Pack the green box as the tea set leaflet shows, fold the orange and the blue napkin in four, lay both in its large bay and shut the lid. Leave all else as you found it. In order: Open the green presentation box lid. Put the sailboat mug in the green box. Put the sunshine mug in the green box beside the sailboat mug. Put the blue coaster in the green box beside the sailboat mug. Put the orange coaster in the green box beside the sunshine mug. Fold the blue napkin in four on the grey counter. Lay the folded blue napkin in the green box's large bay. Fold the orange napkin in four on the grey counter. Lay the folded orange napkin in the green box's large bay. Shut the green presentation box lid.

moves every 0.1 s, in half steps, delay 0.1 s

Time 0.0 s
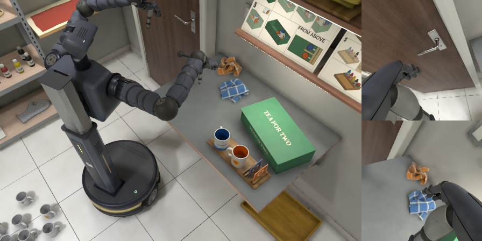C552 R518781537500600500548500588096t515488623i521606624m504606625r487607622l472604602e476734442 L451754619500600500452500412096t515512623i521394624m504394625r487393622l472396602e363728617

hold
R500496500 L500496500
R500484500e500484500 L500484500e500484500
R500468500e500466500 L500468500e500466500
R498454500e500456500 L498454500e500456500
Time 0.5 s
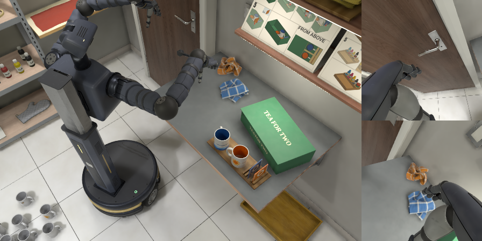C552 R518777537500600500548500588096t515488623i521606624m504606625r487607622l472604602e476731442 L451750619500600500452500412096t515512623i521394624m504394625r487393622l472396602e363724617

R498446498e500456500 L498446500e500454498
R500448500e500458500 L498448500e502454498
R500456500e500458500 L500456500e500458498
R500462500e500460500 L500462500e500460500
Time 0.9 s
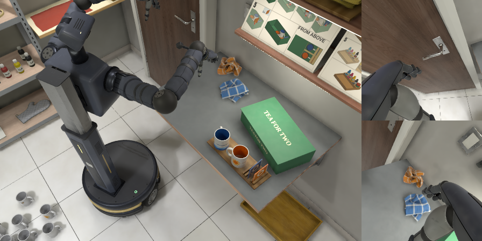C552 R518766537500600500548500588096t515488623i521606624m504606625r487607622l472604602e476721442 L451739619500600500452500412096t515512623i521394624m504394625r487393622l472396602e363714616

R500462500e500460500 L500462500e500460500
R498460500e500460500 L500462500e500460500
R498460500e500460500 L500460500e500460500
R500464500e500460500 L500464500e500462502
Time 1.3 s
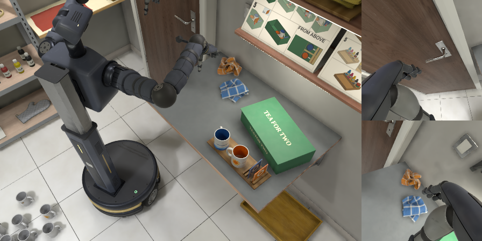C552 R518757537500600500548500588096t515488623i521606624m504606625r487607622l472604602e476712442 L451730619500600500452500412096t515512623i521394624m504394625r487393622l472396602e363705616

R500474500e500462500 L500474500e499468504
L498488500
R500498500 L498498500
hold
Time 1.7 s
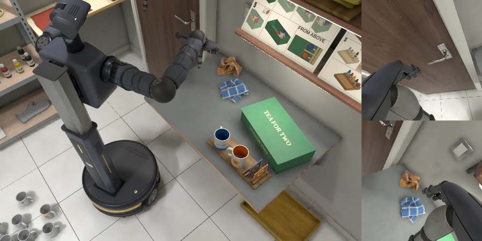C552 R518754537500600500548500588096t515488623i521606624m504606625r487607622l472604602e476708442 L450727619500600500452500412096t515512623i521394624m504394625r487393622l472396602e363701617

hold
hold
hold
L500502498498500498500
L503508496491500495500
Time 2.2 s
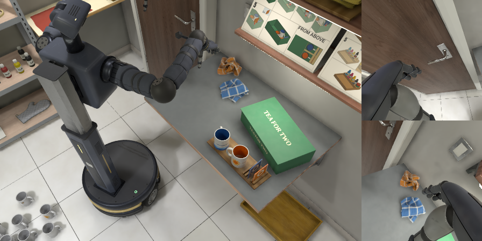C552 R518754537500600500548500588096t515488623i521606624m504606625r487607622l472604602e476708442 L451727619500600499452500412096t515512623i521394624m504394625r487393622l472396602e363701617

L507516489483500492500
L510522483474500487500
L513528474466498482500e489530524
L514532468457496479500e485536526
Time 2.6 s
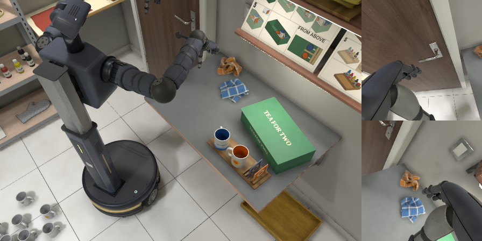C552 R518754537500600500548500588096t515488623i521606624m504606625r487607622l472604602e476707442 L453732614510598481452488413096t515512623i521394624m504394625r487393622l472396602e361707621

L513532462447492476500e482548531
L511528456436490476500e478562533
L508518455428486473500e472572536
L504506455418482474500e464580535
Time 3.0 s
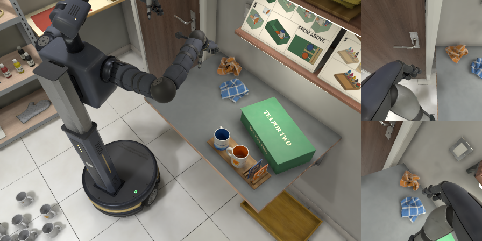C552 R518754537500600500548500588096t515488623i521606624m504606625r487607622l472604602e476707442 L457737603529576442453459422096t515512623i521394624m504394625r487393622l472396602e356719628

L499494460408478477500e460586531
L490482469401474480500e455590526
L482470484395472483500e446596523
L474462503388470488500e443604513
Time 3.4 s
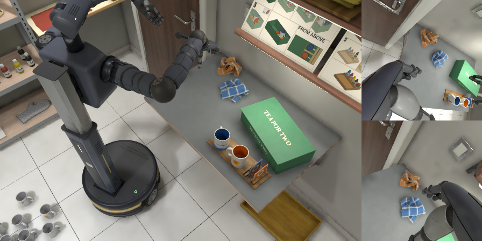C552 R518754537500600500548500588096t515488623i521606624m504606625r487607622l472604602e476708442 L456731596552515416456420459096t515512623i521394624m504394625r487393622l472396602e347738633

Re500496500 L465456527380470493500e436604506
L454458548376470495500e427604497
L444466569373472500500e424600489
L438476586372476504500
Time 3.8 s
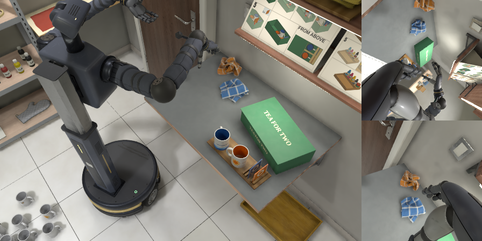C552 R518754537500600500548500588096t515488623i521606624m504606625r487607622l472604602e476707442 L447720606568446450455416529096t515512623i521394624m504394625r487393622l472396602e332760633

L430494600370480504500
L423512606370484504500
L419530607372486504500
L416546601373488504500
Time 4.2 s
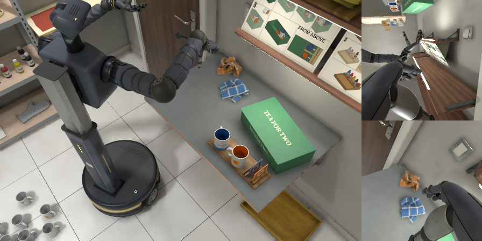C552 R518754537500600500548500588096t515488623i521606624m504606625r487607622l472604602e476708442 L432721632573436523450472582096t515512623i521394624m504394625r487393622l472396602e313777626

L415560591377490503500
L415572581383492501500
L418580567389492498500
L422584550395492497500
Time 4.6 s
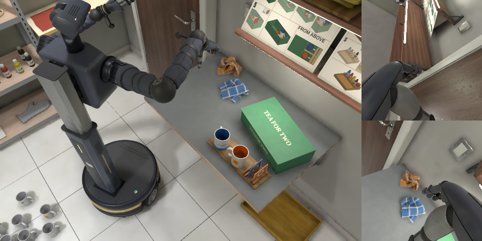C552 R518754537500600500548500588096t515488623i521606624m504606625r487607622l472604602e476708442 L413738651571481568445544571096t515512623i521394624m504394625r487393622l472396602e294784615

L428584535401490496500
L434582522407490498500e438502453
L441578511415490497500e442490459
L446572503425488497500e449486464
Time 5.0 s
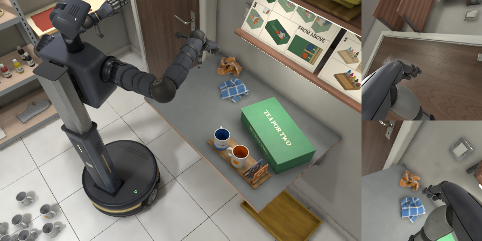C552 R518754537500600500548500588096t515488623i521606624m504606625r487607622l472604602e476707442 L398758657566530569443580521096t515512623i521394624m504394625r487393622l472396602e280785605

L453566496433488498500e456486469
L461560491439490498500e463484474
L466550488449490498500
L472540487458490499500
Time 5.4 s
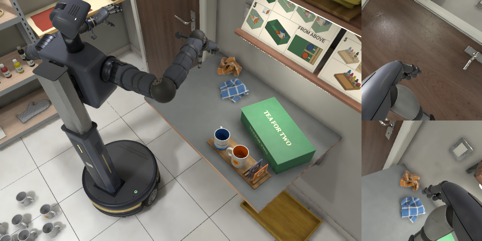C552 R518754537500600500548500588096t515488623i521606624m504606625r487607622l472604602e476707442 L389772655562557554445581479096t515512623i521394624m504394625r487393622l472396602e271782598

L478532489466492500500
L485524490476496501500
L491514493486498500500
L496508497494498501500
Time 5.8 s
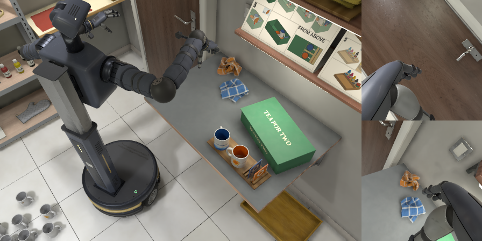C552 R518754537500600500548500588096t515488623i521606624m504606625r487607622l472604602e476707442 L385778652560566544446575461096t515512623i521394624m504394625r487393622l472396602e268779596

hold
L500498500500500500500
hold
hold
B499500502
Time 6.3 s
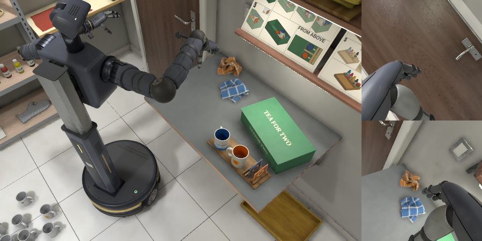C552 R518754537500600500548500588096t515488623i521606624m504606625r487607622l472604602e476707442 L385778652560567544446574460096t515512623i521394624m504394625r487393622l472396602e268779596

B496500507
B491500516
B486500525
R496498498 L496498498 B481499533
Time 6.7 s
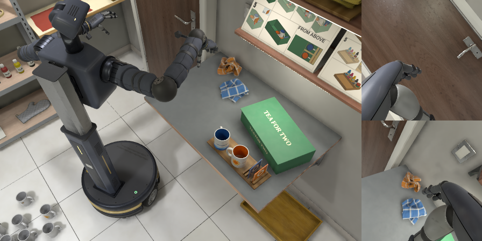C552 R515754541500600500544500590096t515488623i521606624m504606625r487607622l472604602e477707444 L378778650558567546448574458096t515512623i521394624m504394625r487393622l472396602e263779589

R496498500 B477499540
L496500498 B472499547
B469499553
B465498560
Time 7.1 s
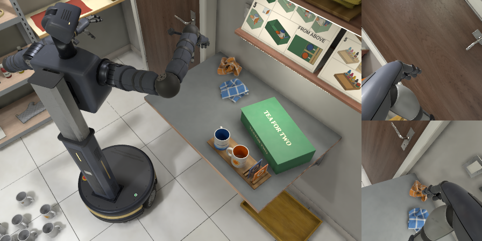C552 R505754550500600500532500595096t515488623i521606624m504606625r487607622l472604602e480707449 L353778639551567554454574451096t515512623i521394624m504394625r487393622l472396602e248779563

B462498566
R498498500 B459497570
B457497574
B455497577
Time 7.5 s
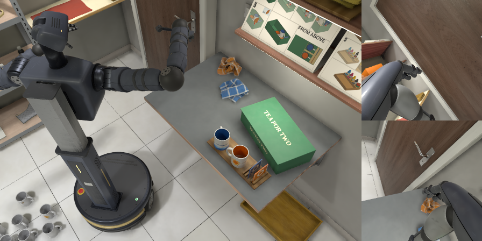C552 R486754563500600500511500599096t515488623i521606624m504606625r487607622l472604602e484707458 L319778617539567564465574443096t515512623i521394624m504394625r487393622l472396602e233779520

L501498498500498500500 B454497578
B452496581
L501500498 B452496583
R500500500 B452496582
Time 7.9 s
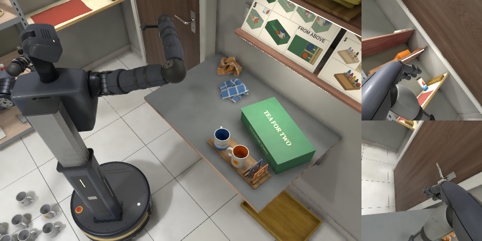C552 R462754571500600500486500599096t515488623i521606624m504606625r487607622l472604602e486707470 L287778582521567571481574436096t515512623i521394624m504394625r487393622l472396602e227779467

L500500500 B453496580
B453496578
B455496576
B457497572
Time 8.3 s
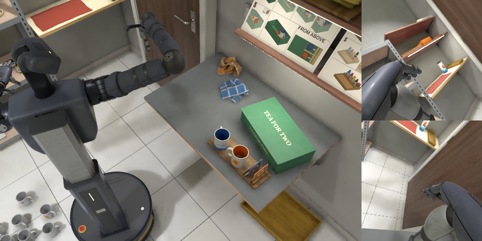C552 R437754573500600500462500593096t515488623i521606624m504606625r487607622l472604602e485707481 L264778542503567574497574433096t515512623i521394624m504394625r487393622l472396602e234779416

R503500500 B459497568
B462497564
B466497559
L502500503 B469498551
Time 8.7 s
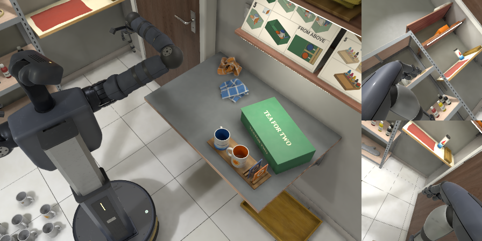C552 R417754570500600500445500583096t515488623i521606624m504606625r487607622l472604602e482707489 L253778505488567574511574434096t515512623i521394624m504394625r487393622l472396602e250779375

B473498544
R501502502 B477498538
R501502502 B482499531
R501502502 B486499523
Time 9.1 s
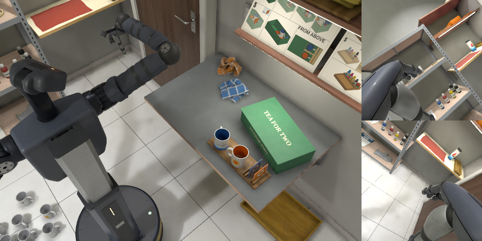C552 R406754566500600500435500576096t515488623i521606624m504606625r487607622l472604602e480707493 L251778482480567572518574436096t515512623i521394624m504394625r487393622l472396602e263780353

R501500502 B491499516
R501500502 L500502504500502500500 B496499509
B499499502
B500499496
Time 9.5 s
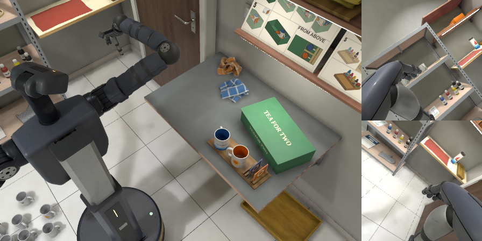C552 R404754565500600500433500574096t515488623i521606624m504606625r487607622l472604602e479707494 L251778477478567571519574436096t515512623i521394624m504394625r487393622l472396602e266780349

B500499489
B500499482
B500499476
R502500499 L501498502 B500499470
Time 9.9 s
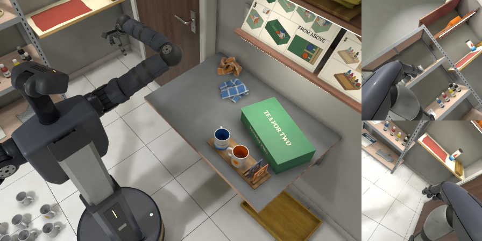C552 R411754564500600500437500578096t515488623i521606624m504606625r487607622l472604602e483707489 L255778484482567572516574435096t515512623i521394624m504394625r487393622l472396602e262780355

B500499464
R503500501 B500499459
B500499454
R502500499 B500499449
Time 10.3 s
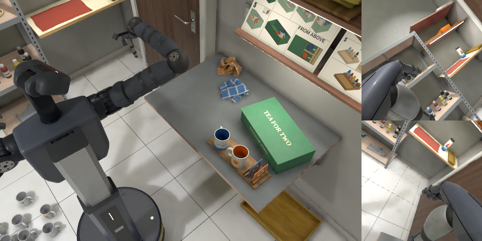C552 R429754559500600500447500585096t515488623i521606624m504606625r487607622l472604602e492707475 L264778499491567574508574434096t515512623i521394624m504394625r487393622l472396602e256780370

B500499444
R502500499 L501500502 B500499439
B499499435
B499499431
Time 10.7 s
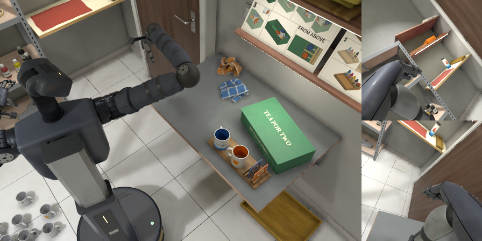C552 R455754547500600500463500593096t515488623i521606624m504606625r487607622l472604602e501707454 L281778519505567574496574433096t515512623i521394624m504394625r487393622l472396602e250780393

B499499428
B500499425
B499499422
B499499420
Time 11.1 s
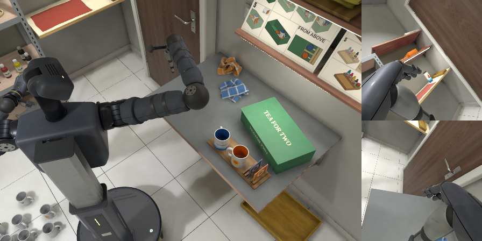C552 R483754527500600500485500599096t515488623i521606624m504606625r487607622l472604602e506707425 L307778538521567571481574436096t515512623i521394624m504394625r487393622l472396602e248780423

B499499418
L501498498 B499499416
B499499415
B499499414
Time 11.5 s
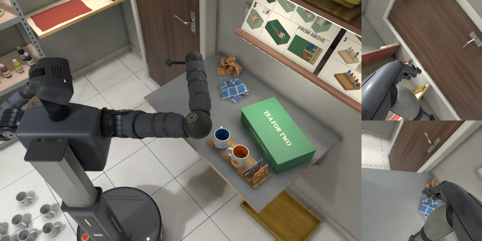C552 R507754497500600500510500599096t515488623i521606624m504606625r487607622l472604602e505707393 L340778552538567564466574443096t515512623i521394624m504394625r487393622l472396602e254780455

B499499415
B499498415
L500500498 B499498415
B498498416
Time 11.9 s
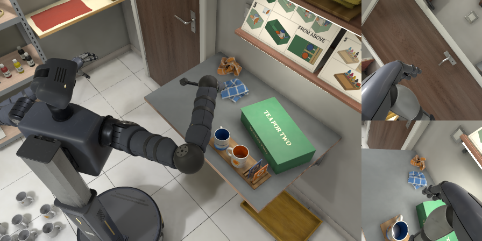C552 R524754461500600500536500593096t515488623i521606624m504606625r487607622l472604602e495707361 L377778557554567552452574454096t515512623i521394624m504394625r487393622l472396602e269780486

L500500500 B498498418
B499498419
B499498422
B498498426
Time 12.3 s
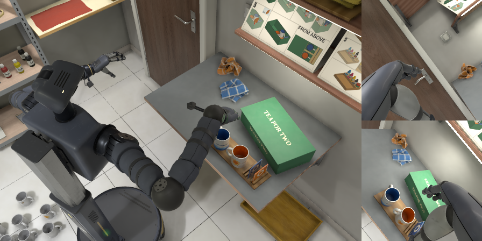C552 R531754425500600500557500582096t515488623i521606624m504606625r487607622l472604602e478707335 L412778554565567537442574467096t515512623i521394624m504394625r487393622l472396602e290780511

B498498429
B498498431
B498497435
B498497439
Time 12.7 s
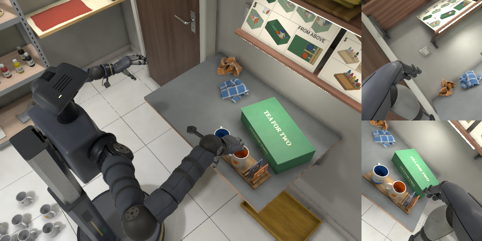C552 R530754393500600500573500568096t515488623i521606624m504606625r487607622l472604602e460707316 L440778544571567523436574479096t515512623i521394624m504394625r487393622l472396602e312780527

L498500501 B498497443
B498497448
B499497453
B499497458
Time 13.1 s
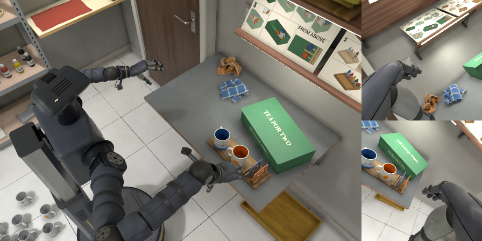C552 R524754369500600500583500556096t515488623i521606624m504606625r487607622l472604602e442707304 L460778532574567511434574490096t515512623i521394624m504394625r487393622l472396602e330780537

R501500502 B499497464
L498500501 B499497470
B499497476
L498500501 B500497482
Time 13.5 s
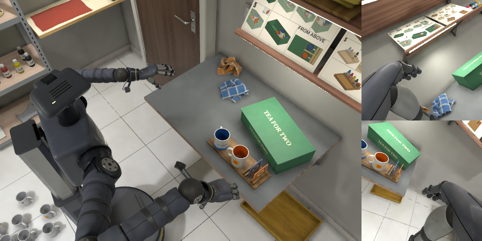C552 R519754355500600500588500548096t515488623i521606624m504606625r487607622l472604602e432707299 L470778524574567504433574496096t515512623i521394624m504394625r487393622l472396602e342780541

R500500503 B500497487
L500500503 B500497493
B502497498
B511497498
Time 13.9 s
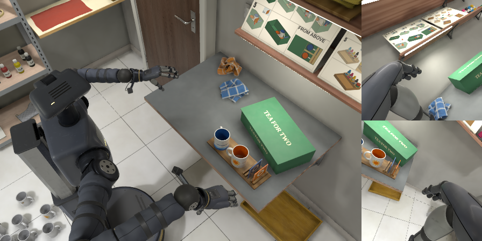C552 R517754352500600500589500545096t515488623i521606624m504606625r487607622l472604602e429707297 L473778522574567502433574498096t515512623i521394624m504394625r487393622l472396602e345779542

B523497498
B536497502
B546498506
B554499504
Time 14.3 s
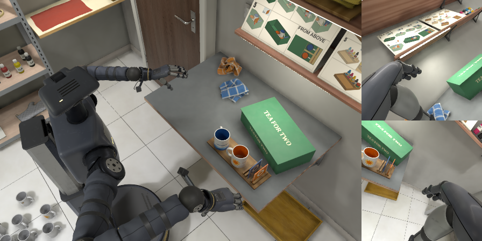C552 R527754352500600500591500541096t515488623i521606624m504606625r487607622l472604602e437707301 L490778524575567499433575501096t515512623i521394624m504394625r487393622l472396602e363779549

R504500504 B560499502
B564499498
B565500496
B564500497
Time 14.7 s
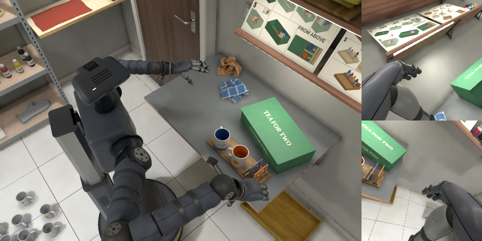C552 R550754359500600500592500539096t515488623i521606624m504606625r487607622l472604602e458707311 L518778532574567497433574503096t515512623i521394624m504394625r487393622l472396602e391779561

B560500496
B554501495
B546501497
B536501497
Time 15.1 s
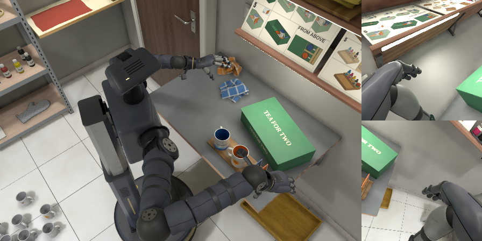C552 R571754365500600500593500537096t515488623i521606624m504606625r487607622l472604602e478707319 L543778539574567495433574504096t515512623i521394624m504394625r487393622l472396602e417779570

B525501497
B513501500
hold
hold
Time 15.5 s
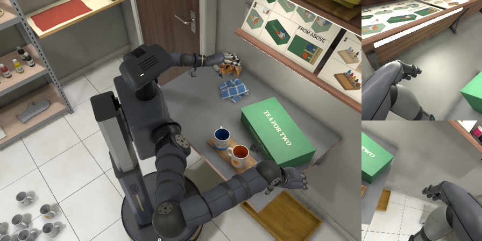C552 R578754368500600500593500536096t515488623i521606624m504606625r487607622l472604602e484707322 L550778541574567495433574504096t515512623i521394624m504394625r487393622l472396602e423779573

hold
hold
hold
hold
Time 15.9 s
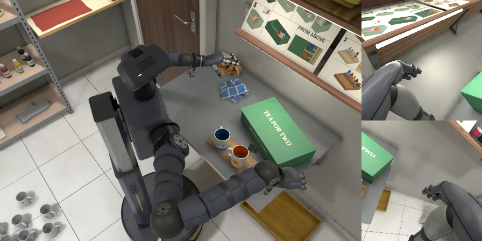C552 R577754367500600500593500536096t515488623i521606624m504606625r487607622l472604602e483707321 L549778541574567495433574505096t515512623i521394624m504394625r487393622l472396602e424779573

hold
hold
hold
B500500500
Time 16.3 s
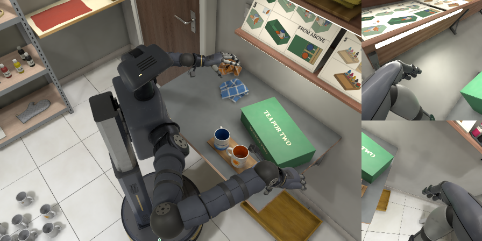C552 R577754367500600500593500536096t515488623i521606624m504606625r487607622l472604602e483707321 L549778540574567495433574505096t515512623i521394624m504394625r487393622l472396602e424779573

E509500
E532501
E565501
E598502
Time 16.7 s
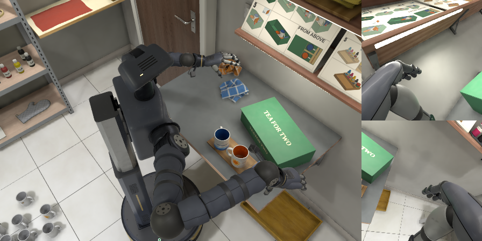C552 R577754367500600500593500536096t515488623i521606624m504606625r487607622l472604602e483707321 L549778540574567495433574505096t515512623i521394624m504394625r487393622l472396602e424779573

E623502
E635502
E634502
E619502
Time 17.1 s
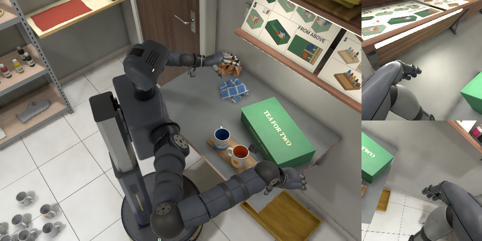C552 R577754367500600500593500536096t515488623i521606624m504606625r487607622l472604602e483707321 L549778540574567495433574505096t515512623i521394624m504394625r487393622l472396602e424779573

E591502
E555501
hold
hold
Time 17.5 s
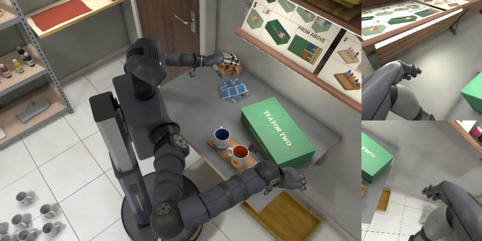C552 R577754367500600500593500536096t515488623i521606624m504606625r487607622l472604602e483707321 L549778540574567495433574505096t515512623i521394624m504394625r487393622l472396602e424779573

hold
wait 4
Lr500502500
Li501500500m501500500r500520501l501508504
Li502500500m502500500r501552487l503537506
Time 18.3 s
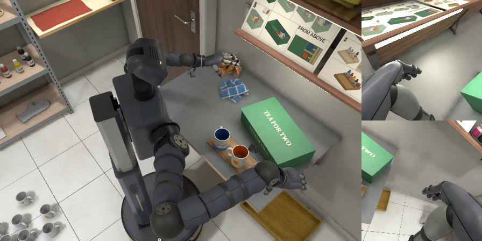C552 R577754367500600500593500536096t515488623i521606624m504606625r487607622l472604602e483707321 L549778540574567495433574505096t515512623i521394624m504394625r487399622l472397603e424779573

Li502500500r502562457l507561486
Lr502542447l506553460
Lr502514461l505527456
Lr501501487l501504474
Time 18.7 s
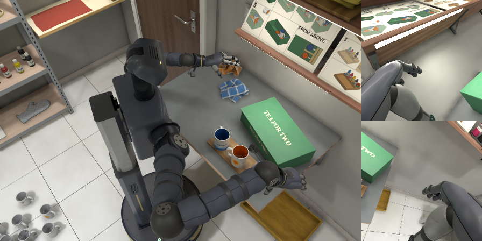C552 R577754367500600500593500536096t515488623i521606624m504606625r487607622l472604602e483707321 L549778540574567495433574505096t515512623i523394624m506394625r490460571l479462572e424779573

Lr500500498l500500491
Lr500500498
Rr500499500 Ll500500498
Ri501500500m501500500r500480501l501492504 Lr500500498l500500498
Ri502500500m502500500r501448487l503463506 Lr500500498
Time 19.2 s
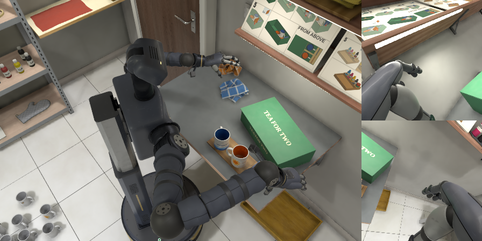C552 R577754367500600500593500536096t515488623i521606624m504606625r487605622l472604602e483707321 L549778540574567495433574505096t515512623i523394624m506394625r490460567l479461562e424779573

Ri502500500r502437457l507439486 Ll500500498
Rr502458447l506447460
Rr502486461l505473456
Rr501499487l501496474
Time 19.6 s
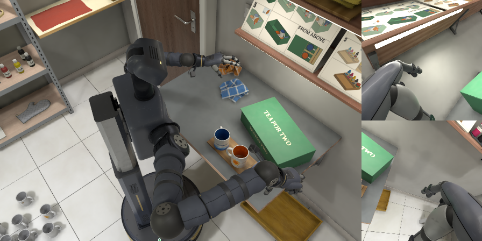C552 R577754367500600500593500536096t515488623i523606624m506606625r489540576l479539579e483707321 L549778540574567495433574505096t515512623i523394624m506394625r490460566l478461560e424779573

Rr500500498l500500491
Rr500500498 L500500498i501502501
Rr500501497l500500498 L502504488500500498500t500494502i500505502m500503501l500499499
Rr500500498l500500498 L505510479t500497501i500504501m500503500
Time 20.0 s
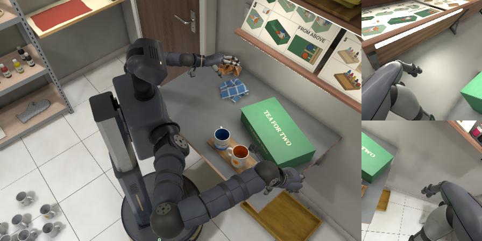C552 R577754367500600500593500536096t515488623i523606624m506606625r490540568l479538563e483707321 L549778540574567495434575505096t515512623i524395625m506394625r490460566l478461560e424781572

Rr500500498 L506512473500498498500t500493502i500504501m500504500
Rr500500499l500500498 L509512471501498496500t500481503i500510501m500510500r500500497l501500498
L507512469499498496500t500497500i500502500m500504500r500499500l501500501
L507512471499498496500t500492501i500503500m500504500r500500499l501500500
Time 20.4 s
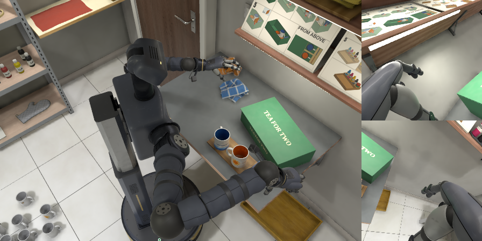C552 R577754367500600500593500536096t515488623i523606624m506606625r490540566l478539561e483707321 L551781534576565496435576504080t515499626i523405627m506402626r490460564l479461558e427790567

L507512471501498496500t500507498i500498499r500500502l500500501
L507514471501498496500t500498500i500501500m500504500r500500501
L507512471t500485501i500507501m500510500r500499498l500500498
L509512471498498498500t500499499i500503500m501504500r500500501l500500501
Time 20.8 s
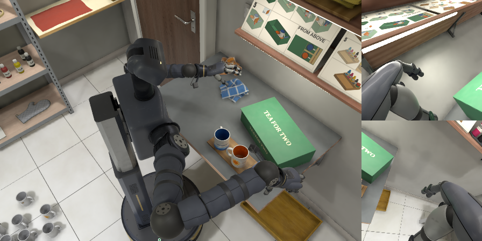C552 R577754367500600500593500536096t515488623i523606624m506606625r490540566l478539560e483707321 L553783528578563497438578503080t515500625i523404626m506405626r490460566l479461559e430798560

L509512471501498496500i500501499m501502500r500500501
L507514471501498496500t500507498i500499499m500502500
L507512471501498496500t500499499i500502499
L506512473499498496500t500496500i500504500m500505500
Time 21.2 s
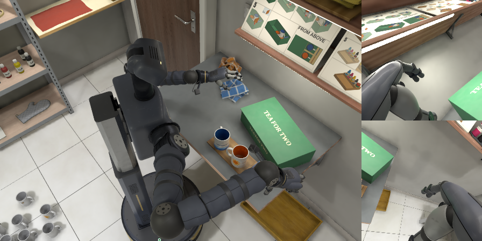C552 R577754367500600500593500536096t515488623i523606624m506606625r490540566l478539560e483707321 L554786521580561498439580502074t515498624i523408626m506410626r490460566l479461560e432806552

L507512471t500495500i500504500
L507512471501498496500t500495500i500505500m500505500
L509512471501498496500t500495500i500505500
L509512471501498496500t500496500i500505500m500505500
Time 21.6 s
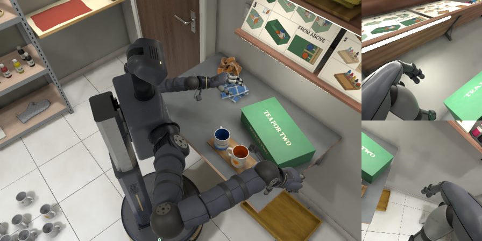C552 R577754367500600500593500536096t515488623i523606624m506606625r490540566l478539560e483707321 L556788515581558499442581501063t515492624i523414625m506416626r490460566l479461560e434811543

L507512471t500496500i500505500
L507512471498498498500t500496500i500505500m500505500
L507512471499498496500t500496500i500505500
L507512471t500496500i500505500m500505500
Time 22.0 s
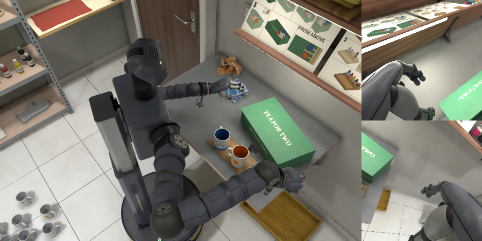C552 R577754367500600500593500536096t515488623i523606624m506606625r490540566l478539560e483707321 L558791509583556500444583500052t515487624i523420625m506421626r490460566l479461560e435816533

L507512471501498496500t500496500i500505500
L508512473501498496500t500496500i500505500m500505500
L508512473501498496500t500496500i500504500
L506510477t499496500
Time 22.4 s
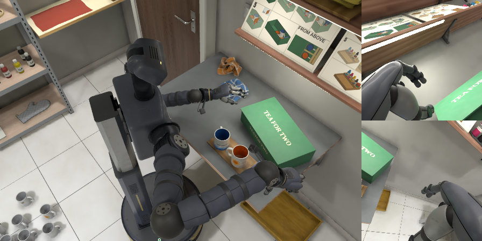C552 R577754367500600500593500536096t515488623i523606624m506606625r490540566l478539560e483707321 L560793503584554501446584500042t516483624i523426625m506426626r490460566l479461560e435819523

L503506484498500498500t500496500i500502500m500503499l500500499
Lt501486498i500507499m500507498r500500497l500500498
L500500502500500500500t500497500i500502500m500501500r500500499l501500500
Lt499502500i500498500m500497500r500500501
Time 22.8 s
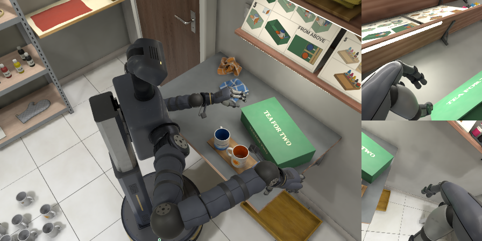C552 R577754367500600500593500536096t515488623i523606624m506606625r490540566l478539560e483707321 L560795500585553501447585499027t516474624i523431625m506432624r490460565l478461559e435820520

L500502500t499506501m500496501l500500501
L502518500r500500501
L506534503
L508552503
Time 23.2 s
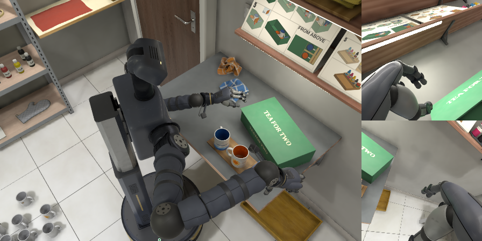C552 R577754367500600500593500536096t515488623i523606624m506606625r490540566l478539560e483707321 L561797500585553501447585499036t515478625i523428625m506428625r490460566l478461560e434820519

L510566504
L512568504
L512560504
L517540505
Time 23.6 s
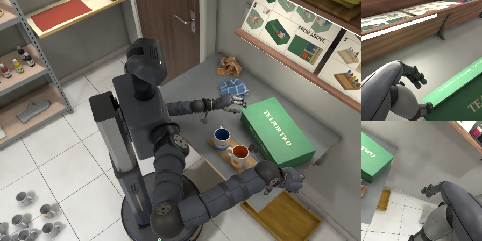C552 R577754367500600500593500536096t515488623i523606624m506606625r490540566l478539560e483707321 L563811501585553501447585499036t515479625i523427625m506428625r490460566l478461560e432821510

L523518508
L519502509
L511492506
L506476503
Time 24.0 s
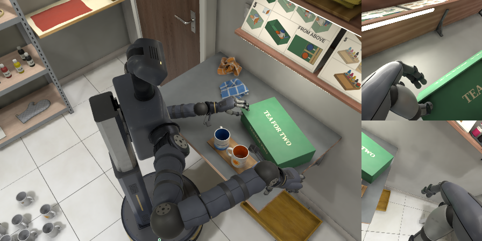C552 R577754367500600500593500536096t515488623i523606624m506606625r490540566l478539560e483707321 L567814502585553501447585499036t515479625i523427625m506428625r490460566l478461560e435822511

L502462500
L504444501e519494546
L508428503
L517418509
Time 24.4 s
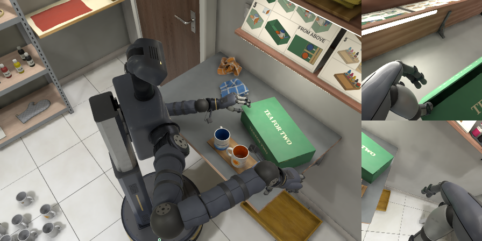C552 R577754367500600500593500536096t515488623i523606624m506606625r490540566l478539560e483707321 L568804502585553502447585499036t515479625i523427625m506428625r490460566l478461560e440820520

L527416510
L536418514
L546424517
L553430521t500499499
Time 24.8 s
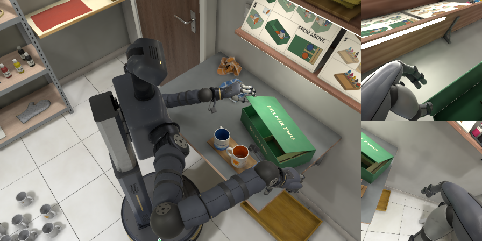C552 R577754367500600500593500536096t515488623i523606624m506606625r490540566l478539560e483707321 L574787505585553501447585499036t515479625i523427625m506428625r490460566l478461560e455816531

L559436524
L565442527
L571448528
L574454528t500494499i500503499m500503499r500500499l501500499e573454526
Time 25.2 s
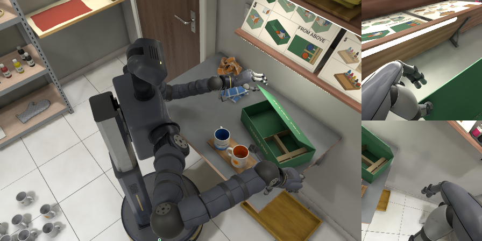C552 R577754367500600500593500536096t515488623i523606624m506606625r490540566l478539560e483707321 L588773510585553501447585499036t515478624i523427625m506428625r490460566l478461560e472808537

L576460530t501486498i500507499m500507498r500500497l501500497
L580470533t502476494i499512498m500512496
L582480531t502476492i499512497m499512496r500500497l501500497
L576488529t499510503i501496501m500496502r500500502l500500502
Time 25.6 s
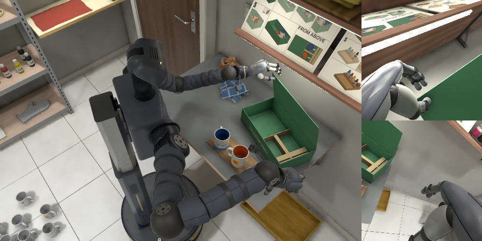C552 R577754367500600500593500536096t515488623i523606624m506606625r490540566l478539560e483708321 L605766517585553501447585499009t516461620i523437624m506437622r490460564l479461557e486797541

L569496527i501492502r500500502l500500502
L553502521
L538504516r500500501l500500501
L528504513
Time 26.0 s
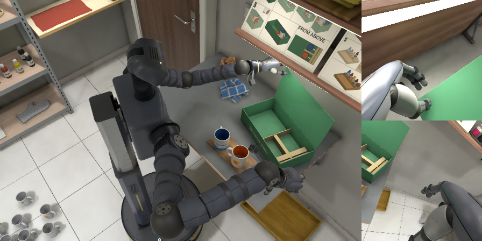C552 R577754367500600500593500536096t515488623i523606624m506606625r490540566l478539560e483708321 L619765522585553501447585499028t515474625i524431625m506431625r490460565l479461559e494791540

L523504508
L512504504
L500500500
L477494492
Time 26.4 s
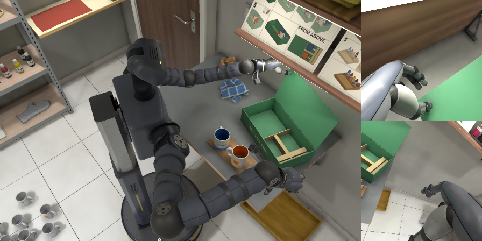C552 R577754367500600500593500536096t515488623i523606624m506606625r490540566l478539560e483708321 L623766524585553501447585499029t515476625i524431625m506431625r490460566l479461559e496789539

L456490485
L444486481
L448486482e472518512
L469492489e482508509
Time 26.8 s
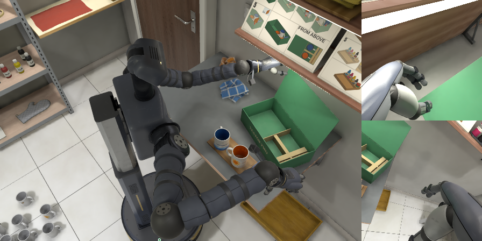C552 R577754367500600500593500536096t515488623i523606624m506606625r490540566l478539560e483708321 L614763520585553501447585499029t515476625i524431625m506431625r490460566l479461559e490794541

L490498496
L500500498
hold
hold
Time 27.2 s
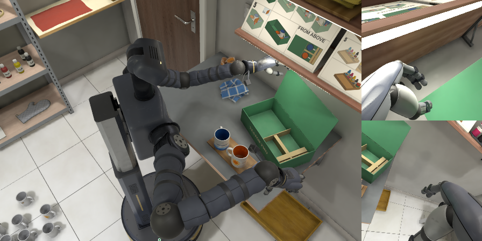C552 R577754367500600500593500536096t515488623i523606624m506606625r490540566l478539560e483707321 L611763519585553501447585499029t515476625i524431625m506431625r490460566l479461559e489794541

hold
R494506513500494500500 L484500501
R489514529502488502500 L465500502
R480524547501478504500 L440506509500500502500
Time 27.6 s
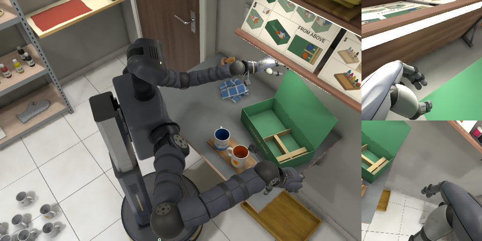C552 R576755369500600500592500539096t515488623i523606624m506606625r490540566l478539560e484708321 L609763519585553501447585499029t515476625i524431625m506431625r490460566l479461559e487796542

R474532563501470504500t500501500m500499500 L423514514499498506500t500501499i500499500m500498500
R470538572501468504500 L419532525497496516500
R470538574503466505500 L424546534496494524500t500502500i500498500m500498500
R472538574503466507500 L429556539498494528500
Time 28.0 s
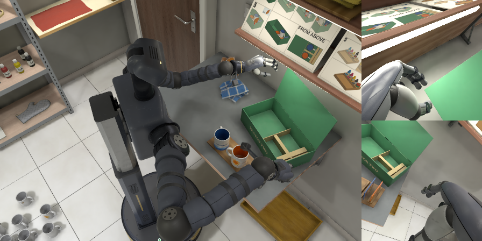C552 R570762382496600501582503558096t515488623i523606624m506606625r490540566l478539560e490714320 L593768523580559502441580497031t515476624i524430625m506429625r490460566l479461559e473799550

R472538574503466507500t501500500i501499500 L431562541497492530500t500502500i500498500m500499500
R472540572503466505500 L432562544497492530500m500499500e436488544
R470540572503466505500 L432562544495492530500t500502500i500498500m500498500e436484544
R470538574501466506500t499500500 L430562543495492530500
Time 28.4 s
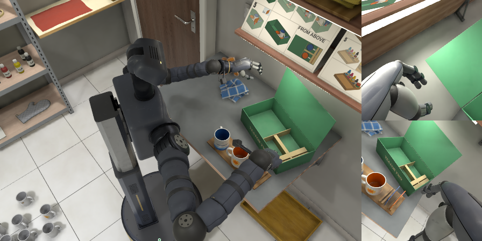C552 R564771398492600501564504577096t516489623i524604624m506606625r490540566l478539560e502723319 L577781532566575505425566491035t515478624i524428625m506428625r490460566l479461559e459797559

R472538574501466504500t499501501m500499500 L433562542497494530500t500502500i500498500m500498500
R472538574503468505500i500500501 L434562542497494530500
R470538574503468507500 L432564544495492530500t500502500i500498500m500498500
R470538574503466507500 L430564543495492530500
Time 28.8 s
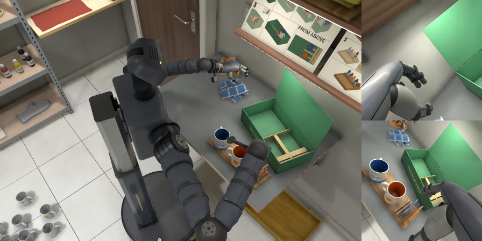C552 R557779415488599500542505590096t515489623i524605624m506605625r490540566l478539560e519744324 L561796542547588506413548485039t515480624i524426625m506426625r490460566l479461559e445793566

R472538574503466505500i500499500m500499500 L432562544497492530500t500502500i500498500m500498500
R472538574501466504500 L439558541498492528500
R470540574501466504500 L446552536496494526500
R470538574503466505500 L459538526497496520500
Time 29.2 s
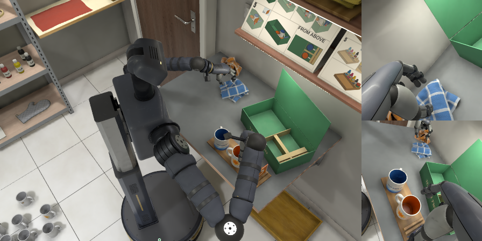C552 R551788431484599498518505598096t515490624i524603625m506604625r490540566l478539560e533764338 L546809551528596505406528479043t514482624i524424625m506424625r490460566l479461559e435787570

R470538574503466505500t500501500i500499501m500499500 L475522514500498512500
R470538574503466507500 L489510506
R472538574503466507500
R472540574503466505500
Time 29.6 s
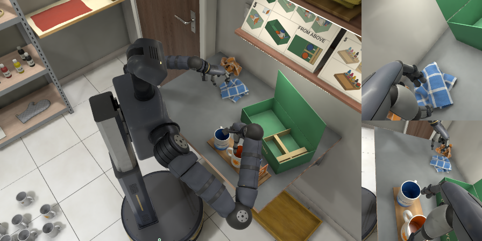C552 R544796447480598495491503600096t515490624i524603625m506603625r490540566l478539560e542777356 L541814554520598505405521477043t514482624i524424625m506424625r490460566l479461559e432785571

R470538574501468504500
R470536570501468504500
R473534565503470505500
R480524547504478503500
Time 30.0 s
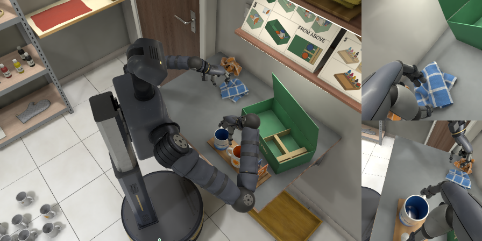C552 R538805463478597491467502594096t515491624i524603625m506603625r490540566l478539560e547785374 L541814554520598505405521477043t514482624i524424625m506424625r490460566l479461559e432785571

R487514530502488500500
R494508513502494500500
hold
hold
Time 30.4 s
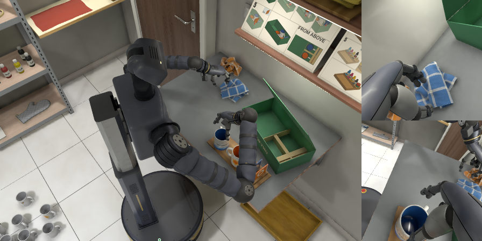C552 R535808468478597490458500591096t515491624i524603625m506603625r490540566l478539560e547786378 L541814554520598505405521477043t514482624i524424625m506424625r490460566l479461559e432785571

hold
hold
Rt501500500
Rt500499500
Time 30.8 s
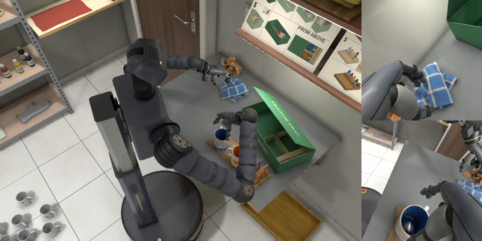C552 R535808468478597490459500591096t515491624i524602625m506603625r490540566l478539560e547786378 L541814554520598505405521477043t514482624i524424625m506424625r490460566l479461559e432785571

R500502500
R504518499500492500500t499500500
R506534499500486500500t500503501i500498500m500497500
R504540499500488500500t500507502r500500499l500501499
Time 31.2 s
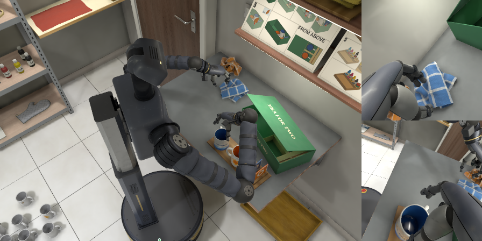C552 R536810468478597490455500589096t515491624i524602625m506603625r490540566l478539560e546787379 L541814554520598505405521477043t514482624i524424625m506424625r490460566l479461559e432785571

R502540500t500504500i500498500m500496500r499500500
R502538500500498500500t500503500m500498500r499500500
R500530500t500509501i499495501m500495500r500500498l501500499
R500516500t500502500i500498500m500497500r501500500l501500500
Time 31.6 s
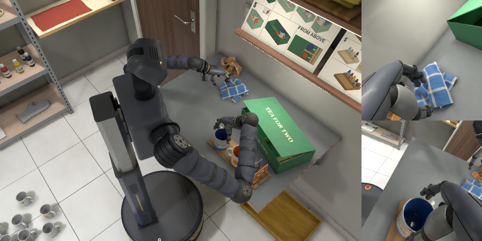C552 R537819468479597488451500587088t515496625i524600626m506599625r489540566l478539559e545790379 L541814554520598505405521477043t514482624i524424625m506424625r490460566l479461559e432785571

Rt500510501i500494501m500494500r501500498l501500499
Rt500495499i500501499m501502500r500500501l500500501
Rt500499499i500498499m501496500
Rt500504499i500492499m500495500
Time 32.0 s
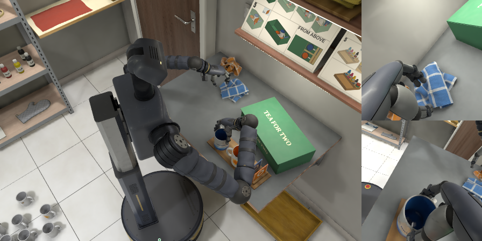C552 R537820468479597489451500587080t515501625i524596626m506596625r490540565l479539559e544790379 L541814554520598505405521477043t514482624i524424625m506424625r490460566l479461559e432785571

Ri500496500m500495500r500500501
Rt500503500i500495500m500501500
Rt500504500i500497500m500497500
Rt500512501i500493501m500493500r500500498l500500498
Rt501521499i499489500m500488499r500500497l501500497
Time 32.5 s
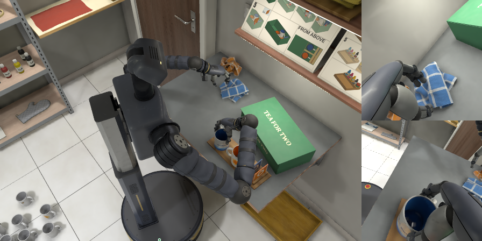C552 R537820468479597489451500587074t515503625i524591625m506592625r490540566l478539559e544790379 L541814554520598505405521477043t514482624i524424625m506424625r490460566l479461559e432785571

Rt501522499r500500497
Rt501523499i499488500m500489499r500500497l501501497
Rr500500497
Rr500500497l500500498
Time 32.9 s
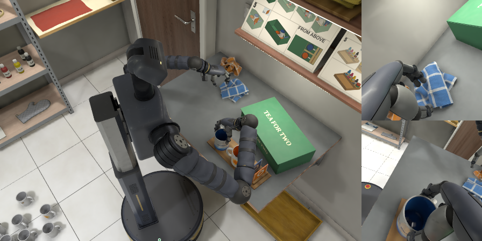C552 R537820468479597489451500587072t515504625i524590625m506591625r490540562l479540555e544790379 L541814554520598505405521477043t514482624i524424625m506424625r490460566l479461559e432785571

Rr500500497l500500498
hold
Rr500501497l500501498
hold
R500496500
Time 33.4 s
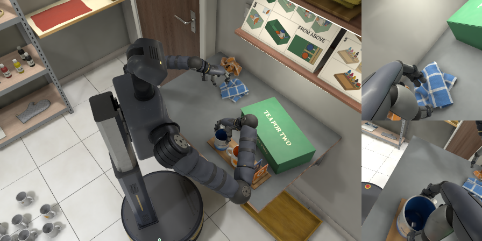C552 R537820468479597489451500587072t515504625i524590625m506591625r490540558l479541553e544790379 L541814554520598505405521477043t514482624i524424625m506424625r490460566l479461559e432785571

R500482500r499501499l500501498
R500460500
R500432500
R500410500r500502499
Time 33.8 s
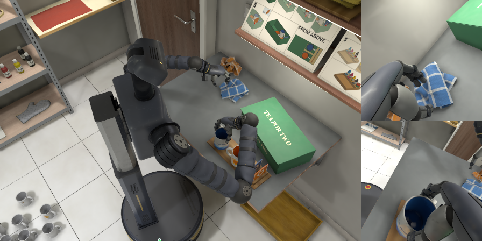C552 R537814468479597489452500587072t515504625i524590625m506591625r490541557l478542551e547787380 L541814554520598505405521477043t514482624i524424625m506424625r490460566l479461559e432785571

R500402500
R502410500500502500500
R508434499500508500500
R516460499500516500500
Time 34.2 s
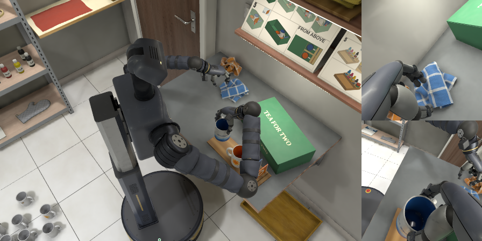C552 R537795468479597489453500588072t515504625i524590625m506591625r490543556l478542551e552780382 L541814554520598505405521477043t514482624i524424625m506424625r490460566l479461559e432785571

R527480498500524502500
R533490499500532502500
R535496499500536500500
R537498498500536500500
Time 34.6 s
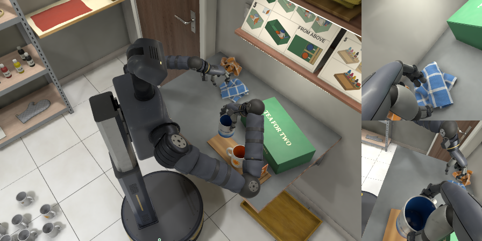C552 R543791468476597493471500596072t515504625i524590625m506591625r490543556l478542551e552779378 L541814554520598505405521477043t514482624i524424625m506424625r490460566l479461559e432785571

R537496498500536500500
R537496498500536500500
R536496500500536498500
R536498500500536498500
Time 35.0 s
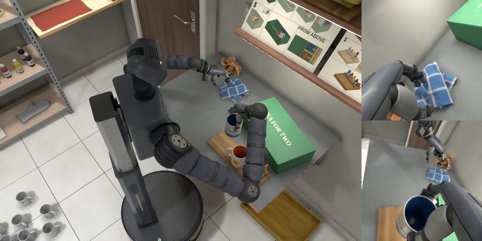C552 R551791468475597500498500600072t515504625i524590625m506591625r490543556l478542551e551778374 L541814554520598505405521477043t514482624i524424625m506424625r490460566l479461559e432785571

R537496498500536500500
R535496498500536500500
R535496499500536500500
R536496500500534500500
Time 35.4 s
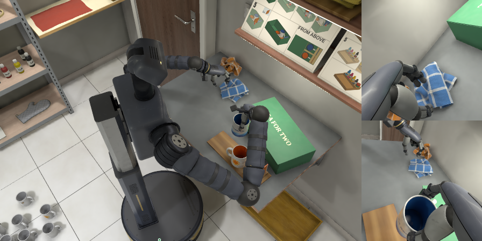C552 R559791468476597506525500597072t515504625i524590625m506591625r490543556l478542551e550778371 L541814554520598505405521477043t514482624i524424625m506424625r490460566l479461559e432785571

R537496498500534500500
R537496498500536498500
R535498499500536498500
R535498499500536500500e502494498
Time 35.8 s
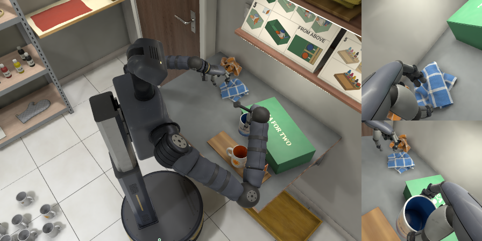C552 R567790468479597513550500587072t515504625i524590625m506591625r490543556l478542551e549777370 L541814554520598505405521477043t514482624i524424625m506424625r490460566l479461559e432785571

R535498499500536500500
R537496498500538500500
R535498499498536500500
R535498499498536498500
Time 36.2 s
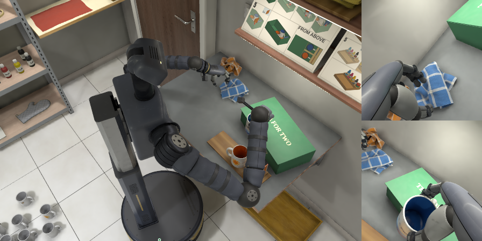C552 R575790468483597518572500569072t515504625i524590625m506591625r490543556l478542551e550777371 L541814554520598505405521477043t514482624i524424625m506424625r490460566l479461559e432785571

R535498499500536498500
R535498499500536500500t502522499
R535498499500536500500
R535498499500536500500
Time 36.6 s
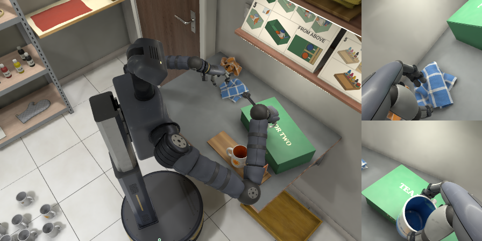C552 R583790468488597521588500547072t515504625i524590625m506591625r490543556l478542551e551777375 L541814554520598505405521477043t514482624i524424625m506424625r490460566l479461559e432785571

R535498499500536500500
R535498499500536498500
R535500499498536498500
R535500499498536500500
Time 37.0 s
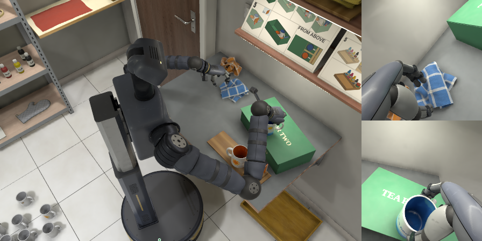C552 R591790468495597524598500521072t516504625i524590625m506591625r490543556l478542551e553778380 L541814554520598505405521477043t514482624i524424625m506424625r490460566l479461559e432785571

R535500499500536500500
R534498501500536500500
R534500501500536500500
R535500499500536500500
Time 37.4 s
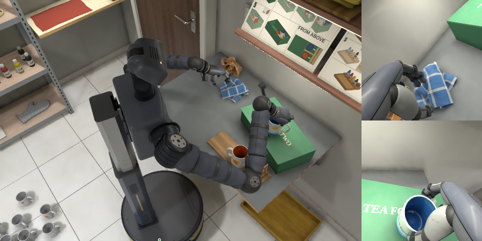C552 R599791468501597524600500494072t516504625i524590625m506591625r490543556l478542551e554778388 L541814554520598505405521477043t514482624i524424625m506424625r490460566l479461559e432785571

R535500499500536500500e509490534
R534498501498536498500e509488534
R534500501498536498500e508488538
R534498501500536500500
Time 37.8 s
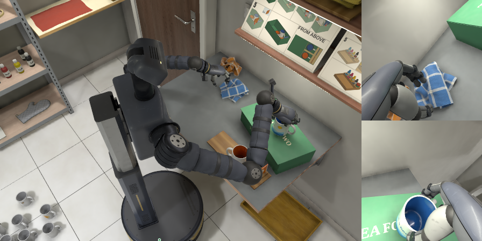C552 R607791468508597523595500467072t516504625i524590625m506591625r490543556l478542551e556776395 L541814554520598505405521477043t514482624i524424625m506424625r490460566l479461559e432785571

R535500499500536500500
R533502499500534500500
R526512500500528500500
R518522501500520500500
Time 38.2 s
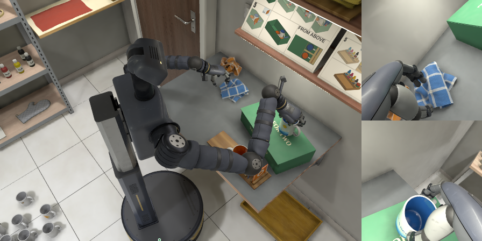C552 R615792468513597520583501444072t516504625i524590625m506591625r490543556l478542551e556774404 L541814554520598505405521477043t514482624i524424625m506424625r490460566l479461559e433785571

R510542500498510498500
R502558498
R498556498500500500500
R498558498
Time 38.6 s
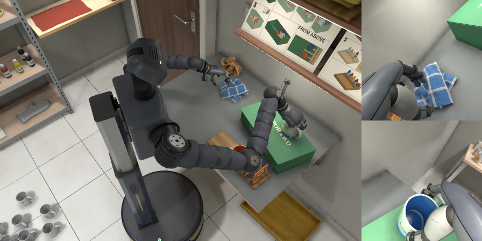C552 R617798469517597519579498439072t517504625i524589625m507591625r490543556l478542550e555776405 L541813554521598505405521477043t514482624i524424625m506424625r490460566l479461559e432785571

R500560500
hold
hold
hold
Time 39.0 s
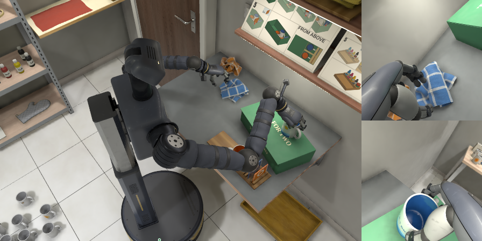C552 R617798468517597518579497439072t518503625i524589625m507590625r490543555l478542550e555776406 L540813554521598505405521477043t514482624i524424625m506424625r490460566l479461559e432785571

R500522500 L512496486501500494500
R498490500e505492493 L519490469500502488500t501499500m500501500
R499464496 L523484445502506478500i500501500
R493446491 L520474428505508470500i500500501
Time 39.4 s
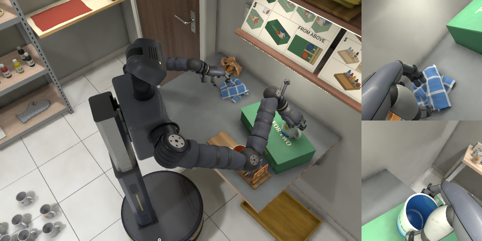C552 R617797469515597518579499439072t517504625i524590625m506591625r490543556l478542550e556774406 L544812549527596505406527479043t515482624i524424625m506424625r490460566l479461559e433789568

R479454480502496498500 L517470418505510466500t500495500i500502500m500502500
R467476464502490500500 L521472418504510464500t500499500m500501500
R456494444502486500500 L526476417504510464500t500495499i500504499m500503499
R445496426500484500500 L527474417506508464500t500501500i500501500m500501500e508556436
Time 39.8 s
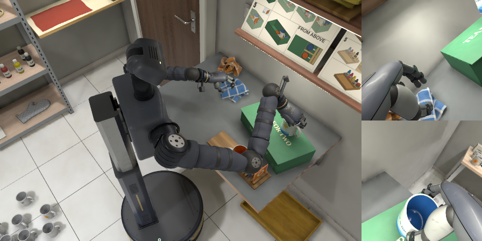C552 R612790463514597520582500442072t517504625i524590625m506591625r490543556l478542550e556776396 L549806532551586505415551486038t515479624i524426625m506426625r490460566l479461559e434801557

R434496417500482500500e480518398 L524474417506508464500
R430492416500480500500e475512393 L521474418504510464500
R428494416500478502500t502522499m500489499e467506391 L523476421503510466500t500496500i500502500m500502500
R430494416500478502500 L526482425503508468500t500501500i499500500m500501500
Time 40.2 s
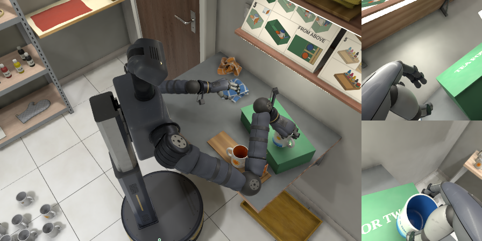C552 R598789446512597522589499454072t517504625i524590625m506591625r490543556l478542550e550779373 L555800514572570504431572494038t515479624i524426625m506427625r490460566l479461559e436812542

R436496419500480502500 L524496439502506472500t500494499i500503499m500503499r500500499
R443496428498484502500 L520516453503506478500t500501500i500501500m500499500r499500500
R458496449498488500500 L515538472502504486500m500499500
R472496471500492500500 L512554488501502492500i500499501r500500501
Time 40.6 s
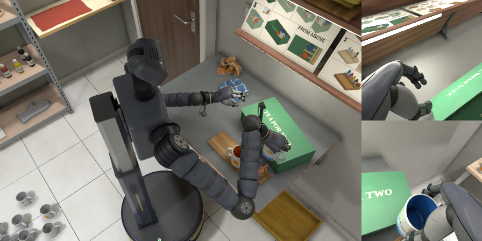C552 R585789429508597523594500467072t517504625i524590625m506591625r490543556l478542550e541777354 L561800501583555502445583499033t515476624i524429625m506428625r490460565l479461559e435819525

R488498488 L510564500
L512564504
L517544507
L521524509
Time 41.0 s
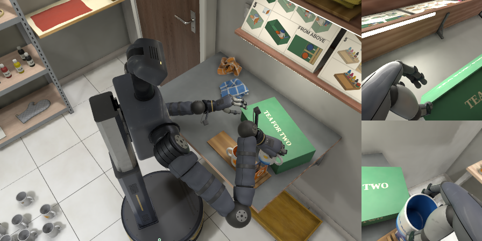C552 R583789427508597523595500469072t517504625i524590625m506591625r490543556l478542550e539777351 L564813501584553502447585499036t515478624i524428626m506427625r490460566l479461559e433821514

L519506509
L513494506
L506478503
L502464502
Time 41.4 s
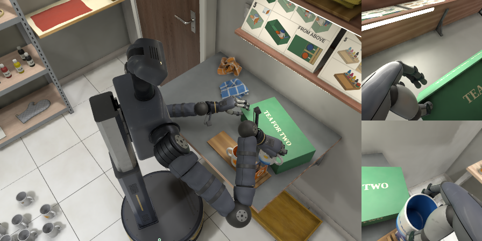C552 R583789427508597523595500469072t517504625i524590625m506591625r490543556l478542550e539777352 L567813502585553502447585499036t515478624i524428626m506427625r490460566l479461559e436821516

L504446503
Rt502522499 L508428503e535486562
L515418506e550480569
L525416510e563476565
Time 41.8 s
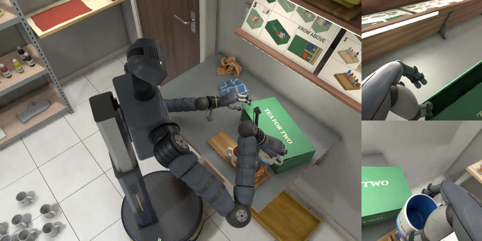C552 R583789427508597523595500469072t518504625i524590625m506591625r490543556l478542550e539777352 L569800503585553502447585499036t515479624i524428626m506427625r490460566l479461559e444818528

L536416514e574472558
L546420517e579466551
L553426521e580462541
L561434524e577460535
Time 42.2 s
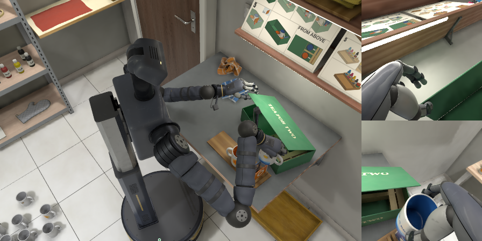C552 R583789427508597523595500469072t518504625i524590625m506591625r490543556l478542550e539777352 L577783506585553502447585499036t515479624i524428626m506427625r490460566l479461559e460811539

L567442527e576458529
L571448528i500501499e573456522
L574454530t500495500i500504500m500502500r500500499e568456517
L578460531t501490498i500506499m500504499r500500497l500500498e565454510
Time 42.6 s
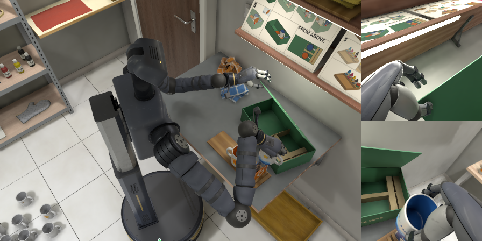C552 R583789427508597523595500469072t518504625i524590625m506591625r490543556l478542550e539777352 L592771512584554502446584499035t515479624i524429625m506427625r490460566l479461559e477801544

L582470531t501481496i499510498m500508498e562456506
L582478531t501481494i499510497m500510497r500500497l501500497e557456499
L576490530t499507502i500496501m500499501r500500502l500500502e549462496
L567496527r500500502l500500502e542468493
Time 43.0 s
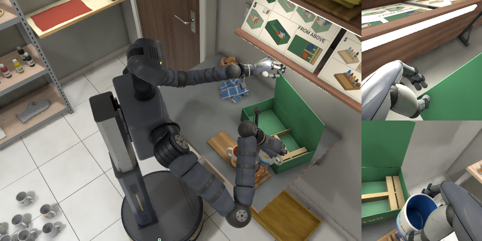C552 R583789427508597523595500469072t518504625i524590625m506591625r490543556l478542550e539777352 L610765519584554502446584499007t516460620i523439623m506437623r490460563l479461557e489792545

L551504520e532478491
L536504514r500500501e522484491
L527506510
L521504509
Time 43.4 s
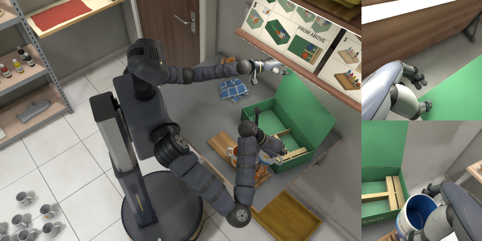C552 R583789427508597523595500469072t518504625i524590625m506591625r490543556l478542550e539777352 L621765523585553502447585499030t515476625i523431625m506431625r490460566l479461559e495787543

L511504506
L504500501
hold
hold
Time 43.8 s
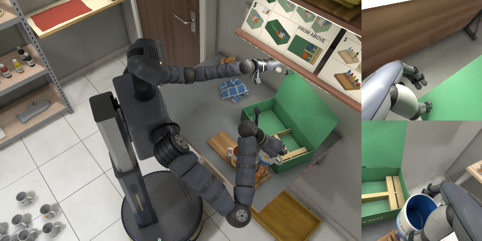C552 R583789427508597523595500469072t518504625i524590625m506591625r490543556l478542550e539777352 L623766524585553502447585499030t515476625i523431625m506431625r490460566l479461559e496787542

hold
R508498511500502500500 L496500499
R518498525500504500500 L492498499t500499500
R534500542500510500500 L492498499
R545500558498514500500 L492498499
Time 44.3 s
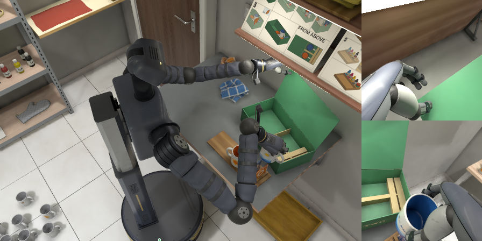C552 R587789431508597523594500465072t519504625i524590625m506591625r490543556l478542550e543779359 L622766523585553502447585499030t515476625i523431625m506431625r490460566l479461559e495787543

R556502570498516500500e544502590 L490498496
R559500574500518500500e540496592 L490498496
R561500577500518500500t500523499e535494595 L488498496
R561500577500518498500e531490596 L488498498
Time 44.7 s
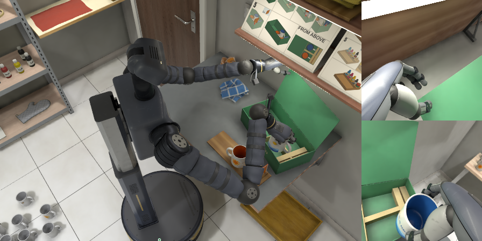C552 R600790447510597521589501454072t518504625i524590625m506591625r490543556l478542550e552778379 L620765523585553502447585499030t515475625i523431625m506431625r490460566l479461559e494788543

R561500577500518498500e525484595 L490498498
R559500574502518498500e519480594 L492496497
R554506567500518498500e513480585 L494498499
R546514556500514498500e507484572
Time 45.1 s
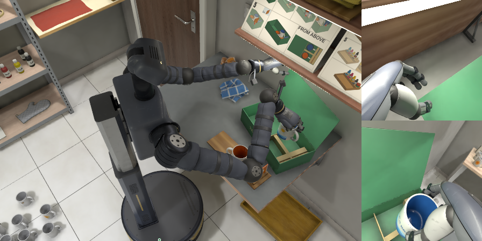C552 R613791463514597519582500442072t518504625i524590625m506591625r490543556l478542550e556775399 L619765522585553502447585499030t515475625i523431625m506431625r490460566l479461559e493789543

R530528537500508498500e499496544
R515542519502504498500e493512519 L498498498
R505554505e489522502
R500556498e488526496
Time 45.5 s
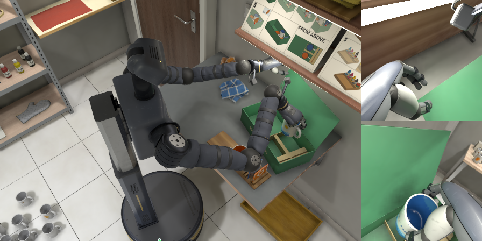C552 R617799469515597519579500439072t518504625i524590625m506591625r490543556l478542550e555776405 L619765522585553502447585499030t515475625i523431625m506431625r490460566l479461559e493789543

R498546498500502500500e491520494
R498532500
R498514500
R498502500
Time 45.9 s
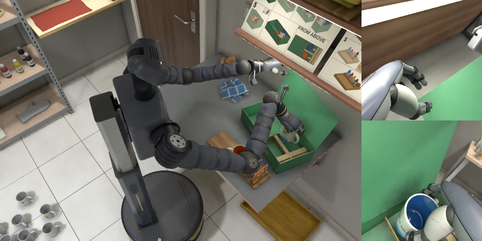C552 R617807469515597519579500438072t518504625i524590625m506591625r490543556l478542550e554779405 L619765522585553502447585499030t515475625i523431625m506431625r490460566l479461559e493789543

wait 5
R498496500
hold
hold
R507504505498500498500
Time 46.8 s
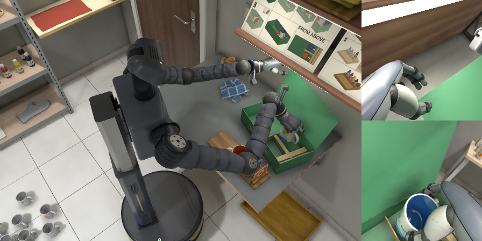C552 R617807468515597519579500438072t518504625i524590625m506591625r490543556l478542550e554779405 L619765522585553502447585499030t515475625i523431625m506431625r490460566l479461559e493789543

R513512510496500497500
R511518510496500497500
R505520505
R500528500
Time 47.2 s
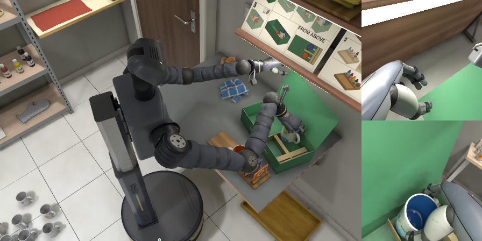C552 R619811470516597517579498438072t518504625i524590625m506591625r490543556l478542550e553780407 L619765522585553502447585499030t515475625i523431625m506431625r490460566l479461559e493789543

R498534498
R498536500
R500532502
R500526500
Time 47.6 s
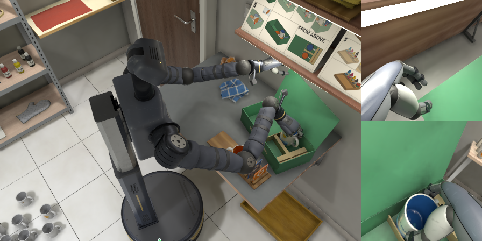C552 R619819470516597517579498438072t518504625i524590625m506591625r490543556l478542550e551783408 L619765522585553502447585499030t515475625i523431625m506431625r490460566l479461559e493789543

R498522500
R498510500
hold
hold
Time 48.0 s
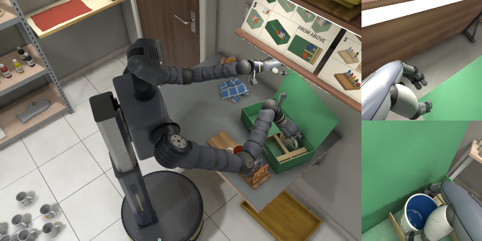C552 R619822470517597517579497438072t518504625i524590625m506591625r490543556l478542550e551784408 L619765522585553502447585499030t515475625i523431625m506431625r490460566l479461559e493789543

R500500500t500511500i499494500m500494499
Rt500499500i500499500m500499500
R498498500t500499500i500502500m500502500
Rt500498500i500503500m500503500
Rt500497500i500504500m500504500
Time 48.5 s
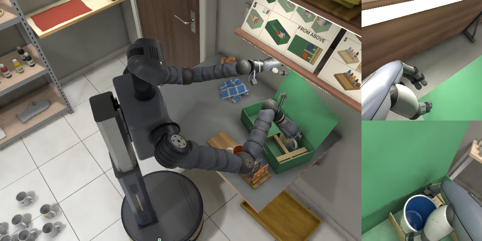C552 R619822470517597517579497438076t518501625i524592625m506593625r490543556l478542550e551784408 L619765522585553502447585499030t515475625i523431625m506431625r490460566l479461559e493789543

Rt499494500i500506500m500505500r500499502l500499501
Rt498496500r500497503l501498505
Rr500499505l500499504
Rr500499503l501498504
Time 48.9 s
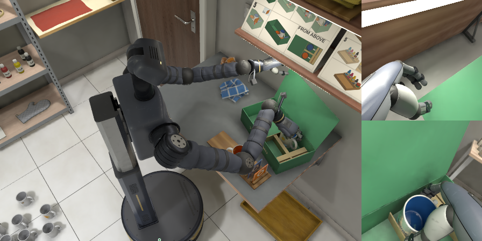C552 R619822470517597517579497438086t516496625i524598625m506597625r490541559l478540554e551784408 L618765522585553502447585499030t515475625i523431625m506431625r490460566l479461559e493789543

Rt499500500r500500502l500499504
Rr500500502l501499504
Rr500500502
Rr500500502
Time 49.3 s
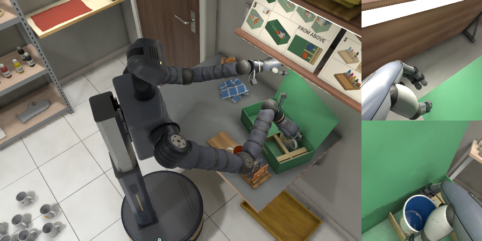C552 R619822470517597517579497438087t515496625i524598625m506597625r490541563l479539559e551784408 L618765522585553502447585499030t515475625i523431625m506431625r490460566l479461559e493789543

Rr500500502l500500501
Rr500500502
Rr500500502
hold
R500490500r500499501
R500474500
R500454500e513478496
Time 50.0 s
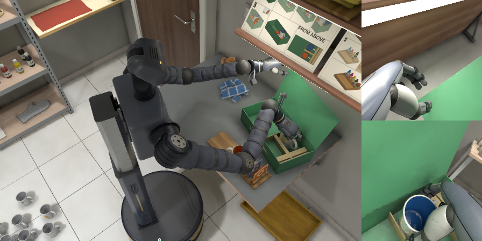C552 R619821470517597517579497438087t515496625i524598625m506597625r490540566l478539559e551783407 L618765522585553502447585499030t515475625i523431625m506431625r490460566l479461559e493789543

R500436500
R500436500
R500450500
R500470500
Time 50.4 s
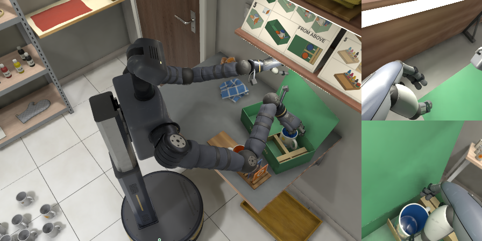C552 R619808470517597517579497438087t515496625i524598625m506597625r490540566l478539559e554778407 L618765522585553502447585499030t515475625i523431625m506431625r490460566l479461559e493789543

hold
R500498500
hold
hold
R485500494498502502500 L482500499
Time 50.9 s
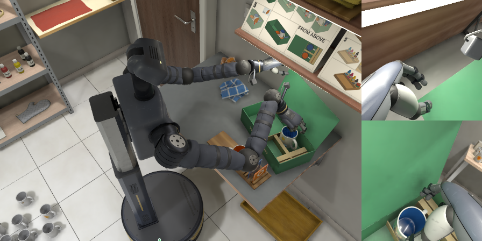C552 R619806470517597517579497438087t515496625i524598625m506597625r490540566l478539559e554778407 L618765522585553502447585499030t515475625i523431625m506431625r490460566l479461559e493789543

R470500487495506505500t500499500i500501500m500501500 L462500498
R451500480492510509500 L437504500500500502500
R437500476492512511500t500498500i500501500m500502500 L418508503499500504500t500501500i500499500m500499500
R439500476492510511500e500504486 L425518510499498508500
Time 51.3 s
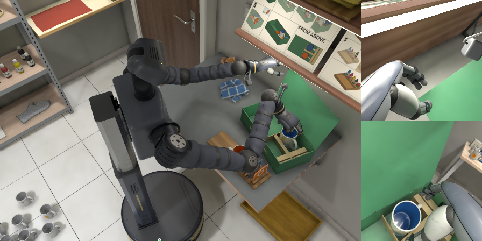C552 R611806467513598513575499434088t515495625i524599625m506598625r490540566l478539559e553780406 L609766522584554502446584499030t515475625i523431625m506431625r490460566l479461559e484793548

R450498482492508509500e525456468 L441524515498496512500
R456500481494510509500i500501500m500501500e541420460 L452528519497496516500
R450502474492512511500e540404464 L446538524497496520500t500501500i500499500m500499500
R434502469490514515500t500499500m500501500e534398475 L432550534496494526500i501500500
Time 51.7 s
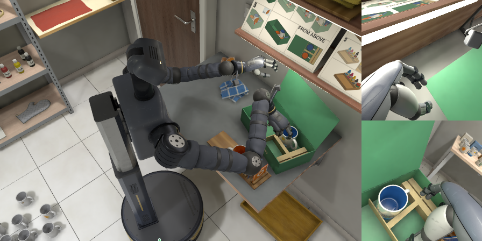C552 R600806462507599507570500429091t515494625i524600625m506600625r490540566l478539559e559767399 L595771526579562503438579496031t515476625i523430626m506430625r490460566l479461559e474795555

R424500468490516515500e526404480 L423556540498492528500t500502500i500498500m500498500
R423502465489516517500i500501500m500501500e516420488 L422560542497492530500t500501500i500500499m500500501e434482548
R425502466489516517500e511432496 L424560543495492530500t500503500i500498500m500498500
R426502466489516516500t500499500m500501500e507446497 L427560541495492530500t500501500i500499500m500499500
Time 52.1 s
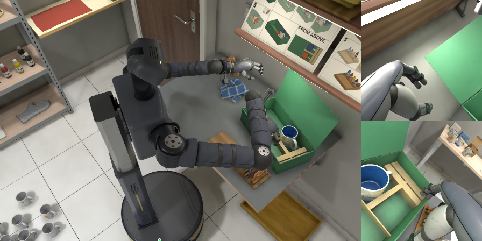C552 R584807455498600499562501422093t515493624i524601625m506601625r490540566l478539559e563750396 L578784534564577505424564490034t515478625i524429625m506428626r490460566l479461559e459792564

R426502466489516516500e504454499 L425560541497494532500t500503500i500497501m500497500
R425502466489516516500i500501500m500501500e502464498 L422560542497494532500t501500500i500499500m500499500
R426500468490516515500m500501500e502470498 L424560543497492530500t500502500i500498500m500498500
R430500469492516515500e502472500 L424560543497492530500t501500500i500500499m500501500
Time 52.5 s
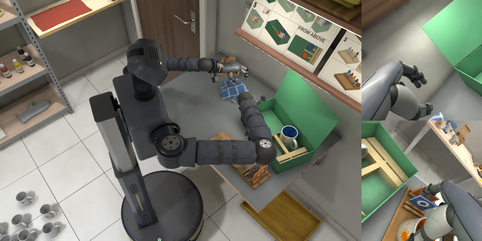C552 R567807447487599493553501415095t515492624i524602625m506601625r490540566l478539559e564742395 L561798544545589506412545484038t515480625i524427626m506426625r490460566l479461559e445786571

R443502475492512513500 L429560539495492530500t500503500i500498500m500498500
R460500481494508509500 L433552538496492528500i500498500
R477502490497506506500 L447544528497496522500
R492500497e501476506 L467528519500498514500e483484505
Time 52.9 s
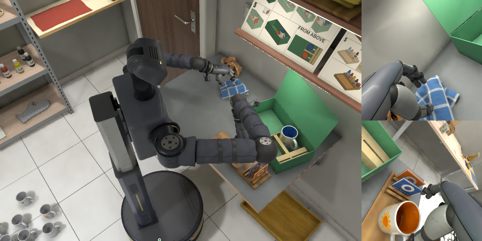C552 R556807442479597489546500411095t515492624i524602625m506602625r490540566l478539559e564741395 L545811552525597505406525478042t515482625i524425625m506425625r490460566l479461559e434778575

L482516509501498508500e491490505
Le497494504
L500500500
hold
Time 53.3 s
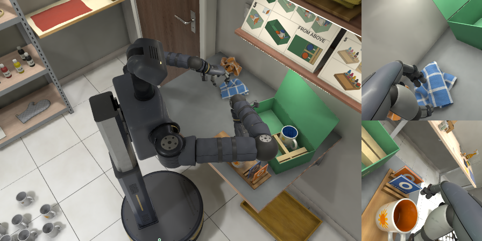C552 R555807442478597489545500411095t515492624i524602625m506602625r490540566l478539559e564737396 L541814554520598505405521477043t515482625i524424625m506424625r490460566l479461559e433777576

hold
hold
R502518502500498500500e500492510
R501536504500496500500t500501500i499499500e499490520
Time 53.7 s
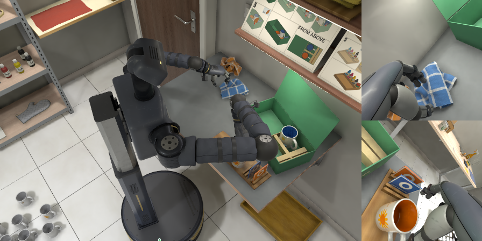C552 R556809442478597489546500411095t515492624i524602625m506602625r490540566l478539559e564737396 L541814554520598505405521477043t515482625i524424625m506424625r490460566l479461559e433776576

R501544504500496500500t500506501i499496501m500497500e500492524 L500500500
R502542502500496500500t500503500i500496500e499496520
R502536502t500504501i500497500e499500518
R498532500t500511502i500495501m500494501r500501498l501501498
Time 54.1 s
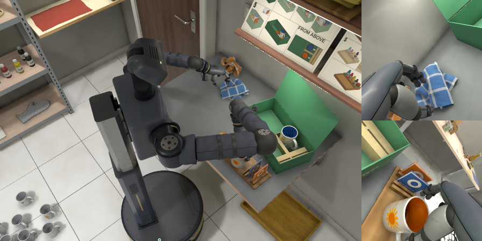C552 R556818443479597488548500412087t515496625i524598626m506599625r490540566l478539559e564736401 L541814554520598505405521477043t515482625i524424625m506424625r490460566l479461559e433778576

R500516500t500503500i500499500m500498500r500501500l501500500
Rt500508501i500496501m500495500r500500499l500500499
Rt500508500i500496500m500496499r500500497l500500498
Rt500497499i500499500m500497500r500500501l500500501
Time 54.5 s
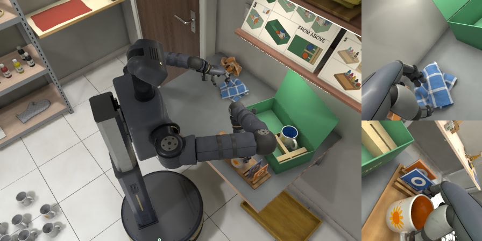C552 R556820443479597489548500412075t515504626i524594626m506594625r490540564l479539558e564737402 L541814554520598505405521477043t515482625i524424625m506424625r490460566l479461559e433777576

Rt500491498i500504499m501500500
Rt499500500i499500500m500496500r500500502l500500501
R500500500t500513501i500494501m500491500r500500497l500500498
Rt501522501i500489501m500488499r500500497l501500497
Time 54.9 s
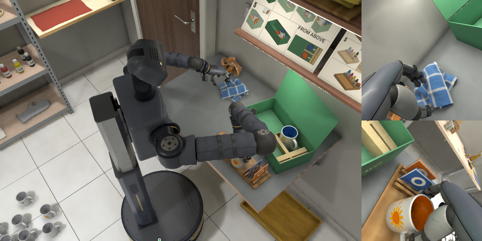C552 R556820443479597489548500412075t515502626i523594626m506591625r490540565l479539558e564738401 L541814554520598505405521477043t515482625i524424625m506424625r490460566l479461559e433777576

Rr500500497
Rt501518500m500489499r500500497l501501498
Ri499493500l501500498
Rt501518499r500500497l500500498
Rm500489499r500500497l500500498
hold
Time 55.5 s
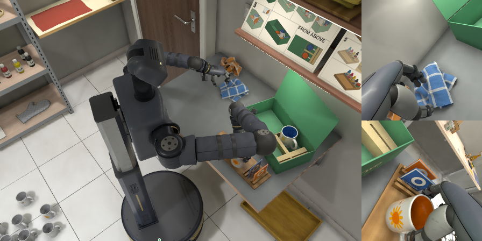C552 R556820443479597489548500412072t515504625i523592626m506591625r491540559l479540554e564738401 L541814554520598505405521477043t515482625i524424625m506424625r490460566l479461559e433777576

Ri500492501r500501498l500501498
hold
R500496500
R500482500t500518500r499501499l500501499e500478502
R500462500e497454506
R500434500e494436499
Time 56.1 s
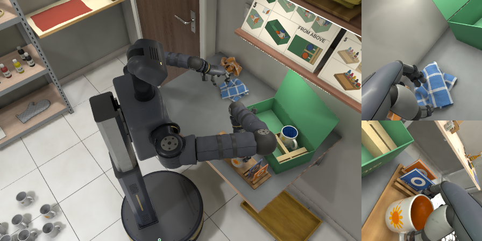C552 R556818443479597489548500412072t516504625i524592626m507591625r490541557l478541552e564733402 L541813554520598505405521477043t515482625i524424625m506424625r490460566l479461559e433776576

R498410500r500501499l500501499e486416496
R500400500e480402497
R500408500e476410498
R504432503500494500500
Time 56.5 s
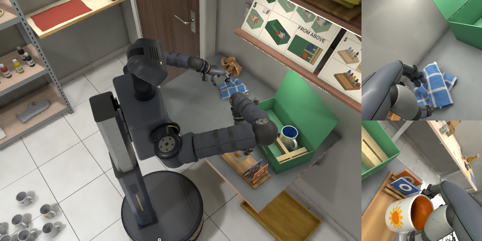C552 R556800443479597489548500412072t516504625i524592626m507591625r490542556l478542551e560714401 L541814554520598505405521477043t515482625i524424625m506424625r490460566l479461559e433777576

R508460503498484500500
R514478504498478502500
R517488509500474502500
R518494511500468500500
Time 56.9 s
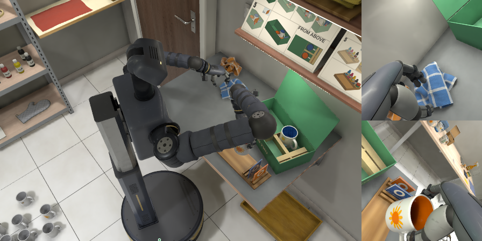C552 R558792444480597485559500419072t516504625i524592626m507591625r490542556l478542551e559710400 L541814554520598505405521477043t515482625i524424625m506424625r490460566l479461559e433777576

R518496511500464498500
R519496509500464498500
R519496509500464500500
R520496511500464500500
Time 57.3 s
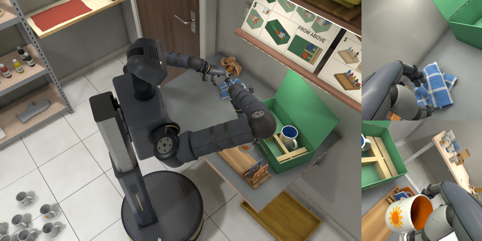C552 R563791446485597481578500437072t516504625i524592626m507591625r490542556l478542551e558709400 L541814554520598505405521477043t515482625i524424625m506424625r490460566l479461559e433777576

R520496511502464500500e496490489
R519496509502462500500e494486487
R519496509500462500500e499494484
R519496509500464500500e503508478
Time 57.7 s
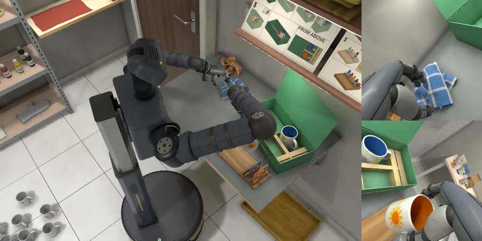C552 R567791448490597478592500462072t516504625i524592626m507591625r490542556l478542551e558707397 L541814554520598505405521477043t515482625i524424625m506424625r490460566l479461559e433777576

R519496509500464500500e502508476
R521498509500464498500
R521496509500464498500
R518496511502464500500
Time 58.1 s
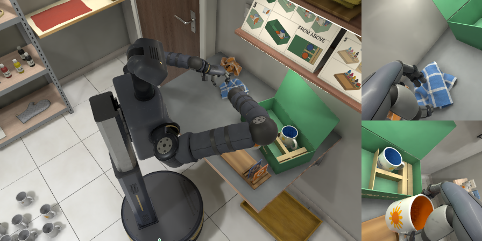C552 R572790450497597476599500488072t516504625i524592626m507591625r490542556l478542551e558709392 L541814554520598505405521477043t515482625i524424625m506424625r490460566l479461559e433777576

R519496509502464500500
R519498509500464500500
R519498509500462500500
R519498509502462500500e495500471
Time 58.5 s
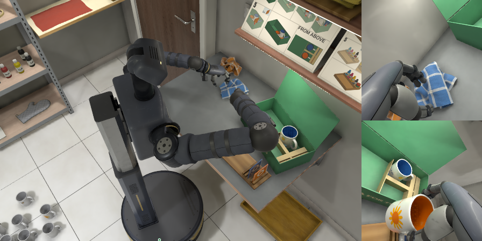C552 R577790453504597476599500516072t516504625i524592626m507591625r490542556l478542551e558710386 L541814554520598505405521477043t515482625i524424625m506424625r490460566l479461559e433777576

R519498509502464498500e495500471
R521498509500464498500e497504471
R519500509500464500500e497506471
R519498509500464500500e495504469
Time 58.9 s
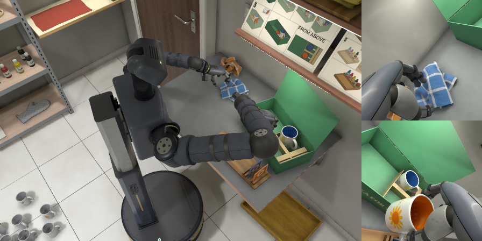C552 R581790455511597478590500543072t516504625i524592626m507591625r490542556l478542551e557710380 L541814554520598505405521477043t515482625i524424625m506424625r490460566l479461559e433777576

R521498509500464500500e497510471
R521500507502464500500e494506473
R519500507502464500500e494506475
R519498509500462500500
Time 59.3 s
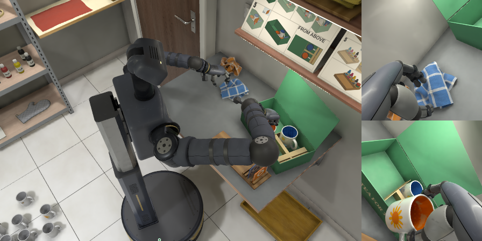C552 R586791457516597482575500566072t516504625i524592626m507591625r490542556l478542551e556712374 L541814554520598505405521477043t515482625i524424625m506424625r490460566l479461559e433777576

R519500509500462500500e500520476
R519500509500464500500t499518500i499493500r500501500e502528476
R521500507502464500500e501522484
R521500507502464500500e498508488
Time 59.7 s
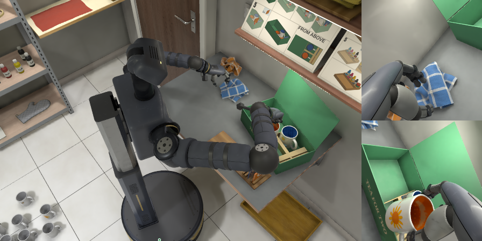C552 R590791459520597486554501584072t515504625i524591626m507591625r490543556l478542551e556716370 L541814554520598505405521477043t515482625i524424625m506424625r490460566l479461559e433777576

R519500507500464500500e499502496
R517502509500466500500e502506500
R517502509500468498500e504508503
R515510505500474498500e505512505
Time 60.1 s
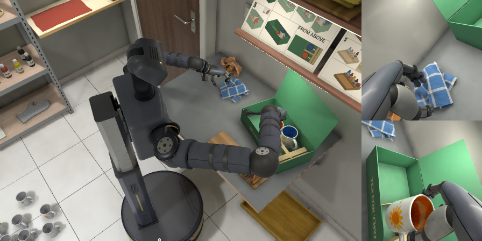C552 R595792461523597492531500595072t515504625i524592626m507591625r490543556l478542551e556717370 L541814554520598505405521477043t515482625i524424625m506424625r490460566l479461559e433777576

R512520504500478500500e506516503
R506540503
R502556500500496500500
R498552500
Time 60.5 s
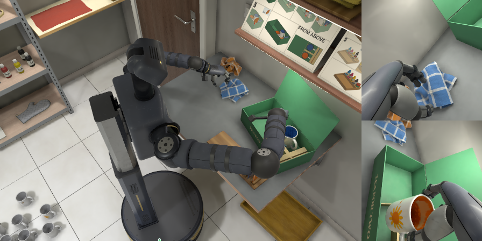C552 R597799462523597495518500598072t515504625i524592626m507591625r490543556l478542551e558722371 L541814554520598505405521477043t515482625i524424625m506424625r490460566l479461559e433777576

R498538500
R498518500
R498504500
hold
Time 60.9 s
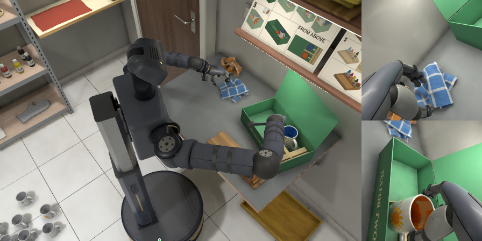C552 R597806462523597495518500598072t515504625i524592626m507591625r490543556l478542551e559725372 L541814554520598505405521477043t515482625i524424625m506424625r490460566l479461559e433777576

hold
R495508495
R491518491
R491528491
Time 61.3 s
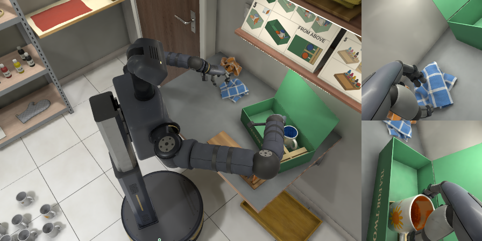C552 R596807461524597495518500598072t515504625i524592626m507591625r490543556l478542551e559726371 L541814554520598505405521477043t515482625i524424625m506424625r490460566l479461559e433777576

R495534495
R498542498
R500542500
R500536500
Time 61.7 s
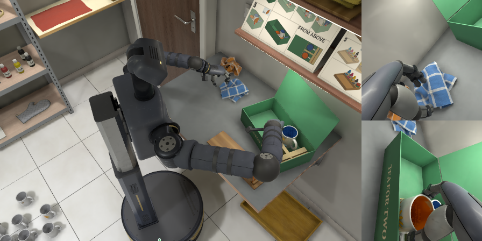C552 R596816460523597495518500598072t515504625i524592626m507591625r490543556l478542551e560731372 L541814554520598505405521477043t515482625i524424625m506424625r490460566l479461559e433777576

R498526502
R498512502
hold
hold
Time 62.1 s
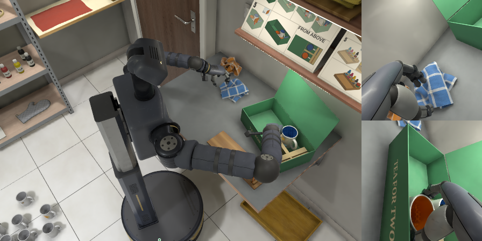C552 R596821461524597495518500598072t515504625i524592626m507591625r490543556l478542551e560734373 L541814554520598505405521477043t515482625i524424625m506424625r490460566l479461559e433777576

hold
R498500498t500509500i499496500m500494499
Rt499500500i500499500m500499500
Rt500498500i500502500m500502500
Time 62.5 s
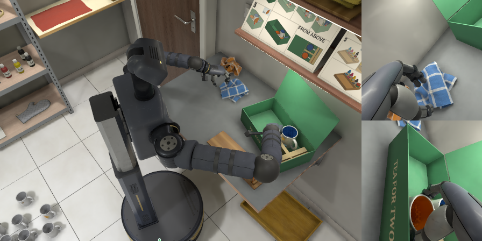C552 R596821460524597495518500598073t515503625i523592626m507591625r490543556l478542551e560734373 L541814554520598505405521477043t515482625i524424625m506424625r490460566l479461559e433777576

Rt500498500i500503500m500503500
Rt500498500i500504500m500504500
Ri500502500
R500500500m500503500r500499501l500500501
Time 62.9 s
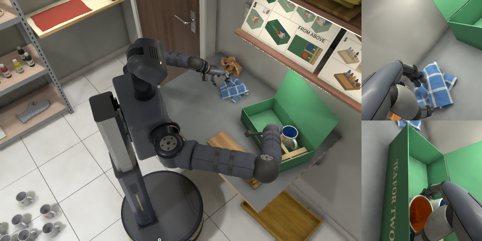C552 R596821460524597495518500598081t514500625i523596626m507595625r490543556l478542551e560734373 L541814554520598505405521477043t515482625i524424625m506424625r490460566l479461559e433777576

Rt500498500i500501500m500503500r500498503l500498504
Rt500497500r500497504l500499503
Ri500502500r500499506l500499504
Rr500499504
Rl501498504
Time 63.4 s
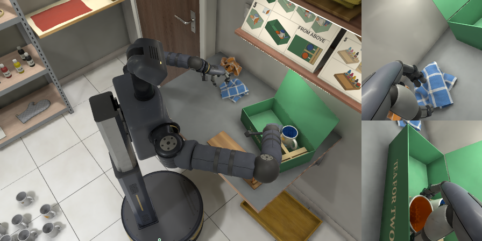C552 R596821460524597495518500598086t514497625i524597626m507597625r490540561l478541555e560734373 L541814554520598505405521477043t515482625i524424625m506424625r490460566l479461559e433777576

Rt501499500r500500502
Rr500500502l501499503
Rr500500502
R500492500r500500502
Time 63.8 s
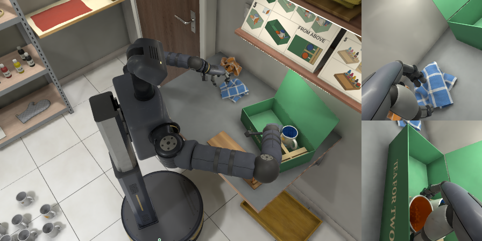C552 R596821460524597495518500598087t515496625i524598626m507598625r490540565l479539559e560734373 L541814554520598505405521477043t515482625i524424625m506424625r490460566l479461559e433777576

R500476500
R500458500
R500442500
R500442500
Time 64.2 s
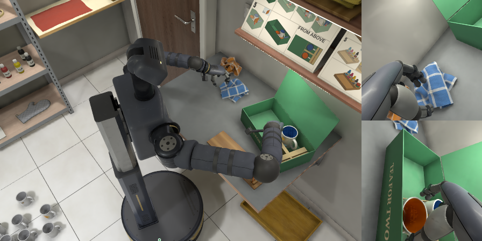C552 R596813460524597495518500598087t515496625i524598626m507598625r490540566l479539559e559729371 L541814554520598505405521477043t515482625i524424625m506424625r490460566l479461559e433777576

R500454500
R500472500
Re498488500
hold
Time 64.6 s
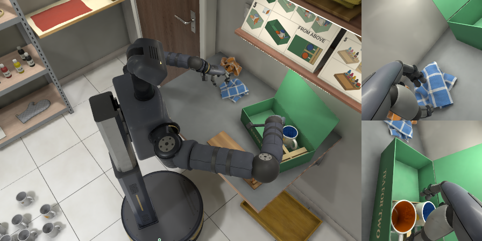C552 R596806460524597495518500598087t515496625i524598626m507598625r490540566l479539559e558726370 L541814554520598505405521477043t515482625i524424625m506424625r490460566l479461559e433777576

hold
hold
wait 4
R494502489500492498500t500499500i500501500m500499500
R485502477500484498500t500504501i500498500m500497500r500500499l500500499
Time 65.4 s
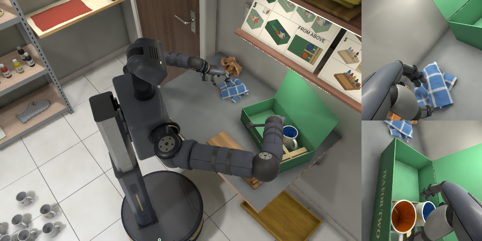C552 R595806460524597496516500599088t515495625i524598626m507597625r490540566l479539559e558726369 L541814554520598505405521477043t515482625i524424625m506424625r490460566l479461559e433777576

R478502470502480498500t500501500r499500500l500500501
R476502470502478498500t500506499i500497499m500495500
R477504468500476498500t500506499i500497500m500495500r500500501l500500501
R479504468500476498500t500504499i500496500m500495500
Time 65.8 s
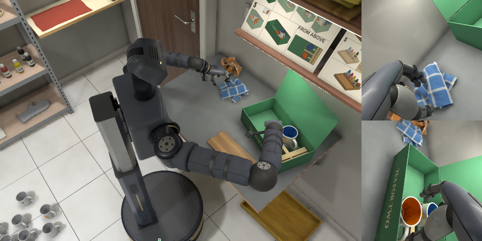C552 R591807453526597501500499600077t515501625i523595625m507592625r490540566l479539560e555728361 L541814554520598505405521477043t515482625i524424625m506424625r490460566l479461559e433777576

R478502470500476498500t500503500i500495500m500495500
R478502470501476496500t500504500m500495500
R477504468501478496500t500505500i500496500m500496500
R477502468500478498500i500495500m500495500
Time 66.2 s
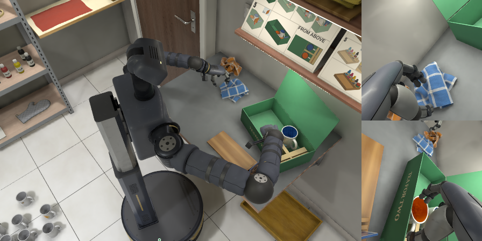C552 R586807447528596506482499598067t515506625i523589625m507586625r490540566l478539560e550733352 L541814554520598505405521477043t515482625i524424625m506424625r490460566l479461559e433777576

R479502468500476498500t500504500
R480502471500476498500t500504500i500496500m500495500
R478504470500478498500t500504500i500495500m500496500
R478504470500478498500t500504500m500495500
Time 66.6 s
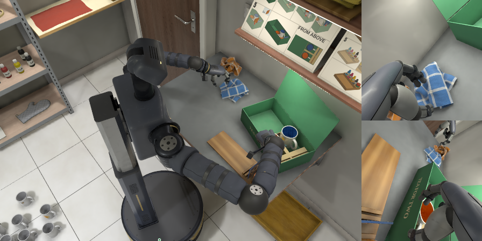C552 R581808440528595511466499594057t515510625i523584626m507581625r490540566l478539560e546736346 L541814554520598505405521477043t515482625i524424625m506424625r490460566l479461559e433777576

R477504468500476498500t500504500i500495500m500496500e481506479
R479502468500476498500t500504500i500495500m500495500e481506477
R478502470500478498500t500504500i500495500m500496500e481508479
R479504468500478498500t500504500i500495500m500495500e481504481
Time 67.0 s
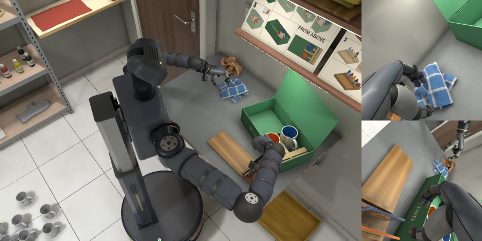C552 R576808434527595517450499586046t515515624i523577626m506575625r490540566l478539560e542738341 L541813554520598505405521477043t515482625i524424625m506424625r490460566l479461559e433776576

R479504468500476498500t500504500i500495500m500496500
R480502471500478498500t500504500i500495500m500496500
R482502473500480498500t500504500i500495500m500497500
R483502477502482498500t500505500
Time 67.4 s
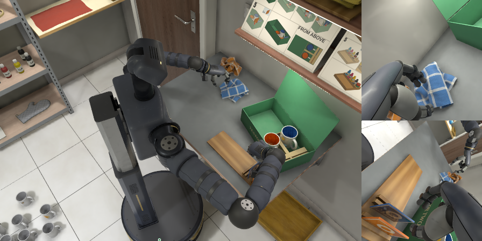C552 R572809427526594522436500577036t515520625i523571626m506570625r490540566l478539560e538739337 L541814554520598505405521477043t515482625i524424625m506424625r490460566l479461559e433777576

R490500488t500505500
R496500497t500506499i500497499m500497499r500500499l500500499
R500500500t499502500i501500500m499500500r500500499
Ri500501500m500501500r499500500
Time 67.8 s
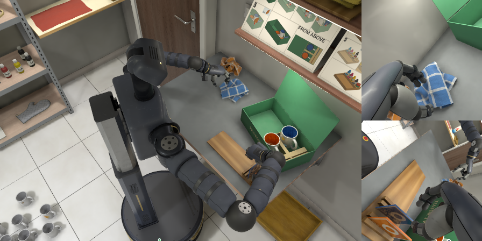C552 R571809426525594524433499574028t515525624i524568625m506568625r490540566l478539559e537740336 L541814554520598505405521477043t515482625i524424625m506424625r490460566l479461559e433777576

R500502498i500501500m500501500r500500501
R499510494498504500500t501506499i500497500m500497500r500501500
R499520492498508500500t500504500i500497500m500497500r501500500l501500500
R497526491500510500500t500505499i500498500
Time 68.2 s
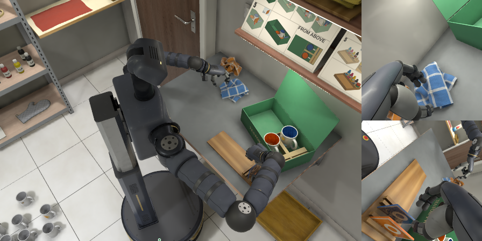C552 R571811425526594522435500576024t515528624i524567625m506567625r490541566l478539559e536740335 L541814554520598505405521477043t515482625i524424625m506424625r490460566l479461559e433777576

R499526492500508500500t501511497i499495498m500495498r500500497l501500498
R499526496500504500500t500501500i500499500m500499500r499500500l500500501
R500524500t500505499i500497500m500497499r499500499l500500499
R500522500t499496502i501501501m500499501r500500502l500500501
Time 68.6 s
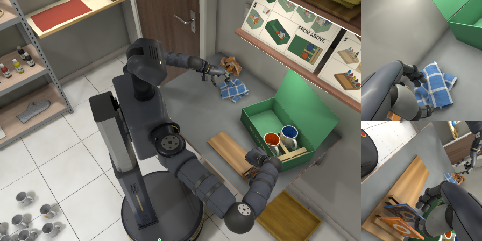C552 R571817424527594521438500578016t515533623i523565625m506564624r490540565l479539559e536742335 L541814554520598505405521477043t515482625i524424625m506424625r490460566l479461559e433777576

R500520500t500499501i500497500m500497501
Rt500505499m500498499r500501500
R498504500t500500501i500498500m500498500r500500501
R500500500t500506498i500498499m500497499r500500499
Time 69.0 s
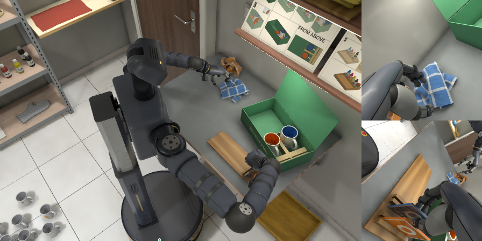C552 R570820424527594521438500578011t515535623i524562625m506561624r490541566l479539559e536743336 L541814554520598505405521477043t515482625i524424625m506424625r490460566l479461559e433777576

Rt501510497i499495499m500495499r500500497l500500498
Rt500503501i500497501m500497501r500500501l500500501
Rt500498502m500498501r500500501l500500501
Rt499492502i501497501m500503501
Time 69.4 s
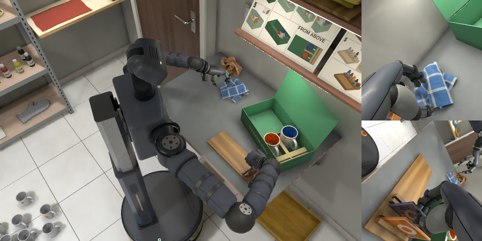C552 R571820424527594521438500578005t515539624i524559626m506558625r490540566l479539560e536743336 L541814554520598505405521477043t515482625i524424625m506424625r490460566l479461559e433777576

Ri500494500
Ri500494499
Rt500502500m500499500
Rt501513497i499496498m500494498r500500499l500500499
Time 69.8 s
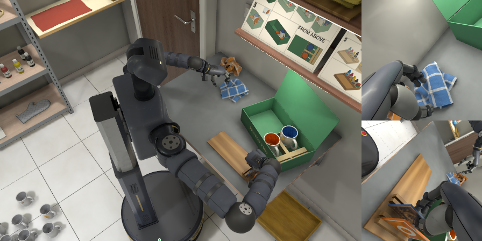C552 R571820424527594521438500578008t515534624i524553625m506560625r490540566l478539560e536743336 L541814554520598505405521477043t515482625i524424625m506424625r490460566l479461559e433777576

Rt500504500i500498500m500497500r500500501
Rt500499500i500501500m500496500
Rt501504499i499498499m500499500r499500500
Rt502515494i498494497m500495497r500500497l501500498
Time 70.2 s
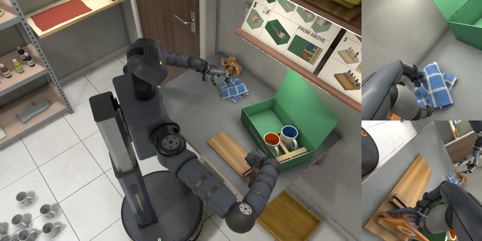C552 R571820424527594521438500578003t515537624i524552625m506556625r490540566l478539559e536743336 L541814554520598505405521477043t515482625i524424625m506424625r490460566l479461559e433777576

Rt503524490i497490496m499492495
Ri497489495m499491495r500500497l501501497
Ri498488495r500500497
Rr500500497l501501498
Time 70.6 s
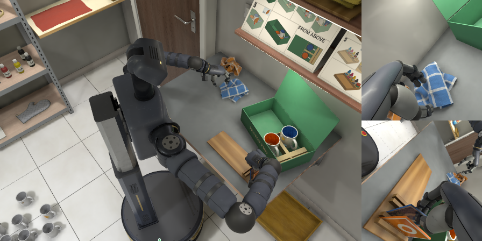C552 R571820424527594521438500578000t514540623i523553625m506556624r490540563l479540556e536743336 L541814554520598505405521477043t515482625i524424625m506424625r490460566l479461559e433777576

Rr500500497l500500498
Ri496488495r500500497l500500498
hold
Rr500501497l500501498
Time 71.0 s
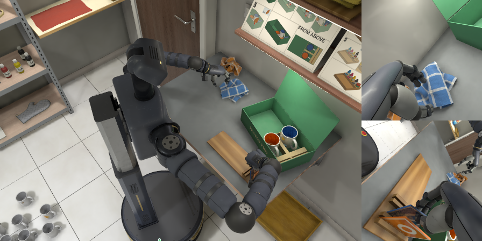C552 R571820424527594521438500578000t514540623i523552625m506556624r490540559l479540553e536743336 L541814554520598505405521477043t515482625i524424625m506424625r490460566l479461559e433777576

hold
hold
Rr500501499l500501499
R500496500
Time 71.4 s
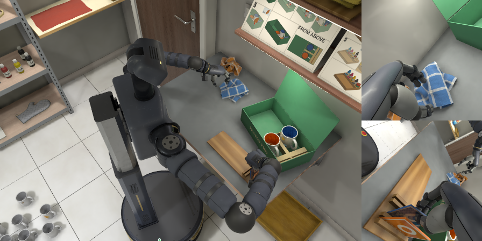C552 R571820424527594521438500578000t514540623i523552625m506556624r490541557l478541552e536743336 L541814554520598505405521477043t515482625i524424625m506424625r490460566l479461559e433777576

R500482500
R500462500i497487494m500492496r499501499
R498434500e488480488
R500412500e484474487 Le500496502
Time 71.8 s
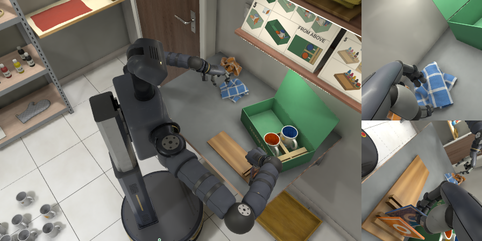C552 R571811424527594521438500578000t513540623i522552625m506556624r490542556l478542551e535740334 L541814554520598505405521477043t515482625i524424625m506424625r490460566l479461559e433777576

R500406500e485474490
R502414500e489482492
R513438506500502500500
R529464511500504500500
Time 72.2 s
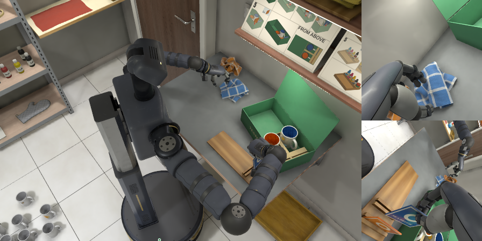C552 R572794424527594521439500579000t513540623i522552625m506556624r490542556l478542551e533736333 L541814554520598505405521477043t515482625i524424625m506424625r490460566l479461559e433777576

R553482521500508502500
R576490529500512500500
R590496535500514500500
R597496538500516500500
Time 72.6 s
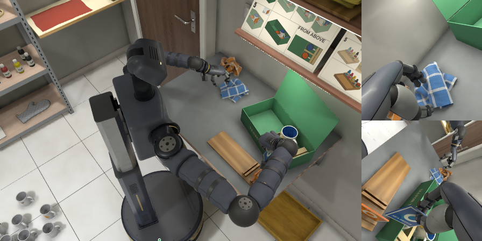C552 R587791430528594519445500583000t513540623i522552625m506556624r490542556l478542551e541735341 L541814554520598505405521477043t515482625i524424625m506424625r490460566l479461559e433777576

R601496539500516500500e554492565
R601498539500516498500e550490569 Le499504496
R601504537500516498500t506520492m499492497r500501499e547498572
R600506536500516498500e546506578
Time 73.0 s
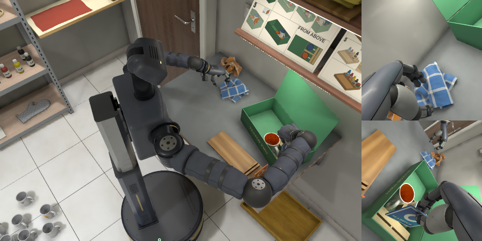C552 R609791438530594515455500589000t513540623i522552625m506555624r490542556l478542551e553734356 L541814554520598505405521477043t515482625i524424625m506424625r490460566l479461559e433777576

R592504535500516498500e539508575
R578510529500514498500e531508570
R552520518500508498500e520516550
R529536509498504498500e511524530
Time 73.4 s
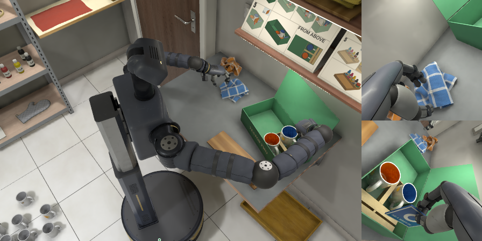C552 R625793444531594513463499593000t514540623i522552625m505555624r490543556l478542551e560736371 L541814554520598505405521477043t515482625i524424625m506424625r490460566l479461559e433777576

R512554502e506528515
R502564498e501528506
R500556498
R500538500
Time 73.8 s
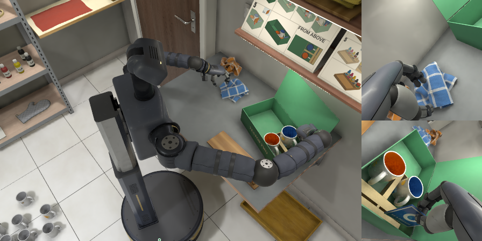C552 R627805444531594512464500593000t514540623i522552625m505555624r490543556l478542551e561742374 L541814554520598505405521477043t515482625i524424625m506424625r490460566l479461559e433777576

R500518502
hold
hold
R500500498502500498500
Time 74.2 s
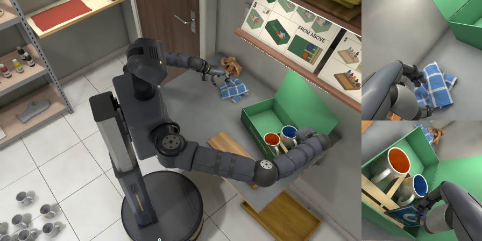C552 R627808445532594512464500593000t514540623i522552625m505555624r490543556l478542551e561743374 L541814554520598505405521477043t515482625i524424625m506424625r490460566l479461559e433777576

R498502498506504499500
R498504498512506500500
R497508495518508499500
R497510493522510500500
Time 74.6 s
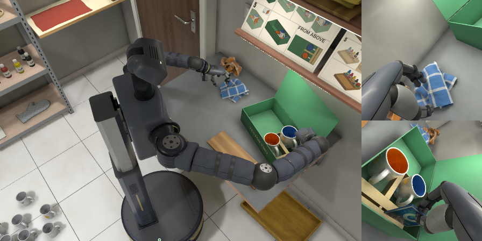C552 R627809444533593519468492594000t514540623i522552625m505555624r490543556l478542551e559746370 L541814554520598505405521477043t515482625i524424625m506424625r490460566l479461559e433777576

R497508495520510499500
R498504498514508498500
R500502500
hold
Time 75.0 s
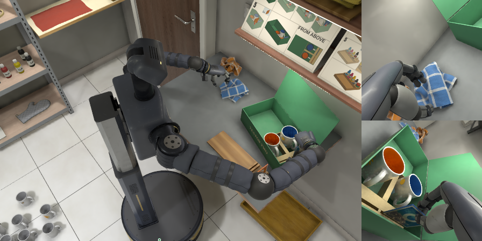C552 R626810444535590526473482595000t514540623i522552625m505555625r490543556l478542551e557750365 L541814554520598505405521477043t515482625i524424625m506424625r490460566l479461559e433777576

hold
hold
hold
R498500498502496500500
R498502498502494500500
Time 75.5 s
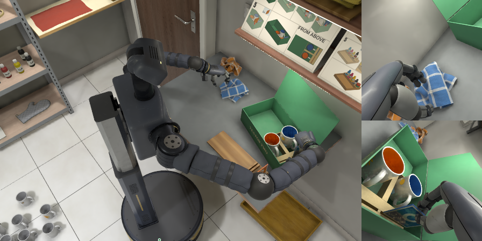C552 R626810444535590527473482595000t514540623i522552625m505555625r490543556l478542551e557750365 L541814554520598505405521477043t515482625i524424625m506424625r490460566l479461559e433777576

R500506500
R500506500t504520491i498486493m500493496
R500508500
R500510500
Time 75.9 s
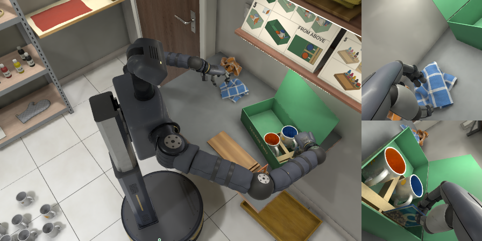C552 R626811444534590528471482594000t514540623i521552625m506555624r490543556l478542551e557751366 L541814554520598505405521477043t515482625i524424625m506424625r490460566l479461559e433777576

R500512500
R500512500
R500510500
hold
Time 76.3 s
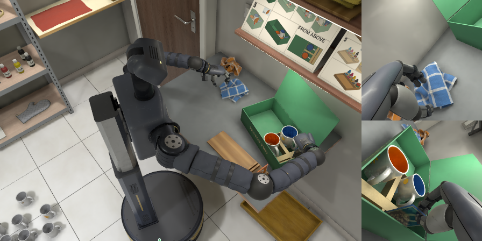C552 R626814444534590528471482594000t513540623i520552625m506555624r490543556l478542551e557753367 L541814554520598505405521477043t515482625i524424625m506424625r490460566l479461559e433777576

hold
R500510500498500500500
R500522500496500499500
R502526502490500498500
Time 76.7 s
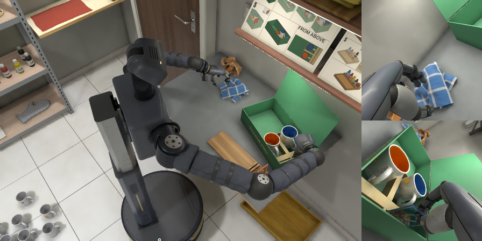C552 R626815444534590527471483594000t513540623i520552625m506555624r490543556l478542551e557754367 L541814554520598505405521477043t515482625i524424625m506424625r490460566l479461559e433777576

R501522504486500498500
R501516504484500497500
R500516502486500498500
R500510500492500499500
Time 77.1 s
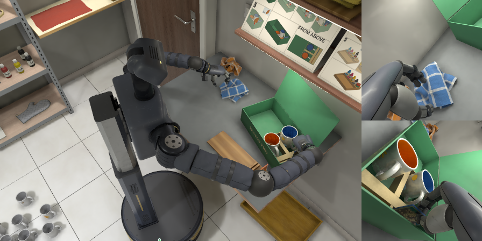C552 R626820444535592518471492595000t514540623i520553625m506555624r490543556l478542551e558753371 L541814554520598505405521477043t515482625i524424625m506424625r490460566l479461559e433777576

hold
hold
hold
Rt502510497i500491497m500497499
Rt500501500i500499500m500499500
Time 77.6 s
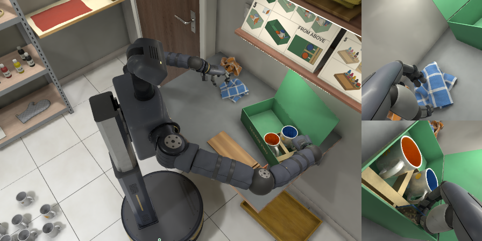C552 R626821444535592516470494595000t514540623i520553625m506555624r490543556l478542551e559753371 L541814554520598505405521477043t515482625i524424625m506424625r490460566l479461559e433777576

Rt500499500i500502500m500502500
Rt500498500i499503500m500503500
Rt500497500i499504500m500504500
Rt500497500m500503500
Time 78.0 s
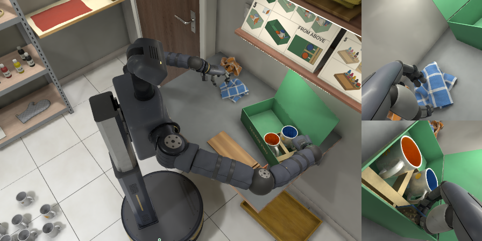C552 R626821444535592516471495595004t513538624i520556625m506557624r490543556l478542551e559753371 L541814554520598505405521477043t515482625i524424625m506424625r490460566l479461559e433777576

Rm500501500
Rm500499500
Rt500498500
hold
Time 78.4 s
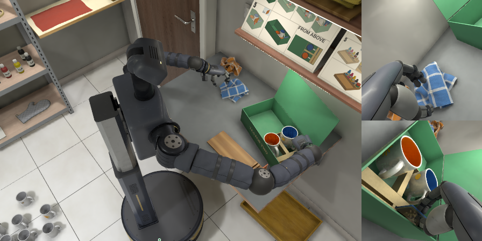C552 R626821444535592516471495595007t513536624i520558625m506559624r490543556l478542551e559753371 L541814554520598505405521477043t515482625i524424625m506424625r490460566l479461559e433777576

hold
R500500502t500498500
R499500504
hold
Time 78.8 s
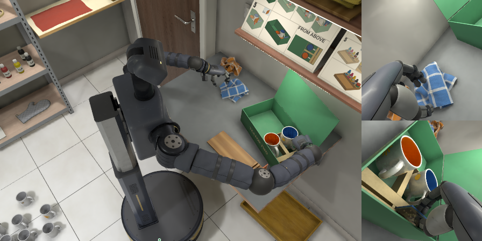C552 R626821444535592516471495595009t513535623i520558625m506558624r490543556l478542551e559753371 L541814554520598505405521477043t515482625i524424625m506424625r490460566l479461559e433777576

Rt501500500i502502500m500501500r500499502l500500502
Rt501499501m500502501r500498506l501498505
Rt501499501i503502500r500499505l500499503
R500490500i502502500m500502501r500497504l501498505
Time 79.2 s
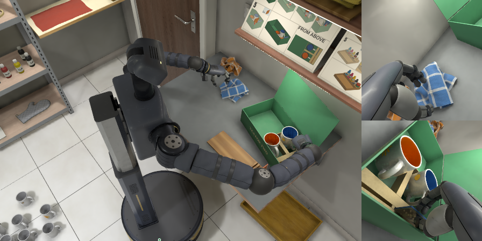C552 R626821444535592516471495595011t514533624i522560625m506560625r490541560l478541554e559753371 L541814554520598505405521477043t515482625i524424625m506424625r490460566l479461559e433777576

R498476502r500498504
R498458502i501501500
R498442502l500500502
R500438500r500501502
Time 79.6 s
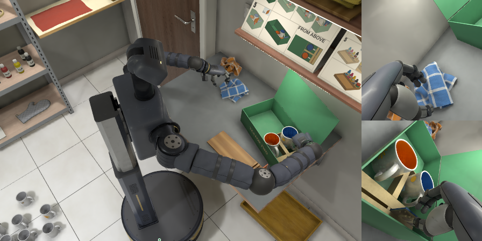C552 R626815445536592516471495595013t514533624i523561625m506561625r490539564l479539558e559748369 L541814554520598505405521477043t515482625i524424625m506424625r490460566l479461559e433777576

R500450498
R500470500
hold
hold
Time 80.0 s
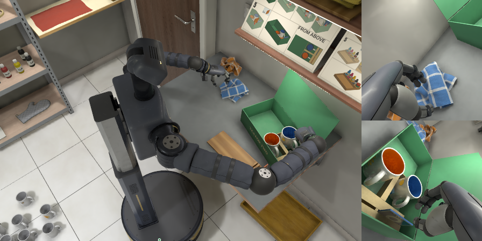C552 R626805445535592516471494595013t514533624i524561625m506561625r490540566l478539559e558745368 L541814554520598505405521477043t515482625i524424625m506424625r490460566l479461559e433777576

hold
R487500494498498502500t501499500m500501500
R472502485495494505500t501498500i500502500m500502500
R453502474494490509500e487486469
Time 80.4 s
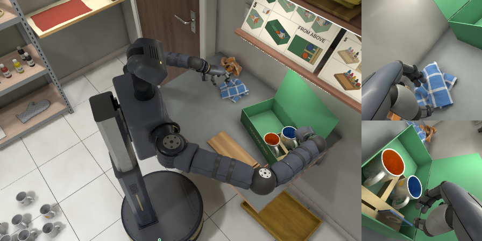C552 R624806444534593516469495595014t515532624i524561625m506561625r490540566l478539559e558745366 L541814554520598505405521477043t515482625i524424625m506424625r490460566l479461559e433777576

R437502465492486513500t500497500i500503500m500503500e484480463
R423504459489484516500
R416506456489482517500t500497500i500503500m500503500
R414506456489482517500
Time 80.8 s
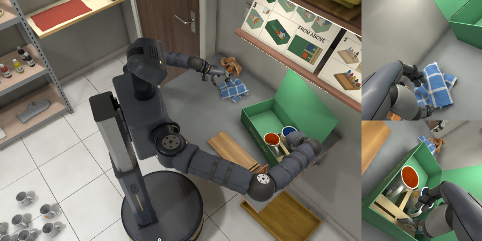C552 R609807436523596512460498592020t515529624i524564625m506564625r490540566l478539559e553742357 L541814554520598505405521477043t515482625i524424625m506424625r490460566l479461559e433777576

R414506456487482518500t500497500i500503500m500503500e478490462
R414506456487482518500e479488466
R416506456489482518500t500497500i500503500m500503500e477494466
R423506459489484517500e480496471
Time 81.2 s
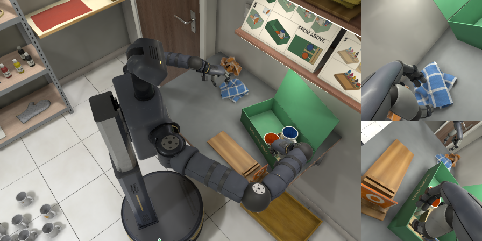C552 R590808426510599506448500585026t515526624i524568625m506568625r490540566l478539559e548740349 L541814554520598505405521477043t515482625i524424625m506424625r490460566l479461559e433777576

R435504465490486515500t500498500
R453502476492490511500
R472504487497494508500
R487502494499496504500
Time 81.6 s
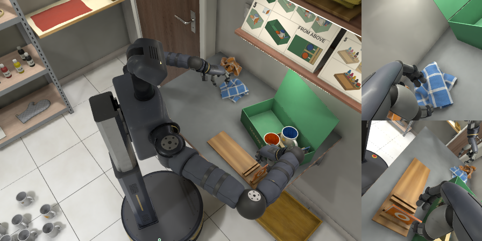C552 R577809420501600500440500580030t515525624i524569625m506569625r490540566l478539559e545740345 L541814554520598505405521477043t515482625i524424625m506424625r490460566l479461559e433777576

hold
hold
hold
R500510500t500503500i500499500m500498500
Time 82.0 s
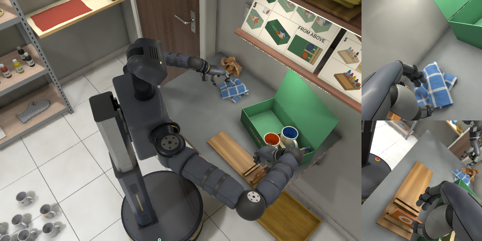C552 R576809419500600500439500580030t515524624i524569625m506569625r490540566l478539559e545740345 L541814554520598505405521477043t515482625i524424625m506424625r490460566l479461559e433777576

R502522498t501509498i499496499m500496498r500500499l501500499
R502526498500502500500t500503500i500499500m500499500r500500501l501500500
R502526498t501508498i500496499m500496499r500500499l501500499
R500526498t500499501i500499501m500499501r500500501l500500501
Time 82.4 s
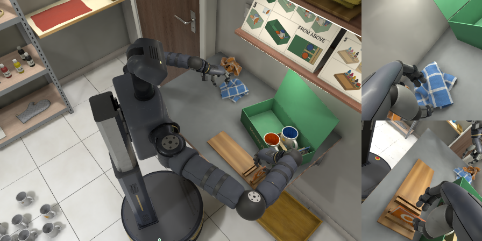C552 R577814419500600500440500580022t515530624i524567625m506566625r490540566l479539559e545742345 L541814554520598505405521477043t515482625i524424625m506424625r490460566l479461559e433777576

R500524500t500502501i500497501m500496501
R500522500i500497500m500496500
R500518500t500501500i500498500m500499500
R500512500t501510497i499494498m500495498r500500498l500500499
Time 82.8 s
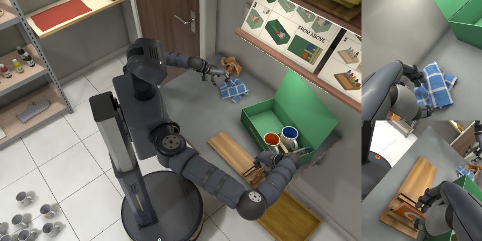C552 R577819419500600500440500580016t515532624i524563625m506562625r490540566l479539560e546744346 L541814554520598505405521477043t515482625i524424625m506424625r490460566l479461559e433777576

Rt500504499i500498500m500498500r500500499l500499500
Rt500510497i500496499m500495498r500501498l500500498
Rt499497502i501500501m500499501r500500501l500500501
Rt499499502i500497501m500497501
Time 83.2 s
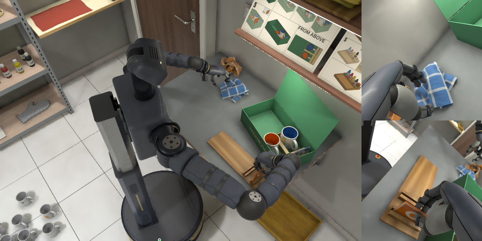C552 R577820419500600500440500580004t516540622i523560625m506558624r490540565l478539559e546744346 L541814554520598505405521477043t515482625i524424625m506424625r490460566l479461559e433777576

Rt499498502i500497501
Rt500504500i500495500m500496500l501500500
Rt500505500i500494500m500495500
Rt500505500i500494500m500495500
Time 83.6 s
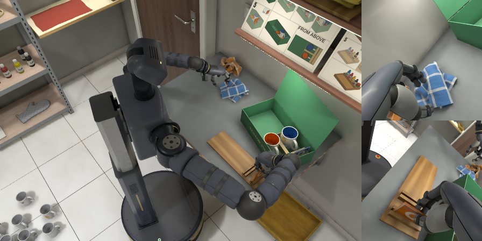C552 R577820419500600500440500580002t515539625i524556626m506555626r490540566l479539560e546744346 L541814554520598505405521477043t515482625i524424625m506424625r490460566l479461559e433777576

Rt501504499i499497499m500498499
Rt502515494i498494496m500495496r500501498l500500498
Rt503524489i497490495m499491494r500500497
Rt503525488i498489495m499489494r500500497l501500497
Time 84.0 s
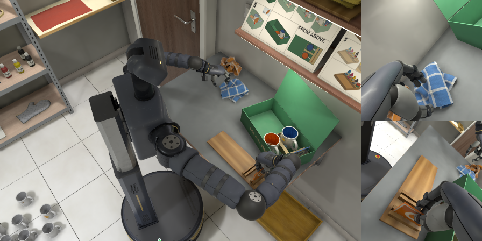C552 R577820419500600500440500580000t515541624i523554625m506555625r490540564l479539558e546744346 L541814554520598505405521477043t515482625i524424625m506424625r490460566l479461559e433777576

Rt503524489i498487495m499488494r500500497
Rr500500497l501501497
Rr500500497
Rr500500497l500500498
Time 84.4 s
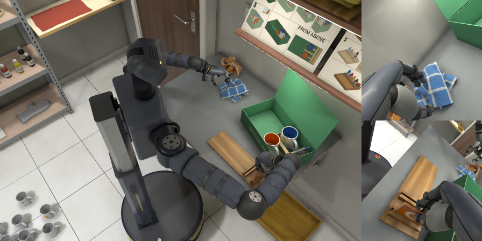C552 R577820419500600501440500580000t515541624i525554625m507554625r490540560l479540555e546744346 L541814554520598505405521477043t515482625i524424625m506424625r490460566l479461559e433777576

Rr500501497l500500498
hold
Rr500501498l500501498
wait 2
R500482500r499501499l500501499e502486500
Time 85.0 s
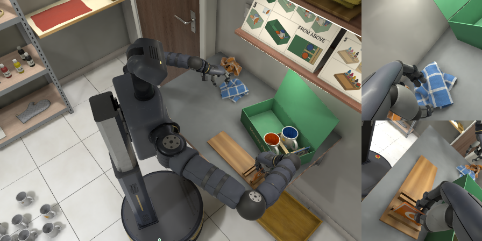C552 R577820419500600501440500580000t515541624i525554625m507554625r490541557l479541552e546744346 L541814554520598505405521477043t515482625i524424625m506424625r490460566l479461559e433777576

R500462500
R500434500
R498414500r500501499
R498406500
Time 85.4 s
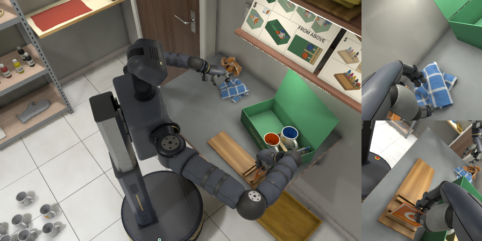C552 R577809419500600501440500580000t515541624i525554625m507554625r490542557l478542551e544739344 L541814554520598505405521477043t515482625i524424625m506424625r490460566l479461559e433777576

R502412500
R513436506498502502500e505476507
R526460514498508502500e515480519
R546478530500514500500e525486532
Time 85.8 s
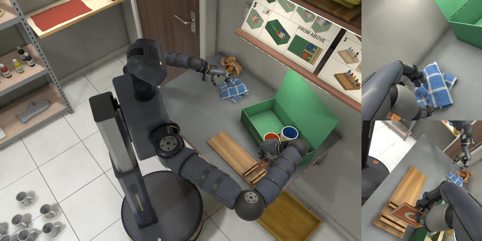C552 R579793420500600500441500581000t515541624i525554625m507554625r490543556l478542551e545734345 L541813554520598505405521477043t515482625i524424625m506424625r490460566l479461559e433777576

R568488541500518500500
R583496548500522500500
R589502553500524500500
R581506550500522498500e538500567
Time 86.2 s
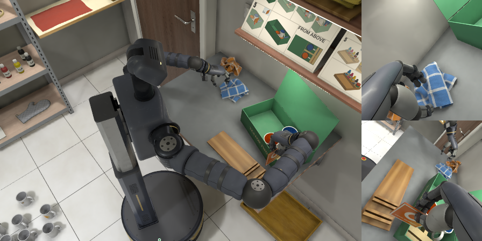C552 R594791429499600500454500589000t515541624i525554625m507554625r490543556l478542551e553734357 L541814554520598505405521477043t515482625i524424625m506424625r490460566l479461559e433777576

R566512541500518498500e531504560
R543528525500512498500e520514540
R522544512500506498500e511520522
R510560504e504524511
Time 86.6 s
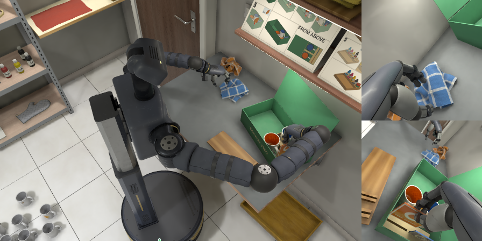C552 R606795436499600500464500593000t515541624i525554625m507554625r490543556l478542551e558737367 L541814554520598505405521477043t515482625i524424625m506424625r490460566l479461559e433777576

R502568500e503526507
R500558500
R500540500
R498520500
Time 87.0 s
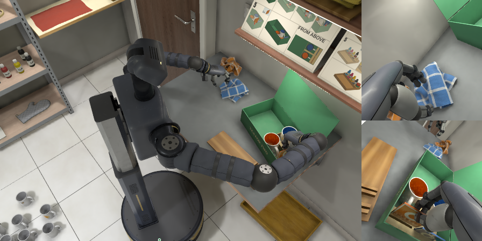C552 R607808437500600500465500594000t515541624i525554625m507554625r490543556l478542551e559742369 L541814554520598505405521477043t515482625i524424625m506424625r490460566l479461559e433777576

hold
hold
hold
R500500498502502502500
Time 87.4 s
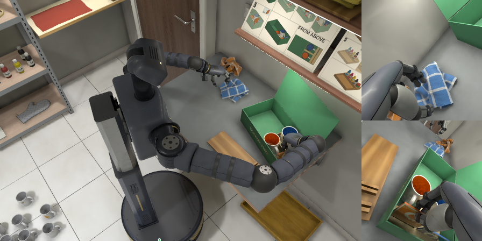C552 R607809436500600500464500593000t515541624i525554625m507554625r490543556l478542551e559742368 L541814554520598505405521477043t515482625i524424625m506424625r490460566l479461559e433777576

R501502494505504507500
R501502492505506507500
R501502494505504505500
R500500498504502503500
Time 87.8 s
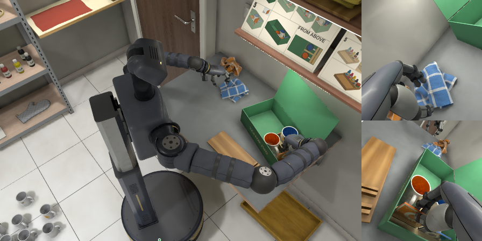C552 R607810435496600504468495594000t515541624i525554625m507554625r490543556l478542551e558744368 L541814554520598505405521477043t515482625i524424625m506424625r490460566l479461559e433777576

Rt504524489i496487494
hold
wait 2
R500502498
hold
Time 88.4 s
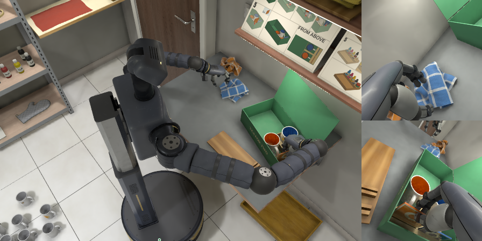C552 R607810435496600504468495595000t515541624i524553625m507554625r490543556l478542551e558744368 L541814554520598505405521477043t515482625i524424625m506424625r490460566l479461559e433777576

R500504500
R500508500
R500510500
R500512500
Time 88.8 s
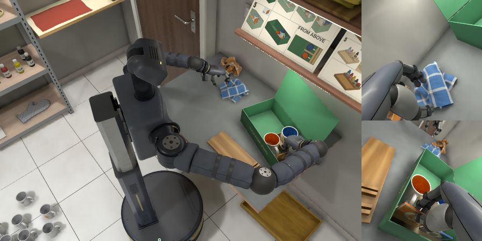C552 R607811435496600504468495595000t515541624i524553625m507554625r490543556l478542551e558745368 L541814554520598505405521477043t515482625i524424625m506424625r490460566l479461559e433777576

R500512500
R500500500
hold
hold
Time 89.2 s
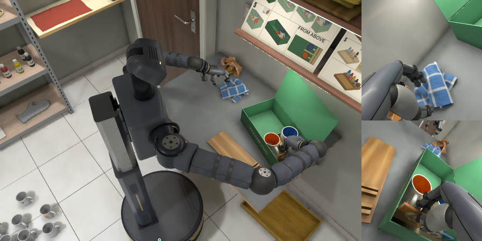C552 R607812435496600504468495595000t516541624i524554625m507554625r490543556l478542551e558745368 L541814554520598505405521477043t515482625i524424625m506424625r490460566l479461559e433777576

hold
hold
hold
R500494500
R500488498
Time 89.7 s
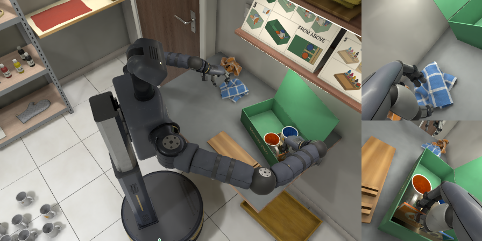C552 R607812435496600504468495595000t516541624i524554625m507554625r490543556l478542551e558745368 L541814554520598505405521477043t515482625i524424625m506424625r490460566l479461559e433777576

R501488496498500502500
R501494496
hold
hold
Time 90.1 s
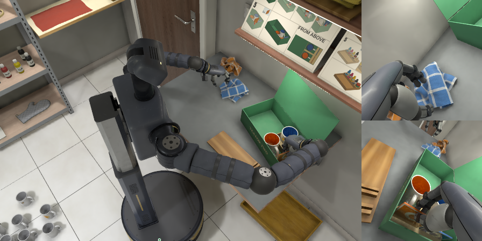C552 R607810435495600503468495595000t516541624i524553625m507554625r490543556l478542551e558744368 L541814554520598505405521477043t515482625i524424625m506424625r490460566l479461559e433777576

hold
R500502500
R500506500502502500500
R500510500
R498510500
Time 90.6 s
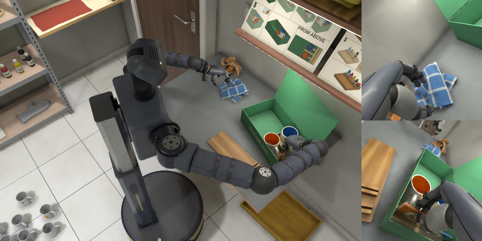C552 R607811435495600504469495595000t516541624i524553625m507554625r490543556l478542551e558745368 L541814554520598505405521477043t515482625i524424625m506424625r490460566l479461559e433777576

R500510500
R500512500
R500500500
hold
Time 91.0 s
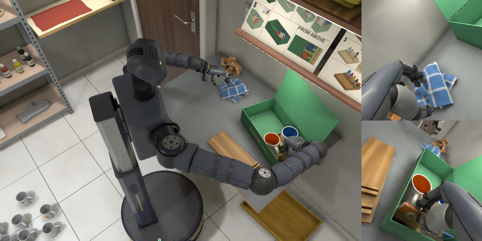C552 R607812435495600504469494595000t516541624i524553625m507554625r490543556l478542551e558746368 L541814554520598505405521477043t515482625i524424625m506424625r490460566l479461559e433777576

hold
hold
hold
hold
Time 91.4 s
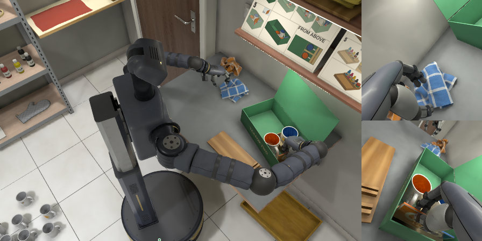C552 R607812435495600504469495595000t516541624i524553625m507554625r490543556l478542551e558746368 L541814554520598505405521477043t515482625i524424625m506424625r490460566l479461559e433777576

R500494500
R500488500
R500490502
R497494504498498500500
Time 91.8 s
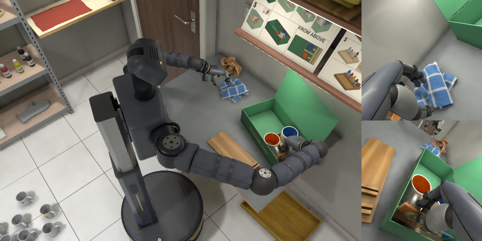C552 R607810435495600504469495595000t516541624i524553625m507554625r490543556l478542551e558745367 L541814554520598505405521477043t515482625i524424625m506424625r490460566l479461559e433777576

R497498504
hold
hold
hold
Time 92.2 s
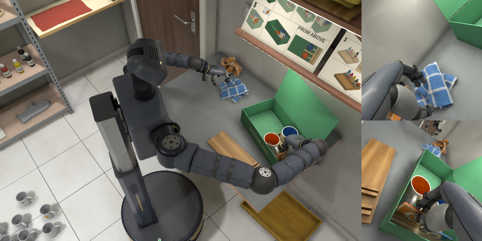C552 R607810435495600503468496595000t516541624i524553625m507554625r490543556l478542551e558745368 L541814554520598505405521477043t515482625i524424625m506424625r490460566l479461559e433777576

R500502502502500498500
R500504502
R498508500
R500510500
R500510500
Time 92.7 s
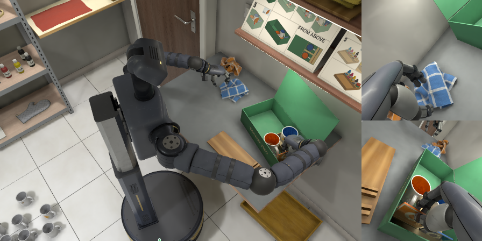C552 R606811436496600504468495595000t516541624i524553625m507554625r490543556l478542551e558746368 L541814554520598505405521477043t515482625i524424625m506424625r490460566l479461559e433777576

R500510500
R500512500
hold
hold
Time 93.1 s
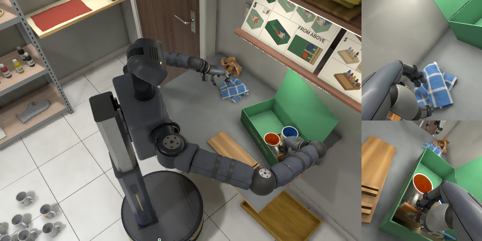C552 R607814436496600504468495595000t516541624i524553625m507554625r490543556l478542551e558747368 L541814554520598505405521477043t515482625i524424625m506424625r490460566l479461559e433777576

R498500500
hold
R500500500
R500506500
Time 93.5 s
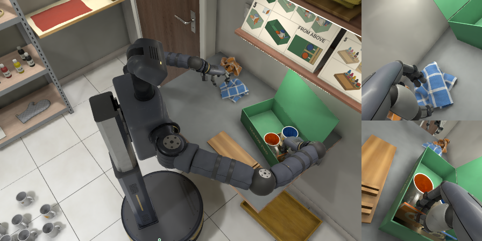C552 R607814436496600504468495595000t516541624i524553625m507554625r490543556l478542551e558747368 L541814554520598505405521477043t515482625i524424625m506424625r490460566l479461559e433777576

R498516500500500498500
R498522500
R498522500502502498500
R498522500502502498500
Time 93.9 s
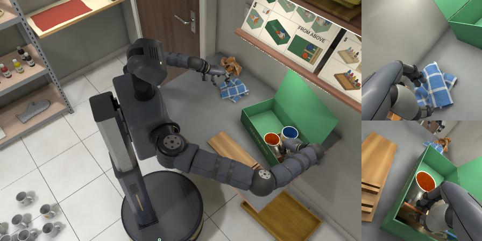C552 R606818436497600505468495595000t516541624i524553625m507554625r490543556l478542551e558749368 L541814554520598505405521477043t515482625i524424625m506424625r490460566l479461559e433777576

R498520500500500498500
R500512500500500498500
hold
hold
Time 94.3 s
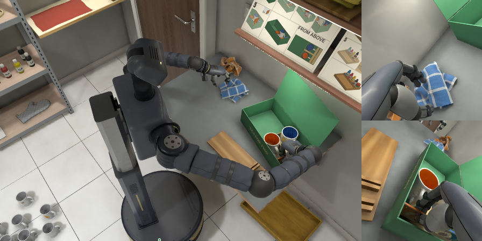C552 R606821436498600505468494595000t516541624i524553625m507554625r490543556l478542551e558751368 L541814554520598505405521477043t515482625i524424625m506424625r490460566l479461559e433777576

Rt503522490i497489495m499489494
Rt501510496i498495498m499495497
Rt500499500i500501500m499500500
Rt500498500i500502500m499502500
Rt500498500i500503500m500503500
Rt500497500i500504500m501504500
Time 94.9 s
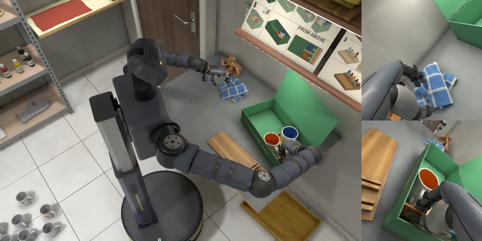C552 R606821436498600505468494595003t515538624i525555625m506556625r490543556l478542551e558751368 L541814554520598505405521477043t515482625i524424625m506424625r490460566l479461559e433777576

Rt500495500i500505500m500505500r500498502l500499501
Rr500498506l500499503
Rr500500505l500499503
Rt500497500i499501500r500500503l501498506
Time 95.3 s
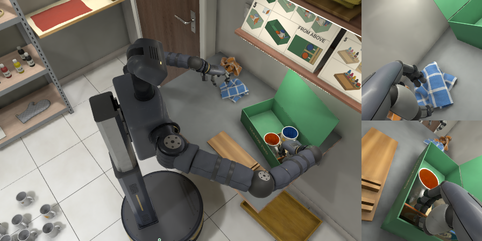C552 R606821436498600505468494595011t515535624i524560625m506561625r490541560l478541553e558751368 L541814554520598505405521477043t515482625i524424625m506424625r490460566l479461559e433777576

R500502498t500497500r500500502
R500502500r500500502
R498502502t500497501r500500502l500500502
Rt500497501r500500502
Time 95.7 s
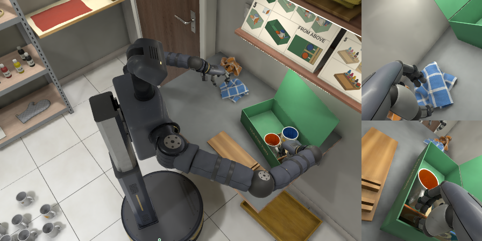C552 R606821436498600505468495595014t515533624i524561625m506561625r490541563l479539558e558751368 L541814554520598505405521477043t515482625i524424625m506424625r490460566l479461559e433777576

Rt500499500r500500502
R500498500r500500502
hold
Rt500501500r500499501
R500500500
hold
R500496500
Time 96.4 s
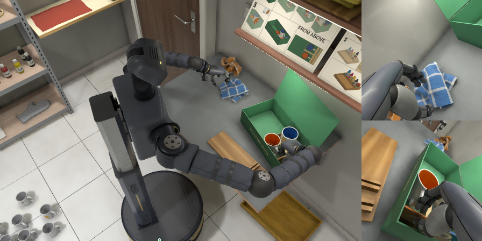C552 R606821436498600505468494595014t515532624i523561625m506561625r490540566l478539559e558751368 L541814554520598505405521477043t515482625i524424625m506424625r490460566l479461559e433777576

R500484502e500486498
R498466502e501476494
R498446502e501470492
R498438500
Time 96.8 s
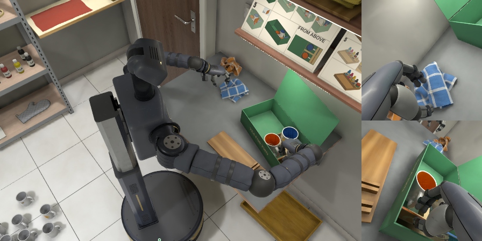C552 R606816436498600505468494595014t515533624i523561625m506561625r490540566l478539559e558746366 L541814554520598505405521477043t515482625i524424625m506424625r490460566l479461559e433777576

R500446500
R500462500
R500480500
hold
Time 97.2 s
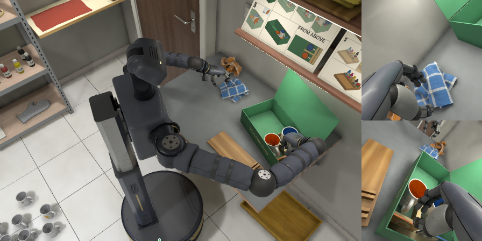C552 R606806436498600505468494595014t515533624i523561625m506561625r490540566l478539559e557743365 L541814554520598505405521477043t515482625i524424625m506424625r490460566l479461559e433777576

hold
R498500500500498500500t500499500i500501500m500501500 L500500500500502500500
R492500497500496500500 L500502500500508500500
R486498496500494500500t500498500i500502500m500501500 L502506500502518502500
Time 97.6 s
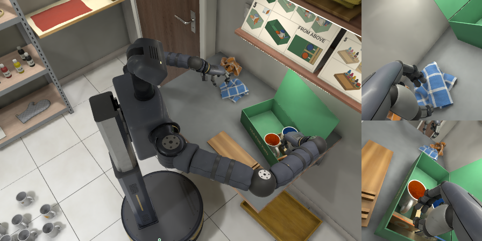C552 R605805436498600505468494594015t515532624i523561625m506562625r490540566l478539559e557743365 L541814554520598505405521479043t515482625i524424625m506424625r490460566l479461559e433776576

R483496495500494500500i500501500m500501500 L502510500503528505500
R483494495500492500500t500498500i500502500m500502500 L502510502503534505500
R481494493502490500500 L502510502501536504500
R477492492502490500500t500498500i500502500m500502500 L502510502501534504500
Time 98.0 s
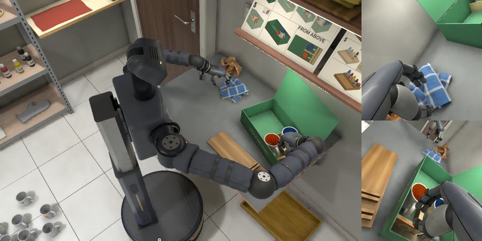C552 R602805435498600505462494592018t515530624i523563625m506564625r490540566l478539559e556742362 L542816554518598503402518500043t515482625i524424625m506424625r490460566l479461559e433772578

R473494492500490500500 L504512501504534503500
R473492492500490500500t500498500i500502500m500502500 L504512501504536503500
R473492492500488500500e494490487 L502512500503536505500
R475494492500488502500t500498500i500502500m500502500e494488489 L502510502503536505500
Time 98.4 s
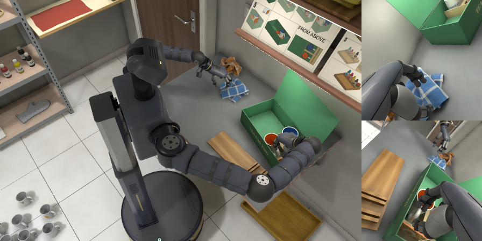C552 R596803433498600506455494589022t515528624i524565625m506566625r490540566l478539559e554741359 L542819554516599500405515526043t515482625i524424625m506424625r490460566l479461559e435769579

R475494492502488502500t500498500i500502500m500502500 L502512500501536504500
R473494490502490500500t500497500i500503500m500503500 L504512501501536504500
R473492492500490500500i500502500m500502500 L504512499503538505500
R473492492500488500500t500497500i500502500m500502500 L502510500503538505500
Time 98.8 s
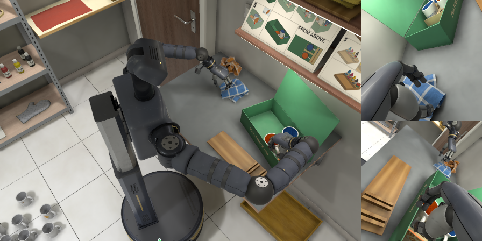C552 R590802431497600506448493585028t515526624i524568625m507568625r490540566l478539559e553740356 L543821554512599498415511551043t515482625i524424625m506424625r490460566l479461559e440771579

R475492492500488500500 L504510501503536505500
R475494492502488502500t500498500i500502500m500502500 L504512501504536503500
R473494492502488502500 L504512501504536503500
R473494492500490500500t501498500i500503500m500503500 L502512500503536505500
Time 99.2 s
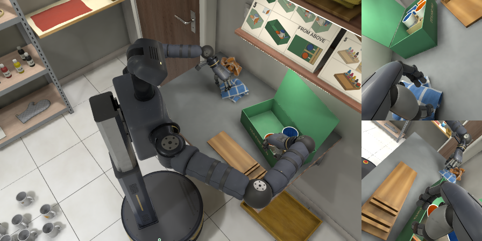C552 R585800430496600506440492580032t514523624i524570625m507570625r490540566l478539559e551740353 L543824554509600498432508573043t515482625i524424625m506424625r490460566l479461559e447774577

R473492492500490500500i500502500m500502500 L504510499503536505500
R473492492500488500500t500497500i500503500m500502500 L504510501503536505500
R475492492500488500500 L502512500503534505500
R475492492502488502500t500497500i500502500m500502500 L502512500503532505500t500499500i500501500
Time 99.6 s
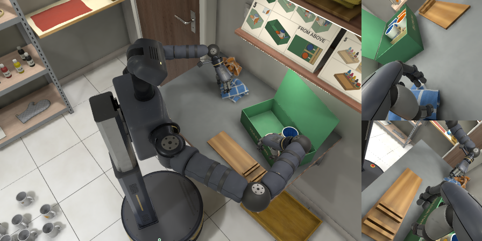C552 R579799428496600506434493575037t515521624i524573625m507573625r490540566l478539559e549740351 L544826554505600498454504588043t515482625i524424625m506424625r490460566l479461559e456776575

R473492492502488502500e493490493 L502512500501530504500
R473494492500490500500t500498500i500502500m500503500e493488491 L502512500501528504500
R475494492500490500500m500502500e492496489 L502512500504526503500
R475494492500490500500t500498500i500502500m500502500 L502514500504522503500
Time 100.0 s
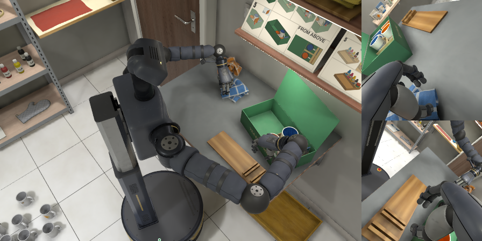C552 R573797426495600506428492569042t515519624i524575625m507575625r490540566l478539559e548738348 L544829554502600499474502597042t515482625i524425625m506424625r490460566l479461559e464777573

R479494493500492500500 L502520498502520502500
R485496494500492502500t500498500i500501500m500501500 L502528500502518502500
R486496496500494502500 L502532500
R486496498502494500500 L500530500
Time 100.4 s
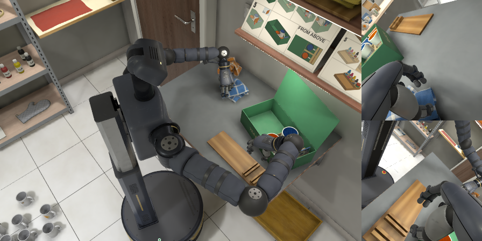C552 R569796425494600506424492564045t515517624i524577625m507577625r490540566l478539559e547738347 L545834554500600500488500599042t515482625i524425625m506424625r490460566l479461559e469779570

L498520500500500500500
hold
hold
Lt500496500i500504500m500504500
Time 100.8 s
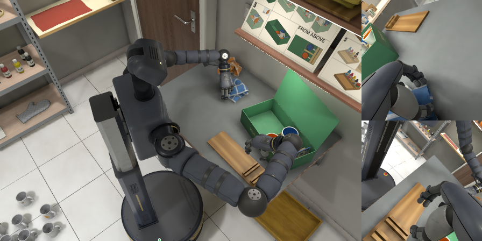C552 R568796424494600507422491562046t515516624i524577625m507577625r490540566l478539559e547739347 L545837554500600500489500599042t515481625i524425625m506424625r490460566l479461559e469779569

Lt500495500i500505500m500505500
Lt500495500i500505500m500505500
Lt500495500i500505500m500505500
Lt500495500i500505500m500505500
Lt500495500i500505500m500505500
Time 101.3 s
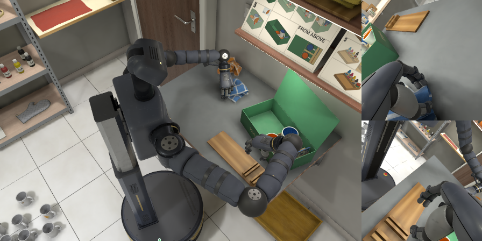C552 R568796424494600506422491562046t515516624i524577625m507577625r490540566l478539559e547739347 L545837554500600500489500599029t515475625i524432625m506431625r490460566l479461559e469779569

Lt500495500i500505500m500505500
Lt500495500i500505500m500506500
Lt500495500i500505500m500506500
Lt500495500i500505500m500506500
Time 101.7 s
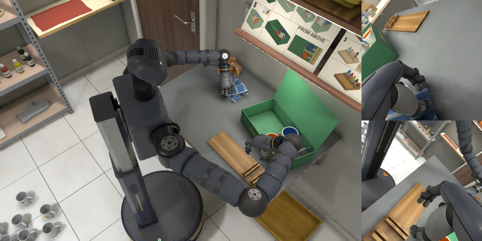C552 R568796424494600506422491562046t515516624i524577625m507577625r490540566l478539559e547739347 L545837554500600500489500599017t515470625i524438625m506437626r490460566l479461559e469779569

Lt500495500i500505500m500506500
Lt500494500i500505500m500506500
Lt500494499i500506500m500507499
Lt500493499i500506500m500507499
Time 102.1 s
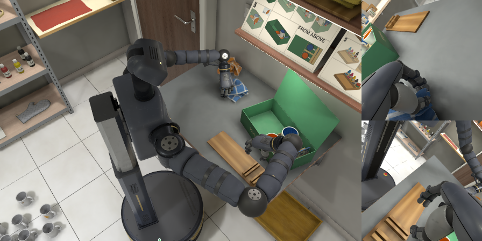C552 R568796424494600506422491562046t515516624i524577625m507577625r490540566l478539559e547739347 L545837554500600500489500599007t515465625i524444626m507442627r490460566l479461559e469779569

R500500500 Lt500492499i500507499m500503498
Lt500497499i499507498
Lt500494498i499504499m499505498
Lt501489496i498505498m499507498r500499499l500500499
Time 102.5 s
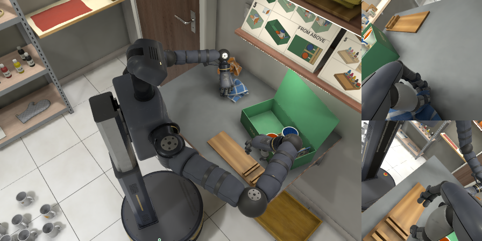C552 R568796424494600507422491562046t515516624i524577625m507577625r490540566l478539559e547739347 L545837554500600500489500599002t515464625i525449626m507445625r490460566l479461559e469779569

Lt501484494i497507497m499509497r500500497l501500497
Lt502482494i497508497
Lr500500497
R500500500 Lr500500497l500500498
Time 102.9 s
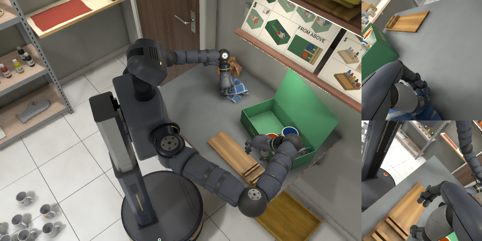C552 R568796424494600506422491562046t515516624i524577625m507577625r490540566l478539559e547739347 L545837554500600500488500599000t515463625i523448626m506448625r491460563l479461556e469779569

Ll500500498
Lr500500497l500499498
Lr500500497l500499498
Ll500499498
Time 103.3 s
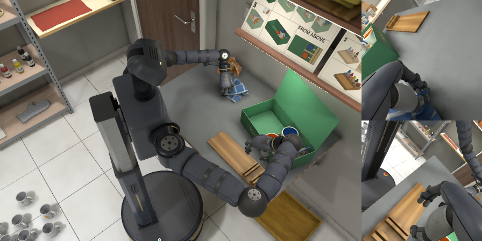C552 R568796424494600506422491562046t515516624i524577625m507577625r490540566l478539559e546739347 L545837554500600500488500599000t515463625i523448626m506448625r491460559l479460554e469779569

Lr499499498l500499498
Ll500499498
Lr500499499
L500500500r500499499l500499499
L500486500
L500470500r500499499e498482510
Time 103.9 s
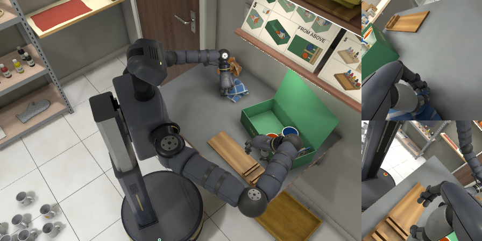C552 R568796424494600506422491562046t515516624i524577625m507577625r490540566l478539559e546739347 L545836554500600500488500599000t515463625i523448626m506448625r490459557l478458551e469779570

L500460500t502483494r500499499
L500462500
L500476498r499499499
hold
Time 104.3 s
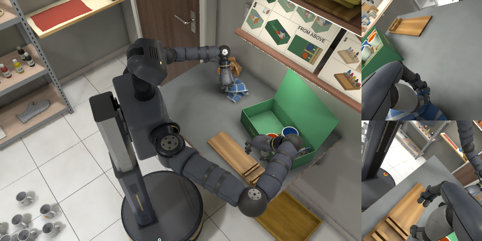C552 R568796424494600506422491562046t515516624i524577625m507577625r490540566l478539559e547738347 L545829554500600500489500599000t515463625i523448626m506448625r490458556l478458551e469776572

hold
hold
R492494509507502505500 L498488498498498500500
R487490520517504509500 L499472494498494500500
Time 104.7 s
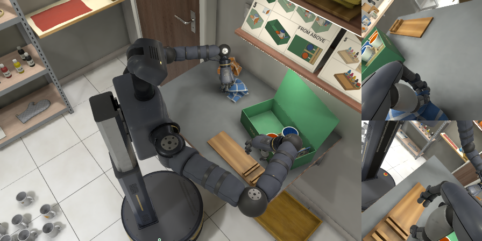C552 R567795425492599508423489563046t515516624i524577625m507577625r490540566l478539559e546739346 L545828554500600500488501599000t515463625i523448626m506448625r489457556l478458551e468775572

R481486527522502514500 L500456490498492498500
R479486531524502516500 L498446486497488495500
R478488535526508516500 L499438484495486495500
R477490533528512517500 L499434484492486497500
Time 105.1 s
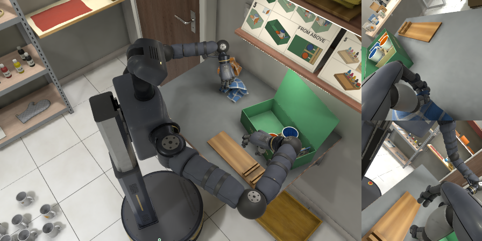C552 R562792433482595526427469562046t515516624i524577625m507577625r490540566l478539559e546742346 L545816551503600497480503598000t515463625i523448626m506448625r489457556l478458551e464773574

R480494525526516512500 L499430482492486497500
R485498520523518510500 L499428480494484497500
R487502516519516507500 L499428482495484495500
R490502513517514505500 L497428481493486495500e484476514
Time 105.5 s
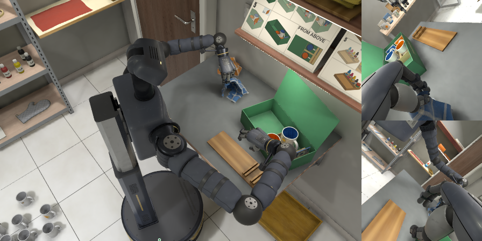C552 R559791438479587544438453563046t515516624i524577625m507577625r490540566l478539559e542745342 L545801547506600494469508595000t515463625i523448626m506448625r489457556l478458551e461769577

R490502511516512503500 L497428481492486497500
R491504509514512502500 L499430482494484497500
R492504509514512504500 L499432480494484497500
R492504509511512506500 L499430480493484495500
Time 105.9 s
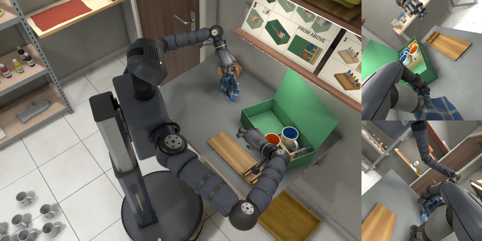C552 R557792441482581555445445563046t515516624i524577625m507577625r490540566l478539559e539747338 L545785542510599490458513590000t515463625i523448626m506448625r489457556l478458551e459765579

R492506509511514506500 L500432478493484495500
R490506511511514508500e484518487 L498432475493482495500
R490506511509514509500e483524489 L498434473493482495500
R492506509507516509500e483520489 L499436471493482495500
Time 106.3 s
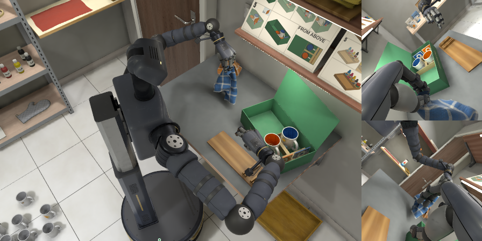C552 R555793443483576563455437564046t515516624i524577625m507577625r490540566l478539559e536751336 L545771537516598486448520583000t515463625i523448626m506448625r489457556l478458551e457761581

R492506509506520511500e480518487 L499436469493480495500
R492508511506520511500e476522484 L497440467491480494500
R490506511506522513500e474526486 L498440465491478494500
R490506511504524515500e472526485 L498444461491478494500
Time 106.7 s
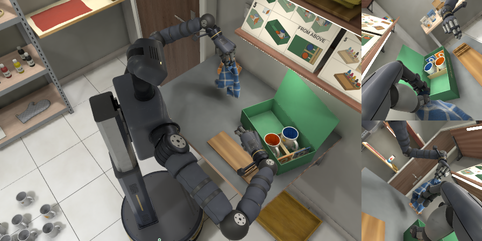C552 R554794446487572568471431567046t515516624i524577625m507577625r490540566l478539559e531756333 L544757530522596483437527572000t515463625i523448626m506448625r489457556l478458551e457757582

R490508511502524514500e472524485 L497446457491476492500
R490508511502526514500e472522487 L497446453489476492500
R490506511502528514500e470522487 L497448453489476492500
R490506511500530514500e472516487 L497452455491476494500
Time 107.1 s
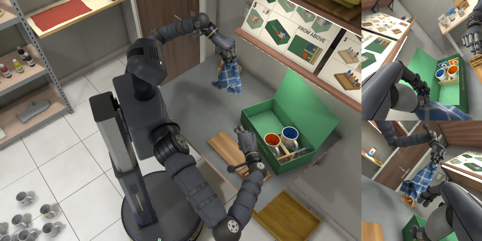C552 R552795448493570571492428569046t515516624i524577625m507577625r490540566l478539559e525761330 L544745520530593481427535558000t515463625i523448626m506448625r489457556l478458551e459753582

R492506511497530516500e476512488 L497456457491476494500
R492504511497530516500e479508491 L498460461491480494500
R492504509496526514500e485504494 L499468471493484495500
R495504507494522511500e493498495 L499478482494488497500
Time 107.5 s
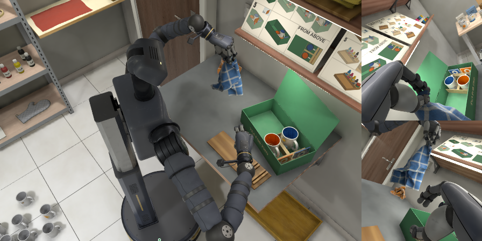C552 R550797450500571570516430570046t515516624i524577625m507577625r490540566l478539559e520762328 L544737512537591481420542544000t515463625i523448626m506448625r489457556l478458551e464749581

R497502506e498498498 L500490490
R498500502498504502500e500498500
hold
R500500500
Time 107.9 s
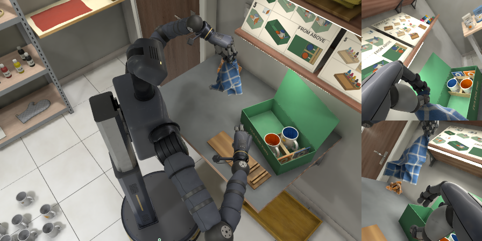C552 R550797451502573569522433571046t515516624i524577625m507577625r490540566l478539559e520762328 L544735510537591480419542541000t515463625i523448626m506448625r489457556l478458551e465749581

hold
hold
B499500499
B497500493
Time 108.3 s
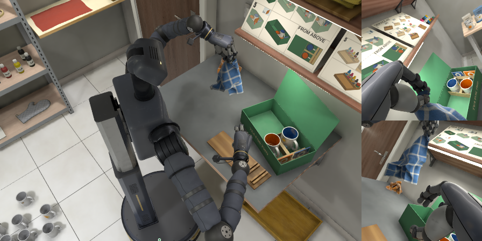C552 R550797451502573569522433571046t515516624i524577625m507577625r490540566l478539559e520762328 L544735510537591480419542541000t515463625i523448626m506448625r489457556l478458551e465749581

B492500483
B487500472
R497498495 L497498495 B483501462
L496498496502500498500 B479501454
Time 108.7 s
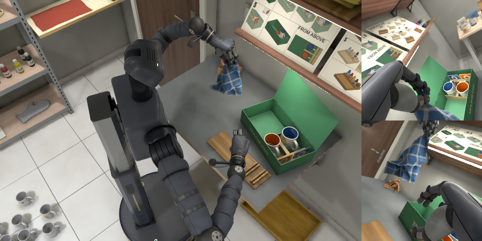C552 R546797441507573568527433569046t515516624i524577625m507577625r490540566l478539559e506762321 L544735501536591477423542547000t515463625i523448626m506448625r489457556l478458551e471749577

B475501447
L498498498 B471502440
B468502432
B466502429
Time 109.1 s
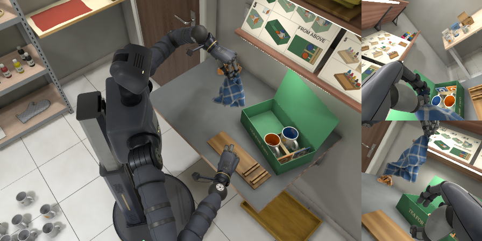C552 R532797419519573566539433563046t515516624i524577625m507577625r490540566l478539559e471762308 L542735478532591472433542561000t515463625i523448626m506448625r489457556l478458551e483749567

R498498498 B464502426
B463503421
B462503419
L500500500 B462503421
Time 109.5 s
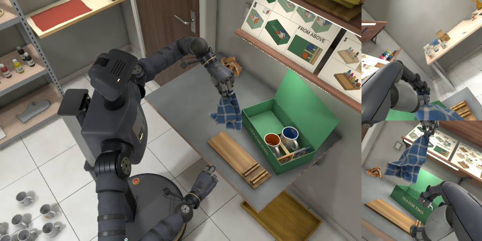C552 R508797395534573560553433552046t515516624i524577625m507577625r490540566l478539559e423762302 L531735451524591465449542575000t515463625i523448626m506448625r489457556l478458551e496749550

B463503423
B464503424
B465503428
B468502433
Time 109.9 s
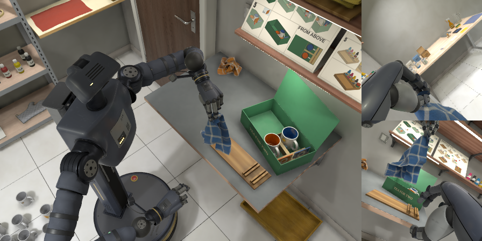C552 R480797378547573550563432538046t515516624i524577625m507577625r490540566l478539559e375762307 L515735426516591461468542585000t515463625i523448626m506448625r489457556l478458551e504749531

L499500503 B471502439
B474502445
B477502453
B482501463
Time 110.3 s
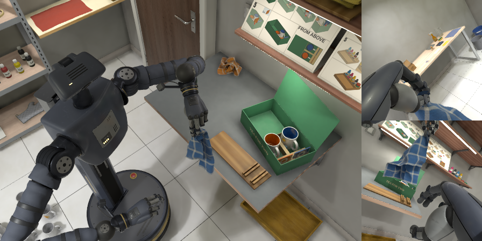C552 R456797370555572541569432527046t515516624i524577625m507577625r490540566l478539559e341762318 L500735411509591459483542589000t515463625i523448626m506448625r489457556l478458551e507749517

L503500503 B486501472
R504502501 B490501480
B495501489
R503500500 B499501499
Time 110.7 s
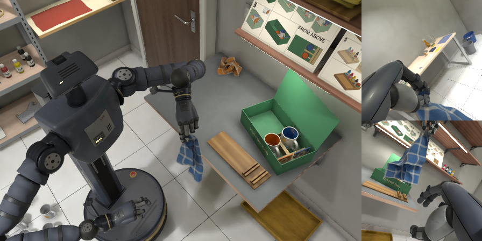C552 R448797369558572538570432523046t515516624i524577625m507577625r490540566l478539559e330762323 L493735407506591458488542590000t515463625i523448626m506448625r489457556l478458551e506749512

R503500500 B499501507
B498501516
B496501526
L497498506 B494500535
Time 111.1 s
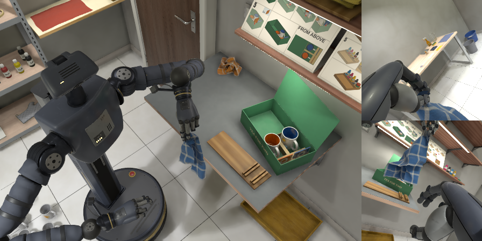C552 R451797372556573540569432526046t515516624i524577625m507577625r490540566l478539559e335762321 L495736412508591458484542589000t515463625i523448626m506448625r489457556l478458551e503749518

R500500503 B492500543
B492500551
R501500502 L501500502 B491500558
L501500502 B489500564
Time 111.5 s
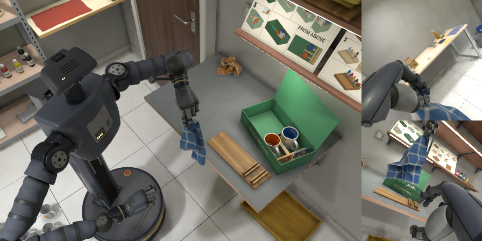C552 R459797385550573548565433535046t515516624i524577625m507577625r490540566l478539559e351762318 L496735431514591460472542586000t515463625i523448626m506448625r489457556l478458551e489749537

B488500570
B488500576
B487500581
L501500502 B486500583
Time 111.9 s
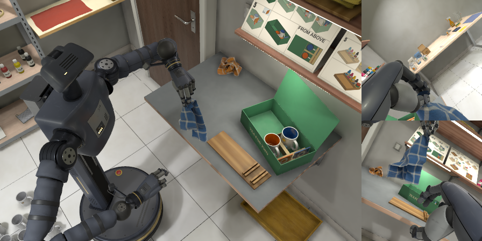C552 R467797405538573557556433548046t515516624i524577625m507577625r490540566l478539559e376762316 L493735459522591464454542578000t515463625i523448626m506448625r489457556l478458551e463749560

B486499586
R498498501 B486499588
B486499587
B486499585
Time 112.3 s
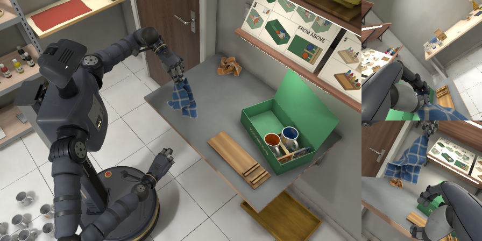C552 R470797430523573565542433561046t515516624i524577625m507577625r490540566l478539559e404762322 L482735489530591470436543564000t515463625i523448626m506448625r489457556l478458551e429749580

R500500500 B486499584
B486499581
B487499577
B488500572
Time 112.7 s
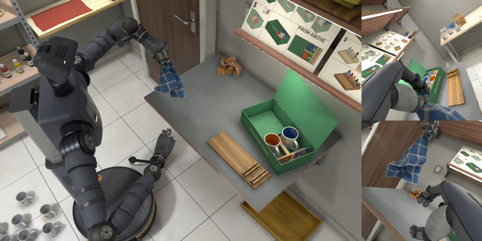C552 R467797454507573568527433569046t515516624i524577625m507577625r490540566l478539559e429762333 L466735514536591478423543548000t515463625i523448626m506448625r489457556l478458551e392749589

L500500498 B489500567
B490500561
R500500498 B491500554
B492500545
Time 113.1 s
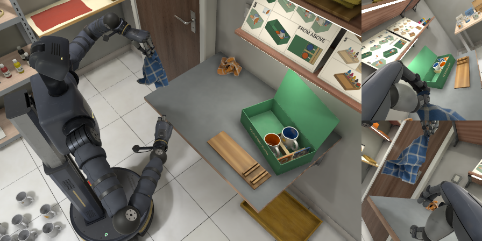C552 R462797471495573569514433573046t515516624i524577625m507577625r490540566l478539559e445762345 L449735530540591485416542533000t515463625i523448626m506448625r489457556l478458551e363749591

R501500498 B493500537
L502500499 B495500528
B497500519
L503500499 B498500509
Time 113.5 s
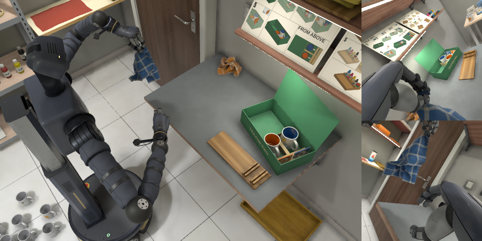C552 R458797479489573568507433573046t515516624i524577625m507577625r490540566l478539559e453762353 L440735537541590489413543525000t515463625i523448626m506448625r489457556l478458551e349749590

R501500498 L503500499
R501500496
hold
hold
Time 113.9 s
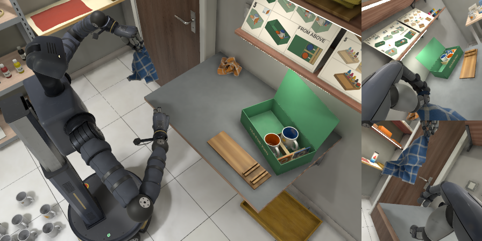C552 R458797479488573568507432573046t515516624i524577625m507577625r490540566l478539559e453762353 L440735536541591489413542525000t515463625i523448626m506448625r489457556l478458551e348749590

L500500500
hold
hold
hold
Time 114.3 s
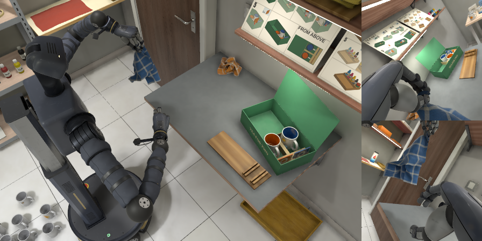C552 R458797479488573568507433573046t515516624i524577625m507577625r490540566l478539559e452762352 L440735536541591489413542525000t515463625i523448626m506448625r489457556l478458551e349749590

E501501
E514512
E534529
E549541
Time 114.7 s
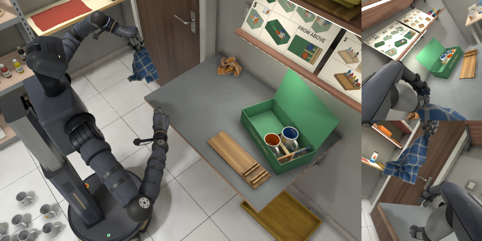C552 R458797479488573568507433573046t515516624i524577625m507577625r490540566l478539559e452762352 L440735536541591489413542525000t515463625i523448626m506448625r489457556l478458551e349749590

E545538
hold
hold
hold
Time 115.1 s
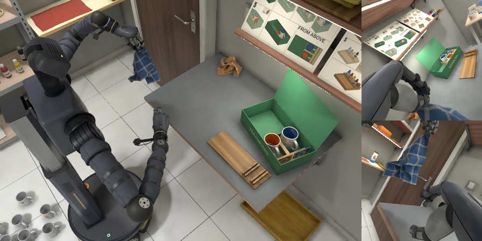C552 R458797479488573568507433573046t515516624i524577625m507577625r490540566l478539559e452762352 L440735536541591489413542525000t515463625i523448626m506448625r489457556l478458551e349749590

hold
hold
hold
hold
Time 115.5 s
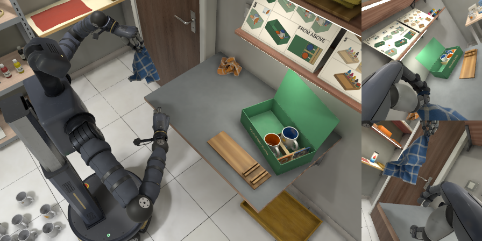C552 R458797479488573568507433573046t515516624i524577625m507577625r490540566l478539559e452762352 L440735536541591489413542525000t515463625i523448626m506448625r489457556l478458551e349749590

hold
hold
hold
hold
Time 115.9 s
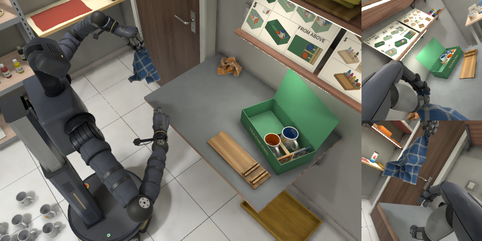C552 R458797479488573568507433573046t515516624i524577625m507577625r490540566l478539559e452762352 L440735536541591489413542525000t515463625i523448626m506448625r489457556l478458551e349749590

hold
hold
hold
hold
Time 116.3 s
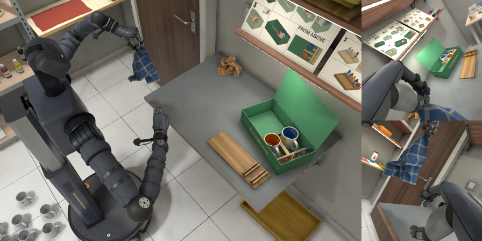C552 R458797479488573568507433573046t515516624i524577625m507577625r490540566l478539559e452762352 L440735536541591489413542525000t515463625i523448626m506448625r489457556l478458551e349749590

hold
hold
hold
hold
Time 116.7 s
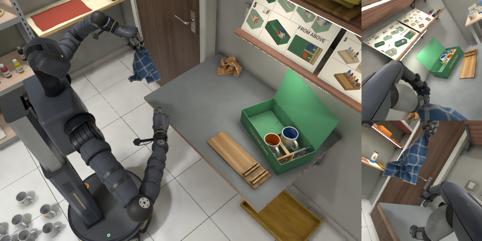C552 R458797479488573568507433573046t515516624i524577625m507577625r490540566l478539559e452762352 L440735536541591489413542525000t515463625i523448626m506448625r489457556l478458551e349749590

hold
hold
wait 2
Re494510498
Re488520497
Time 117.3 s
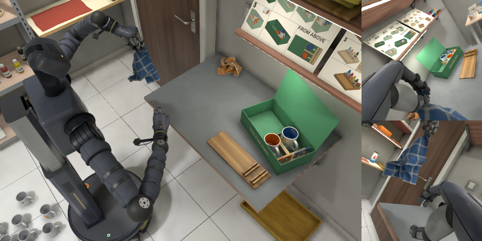C552 R458797479488573568507432573046t515516624i524577625m507577625r490540566l478539559e452763352 L440735536541591489413542525000t515463625i523448626m506448625r489457556l478458551e349749590

Re485524498
Re485526498
Re482530498
Re479532499
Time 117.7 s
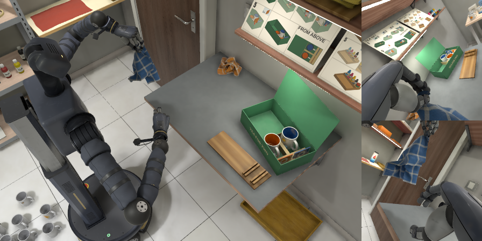C552 R458797479488573568507432573046t515516624i524577625m507577625r490540566l478539559e449768352 L440736536541591489413542525000t515463625i523448626m506448625r489457556l478458551e349749590

Re476538501
Re472546503
Re464554508
Re458564514
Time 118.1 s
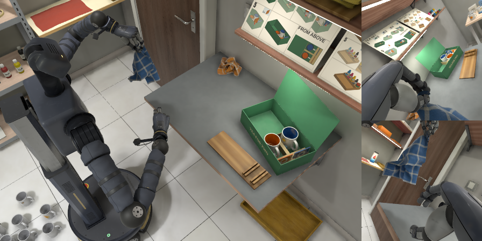C552 R458797479488573568507432573046t515516624i524577625m507577625r490540566l478539559e442778353 L440735536541591489413542525000t515463625i523448626m506448625r489457556l478458551e349749590

Re451574521
Re457562523
hold
hold
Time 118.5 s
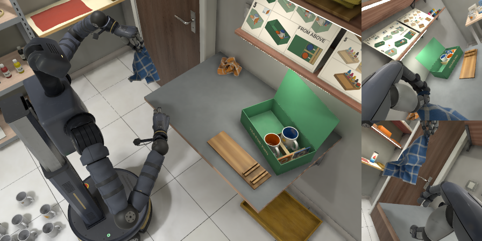C552 R458797479488573568507432573046t515516624i524577625m507577625r490540566l478539559e434790356 L440735536541591489413542525000t515463625i523448626m506448625r489457556l478458551e349749590

hold
hold
R501498506496496507500 L500494486500506500500
R504498512490492515500 L497490472500512500500
R508496517488488523500 L499488464500514500500
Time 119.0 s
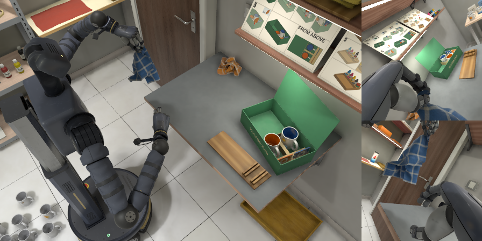C552 R458797480485574566508434575046t515516624i524577625m507577625r490540566l478539559e438789358 L440735534541591488414542528000t515463625i523448626m506448625r489457556l478458551e351748590

R510496521486486526500 L500486460500516500500
R511496524484484528500 L499484457500518500500
R508498524483484530500 L498484458500518500500
R508496524483484530500 L496486457500516500500
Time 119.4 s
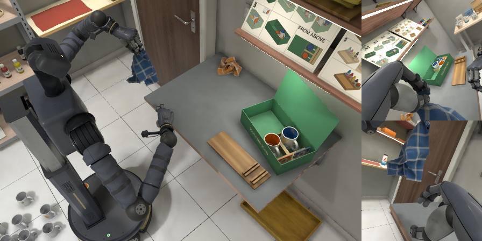C552 R459796484463575555511445583046t515516624i524577625m507577625r490540566l478539559e448790368 L439732525539591483418542538000t515463625i523448626m506448625r489457556l478458551e358747588

R508496524484486528500 L496486457500516500500
R508498524484486528500 L497486456500518500500
R508498524483484530500 L498484458500516500500
R508498524483484530500 L499486464498514499500
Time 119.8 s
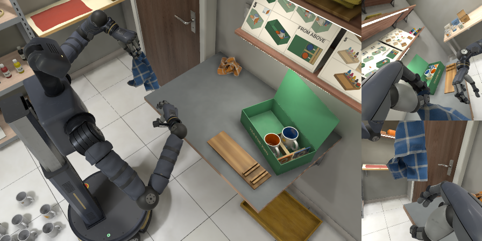C552 R460796489441570540512459590046t515516624i524577625m507577625r490540566l478539559e456791380 L439729516536591479423542548000t515463625i523448626m506448625r489457556l478458551e365745587

R507498526484486528500 L499490471497512501500
R508498529484486528500 L499494483
R508498529484484528500 L499498494500502500500
R509498530484484528500
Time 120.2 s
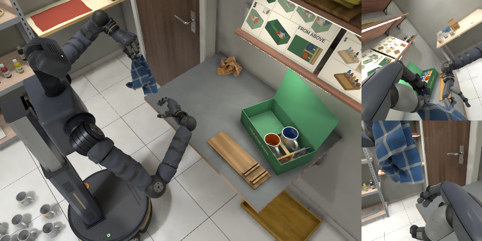C552 R461795494423559524509472596046t515516624i524577625m507577625r490540566l478539559e462792393 L439727510534591475426542553000t515463625i523448626m506448625r489457556l478458551e369745586

R508498531483484527500t500501500m500499500
R507496533483486527500i500499500
R508496536483486530500
R509498539483484530500t500505500i500497500m500498500r500500499
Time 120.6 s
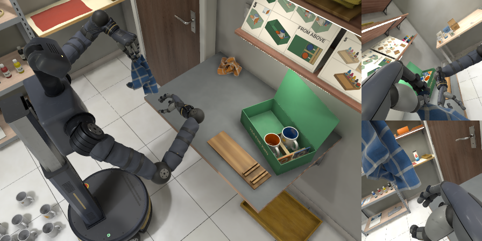C552 R462794500410543508502486599045t515517624i524577625m507576625r490540566l478539559e466791408 L439727510535591475427542553000t515463625i523448626m506448625r489457556l478458551e369745586

R509498541484484528500t500502500i500498500r500501500
R508496543484486528500t500504500i500498500m500498500
R508496540486486526500t500499500i501500500m499500500r500500501
R506496532487488520500t500499500i500499500
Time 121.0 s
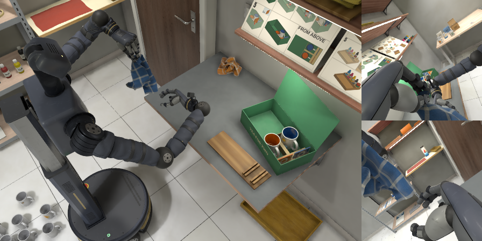C552 R464792509403521493492497600039t515520624i524574625m507574625r490541566l478539559e467787426 L439727511535591475427542553000t515463625i523448626m506448625r489457556l478458551e369745586

R504496524490492515500t500499500i499500500
R501498513495496508500i499500500
Rm501499500
hold
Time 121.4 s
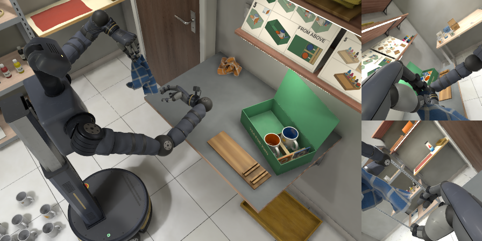C552 R465791513402511487487502599040t515519624i523574625m506575625r490540566l478539559e467785433 L439727511535591475427543553000t515463625i523448626m506448625r489457556l478458551e369745586

hold
hold
hold
hold
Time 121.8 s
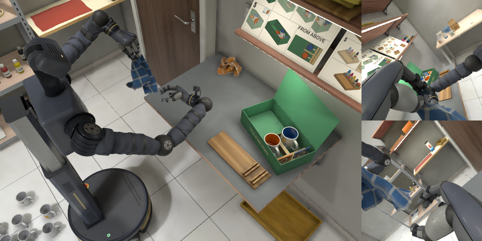C552 R465791513402511487487502599040t515519624i523574625m507574625r490540566l478539559e467785433 L439727510535591475427543553000t515463625i523448626m506448625r489457556l478458551e369745586

hold
hold
hold
hold
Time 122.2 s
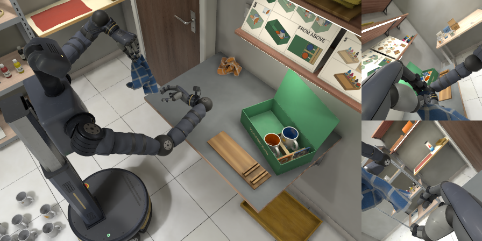C552 R465791513402511487487502599040t515519624i523574625m507574625r490540566l478539559e467785433 L439727510535591475427543553000t515463625i523448626m506448625r489457556l478458551e369745586

hold
hold
hold
hold
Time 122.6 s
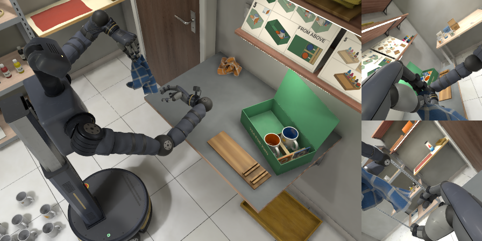C552 R465791513402511487487502599040t515519624i523574625m507574625r490540566l478539559e467785433 L439727510535591475427543553000t515463625i523448626m506448625r489457556l478458551e369745586

hold
hold
hold
R498504499501502506500 L510490495
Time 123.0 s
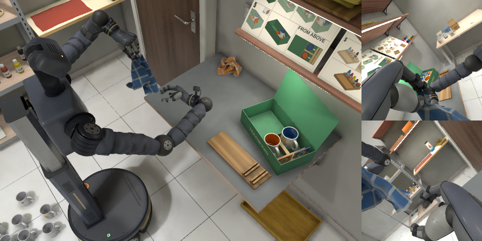C552 R465791513402511487487502599040t515519624i523574625m507574625r490540566l478539559e467785433 L439727510535591475427543553000t515463625i523448626m506448625r489457556l478458551e369745586

R497508498504506512500 L522480488
R497512498506510516500 L529474481
R497514498505512518500 L533472478
R496516500506512520500 L535474479
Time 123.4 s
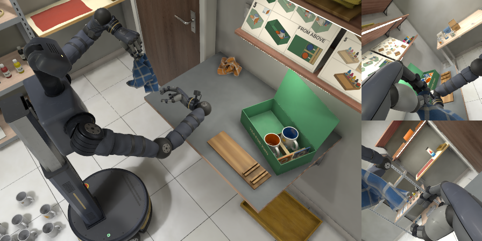C552 R464793513400501494494497600040t515519624i523574625m507574625r490540566l478539559e464790431 L444722507534591475427542553000t515463625i523448626m506448625r489457556l478458551e376740583

R493518500507514523500 L537480479
R494518501507514523500 L537486479
R494516498508514521500 L538490477
R493514500508514521500 L542494475
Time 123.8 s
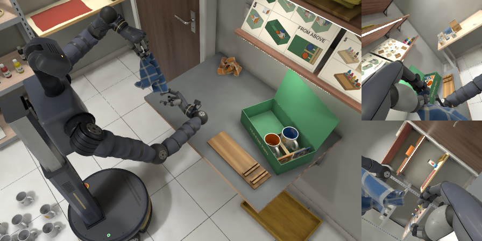C552 R463796513401485504505492600040t515519624i523574625m507574625r490540566l478539559e458797428 L453718502534591475426542553000t515463625i523448626m506448625r489457556l478458551e384737578

R493514500507514523500e474528486 L542496475501500498500
R493512500507514523500e474526486 L542498475
R490510501508514521500e470528488 L542500475
R487504501508512521500e465530487 L542500475
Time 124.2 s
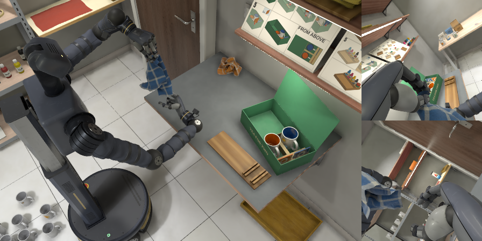C552 R461798514406468512517488598040t515519624i523574625m507574625r490540566l478539559e452803425 L462718497535591476427542553000t515463625i523448626m506448625r489457556l478458551e392735573

R487500501507512523500 L541500476
R488498504506512520500 L535500479
R489496502505512518500 L527500484
R489496502505510515500 L515498491
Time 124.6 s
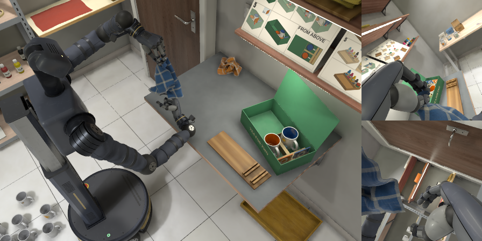C552 R459797515413453519528487595040t515519624i523574625m507574625r490540566l478539559e445809423 L470718492535591476427542553000t515463625i523448626m506448625r489457556l478458551e397733568

R492496502504508512500
hold
hold
R500500500499500502500
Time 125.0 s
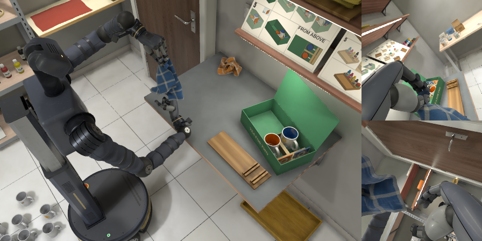C552 R458797515417449521532487594040t515519624i523574625m507574625r490540566l478539559e442811422 L471718492535591476427543553000t515463625i523448626m506448625r489457556l478458551e398733567

hold
hold
hold
hold
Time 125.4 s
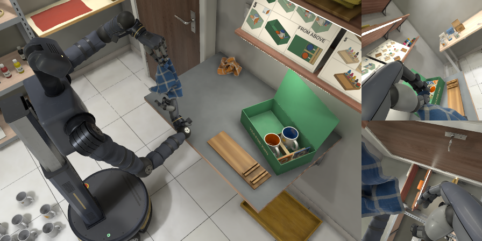C552 R458797515417448521532488594040t515519624i523574625m507574625r490540566l478539559e441811422 L471718492535590476427543553000t515463625i523448626m506448625r489457556l478458551e398733567

hold
hold
hold
hold
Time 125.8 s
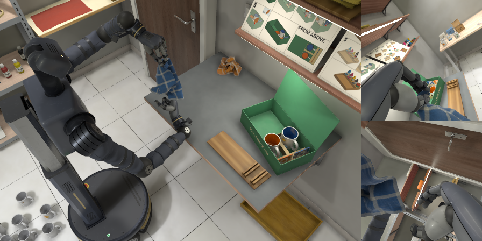C552 R458797515417448521532488594040t515519624i523574625m507574625r490540566l478539559e441811422 L471718492535590476427543553000t515463625i523448626m506448625r489457556l478458551e398733567

hold
hold
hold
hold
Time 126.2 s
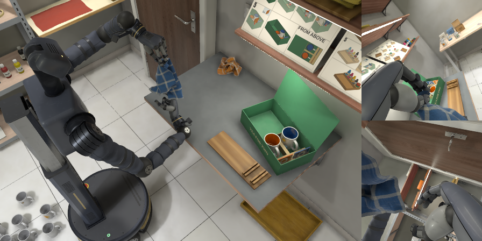C552 R458797515417448521532488594040t515519624i523574625m507574625r490540566l478539559e441811422 L471718492535590476427543553000t515463625i523448626m506448625r489457556l478458551e398733567

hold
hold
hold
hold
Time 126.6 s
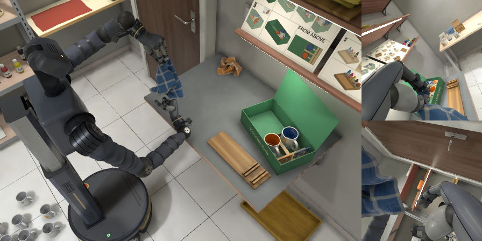C552 R458797515417448521532488594040t515519624i523574625m507574625r490540566l478539559e441811422 L471718492535590476427543553000t515463625i523448626m506448625r489457556l478458551e398733567

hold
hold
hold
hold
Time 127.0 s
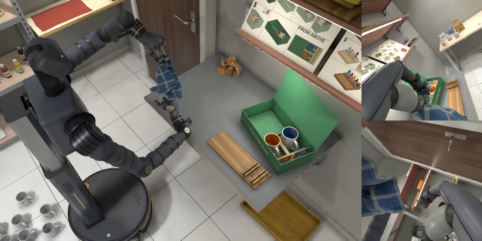C552 R458797515417448521532488594040t515519624i523574625m507574625r490540566l478539559e441811422 L471718492535590476427543553000t515463625i523448626m506448625r489457556l478458551e398733567

R498484496
R496466491t500505500i500498500m500498500r500500499
R494456487t500503500i501497500m500497500e487508487
R494454487t500503500i500498500m500498500e481512493
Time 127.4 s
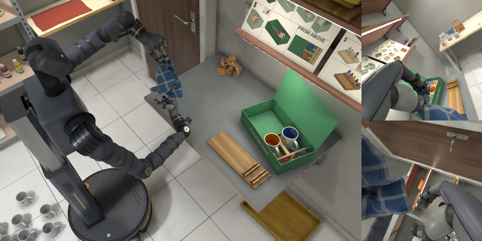C552 R457791513417448521532487594035t515522624i523572625m507572625r490540566l478539559e440812419 L471718492535590476427543553000t515463625i523448626m506448625r489457556l478458551e398733567

R495458490t501507499i500496499m500496499r500500498l500500498
R498464492t500501500i500499500m500499500r500500501l501500500
R499480494t500505499i500497499m500497499r500500499l501500500
Rt499500500i500501500m499500500r500500501l500500501
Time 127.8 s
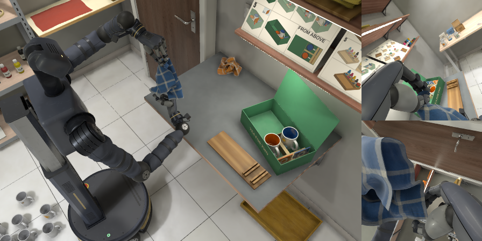C552 R457783512417448521532488594029t515526624i524570625m507570625r490540565l479539559e439813417 L471718492535590476427543553000t515463625i523448626m506448625r489457556l478458551e398733567

Rt500506499i500498500m500497499r500500499l500500499
Rt500501501m500497501r500500501l500500501
Rt500502501i500497501m500497501
Rt500501501i500497501m500497501
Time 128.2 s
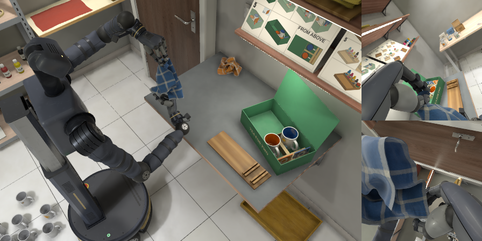C552 R457784512417448521532488594024t515529624i524568625m506567625r490540566l479539559e439813417 L471718492535590476427543553000t515463625i523448626m506448625r489457556l478458551e398733567

Rt500504500i500496500m500495500
Rt500504500i500494500m500495500
Rt500504500i500494500m500495500
Rt500504500i500495500m500495500
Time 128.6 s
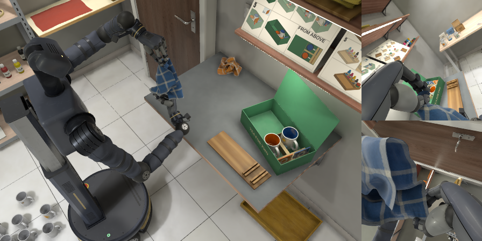C552 R457784512417448521532488594014t515533624i524562626m506561625r490540566l479539560e439813417 L471718492535590476427543553000t515463625i523448626m506448625r489457556l478458551e398733567

Rt500504500i500494500m500495500
Rt500504500i500494500m500495500
Rt500504500i500494500m500495500
Rt500504500i500494500m500494500
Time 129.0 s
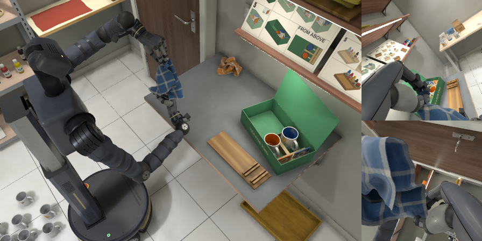C552 R457784512417448521532488594003t515537624i524555626m506555626r490540566l479539560e439813417 L471718492535590476427543553000t515463625i523448626m506448625r489457556l478458551e398733567

Rt500504500i500494499m500494500
Rt500505500i500493499m500494500
Rt500507499m500494499
Rt500508498i499496499m499495498
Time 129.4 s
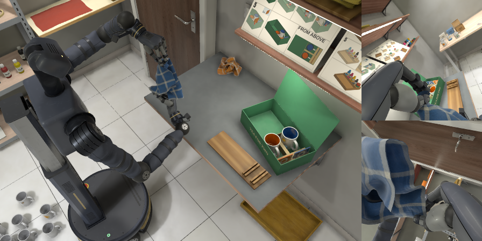C552 R457784512417448521532488594000t516537626i525550626m507552628r490540566l479539560e439813417 L471718492535590476427543553000t515463625i523448626m506448625r489457556l478458551e398733567

Rt500515495i497493497m499491495r500500498l500500498
Rt501520493i497491497m498489494r500500497l501500497
Rt501520493
Rr500500497l501501497
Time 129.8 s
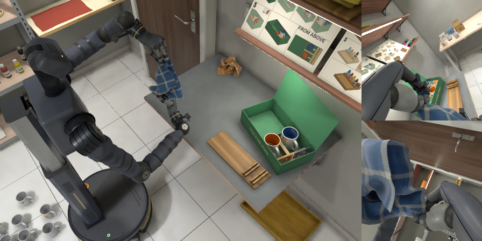C552 R457784512417448521532488594000t516539625i525549625m505551627r490540564l479539557e439813417 L471718492535590476427543553000t515463625i523448626m506448625r489457556l478458551e398733567

Rm500489494r500500497
Rr500500497l500500498
Rr500500497l500500498
Rl500500498
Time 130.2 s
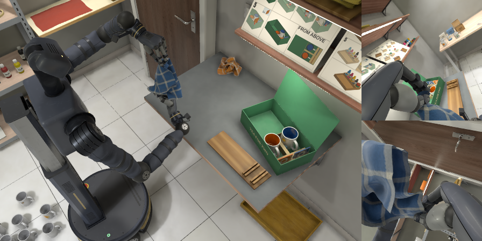C552 R457784512417448521532488594000t516540625i525550626m507549626r490540560l479540554e439813417 L471718492535590476427543553000t515463625i523448626m506448625r489457556l478458551e398733567

Rr500501497l500501498
Rl500501498
hold
Rr499501499l500501499
Rr499501499l500501499
hold
Rr500501499
hold
R500498500501500498500r500502499 L499500502
R505496496501502491500 L490502512
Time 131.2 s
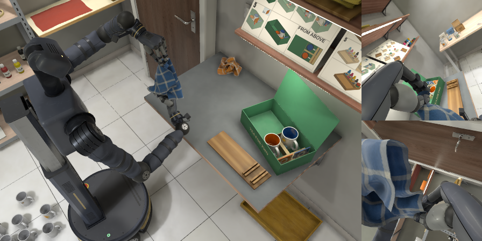C552 R457784511417448521532487594000t516540625i525550626m507549626r490542556l478542551e439813417 L471718492535590476427543553000t515463625i523448626m506448625r489457556l478458551e398733567

R512492493499504483500 L481504526498498499500
R515488491498504473500 L467504545498496499500
R516484489499504468500 L457506560497496498500
R517482487498506466500 L452506569497496498500e437520547
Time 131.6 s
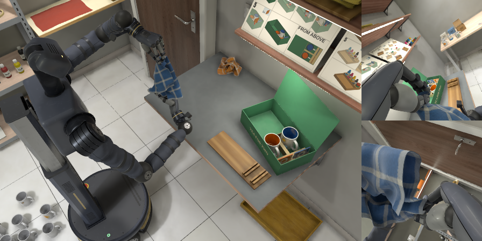C552 R459782510411462523532483593000t516540625i525550626m507549626r490543556l478542551e445810415 L465719499536590476426544551000t515463625i523448626m506448625r489457556l478458551e390737574

R514482490498506466500 L448508571497496498500
R513480491498506466500 L446512570497496498500
R510478492498506466500 L450518568497496498500
R509476494498506466500 L454524565497494498500
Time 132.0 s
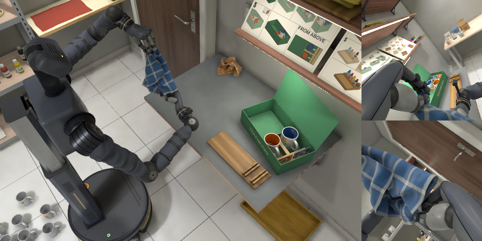C552 R462779508405486528531476592000t516540625i525550626m507548626r490543556l478542551e451805412 L454721514539588474426547547000t515463625i523448626m506448625r489457556l478458551e374743583

R508474498500506467500 L456532562497494498500
R506472499500506467500 L456540558497494498500
R504472500498506466500 L459548552497494498500
R504472500498506466500 L463558547495492497500
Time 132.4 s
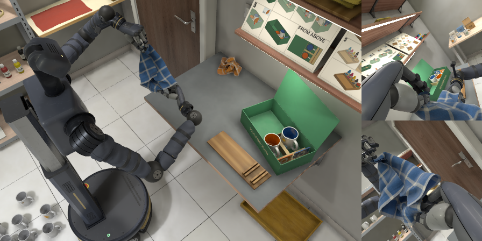C552 R464774508406511532528469591000t516540625i525550626m507548626r490543556l478542551e457800410 L445729528542587474425550543000t515463625i523448626m506448625r489457556l478458551e356752588

R503472499498506466500 L467566545495492497500
R503472499498506466500 L468572543495492497500
R502472501500506467500 L469574542495492497500
R502472501500506467500e526468488 L470574540495492497500e393510489
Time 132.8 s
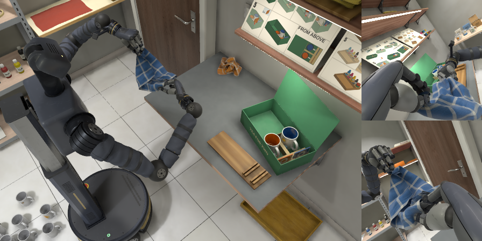C552 R465769508413535536523464590000t516540625i525550626m507548625r490543556l478542551e463794408 L438743537547584473424554536000t515463625i523448626m506448625r489457556l478458551e334760588

R502472501498506466500 L470572540496494495500
R503472499498506466500 L470568536496494495500
R500474500499506468500 L474562533497494498500
R502478501500506474500 L481548526497494498500
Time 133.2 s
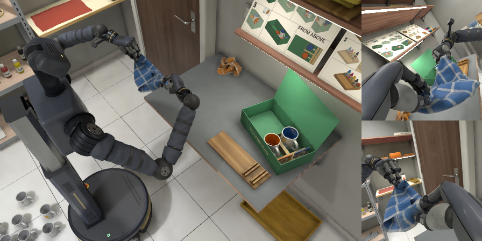C552 R466764508427556539517460590000t516541625i525550626m507548625r490543556l478542551e468787406 L431758546551582473424558530000t515463625i523448626m506448625r489457556l478458551e314758584

R502484501500504481500 L489530517
R501492498499502490500 L496514507
L499504502
R500500500
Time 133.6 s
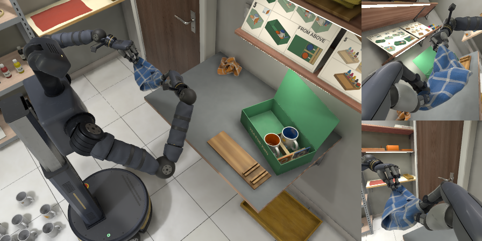C552 R466762508435564541515458590000t516541625i525550626m507548625r490543556l478542551e470785406 L429764549552581472424559528000t515463625i523448626m506448625r489457556l478458551e310756583

hold
hold
hold
hold
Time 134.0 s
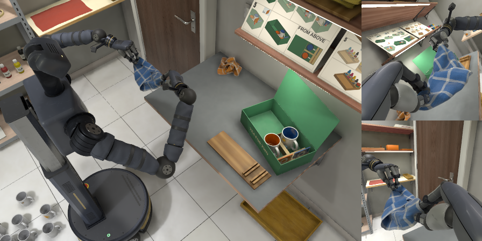C552 R466762509435564541515458590000t516541625i525550626m507548625r490543556l478542551e470785406 L429764549552581473424558528000t515463625i523448626m506448625r489457556l478458551e310756583

hold
hold
hold
Lt501492497i500500499m500499499r500501502l500501501
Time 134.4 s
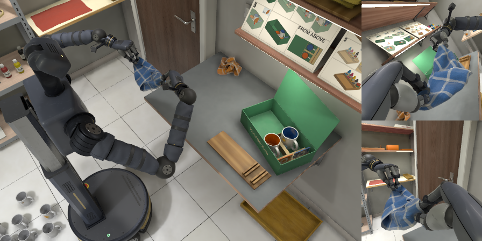C552 R466762509435564541515458590000t516541625i525550626m507548625r490543556l478542551e470785406 L429764549552581473424558528000t515463625i523448626m506448625r489457556l478458551e310756583

Lt501508499i501485501m500485500r500502506l501502505
Lt500520500i501476500m500478500r501503507
Lt500523500i500480499m500479500r500501507
Lt500515500i500486499l500500502
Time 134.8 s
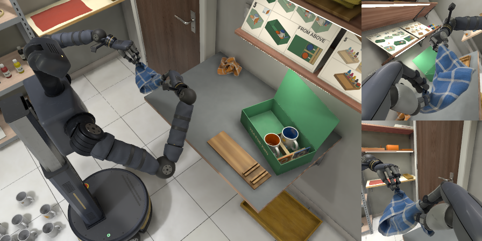C552 R466762509435564541515458590000t516541625i525550626m507548625r490543556l478542551e470785406 L429764549552581473424558528028t515474625i524431626m507431625r490460562l479460555e310756583

Li500494500r500499503
Lr500500502l500500502
hold
hold
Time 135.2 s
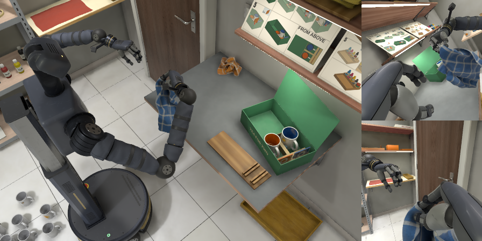C552 R466762509435564541515458590000t516541625i525550626m507548625r490543556l478542551e470785406 L429764549552581473424558528046t515484624i524422626m507423625r490460566l478460558e310756583

R500498500499500497500 L498502499498500499500l500500501
R496488502500502493500 L491512499495504497500
R488478507500502486500 L483522501494508494500l500501501
R484468511499504476500 L472534503490508494500
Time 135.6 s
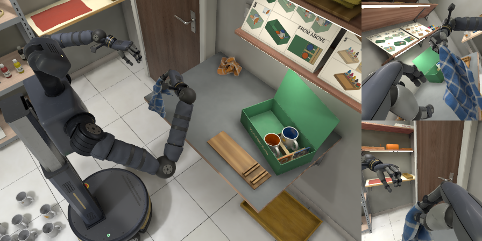C552 R466760509438567541514458590000t516541625i525550626m507548625r490543556l478542551e471783406 L428766549553579470425560528046t515484624i524422626m507423625r490460566l478460559e307756582

R480460513498506470500 L463544502486506496500e461486483
R481460511499506471500 L462548500486504500500e461488482
R484464511500504474500 L465546499485502502500l501500500e468510480
R484464511499504476500 L465546499483500504500e467542470
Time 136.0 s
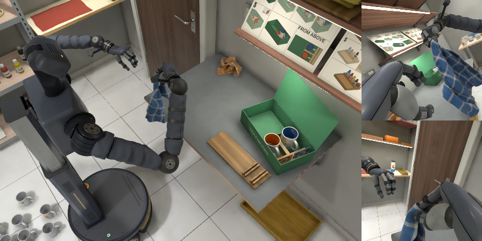C552 R462753512454578542508456590000t516541625i525550626m507548625r490543556l478542551e475775409 L421775549553575460428564525046t515484624i524422626m507423625r490460566l478461559e299756578

R480462513498504473500 L461552499485496505500e460564455
R479458515499506468500 L455556500488492507500e455558448
R477458514499506468500 L453554499492490505500e453546444
R478458512499506468500 L456550495497486501500e450534440
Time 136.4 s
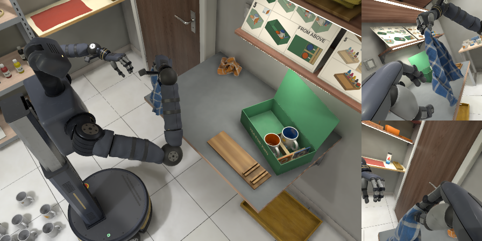C552 R459745515474587543502456590000t516541625i525550626m507547625r490543556l478542551e479766414 L412786548553572455425564515046t515484624i524422626m507423625r490460566l479461559e290768567

R480460513499506471500 L461548494504482498500
R483464513500504474500 L467542493512482496500
R486472510500504478500 L475530494519482493500
R491484506499502487500 L484516495519484493500
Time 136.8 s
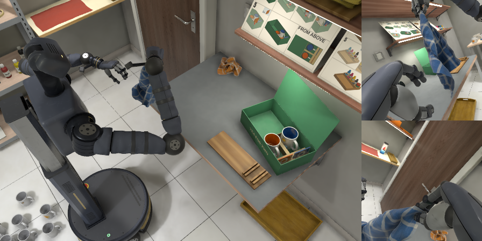C552 R456737518494590543496457590000t516541625i525550626m507547625r490543556l478542551e482756420 L404795548560572466425566508046t515484624i524422626m507423625r490460566l479461559e280774553

R497494501
R501498498
hold
hold
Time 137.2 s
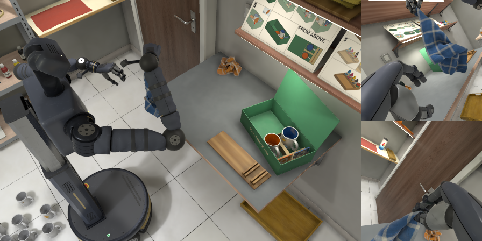C552 R455735518498591542495458591000t516541625i525550626m507547625r490543556l478542551e482755421 L403797548563573474426567509046t515484624i524422626m507423625r490460566l479461559e278774550

hold
hold
hold
hold
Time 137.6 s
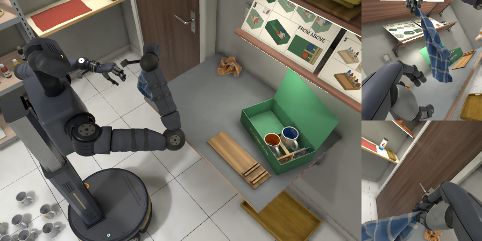C552 R455735518497591542495458591000t516541625i525550626m507547625r490543556l478542551e482755421 L403797548563573474426567509046t515484624i524422626m507423625r490460566l479461559e278774550

hold
hold
hold
hold
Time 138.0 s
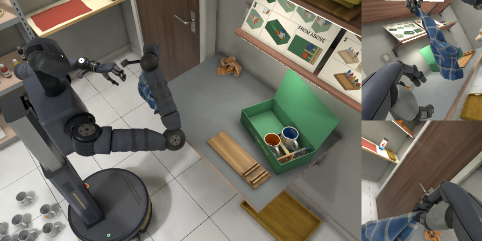C552 R455735518497591542495458591000t516541625i525550626m507547625r490543556l478542551e482755421 L403797548563573474426567509046t515484624i524422626m507423625r490460566l479461559e278774550

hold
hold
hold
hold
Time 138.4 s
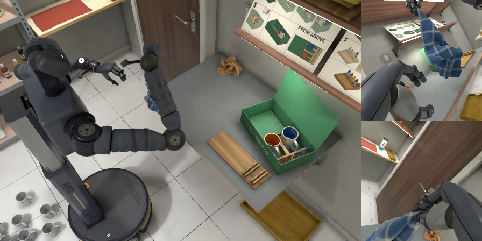C552 R455735518497591542495458591000t516541625i525550626m507547625r490543556l478542551e482755421 L403797548563573474426567509046t515484624i524422626m507423625r490460566l479461559e278774550

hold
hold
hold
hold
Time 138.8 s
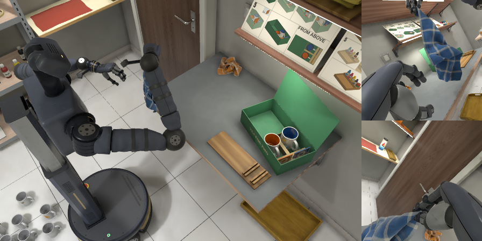C552 R455735518497591542495458591000t516541625i525550626m507547625r490543556l478542551e482755421 L403797548563573474426567509046t515484624i524422626m507423625r490460566l479461559e278774550

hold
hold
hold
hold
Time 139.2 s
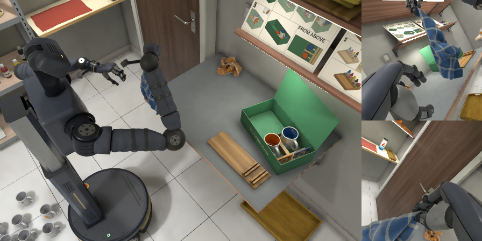C552 R455735518497591542495458591000t516541625i525550626m507547625r490543556l478542551e482755421 L403797548563573474426567509046t515484624i524422626m507423625r490460566l479461559e278774550

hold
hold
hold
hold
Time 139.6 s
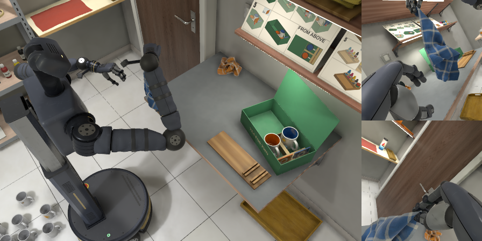C552 R455735518497591542495458591000t516541625i525550626m507547625r490543556l478542551e482755421 L403797548563573474426567509046t515484624i524422626m507423625r490460566l479461559e278774550

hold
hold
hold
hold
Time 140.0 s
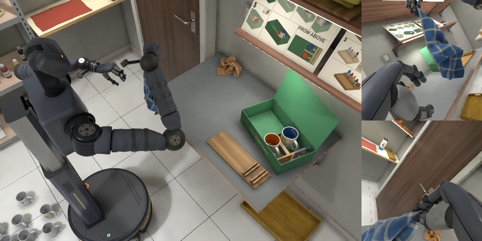C552 R455735518497591542495458591000t516541625i525550626m507547625r490543556l478542551e482755421 L403797548563573474426567509046t515484624i524422626m507423625r490460566l479461559e278774550

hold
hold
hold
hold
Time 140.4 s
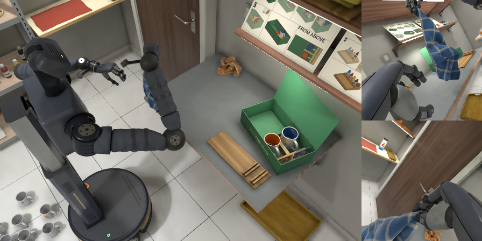C552 R455735518497591542495458591000t516541625i525550626m507547625r490543556l478542551e482755421 L403797548563573474426567509046t515484624i524422626m507423625r490460566l479461559e278774550

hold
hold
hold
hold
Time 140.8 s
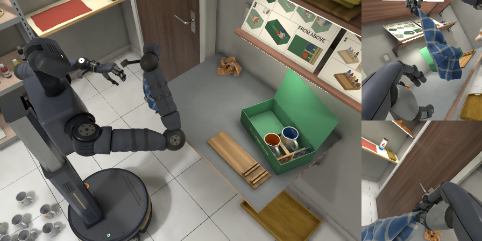C552 R455735518497591542495458591000t516541625i525550626m507547625r490543556l478542551e482755421 L403797548563573474426567509046t515484624i524422626m507423625r490460566l479461559e278774550

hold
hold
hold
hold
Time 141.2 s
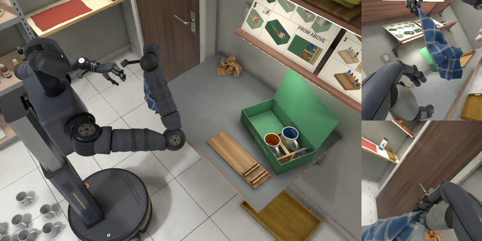C552 R455735518497591542495458591000t516541625i525550626m507547625r490543556l478542551e482755421 L403797548563573474426567509046t515484624i524422626m507423625r490460566l479461559e278774550

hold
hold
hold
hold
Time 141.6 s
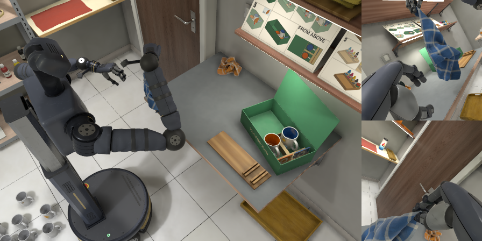C552 R455735518497591542495458591000t516541625i525550626m507547625r490543556l478542551e482755421 L403797548563573474426567509046t515484624i524422626m507423625r490460566l479461559e278774550

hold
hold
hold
L514510500494506501500
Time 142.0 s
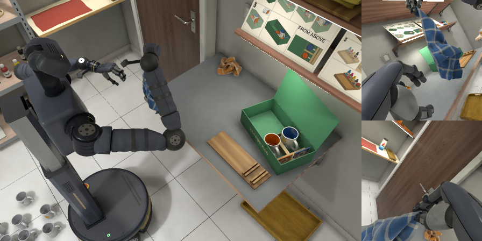C552 R455735518497591542495458591000t516541625i525550626m507547625r490543556l478542551e482755421 L403797548563573474426567509046t515484624i524422626m507423625r490460566l479461559e278774550

L529520499489512502500
L544528502482516503500
L556534502477520502500
L561538501476522504500
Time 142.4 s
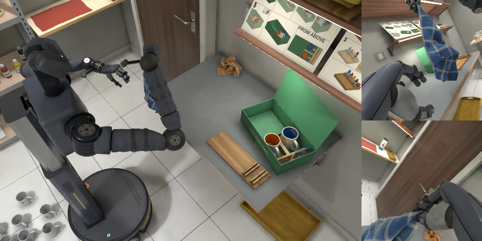C552 R455735518497591542495458591000t516541625i525550626m507547625r490543556l478542551e482755421 L410801547559570460426567509046t515484624i524422626m507423625r490460566l479461559e290781559

R500500500 L562538499476522504500
L562538499476522504500
L559536500476522504500
L548528500482518503500
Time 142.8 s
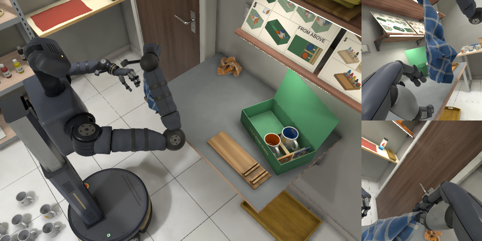C552 R455735518497591542495458591000t516541625i525550626m507547625r490543556l478542551e482755421 L423810546548563439426566509046t515484624i524422626m507423625r490460566l479461559e309794563

L532518499489512502500e549520505
L515508498e523504505
hold
hold
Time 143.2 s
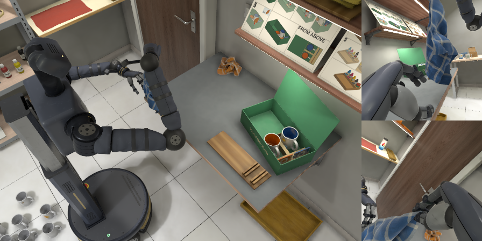C552 R455735518497591542495458591000t516541625i525550626m507547625r490543556l478542551e482755421 L429813546542558431425566510046t515484624i524422626m507423625r490460566l479461559e317796563

hold
hold
hold
hold
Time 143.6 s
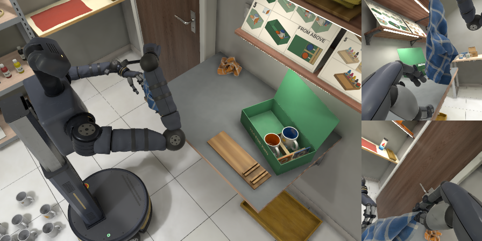C552 R455735518497591542495458591000t516541625i525550626m507547625r490543556l478542551e482755421 L429813546542559431425566510046t515484624i524422626m507423625r490460566l479461559e316796563

hold
hold
hold
L501496498493500507500
L504494498486500515500
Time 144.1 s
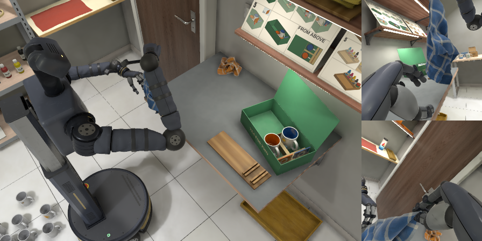C552 R455735518497591542495458591000t516541625i525550626m507547625r490543556l478542551e482755421 L429813545541558430424564509046t515484624i524422626m507423625r490460566l479461559e316796564

L508490495481500519500
L509488494476500523500
L509486494474502526500
L509488494473502528500
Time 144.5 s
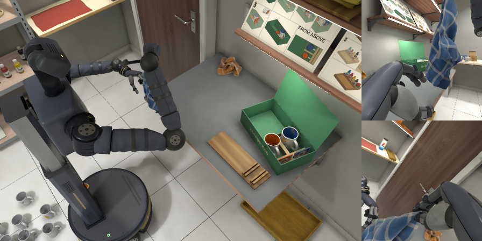C552 R455735518497591542495458591000t516541625i525550626m507547625r490543556l478542551e482755421 L430810544531551420414552499046t515484624i524422626m507423625r490460566l479461559e319793567

L509488494476500527500
L509488494476500527500e511482519
L507488493474502526500e514484519
L510488492474502526500
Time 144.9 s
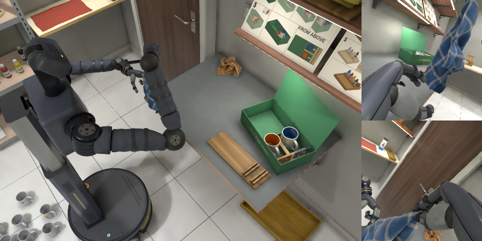C552 R455735518497591542495458591000t516541625i525550626m507547625r490543556l478542551e482755421 L432807542521540411406532492046t515484624i524422626m507423625r490460566l479461559e322790571

L510488492474500526500
L508490491476500527500t500499500i500502499
L509492489476500527500t500495500i499504499m500502500r500500499
L510490488474500526500t500497500i500503499m500503500r500499500
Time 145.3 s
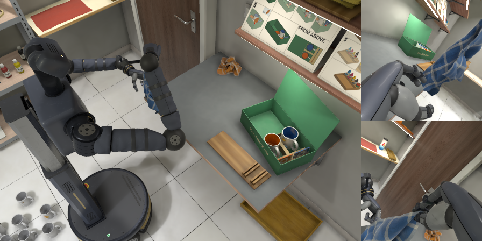C552 R455735518497591542495458591000t516541625i525550626m507547625r490543556l478542551e482755421 L434804540514526404401510488044t515483624i524424625m507423625r490460566l479461559e325788573

L511490486474502526500t500496500i500502500m500502500
L511492486474502526500t500499500i500502500m500503500r500500501
L513494487477500525500t500497500i500501500m500501500r500500499
L512494484477500525500t500499500i500502500m500502500r500501500
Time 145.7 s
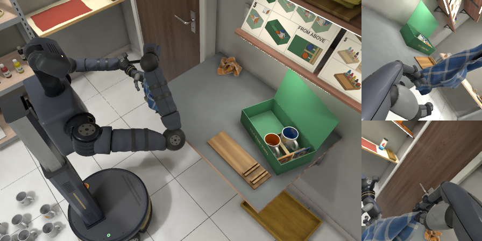C552 R455735518497591542495458591000t516541625i525550626m507547625r490543556l478542551e482755421 L436802537510509401401488489038t515480624i524427625m506426625r490460566l479461559e328788574

L509494487480500520500t500497500i500501500r500500499e513494506
L506496490486500515500t499500500r500500501e510494506
L505498496493500507500t500496499i500501500m500502499r500500499
Lt500501500i500500501m500501500r500500501
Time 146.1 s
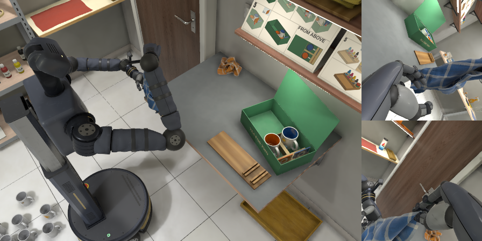C552 R455735518497591542495458591000t516541625i525550626m507547625r490543556l478542551e482755421 L438801535509499400403476491035t515477624i524428625m506428625r490460566l479461559e330787575

Lr500500499
Lm500499501r500500501
L499496497i500501499r500499500
L504486490t500495500i500504499m500502500r500500499
L508476484t500497500i500503500m500503500r500500499
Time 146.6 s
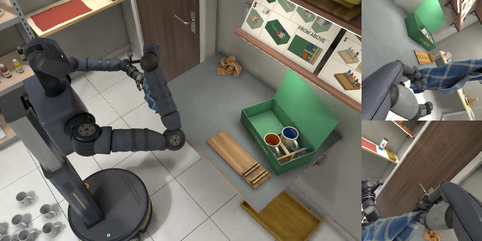C552 R455735518497591542495458591000t516541625i525550626m507547625r490543556l478542551e482755421 L438799534509499400403476491034t515478624i524429625m506428625r490459566l479461559e331787575

L510468478i500501500m500502500
L509462475t500493499i499504500m500504499r500500498l500500498
L510466478t500499500i500501500m500501500r500500501l500500501
L509472482t500494499i500503499m500503499r500500499l500500499
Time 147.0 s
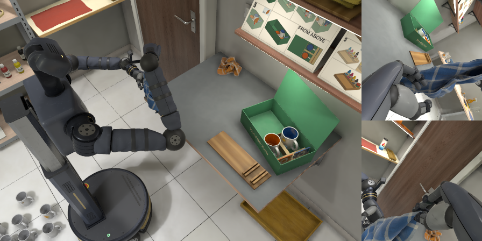C552 R455735518497591542495458591000t516541625i525550626m507547625r490543556l478542551e482755421 L440792529509499400403476491024t515472624i523433625m506432625r490460565l479461558e332785577

L505484489t500502500i500499500m500500501r500500501l500500501
hold
Lt500503501i500499501
Lt500498501i500503501m500504500
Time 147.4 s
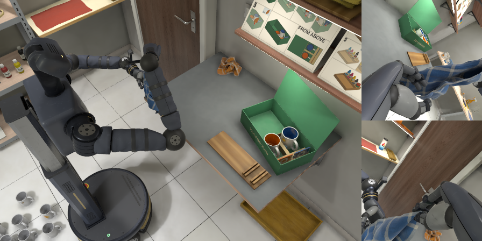C552 R455735518497591542495458591000t516541625i525550626m507547625r490543556l478542551e482755421 L441790528509499400403476491026t515473624i523432625m506432626r490460566l479461559e333785577

Li500505500m500506500
Lt500495500i500506500m500506500
Lt500495500i500507500m500506500
Lt500495500i500506500m500506500
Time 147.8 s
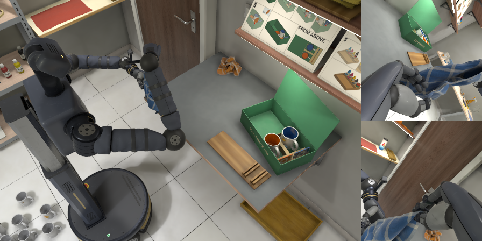C552 R455735518497591542495458591000t516541625i525550626m507547625r490543556l478542551e482755421 L441790528509499400403476491015t515469624i523438626m506439626r490460566l479461559e333785577

Lt500496500i500507500m500506500
Lt500495500i500507500m500506500
Lt499495500i500507500m500506500
Lt499495500i500507499m500506499
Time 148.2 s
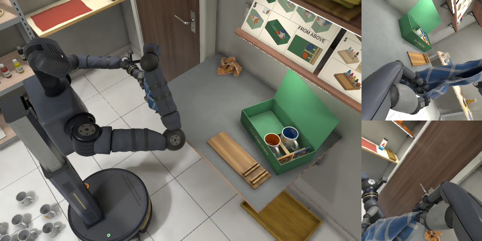C552 R455735518497591542495458591000t516541625i525550626m507547625r490543556l478542551e482755421 L441790528509499400403476491002t515463625i524447626m507446626r490460566l479461559e333785577

Lt500495500i500507498m500506499
Lt500494500m500506500
Lt500492500
Lt501492498m499503498
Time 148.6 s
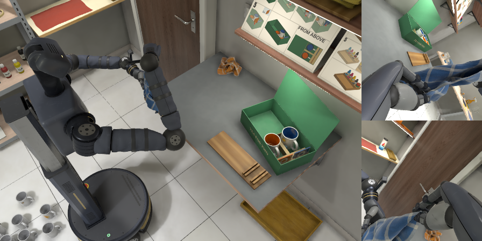C552 R455735518497591542495458591000t516541625i525550626m507547625r490543556l478542551e482755421 L441790528509499400403476491000t515463626i525451625m507450627r490460566l479461559e333785577

Lt501485495i497507498m499507496r500500498l500500498
Lt502478492i496510496m498511494r500500497l501500497
hold
Lt502478493r500500497l501499498
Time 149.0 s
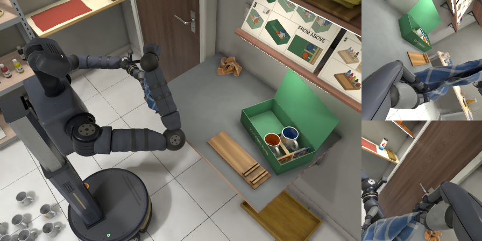C552 R455735518497591542495458591000t516541625i525550626m507547625r490543556l478542551e482755421 L441790528509499400403476491000t514461626i524452625m505451627r490460563l479461557e333785577

Lr500500497l501500498
Ll500500498
Lr500500497l500500498
Ll500500498
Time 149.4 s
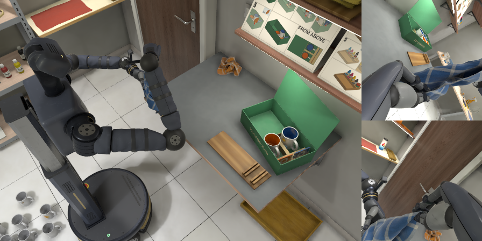C552 R455735518497591542495458591000t516541625i525550626m507547625r490543556l478542551e482755421 L441790528509499400403476491000t515461626i524452625m505451627r490460560l479460554e333785577

Lr500499497l500499498
Ll500499498
hold
Lr499499499l500499499
hold
Lr500499499
Lr500499499
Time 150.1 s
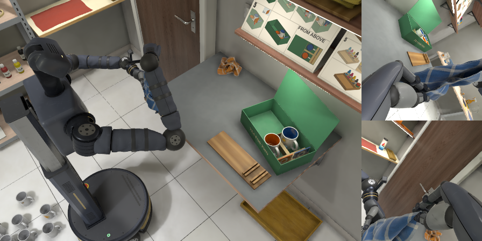C552 R455735518497591542495458591000t516541625i525550626m507547625r490543556l478542551e482755421 L441790528509499400403476491000t515461626i524452625m505451627r490458556l478458551e333785577

hold
L499498502r500499499
R502508494498502496500 L496494507509502501500
R502518489494506491500 L490488512519502500500
R503522488492508490500 L484482518527502498500
R504524486490508489500 L479480525532502499500
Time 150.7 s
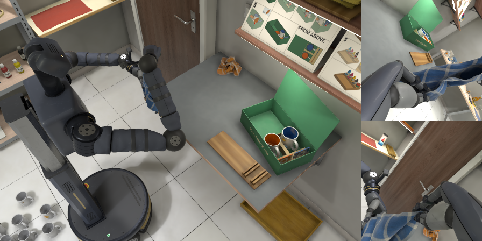C552 R456739516503592539496461592000t516541625i525550626m507547625r490543556l478542551e482755420 L439789530508511401403477489000t515461626i524452625m505451627r490457556l478458551e331779580

R506530483489508488500 L478478527534504498500
R505534482487508487500 L478478524534504498500
R505534482487510487500 L479478522534504498500
R505534482487510487500 L482478521536504499500e485450516
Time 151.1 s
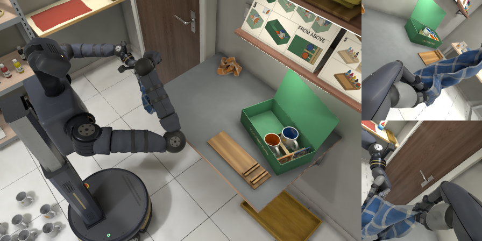C552 R458746512514594530499470595000t516541625i525550626m507547625r490543556l478542551e482754417 L434785536506536407403482486000t515460626i524451625m505451627r490457556l478458551e327769584

R505534484487510487500 L482478521536504499500
R504534486485510486500 L483478520534502498500
R501534487485510486500 L482480517534502498500
R500532488487510487500 L483478515534504498500
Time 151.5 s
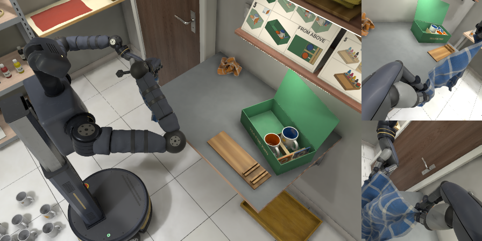C552 R459753508526595519504480598000t516541625i525550626m507547625r490543556l478542551e483753417 L430781541505559420402487484000t515460626i524451625m505451627r490457556l478458551e324760586

R499534490487510487500 L484478514533504500500
R498534492487510487500 L487480513533502500500
R498534492487510487500 L488480511534502498500
R497536493487510487500 L489480510534504498500
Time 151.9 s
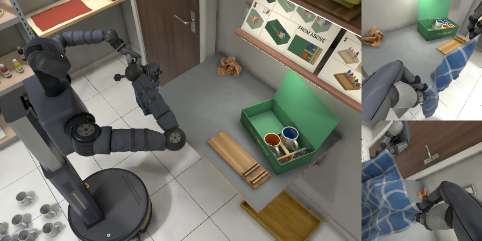C552 R459761506536593507510488599000t516541625i525550626m507547625r490543556l478542551e482752420 L427777544504578437402492483000t514460626i524451625m505451627r490457556l478458551e324755587

R494536494488510485500 L487480509534504498500
R496534495488510485500 L487480509534504498500
R496530495489508488500 L488480507536502499500
R496526495489508491500 L491482506533502500500
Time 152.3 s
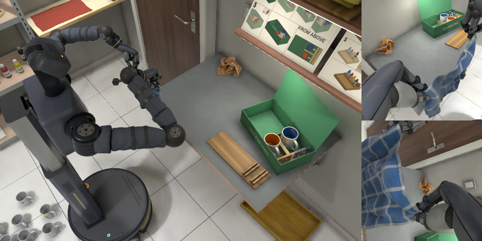C552 R459768504545589496516496599000t516541625i525550626m507547625r490543556l478542551e482752424 L424774547504592460401497484000t514460626i524451625m505451626r490457556l478458551e325752588

R498522496491506492500 L492486505526502500500
R498518499493504493500 L494490506520502498500
L496494502512502500500
hold
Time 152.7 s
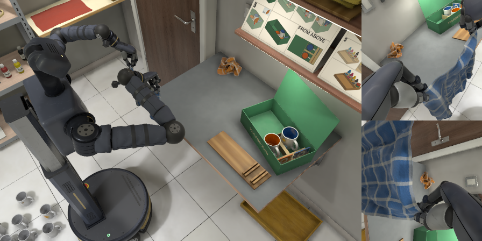C552 R458772504549587490520500598000t516541625i525550626m507547625r490543556l478542551e481753427 L423772549504597474401500485000t514460626i524451625m505451626r490457556l478458551e327750589

hold
hold
hold
hold
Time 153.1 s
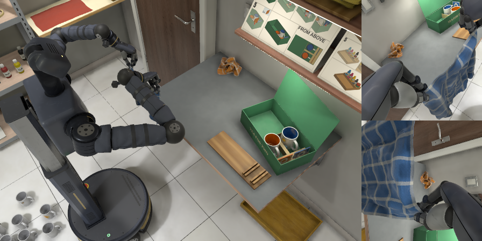C552 R458772504549587490520500598000t516541625i525550626m507547625r490543556l478542551e481752427 L423772549504597474401500485000t514460626i524451625m505451626r490457556l478458551e327750589

hold
hold
hold
R498518496503502499500 L494518498503500499500
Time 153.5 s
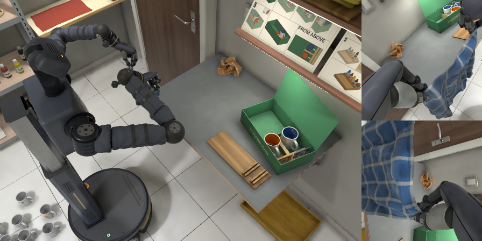C552 R458772504549587490520500598000t516541625i525550626m507547625r490543556l478542551e481753427 L423772549504597474401500485000t514460626i524451625m505451626r490457556l478458551e327750589

R495538492 L488536500504498500500
R495558490504502498500 L485556502506496502500
R498572492504504498500e496536476 L487570506508494503500
R509574501504504498500 L498574511508494503500
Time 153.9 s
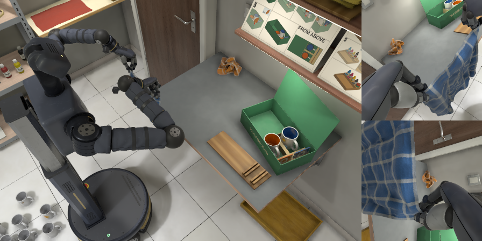C552 R458783502550586491522497598000t516541625i525550626m507547625r490543556l478542551e481759424 L420783549503598479402499482000t514460626i524451625m505451626r490457556l478458551e322752588

R522568514504502500500 L515568521506494502500
R536562525504502500500 L533562530506496502500
R547556535 L545556538506496502500
R552554541504500498500 L552554541506496502500e538524503
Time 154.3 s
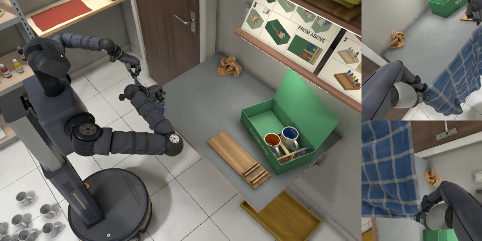C552 R465797507550586492523495597000t516541625i525550626m507547625r490543556l478542551e479766420 L426797556503599483402499479000t514460626i524451625m505451626r490457556l478458551e326758587

R553552543504502498500 L554552542506496502500
R553550543503502499500 L554550542507496500500
R553550543504500500500 L554550542506496499500
R556548543506500499500e492514512 L553548543507496500500
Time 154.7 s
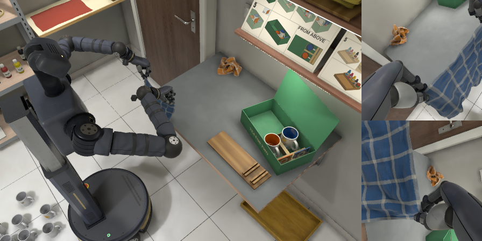C552 R476808517550586494524493597000t516541625i525550626m507547625r490543556l478542551e477771421 L438808565502599487403499476000t514460626i524451625m505451626r490457556l478458551e336763587

R559544545506502499500e494508520 L556544543506496502500
R560536548506502499500e493506526 L559538545506496502500
R560530550506502499500e492506531 L563532550509496501500
R564526552506502499500 L563526550509494501500
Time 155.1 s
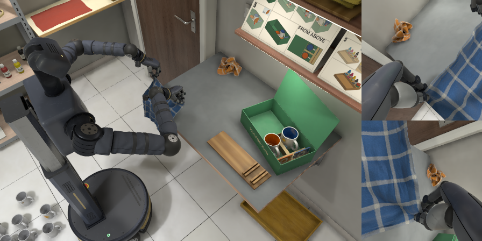C552 R489817527551586495526490596000t516541625i525550626m507547625r490543556l478542551e476772427 L451817575501600492404499474000t515460626i524451625m505451626r490457556l478458551e347768585

R567522552506502499500 L564524548509494501500
R565520551507502497500 L564520548509494501500
R560520548507502497500 L561520546509494501500
R546514539 L547516537507496500500
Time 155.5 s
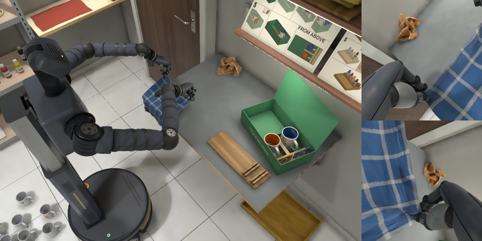C552 R503823537552585497528486595000t516541625i525550626m507547625r490543556l478542551e473774435 L465822586500600498405499469000t515460626i524451625m505451626r490457556l478458551e361771582

R531506527503502499500 L530512524
R515500514 L514504511503498499500
hold
hold
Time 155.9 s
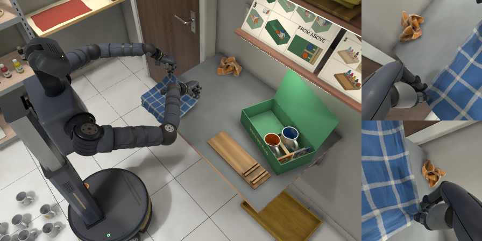C552 R507824541552585497528485595000t516541625i525550626m507547625r490543556l478542551e472773439 L469824590500600500405500468000t515460626i524451625m505451626r490457556l478458551e366771580

hold
hold
hold
hold
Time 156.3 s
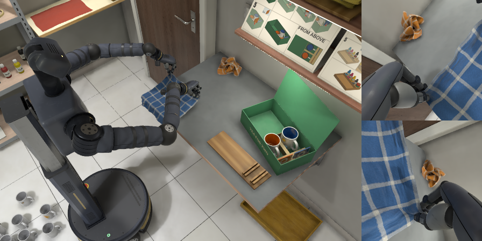C552 R507824541552585498528485595000t516541625i525550626m507547625r490543556l478542551e472773439 L469824590500600500405500468000t515460626i524451625m505451626r490457556l478458551e366771580

hold
hold
hold
hold
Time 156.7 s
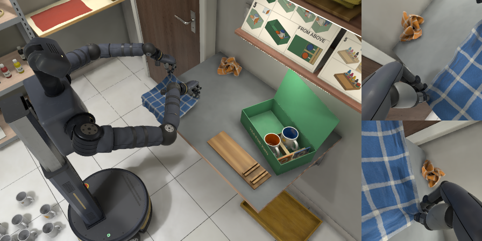C552 R507824541552585498528485595000t516541625i525550626m507547625r490543556l478542551e472774439 L469824589500600500405500468000t515460626i524451625m505451626r490457556l478458551e366771580

hold
hold
hold
hold
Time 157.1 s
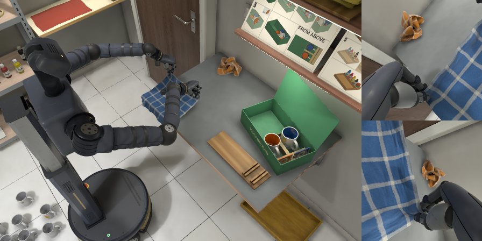C552 R507824541552585498528485595000t516541625i525550626m507547625r490543556l478542551e472774439 L469824589500600500405500468000t515460626i524451625m505451626r490457556l478458551e366771580

hold
hold
hold
hold
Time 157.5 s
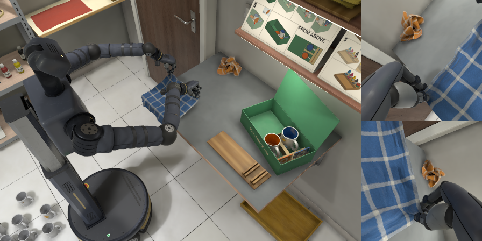C552 R507824541552585498528485595000t516541625i525550626m507547625r490543556l478542551e472773439 L469824590500600500405500468000t515460626i524451625m505451626r490457556l478458551e366771580

hold
R500500507 L500500507
R502500515 L501500517
R502500520 L502498520
R501500517 L502498515
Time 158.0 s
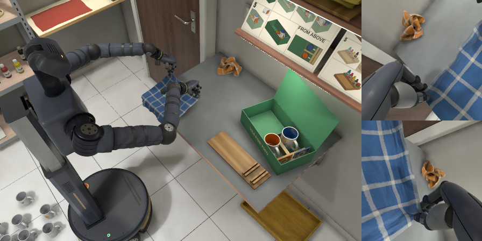C552 R508824543552585498528485595000t516541625i525550626m507547625r490543556l478542551e471773442 L469824592500600500405500468000t515460626i524451625m505451626r490457556l478458551e366771580

L502500508
hold
hold
hold
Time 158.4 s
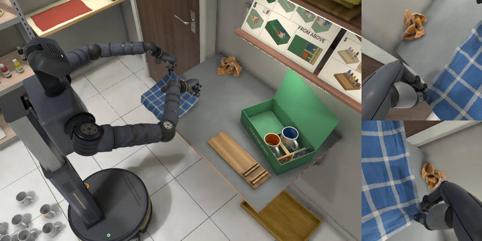C552 R508824545552585498528485595000t516541625i525550626m507547625r490543556l478542551e470773443 L470824593500600500405500468000t515460626i524451625m505451626r490457556l478458551e367771580

R500500500
hold
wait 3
R491492492502500497500e508494488 L488490492504500498500
R479482482503498492500 L476480482506502494500
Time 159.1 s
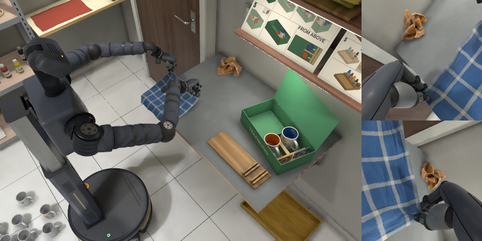C552 R507823544553585498528485595000t516541625i525550626m507547625r490543556l478542551e471773442 L469823593500600501405501468000t515460626i524451625m505451626r490457556l478458551e365771581

R464470470505498489500 L461470468510502492500
R452464460506498487500 L450464459513502491500e438490520
R445468456505498484500 L443466452515502491500e434490517
R445478453505500484500 L441476451516502489500e433496512
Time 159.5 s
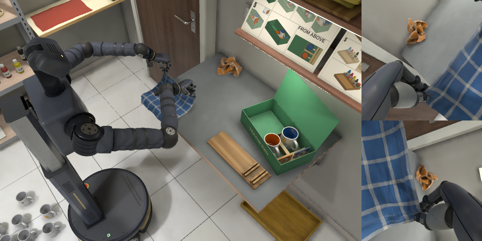C552 R498816537561579503525478594000t516541625i525550626m507547625r490543556l478542551e474774433 L459816585507599511405510470000t515460626i524451625m505451626r490457556l478458551e352769584

R443492452505500484500 L439492451516502489500
R443506452504498483500 L437504450515502491500
R445522453504498483500 L439520451515502491500
R448534455505498484500e486532470 L444532455514502490500
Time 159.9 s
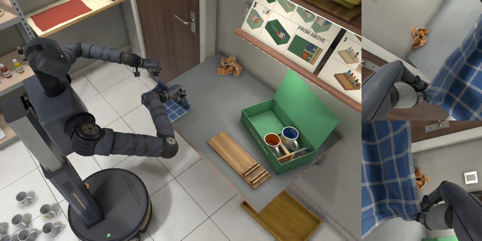C552 R486816526570571506521471594000t517541625i526550626m507547625r490543556l478542551e472780424 L446816575516596522406522473000t515460626i524451625m505451626r490457556l478458551e339771585

R454548461504498486500e483534475 L449546461514502490500
R459556467503500488500e478538479 L456554465513502491500
R465562469502500489500e476538482 L460560470510502495500
R471562475504500490500e476534485 L467560474509502494500
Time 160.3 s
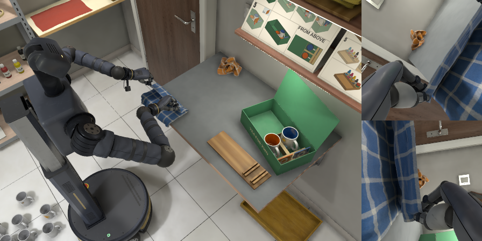C552 R477827519576564509517466593000t517541625i526550626m507547625r490543556l478542551e468788419 L436827567522593531407530477000t515460626i524451625m505451626r490457556l478458551e330777581

R481550481503500492500 L477550481508502495500
R489532488 L486532489
R494516494 L493516496
hold
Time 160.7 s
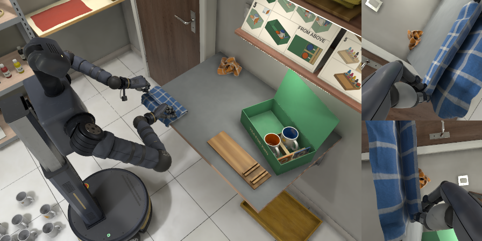C552 R473835516578561510516465592000t517541625i526551626m507546625r490543556l478542551e465792417 L433835564525591533408533479000t515460626i524451625m505451626r490457556l478458551e327780579

hold
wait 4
R499500497 L497500501
R489504491 L487504491
R479508482 L476508482
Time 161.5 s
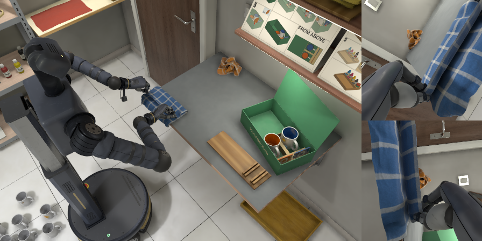C552 R472835515578561510516465592000t517542625i526551626m507546625r490543556l478542551e465792417 L432835563525591534408533479000t515460626i524451625m505451626r490457556l478458551e327781579

R475510477 L472508477
R477508481 L473506478
R489506488 L483506486
R498502496
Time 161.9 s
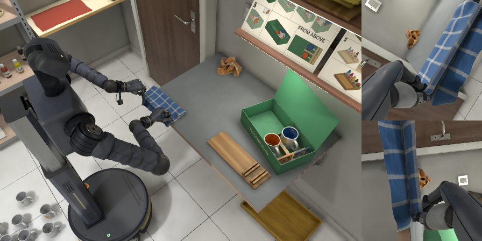C552 R468837512578561510516465592000t518542625i526551626m507546625r490543556l478542551e463795415 L426837559525591534408533479000t515460626i524451625m505451626r490457556l478458551e324781578

hold
hold
hold
hold
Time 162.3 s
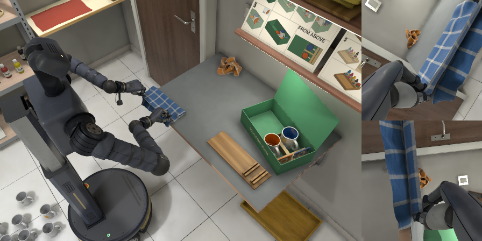C552 R468837512578561510516465592000t517542625i526551626m507546625r490543556l478542551e463795415 L426837559525591534408533479000t515460626i524451625m505451626r490457556l478458551e324781578

Rt499514495i496491497m499496498r500499501 Lt502482494i498507497m501508496r499500500
Rt498504497i498500499m500505499r500500503l500500502 Lt501493497i500496501m501498498r500502502l501501503
Rt498491499i499511500m500516500r500496506l501498507 Lt500507498i500488501m501487499r500502505
Rt498486500i499513501m500518501r500498508l501498505 Lt500512498i500484501m499482500r500502509l501502507
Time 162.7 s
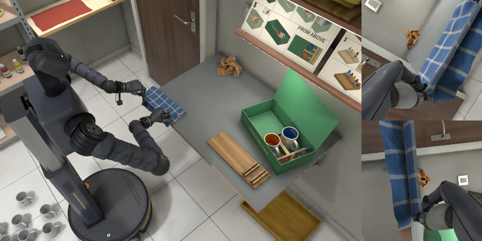C552 R468837512578561510516465592000t516540624i524553627m507552624r490542559l478541553e463794415 L426837559524591534408533479000t515460625i524447627m506447625r490459558l479459553e324781578

Rt498485500i499516498m500517501l500499503 L500500500501500498500t500514499i500484499m500485500
Rt499492501i499509499m500508501r500500504l500500502 Lt500509500i500491499m500493500
Ri500503499m500502500 Lt500503500r500500502l500500502
Rl500500502
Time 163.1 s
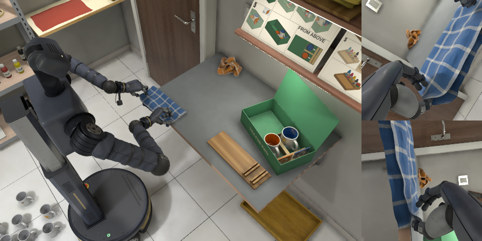C552 R468837512578561510516465592025t515527625i524567625m506567625r490540566l479540558e463794414 L426837560525591534408533479025t515473624i524433625m506433625r490460566l479461559e323781577

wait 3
Rl501499501
R499500497498498503500 L497498501496500502500
R500498493492496509500 L491498504492500505500
R500496488487492513500e521476490 L486498508490500508500t500501500
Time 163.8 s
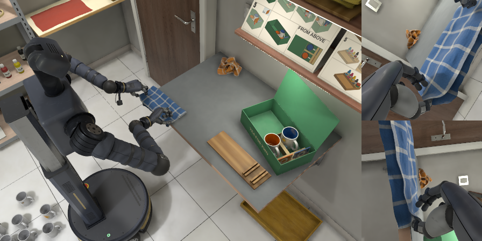C552 R468837511577563510515467593025t515527625i524566625m506566625r490540566l479539560e464793414 L426837560524592532408532478025t515473624i524433625m506433625r490460566l479461560e323780578

R500496486484490518500e526468486 L483498508488500507500
R501496484483486520500i500501500m500501500e526464478 L484498506488500507500i500499500m500499500
R500496481484484521500e526462474 L483496508488500507500
R500496478486484522500t500499499 L483496508489500510500
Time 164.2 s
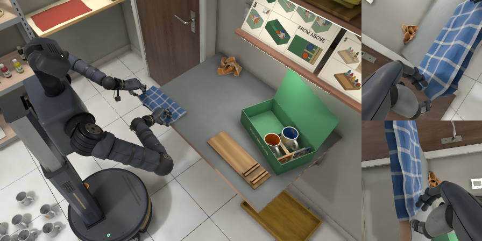C552 R467837508567573508510480597025t515527625i524567625m506567625r490540566l479539560e469786409 L422837561519595525406525476026t515474624i524433625m506433625r490460566l479461560e320775580

R498496480486482522500 L481498507489500510500
R497496482489480521500i500501500m500501500 L485498509490502508500
R497496482492478523500 L490498512490506505500
R495496482494478525500 L493500515490506505500t500501500i500499500m500499500
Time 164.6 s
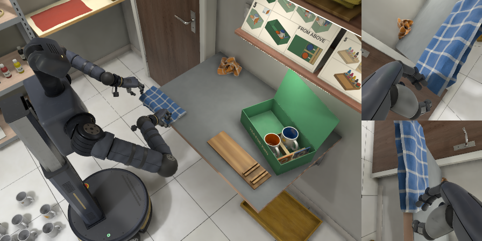C552 R466837504553584509499490599027t515526624i524568625m506568625r490540566l479539560e474777402 L419836563513598517405517475026t515474624i524432625m506432625r490460566l479461560e318770582

R492496486495478523500 L494500513490506505500
R488496490499476523500t500499500 L497498512490508505500
R483496496502474523500 L502498515489510502500
R478496500505474522500 L504500517489512502500
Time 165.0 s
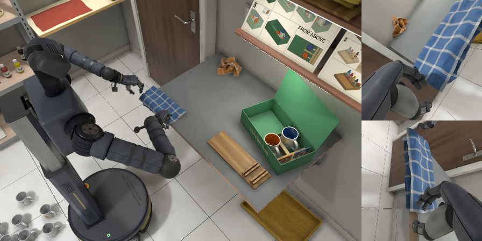C552 R463836501536592516483490598028t515526624i524568625m506568625r490540566l479539560e477769398 L418836565510599508403512480028t515474624i524431625m506431625r490460566l479461560e317765583

R473496504508476521500 L504500517489512502500
R467498510512476522500 L504500517492510502500
R465498513514474523500 L504500517492510502500
R466498516515474521500 L504500517492512502500
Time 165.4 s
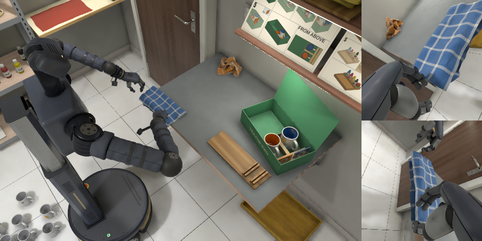C552 R456835503517595527467479592028t515525624i524568625m506568625r490540566l479539560e479762398 L418836568509600500401509487028t515475624i524431625m506431625r490460566l479461560e317762584

R465498521518476521500 L505500518494512501500
R464502522519478522500 L506500516494510501500
R465502525521480523500 L508500514494510501500e512484508
R467504529522482521500 L508500514494510501500
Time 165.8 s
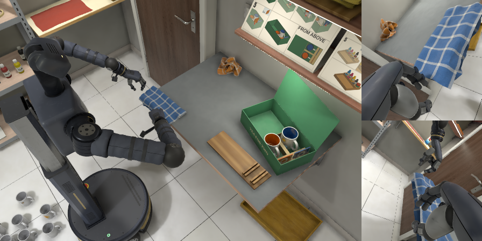C552 R448835508496591541456461581028t515525624i524568625m506568625r490540566l479539560e482757408 L420836572508600494400508495028t515475624i524431625m506431625r490460566l479461560e319759585

R468504532523482519500 L508500514494510501500
R466506531525484521500 L507502512496512500500
R469508535526490519500 L507502512497512498500
R467510536526494519500 L510500511495510497500
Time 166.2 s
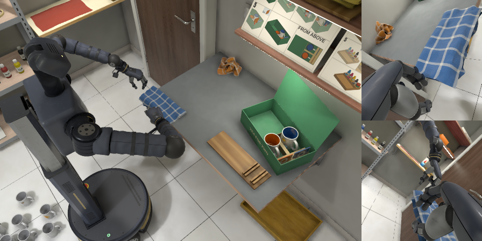C552 R440836516477580555454441567028t515525624i524568625m506568625r490540566l479539560e480763416 L421837575507599490400507503028t515475624i524431625m506431625r490460566l479461560e322758586

R469508537527496517500 L510500511495510497500
R472508537525498516500 L510502511496512495500t500501500
R472510537525502516500 L511504509496512495500
R473510535523506517500i500501500m500501500 L511504509497510493500t500502500i500498500m500498500
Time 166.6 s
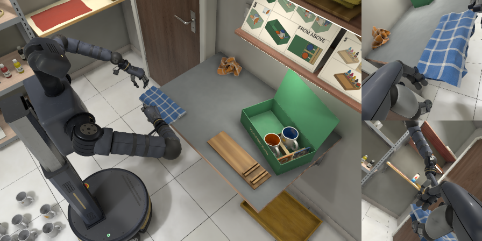C552 R434837524466565568462424553028t515525624i524568625m506568625r490540566l479539560e474776422 L424837577509599486401511511028t515475624i524431625m506431625r490460566l479461560e324760586

R474510533521510516500 L512502508496510491500
R476508534520512513500t500499500i500501500m500501500 L512502508495512490500t500502500m500498500
R477508533519516512500m500501500 L512504508496512488500
R477508533517518511500t500498500i500502500m500502500 L513504506495512485500t500502500i500499500m500499500
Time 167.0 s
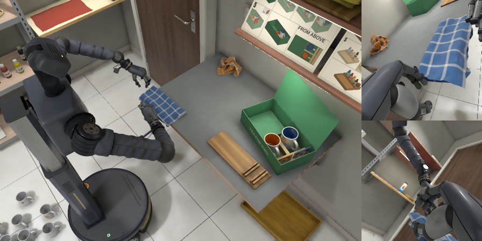C552 R428839532465549580474413542029t515525624i524569625m507569625r490540566l479539560e466789426 L426838579514597482403518519032t515477624i524430625m506429625r490460566l479461560e325764586

R478508531517520511500 L514504504495512485500
R481508530513524509500t501497500i500503500m500502500 L513504506494512484500t500502500i500498500m500498500
R482508529512528508500m500502500 L516506505493512481500
R483506527509530508500t500497500i500503500m500503500 L516506505494512480500t500502500i499498500m500498500
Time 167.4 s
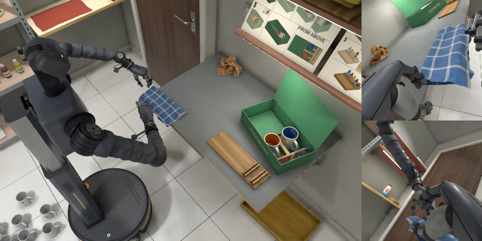C552 R424840540475538589487407535034t515522624i524572625m507571625r490540566l479539560e455801427 L430838580524594476408530526036t515479624i524428625m507428625r490460566l479461560e327771583

R483504527506532506500 L514506504495512478500
R483506527505534503500t500497500i500502500m500503500 L514506504495514478500t500502500i500498500m500499500
R484506525503536502500 L516506505494514475500m500499500
R485504524503536502500t500497500i500502500m500502500 L516506505493514474500t500502500i500498500m500498500e529550476
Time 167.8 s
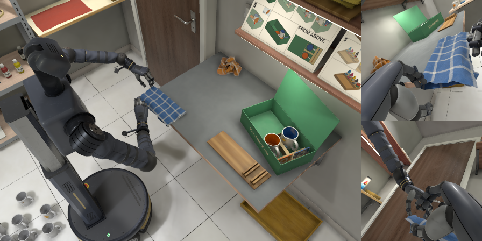C552 R421841546496532595499405532040t515520624i524574625m507575625r490540566l479539560e441811427 L434839580537588469418546533039t515480624i524426625m507426625r490460566l479461560e330780579

R486502522501538503500e428534509 L516508505493514474500e535554470
R487502520499540502500i500502500m500501500 L512508503494514472500e539550468
R486504517497538501500m500501500 L510506504496510473500e537544469
R488504516497536498500t500499500m500501500 L508504503497508475500i500499500m500499500e537538471
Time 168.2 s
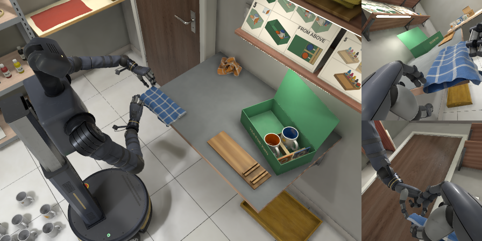C552 R419842551523533592510406531044t515517624i524576625m507576625r490540566l479539560e424817430 L437840581550577460433563538042t515482624i523424625m507424625r490460566l479461560e338791573

R490500512497532498500 L506506502497510475500e543532473
R493500507497524498500e458506518 L504506500497508479500
R498502503498512499500e483500513 L504502500
hold
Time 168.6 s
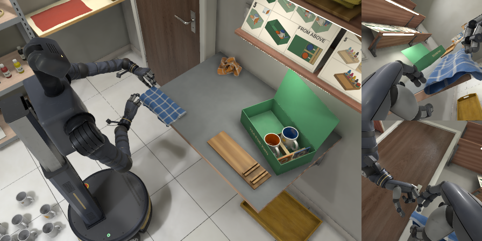C552 R418842553542534584515406531045t515517624i524577625m507577625r490540566l479539560e415819433 L438841581560567456446574540043t515482624i524424625m507423626r490460566l479461560e345795569

hold
hold
hold
R504504505t500497500i500503500m500503500 L505506492t500501501
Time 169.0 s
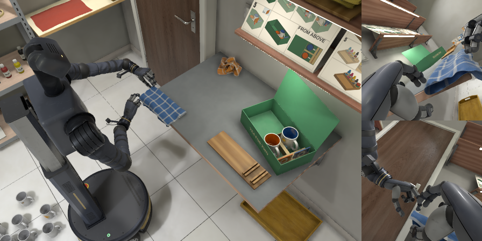C552 R418842553542534584515406531045t515517624i524577625m507577625r490540566l479539560e415819433 L439841581560567456446574540043t515482624i524424625m507423626r490460566l479461560e345795569

R509508508t500496500i500504500m500504500e511494516 L509510482t500502501i500499500m500499500
R512510510t500495500i500505500m500505500e515492521 L512512477t500502500
R511512509e515492521 L512512477
R506506506e519490519 L507508485
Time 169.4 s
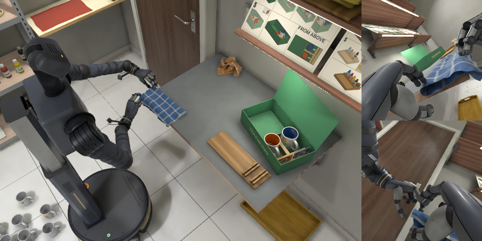C552 R420844554542534584515406530054t515513624i524581625m507582625r490540566l479539560e417817437 L441843578560567456446574540046t515484625i524423625m507423626r490460566l479461560e346797567

R502502501e525490516
Re528488516 L500500500
Re527488517
R505502503t500498500i500502500m500502500e519488519 L504502493i500499500m500499500
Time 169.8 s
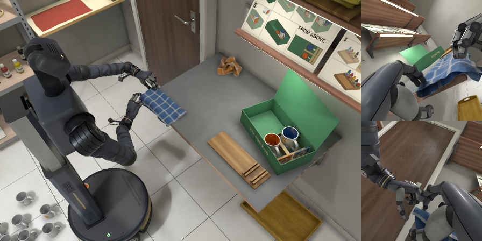C552 R421845555542534584515406530056t515511624i524582625m507582625r490540566l479539560e423815441 L441844577560567456446574540046t515484624i524423625m507423626r490460566l479461560e346797567

R512504510e509490520 L512508481
R520502520e502490523 L518508476
R526500526e501490524 L518502479
R523496524t500501500i500499500m500498500e503492521 L515496484m500501500
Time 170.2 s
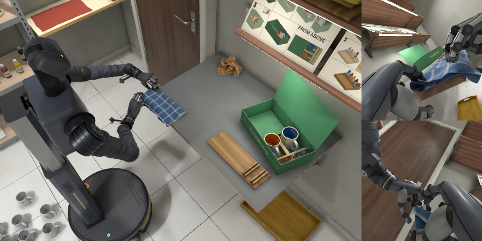C552 R424845558542534584515406530059t514510624i524584625m507584625r490540566l479539560e424812446 L444845573560567456446574540047t515484624i524422625m507422626r490460566l479461560e347798566

R513492513 L510494488
R502490504t501503500m500499500 L506494494t501497500i500502500m500502500
R499488497t501508500i499497500m500498500r500500499l500500499 L502492497t501491499i500504499m500504499r500499498l500500498
R497488493t500504500i500497500m500497500r500500501l500501500 L501490498t500498500i500501500m500502500r500499500l500501500
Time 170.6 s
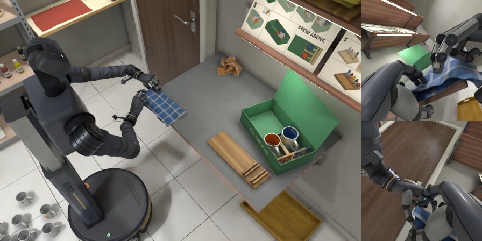C552 R426844560542534584515406531056t515512624i524583625m507583625r490540566l479539560e425812446 L446844571560567456446574540045t515483624i524423625m507423626r490460566l479461560e347799566

R494488491t500503500i500495500m500495500l500501500 L500488500t501492499i500503500m500504499r500500499l500500499
R494490491t500503500i500495500m500495500r500500501l500500501 L499486502r500500498l500499498
R494488494i500495500m500495500 L497488501i500503499r500500497l501499498
R498488496t500504500i500495500m500495500 L498488499t501494500i500503500m500503500r500500497l501500497
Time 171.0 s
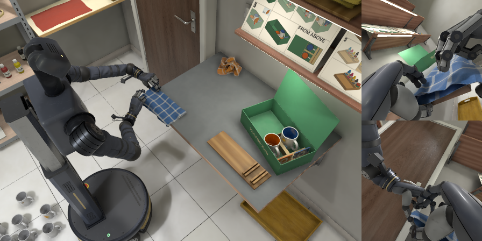C552 R425841559542534584515406531045t515517624i524577625m507577625r490540567l479539560e427812443 L446842571560567456446574540037t515479624i524426625m507427624r490460564l478460557e345798566

R499488497t500503500i500496500m500496500 L498490499t500495500r500499498l500500498
R499488497t500503500i500495500m500495500 L497490501t501494499i500502500r500499498
R498488496t500503500i500496500m500496500 L497488501t501493499i500503500m500503500
R498492496t500509500i500495500m500495500
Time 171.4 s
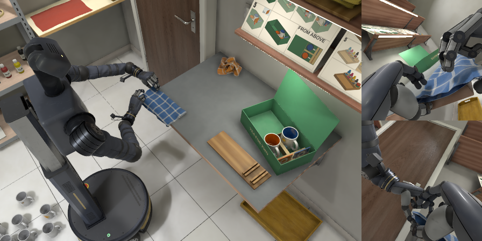C552 R425839559542534584515406531036t515520624i524571625m507571625r490540567l479539560e428813442 L445839572560567456446574540031t515476624i524429625m507430625r490459561l478460555e343798567

R499498497i500495500m500495500 L497500501i500502500
R501504498t500509500i500495500m500495500 L497504501t500495500i500502500m500502500
R499506497t500503500i500495500m500495500 L497504501i500502500
R497504498t500503500i500495500m500495500 L496502502t500496500i500502500m500502500
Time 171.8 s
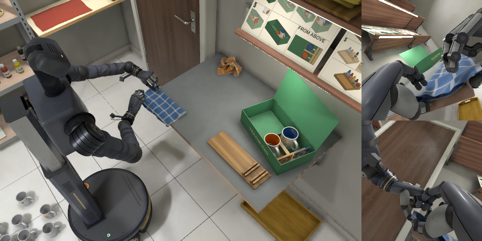C552 R425839558542534584515406531021t515530624i524565625m507565625r490540567l479539560e428813442 L444839572560567456446574540024t515472624i524432625m507433625r490459561l478460555e343798567

R498504496t500503500i500495500m500495500 L496502502t501496499i500503499m500503499
R499504497i500495500m500495500 L498502503t501496499
R499504497t499503500i500495500m500495500 L499502502t501496499i500503500m500503500
R498502499t499504500i500494500m500495500 L499502502t500497499r500500499l501499499
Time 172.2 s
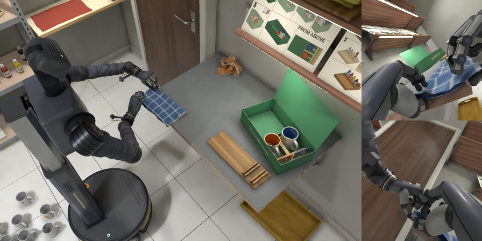C552 R424840557542534584515406531012t516533624i524559626m507559625r490540567l479539560e427813441 L444840573560567456446574540017t515468623i524435624m507436624r490459561l478460555e343798567

R498502499i500494500m500495500 L496502502t500496499i500502500m500502500
Rt500504500i500494500m500494500 Lt500498500
Rt500504500i500494499m500494499 Lt500498500i500502500m500502500
Rt500504500i500494499m500494500 Lt500497500i500503500m500503500
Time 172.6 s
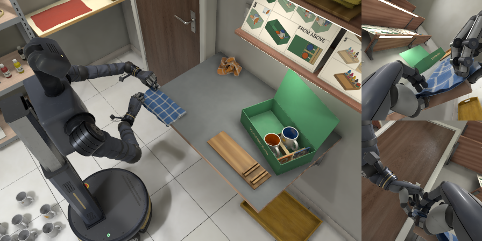C552 R424840557542534584515406531001t515537624i524553626m507553626r490540567l479539560e427813441 L443840573560567456446574540011t516464622i524437624m507438624r490459560l479459554e343798567

Rt500505500i500495499m500494500 Lt500496499m499503499r500500499
Rt500506500i499496499 Lt500494499i499504499m499504499l500500499
Rt500508498m499495498r500500499l500500499 Lt500499500i500501500m500501500
Rt501516495i497493497m498491495r500500497l500500498 Li500501500
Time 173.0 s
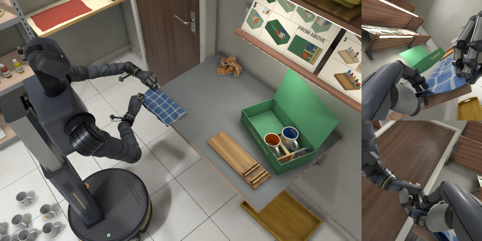C552 R424840557542534584515406531000t515536626i525549625m507551628r490540567l479539560e427813441 L443840573560567456446574540003t516460622i523441624m506442623r490459559l479459554e343798567

Rt502522492i496490496m498488493l501500497 Lm500500501
Rt502523492i496490496r500500497 Lt500500501i500501500m500501500r499499499
Rr500500497l501501497 Lt500499500r499499498l500499499
R501496498502502501500i497490496r500500497 L501496498502500501500i500501500m500501500
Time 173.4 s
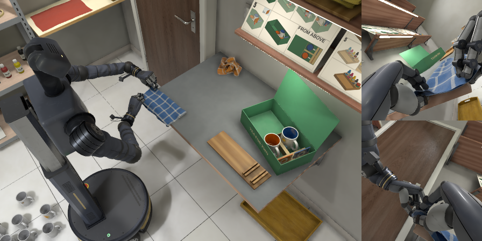C552 R424840557542534584515406531000t515537626i523548625m509551627r490540563l479539557e427813441 L443840573560567456446574540004t515461622i523442624m506442624r490458559l479459553e343798567

R502486497507502507500t502523491r500500497l500500498 L502484497505500503500t500499500i500501500m500501500
R503476495514504511500r500500497l500500498 L504474493508500505500l500500499
R506466490520506517500l500500498 L508464488512500510500m500501500
R511460486524506522500r500501497l500501498e502500497 L511462486514500511500t500498500i500501500m500501500
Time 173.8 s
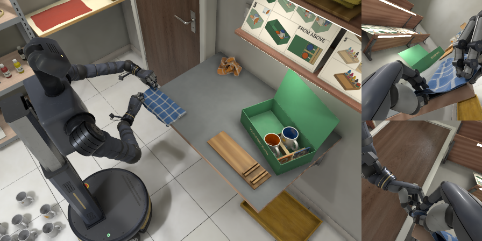C552 R425836557542531586522405523000t515536626i524548625m509551627r490540560l479540554e426814441 L444836572557571459444570543002t515460623i523443624m506443624r490458557l478458552e339795570

R514460483525506523500l500501498 L515458484516500512500m500502500
R517464480527506522500 L517458480517500514500t500498500i500502500r500499499
R518468479525506523500r499501499l500501499 L519456477519500515500t500497499m500502499
R518470476524508522500l500501499 L523458472521500516500t500497499i500502500
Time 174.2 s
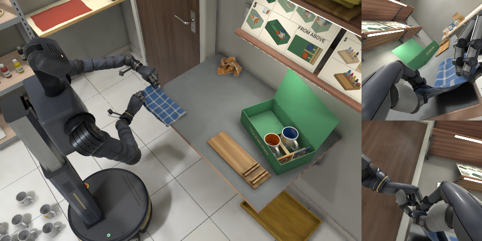C552 R428828553541521589539408504000t515536626i524548625m509551627r490541557l478541552e426814439 L447828569550581469437558551000t516459623i523444624m506445624r490457557l478459552e337788575

R518470476525508523500r500501499 L528462468521500516500t500496498i500502499m500503499
R521474475527506522500r500502499 L529466466518500516500t500496499
R523478472527506522500e501502491 L531472463518500516500
R524482470525508523500e501504491 L534476462521500516500i499502500l500500499
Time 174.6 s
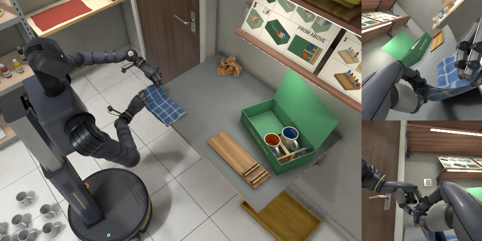C552 R432821547543511590554417485000t515537626i524548625m509551627r490542556l478542551e425815436 L452820562539590481431542559000t516458622i524445624m506446624r490457556l478459551e342780580

R524484470525508523500e498504489 L535480460521500516500t500495498
R525486468524506522500 L536484459521500516500t501494498i499504499m500504499
R528490468524506522500 L537490457519500515500t501493498e562472504
R527494465525506523500 L538496455518500516500e566478497
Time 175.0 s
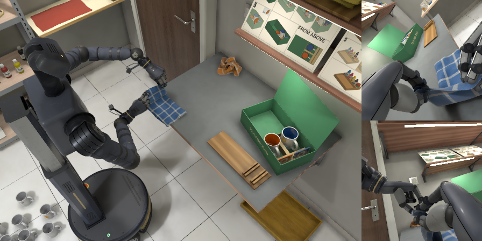C552 R438818541546503589566432468000t515537625i524548625m509551627r490543556l478542551e425816433 L460817554528596496427524564000t516458623i523445625m506446624r490457556l478459551e354774582

R528498463525508523500 L538504455518500516500t501492497i499504499m499504498
R528502463525508523500 L538510455519500515500t501491497i499505499m499505498
R528508463525506523500 L540514456519498512500
R529512462527506522500 L540518456517498514500t501490496i499505498
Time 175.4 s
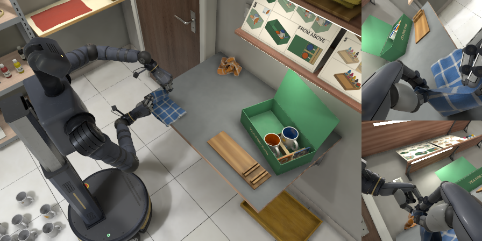C552 R444817533551494586574452453000t514537625i524548625m509551627r490543556l478542551e423818429 L467818545517598510426506566000t516458623i523445625m506446624r490457556l478459551e369772579

R530516460525506521500m496487493 L537524457516500512500t501489496i499506498m500505498
R531524458524506522500e498504480 L537528457515500510500t501487495m500506497
R532528457522506521500e501504479 L535534460512500508500t501486495i499507498
R532534457520506520500e498504477 L534538462509500508500i499507497m500507497
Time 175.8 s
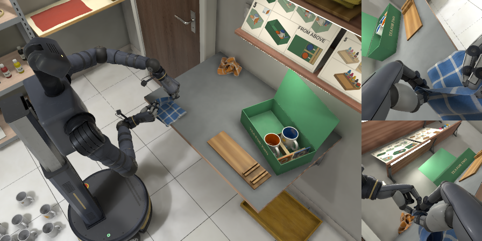C552 R452821524556487582578474443000t514537625i524548625m508551628r490543556l478542551e423819425 L475824536508597521425492566000t516458623i523446625m506447625r490457556l478459551e383772571

R532542457520504517500e498504477 L531540465507500507500
R532548457516504515500e501504477 L530538467508500505500
R534552458513504513500 L525536471507500504500
R532550461511504512500 L522530473505500503500
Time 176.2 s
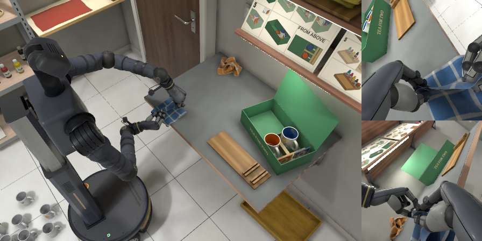C552 R460830514561484578578492438000t513537625i524547625m508551628r490543556l478542551e423819420 L482832529503596527426484565000t516458623i524446625m507447625r490457556l478459551e392774562

R524538470507502507500 L516524479
R515524481504502505500 L510516488502500501500
L503508495
R501502498
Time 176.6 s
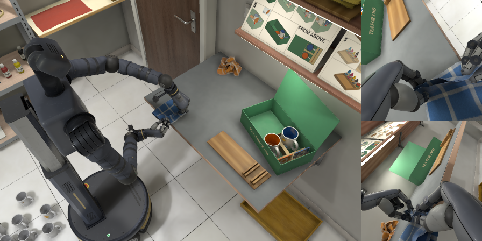C552 R464838509563483576577500436000t514537625i524547625m508551627r490543556l478542551e422820418 L485837525501596529426481565000t516458623i524445625m507447625r490457556l478459551e395776558

R500500500500500500500 L500500500
hold
hold
Rt503522492i497492496m498488493
Rt503513495i499499499m498496495r500499502l501499502 Lt500494497i499502499m499501498r500501502l501501503
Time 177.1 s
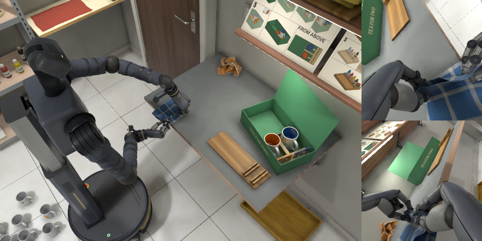C552 R464838509563483576577500436000t514537625i523547625m509551627r490543556l478542551e422820418 L485837525501596529426481565000t516458623i524446625m507447625r490457556l478459551e395776558

Rt502500498i501510501m498507498r500499504l501499503 Lt499506500i499495500m499494500r500502506
Rt501493499i501512500m498513499r500498509l500499505 Lt499512501i500491500m500489500l501501505
Rt502491500i501517500m499514500l500499504 Lt499514501i500490500m500489501l501501504
Ri500512500m500508500r500499505 Lt499509501i500494501m500494501r500500502
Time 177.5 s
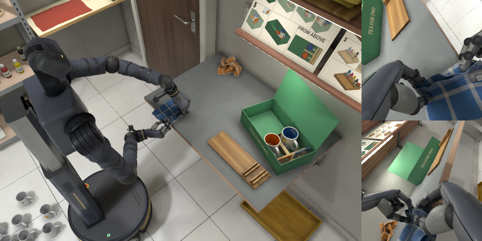C552 R464838509563483576577500436013t515532624i524558625m507562626r490541564l478540556e422820418 L485837525501596529426482565015t515468624i524438625m506437625r490459562l478460556e395776558

Rt500497500i500506500r500500502l500500502 Lr500500502l500500502
Rl500500502 Lr500500502l500500502
Rr500500501 Lt500499500r500500502
Ll500500502
Lr500501501
Rl501499501 Lr500501501l501500501
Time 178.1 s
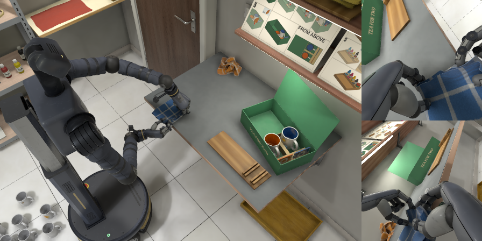C552 R464838509563483576577500436021t515529624i524564625m507565625r490541566l478540558e422820418 L485837525501596529426482565020t515470624i524435626m506435626r490460565l478460559e395776558

R499500497500502500500 L501500498500502500500t500501501
R500498496496508500500 L505500492497504498500t500501501
R503496492490512501500t500499500 L510498488493504496500t500501500
R502496489487514501500 L510498488493504496500
R503496488486514503500i500501500m500501500 L510498488493504496500i500499500m500499500
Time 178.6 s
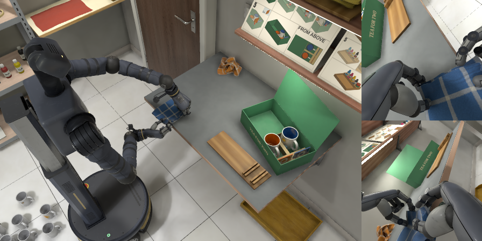C552 R465837507568486572573497431021t515529624i524564625m507565625r490540566l479539559e421820418 L486837523504597526427485567021t515471625i524435626m506435626r490460566l479461560e396776557

R504496486485512505500 L512498484492506495500
R505494484485512505500t500499500i500501501 L514498483492506495500t500501500
R505494484484510506500 L511498483493506496500
R504496486484508506500t500499500i500501500m500501500e505498489 L510496485493504496500
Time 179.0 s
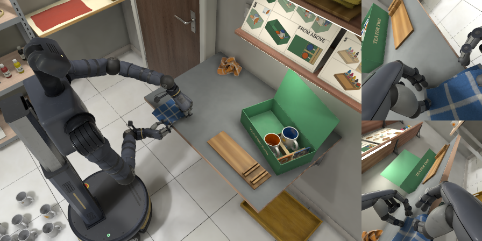C552 R466837504575497567566491425023t515528624i524566625m507566625r490540566l479539559e420820417 L489836520508598520430491571023t515472624i524434626m506434626r490460566l479461560e397778555

R504496486484506506500 L508494488492504497500
R503494488483504508500t500499500i500501500m500501500 L503490492494504498500m500499500
R503496488483504508500 L498486496495504497500
R501496487483502508500 L494480498495504497500
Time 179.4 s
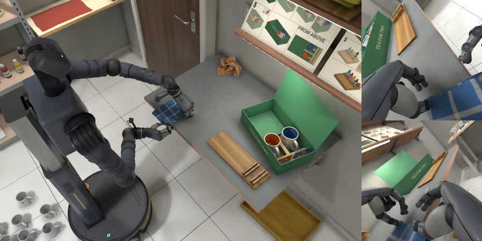C552 R467836501577510563564485424025t515527624i524567625m507567625r490540566l479539559e420820414 L491835517511598515432496573023t514472624i524434626m506434626r490460566l479461560e396778555

R500496488483498508500 L488474500494504498500e490490520
R499494490485496509500 L485470502494504498500
R499496490485494509500 L480470506493504496500
R499496490483492508500 L476472508492502495500
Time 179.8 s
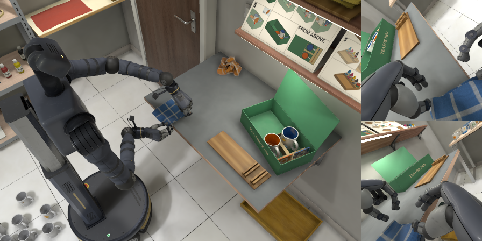C552 R467836498575523562566481427025t515527624i524567626m507567625r490540566l479539559e421820409 L488829517513599510434501575023t514472624i524434626m506433626r490460566l479461560e393777560

R498496492483490508500 L471478512489500495500
R498496492485488509500 L470482514487500494500
R496496491485484509500 L469486516488500492500
R496496491485482509500e525486464 L468488517487498491500
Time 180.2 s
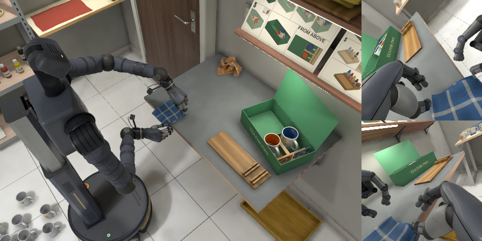C552 R466836496568535565573477436025t515527624i524567626m507567625r490540566l479539559e424819402 L482824519518598502435510575023t514472624i524434626m506433626r490460566l479461560e384778567

R496498491483480508500 L467492519485498493500
R498498492483478508500 L467492519485498493500
R496498491484476506500 L468496517487498491500
R498496489484474506500 L468496517487496491500
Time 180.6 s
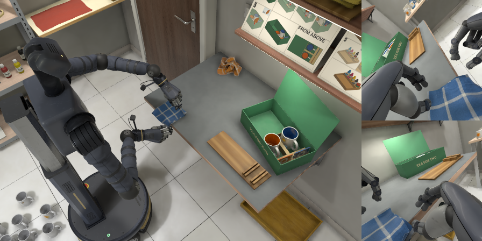C552 R465836495554548569584475452025t515527624i524567626m507567625r490540566l479539559e430815394 L475822523524597492435522572023t514472624i524434626m506433626r490460566l479461560e373781571

R499498490486472508500 L467496515487496494500
R500498493487470506500 L467498515487496494500
R500498493486468503500 L468500513488496492500
R498498492486466503500 L467502510490496494500
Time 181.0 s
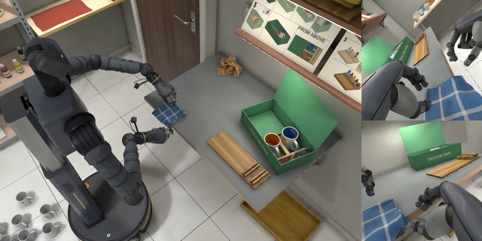C552 R464836493537558573593474474025t515527624i524567626m507567625r490540566l479539559e437808385 L468822526530594484434532568023t514472624i524434626m506433626r490460566l479461560e362784574

R498498492488466504500 L467502510489496495500
R499498494489466502500 L470504509489496495500
R499500494490464501500 L470504509490494494500
R499500494491462499500i500501500m500501500 L470506507490494494500
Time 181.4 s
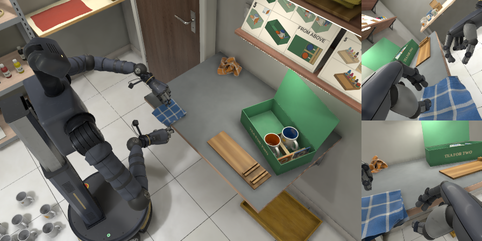C552 R463836492516565574597475501025t515527624i524567626m507567625r490540566l479539559e446799377 L461822528535591478433541563023t514472624i524434626m506433626r490460566l479461560e353786575

R499500494491462499500 L468506506490494494500
R499500497492464497500t500499500 L468506506490494494500
R498500499495464497500 L471508505490494494500
R498500499495464497500t500498500i500501500m500501500 L472508503490494494500
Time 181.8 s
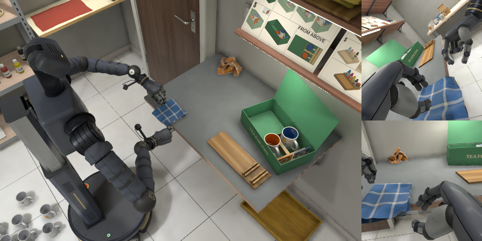C552 R462836491497570572592474529027t515526624i524568626m507568625r490540566l479539559e452789371 L455823529540587473433548556023t514472624i524434626m506433626r490460566l479461560e343788575

R498502499498464496500 L471508505492494495500
R500502500499464494500t500498500i500502500m500502500 L469508504492494495500e460504496
R500502500500466493500 L470508502491494492500e458506492
R499502502502468494500t500498500i500502500m500502500 L470510502491492492500
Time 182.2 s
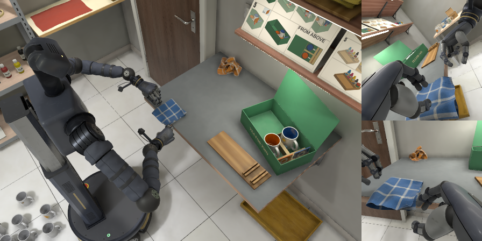C552 R461837491481571567580472553030t515524624i524569626m507569625r490540566l479539559e456783370 L449825530546583469433555549023t514472624i524434626m506433626r490460566l479461560e334790574

R497502501504468493500 L472510503493492493500
R496502502505470492500i500502500m500502500 L473510502493494493500
R496504502506472490500 L477510499493494493500
R498502503506474490500t500498500m500502500 L478510498493494493500i500499500
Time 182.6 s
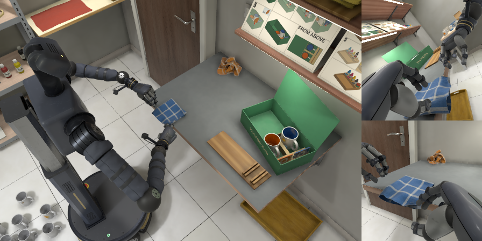C552 R460837491470571564564465569034t515523624i524571626m507571625r490540566l479539559e455784369 L443827530552579467434562542023t514472624i524434626m506433626r490460566l479461560e325793569

R496504502508474491500 L481510497494494491500
R497504505509476489500i500501500 L482510498495492492500t501502500i500498500m500499500
R496506502510480488500 L483512496495492492500
R498502503513482487500t501498500i500502500m499501500 L486512496495494492500t500502500i500498500m500498500
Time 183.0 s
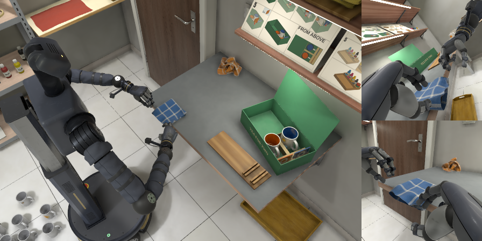C552 R459838491464570562547456577036t514521624i524572626m507573625r490540566l479539559e448792370 L439829530558574467435567536025t515473624i524433626m506433626r490460566l479461560e318798562

R496504502513484487500 L487514494495494492500
R496504502514486485500t500498500i500502500m500502500 L490512494495494492500t500502500i500498500m500497500
R495504504514488485500 L491512492495494492500t500502500
R495504504515490484500t500498500i500502500m500502500 L493514493497494493500t500503500i500497500m500497500
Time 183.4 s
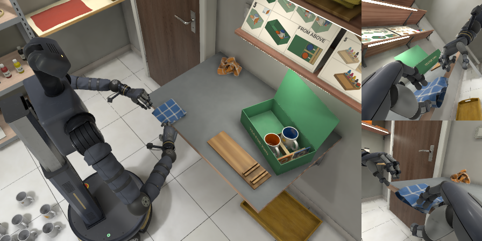C552 R459839492464567564532444577040t515519624i524574626m506574626r490540566l479539559e441799373 L436831529564569467438572531029t515475624i524431626m506430626r490460566l479461560e314803554

R496504502515492484500 L494514491497494493500
R496504502515494484500t500498500m500502500 L496514491496494491500t500503500i500497500m500498500
R496504502516494482500 L496514491496494491500
R495504504517496480500i500501500e474522514 L496516491498494492500t500503500i500497500m500497500
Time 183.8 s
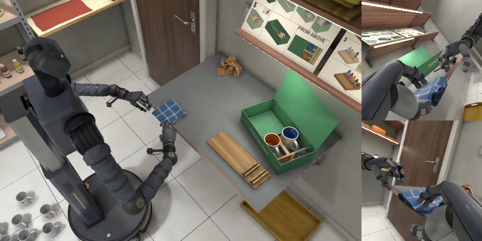C552 R458840493468564570520433571044t515518624i524576626m506576626r490540566l479539559e435805376 L436834527570564468441577526035t515478624i524428626m506428626r490460566l479461560e312808544

R496504502517498480500t500499500 L498514489498494492500
R496504502517500480500t500499500i500502500m500501500 L498514489495494492500t500503500i500497500m500497500
R494504501517500480500 L498514489496496491500
R494504501516502479500 L498514489496496491500t500503500i500498500m500498500
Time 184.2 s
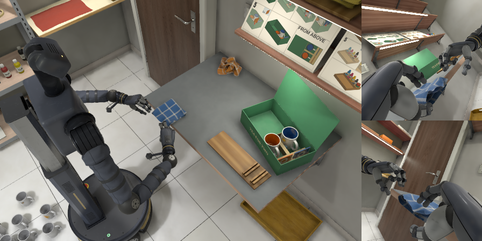C552 R457840494477559578508422562046t515517624i524577626m506577626r490540566l479539559e428810379 L435837525575559470445581521041t515481624i524424626m506425626r490460566l479461560e311813534

R494504501515504481500 L496516491496494491500
R494502501514506483500t500499500m500501500 L498514492496494491500t500503500i500498500m500498500
R496502500512508484500 L498514489496494491500e504510464
R498502499509506487500 L498510492498494492500e502508471
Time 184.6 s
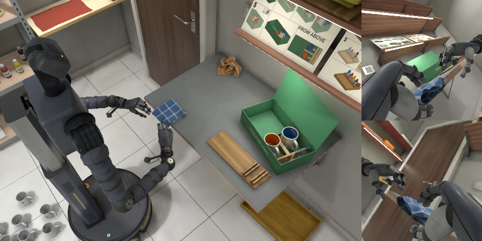C552 R457841494488552584498415553047t515516624i524578626m506578626r490540566l479539559e421814382 L435840523580552472451585517046t514484624i524422626m506422626r490460566l479461560e312816524

R499502502504504493500 L499506494
hold
R500500500500500500500
hold
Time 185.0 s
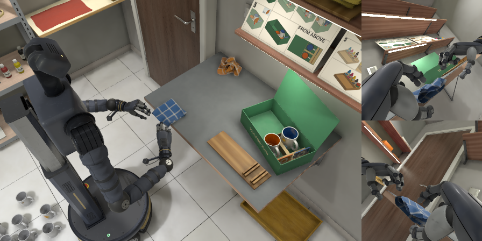C552 R457841494492550586496413550048t515516624i524578626m506579626r490540566l479539559e419814382 L435841522582550473452587516048t514485624i524422626m506422626r490460566l479461560e312816522

R500502504t500499500i500501500 L506502502i500499500m500499500
R505506518 L518506505
R515512533t500498500i500502500m500502500 L535512508t501502500i500498500m500498500
R520516546 L548516510
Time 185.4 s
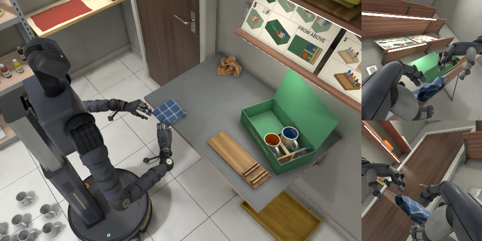C552 R458842498492550586495413550049t515515624i524579626m506579626r490540566l479539559e420816386 L438842523582550473453587516049t515485624i524421626m506421626r490460566l479461560e316818522

R522516552m500501500e526508552 L555516511
R523510550e528504549 L553510510
R520504543e523504543 L546504510500500500500
R515498533e516502531 L533498507
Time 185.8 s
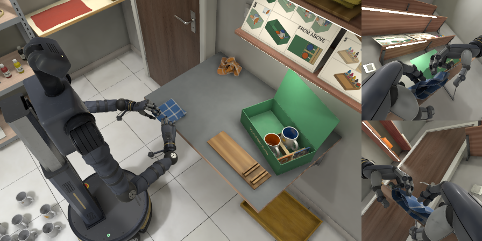C552 R463845508492550586495413550051t515514624i524580626m506580626r490540566l479539559e425817397 L450845525582550473453587516051t515486624i524420626m506420626r490460566l479461560e328820524

R510492521t501502500i499499500m500499500e511500516 L520492506t500498500i500501499m500501499
R505490508t501508499i499496499m500496499r500500499l500500499 L510488504t500492499i500504499m500504499r500500499l500500499
R500488500t500505500i500495500m500495500r500499500l500500501 L502488501t500495500i500505500m500505500r500500501l500501500
R499486497t500504500i500497500m500497500r500500499l501500500 L497486501t500496500i500502500m500502500r500499500
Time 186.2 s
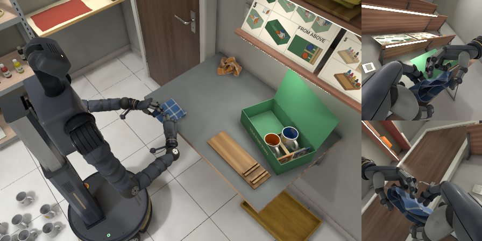C552 R464843511492550586495413550043t515519624i523577625m506577625r490540566l479539559e427817399 L453843526582550473453587516043t515481624i524423625m506423625r490460566l479461559e330820526

R500486496t500499500r499500500l500500501 L494486501t500501500r500500501
R500486496t500500501i500499500m500499500r500501500 L496486502t499500500i500501500m500501500
R500486496t500506499i500496499m500496499r500500499l500500499 L497486501t500494499i500504499m500504499r500500499l500499499
R499486497t500503500i500495500m500495500r501500500l501500500 L497486501t500496500i500504500m500504500r500500499l500499500
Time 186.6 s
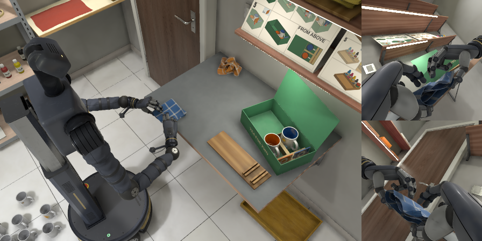C552 R464840510492550586495414550039t515520624i524574625m506574625r490540566l479539560e427816397 L452840526582550473452587516040t515480624i524425625m506425625r490460566l479461559e328819527

R499488497t500505500i500490500m500490500r500500501l501500500 L496488500t500491500i500509500m500509500r501500500
R500496496i500496500m500496500r500500501l500500501 L496496502t500499500i500500501m500501500r500500501
R500502496t500508500i500495500m500495500 L496504502t500502500i500500501m500500501
R500506496t500503500i500495500m500495500 Lt500498500i500505500m500504500
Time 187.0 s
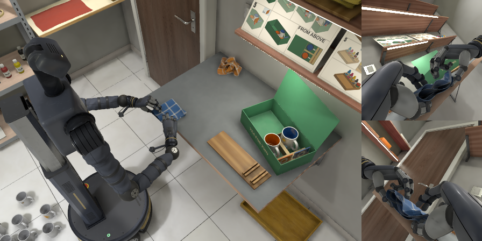C552 R464839509492550586495414550026t515526624i524567625m506567625r490540566l479539560e427816396 L451839526582550473452587516031t515476624i524429626m506429625r490460566l478460560e327819527

Rt500508500i500496500 L497504501t500491501i500512500m500511501
R499504497t500503500i500495500m500495500 L497504501t500490501i500509500m500512500
R499504497t500504500i500495500m500495500 L496504500t500496500i500506500m500506500
Rt500504500i500495500m500495500 L497502501t500495499i500506499m500506499
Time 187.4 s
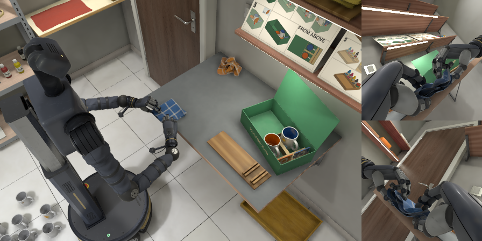C552 R464840509492550586496414550014t515531624i524561625m506560625r490540566l479539560e427816396 L450839526582550473453587516013t515468625i524439626m506441626r490460566l478460560e327819527

R501502498i500495500m500495500 L497502501t500495500i500507500m500506500
R500502496t500504500i500495500m500495500 L497502501t500496500i500506500
Rt500504500i500495500m500495500 L497502501t500496500i500506500m500505500
Rt499504500i500494500m500495500 Lt500495500i500507499m500506500
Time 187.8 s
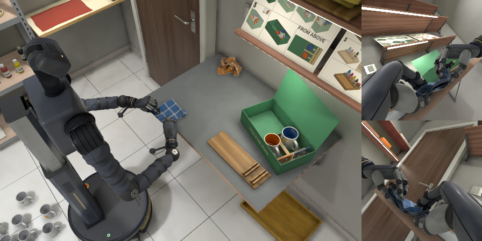C552 R464840508492550586496414550004t516536624i524555626m506554626r490540566l479539560e427816395 L450840526582550473453587516002t515464625i524447626m506446626r490460566l478460560e326819526

Rt499505500i500494500m500494500 Lt500495500i500506499m500506500
Rt499506500i500494499m500494500 Lt500493500m500507499
Rt500505499m500495499 Lt500489497i498506498m499507497r500500499
Rt501514496i498493497m499492496r500500498l500500499 Lt501480493i496510496m498511494r500500497l501500498
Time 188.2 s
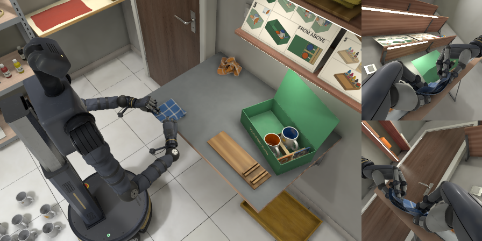C552 R464840508492550586495413550001t515535626i525551626m507552627r490540566l479539560e427816395 L450840526582550473453587516001t515465626i525449626m507448628r490460566l478460560e326819526

Rt502522492i496489496m498489494r500500497l500500497 Lt502473489i495513494m498515491
Rt502527490i495487495m498486493l501500497 Lr500500497l501500497
Rr500500497 Lm500515492r500500497
Rr500500497l501501497 Lr500500497l500500498
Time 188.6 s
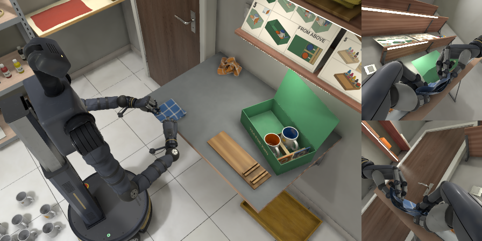C552 R464840508492550586495413550000t513536626i523550626m504551627r490540563l479539557e427816395 L450840526582550473453587516000t514463626i525450626m503448628r490460562l479460557e326819526

Li495513495r500500497l500500498
Rr500500497l500500498 Lr500500497l500500498
R503500499500498500500r500500497l500500498 L499500502503504499500l500499498
R504492500496490502500l500500498 L501492503508512498500r500499497l500499498e505492534
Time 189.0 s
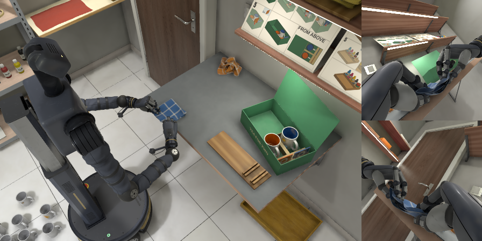C552 R464839508491550586495413550000t513536626i523550626m503551627r491540560l479540554e427816395 L450839526582550472453587517000t514464626i523450626m504448627r490460559l479460554e327819527

R506484502491484504500r500501497l500501498 L502482504514520497500l500499498
R506478502490482505500l500501498 L504472505515522498500l500499498
R503472502490480505500m502488493 L505464503516522501500r500499499
R502466504486480503500r499501499l500501499e561468494 L503456502517520504500l500499499
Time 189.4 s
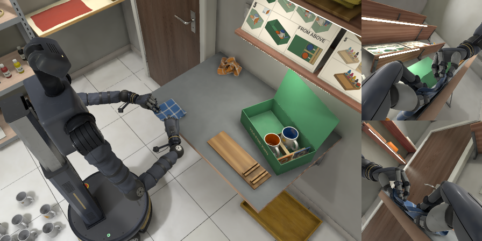C552 R464835509479555581491417555000t513536626i523550626m503550627r491541557l479541552e436812395 L450834527578552465458584533000t514464626i523450626m504450627r490459557l478459552e329816538

R505462503483482501500 L502454504515518507500r500499499
R507460504482484498500r499501499 L504458505512516510500r499499499
R505462503481486497500r500502499 L506462506513514513500r499498499
R505466503481488497500 L504462505512512515500
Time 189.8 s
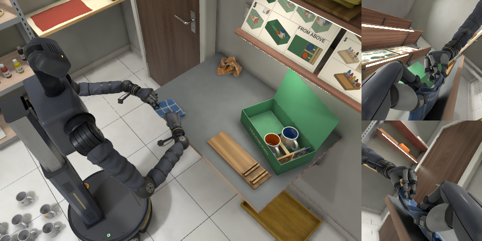C552 R465828509470565569483425564000t513536626i523551626m502549627r490542556l478542551e449804394 L451826527569561462457577547000t514464626i523449626m504450627r490458556l478458551e331809552

R505468503482490495500 L504462505508510517500e518452568
R505468503481490493500 L504462505508508521500
R505468503479492492500 L506460506508506524500
R505466503479494492500 L504460505504502527500
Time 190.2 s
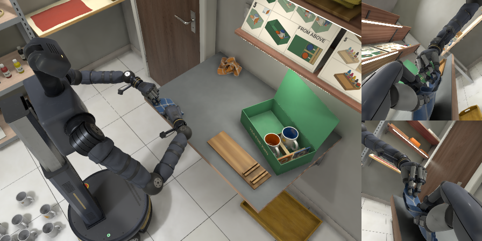C552 R465821510468576557476435572000t513536626i523552626m502549626r490543556l478542551e458796394 L452819527557573462450567554000t514464626i523449626m504450627r490457556l478458551e336798566

R506466502479496489500 L504460505503498528500
R504466500480498487500e544448502 L504460505502496530500
R503466502478498486500i497485494e540446504 L502460504502494530500
R503466502479500484500e535450508 L501462503501490532500
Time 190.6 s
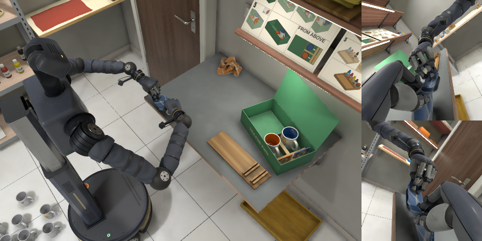C552 R466814511474586544469449580000t514536626i524552626m502549626r490543556l478542551e467786396 L452811528541584465435554554000t514464626i524449626m504450627r490457556l478458551e342786576

R505464503480502483500 L500462504501488532500
R504464500480502483500i494486495 L500462504504486531500
R504464500482504484500 L500464504505484529500i496515494
R503466502483504482500 L500464504505482529500
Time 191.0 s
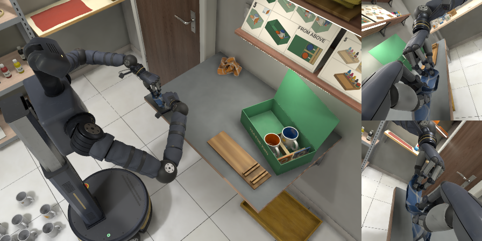C552 R466807512485593533466464587000t517536626i528552626m502549626r490543556l478542551e473777398 L452804528524592469420537547000t515463626i523448626m504450627r490457556l478458551e348777581

R503466502483504482500 L498464503506480528500
R503464502485506483500 L496466502510478525500
R504464500486508484500 L496466502512476522500
R504464500486508484500 L496466502514474519500
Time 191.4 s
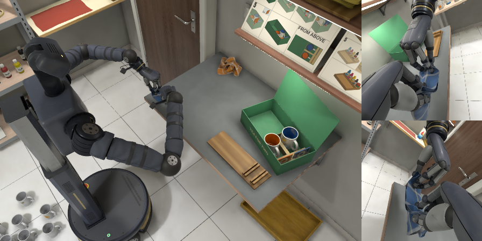C552 R466799513496597523467477591000t518536626i528552626m502549626r490543556l478542551e477769402 L452797527512597477408520535000t514463626i523448626m504449627r490457556l478458551e354771583

R506464502486508484500 L494468501515474517500
R506464502488510485500 L494468501519474515500
R506464502490512486500 L496468502521472511500
R506464502491510487500 L494468501523468508500
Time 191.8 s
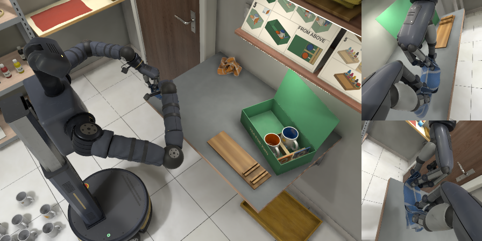C552 R466791514507599516472486595000t518537626i529553626m502549626r490543556l478542551e480763407 L451790527506599490402508518000t514463626i523448626m504449627r490457556l478458551e362766583

R507466500491510487500t499525490 L493470500525468506500
R507472500495512490500e508474510 L493474500525470502500
R506480499500514493500e506480502 L493478500525470497500e546474487
R507482497500514496500 L494482498525472494500e544476487
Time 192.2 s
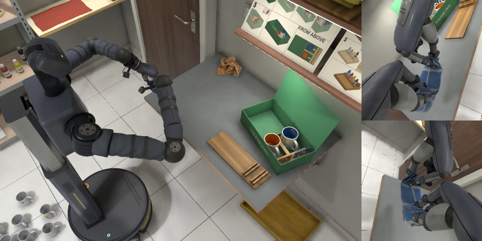C552 R467785515513598513480490597000t519538625i529554627m502548626r490543556l478542551e481758409 L451785527506599508400507496000t514463626i523448626m504449628r490457556l478458551e372762581

R507484497500512496500i491484494m503491494 L494486498522476495500
L494494501514484497500
R505498496499502497500 L495498504
hold
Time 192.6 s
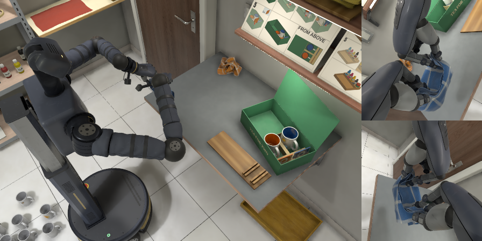C552 R467782515515598514485489598000t519540625i528555627m504548625r490543556l478542551e482757409 L450783527509598518402511486000t514463626i523449626m504448628r490457556l478458551e377760579

R507502497
hold
hold
B502500498
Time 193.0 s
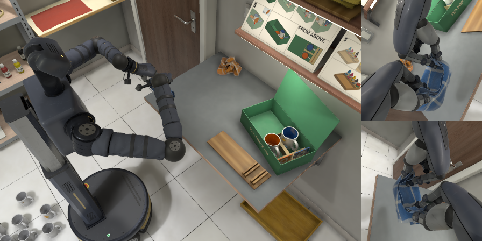C552 R467782515515598514485489598000t519540625i528555627m504548625r490543556l478542551e482757409 L450783527509598518402511486000t514463626i523449626m504448628r490457556l478458551e377760579

B509500491
B520500479
B532499467
R516506496 L506506506 B542498456
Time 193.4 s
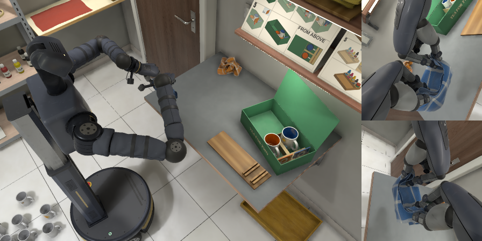C552 R476782513516598513490489599000t519540625i528555627m504548625r490543556l478542551e486757407 L460782526510598518401512491000t514463626i523449626m504448628r490457556l478458551e391760582

L507506504 B550498448
B557497443
B562496438
B565496434
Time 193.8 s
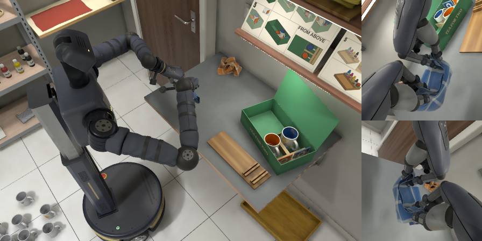C552 R507782502518598510508489599000t519540625i528555627m504548625r490543556l478542551e497757396 L494782518513598515401512508000t514463626i523449626m504448628r490457556l478458551e435760585

B565496435
B564496436
B561496439
B556497445
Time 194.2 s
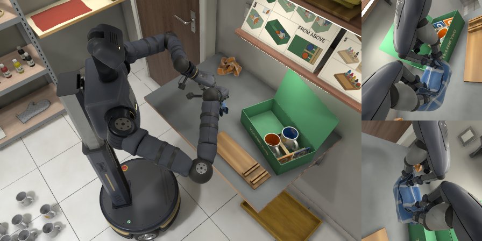C552 R539783484519598506527489596000t519540625i528555627m504548625r490543556l478542551e509757382 L530783502515598513405511527000t514463626i523449626m504448628r490457556l478458551e484760579

B548497452
L493500505 B539498461
B530499471
B519499483
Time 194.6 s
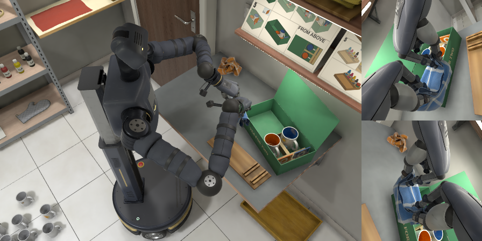C552 R558783469519598504539489592000t519540625i528555627m504548625r490543556l478542551e515757372 L550783488516598511409511539000t514463626i523449626m504448628r490457556l478458551e515760571

R498498498 L492500510
hold
L492498508
hold
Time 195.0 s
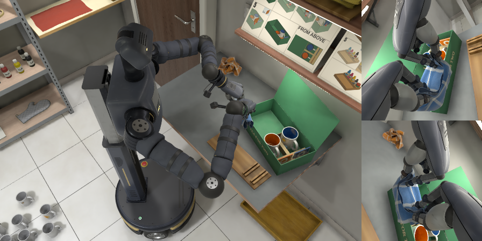C552 R559782469520598504540489591000t519540625i528555627m504548625r490543556l478542551e515757371 L551782488517598511409512540000t514463626i523449626m504448628r490457556l478458551e518760570

hold
hold
hold
hold
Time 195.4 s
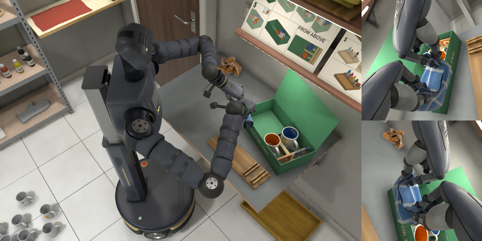C552 R559783468520598504540489591000t519540625i528555627m504548625r490543556l478542551e515757371 L552783487517598511409511540000t514463626i523449626m504448628r490457556l478458551e518760570

R498498500500500500500 L498498500500500500500
R500500500 L500500500
hold
hold
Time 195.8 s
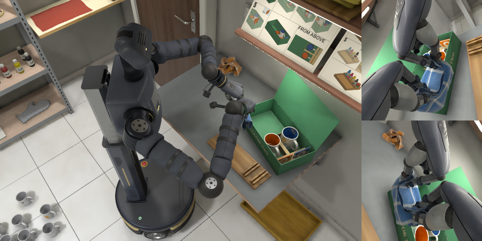C552 R559782468519598504540488591000t519540625i528554627m504548625r490543556l478542551e515757371 L552783487517598510409512540000t514463626i522449626m504449628r490457556l478458551e518760570

hold
hold
hold
hold
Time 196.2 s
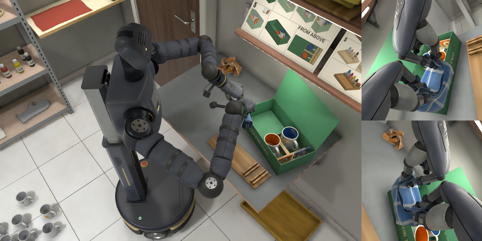C552 R559782468519598504540488591000t519540625i528554627m504548625r490543556l478542551e515757371 L552782487517598510409512540000t514463626i522449626m504449628r490457556l478458551e518760570

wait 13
R516498504 L514498510
R536496510498500498500 L532496518502500498500
R560494520498500496500 L556494530504500498500
R580494528498498494500 L576492540504498498500
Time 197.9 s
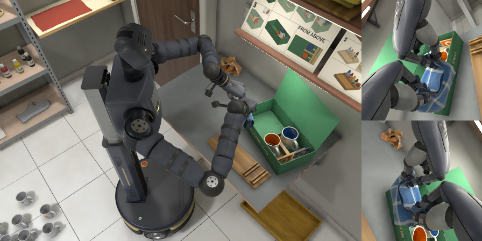C552 R564782470520598504540488591000t519540625i528554627m504548625r490543556l478542551e518757376 L556782489518598511409512541000t514463626i523449626m504449628r490457556l478458551e517759572

R594496532500498492500 L588496546504498496500
R600500532500500490500 L594500546506500492500e492490516
R600506532502500488500 L596506546506500490500e494492512
R598512530502500488500 L594510544506498490500e496498508
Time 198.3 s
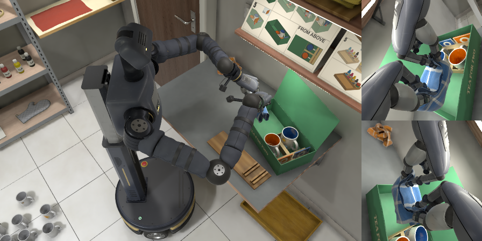C552 R583781479525597506538485591000t519540625i528555627m504548625r490543556l478542551e525756389 L576781497522597513410515541000t514463626i523449626m504449628r490457556l478458551e515757575

R590522526502502488500 L584520540506498490500
R578530522502502488500 L574530536506500490500
R562542514 L558542530504500492500
R548550510500500492500 L544550524504498494500
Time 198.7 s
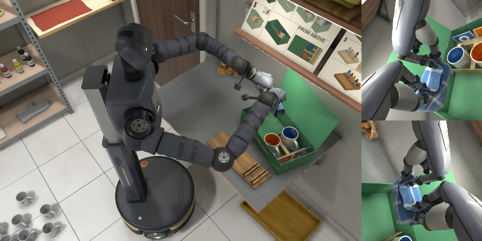C552 R601786486531595508537480591000t519540625i528555627m504548625r490543556l478542551e528759401 L593786504528595516411520541000t514463626i523449626m504449628r490457556l478458551e515759574

R538558506 L534560520504498496500
R532564502e498520526 L528564518
R528566500498502496500 L522566516502500498500
R524564498 L518562514
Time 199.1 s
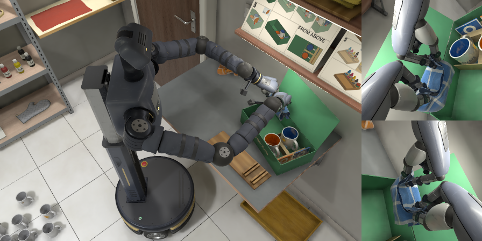C552 R608798488533594509537478590000t519540625i528555627m504548625r490543556l478542551e528763408 L600798507531594516411522541000t514463626i523449626m504449628r490457556l478458551e514765573

R508560494498500500500 L504558510502498502500e494520496
R492552488496500506500 L488552504500498506500e494514500
R480548482494500510500 L476548498498498510500
R474546480492502512500 L470546496498498514500
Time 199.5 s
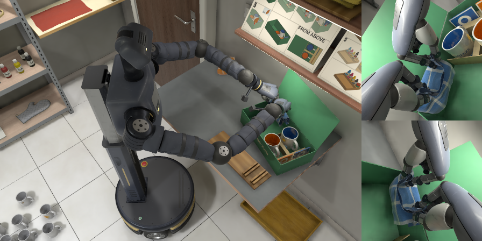C552 R608809488531595508537480591000t519540625i528554627m504548625r490543556l478542551e526768409 L600809507528595515411520541000t514463626i523449626m504449628r490457556l478458551e513769572

R472546480492502512500 L468544494496498516500
R472544478492500514500 L468544494496500516500
R472544478492500514500 L468544494496500516500
R472544480492500514500 L468542496496500516500
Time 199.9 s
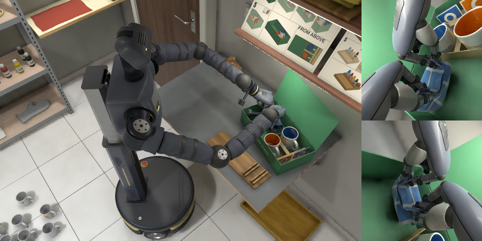C552 R601818486521598504539487591000t519540625i528554627m504548625r490543556l478542551e525771407 L593819504518598511409512540000t514463626i523449626m504449628r490457556l478458551e512772572

R472544480492500514500 L468542496496498516500
R474540482492500514500 L470542496498498516500
R478538482492500514500 L474538498498500514500
R482532484492500510500 L478532500498500512500
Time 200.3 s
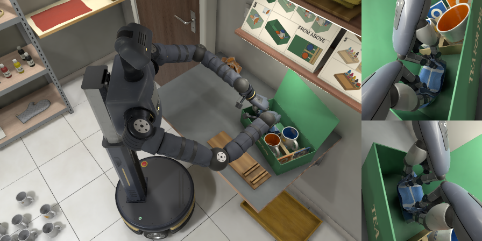C552 R595827483511599500540495592000t519540625i528554627m504548625r490543556l478542551e524774407 L587827502508599507408504540000t514463626i523449626m504449628r490457556l478458551e510776571

R490520488494500506500 L486520502
hold
hold
hold
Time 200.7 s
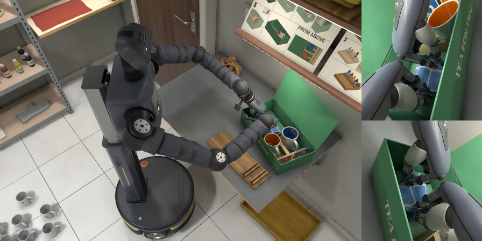C552 R592830482507600498540499592000t519540625i528555627m504548625r490543556l478542551e523774407 L585830501504600506408501540000t514463626i523449626m504449628r490457556l478458551e510776571

R500500500500500500500 L500500500500500500500
hold
hold
hold
R500500500500500500500 L500500500500500500500
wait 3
Rt499521491
Rt498513494i495491497m502497497r500499502l500499501 Lt502484494i499507497m501507495r500501502l501501502
Rt497498498i498502499m502510500r500498506l501498505 Lt501498498i502494500m502494497r500502506
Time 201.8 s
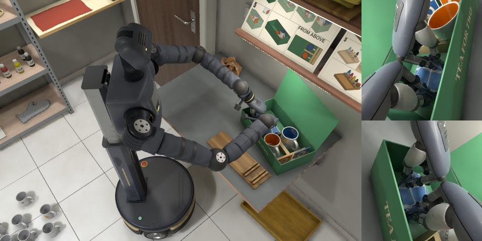C552 R592830483506600499541498591000t519540625i527554627m504548625r490543556l478542551e523774407 L585830500505600505408502540000t514463626i522449626m504449627r490457556l478458551e510777571

Rt496489500i499511500m502517501r500496507l500499505 Lt501508499i501487500m502485499r501504507l501502507
Rt496488500i498511498m501517501r500498507l500499504 Lt500510499i501484500m501487498r500502507l501502506
Rt498489500i498511498m501513500 Lt500510500i500488499m500491500
Rt500496500i498504499m500504500r500501503l500500502 Lt500504500i500496499m500498500r500499503l500501502
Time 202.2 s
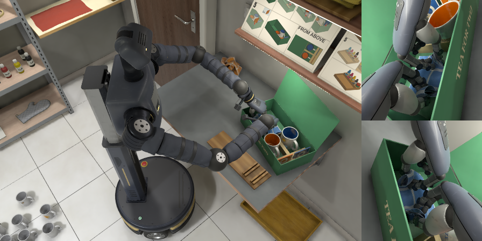C552 R592830482506600499541499591019t515530624i525563625m506565625r490540564l478540556e523774407 L585830501504600505408502540019t515470624i524436626m507435625r490460564l479461558e510776571

Rm500499500
Rt500501500i500502501l501500502 Ll500500501
hold
Ri501502501 Li501499501
Ri501502500l500499501
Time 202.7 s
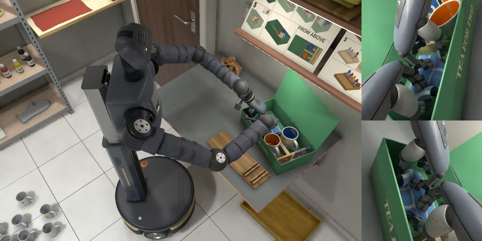C552 R592830482506600499541499591022t515528624i523565626m506565625r490541566l479540559e523774407 L585830501504600505408502540022t515472624i524434625m506435625r490459566l479461560e510777571

R496496504i501502500 L496496494
R490488496496498502500 L490488496502500504500
R486476490 L484476498502500506500
R486458490 L482460498
R486442492500500496500i500499500 L484442496502500496500
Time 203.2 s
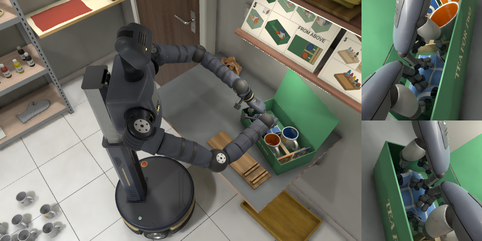C552 R591826480506600497540501592023t515528624i524567625m506565625r490541566l479539560e524772403 L582826501502600506408499539023t515472624i524434626m506435625r490459566l479461560e510775572

R486426494502500492500 L488424494504500490500i499501500
R486416496504500488500 L488416494504500490500
R488416496506500488500 L488416496504500490500e510466510
R490428496504500492500 L490428496504500490500e510466508
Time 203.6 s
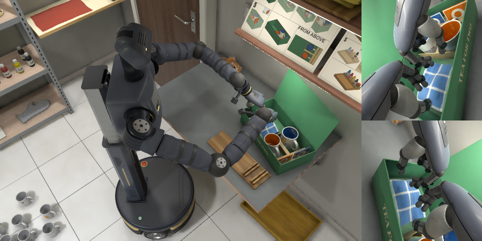C552 R588810479513599499540496591022t515528624i524566625m506565625r490541566l479539560e524767395 L580810500508599508408504539022t515472624i523435626m506435625r490459566l479461560e511769575

R494450498502500494500 L494450498504500494500e508478502
R496470500502498496500 L496470498502500496500
R498488500 L498486498
R500496498
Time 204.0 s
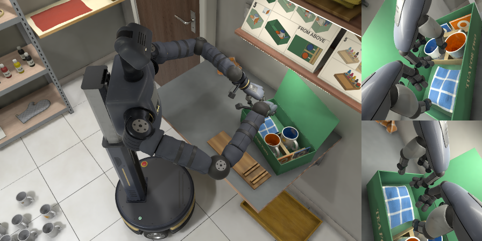C552 R587800479517599501539492592022t515528624i524566625m506565625r490541566l479539560e524765393 L579800500513599510408508539022t515472624i523435626m506435625r490459566l479461560e512766575

hold
R500500500
R498500498m500501500 L498502504i500499500
R490500488500496500500 L494502516500492500500
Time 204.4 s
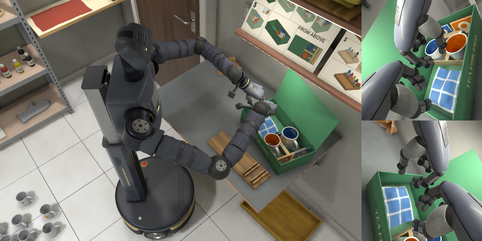C552 R587800479517599501539492592022t515528624i524566625m506565625r490541566l479539560e524765393 L579800500513599510408508539022t515472624i523435626m506435625r490459566l479461560e512766576

R480498470500488502500t500498500i500502500m500502500 L488504534498484498500t500501500m500499500
R464496450500480504500e480496448 L482506554498476498500
R452494432500472504500t500497500i500503500m500503500 L476508568498468498500i500499500m500498500
R444494422500468506500 L474508574498464498500t500501500
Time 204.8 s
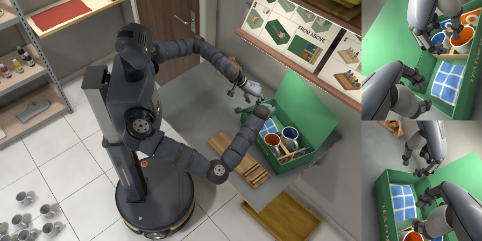C552 R581800471515599503529493595026t515526624i524567625m507567625r490541566l479539560e520765382 L576801509513599511404509526024t515473624i523434626m507434626r490459566l479461560e507767582

R440494416500466506500t500497500i500503500m500503500 L474508574498464498500t500501500i500498500
R438494414500466506500 L476508574498464498500t500501500m500499500
R440494414500464508500t500497500i500503500m500503500 L476508574498466498500t500502500i500498500m500499500e462496536
R440494414500464508500 L476508574498466496500m500499500e462490536
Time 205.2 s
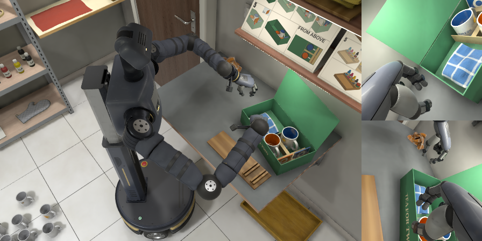C552 R568798453510599506505493600032t515524624i524570625m507570625r490541566l479539560e510765368 L570803525512599512401512499027t515474624i523432626m507432626r490459566l479461560e498767590

R440492414500464506500t500496500i500503500m500503500 L474510574498464498500m500499500
R438494414500464506500 L474510574498464498500t500501500m500499500
R440494414498466508500t500496500i500503500m500503500 L476508574498466498500t500502500i500499500m500498500
R440494416498466508500 L476508576498466498500
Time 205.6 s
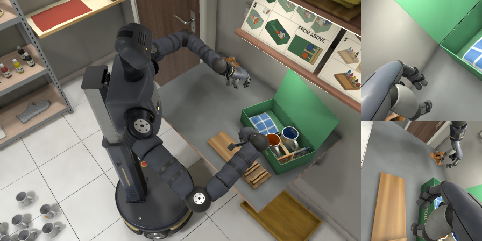C552 R555797434505600508479493598039t514520624i524574625m507573625r490541566l479539560e501763357 L565805541510599513405514473029t515475624i523431626m507431626r490459566l479461560e490766597

R442494418500466508500t501497500i500503500m500503500e460482462 L476508574498464498500t500502500i500498500m500498500
R444494422500468506500 L476508574498464498500
R452496432500472506500m500502500 L476508574498464496500t500501500i500498500m500499500
R466498452498478504500t500499500 L474510576498466498500t500501500
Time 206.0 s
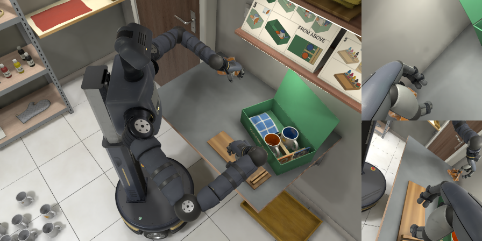C552 R543795417499600508457492590045t515517624i524577625m507577625r490541566l479539560e492760350 L559807558509599513416515448033t515477624i523429626m507429626r490459566l479461560e481764602

R480498472498486504500 L476508576498466498500t500502500m500499500e466476522
R492498488 L478508576498464498500
L476510574498464498500i500499499m500498499
L474510574498464498500
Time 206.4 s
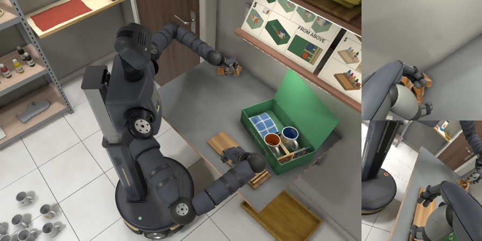C552 R539795412496600508449491586046t515516624i524577625m507577625r490541566l479539560e491759349 L554809574507599514433515428036t515479624i523428626m507428626r490459566l479461560e474759606

L476508574498464496500t500502500i500498500m500498500
L476508574498466496500
L478508568496468498500
L484504554498476500500
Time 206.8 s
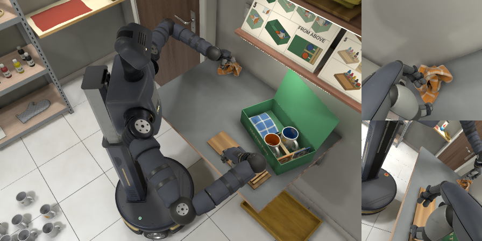C552 R539795412496600507450491586046t515516624i524577625m507577625r490541566l479539560e491759349 L548811590506599513454515412039t514480624i523426625m507426625r490459566l479461560e468756609

L488504534500484500500
L494502516
hold
L500498500500500500500
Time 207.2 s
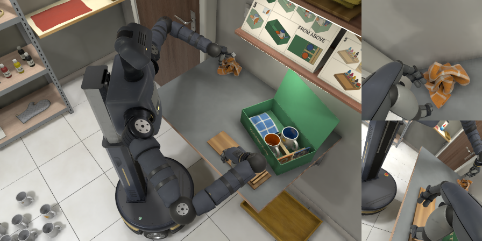C552 R539795412496600507450491586046t515516624i524577625m507577625r490541566l479539560e491759349 L546811597505599513463514408040t514481624i523426625m507426625r490459566l479461560e466755609

hold
E503499
E520497
E549493
E583488
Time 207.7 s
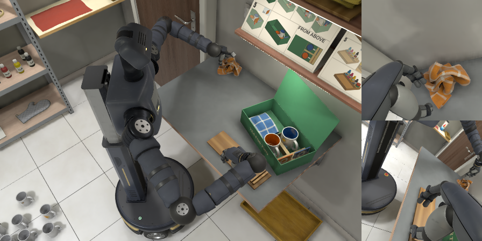C552 R539795412496600507450491586046t515516624i524577625m507577625r490541566l479539560e491759349 L546811597505599513463514408040t514481624i523426625m507426625r490459566l479461560e466755609

E612483
E628481
E629481
E614483
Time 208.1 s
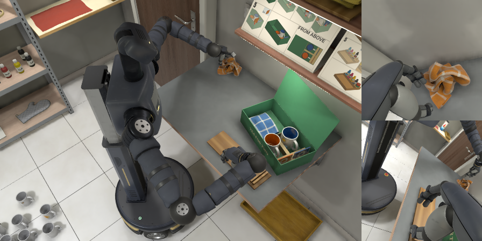C552 R539795412496600507450491586046t515516624i524577625m507577625r490541566l479539560e491759349 L546811597505599513463514408040t514481624i523426625m507426625r490459566l479461560e466755609

E585488
hold
hold
hold
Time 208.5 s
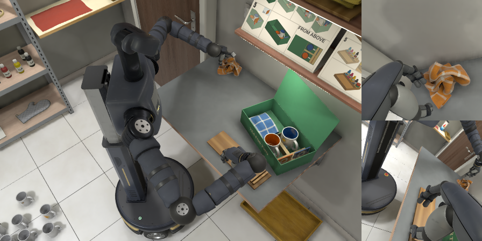C552 R539795412496600507450491586046t515516624i524577625m507577625r490541566l479539560e491759349 L546811597505599513463514408040t514481624i523426625m507426625r490459566l479461560e466755609

hold
hold
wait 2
L509490505498498501500i500499500m500499500
L524478514496494501500t501502500i500498500m500498500
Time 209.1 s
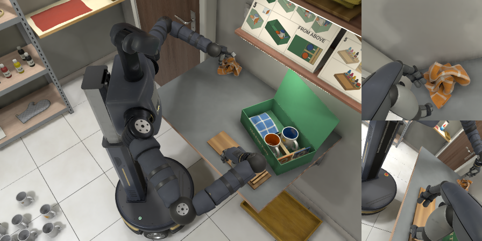C552 R539795412496600507450492586046t515516624i524577625m507577625r490541566l479539560e491759349 L546811597505599513463514408040t514481624i523426625m507426625r490459566l479461560e467755609

L546472524494492502500
L562476532493490504500
L562494532493490501500t500501500
L550514526496494501500
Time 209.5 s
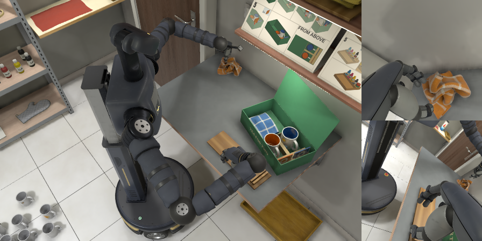C552 R539795412496600507450492586046t515516624i524577625m507577625r490541566l479539560e491759349 L557806602503600508469509405043t515482624i523424626m507424625r490459566l479461560e475758606

L530532517
L512542508500498500500e512510493
L501544502
L500536500
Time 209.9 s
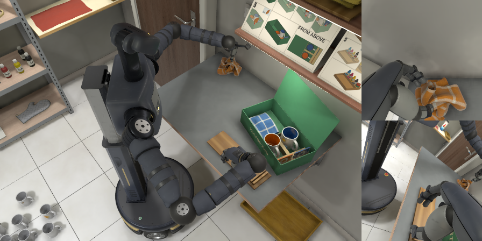C552 R539795412496600507450492586046t515516624i524577625m507577625r490541566l479539560e491759349 L562813605501600507472507404044t515483624i523424626m507424625r490459566l479461560e478761604

L500522500
hold
hold
Lt500496500i500505500m500504500
Lt500495500m500505500
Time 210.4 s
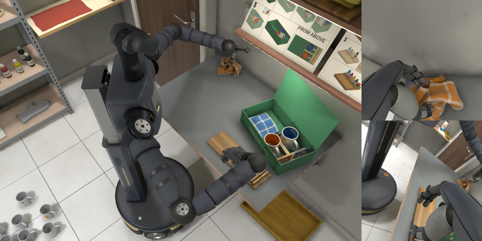C552 R539795412496600507450492586046t515516624i524577625m507577625r490541566l479539560e491759349 L563817605502600507472507404043t515483624i523424626m507424625r490459566l479461560e478762604

Li500505500m500505500
Lt500496500i500505500m500505500
Lt500496500i500505500m500505500
Li500505500m500505500
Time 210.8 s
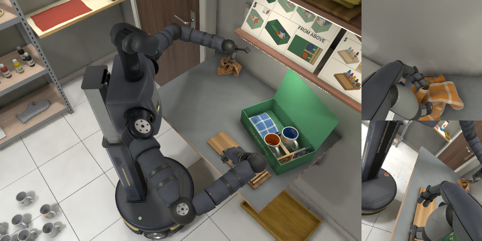C552 R539795412496600507450491586046t515516624i524577625m507577625r490541566l479539560e491759349 L563817605502600507472507404031t515477624i523431626m507431625r490459566l479461560e478762604

Lt500496500i500506500m500505500
Lt500496500i500506500m500505500
Lt500496500i500506500m500505500
Lt500496500i500506500m500505500
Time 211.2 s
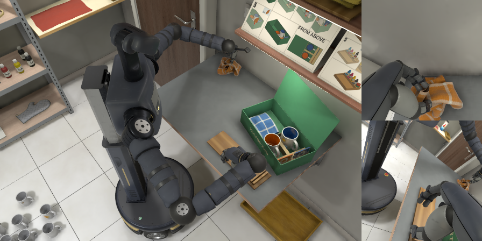C552 R539795412496600507450491586046t515516624i524577625m507577625r490541566l479539560e491759349 L563817605502600507472507404020t515473624i523438626m507437625r490459566l479461560e478762604

Lt500496500i500506500m500505500
Lt499496500i500506500m500506500
Lt499496500i500506500m500506500
Lt500495500i500506500m500506500
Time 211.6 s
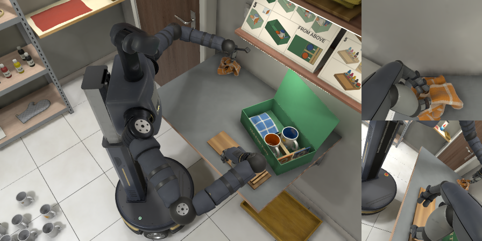C552 R539795412496600507450491586046t515516624i524577625m507577625r490541566l479539560e491759349 L563817605502600507472507404009t515468624i524445626m507444626r490459566l479461560e478762604

Lt500495500i500507499m500506500
Lt500495500m500506500
Lt500495500i500504499m500506500
Lt500493500
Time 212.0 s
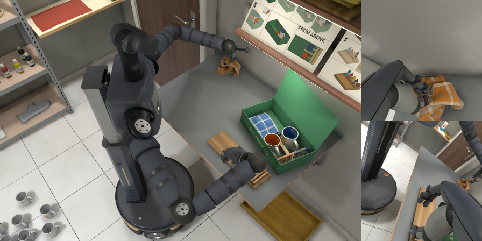C552 R539795412496600507450491586046t515516624i524577625m507577625r490541566l479539560e491759349 L563817605502600507472507404000t515465625i524452625m507449627r490459566l479461560e478762604

Lt500494498i499502499m499505497
Lt501488496i498506498m498507496r500500498l500500499
Lt502482494i497508497m498509495r500500497l501500497
Lt502481494i497509497m499510495
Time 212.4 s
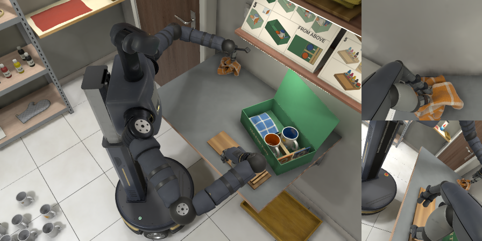C552 R539795412496600507450491586046t515516624i524577625m507577625r490541566l479539560e491759349 L563817605502600507472507404000t514464625i524452625m506451627r490459565l479461559e478762604

Lr500500497l501500497
Lr500500497
Ll500500498
Lr500500497l500500498
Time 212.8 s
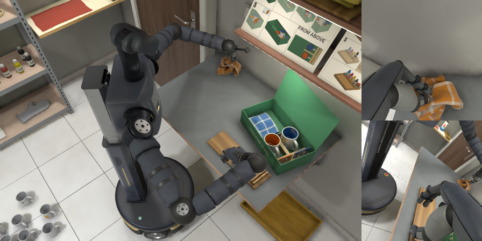C552 R539795412496600507450491586046t515516624i524577625m507577625r490541566l479539560e491759349 L563817605502600507472507404000t515463625i525453625m509451627r490460560l479461555e478762604

Ll500500498
Lr500499497l500499498
Ll500499498
hold
Lr499499498l500499499
Ll500499499
hold
Lr500498499l500499499
hold
L499498498499502498500
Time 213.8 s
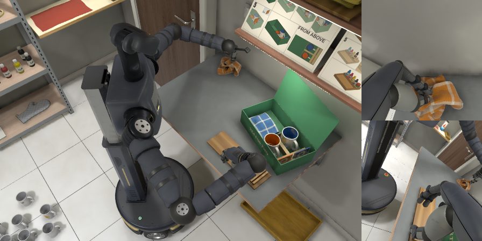C552 R539795412496600507450491586046t515516624i524577625m507577625r490541566l479539560e491759349 L563817605502600507472507404000t515463625i525453625m509451627r490457556l478458551e478762604

R498500507504504502500 L497492487496508501500
R497500513507506505500 L496484473491516502500
R497502515509508508500 L493472457488524502500
R496502517512510508500 L491464445487528503500
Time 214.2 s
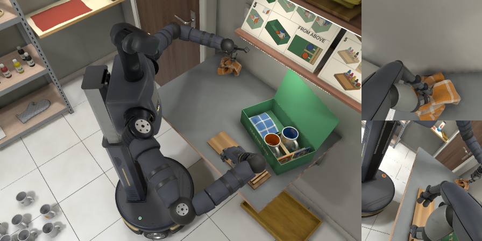C552 R539795414493599511453487587046t515516624i524577625m507577625r490541566l479539560e491760349 L562815601502600502464503407000t515463625i525453625m509450627r490457556l478458551e476760605

R494502521514512507500 L492458434487530503500
R493502524513512510500 L492454427486532501500
R495500522513512510500 L489452424487532500500
R495502522515514509500 L488452422489532499500
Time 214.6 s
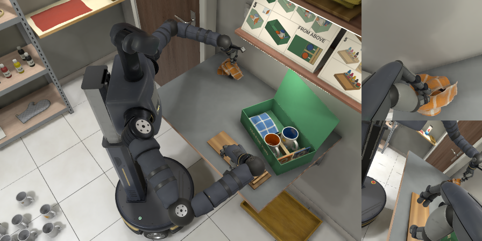C552 R537796419488597521461476589046t515516624i524577625m507577625r490541566l479539560e489762349 L560805586500600492443494418000t515463625i525453625m509450627r490457556l478458551e474756607

R494502521514514507500 L488452422489532499500
R494502521514514507500 L489450421489532499500
R494500518512516505500 L489452421490532498500e512488498
R496502517511516504500 L491452422492532496500
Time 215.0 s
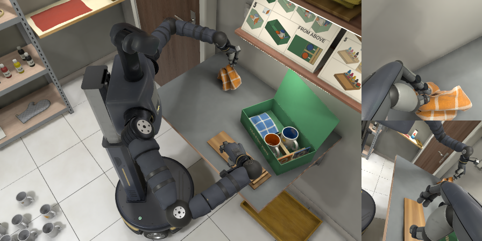C552 R536796424486594532473465590046t515516624i524577625m507577625r490541566l479539560e486764347 L557795568498599485425489434000t514463625i525453625m509450627r490457556l478458551e475754607

R494502515511516504500 L489452424492532496500
R494502515511516504500 L489452424492534496500
R496500514511518504500 L489450424493534495500
R496500514510518502500e477492488 L489450426494534492500
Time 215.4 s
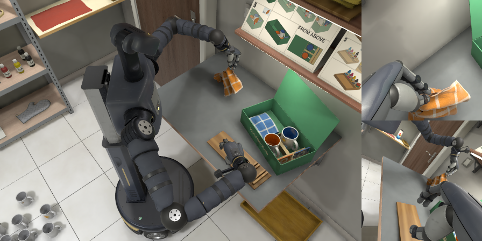C552 R535796428487590541485457589046t515516624i524577625m507577625r490541566l479539560e481765345 L555784551497598481411489456000t514463625i525453625m509450627r490457556l478458551e479754605

R495502512508518501500 L490452431494534492500
R495502512508520501500 L491452435495534491500
R496500511508520501500 L490452438495534491500
R496500511508520501500 L491452442495534488500
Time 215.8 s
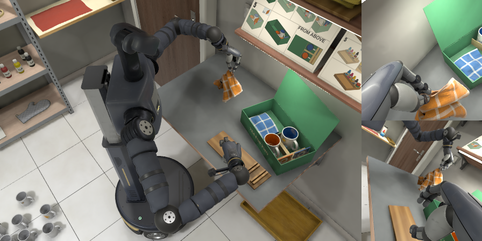C552 R534796431493587549499451587046t515516624i524577625m507577625r490541566l479539560e476763343 L553774536498598478402494480000t514463625i525453625m509450627r490457556l478458551e485754603

R495502509508520501500 L491454445497534487500
R493502511508520501500 L491454448497534487500
R496502511508520501500 L493454451497534487500
R496500511508520501500 L493456454499532486500
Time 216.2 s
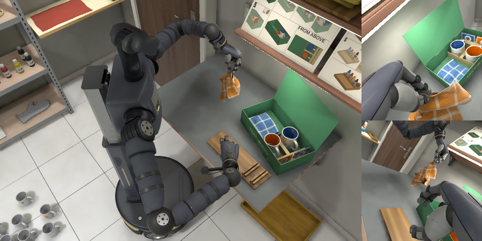C552 R533796433500584554512446583046t515516624i524577625m507577625r490541566l479539560e470762341 L551763524501597476400503506000t514463625i525453625m509450627r490457556l478458551e490753600

R495500509508520501500 L493456457500532484500
R493502511508520501500 L493456459499532483500
R495502512508520501500 L492456462499530483500
R495500512507518499500 L492456462499530483500
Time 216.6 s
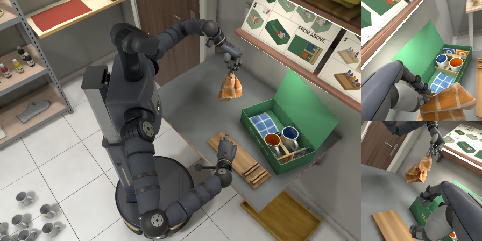C552 R533797436508580559524441577046t515516624i524577625m507577625r490541566l479539560e465760339 L550754515507597475406515530000t514463625i524453625m509450627r490457556l478458551e494752597

R496502511507518499500 L492456462499530480500
R496502511508520501500 L492458462501530479500
R495502512508520501500 L494458464501528479500
R493500511508520501500e479510499 L492460465501528479500
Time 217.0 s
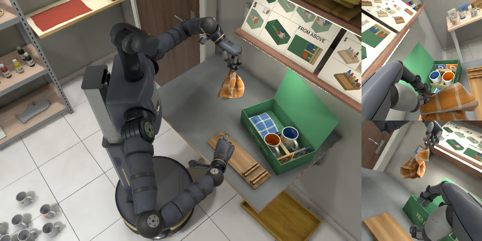C552 R532797438517577562535437569046t515516624i524577625m507577625r490541566l479539560e461759338 L548744507516595473418528550000t514463625i524453624m509450627r490457556l478458551e499751594

R495500509507518499500e480514501 L493464469499528477500e509494492
R496500511506514501500e484518503 L494468474499526477500
R496500508506512501500e487514503 L495476481500520482500
R497502505503510500500e488510502 L497486487501514486500
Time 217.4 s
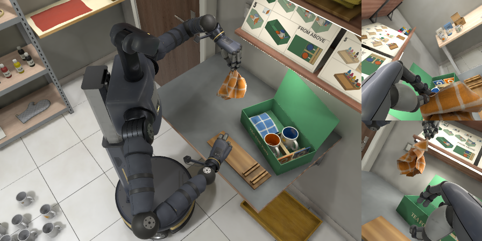C552 R531797441524574563544434561046t515516624i524577625m507577625r490541566l479539560e458762338 L547737500526592469435540565000t513463625i524454624m509450627r490457556l478458551e501750593

R498502504503506500500 L499492493
L499498498499502498500
hold
hold
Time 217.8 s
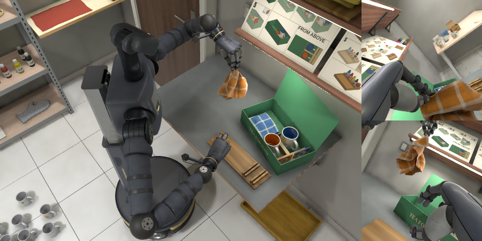C552 R531797441526573564546433558046t515516624i524577625m507577625r490541566l479539560e456764339 L547735499528591468440543568000t513463625i524454624m509450627r490457556l478458551e501751592

hold
B498500502
B491500509
B481500518
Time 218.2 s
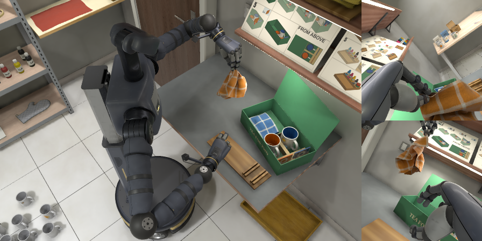C552 R531797442526573564546433558046t515516624i524577625m507577625r490541566l479539560e458764339 L547735500528591468439542567000t513463625i524454624m509450627r490457556l478458551e497751594

B469499526
R492496503499500498500 B459499532
R493496500 B450499540
L494498499 B443499547
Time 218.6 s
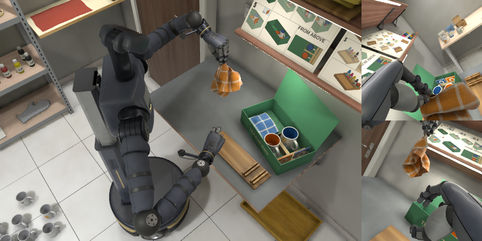C552 R520797453518573566538433564046t515516624i524577625m507577625r490541566l479539560e458764342 L528735513532591472432542559000t514463625i524454624m509450627r490457556l478458551e465751600

B438499555
L496498500 B436498561
R498498501 B435498564
B436498564
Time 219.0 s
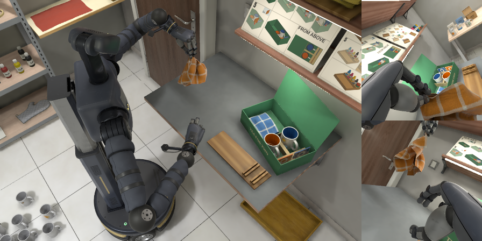C552 R494797466506573568526433569046t515516624i524577625m507577625r490541566l479539560e454764346 L492735527537590478422543546000t514463625i524454624m509450627r490457556l478458551e413751601

B440498561
L503500497 B446498557
B453499549
B461499540
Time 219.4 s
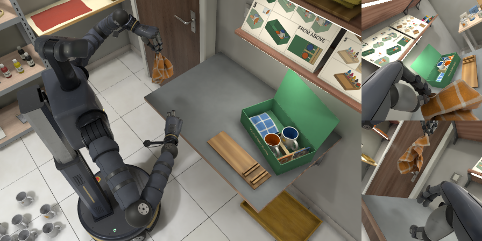C552 R469796475494573568513433573046t515516624i524577625m507577625r490541566l479539560e451764350 L455735534540590485415543531000t514463625i524454624m509450627r490457556l478458551e367751593

R504502499 B471500530
L506502499 B483500519
B494501508
R508504501
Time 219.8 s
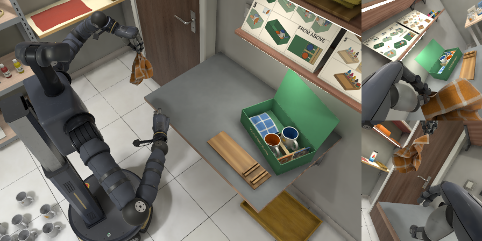C552 R457796477489573568507433574046t515516624i524577625m507577625r490541566l479539560e450764351 L440735534541590488413543525000t514463625i524454624m509450627r490457556l478458551e352751589

L508502503500502502500
R500500500
hold
hold
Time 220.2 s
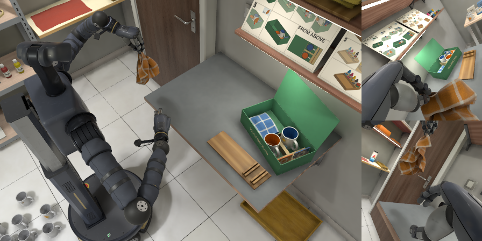C552 R459797477488573568508433574046t515516624i524577625m507577625r490541566l479539560e450764351 L441735535540591488413542526000t514463625i524454624m509450627r490457556l478458551e352751589

hold
hold
B500500500
E493501
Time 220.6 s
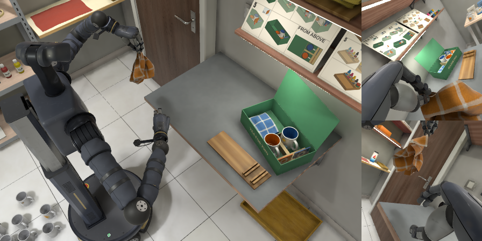C552 R458797477488573568507433574046t515516624i524577625m507577625r490541566l479539560e450764351 L441735535540591488413542525000t514463625i524454624m509450627r490457556l478458551e352751589

E471504
E438509
E404514
E380517
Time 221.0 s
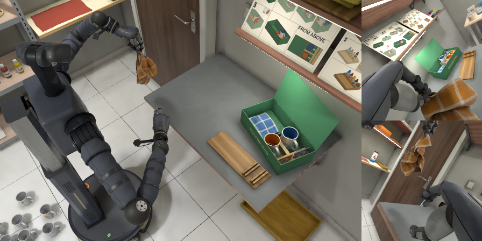C552 R458797477488573568507433574046t515516624i524577625m507577625r490541566l479539560e450764351 L441735535540591488413542525000t514463625i524454624m509450627r490457556l478458551e352751589

E370519
E376518
E396515
E429510
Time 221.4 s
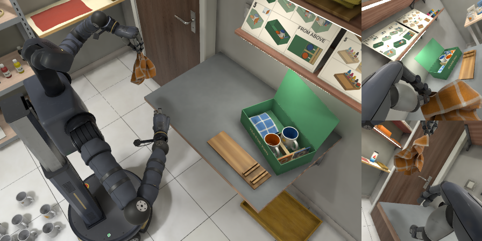C552 R458797477488573568507433574046t515516624i524577625m507577625r490541566l479539560e450764351 L441735535540591488413542525000t514463625i524454624m509450627r490457556l478458551e352751589

hold
hold
hold
hold
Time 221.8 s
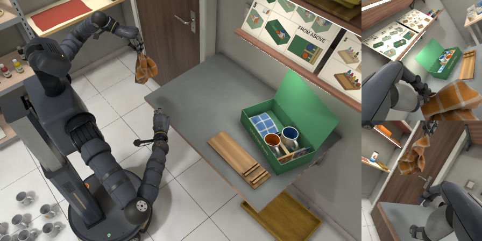C552 R458797477488573568507433574046t515516624i524577625m507577625r490541566l479539560e450764351 L441735535540591488413542525000t514463625i524454624m509450627r490457556l478458551e352751589

hold
hold
hold
hold
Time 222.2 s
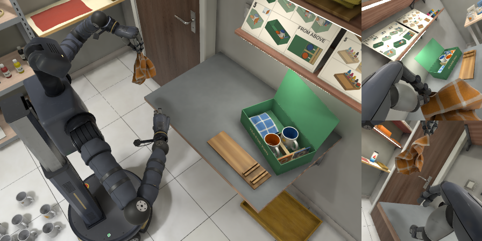C552 R458797477488573568507433574046t515516624i524577625m507577625r490541566l479539560e450764351 L441735535540591488413542525000t514463625i524454624m509450627r490457556l478458551e352751589

hold
hold
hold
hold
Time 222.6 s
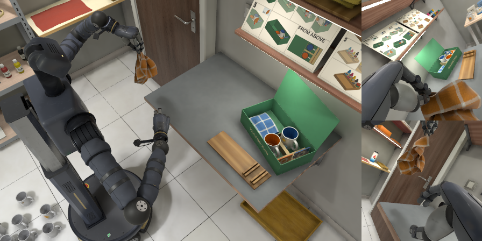C552 R458797477488573568507433574046t515516624i524577625m507577625r490541566l479539560e450764351 L441735535540591488413542525000t514463625i524454624m509450627r490457556l478458551e352751589

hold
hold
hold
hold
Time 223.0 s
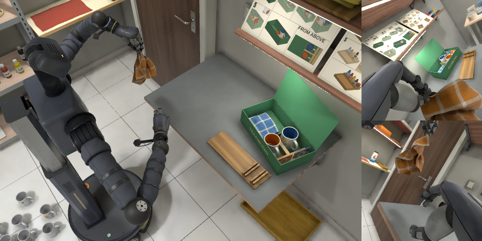C552 R458797477488573568507433574046t515516624i524577625m507577625r490541566l479539560e450764351 L441735535540591488413542525000t514463625i524454624m509450627r490457556l478458551e352751589

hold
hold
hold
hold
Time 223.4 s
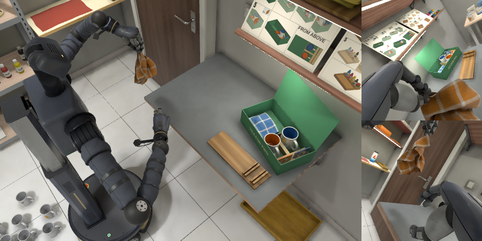C552 R458797477488573568507433574046t515516624i524577625m507577625r490541566l479539560e450764351 L441735535540591488413542525000t514463625i524454624m509450627r490457556l478458551e352751589

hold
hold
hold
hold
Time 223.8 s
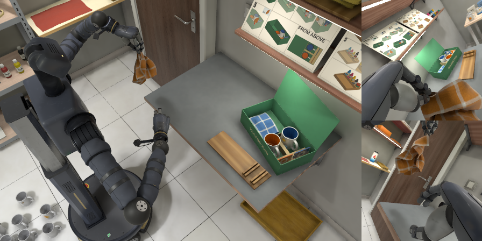C552 R458797477488573568507433574046t515516624i524577625m507577625r490541566l479539560e450764351 L441735535540591488413542525000t514463625i524454624m509450627r490457556l478458551e352751589

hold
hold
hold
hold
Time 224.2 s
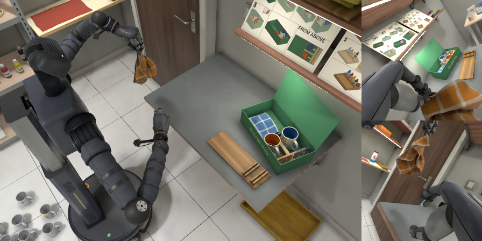C552 R458797477488573568507433574046t515516624i524577625m507577625r490541566l479539560e450764351 L441735535540591488413542525000t514463625i524454624m509450627r490457556l478458551e352751589

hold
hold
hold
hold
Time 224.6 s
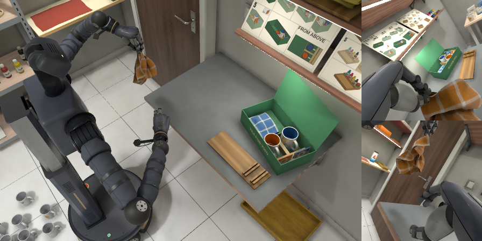C552 R458797477488573568507433574046t515516624i524577625m507577625r490541566l479539560e450764351 L441735535540591488413542525000t514463625i524454624m509450627r490457556l478458551e352751589

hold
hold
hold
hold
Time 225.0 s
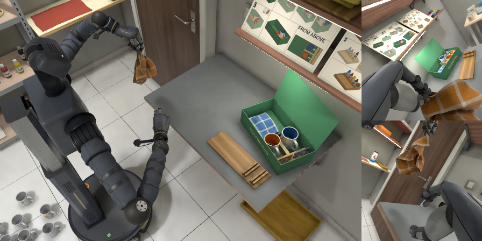C552 R458797477488573568507433574046t515516624i524577625m507577625r490541566l479539560e450764351 L441735535540591488413542525000t514463625i524454624m509450627r490457556l478458551e352751589

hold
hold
R497490505508498498500
R495478508518494497500e471554501
R494470510527492496500e455580507
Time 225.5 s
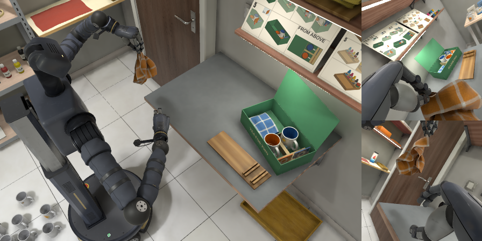C552 R458795478488570570506430571046t515516624i524577625m507577625r490541566l479539560e447769351 L441735535540591488413542525000t514463625i524454624m509450627r490457556l478458551e352751589

R492464512531492492500e448594519
R491460513534490491500e446598529
R493462515535490494500e449596543
R492462516535490494500e449592553
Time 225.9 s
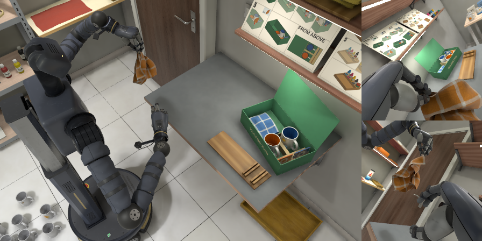C552 R456786481486552584497415553046t515516624i524577625m507577625r490541566l479539560e436789357 L441735535540591488413542525000t514463625i524454624m509450627r490457556l478458551e352750589

R492462516533490493500e456586562
R492462516533492493500e465572563
R492464516533492493500e475558562
R491464518534494491500e476550563
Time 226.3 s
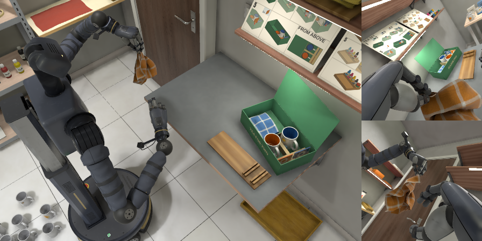C552 R454778485482531594490405529046t515516624i524577625m507577625r490541566l479539560e428805370 L441735535540591488413542525000t514463625i524454624m509450627r490457556l478458551e352751589

R491468518533496493500e471550572
R490472520533498493500e462550578
R489474521531502492500t500501500i500499500m500499500e463544576
R489476521531506492500t500506500i499497500m500497500r500500499l500500499e466534568
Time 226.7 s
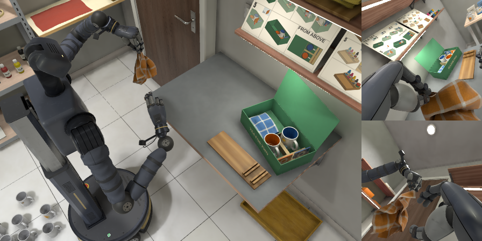C552 R452770489481507598483401504046t515516624i524577625m507577625r490541566l479539560e421815386 L441735535540591488413542525000t514463625i524454624m509450627r490457556l478458551e352750589

R489480521530508493500t500503500i500497500r500499500l501500500e466528564
R488484523529510492500t500506499i500497499m500497499r500500499e459522564
R485488524529514492500t500501500i500498500m500498500r500500501e452520564
R484492525528518494500t500505500i500497500m500497500r500500499e446516563
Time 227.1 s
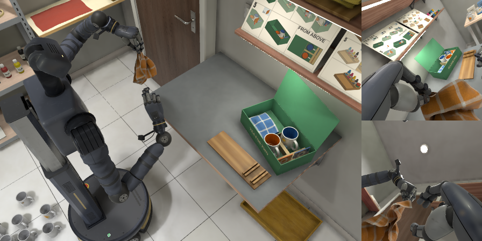C552 R450765494488486598477404483037t515522624i524573625m507574625r490540565l479539559e412821400 L441735535540591488413542525000t514463625i524454624m509450627r490457556l478458551e352750589

R483496527527522496500t500501501r500500501e441512562
R483496527528522494500t500504500m500497500r500500499e444506562
R486498526526522493500t499500500i500499500r500500501e457502553
R489498521522518495500t500505499i500498500m500497499r500500499e473500535
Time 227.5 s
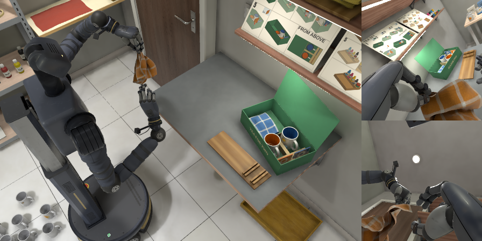C552 R447763500502466594469410468032t515524624i524571625m507571625r490540566l479539559e400822413 L441735535540591488413542525000t514463625i524454624m509450627r490457556l478458551e352750589

R490500515515512498500t500499500i500499500m499500500r500500501e484500521
R496500507507506500500
hold
hold
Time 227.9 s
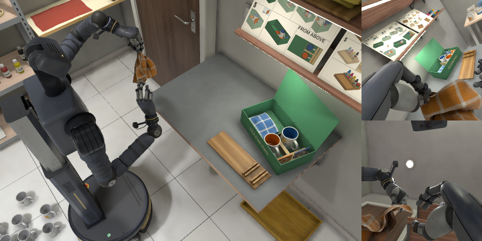C552 R446763503509457590465414463030t515525624i524570625m506570625r490540566l479539560e398822416 L441735535540591488413542525000t514463625i524454624m509450627r490457556l478458551e352750589

Rm501500500
R499498502
R497490512e514500500
R494482527t500502500i500498500m500497500e528500501
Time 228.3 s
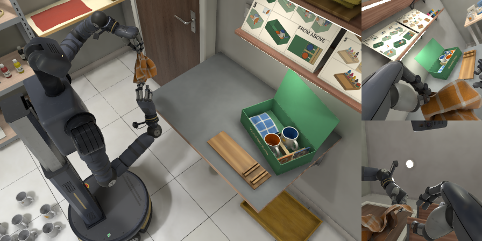C552 R445762504509457590465414463031t515524624i524570625m507570625r490540567l479539560e399822416 L441735535540591488413542525000t514463625i524454624m509450627r490457556l478458551e352750589

R493476533t500504500m500498500r500500499e526500512
R492474535t500502500i500498500m500497500e523500517
R491474532t500502500m500499500e520498517
R493480526t500507498i499497499m500496499r500500498l500501498e521498511
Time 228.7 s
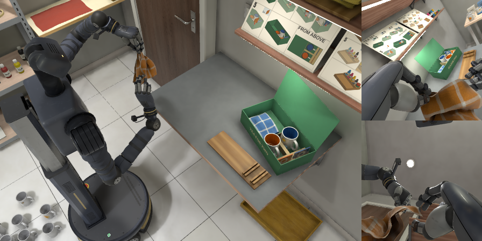C552 R444756511509457590465414463026t515527624i524568625m507567625r490540566l479539560e405822419 L441735535540591488413542525000t514463625i524454624m509450627r490457556l478458551e352750589

R496488514t500501500i500499500m500499500r499500500l500501500
Rt500505499i500497500m500497499r500500499l500500499
Rt500498500i500501500m500500501r500500501l500500501
Rt500504499i500498499m500497499r500500499l500500499
Rt500501501i500497500m500496500r500500501l500500501
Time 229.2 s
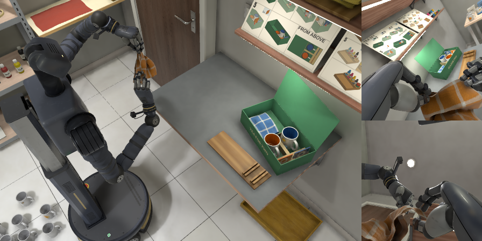C552 R443755513509457590465414463020t515531623i523566625m507565625r490540565l479539559e406822420 L441735535540591488413542525000t514463625i524454624m509450627r490457556l478458551e352751589

Rt500501501i500498501m500496500
Rt500501501i500498501m500497501
Rt500503501i500496501m500496501
Ri500495500m500496500
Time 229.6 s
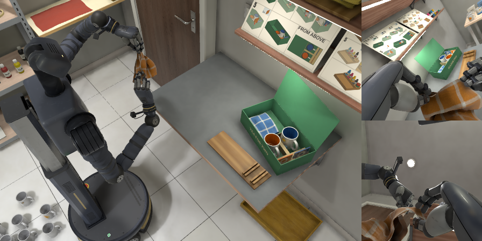C552 R443755513509457590465414463014t515532624i523563625m507560625r490540566l479539559e406822420 L441735535540591488413542525000t514463625i524454624m509450627r490457556l478458551e352751589

Rt500504500i500494500m500495500
Rt500506500i500493500m500495500
Ri500494500m500495500
Rt500505500i500493500m500495500
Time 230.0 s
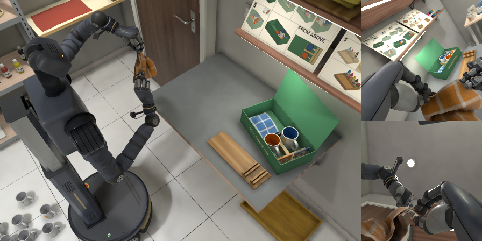C552 R443755513509457590465414463003t515538625i524556626m507554626r490540566l479539560e406822420 L441735535540591488413542525000t514463625i524454624m509450627r490457556l478458551e352751589

Rt500506500i500493499m500494500
Rt500506500i500494499m500494500
Rt500507499
Rt500508497i499495498m499495497
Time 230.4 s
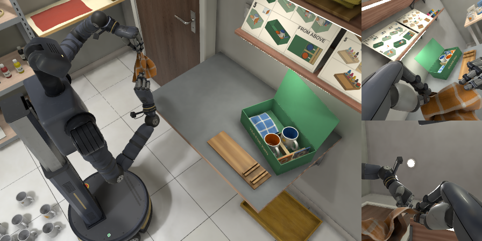C552 R443755513509457590465414463000t515539626i525550626m507551627r490540566l479539560e406822420 L441735535540591488413542525000t514463625i524454624m509450627r490457556l478458551e352751589

Rt501514495i497493498m499492496r500500498l500500498
Rt501520492i496491496m498490494r500500497l501500497
hold
Rr500500497l501501497
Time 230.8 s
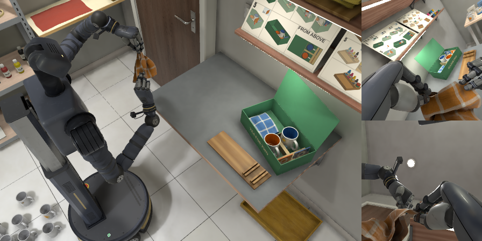C552 R443755513509457590465414463000t515539626i523548625m506549626r490540564l479539557e406822420 L441735535540591488413542525000t514463625i524454624m509450627r490457556l478458551e352751589

Rr500500497
Rl500500498
Rr500500497l500500498
Rl500500498
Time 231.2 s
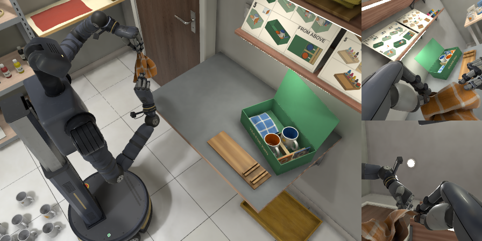C552 R443755513509457590465414463000t514539625i523548625m505549626r490540560l479540554e406822420 L441735535540591488413542525000t514463625i524454624m509450627r490457556l478458551e352751589

Rr500501497l500501498
Rl500501498
hold
Rr499501499l500501499
Rl500501499
hold
Rr500501499
hold
Rr500501499
Lt502487495i498502499m497506496r500501501l500501501
Lt502501498i500489502m499492498r500500503
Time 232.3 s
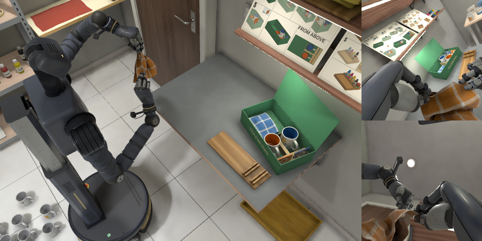C552 R443755513509457590465414463000t514539625i523548625m505549626r490542556l478542551e406822420 L441735535540591488413542525000t514463625i524454624m508450627r490457556l478458551e352751589

Rr500501500 Lt501516499i502476502m499477499r500502508l501503505
Lt501521500i500473501m499474499r500502508l501502508
Lt500519501i500483500m499480500r500502506
Li498489499r500501503
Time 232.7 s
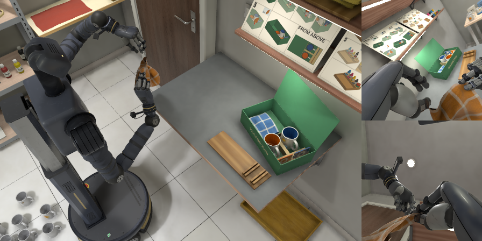C552 R443755513509457590465414463000t514539625i523548625m505549626r490543556l478542551e406822420 L441735535540591488413542525035t515478624i525429626m507427626r490459564l479461557e352751589

hold
Lr500500501
Li500499500
hold
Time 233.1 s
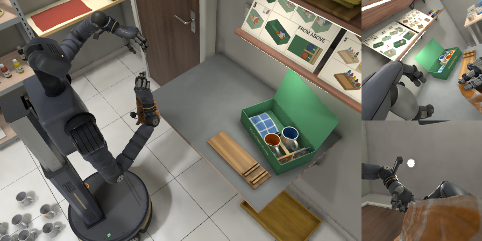C552 R443755513509457590465414463000t514539625i523548625m505549626r490543556l478542551e406822420 L441735535540591488413542525047t515484625i523422626m506422626r490460566l479461559e352751589

hold
hold
R500498500 L497504501498502499500
R502496501497498501500 L493512503496508500500
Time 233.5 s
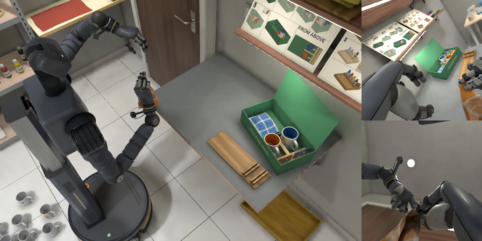C552 R443755513509457590465414463000t514539625i523548625m505549626r490543556l478542551e406822420 L441735535541591488413542526047t515484625i524422626m506422626r490460566l479461559e352751589

R503492502496496502500 L490516505494510498500
R505492503493494503500 L488516507492510497500
R506490502492494502500 L487520506492510497500
R507488500487494501500 L484526506492510497500
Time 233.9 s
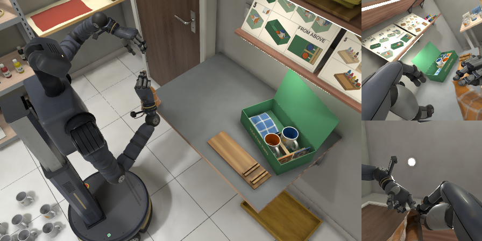C552 R444754514507461592467412465000t514539625i523548625m505549626r490543556l478542551e410822419 L438739536541589481416545530047t515484625i524422626m506422626r490460566l479461559e345755589

R507488500485492502500 L481532507491510496500
R506488502483490501500 L480534509491510496500
R508488503481490500500 L479534510489510498500
R511486502479490499500 L479534510489510498500
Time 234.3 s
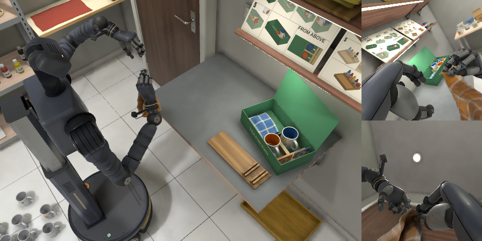C552 R445751514501472596470408474000t514539625i523548625m505549626r490543556l478542551e420820414 L434745537541587472419549533047t515484625i524422626m506422626r490460566l479461559e334760588

R509486501478488498500 L480534509489508498500
R506486502477486495500e575472472 L480536509488508497500
R508486503475484494500e580464475 L480536509488508497500
R508486503474484493500 L479534510489508498500
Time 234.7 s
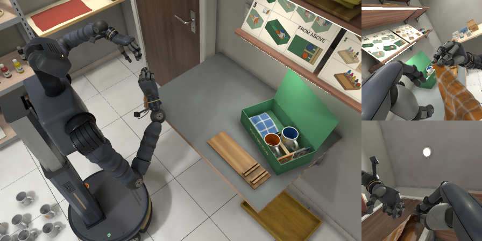C552 R447749515491489599469406487000t514539625i523548625m505549626r490543556l478542551e437814408 L430753539541583461422554533047t515484625i524422626m506422626r490460566l479461559e323763585

R509486504472484492500 L479534510489508498500
R508486503470484491500 L480536509488508497500
R508484503469484489500 L480536509488506497500
R508484503467486488500t503519493 L479536510489506498500
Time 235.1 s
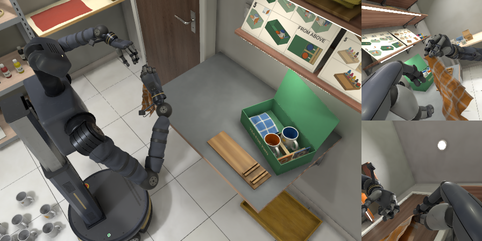C552 R448747516479511597464407503000t514540625i523548625m505549626r490543556l478542551e457799402 L426760541540578452426559532047t515484625i524422626m506422626r490460566l479461559e315766582

R509486504467486488500 L477536509491504499500
R509486504468488487500e570404490 L479536508491504499500e469510485
R507484504468490487500 L479534508492502497500
R507484504468492487500 L480534509492500497500
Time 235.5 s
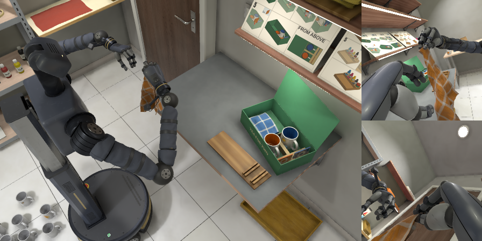C552 R450745516472536589454414521000t514540625i523548625m505549626r490543556l478542551e473779399 L421768542540574446428562530047t515484625i524422626m506422626r490460566l479461559e308769578

R506484506468494487500 L479534508492500497500
R506486506467496488500 L477534509494498498500
R504486505469500489500 L479536508496496500500
R505486503472504489500 L478536505497494498500
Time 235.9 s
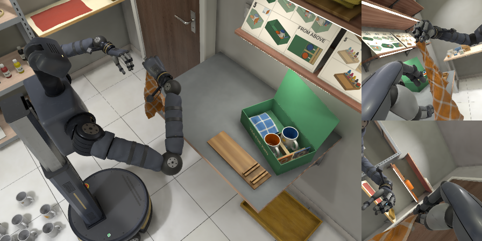C552 R451743517473559576445426539000t514540625i523548625m505549626r490543556l478542551e480762401 L416775544542570442428565526047t515484625i524422626m506422626r490460566l479461559e302774573

R505486503472506492500e517426504 L478534505499494497500
R504486505473510494500 L477532507501492498500
R504486505476516497500 L479534508501490498500
R504488505478518498500 L478534505501488498500
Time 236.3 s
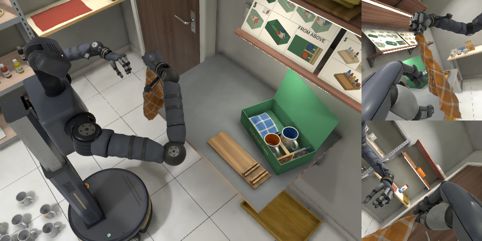C552 R453740518481575563445438556000t514540625i523548625m505549626r490543556l478542551e483747402 L412783546547569444428566521047t515484625i524422626m506422626r490460566l479461559e296778566

R504488505478520498500 L478534505504486498500e466510464
R504488505478524500500 L478532505507486497500
R502488504479528503500 L478530505507484497500
R502488504481530507500 L481530504508484498500
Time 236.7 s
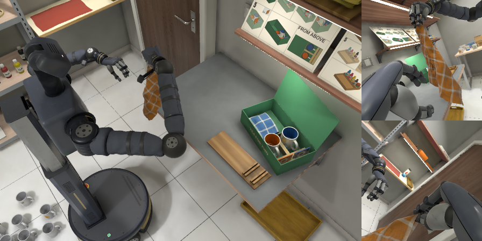C552 R454738518491585552455449574000t514540625i523548625m505549626r490543556l478542551e483734403 L407790547554569452428567516047t515484625i524422626m506422626r490460566l479461559e288781557

R504488505485532509500 L483526504510482499500
R505490503486534510500e491442496 L487518501511482498500
R503492502490534512500 L489514498513482499500
R503492502493536515500 L491512499513482499500
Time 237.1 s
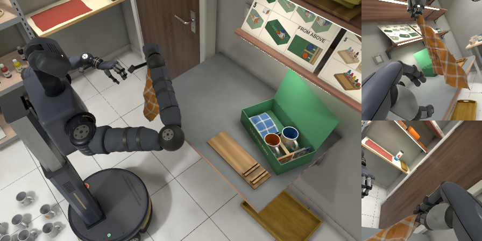C552 R455736519496590544478456587000t514540625i523548625m505549626r490543556l478542551e481722402 L404795549561571465427567511047t515484625i524422626m506422626r490460566l479461559e282782548

R502494501496526509500 L494508498510486499500
R500498500500512504500
hold
hold
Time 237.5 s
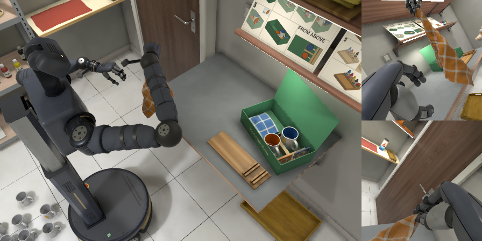C552 R455735519498590543495457590000t514540625i523548625m505548626r490543556l478542551e481719402 L403797549563573474426567509047t515484625i524422626m506422626r490460566l479461559e279781545

hold
hold
hold
hold
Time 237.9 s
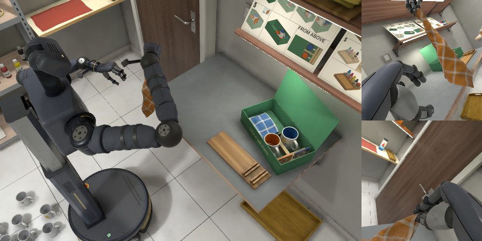C552 R455736519497590543494457590000t514540625i523548625m505548626r490543556l478542551e481720402 L403797549563573474426567509047t515484625i524422626m506422626r490460566l479461559e280781545

hold
hold
hold
hold
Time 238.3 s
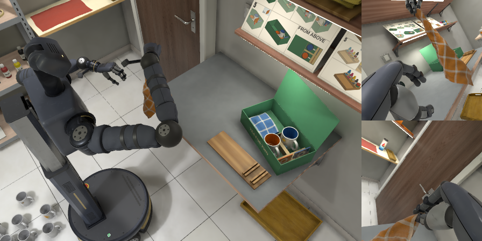C552 R455736519497590543494457590000t514540625i523548625m505548626r490543556l478542551e481720402 L403797549563573474426567509047t515484625i524422626m506422626r490460566l479461559e280781545

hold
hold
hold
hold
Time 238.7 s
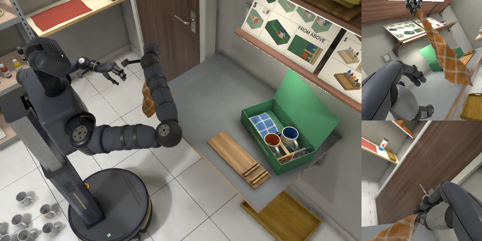C552 R455736519497590543494457590000t514540625i523548625m505548626r490543556l478542551e481720402 L403797549563573474426567509047t515484625i524422626m506422626r490460566l479461559e280781545

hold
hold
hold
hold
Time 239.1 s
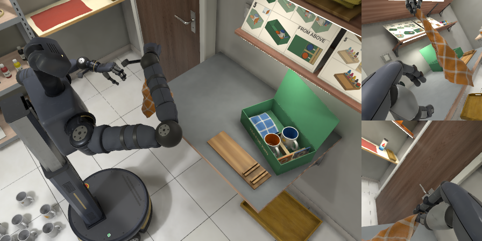C552 R455736519497590543494457590000t514540625i523548625m505548626r490543556l478542551e481720402 L403797549563573474426567509047t515484625i524422626m506422626r490460566l479461559e280781545

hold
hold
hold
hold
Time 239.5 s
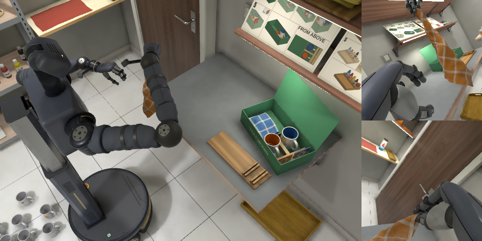C552 R455736519497590543494457590000t514540625i523548625m505548626r490543556l478542551e481720402 L403797549563573474426567509047t515484625i524422626m506422626r490460566l479461559e280781545

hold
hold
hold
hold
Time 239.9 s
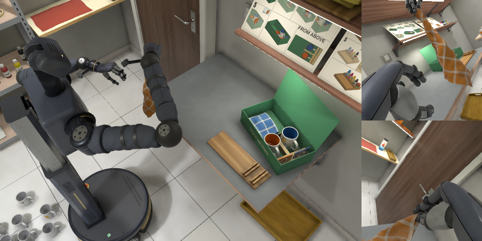C552 R455736519497590543494457590000t514540625i523548625m505548626r490543556l478542551e481720402 L403797549563573474426567509047t515484625i524422626m506422626r490460566l479461559e280781545

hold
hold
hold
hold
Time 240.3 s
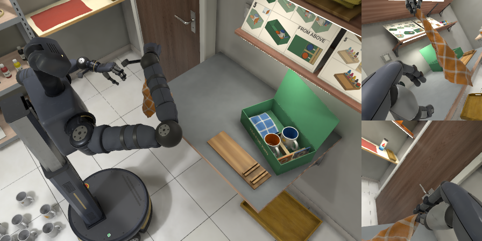C552 R455736519497590543494457590000t514540625i523548625m505548626r490543556l478542551e481720402 L403797549563573474426567509047t515484625i524422626m506422626r490460566l479461559e280781545

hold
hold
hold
R503498502496508502500
R507498504495518504500
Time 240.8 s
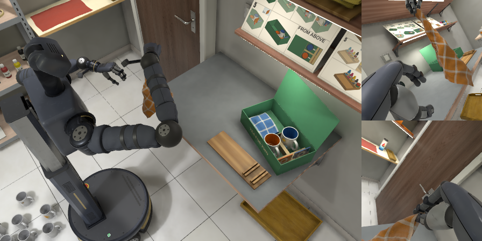C552 R456736519498591542495458590000t514540625i523548625m505548626r490543556l478542551e481719402 L403797549563573474426567509047t515484625i524422626m506422626r490460566l479461559e280781545

R507498507492526505500
R509498508491532506500
R511496509490534508500
R512496508491536506500
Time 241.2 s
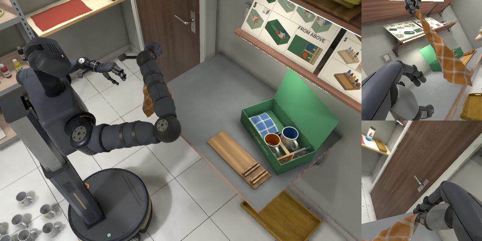C552 R458735521501593537516463592000t514540625i523549625m505548626r490543556l478542551e479713406 L403797549563573474426567509047t515484625i524422626m506422626r490460566l479461559e280781545

R512496508491536506500
R512498508493534507500e488468530
R513498509492534509500e486466529
R513496509492534509500
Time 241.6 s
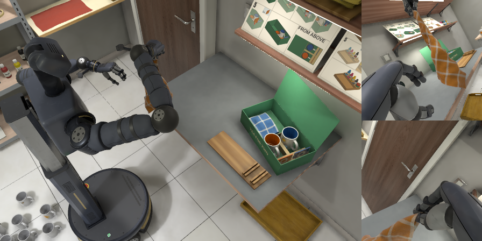C552 R460735522505595530541470586000t515540625i523549625m505548625r490543556l478542551e477706412 L403797549563573474426567509047t515484625i524422626m506422626r490460566l479461559e280781545

R511498509492534509500
R512498508495534508500
R513498509496534509500
R513496509495534511500
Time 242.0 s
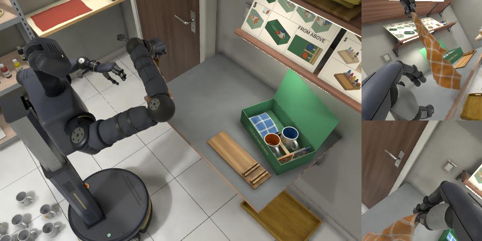C552 R463734524505597524564478574000t515540625i523549625m505547625r490543556l478542551e475702419 L403797549563573474426567509047t515484625i524422626m506422626r490460566l479461559e280781545

R512498508495534511500
R512498508496534509500
R515498507496534509500e482478531
R515496507498534511500
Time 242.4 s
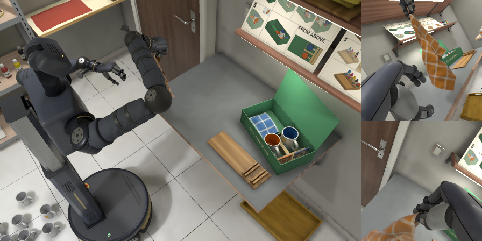C552 R466734525503598520582486556000t515540625i523549625m505547625r490543556l478542551e471698426 L403797549563573474426567509047t515484625i524422626m506422626r490460566l479461559e280781545

R513496506500536512500
R512498508500534512500 L500500500
R513498509500534512500
R513498506501534510500
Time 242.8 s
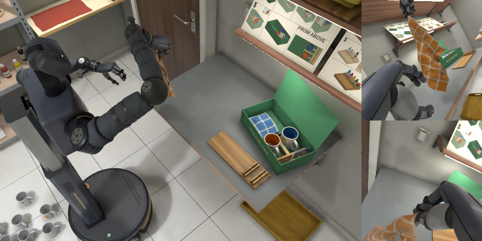C552 R469733527499598520594494532000t515540625i523549625m505547625r490543556l478542551e469696433 L403797549563573474426567509047t515484625i524422626m506422626r490460566l479461559e279781545

R513498506501534510500
R513498506502534511500
R513498506502534511500
R513498506504534509500e488494523
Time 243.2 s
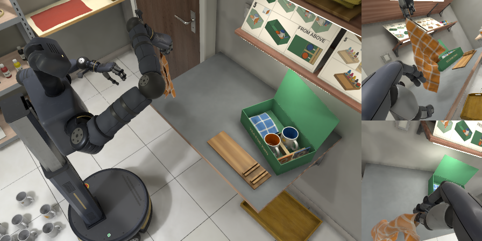C552 R472733529496598522600502507000t515540625i523549625m505547625r490543556l478542551e466695439 L403797549563573474426567509047t515484625i524422626m506422626r490460566l479461559e280781545

R513500506505534510500e489496521
R513498506505534510500e489498521
R514498504506534509500
R513498506506534509500
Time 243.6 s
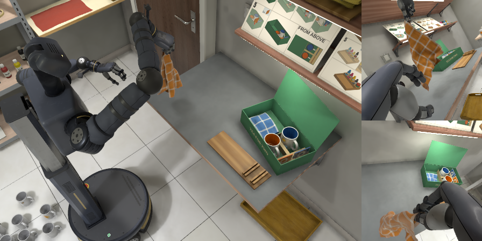C552 R474733530495596526598510481000t516540625i523549625m505546625r490543556l478542551e464695443 L403797549563573474426567509047t515484625i524422626m506422626r490460566l479461559e280781545

R513498506506534509500
R513498506509534508500
R513500506509534508500
R511500505507534507500
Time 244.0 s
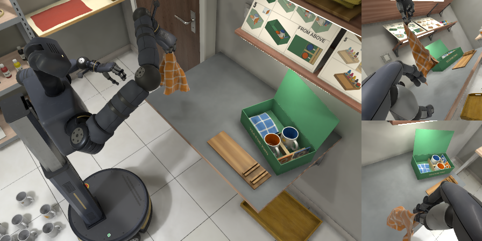C552 R477732532496594533589518458000t516540625i523549625m505546625r490543556l478542551e463696448 L403797549563573474426567509047t515484625i524422626m506422626r490460566l479461559e280781545

R511498505507534507500
R511498505510534506500
R508498505508528505500
R506498502505518503500
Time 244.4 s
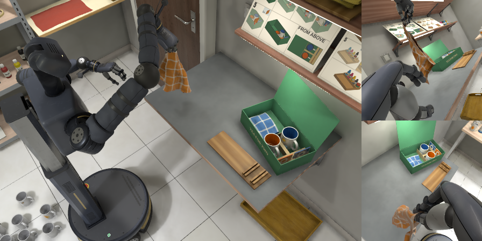C552 R480732533501592540574526439000t516541625i523549625m505546624r490543556l478542551e461697451 L403797549563573474426567509047t515484625i524422626m506422626r490460566l479461559e280781545

R503498502503510502500e495496504
R500500500
R500500500500500500500
hold
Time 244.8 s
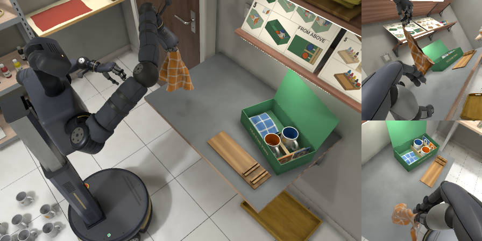C552 R480732533502591541570528434000t516541625i523549625m505546624r490543556l478542551e461697452 L403797549563573474426567509047t515484625i524422626m506422626r490460566l479461559e280781545

hold
hold
hold
hold
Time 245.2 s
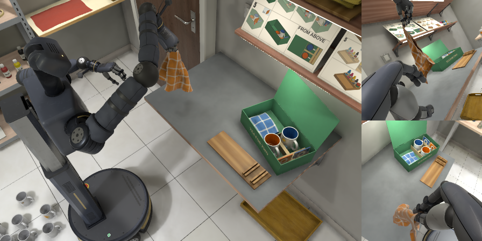C552 R481732534502591541570528435000t516541625i523549625m505546624r490543556l478542551e461697452 L403797549563573474426567509047t515484625i524422626m506422626r490460566l479461559e280781545

hold
hold
hold
hold
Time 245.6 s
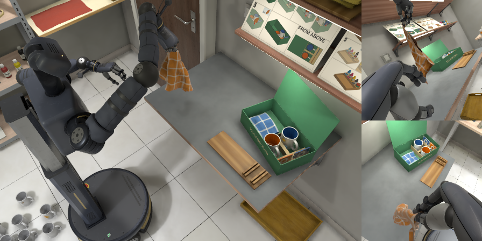C552 R481732534502591541570528435000t516541625i523549625m505546624r490543556l478542551e461697452 L403797549563573474426567509047t515484625i524422626m506422626r490460566l479461559e280781545

hold
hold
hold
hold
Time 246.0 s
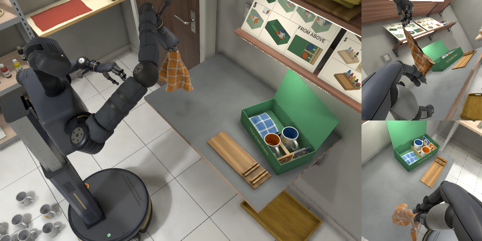C552 R481732534502591541570528435000t516541625i523549625m505546624r490543556l478542551e461697452 L403797549563573474426567509047t515484625i524422626m506422626r490460566l479461559e280781545

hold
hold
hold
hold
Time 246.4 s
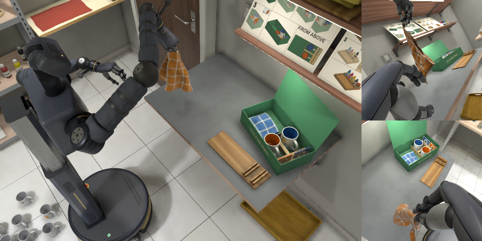C552 R481732534502591541570528435000t516541625i523549625m505546624r490543556l478542551e461697452 L403797549563573474426567509047t515484625i524422626m506422626r490460566l479461559e280781545

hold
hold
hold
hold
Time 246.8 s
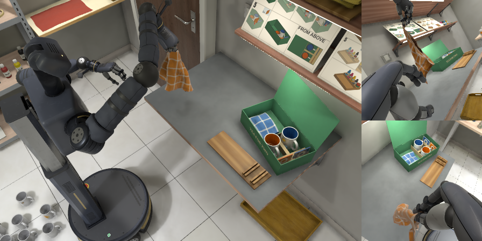C552 R481732534502591541570528435000t516541625i523549625m505546624r490543556l478542551e461697452 L403797549563573474426567509047t515484625i524422626m506422626r490460566l479461559e280781545

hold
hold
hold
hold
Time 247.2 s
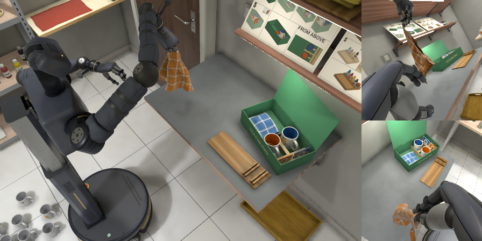C552 R481732534502591541570528435000t516541625i523549625m505546624r490543556l478542551e461697452 L403797549563573474426567509047t515484625i524422626m506422626r490460566l479461559e280781545

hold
L507502500491498499500
L514504500481498497500
L522504500473498494500e519528500
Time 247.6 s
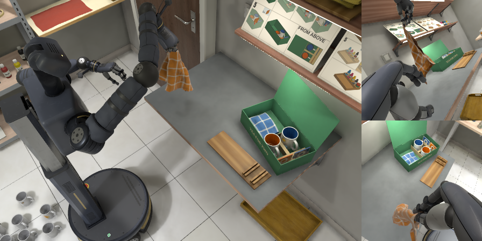C552 R481732534502591541570528435000t516541625i523549625m505546624r490543556l478542551e461697452 L404797549564571471427568505047t515484625i524422626m506422626r490460566l479461559e281783545

L527504498469498492500e524534499
L529506499467496493500
L527506498467496493500
L527506498465496492500
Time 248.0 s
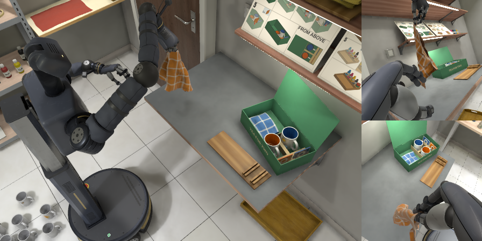C552 R481732534502591541570528435000t516541625i523549625m505546624r490543556l478542551e461697452 L410798548568559457430571487047t515484625i524422626m506422626r490460566l479461559e287791544

L528506497465498492500
L528506497467498493500
L527506498466496495500
L527506498466496495500
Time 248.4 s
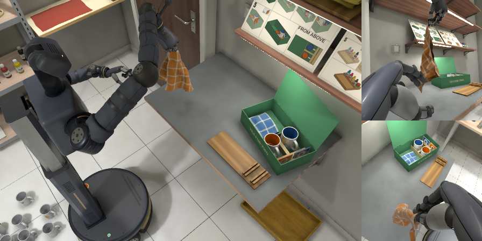C552 R481732534502591541570528435000t516541625i523549625m505546624r490543556l478542551e461697452 L416798547572542445435568468047t515484625i524422626m506422626r490460566l479461559e294800539

L528506497467496493500e532532480
L531506496467496493500e533532478
L533506497465496492500e535532475
L534504495465498492500e536532473
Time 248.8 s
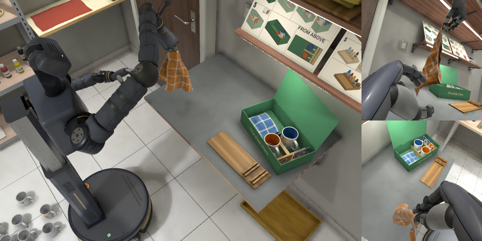C552 R481732534502591541570528435000t516541625i523549625m505546624r490543556l478542551e461697452 L423799546575523438439561449047t515484625i524422626m506422626r490460566l479461559e301807534

L535504494466498495500t500498500i500501500m500501500
L538504493466496495500t500499500
L539504494467496493500
L542500494467496493500t500495499i500503499m500503499r500500499e550532459
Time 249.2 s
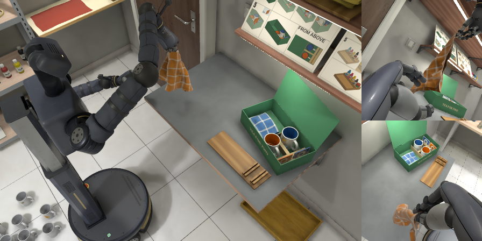C552 R481732534502591541570528435000t516541625i523549625m505546624r490543556l478542551e461697452 L431799545577502436443548433045t515483625i524423626m506423626r490460566l479461559e310814528

L548500492466496495500t500497500i500504500m500504500r500501500e555530455
L550498492465496492500t500496500i500502500m500502500r500501500e556524457
L551496490465496492500i500502500m500502500r500500501e556520465
L551496490466496495500t500497500m500502500r500499500e556518465
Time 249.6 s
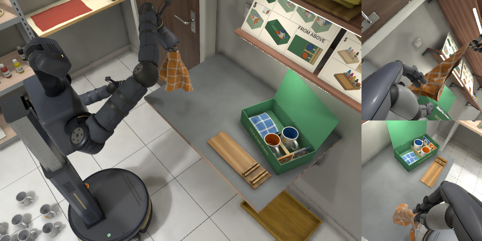C552 R481732534502591541570528435000t516541625i523549625m505546624r490543556l478542551e461697452 L442798543578481441448532421038t515479624i524426625m506426625r490460566l479461559e322819519

L551496490468498494500t500493499i500504500m500504499r500499498l500500498e554514463
L542498494474498495500t500498500i500501500m500501500r499500500l501500500e545510470
L529498495481498497500t500494499i500503500m500503500r500500499l500500499e530506479
L514498497t500503500i501500500m500500501r500500501l500500501
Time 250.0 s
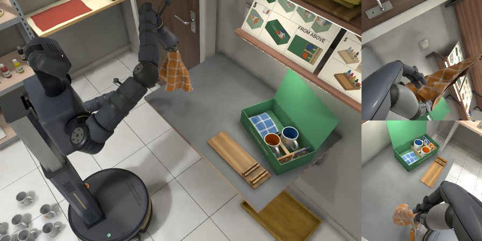C552 R481732533502591541570528435000t516541625i523549625m505546624r490543556l478542551e461697452 L452797542578465448450516415031t515475624i524429625m506429625r490460565l479461559e332822513

Li501500500
L498500499500500500500i500499500m500499500
hold
L501498498m500501499
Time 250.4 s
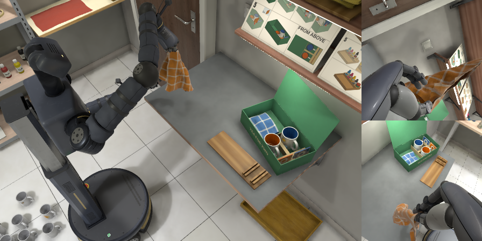C552 R481732534502591541570528435000t516541625i523549625m505546624r490543556l478542551e461697452 L453797542578463449450514414033t515477624i524429625m506429625r490460566l478461559e332822512

L510488499t500495499i500503499m500503499r500500499
L518476497t500497500i500503500m500503500r500500501
L525466495i500501500m500501500r500501500
L528462494t500495499i499502500m500502499r500500498l501500498
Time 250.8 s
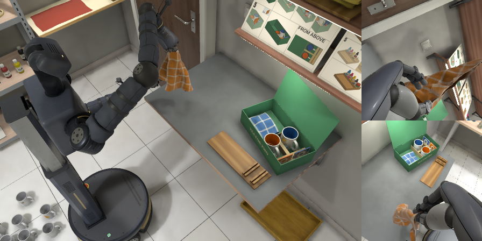C552 R481732534502591541570528435000t516541625i523549625m505546624r490543556l478542551e461697452 L455793541578463449450514414028t515474624i524431625m506432625r490460566l478461559e335822514

L525466495t500501500i500499500m500500501r500499500l501500500
L520474494t500497500i500502500m500502500r500499500
L511486498t500501501m500501501r500500501
L503494499t500498500i500501500m500501499
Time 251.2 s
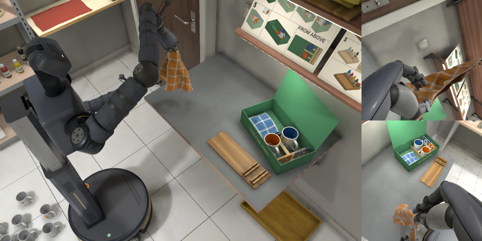C552 R481732534502591541570528435000t516541625i523549625m505546624r490543556l478542551e461697452 L460787540578463449450514414025t515473624i524432625m506433625r490459565l479461559e338822517

Lt500501500i500501500m500500501
Lt500497500i500501500m500502500
L500500500t500499500i500502500
Lt500497501i500504501m500505500
Lt500497500i500504500m500505500
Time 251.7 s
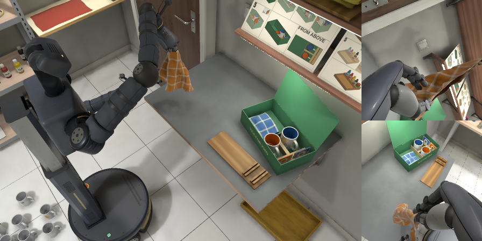C552 R481732534502591541570528435000t516541625i523549625m505546624r490543556l478542551e461697452 L461786540578464449450514414021t515471624i524434625m506435625r490460566l479461559e338822517

Lt500496500i500505500m500505500
Lt500495500i500506500m500505500
Lm500505500
Lt500496500i500505500m500505500
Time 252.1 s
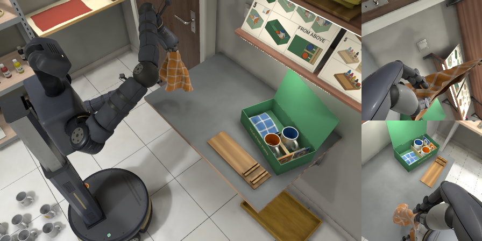C552 R481732534502591541570528435000t516541625i523549625m505546624r490543556l478542551e461697452 L461786540578464449450514414010t515466624i524440626m506441625r490460566l479461559e338822517

Lt500496500i500506500m500505500
Lt500496500i500506500m500505500
Lt499496500i500506500m500505500
Lt499495500i500507499m500506500
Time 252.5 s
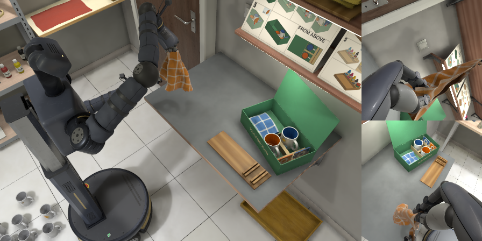C552 R481732534502591541570528435000t516541625i523549625m505546624r490543556l478542551e461697452 L461786540578464449450514414000t515462625i524447626m506447626r490460566l479461559e338822517

Lt500494499m500506499
Li499504499m500503499
Lt500488497i498506498m499506497r500500499l500500499
Lt501483494i497509497m499508495r500500497l500500497
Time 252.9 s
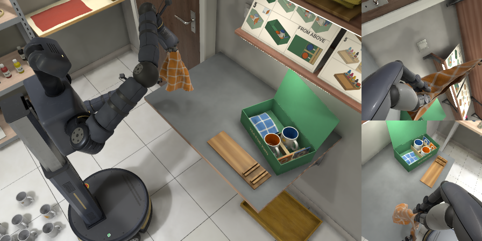C552 R481732534502591541570528435000t516541625i523549625m505546624r490543556l478542551e461697452 L461786540578464449450514414000t515463626i525449626m507449627r490460566l479461559e338822517

Lt501480493i497510496m499509495
Lr500500497
Lm499509495r500500497l501499498
Ll501499498
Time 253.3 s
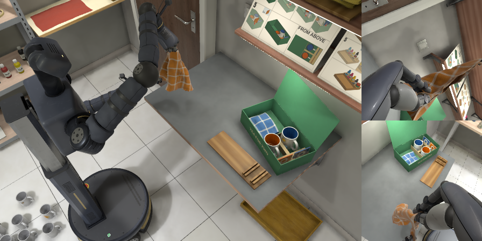C552 R481732534502591541570528435000t516541625i523549625m505546624r490543556l478542551e461697452 L461786540578464449450514414000t515464626i525450626m507450626r490460561l479460555e338822517

Lr500500497l500499498
Lr500500497l500500498
Ll500500498
Lr500499498l500499498
Ll500499498
Lr500499498
Lr499499499l500499499
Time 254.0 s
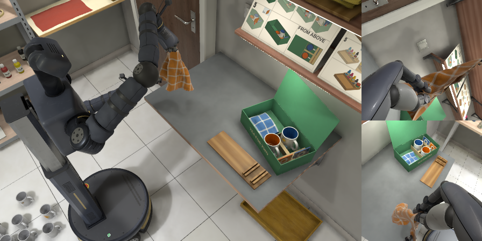C552 R481732534502591541570528435000t516541625i523549625m505546624r490543556l478542551e461697452 L461786540578464449450514414000t515464626i525450626m508450626r490458556l478458551e338822517

Lr499499499
Lr499498499
R499500497500498500500
R497506493497492498500 L493496503509502501500
R495512490495484497500 L486494507521506501500
R491518485492476495500 L479490510527510503500
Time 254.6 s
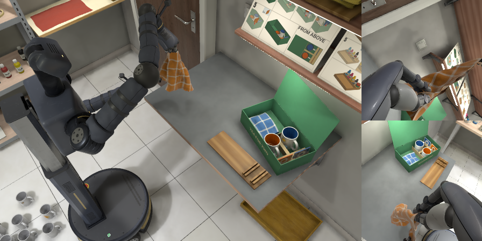C552 R480733532501592539575526439000t516541625i523549625m505546624r490543556l478542551e462697450 L459786541577468445449520417000t515464626i525450626m508450626r490457556l478458551e337821522

R490520482490472494500 L475488513527510506500
R490522482490470494500 L474486514528510508500
R490524479490468494500 L473488513528512511500
R490524479488468492500e513498473 L473486513527512513500
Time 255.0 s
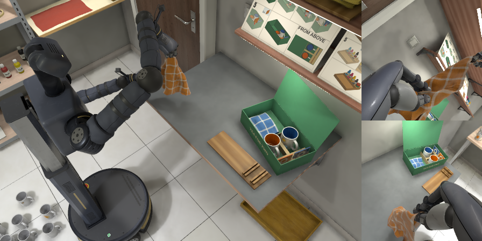C552 R478738528497595532588518455000t515541625i523549625m505546624r490543556l478542551e466698444 L453784543574485434441533427000t515464626i525450626m508450626r490457556l478458551e329815540

R489524481488470492500e509496475 L474486512526512512500
R489522481490470494500 L473486513523512512500
R489522481490468494500 L474486512522514514500
R490522479487468494500 L476486511521514516500
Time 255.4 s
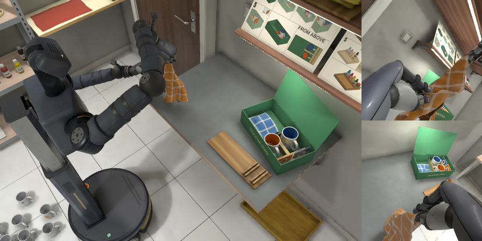C552 R475743523496597523597510476000t515541625i523549625m505546624r490543556l478542551e468698439 L447782546567505426431539439000t514463625i524452625m507450626r490457556l478458551e321803558

R489524481487470494500 L477488509518514516500
R487524482490470494500 L476488511517514518500
R487522482490468494500 L476486511516516520500
R487522482490468494500 L477486509514516519500
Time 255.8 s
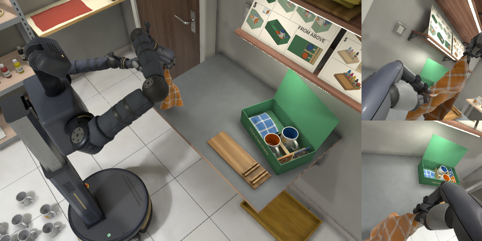C552 R473749519497599514600504499000t515541625i523549625m505546624r490543556l478542551e471700434 L442780548557523421420536452000t514462625i524453625m507450626r490457556l478458551e316785572

R486524484490470494500e505500482 L479488508514514519500
R486524484490470494500 L478488505513514520500
R484522485488468492500 L477488507513516520500
R484522485488468492500 L480488506514516519500
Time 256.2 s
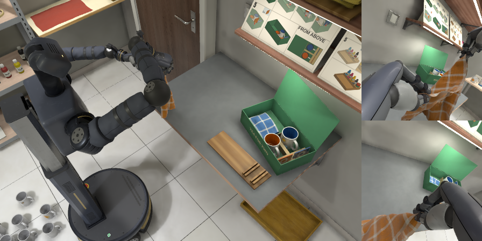C552 R470754515500600505598499522000t515542625i523549625m505546624r490543556l478542551e472700431 L436778549543539419410527465000t514462625i524453625m507450626r490457556l478458551e315771580

R483524486490468494500t502517494 L481488507514514519500
R484524488490470494500 L481488504515512517500
R483524486490470494500 L482488503517512518500
R483522486490468494500 L480488501518510516500
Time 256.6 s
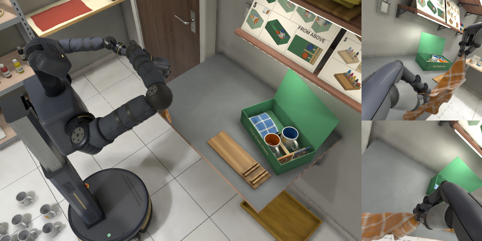C552 R466759512505600498590497544000t515542625i523549625m505547625r490543556l478542551e474702428 L432776550529553421404518477000t514462625i524453625m507450626r490457556l478458551e315762583

R481524488490468494500 L480486501521510516500
R481524488490470494500e503502492 L481488500521508516500
R481524488490470494500e503500492 L483488501521506516500
R481522488490468494500 L481488500524506515500
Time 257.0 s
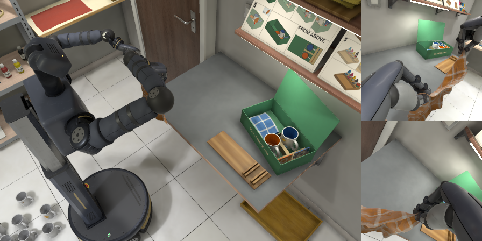C552 R463764510511599492577496564000t515542625i523549625m505547625r490543556l478542551e475703426 L427774551518568429402509484000t514462625i524453625m507450626r490457556l478458551e316757585

R480524487488468492500 L481488500526504514500
R481524488488470492500 L482488498526502512500
R481524488490470494500 L482488498526502512500
R485520490493474496500 L485490498522498510500
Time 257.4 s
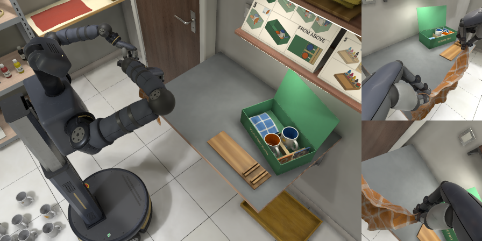C552 R459769507519597487559499581000t515543625i523549625m505547625r490543556l478542551e476705425 L423772551509582443401502488000t514462625i524453625m507450626r490457556l478458551e317753586

R488514492495482497500 L491492499519496507500
R493506496497490498500 L496496500511496505500
hold
hold
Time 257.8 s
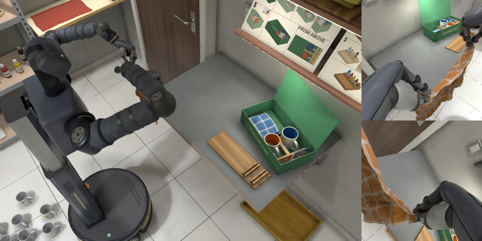C552 R457771506522597487552500586000t515543625i523549625m505547625r490543556l478542551e476706424 L421771551507587451401500485000t514462625i524453625m507450626r490457556l478458551e318752586

hold
hold
R501500498
hold
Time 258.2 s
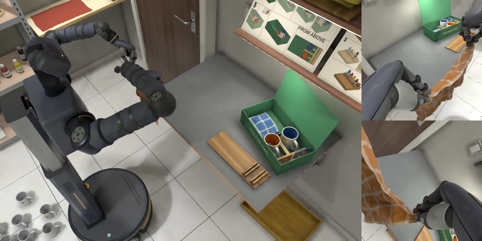C552 R457771506522597487552500585000t515543625i523549625m505547625r490543556l478542551e476706424 L421771551507587451401500485000t514462625i524453625m507450626r490457556l478458551e318752586

hold
hold
hold
hold
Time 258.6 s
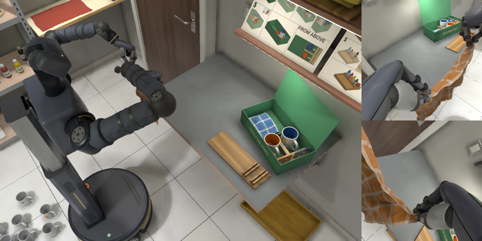C552 R457771506522597487552500585000t515543625i523549625m505547625r490543556l478542551e476706424 L421771552507587451401500485000t514462625i524453625m507450626r490457556l478458551e318752586

hold
hold
R498514496501500498500 L494516498503500499500
R497532493504500498500 L489532498503498499500
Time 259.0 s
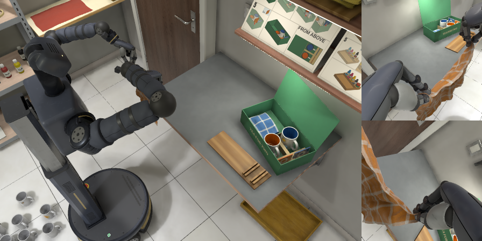C552 R457772506522597487552499585000t515543625i523549625m505547625r490543556l478542551e476706424 L421773551508587451401500485000t514462625i524453625m507450626r490457556l478458551e317752586

R495554490507498497500e508522503 L487552499506494499500
R496566488508496495500 L487566501509492496500
R504570493509496494500 L495568508509494496500
R517566504508498495500 L507564514508494498500
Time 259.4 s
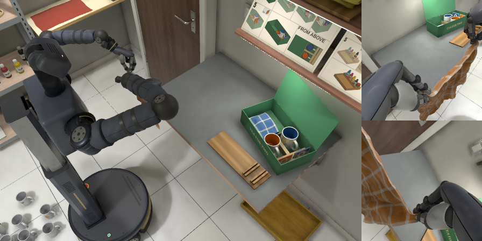C552 R457785504526596493550493586000t515543625i523549625m505547625r490543556l478542551e479713425 L419785552511589456402503481000t514462625i524453625m507450626r490457556l478458551e311751584

R530562519507498497500 L524560525507494497500
R541556529505498496500e509540513 L538556534507494497500
R547552535506498494500e506534513 L546552536506494499500
R549548538508498495500e505536510 L547548537506496499500
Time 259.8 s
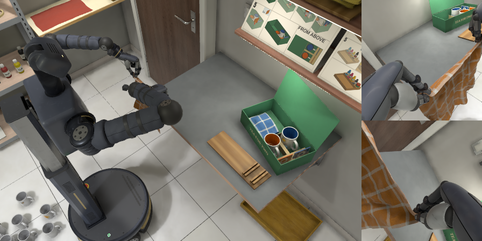C552 R465798510529596497549488586000t515543625i523549625m505547625r490543556l478542551e481722427 L426798559514591461403505477000t514462625i524453625m507450626r490457556l478458551e316758585

R551548540507498497500e505536510 L549548538507496497500
R551546540505498496500 L551546540508494498500
R551546540505498496500 L550546541507494497500
R552546541507498497500 L550546541507496497500
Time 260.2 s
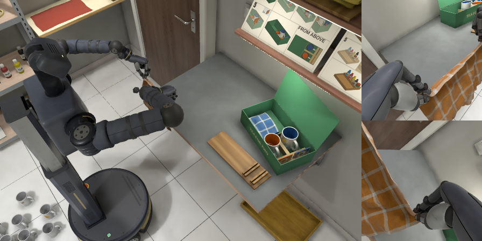C552 R476808518531595501547483586000t515542625i523549625m505547625r490543556l478542551e482731431 L437808568517592465404508474000t514462625i524453625m507450626r490457556l478458551e326767585

R554542542508498495500e500536514 L552542541507494497500
R558536542508498495500e497532519 L556534543508494498500
R559528545508498495500e496530521 L556528546508494498500e554518497
R561524546509498494500e495530523 L556524546509492497500e530504498
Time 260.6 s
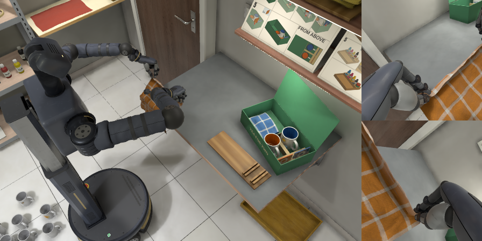C552 R488817528533594507546478586000t515542625i523549625m505547625r490543556l478542551e481738435 L449817577519594470405510471000t514462625i524453625m507450626r490457556l478458551e337773584

R562520547509498494500e492530523 L560520548509492496500e555516492
R562520547509496494500e491530525 L561522546508494498500
R562518547509498494500 L559522545508494498500
R557518544508498495500 L555518544509492496500
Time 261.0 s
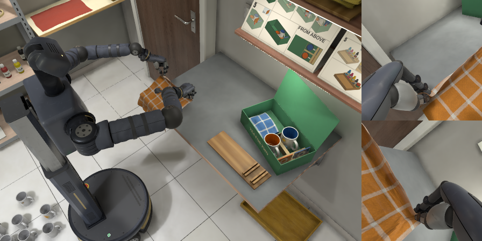C552 R501822538537592513543471586000t515542625i523549625m505547625r490543556l478542551e479745441 L463822587522595477407514467000t514462625i524453624m507450626r490457556l478458551e350776581

R543514532508498495500 L541514533507494497500
R528506523 L526508522506496499500
R514500511 L512502510504498498500
hold
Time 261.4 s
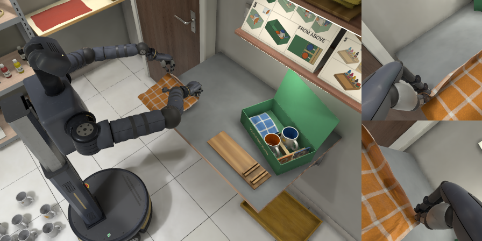C552 R508824544538591516542468585000t515542625i523549625m505546625r490543556l478542551e477749444 L469824593524595481408516465000t514462625i524453624m507450626r490457556l478458551e357777579

R502496501
hold
hold
hold
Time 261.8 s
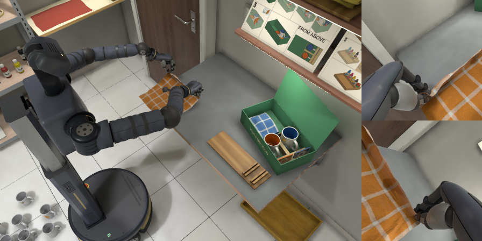C552 R508824544539591516542467585000t515542625i523549625m505546625r490543556l478542551e477749444 L469824593525595481408517465000t514462625i524453624m507450626r490457556l478458551e356777579

hold
hold
R491492492498500499500 L490492494
R477482483497500498500 L478482486
R462470474493502496500e508464491 L463470476
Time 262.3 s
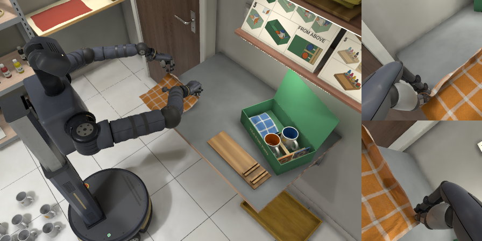C552 R506822542539591515541468585000t515542625i523549625m505546625r490543556l478542551e478748443 L467822591525595481408517465000t514462625i524453624m507450626r490457556l478458551e354777580

R452464467490504494500 L451462469
R446466463487504494500 L444464464
R440476459485502493500e503464492 L442474461e464492508
R442490458485502493500e500472500 L440488459e440486509
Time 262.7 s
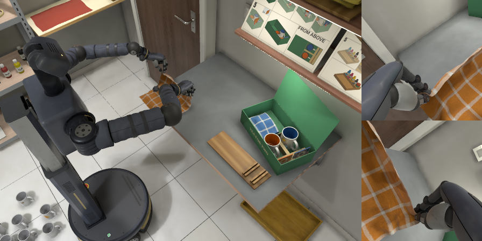C552 R494815534544590507542473587000t515542625i523549625m505547625r490543556l478542551e480739440 L456815584525595482408517464000t514462625i524453625m507450626r490457556l478458551e341775583

R442504458485504493500e497484508 L438504460
R440520459486504496500e496500509 L439520461
R446534463487502494500e495512516 L443534463
R452548464487502494500e492524523 L449548468
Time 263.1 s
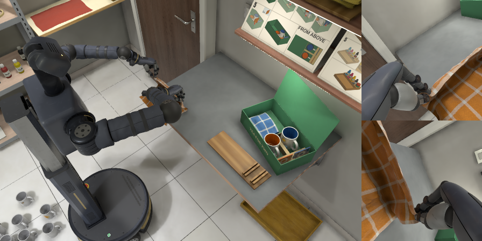C552 R482819525548588497543479588000t515543625i524550625m505547625r490543556l478542551e479739442 L443819575525595481408517465000t514462625i524453625m507450626r490457556l478458551e329773583

R460554470489502495500e492534521 L457554475e477504495
R464562475491502496500e494560510 L462560478e472510489
R472562477493502496500e492566505 L469558482
R480550483495502497500e492556502 L477548488
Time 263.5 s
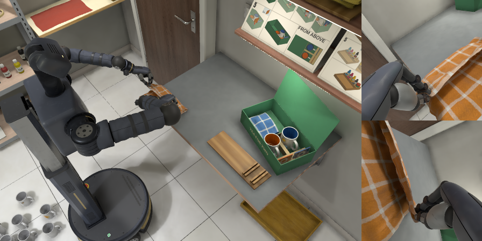C552 R474830519551586491543483589000t515543625i524550625m505547625r490543556l478542551e477749445 L435831569525595481408517465000t514462625i524453625m508450626r490457556l478458551e322775580

R489534488e494540498 L484534495
R496518495e498522496 L491518499
R501508498498500499500
hold
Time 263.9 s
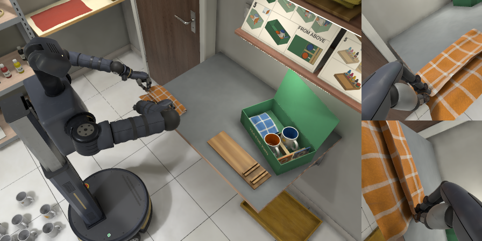C552 R472835518551585490544484589000t515543625i524550626m505547625r490543556l478542551e477754445 L434835568525595481408517465000t514462625i524453625m508450626r490457556l478458551e321777579

hold
R495504492 L491502499
R486506484 L484506492
R480510480 L479508489
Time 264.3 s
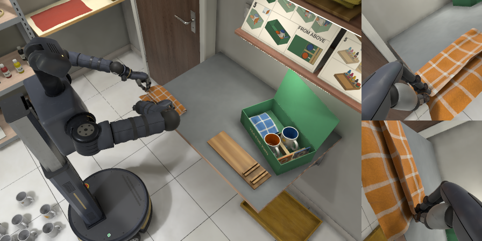C552 R470835517551585490544484589000t515543625i524550626m505547625r490543556l478542551e477755444 L432835567525595481408517465000t514462625i524453625m508450626r490457556l478458551e320776579

R478510479 L479508489
R480510480 L480506490
R486508484e499502502 L482506491
R495506490
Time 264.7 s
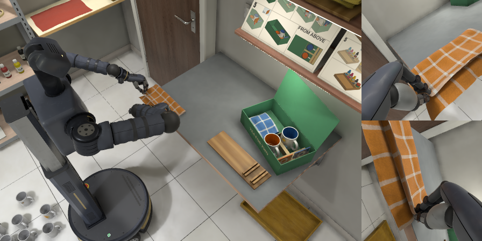C552 R465837513551585490544484589000t515543625i524550626m505547625r490543556l478542551e476757444 L428837564525595481408517465000t514462625i524453625m508450626r490457556l478458551e316776578

R500502496 L494502501
L498502503
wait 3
R500500500500500500500 L500500500500500500500
hold
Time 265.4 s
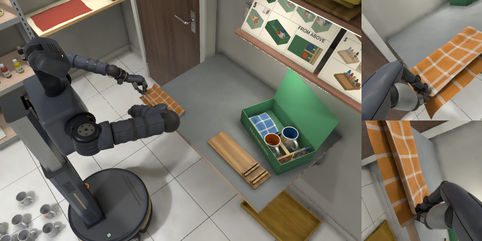C552 R465837513551585490544484589000t515543625i524550626m505547625r490543556l478542551e476757444 L428837563525595481408517465000t514462625i524453625m508450626r490457556l478458551e316776578

hold
hold
R500500500 L500500500500500500500
hold
hold
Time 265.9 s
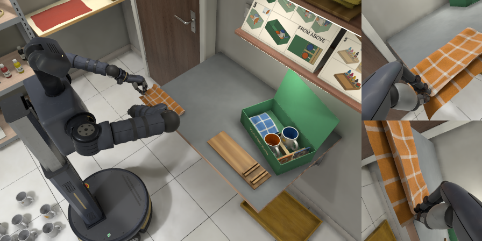C552 R464836513551585490544484589000t515543625i524550625m505547625r490543556l478542551e476757444 L428836563525595480408517465000t514462625i524453625m508450626r490457556l478458551e316776578

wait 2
Rt501512495i498493497m500497497r500500501l500500501 Lt502485495i498503499m498506497r500500501l500501501
Rt501500498i500503500m501507500r500498503l501499504 Lt501496497i500494501m499496498r500502504
Rt500488500i500513501m501517501r500499505l501498507 Lt501507499i500485501m499487499r500502508l501503505
Rt500485500i501516501m501518502r500498507l500498504 Lt501512499i500484500m500485499r500502508l501502505
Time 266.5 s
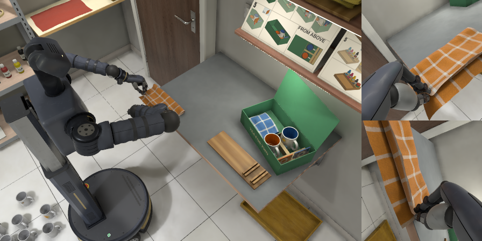C552 R464836513551585490544484589000t514541624i524550626m505550624r490542558l478541553e476757444 L428837563525595480408517465000t515461624i524450626m506448625r490458558l478459552e316776578

Rt501486500i500517499m501515500 Lt500513501i500484499m500487501
Rt500493500i500508499m500506500r500499504l500500502 Lt500507500i500491499m500494500
Rt500498500m500501500 Lt500502500i500497500m500498500r500500502l500500502
Ri500499500r500500502 Lr500500501
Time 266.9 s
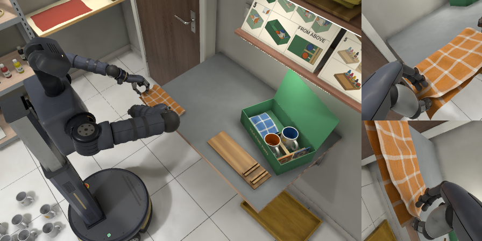C552 R465837513551585490544484589026t515527624i524567626m506567625r490540565l478540557e476757444 L428837563525595481408517465025t515473624i524433625m506433625r490460565l478461557e316776578

Rl500500501
Ll501500502
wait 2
R502500497498496503500l501499501 L494500501498502503500
R505502489492490509500m500501500 L487502506495504508500i500499500
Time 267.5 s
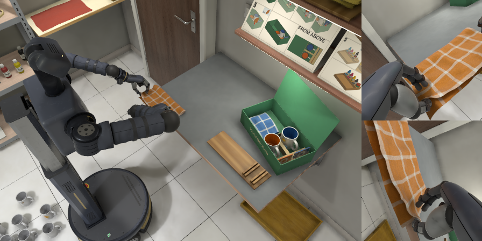C552 R465837512551586490543485589025t515527624i524566626m506566625r490541566l478539559e477756444 L427837563524595480408516465025t515473624i524434625m506433625r490460566l479461560e316776578

R506502483489484514500 L482500510494504510500
R505500482488480519500 L482500505492504509500t500501500m500499500
R504498479489476521500t500499500i500501500 L482498503490504508500
R502496478490474522500e517456459 L481498504490504508500
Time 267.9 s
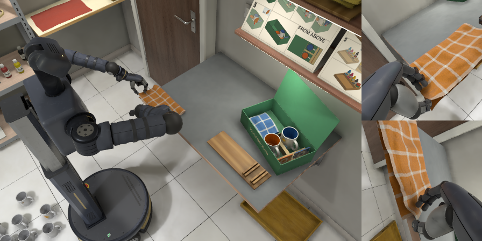C552 R465837509541591489530498595025t515527624i524567626m506567626r490540566l479539560e480750436 L423837564517595473406508467026t515474624i524433625m506433625r490460566l479461560e316770581

R500496478492474523500m500501500e514458459 L478498505492504509500
R497496482493474522500i500501500 L481498504492504509500i500499500m500499500
R495496482495474523500 L483500504493506507500
R490496486497474524500e507486459 L485500505494506506500
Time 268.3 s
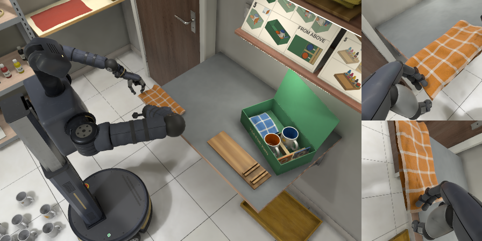C552 R464836504527596491510507599027t515526624i524568626m506568626r490540566l479539560e483742427 L419837565510594467405500470027t515474624i524432625m507432625r490460566l479461560e315766582

R485496493499474523500t500499500e505492466 L487498506493506503500
R479496499502474523500e504484483 L490498508494508501500
R476496504507476523500e500478496 L494500510496510500500
R471496508509476523500 L499500513497510498500
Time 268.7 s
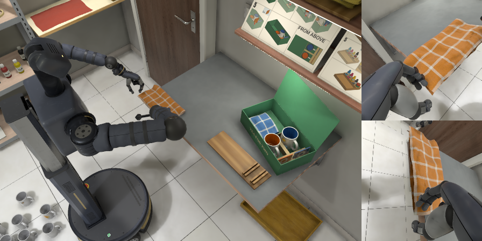C552 R459836504512599496490505599028t515525624i524568626m506568626r490540566l479539560e484739423 L416836566507593463403498476027t515474624i524432625m507432625r490460566l479461560e314764582

R467496510509476523500 L503500514496512495500
R466496512512478522500 L506500513497512493500
R467498514517478522500 L505500515498512492500
R468500517518480524500 L506500513499512490500
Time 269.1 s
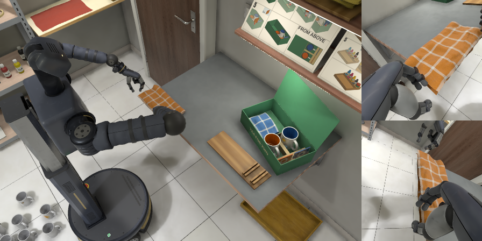C552 R452835507495600506473493596028t515525624i524568626m506568626r490540566l479539560e483735426 L417836570508591460401502485027t515474624i524432625m507432625r490460566l479461560e315765582

R468500520519482522500 L506500513500510488500
R467502522522484521500 L507500514500510488500
R468504524525488521500 L507500514500512488500
R471506527528490520500 L506500513502512489500
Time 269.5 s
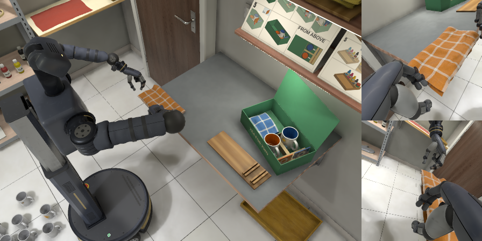C552 R444835513478595521464472589028t515525624i524568626m506568626r490540566l479539560e483741429 L419836573512591460401511493027t515474624i524432625m507431625r490460566l479461560e316768581

R473508528530492517500 L507502512502510489500
R472508529530496517500 L509502513503510488500e506512499
R472508529531500515500 L508502510501510487500
R473508530531504515500 L510502511502510485500t500501500
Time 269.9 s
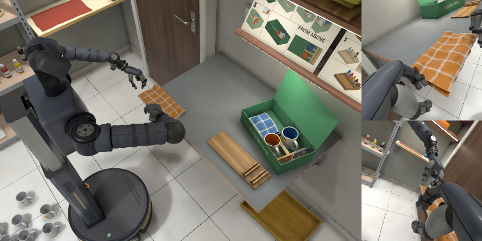C552 R437837520466585540466449579028t515525624i524568626m506568626r490540566l479539560e481757426 L421837575517590460402520501027t515474624i524432625m507431625r490460566l479461560e317771581

R475508532532506513500 L510502511504510486500
R473510530533510512500 L511502509504510486500t500502500i500499500m500499500
R473510530531514511500 L512502508502510485500
R474510529531516508500 L512502508504510483500i500499500
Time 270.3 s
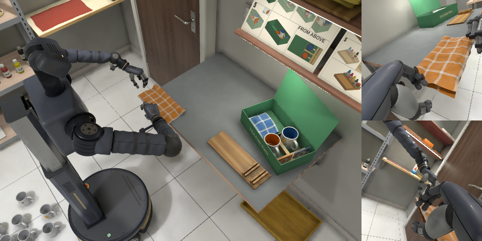C552 R431838527462570561476429567028t515525624i524568626m506568626r490540566l479539560e475776422 L424837577524589460405530509029t515476624i524431625m507431625r490460566l479461560e319776579

R474508529529518507500t500499500i500501500m500501500 L512504508504510483500t500501500i500498500m500499500
R476508530526522505500t501500500 L512506508504510483500t500501500
R478508531524524503500t500498500i500502500m500502500e444572495 L513504506504510483500t500502500i500498500m500498500
R479508529524526503500t500499500i500500499m500501500e439568499 L516504505504510483500i500499500
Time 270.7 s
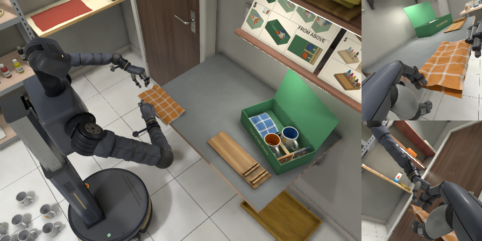C552 R427839535470555578488417554030t515525624i524569626m506569626r490540566l479539560e464793420 L426838579532586461411542517032t515477624i524429625m507430625r490460566l479461560e322782576

R479508529521528501500t500497500i500503500m500503500e433568500 L516504505505510482500t500502500i500498500m500498500
R479510529519530500500t500499500i500501500m500501500e430564502 L517506504505510482500i500499500
R482508529516532501500t500497500i500504500m500503500 L517506504503510481500t500502500i500498500m500498500
R482506529514532500500t500499500i500501500m500500499 L518506505503512481500i500499500m500499500
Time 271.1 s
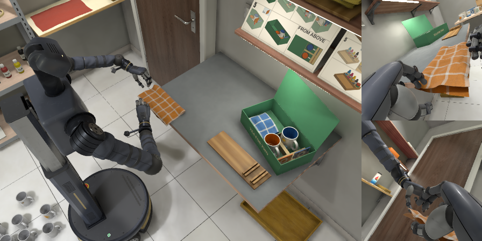C552 R423841541489542590500410543034t515523624i524571625m506571626r490540566l479539560e449806421 L430839580541582460419553525036t515478624i524428625m507428625r490460566l479461560e327788573

R482506529511534498500t500496500i500503500m500503500 L518506505503512481500t500502500i500498500m500498500
R483506527509534496500t500499500i500501500m500501500 L517506504503510481500i500499500m500499500
R484504525507534497500t500496500i500503500m500504500 L518506502503510481500t500502500i500498500m500498500
R485504524505534496500t500499500i500501500m500501500 L518506505503512481500i500499500
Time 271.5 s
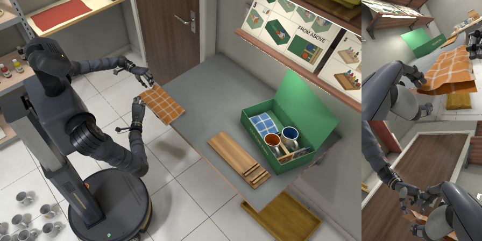C552 R421841548513536593508407535039t515520624i524574625m506574625r490540566l479539560e432816424 L435840581550576458430564533039t515480624i524426625m507426625r490460566l479461560e335793571

R485504524502534497500t500497500i500503500m500503500 L517506504503510481500t500502500i500499500
R486504522500534496500t500499500i500501500m500501500 L512506503504508483500
R489502517499532497500t500498500i500502500m500502500e440508531 L509504501502506485500i500499500m500499500
R491502513499524497500e460502529 L508502503502504485500
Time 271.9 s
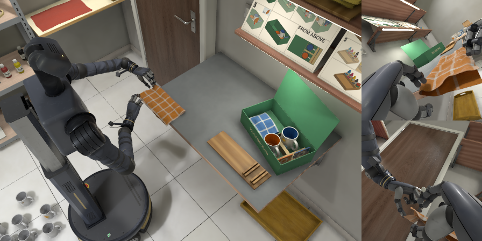C552 R419842552536534587514406531044t515518624i524576625m506576625r490540566l479539560e416819430 L438841581557570456442572538042t515482624i524425625m507425625r490460566l479461560e343796569

R495502508499514497500e478500519 L506502502502504489500
R499500502500506500500e490500508 L504502500500502496500
Re499498502
hold
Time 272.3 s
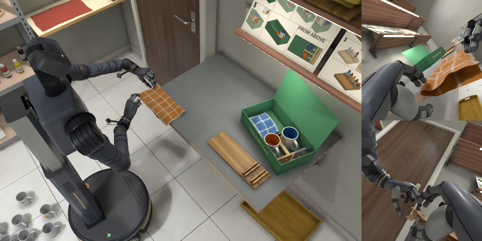C552 R418842553542534584516406530045t515517624i524577625m506577625r490540566l479539560e413819433 L439841582560567456446574540043t515482624i524424625m507424625r490460566l479461560e346796568

Lt500501500i500499500m500499500
R503504507t500497500i500502500m500502500 L508504495t500502500i500498500m500498500
R511510516e515492524 L518512487
R512508515i500502500m500502500e525488528 L518512487
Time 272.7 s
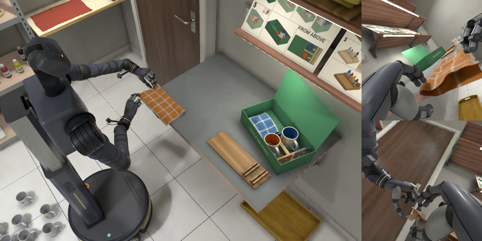C552 R419843554542534584515406530048t514515624i524578625m506578625r490540566l479539560e415818435 L440842580560567456446574540046t514483624i524423625m507422625r490460566l479461560e348797567

R507504507e524490518 L510506495
Re521492511
R504502505t501498500i500502500m500502500e521490516 L506504494t501502500i500498500m500499500
R515504514e520486527 L519510486
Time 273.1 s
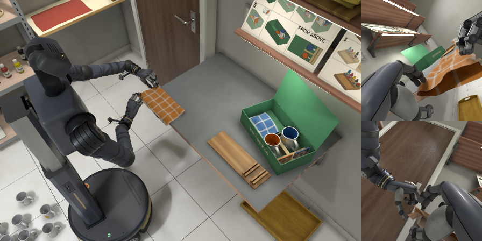C552 R420844556542534584515406530051t515514624i524579625m506580625r490540566l479539560e420816439 L442843580560567456446574540047t515484624i524422625m507422625r490460566l479461560e350797567

R516506520e517484532 L525512483
R511504512e515486524 L514508490
Re516488515
R502498501 L502498497m500499500
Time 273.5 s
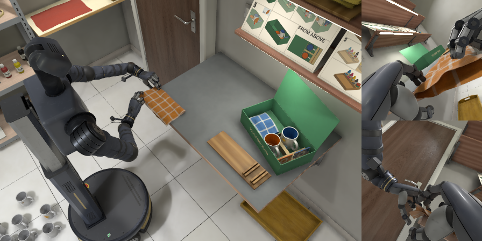C552 R423845558542534584515406530053t515512624i524581625m506581625r490540566l479539560e423813445 L445845577559567456446574540050t515486624i524421625m507421625r490460566l479461560e352798565

R510498511e509490515 L512500489
R517496518t500503500i500499500m500499500e510490518 L521500482t500499500i500501500m499500500
R515492514t500508500i499497500m500497500r500500499l500500499 L519496486
R507490504t500504500i500496500m500496500r500499500l500501500 L511492490
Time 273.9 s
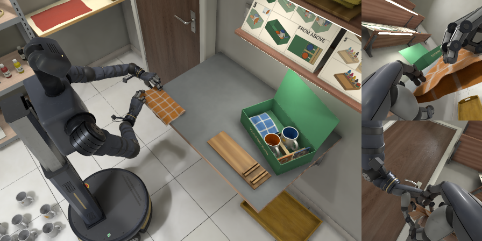C552 R425844561542534584515406530050t515515624i524580625m506580625r490540566l479539560e425811448 L449845575559567456446574540049t515485624i524421625m506421625r490460566l479461560e353799565

R501488498t500504500i500497500r500500499 L502488494t500494500i499503500m500503500r500500499l500500499
R498488499t500499500i500499500m500499500r499500500 L498488499t500495500i500505500m500505500r501500500l500501500
R498488499t500502500i500499500m500499500r500501500 L496488502t499500500i500501500m500502500
R499488497t500507499i500496499m500496499r500500499l500500498 L496488502t500494499i500504499m500503499r500500499l500500499
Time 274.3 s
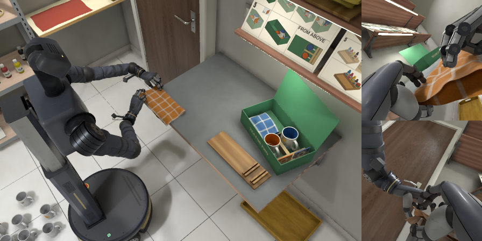C552 R425841561542534584516406530044t515518624i524577625m506577625r490540566l479540560e427811446 L449842574560567456446574540041t515481624i524425625m506424625r491460566l479462560e352799565

R499488497t500504500i500495500m500495500r501500500l500499500 L496486502t500492499i499504499m500503499r499500497l500499498
R498486496i500498500m500498500 L499486502t501491499i499505499m500504499l501500497
R498486496t500498500r500500501 L498486503t500499501i500503501m500503501r500500501l500500501
R499490497t500503500i500496500m500495500 L496488502t500504501i501507501m500508501
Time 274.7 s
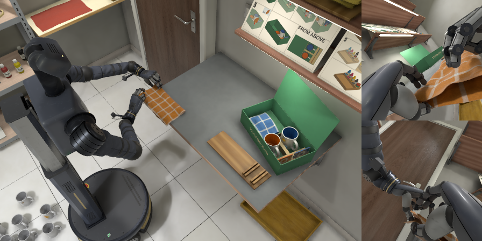C552 R425839560542534584515406531037t515522624i524573625m506574625r491540566l479539560e428812444 L448840575559567456446574540031t515474624i523429625m506428624r490460564l479461557e349798566

R499498497m500495500 L496496502t500500501i501499500m500500501
R499504497t500509500i500490500m500490500 L497502501t500491498i500503499m500503499r500500499l500499499e500494504
R499506497t500502500i500499500m500499500 L496504502t500496500i500505500m500505500r500500501l501500500
R498504499t499499500i500499500m500499500 Lt500492500i500510500m500511500r500500501
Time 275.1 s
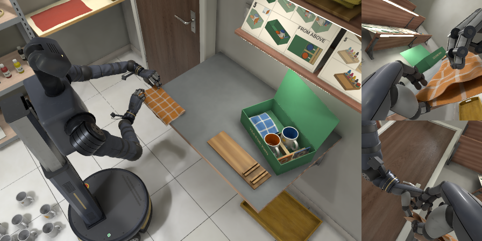C552 R425839560542534584515406531023t516528624i524566625m506566625r490540566l479539560e428812444 L447839575560567456446574540023t515471623i524433625m506433625r490460565l478461558e349797567

R498504499t499503500i500495500m500495500 L496502502t500500501i500499500m501500500
R499504497t500504500i500495500m500495500 L496502502t501491498i499502499m500503498r500500498l500500499
R499504497i500495500m500495500 L496502502t501484495i499505498m500505497r500500497l500500497
Rt500504500i500495500m500495500 L496502502t501483495i499509498m500508498
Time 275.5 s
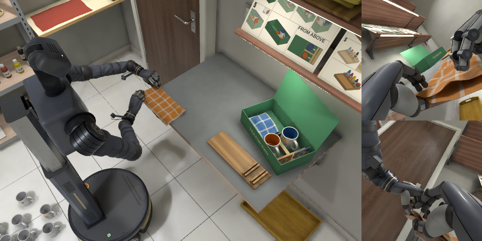C552 R425840559542534584515406530017t515530624i524562625m506562625r490540566l479539560e427812444 L446840576560567456446574540009t516463622i523438624m506439624r490460564l479461558e349797567

R498502499t500504500i500495500m500495500 L496502502t501489497r500500497l501499497
Rt500504500i500495500m500495500 Lt500499500i500501500m500501500r500500497
Rt500504500i500495500m500495500 Lt500499500m500502500l501499498
Rt500504500i500495500m500495500 L500500500t500498500i500502500r500500497l500500498
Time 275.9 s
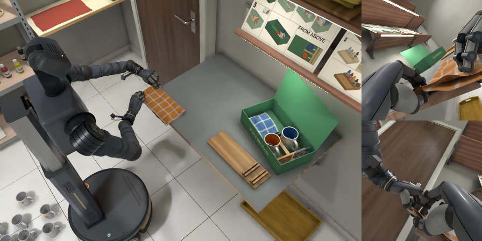C552 R425840559542534584515406530007t515535624i524556626m506556625r490540566l479539560e427812444 L446840576560567456446574540000t516457621i523442624m506442623r490460561l479460555e349797567

Rt500504500i500494500m500495500 Ll500500498
Rt500504500i500494500m500494500 Lt500496499i500503500m500503499r500499497l500500498
Rt500505500i500494499m500494500 Lt500495498i499504499m499504499l500499498
Ri499494498 Lt500494498
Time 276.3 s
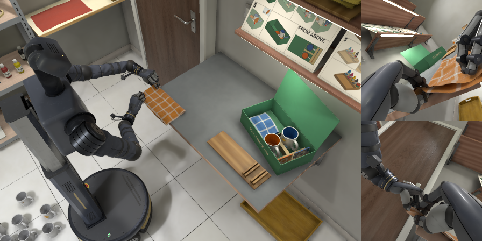C552 R425840559542534584515406530000t515536625i524551626m507551627r490540566l479539560e427812444 L446840576560567456446574540000t516457622i523442624m506443624r490459558l479460552e349797567

Rt500504499i499497499m500497498 Li499505499r499499498
Rt501512496i498494498m499493496r500500499l500500499 Lt500493498m500504499l500499499
Rt502519494i497491497m498490495r500500497l501500497 Lr500499499
Rt502522492i496489496m498488494 Lt500491497i500505498m500504498r500498499
R501494498503502502500r500500497l501501497 L501492498503500502500i499506498m500505498
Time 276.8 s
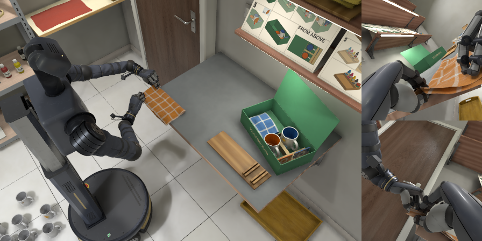C552 R425840559542534584515406530000t515537625i524549625m506550627r490540564l479539557e427812444 L446840576560567456446574540000t516458623i523443625m506444624r490458556l478458551e349797567

R503484495509502508500r500500497l501501497 L502480497507500504500t500490496
R505472492516504515500r500500497 L504470493509500508500t500491496
R508462488522506521500r500500497l500500498 L508464488512500510500t500491497
R510460485524506522500r500500497l500500498 L511460486516500512500t500490496
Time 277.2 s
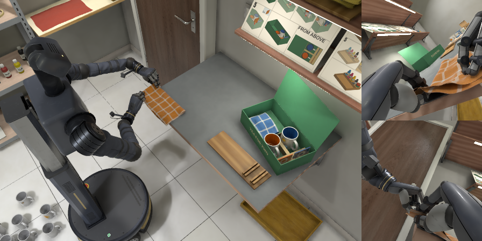C552 R426834558541529586526405520000t514537625i523549625m506549626r491540560l479540554e427812443 L447835575556573461442568545000t516458623i523443625m506445624r490457556l478458551e344795570

R514462483525506523500l500500498e502502494 L514458483517500514500t501489496i499507498m500505498
R516466479525508523500r499501498l500501498e500502496 L518456479517500514500t501488495
R516466479526508522500 L519458474517500514500
R517470477526506522500r500501498 L521462471519500515500i499507497m499506497
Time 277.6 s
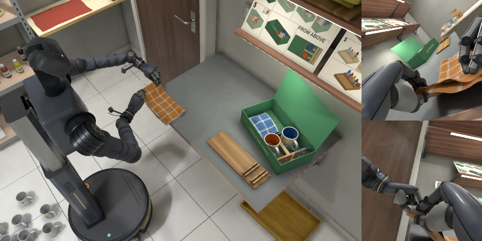C552 R429826554541519589543409500000t514537625i523549625m506549626r490541558l479541552e427813441 L450826571547583471436555553000t516458623i523444625m506445624r490457556l478458551e341788575

R519472474525506523500r500501499l500501499 L525464468521500516500
R520476472525508523500 L527468465521500516500e520458527
R521480471525508523500r500501499 L528472463518500516500m500505498e528458523
R521482471524506522500r500501499 L528476463518500516500
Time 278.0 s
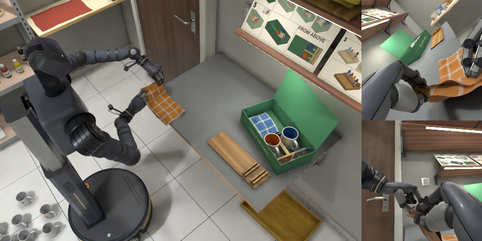C552 R433820548543510590557420481000t514537625i523549625m506549626r490542557l478541551e425815438 L456820564537592484430538560000t517457623i523444625m506448623r490457556l478458551e345779580

R524484470524506522500r500501499 L530480460521500516500
R525488468526508522500 L532486457521500516500
R526492467526508522500e498506489 L534492455519500515500
R524496466525506523500e500506488 L534500458519500515500
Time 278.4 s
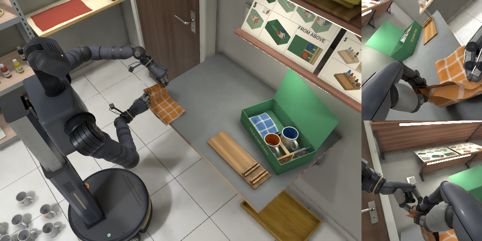C552 R439817541547500588568436464000t514537625i523549625m506549626r490542556l478542551e424816435 L462817555526597499427520565000t517457623i523444625m506448623r490457556l478458551e355774582

R527500465525506523500 L535506456519500515500
R528504463525508523500 L536510454519500515500
R528508461524508522500 L535516453517500514500
R528514461524506522500 L534520455517500514500
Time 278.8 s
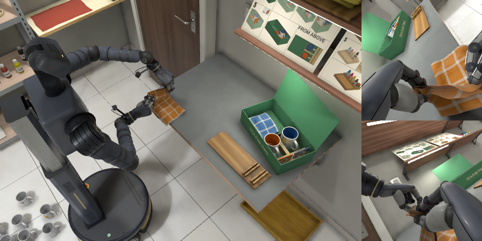C552 R445818533552492585575457451000t514537625i523549625m506549626r490542556l478542551e423817432 L469819546515598512425503566000t517457623i523444625m506448623r490457556l478458551e369772578

R530520460525506523500 L534526458516500512500
R531524458524506522500e497504482 L534530458512500510500
R531530458522506521500e500504481 L531536458511500509500
R531536458520506517500e499504480 L529538462510500506500
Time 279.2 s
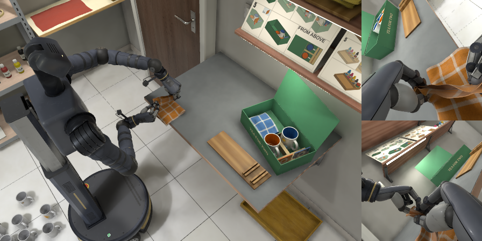C552 R452823524557486581578479441000t514537625i523549625m506549626r490542556l478542551e423818427 L476826538506597522426490566000t517457623i523444625m506448623r490457556l478458551e382773571

R532544457518506516500e498504477 L527540465508500505500
R532550457515504514500e501504477 L525536468507500504500
R532552457513504513500e501502477 L521534471507500504500
R527544465511504509500 L518528476
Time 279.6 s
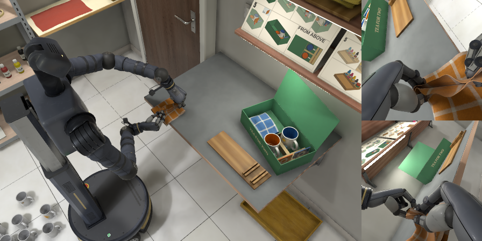C552 R459833515561483577578495437000t514537625i523549625m506549626r490542556l478542551e422819422 L481834531502596528426483565000t517457623i523444625m506448623r490457556l478458551e391775563

R519532474507502507500 L512522481503500502500
R511518486 L506512490
R503506495 L502504497
hold
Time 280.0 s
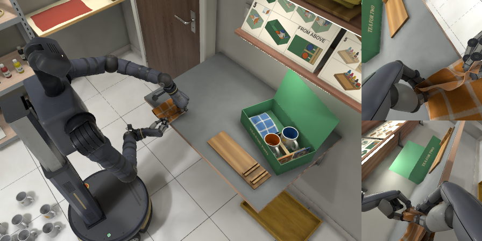C552 R462838511562482576577500437000t515537625i523549625m506549626r490542556l478542551e422819420 L483837528501596529426481565000t517457623i523444625m506448623r490457556l478458551e393776560

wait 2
R500500500t502521492 Li499507498
Rt502514494i499496498m500496496r500500502l500499501 Lt499494498i500503499m500500499r500501502l500501501
Rt501502498i501509502m501507499r500498506l501499503 Lt498505500i500497500m500493501r500502506l501502505
Rt500494499i501515501m501515499l501498507 Lt498512502i500492501m500489502r500503507l500501506
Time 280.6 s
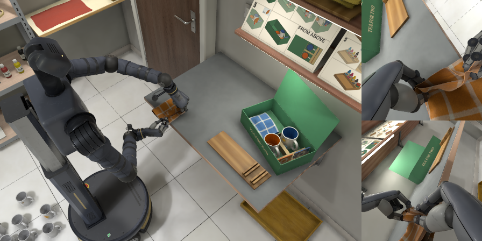C552 R462838511562483576577500437000t515536625i523548625m506549625r490542557l478541552e422819420 L483837528501596529426481565000t517457623i523444625m506447623r490458557l478459551e393776560

Rt501492499i501517500m500515500r500499508l500499505 Lt498514502i500492501m500489502r500502507l501502507
Rt500492500i500509498 Lm500494501
Ri500505499r500500502l500500502
Rr500500501 Lt500501500r500500502l500500501
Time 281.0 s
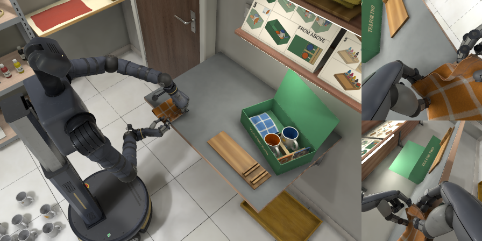C552 R462838511562483576577500437020t515529624i524563625m506565625r490541565l478540557e422819420 L483837528501596529426481565020t515470624i523436626m506436625r490460565l479461559e393776560

Rm500499500
Rm500499500l500500501
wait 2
Rm500501500 L501500498
R503498495498496503500 L505500492497502498500
R505498489494492506500i500501500 L510498488493506496500t500501500i500499500m500499500
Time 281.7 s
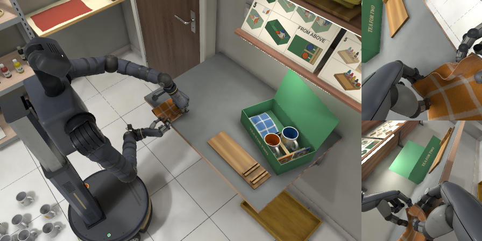C552 R462838511562483576578500437021t515529624i524564625m506565625r490540566l478539559e423819419 L483837528501596529426481565020t515471624i523435626m506436625r490460566l479461560e394777560

R506496483491490506500 L514498483492506495500
R507494481488488507500t500499500i500501500m500501500 L515498481490506494500
R510494480484486506500 L515500481492506495500
R511496479482484505500i500501500m500501500 L515498481492506495500t500501500m500499500
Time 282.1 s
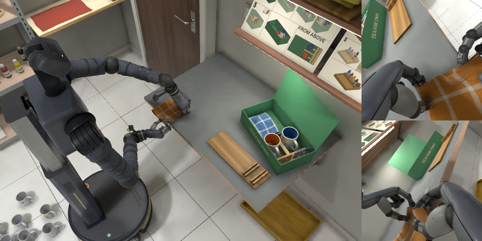C552 R464837508556492582582499443022t515528624i524565625m506565625r490540566l478539559e427818409 L487837524506597522429489569022t515472624i523435626m506435625r490460566l479461560e394778558

R508496479483484504500m500501500 L511494483491506496500
R508494479483484504500t500499500i500501500 L506490490492506497500e502496501
R506494483482482505500 L503486492493506496500e498494506
R506494483482480503500 L497482493493504496500
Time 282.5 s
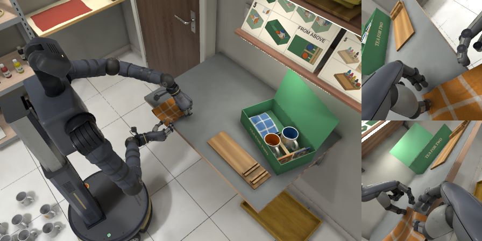C552 R465837503546505589589496454024t515528624i524566625m506567625r490540566l478539559e434814398 L489835521510598516432495573023t515472624i523434626m506434625r490460566l479461560e395778557

R504494483481478500500e541470455 L488474497492504497500
R502496485481478500500t500499500i500501500m500501500 L482466503492504497500
R501496487481476500500 L477464507491504496500
R500496488479476499500 L472470511489502495500
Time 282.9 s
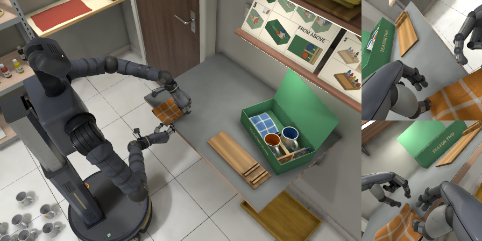C552 R466836500531519593595491470025t515527624i524567625m506567625r490540566l478539559e442808388 L486829520513599510434501575023t515472624i523434626m506434625r490460566l479461560e391777562

R500494488479474496500 L465476513488500492500
R499496490479474496500 L464478515487500491500
R499496490480472494500 L463484517484498492500
R499496490480472494500 L462490518482498491500
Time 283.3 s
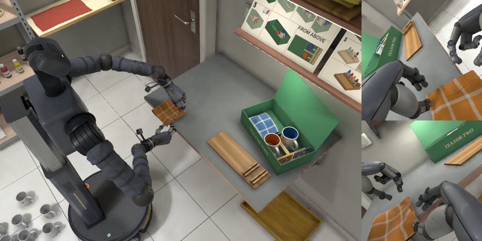C552 R465836498513533593599486491026t515526624i524567625m506568625r490540566l478539559e449799381 L479824523519598501435512575023t515472624i523434626m506434625r490460566l479461560e380779569

R499496490481472493500 L460494517482498491500
R499496490481470493500 L461494516485496490500
R499498490480468490500 L461496516485496490500
R498498492480468490500 L461498516484496492500
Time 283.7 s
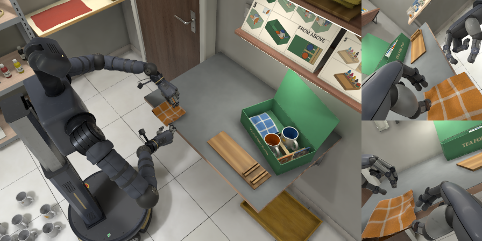C552 R464836496495547588597480515026t515526624i524567625m506568625r490540566l478539559e455790376 L471822526526596489434526571023t515472624i523434626m506434625r490460566l479461560e367783573

R497498493483468489500 L463500514485496493500
R497496493484468488500 L464500512488494492500
R497498493484468488500 L465504511487494494500
R496498495486468489500 L463504510485494493500
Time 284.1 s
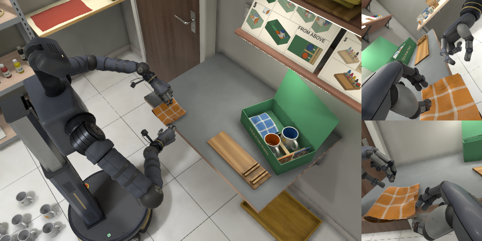C552 R463836494480559578588475541026t515526624i524568625m506568625r490540566l478539559e460782373 L463822529532593481434537565023t515472624i523434626m506434625r490460566l479461560e355786575

R498498496487468487500 L464506508488494492500
R498500496488468485500 L465506506488494492500e450504504
R498500496491470487500 L465508506488494492500
R497500498493472488500t500498500i500501500m500501500 L463510505490492494500
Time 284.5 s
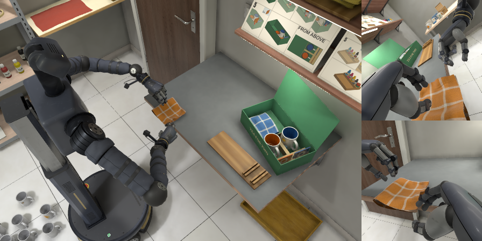C552 R462836492469568566573472563026t515526624i524567625m506568625r490540566l478539559e464776373 L456823530539588474433547558023t515472624i523434626m506434625r490460566l479461560e344787576

R496500500494472487500 L463510505490492494500
R496500502497472486500i500502500m500502500 L463508505488492492500
R496502502499472487500 L465510503489492491500
R494504501500474486500t500498500i500502500m500502500 L466510505491492492500
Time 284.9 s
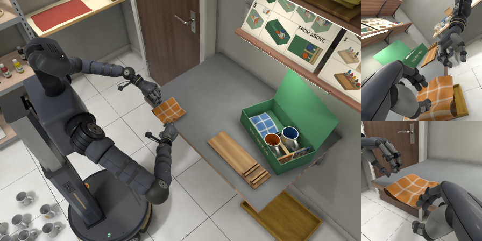C552 R460836492463574557555468577030t515525624i524569625m506569625r490540566l478539559e464777374 L448825531545584469433555550023t515472624i523434626m506434625r490460566l479461560e333790573

R494504501501476487500m500502500 L467510503491492492500
R494502501503478488500t500497500i500502500m500502500 L468512501491492492500
R496502502506480487500 L472514499492492490500
R495504504510482488500t501498500i500502500m500502500 L475512498492492490500t500501500i500498500m500499500
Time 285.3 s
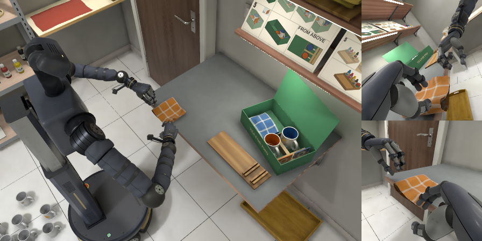C552 R459837492461577551537463585034t514522624i524571625m506571625r490540566l478539559e458784373 L441827532553578467434562542023t515472624i523434626m506434625r490460566l479461560e323794568

R495504504513484487500 L479512496492492490500
R495504504513486487500t500498500i500502500m500502500 L482512495494492491500t500503500i500497500m500498500
R495504504513488487500 L484514495495492492500
R495506504514490485500t500498500i500502500m500502500 L485516493495492492500t500503500i500497500m500497500
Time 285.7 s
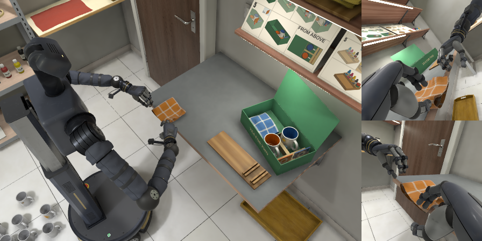C552 R458838493462576553522452585038t515521624i524573625m506573625r490540566l478539559e452792374 L437829531560573467436569534027t515474624i524432626m506432625r490460566l479461560e316799560

R493506503516492486500 L488516492494492491500
R493506503519494486500t500498500i500502500m500502500 L492516490495494490500t501503500i500497500m500497500
R494506501520496484500 L493516488496494491500
R496506502520496484500t500498501i500502500m500502500 L495518490496492491500t500504500i500497500m500497500
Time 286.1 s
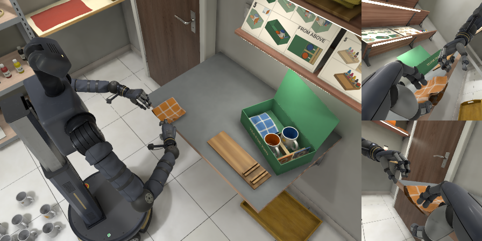C552 R457839494467573560512440579042t515519624i524575625m506575625r490540566l478539559e444800376 L435833529567567467439574528033t515477624i524429626m506429625r490460566l479461560e312806549

R495504504521498485500 L496518488496494491500e492522452
R493506503521500485500t500498500i500502500 L496518488496494491500t500503500i500497500m500496500e494520454
R494506501522502484500m500501500 L496518488497494491500t500502500e496522447
R496506500524504482500 L496518488496492488500t500503500i500497500m500497500e498524444
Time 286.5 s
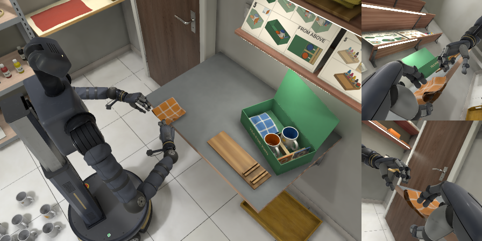C552 R457840495475566571503427568046t515517624i524577625m506577625r490540566l478539559e434807378 L434836527573561469443579523040t515481624i524426626m506425625r490460566l479461560e311811538

R496504500524506482500 L497516486496494488500e501520446
R494504501522508484500t500499500m500501500 L498516489498494489500t500503500i500497500m500497500
R494504501520510487500 L498516489498494489500
R496504500516510489500 L498514489496494491500
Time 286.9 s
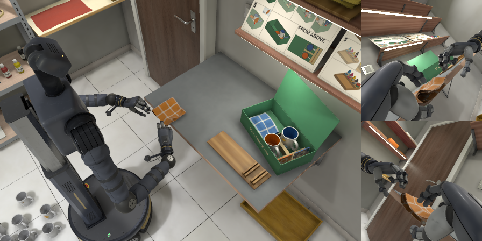C552 R456841495487555583496416555047t515516624i524578625m506578625r490540566l478539559e423813382 L434840524579554471450584519046t515484624i524423626m506422625r490460566l479461560e311815526

R497502501509506494500 L499508494497496493500
hold
R502500501 L500502500
hold
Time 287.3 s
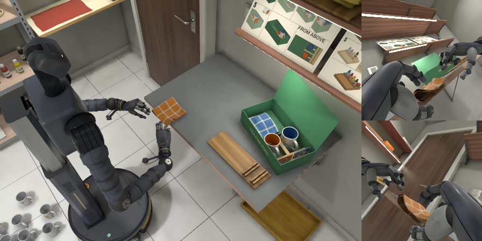C552 R456841495492550586495414550048t515515624i524578625m506578625r490540566l478539559e419814383 L434841523582550472453587516048t515484624i524422626m506421625r490460566l479461560e312816523

R501500503i500501500m500501500 L503500499t500501500i500499500
R505504515 L515504502
R511510531t500498500i500502500m500501500 L531510508t500502500i500498500m500499500
R517516544 L546516513
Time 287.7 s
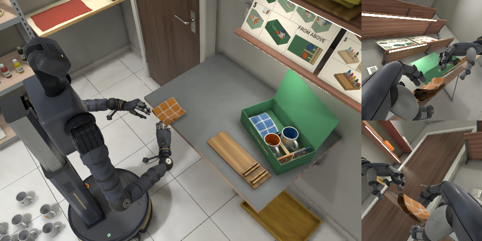C552 R456842498492550586495414550049t515515624i524578625m506579625r490540566l478539559e421815386 L436842523582550472453587516049t515485624i524421626m506421625r490460566l479461560e315817523

R519518552m500501500e521510552 L552518515m500499500
R520512553e524508551 L552512515
R519506548e523506546 L547504511
R515498536e516502534 L537498509
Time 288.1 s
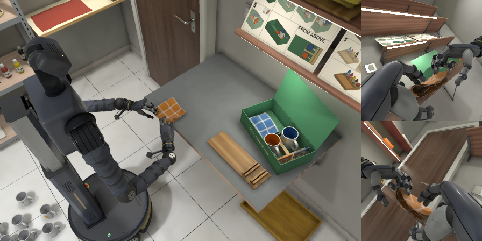C552 R461845509491550586495414550051t514514624i524580625m506580625r490540566l478539559e425817397 L447845526582550472453587516051t515486624i524420626m506420625r490460566l479461560e327819525

R511494524t501501500e510500521 L525494506t500499500i500501500
R506490513t501506500i499497500m500497500e507498507 L511490502t501494500i500503500m500503500r500500499l500500499
R502488504t500504500i500497500e504498498 L500490500t500496500i500504500r500499500l501500500
R500486496t500501500i500499500m500499500e503498492 L497488501t500499500i500501500m500501500
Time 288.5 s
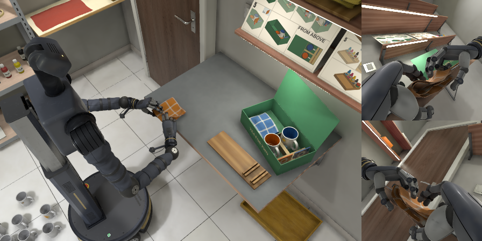C552 R463843513491550586495414550047t515516624i524578625m506579625r490540566l478539559e427817400 L451843528582550472453587516047t515483624i524422626m506422625r490460566l478461559e329819527

R499488494t500505500i500497500m500497500r500500499e502498489 L497486501t500494499i500504499m500503499r500500499l500500499
R500486496t500502500i500497500m500497500r499500500e502498489 L496484500t500498500i500505500m500503500r500501500l500499500
R499486497t500504500i500495500m500495500e501498491 L494486501t500496500i500506500m500505500r500501500
R500486496t500503500i500495500m500495500r500500501e501498491 L496486502t500497500i500505500m500504500r500500501l500500501
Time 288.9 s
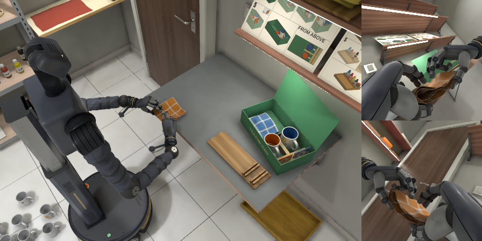C552 R463840512492550586495414550040t515520624i524575625m506575625r490540566l478539559e428816398 L451840528582550472453587516039t515479624i524427625m506425625r490460566l479461559e327819528

R500486496t500508500i500492500m500491500e503498492 L497488501t500493500i500506500m500508500
R502494497t500505500i500495500m500495500e502498494 L497494501t500497500i500506500m500504500
R499502497t500506500i500495500m500495500e501500498 L497502501t500494500i500505500m500507500
R499504497i500495500m500495500e498500499 L496504502t500497500i500506500
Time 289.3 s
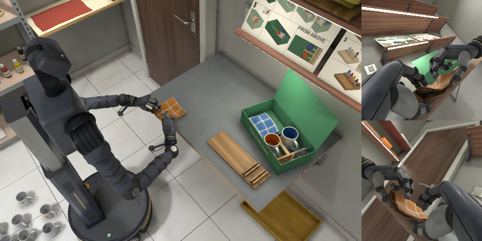C552 R463839512492551586495414550027t515526624i524567625m506568625r490540566l478539559e428816396 L450839528582550472453587516027t515475624i524434626m506432625r490460566l479461560e326818528

R499504497t500507500i500495500m500495500e497500501 L496504502t500493500i500506500m500504500
R500504496t500504500i500495500m500495500e497500501 L497504501t500497500i500506500m500504500
Rt500504500i500495500m500495500e498500499 L497504501t500497500i500506500m500504500
R501502498t500504500i500495500m500495500 L497504501t500497500m500505500
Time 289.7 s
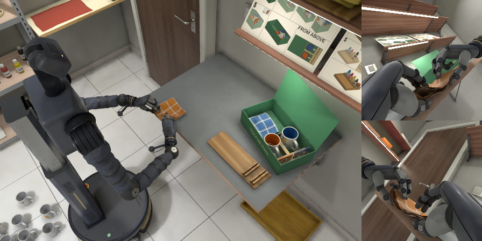C552 R463839511492550586495414550015t515532624i524562625m506562625r490540566l478539559e427816396 L449839528582550472453587516015t515469624i524441626m506438625r490460566l479461560e326818528

R499504497i500495500m500495500 L497502501t500496500i500506500m500505500
Rt499504500i500495500m500495500 L497502501t500496500i500506500m500505500
R499502497t499504500i500495500m500495500 Lt500496500i500507499m500505500
Rt500504500i500494500m500494500 L498500499t500496500i500507498m500505500
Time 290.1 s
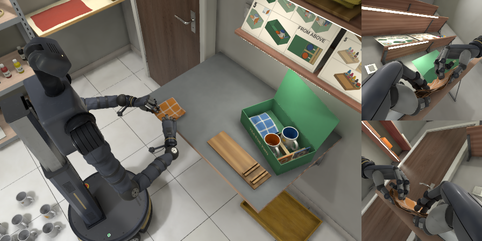C552 R463840510492550586495414550005t515536624i524555626m506555626r490540566l478539559e427816396 L449840529582550472453587516005t515465624i524447626m506444625r490460566l479461560e326818528

Rt500505500i500494500m500494500 Lt500495500m500505500
Rt500506499i499493498m500493499 Lt500494500m500505500
Rt500506499m500495498 Lt500496499m500506499
Rt501514496i498493498m499492496r500500499l501500499 Lt500498499i498501500m500507499
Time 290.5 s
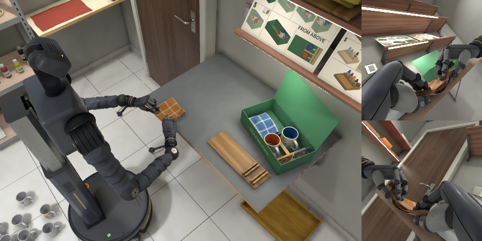C552 R463840510492550586495414550002t515535626i524550626m507552627r490540566l478539559e427816396 L449840528582550472453587516002t515465626i525449626m506447627r490460566l479461560e326818528

Rt502522492i497491496m498489494r500500497l501500497 Lt500487496i497505498m500506496r500500499l500500499
Rt503527490i496489495m498487493 Lt501479493i496509497m499508495r500500497l501500497
Rr500500497 Lt502473490i496512495m499510493
Rr500500497l500500498 Lm498511494r500500497l501499497
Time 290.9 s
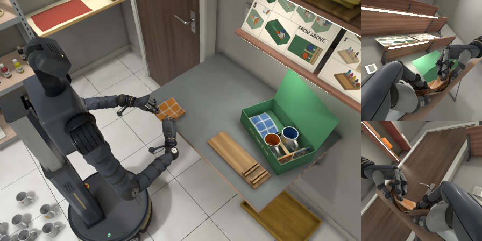C552 R463840510492550586495414550001t515536626i523551626m507552627r490540564l479539557e427816396 L448840528582550472453587516001t515464625i524448626m507448626r490460565l479461558e326818528

Ri497487495r500500497l500500498 Li497512495r500500497l501500497
Rr500500497l501501498 Lr500500497l500500498
Rr500500497l501501498 Lr500500497l500500498
Rl500501498 Lr500500497l500500498
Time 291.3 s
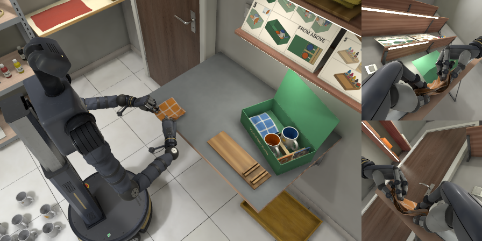C552 R463840510492550586495414550000t515536626i523551626m508551627r490540560l479540554e427816396 L449840528582550472453587516000t514463625i523449626m505447626r490460561l479461555e326818528

R502500501r500501497l500500498 L499500502502500501500l500499498
R503492499496492502500l500501498 L501492503506506502500r500499498l500499498
R504484500492484505500 L501484503511510502500
R506480502492482505500r499501499l500501499 L502476504513512501500r499499498l500499499e499486549
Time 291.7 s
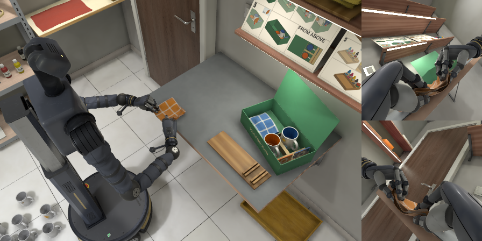C552 R463838510486552584493415552000t515536626i523551626m508551626r490541557l479541551e431815396 L449838528581551471453586521000t514463625i523449626m505448626r491460558l479459552e326818531

R505476503492482505500 L502468504513512501500r499499499l500499499
R505468503486482503500r499501499 L502460504513512506500
R505462503483484501500r500502499 L504456505513512509500r500498499
R506460502484484499500e560460491 L504458505514512511500
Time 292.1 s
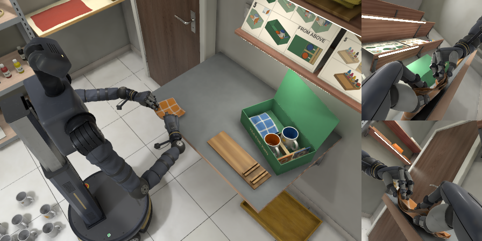C552 R463833511474559576488420558000t515536626i523551626m508550626r490542556l478542551e442810395 L449831529576557469452581534000t515463625i524448626m505448626r490459557l478458551e326813544

R506462502482484498500 L504462505512512510500
R506466502482486498500 L504462505512510510500
R504470500482490495500 L504464505511510512500
R504470500482490495500 L503464507510508514500
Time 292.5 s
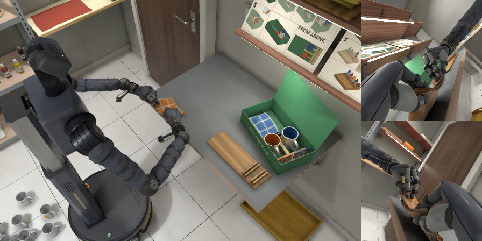C552 R464826511469569565481428567000t515536626i523552626m508550626r490543556l478542551e453801395 L450824529568566469449574545000t515463625i524447626m505448626r490457556l478458551e328804558

R505468503482490495500 L503462507509506515500e519440571
R505468503481492493500 L503460507509506515500
R503468502480494490500 L503462507508504517500
R504468500479496489500 L504462505508502517500
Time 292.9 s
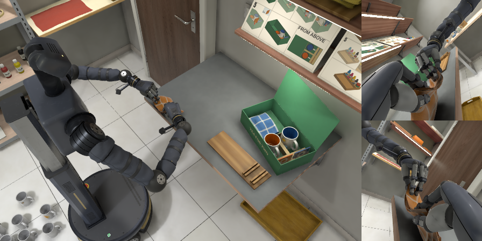C552 R464820512469579553474439575001t515536626i523552626m508550626r490543556l478542551e462793396 L451817529559575471443564551000t516463625i524447627m505449626r490457556l478458551e333792571

R506468502480498487500 L502462504508500517500
R506466502481498485500 L502464504507498519500
R504466500481500485500 L501464506504496519500t500477491
R504466500481502485500e536446507 L500464504504494519500
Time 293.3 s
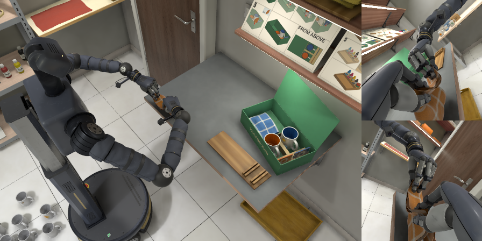C552 R465813513476588542468452582001t516535626i523552626m508550626r490543556l478542551e469784398 L451810529548584474435554553000t518463625i524446627m505449626r490457556l478458551e338781579

R504466500479502484500 L499464502505492518500
R504466500482502484500t502527490i497485494 L499464502505488518500
R503466499485504483500 L499466502507486519500
R506466499485506483500 L497468501508484517500
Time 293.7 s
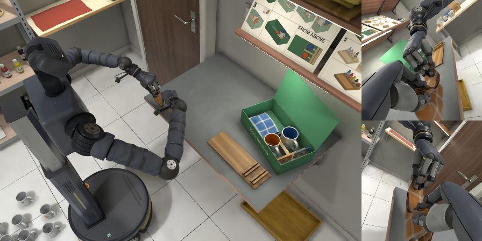C552 R465806514487594531465466588001t516535626i523553626m508550626r490543556l478542551e475774400 L451803529539590481425543550001t517462625i524445627m505448626r490457556l478458551e342777582

R506466499485506483500 L497468501508482517500
R504466500485506483500 L497466501506478516500
R504466500486508484500 L497466501508476517500
R504464500488508485500 L497470501509476515500
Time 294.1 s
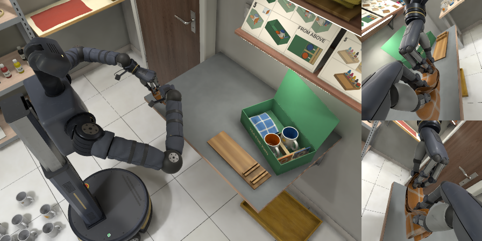C552 R466798514498597522467478592001t516536626i523553626m508550626r490543556l478542551e479767404 L451796528530595490414532539001t517462625i524444627m505447626r490457556l478458551e348775582

R506466499488508485500 L498470499512472515500
R506466499490510486500 L498470499512470515500e550484499
R506466499490512489500 L497470501512470515500
R507464500490512489500 L497470501512468515500
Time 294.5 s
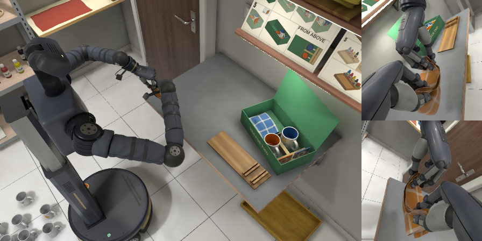C552 R466791515507598516472487595001t516536626i523552626m508550626r490543556l478542551e481761407 L451790528522598502405521522001t517461625i524445627m505446627r490457556l478458551e358773582

R507466500493512488500 L496470500513466513500
R508474498496512491500 L497474501511464512500
R508480495499512494500 L497480501512466510500
R508482495500514496500 L497482501511466509500
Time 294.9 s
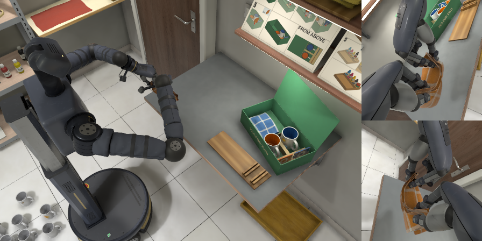C552 R466785515513598513479490597000t516536626i523552626m508551627r490543556l478542551e482757410 L450785527513598513401513499001t517461625i524445627m505446627r490457556l478458551e371770579

R508484495502512497500 L494486501510470506500
R507490497 L493492503507482504500
R507496497499504497500
R507500497
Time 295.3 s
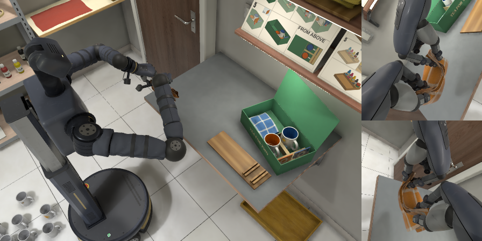C552 R467783515514598514484488598000t517537626i523552626m508552627r490543556l478542551e482757410 L450783527509598518402512486001t516461625i524446627m505445627r490457556l478458551e378769576

L496502507502498504500
hold
hold
B501500499
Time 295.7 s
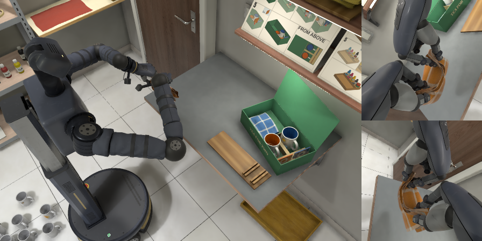C552 R467783515514598514485488598000t517537626i523552626m508552627r490543556l478542551e482757410 L450783527509598518402511486001t516461625i524446627m505445627r490457556l478458551e378768576

B507500493
B517500483
B528499472
R516506496 L506506506 B538499461
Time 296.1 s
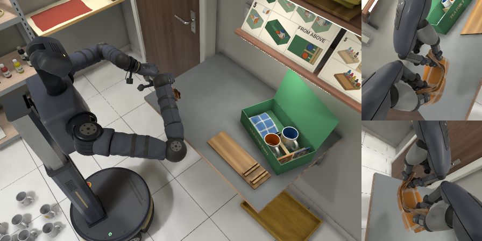C552 R474782513515598513489488599000t517537626i523552626m508552627r490543556l478542551e486757407 L458782526510598517401512491001t516461625i524446627m505445627r490457556l478458551e389768578

L504506505 B548498453
R513502493 B555497446
B560497440
B564496438
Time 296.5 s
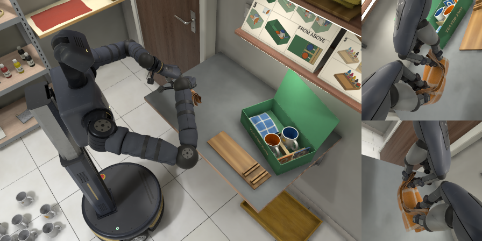C552 R504783505517598510505489599000t517537626i523552626m508552627r490543556l478542551e497757398 L490783520512598516401511507001t516461625i524446627m505445627r490457556l478458551e430769582

L499502504 B566496435
B565496436
B562496439
B558497443
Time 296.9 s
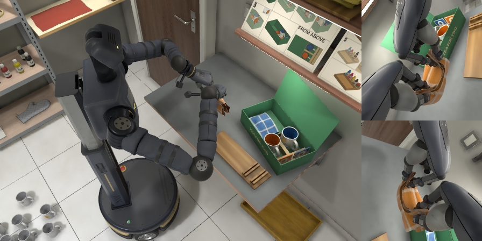C552 R537783487518598507524489596000t517537626i523552626m508552627r490543556l478542551e509757384 L527783505515598513404511526001t516461625i524446627m505445627r490457556l478458551e479768578

B552497450
B544498457
B535498466
R498498494 B524499478
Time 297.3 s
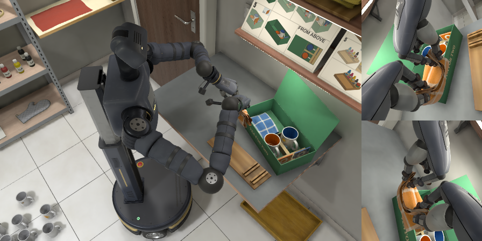C552 R558783472519598505537488592001t516537626i523552626m508552627r490543556l478542551e516757373 L550783491516598511408511539001t516461625i524446627m505445627r490457556l478458551e513768570

B513499489
R496498498 L492498512
hold
hold
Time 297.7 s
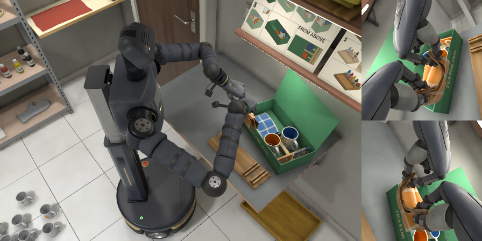C552 R560783470519598504539488591001t516537626i523552626m508552627r490543556l478542551e518757372 L553783489517598511409511540001t516461625i524446627m505445627r490457556l478458551e517768569

hold
hold
hold
hold
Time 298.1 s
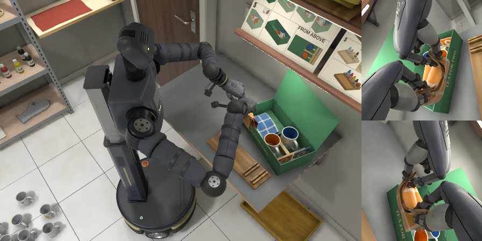C552 R561783470519598504539488591001t516537626i523552626m508552627r490543556l478542551e518757372 L553783489517598511409511540001t516461625i524446627m505445627r490457556l478458551e517768568

hold
R500500500500500500500 L500500500500500500500
hold
hold
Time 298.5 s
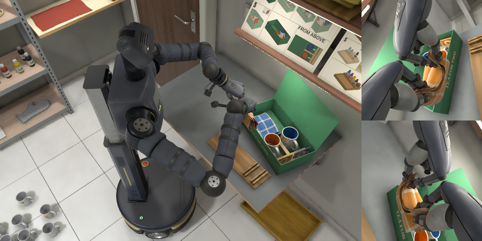C552 R560783470519598505539488591000t516537626i523552626m508551627r490543556l478542551e518757372 L553783488517598510409512541000t516461625i524446627m505446627r490457556l478458551e518769568

hold
hold
hold
hold
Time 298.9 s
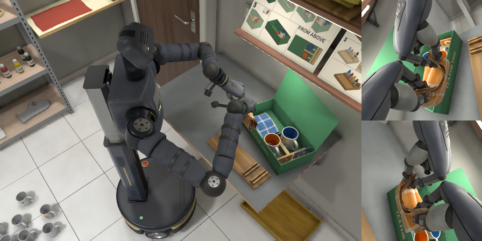C552 R560783470519598505539488591000t516537626i523552626m508552627r490543556l478542551e518757372 L553783488517598510409512540000t516461625i524446627m505446627r490457556l478458551e518769568

hold
hold
hold
hold
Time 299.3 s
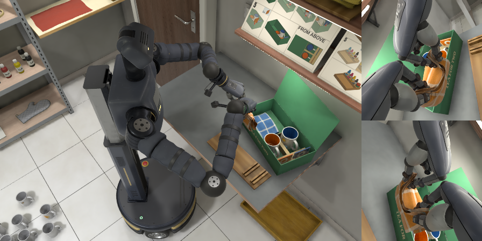C552 R560783470519598505539488591000t516537626i523552626m508552627r490543556l478542551e518757372 L553783488517598510409511540000t516461625i524446627m505446627r490457556l478458551e518769568

hold
hold
R514498502 L512498508
R532494508498500498500 L530496516502500498500
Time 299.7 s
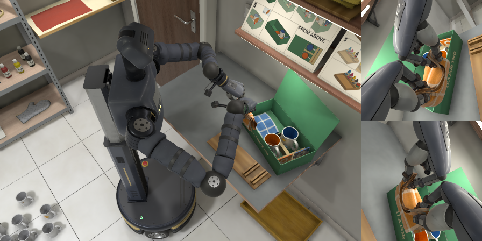C552 R561783470519598505539488591000t516537626i523552626m508552627r490543556l478542551e518757373 L554782489517598510409512540000t516461625i524446627m505446627r490457556l478458551e517768569

R558492517498500496500 L554494527504498498500
R578490523498502494500 L574492535504498496500
R590494527500502492500 L586494541504500494500
R594498529502500490500 L590500543504500492500
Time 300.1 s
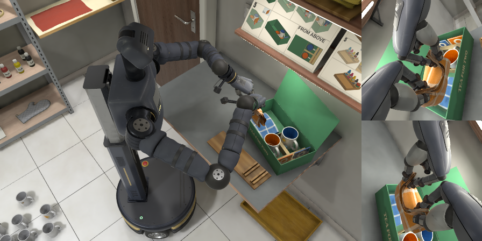C552 R576781476522597505539487591000t516537626i523552626m508552627r490543556l478542551e523756382 L569781494520597512410514541000t516461625i524446627m505446627r490457556l478458551e517766571

R596504529502500488500 L590506543506498492500
R594510529502502488500 L590510543506498490500
R588518525502502488500e519500554 L584518539506500490500e498496506
R578526523502502490500 L574528537506500492500e496502506
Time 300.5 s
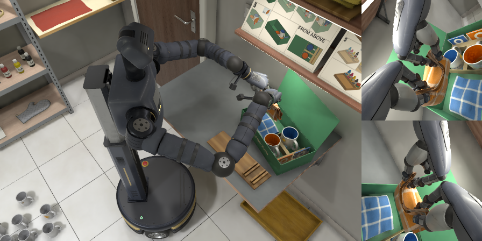C552 R595783483529595507538482591000t516536626i523552626m508552627r490543556l478542551e528757394 L588783502526595515411518541000t516461625i524446627m505446627r490457556l478458551e516766572

R564536517500502490500 L558538531504498492500e496508502
R550544510500502492500 L544548524504498494500
R540552506500500494500 L536554520504498496500
R534556504500500494500m497486493 L530558518
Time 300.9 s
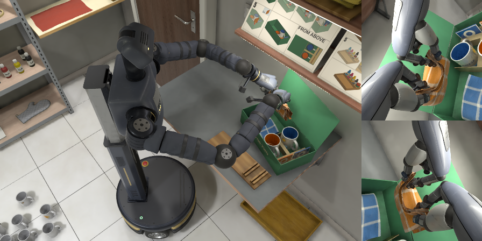C552 R606792488533594509537479591000t516536626i523552626m508552627r490543556l478542551e530760403 L599792506530594516411521541000t516461625i524446627m505446627r490457556l478458551e516768572

R528558502 L524560516502500498500
R520558500498502498500 L516558514
R506552494498502504500 L502554510500498504500
R492548488496502508500 L488550504498498508500
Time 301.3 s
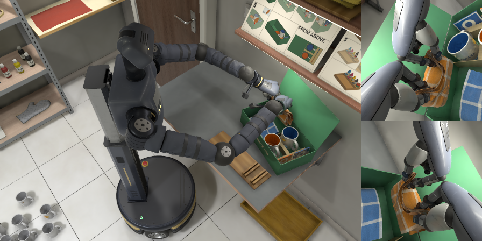C552 R610804489533594509537479590000t516537626i523552626m503551627r490543556l478542551e529766408 L602804508530594516411521541000t516461625i524446627m505446627r490457556l478458551e514773571

R482544484494500510500 L478546498498498512500
R478544482494500510500 L472546498498498514500
R476542482494502512500 L472544498498498514500
R476544482492502512500e496506490 L472544498498500514500
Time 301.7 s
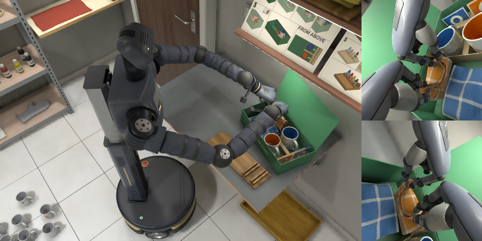C552 R604814487525597506538485591000t516537626i523552626m503551627r490543556l478542551e528769407 L597813506522597513410515540000t516461625i524446627m505446627r490457556l478458551e512777570

R476544482492500512500 L472546498496500514500
R478542482494500512500 L474544498496498514500
R478542482494502512500 L474544498498498512500e494508502
R480540482494502510500 L476542498498498512500
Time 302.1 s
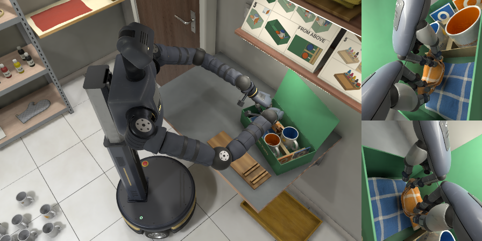C552 R598823485516599502540492591000t516537626i523552626m503551627r490543556l478542551e526771406 L591823503513599509409508540000t516461625i524446627m505446627r490457556l478458551e510780570

R482536484494500510500 L478538500498500512500
R486528486494500508500 L482532500500500510500
R492518490 L488520504
L494508506
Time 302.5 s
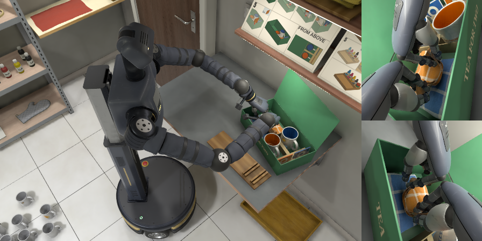C552 R595829483510599499540496592000t516537626i523552626m503551627r490543556l478542551e525773406 L587829502507599507409504540000t516461625i524446627m505446627r490457556l478458551e509782570

hold
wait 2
L500500500500500500500 B500500500
hold
hold
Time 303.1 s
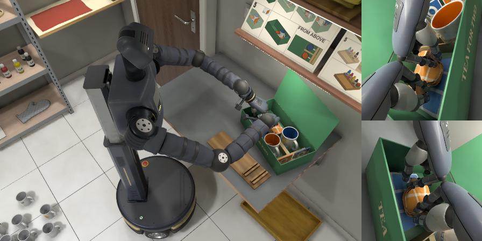C552 R595829483510599499540497592000t516537626i523552626m503550627r490543556l478542551e525774406 L587829501508599507409504540000t516461625i524446627m505446627r490457556l478458551e509782570

hold
L500500500500500500500
hold
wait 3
Lt501480492i497513495m501512494
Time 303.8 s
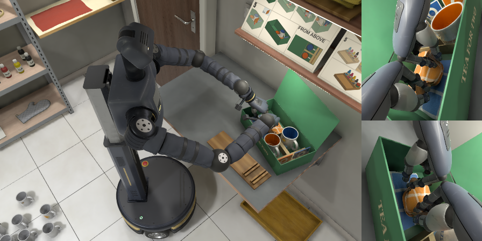C552 R595829483511599499540497592000t516536626i523552626m503550627r490543556l478542551e525774406 L587828501508599506409505541000t516461625i524446627m505446627r490457556l478458551e509782570

Lt500490496i499504498m501504496r500501503l501501502
Lt499502499i500496499m501495498r500501504l501502506
Lt499507500i499492499m499492499r500502506l501502507
Lt499509500i499493498m499493499r500501504
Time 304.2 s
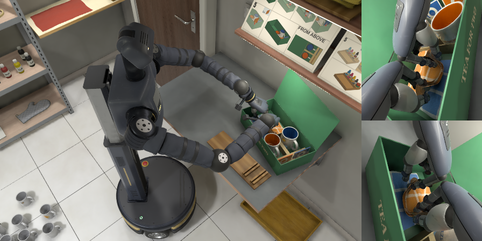C552 R595829482511599499540497592000t516537626i523552626m503550627r490543556l478542551e525773405 L587829501508599506409505540006t516463624i524442626m507442625r490459561l479461556e509782570

Lt499507500m500495500l500500503
Lt500502500i500498500m500499500r500500502l500500502
Lr500500502
L500494502r500500502
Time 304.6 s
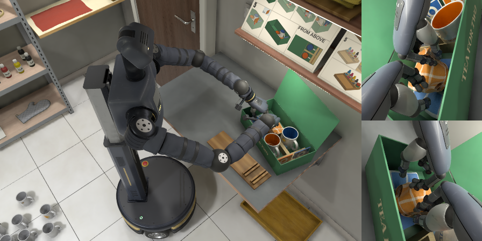C552 R595829482511599498540497592000t516537626i523552626m503549626r490543556l478542551e525773405 L587829501508599507409504540017t515469624i524437625m506438625r490460564l479461560e509782570

L498484508502498502500i500501500r500500502
R498500498500500502500 L498472510
R492502496498500504500 L498466506502500500500
R490502496498500506500 L492458504502500498500
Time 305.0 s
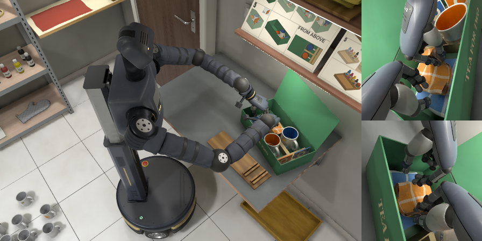C552 R594829482509600498540498592000t516537626i523552626m503549626r490543556l478542551e525773405 L587823503507599508408503540016t515469624i524438625m506438625r490460566l479461560e510780571

R488502494498500506500 L484442500502500496500
R490502494498500506500 L482432498502500494500
L480430498502500494500
R498500500 L482440500502500494500
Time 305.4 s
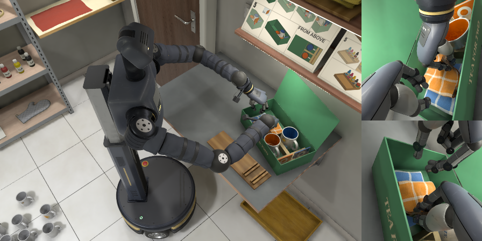C552 R592830481505600497540501592000t516537626i523552626m503549626r490543556l478542551e525773405 L583810503511599509408507540016t515469624i524438625m506438625r490460566l479461560e510776574

L488460500502500496500
L494478500
hold
hold
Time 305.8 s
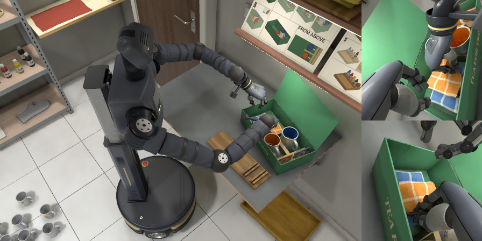C552 R592830481505600497540501592000t516537626i523552626m503549626r490543556l478542551e525773405 L582804503513599510409508540016t515469624i524438625m506438625r490460566l479461560e511774575

hold
R498490506500496500500 L494492510
R496480514500492500500 L488486520
R494480520500488500500 L486482526e490484524
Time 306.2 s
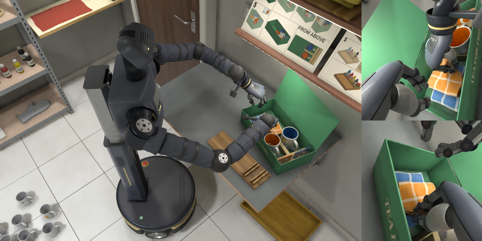C552 R592828482505600497537501593000t516537626i523552626m503549626r490543556l478542551e526772406 L581802505513599510409508540016t515469624i524438625m506438625r490460566l479461560e510773577

R490488522500488500500 L486482526
R488496520500486500500 L486482526
R488502518500486500500 L488486522
R492502512 L492492512
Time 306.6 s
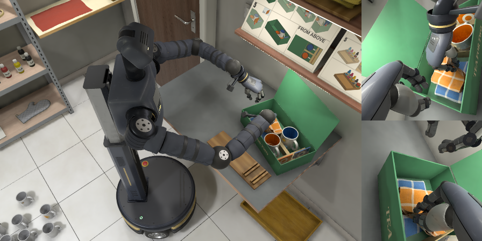C552 R590827487506600497528501596000t516537626i523552626m503549626r490543556l478542551e526772409 L578799510513599510409508540016t515469624i524438625m506438625r490460566l479461560e507771582

hold
hold
hold
hold
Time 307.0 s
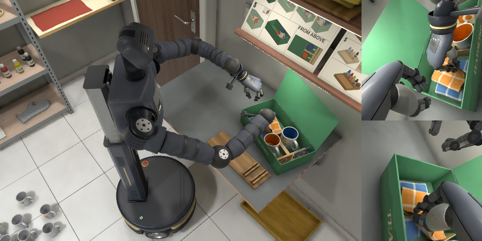C552 R589827487506600497527501596000t516537626i523552626m503549626r490543556l478542551e526772409 L577799511513599510409508540016t515469624i524438625m506438625r490460566l479461560e507771582

hold
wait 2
R504488506 L490494508
R506474512 L480486518
R508464516 L470482528
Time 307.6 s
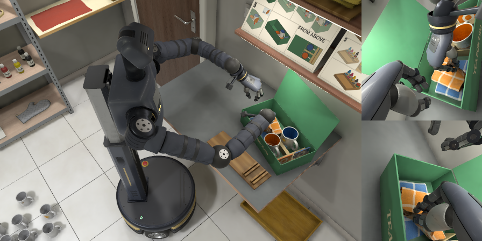C552 R590825488506600498527501596000t516537626i523552626m503549626r490543556l478542551e527771410 L576798512513599510409508540016t515469624i524438625m506438625r490460566l479461560e505770584

R510464516 L466480532
R510466518 L464478532
R508468520 L466478530
R504472524 L472484526
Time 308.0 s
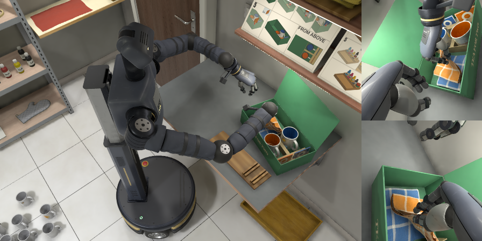C552 R592818492506600497527501596000t516537626i523552626m503549626r490543556l478542551e529767414 L569793518513599510409508540016t515469624i524438625m506438625r490460566l479461560e499767591

R502474528 L478488520
R502480524 L488492512
R500486520
R500492512
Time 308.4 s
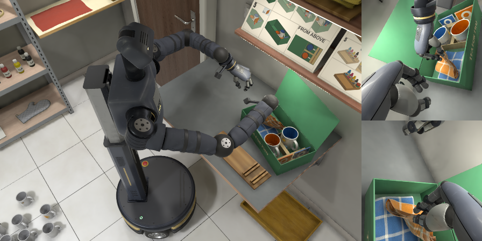C552 R592813497506600497527501596000t516537626i523552626m503549626r490543556l478542551e530764419 L565791522513599510409508540016t515469624i524438625m506438625r490460566l479461560e496766594

hold
L500500498
hold
hold
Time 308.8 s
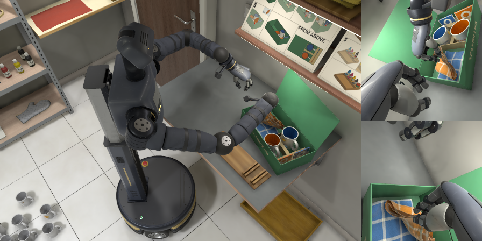C552 R592812498506600497527501596000t516537626i523552626m503549626r490543556l478542551e530764419 L565791522513599510409508540016t515469624i524438625m506438625r490460566l479461560e496766594

R502484498504494498500
R504468500508488498500
R504460500510484498500
R504458502512482498500
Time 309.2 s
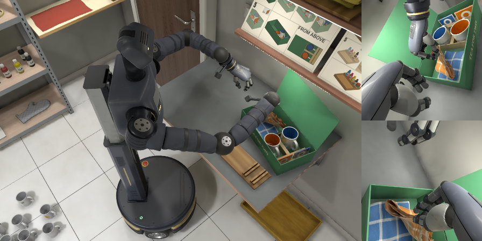C552 R593806498507600503520496598000t516537626i523552626m503549626r490543556l478542551e530763419 L565791522513599510409508540016t515469624i524438625m506438625r490460566l479461560e496766594

R508462508514480498500
R510468514514478498500
R510478514512482498500
R510486512510486498500
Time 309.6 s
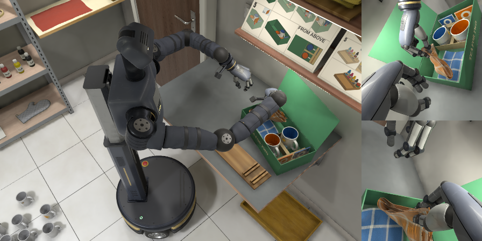C552 R595800501507599514505486599000t516537626i523552626m503549626r490543556l478542551e531761423 L565791522513599510409508540016t515469624i524438625m506438625r490460566l479461560e496766594

R506494506506492500500
hold
hold
hold
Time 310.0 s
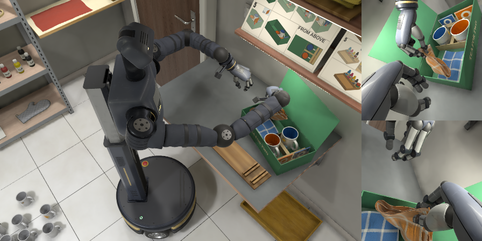C552 R596799502507598517502483599000t516537626i523552626m503549626r490543556l478542551e531760426 L565791522513599510409508540016t515469624i524438625m506438625r490460566l479461560e496766594

hold
hold
hold
hold
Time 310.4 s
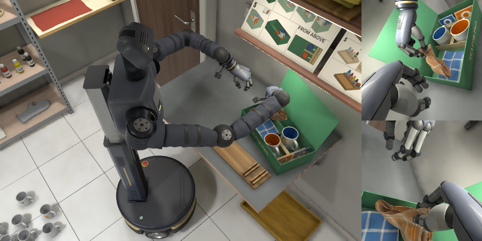C552 R596799502507598516502483599000t516537626i523552626m503549626r490543556l478542551e531760426 L565791522513599510409508540016t515469624i524438625m506438625r490460566l479461560e496766594

R498498500
R498486500508496500500
R498474502518494500500
R494472506524492500500
R490476512528490500500e498514492
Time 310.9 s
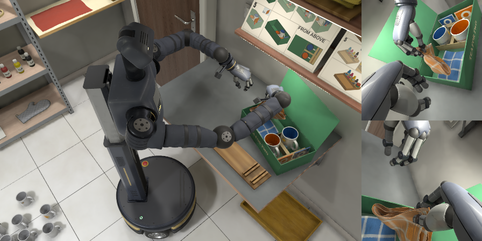C552 R595794503506596527498473596000t516537626i523552626m503549626r490543556l478542551e531761424 L565791522513599510409508540016t515469624i524438625m506438625r490460566l479461560e496766594

R490486516526490498500e496516496
R492496516520492498500e496514504
hold
hold
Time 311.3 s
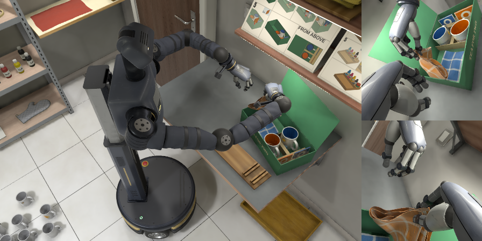C552 R593793507504591541492459591000t516537626i523552626m503549626r490543556l478542551e530764424 L565791522513599510409508540016t515469624i524438625m506438625r490460566l479461560e496765594

R498498500
hold
hold
hold
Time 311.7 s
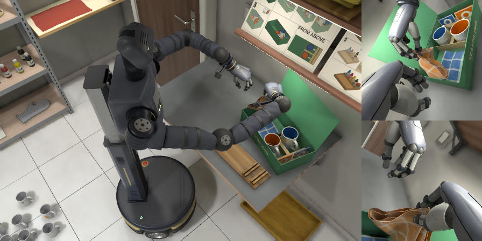C552 R593792507504591541492459591000t516537626i523552626m503549626r490543556l478542551e530764424 L565791522513599510409508540016t515469624i524438625m506438625r490460566l479461560e496765594

hold
hold
hold
R504514496494504500500
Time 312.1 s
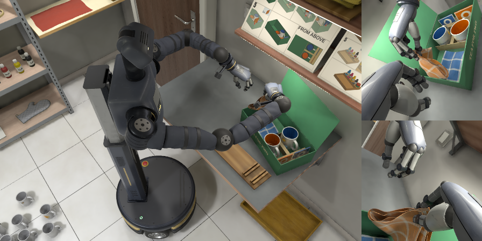C552 R593792507504591541492459591000t516537626i523552626m503549626r490543556l478542551e530764424 L565791522513599510409508540016t515469624i524438625m506438625r490460566l479461560e496765594

R508528490488506500500
R508536488484508502500
R508536488484510502500
R504538486484508500500
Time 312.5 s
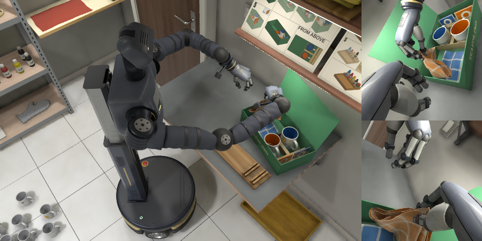C552 R595800504506595531498469595000t516537626i523552626m503549626r490543556l478542551e530764424 L565791522513599510409508540016t515469624i524438625m506438625r490460566l479461560e496765594

R500538484484506500500
R498538484486506500500
R496538484488506500500
R496536484490506500500
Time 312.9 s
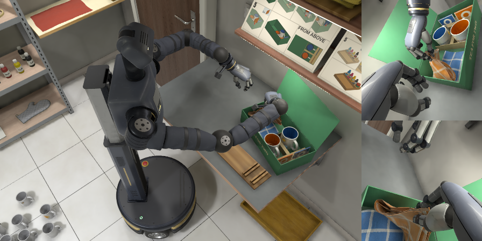C552 R595808500507598520503479598000t516537626i523552626m503549626r490543556l478542551e529766423 L565791522513599510409508540016t515469624i524438625m506438625r490460566l479461560e496765594

R498528486492506500500
R498518492494504500500
R498506498
hold
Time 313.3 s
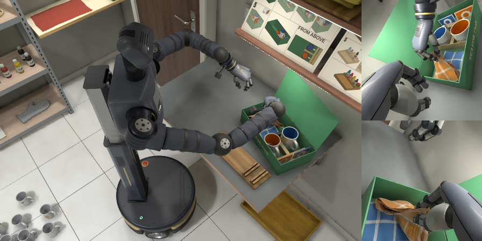C552 R594812498507598516505484598000t516537626i523552626m503549626r490543556l478542551e529768421 L565791522513599510409508540016t515469624i524438625m506438625r490460566l479461560e496765594

hold
hold
R496512492498506502500
R492526484498512504500
R488534478498514506500
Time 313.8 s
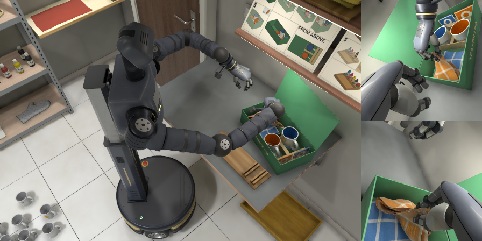C552 R594815497506599515510485598000t516537626i523552626m503549626r490543556l478542551e528770419 L565791522513599510409508540016t515469624i524438625m506438625r490460566l479461560e496765594

R488534476498516506500e494516464
R488534474498516508500
R488532474498514506500
R488532476496512506500
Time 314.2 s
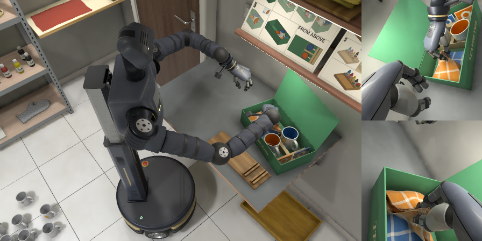C552 R591822491503599513522487597000t516537626i523552626m503549626r490543556l478542551e526774411 L565791522513599510409508540016t515469624i524438625m506438625r490460566l479461560e496766594

R490530476496512506500
R492526478498510504500
R492524480498508502500
R494514488500506502500
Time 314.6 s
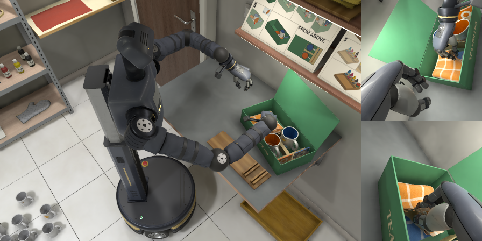C552 R589829486501599510529490595000t516537626i523552626m503549626r490543556l478542551e524777407 L565791522513599510409508540016t515469624i524438625m506438625r490460566l479461560e496766594

hold
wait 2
Rt501523491i498488495m502491494r500500501
Rt500511495i500497498m503500497r500499502l501498502
Rt499497498i501510500m502512499r500499505l501498505
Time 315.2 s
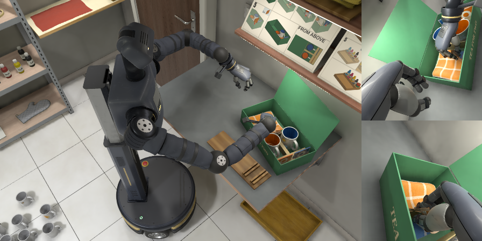C552 R589829486501599511531490595000t517537626i524552626m504550626r490543556l478542551e524777406 L565791522513599510409508540016t515469624i524438625m506438625r490460566l479461560e496766594

Rt498491499i500513500m501515499r500498505l501498508
Rt498489500i499515500m501514500l500499506
Rt499493500i499507499m501507500r500500502
Rt500498500i499501499r500500502
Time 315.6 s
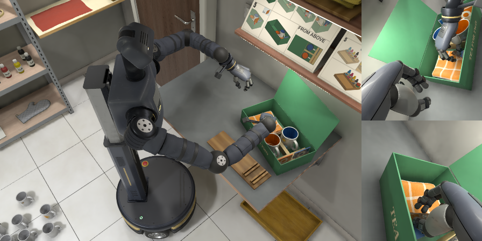C552 R589829486501599511531490595022t515529624i524566626m506565625r490541562l479539559e524777406 L565791522513599510409508540016t515469624i524438625m506438625r490460566l479461560e496766594

Rm500499500r500500502l500500501
Ri500499500r500500502
Rr500500502
hold
Rr500499501
R498494496496502500500r500499501
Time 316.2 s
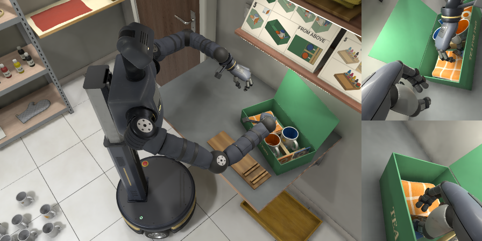C552 R589829486501599511531490595022t515528624i523565625m507565625r490541565l478539560e524777406 L565791522513599510409508540016t515469624i524438625m506438625r490460566l479461560e496766594

R496486490490506498500
R496472486490508496500
R496458488492508494500
R494442492494506492500
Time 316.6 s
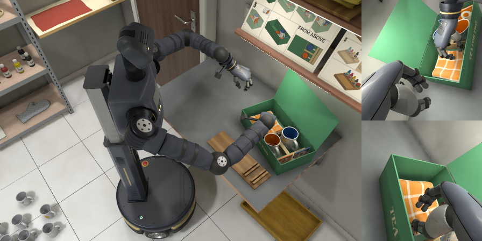C552 R588823483504600504535495593022t515528624i523565625m507565625r490540566l479539560e525774402 L565791522513599510409508540016t515469624i524438625m506438625r490460566l479461560e496766594

R492424496496506488500
R490416498498506486500
R490418498498506486500e506462472
R492434498498504490500
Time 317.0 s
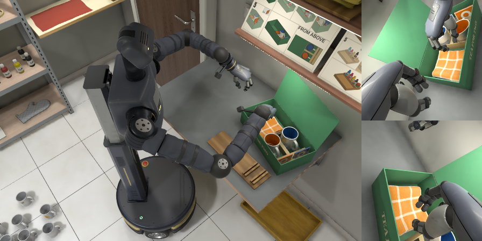C552 R587806482514599502539493592022t515528624i523565625m507565625r490540566l479539560e526767395 L565791522513599510409508540016t515469624i524438625m506438625r490460566l479461560e496766594

R496456498500502494500
R498478500
R500492500
R500498500500500500500
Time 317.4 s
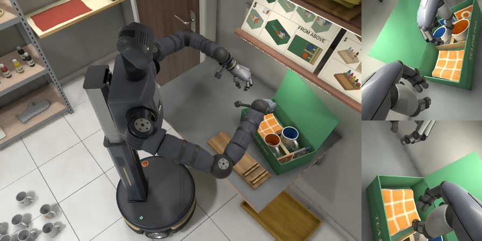C552 R586800482517599501540492591022t515528624i523565625m507565625r490540566l479539560e526764393 L565791522513599510409508540016t515469624i524438625m506438625r490460566l479461560e496766594

hold
hold
R510490500504504496500t500499500i500501500m500501500 L494500504498508498500
R522478500510510492500t500497500i500503500m500503500 L486502510496518498500
R532468500514518490500 L478504516494526500500
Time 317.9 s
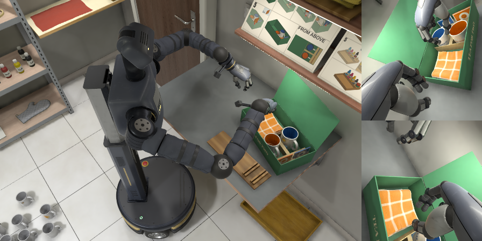C552 R589798482520598504543488590024t515527624i523566625m507566625r490540566l479539560e526764393 L564791523514599508411509545016t515469624i524438625m506438625r490460566l479461560e493765596

R540464498518522488500t500496500i500504500m500504500 L474504518492532500500
R544460498520522486500 L474504520490534500500
R544460498520522486500t500496500i500504500m500504500 L474504518490534500500
R544460498520522486500 L476504518490534500500
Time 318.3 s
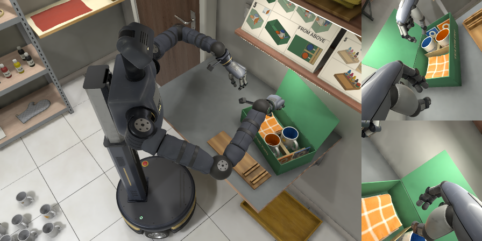C552 R598789482530594514555471579033t515523624i523571625m507571625r490540566l479539560e526765393 L558792526515599498425513565016t515469624i524438625m506438625r490460566l479461560e482761604

R546460498520524484500t500496500i500504500m500504500 L476504520490534500500
R546460500520524484500 L474504520490534500500
R544460500520522486500t500496500i500503500m500504500 L474504520490534500500
R544460498520522486500i500502500 L476506520490534500500
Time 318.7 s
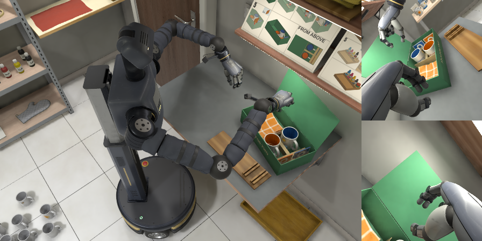C552 R609780483543588521563454563041t515519624i523575625m507575625r490540566l479539560e526767395 L552793530514598487444518581016t515469624i524438625m506438625r490460566l479461560e474757608

R544462498520524484500t500496500i500503500m500503500 L476506518490534500500
R544462500518524484500i500503500m500502500 L476504518490534500500
R544462500518522486500t500496500i500504500m500503500 L474504518490536500500
R544460500520522486500m500503500 L476504518490536498500
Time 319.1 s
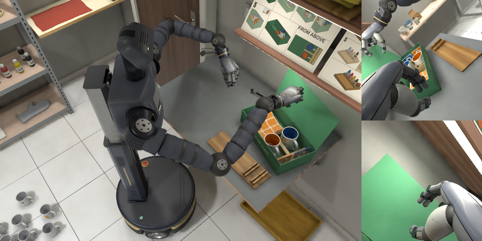C552 R619771483556579525567439544048t515515624i523578625m507578625r490540566l479539560e526771401 L547794534509597477466525591016t515469624i524438625m506438625r490460566l479461560e470757609

R542462500520522486500t500497500i500503500m500503500 L476506518490534498500e498500500
R534470500514518488500 L476506516490534500500
R524480500510514492500 L476504516492534500500
R512490500 L480504512494528500500
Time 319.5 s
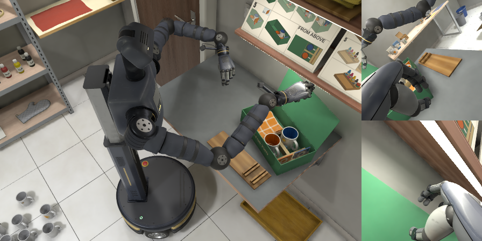C552 R627765483565571526566430527054t515513624i523581625m507581625r490540566l479539560e526773409 L541795537503595468490532594016t515469624i524438625m506438625r490460566l479461560e470758609

R504498500502502498500 L488502510494520500500
R500498500 L494500504
hold
L498500500
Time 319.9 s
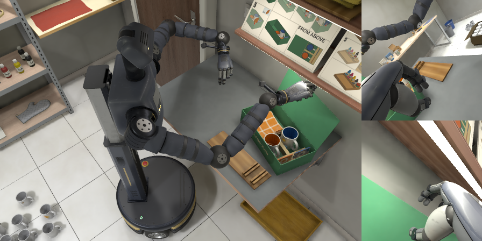C552 R627764483566571526566429526054t515512624i523581625m507581625r490540566l479539560e526774410 L540795538500594465499535594016t515469624i524438625m506438625r490460566l479461560e471759608

R498500500
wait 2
R514508504
R530518510e508486520
R540526516
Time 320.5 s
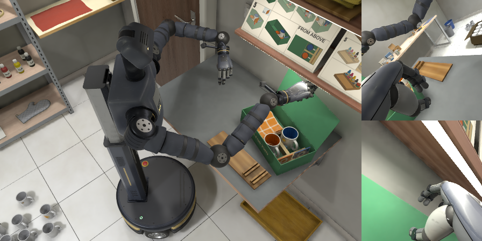C552 R630766484566571526566429526054t515512624i523581625m507581625r490540566l479539560e527773412 L539795538500594466499534594016t515469624i524438625m506438625r490460566l479461560e471759608

R540530516
R524536510
R508534502
R494524496
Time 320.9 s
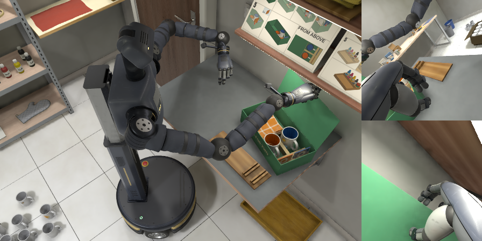C552 R636773486566571526566429526054t515512624i523581625m507581625r490540566l479539560e527772418 L540795539500594466499535594016t515469624i524438625m506438625r490460566l479461560e471759608

R486510494500500498500
R474494488500500496500
R462486484502500496500
R452482480502500496500
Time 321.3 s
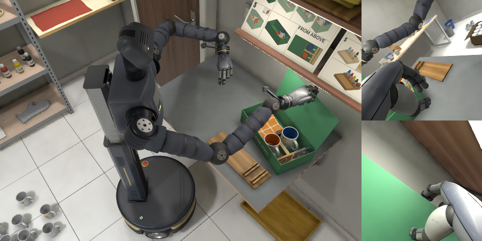C552 R631773484567569526564428526054t515512624i523581625m507581625r490540566l479539560e524777413 L540795539500594465499535594016t515469624i524438625m506438625r490460566l479461560e471759608

R442486477502500496500t500501500
R430494473502500494500t501507500i500497500m499497500r500500499l500500499e469542448
R422504469504500492500t500504500r499500500l501500500e459548446
R418516467504500492500t500504500i500498500m500498500
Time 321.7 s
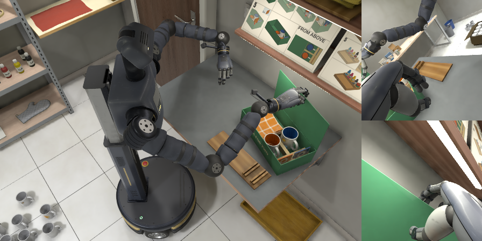C552 R616772479570565528561424524047t515517624i523579625m506579625r490540565l479539559e517787402 L540795538500594465499535594016t515469624i524438625m506438625r490460566l479461560e471759608

R416526467502500492500t500509499i500495500m500495499r500500498l500501498
R418538469502500492500t501500500i500499500m500499500r501500500l500501500
R424548471504500492500t500505500i500496500m500496500r500500499l500500499
R430556471504500494500t500499500i500497500r500500502l500499501
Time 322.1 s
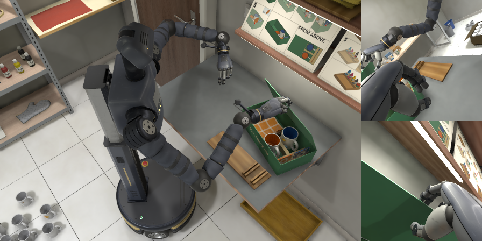C552 R599779472574560529556420522041t515520624i523576625m506576625r490540565l479540559e502800394 L540795538500594465499535594016t515469624i524438625m506438625r490460566l479461560e471759608

R434564473502500494500t500503500i500498500m500499500r500500501
R442572477502500492500t500510498i500495499m500496499r500501498l500500499
R450576482502500492500t500502500i500499500m500499500r500501500l501500500e410548497
R460576486502500494500t500508498i500495499m500495499r500500499l501501499
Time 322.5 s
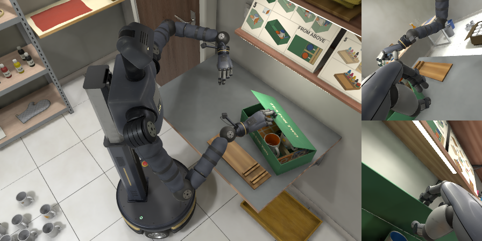C552 R586793467578556530552417520030t515527623i523572625m506572625r490541564l478539558e483811391 L540795538500594465499535594016t515469624i524438625m506438625r490460566l479461560e471759608

R472572488502500494500t500494501i500501501m500500501r500500502l500500501
R484562494l500500501
R492548498r500500501
R496534498
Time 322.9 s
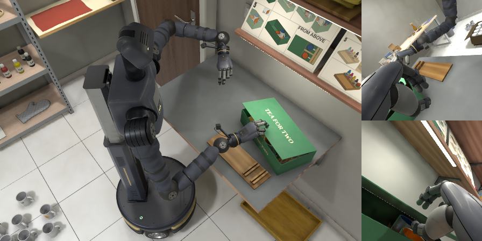C552 R582807465579553531549415520035t515522624i523573626m506572625r490541566l479539559e470818397 L540795538500594466499534594016t515469624i524438625m506438625r490460566l479461560e471759608

R498524500
R500514500
R500510500
R500506500
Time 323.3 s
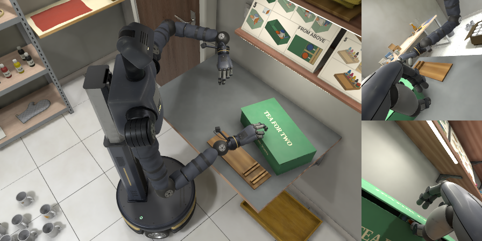C552 R582811465579553531549415520036t515521624i523573626m506572625r490541566l479539559e467819400 L540795538500594466499534594016t515469624i524438625m506438625r490460566l479461560e471759608

R500504500
hold
R500502500
R502504500
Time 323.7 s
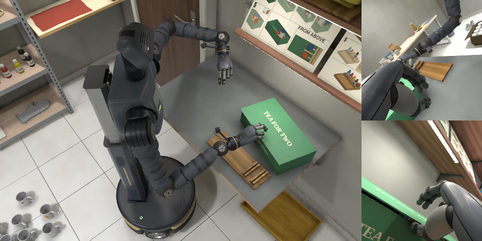C552 R582811465579553531549415520036t515521624i523573626m506572625r490541566l479539559e467819401 L540795538500594466499534594016t515469624i524438625m506438625r490460566l479461560e471759608

hold
R500504500
R498506498
R498508498
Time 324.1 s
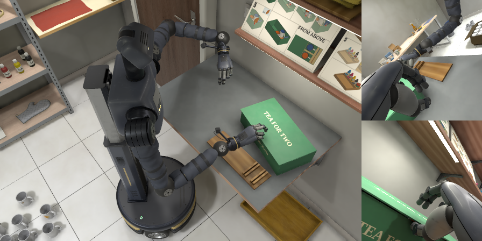C552 R582812465579553531549415520036t515521624i523573626m506572625r490541566l479539559e466819401 L540795538500594466499534594016t515469624i524438625m506438625r490460566l479461560e471759608

R494510498
R486508496
R478500492t500498500i500501500m500502500
R470488488
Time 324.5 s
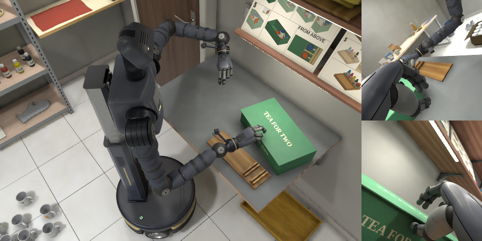C552 R579814464579553531550415520037t515521624i523573626m506573625r490541566l479539559e463820401 L540795538500594465499535594016t515469624i524438625m506438625r490460566l479461560e471759608

R468480486t500496500i500503500m500504500
R470472488i500504500
R474466490t500497500m500503500
R476462492t500496500i500504500m500504500
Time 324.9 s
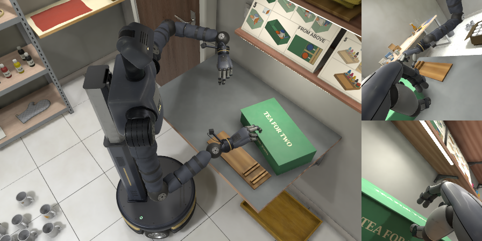C552 R572808461579553531550415520044t515517624i524577626m506576626r490541566l479539559e460818394 L540795538500594466499535594016t515469624i524438625m506438625r490460566l479461560e471759608

R476462492
R476462492t500495500i500505500m500505500e502486464
R476464490i500503500m500503500e502486464
R478468490t500495500i500504500m500504500e502488470
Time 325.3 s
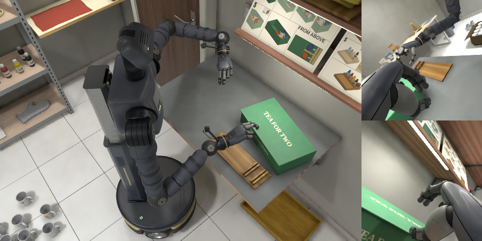C552 R567800459579553531549415520054t515513624i524581626m506582626r490541566l479539559e460816387 L540795538500594465499535594016t515469624i524438625m506438625r490460566l479461560e471759608

R482474494
R490482498
R496494498
hold
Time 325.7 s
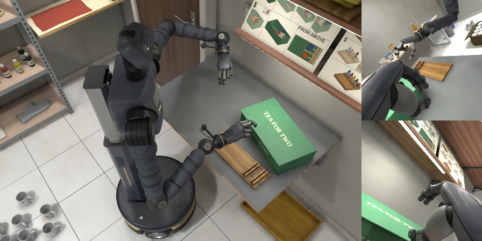C552 R565796458579553531550415520059t515509624i524584626m506584626r490541566l479539559e461814384 L540795538500594465499535594016t515469624i524438625m506438625r490460566l479461560e471759608

hold
hold
hold
hold
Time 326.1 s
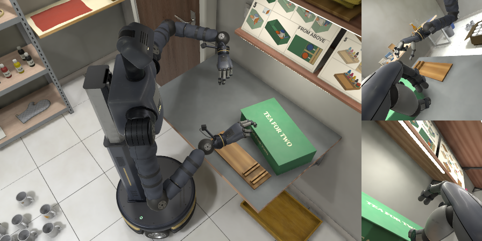C552 R565796458579553531549415520059t515509624i524584626m506584626r490541566l479539559e461814384 L540795538500594466499534594016t515469624i524438625m506438625r490460566l479461560e471759608

hold
hold
hold
hold
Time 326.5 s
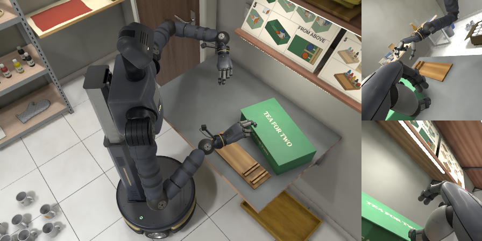C552 R565796458579553531549415520059t515509624i524584626m506584626r490541566l479539559e460814384 L540795538500594466499534594016t515469624i524438625m506438625r490460566l479461560e471759608

done
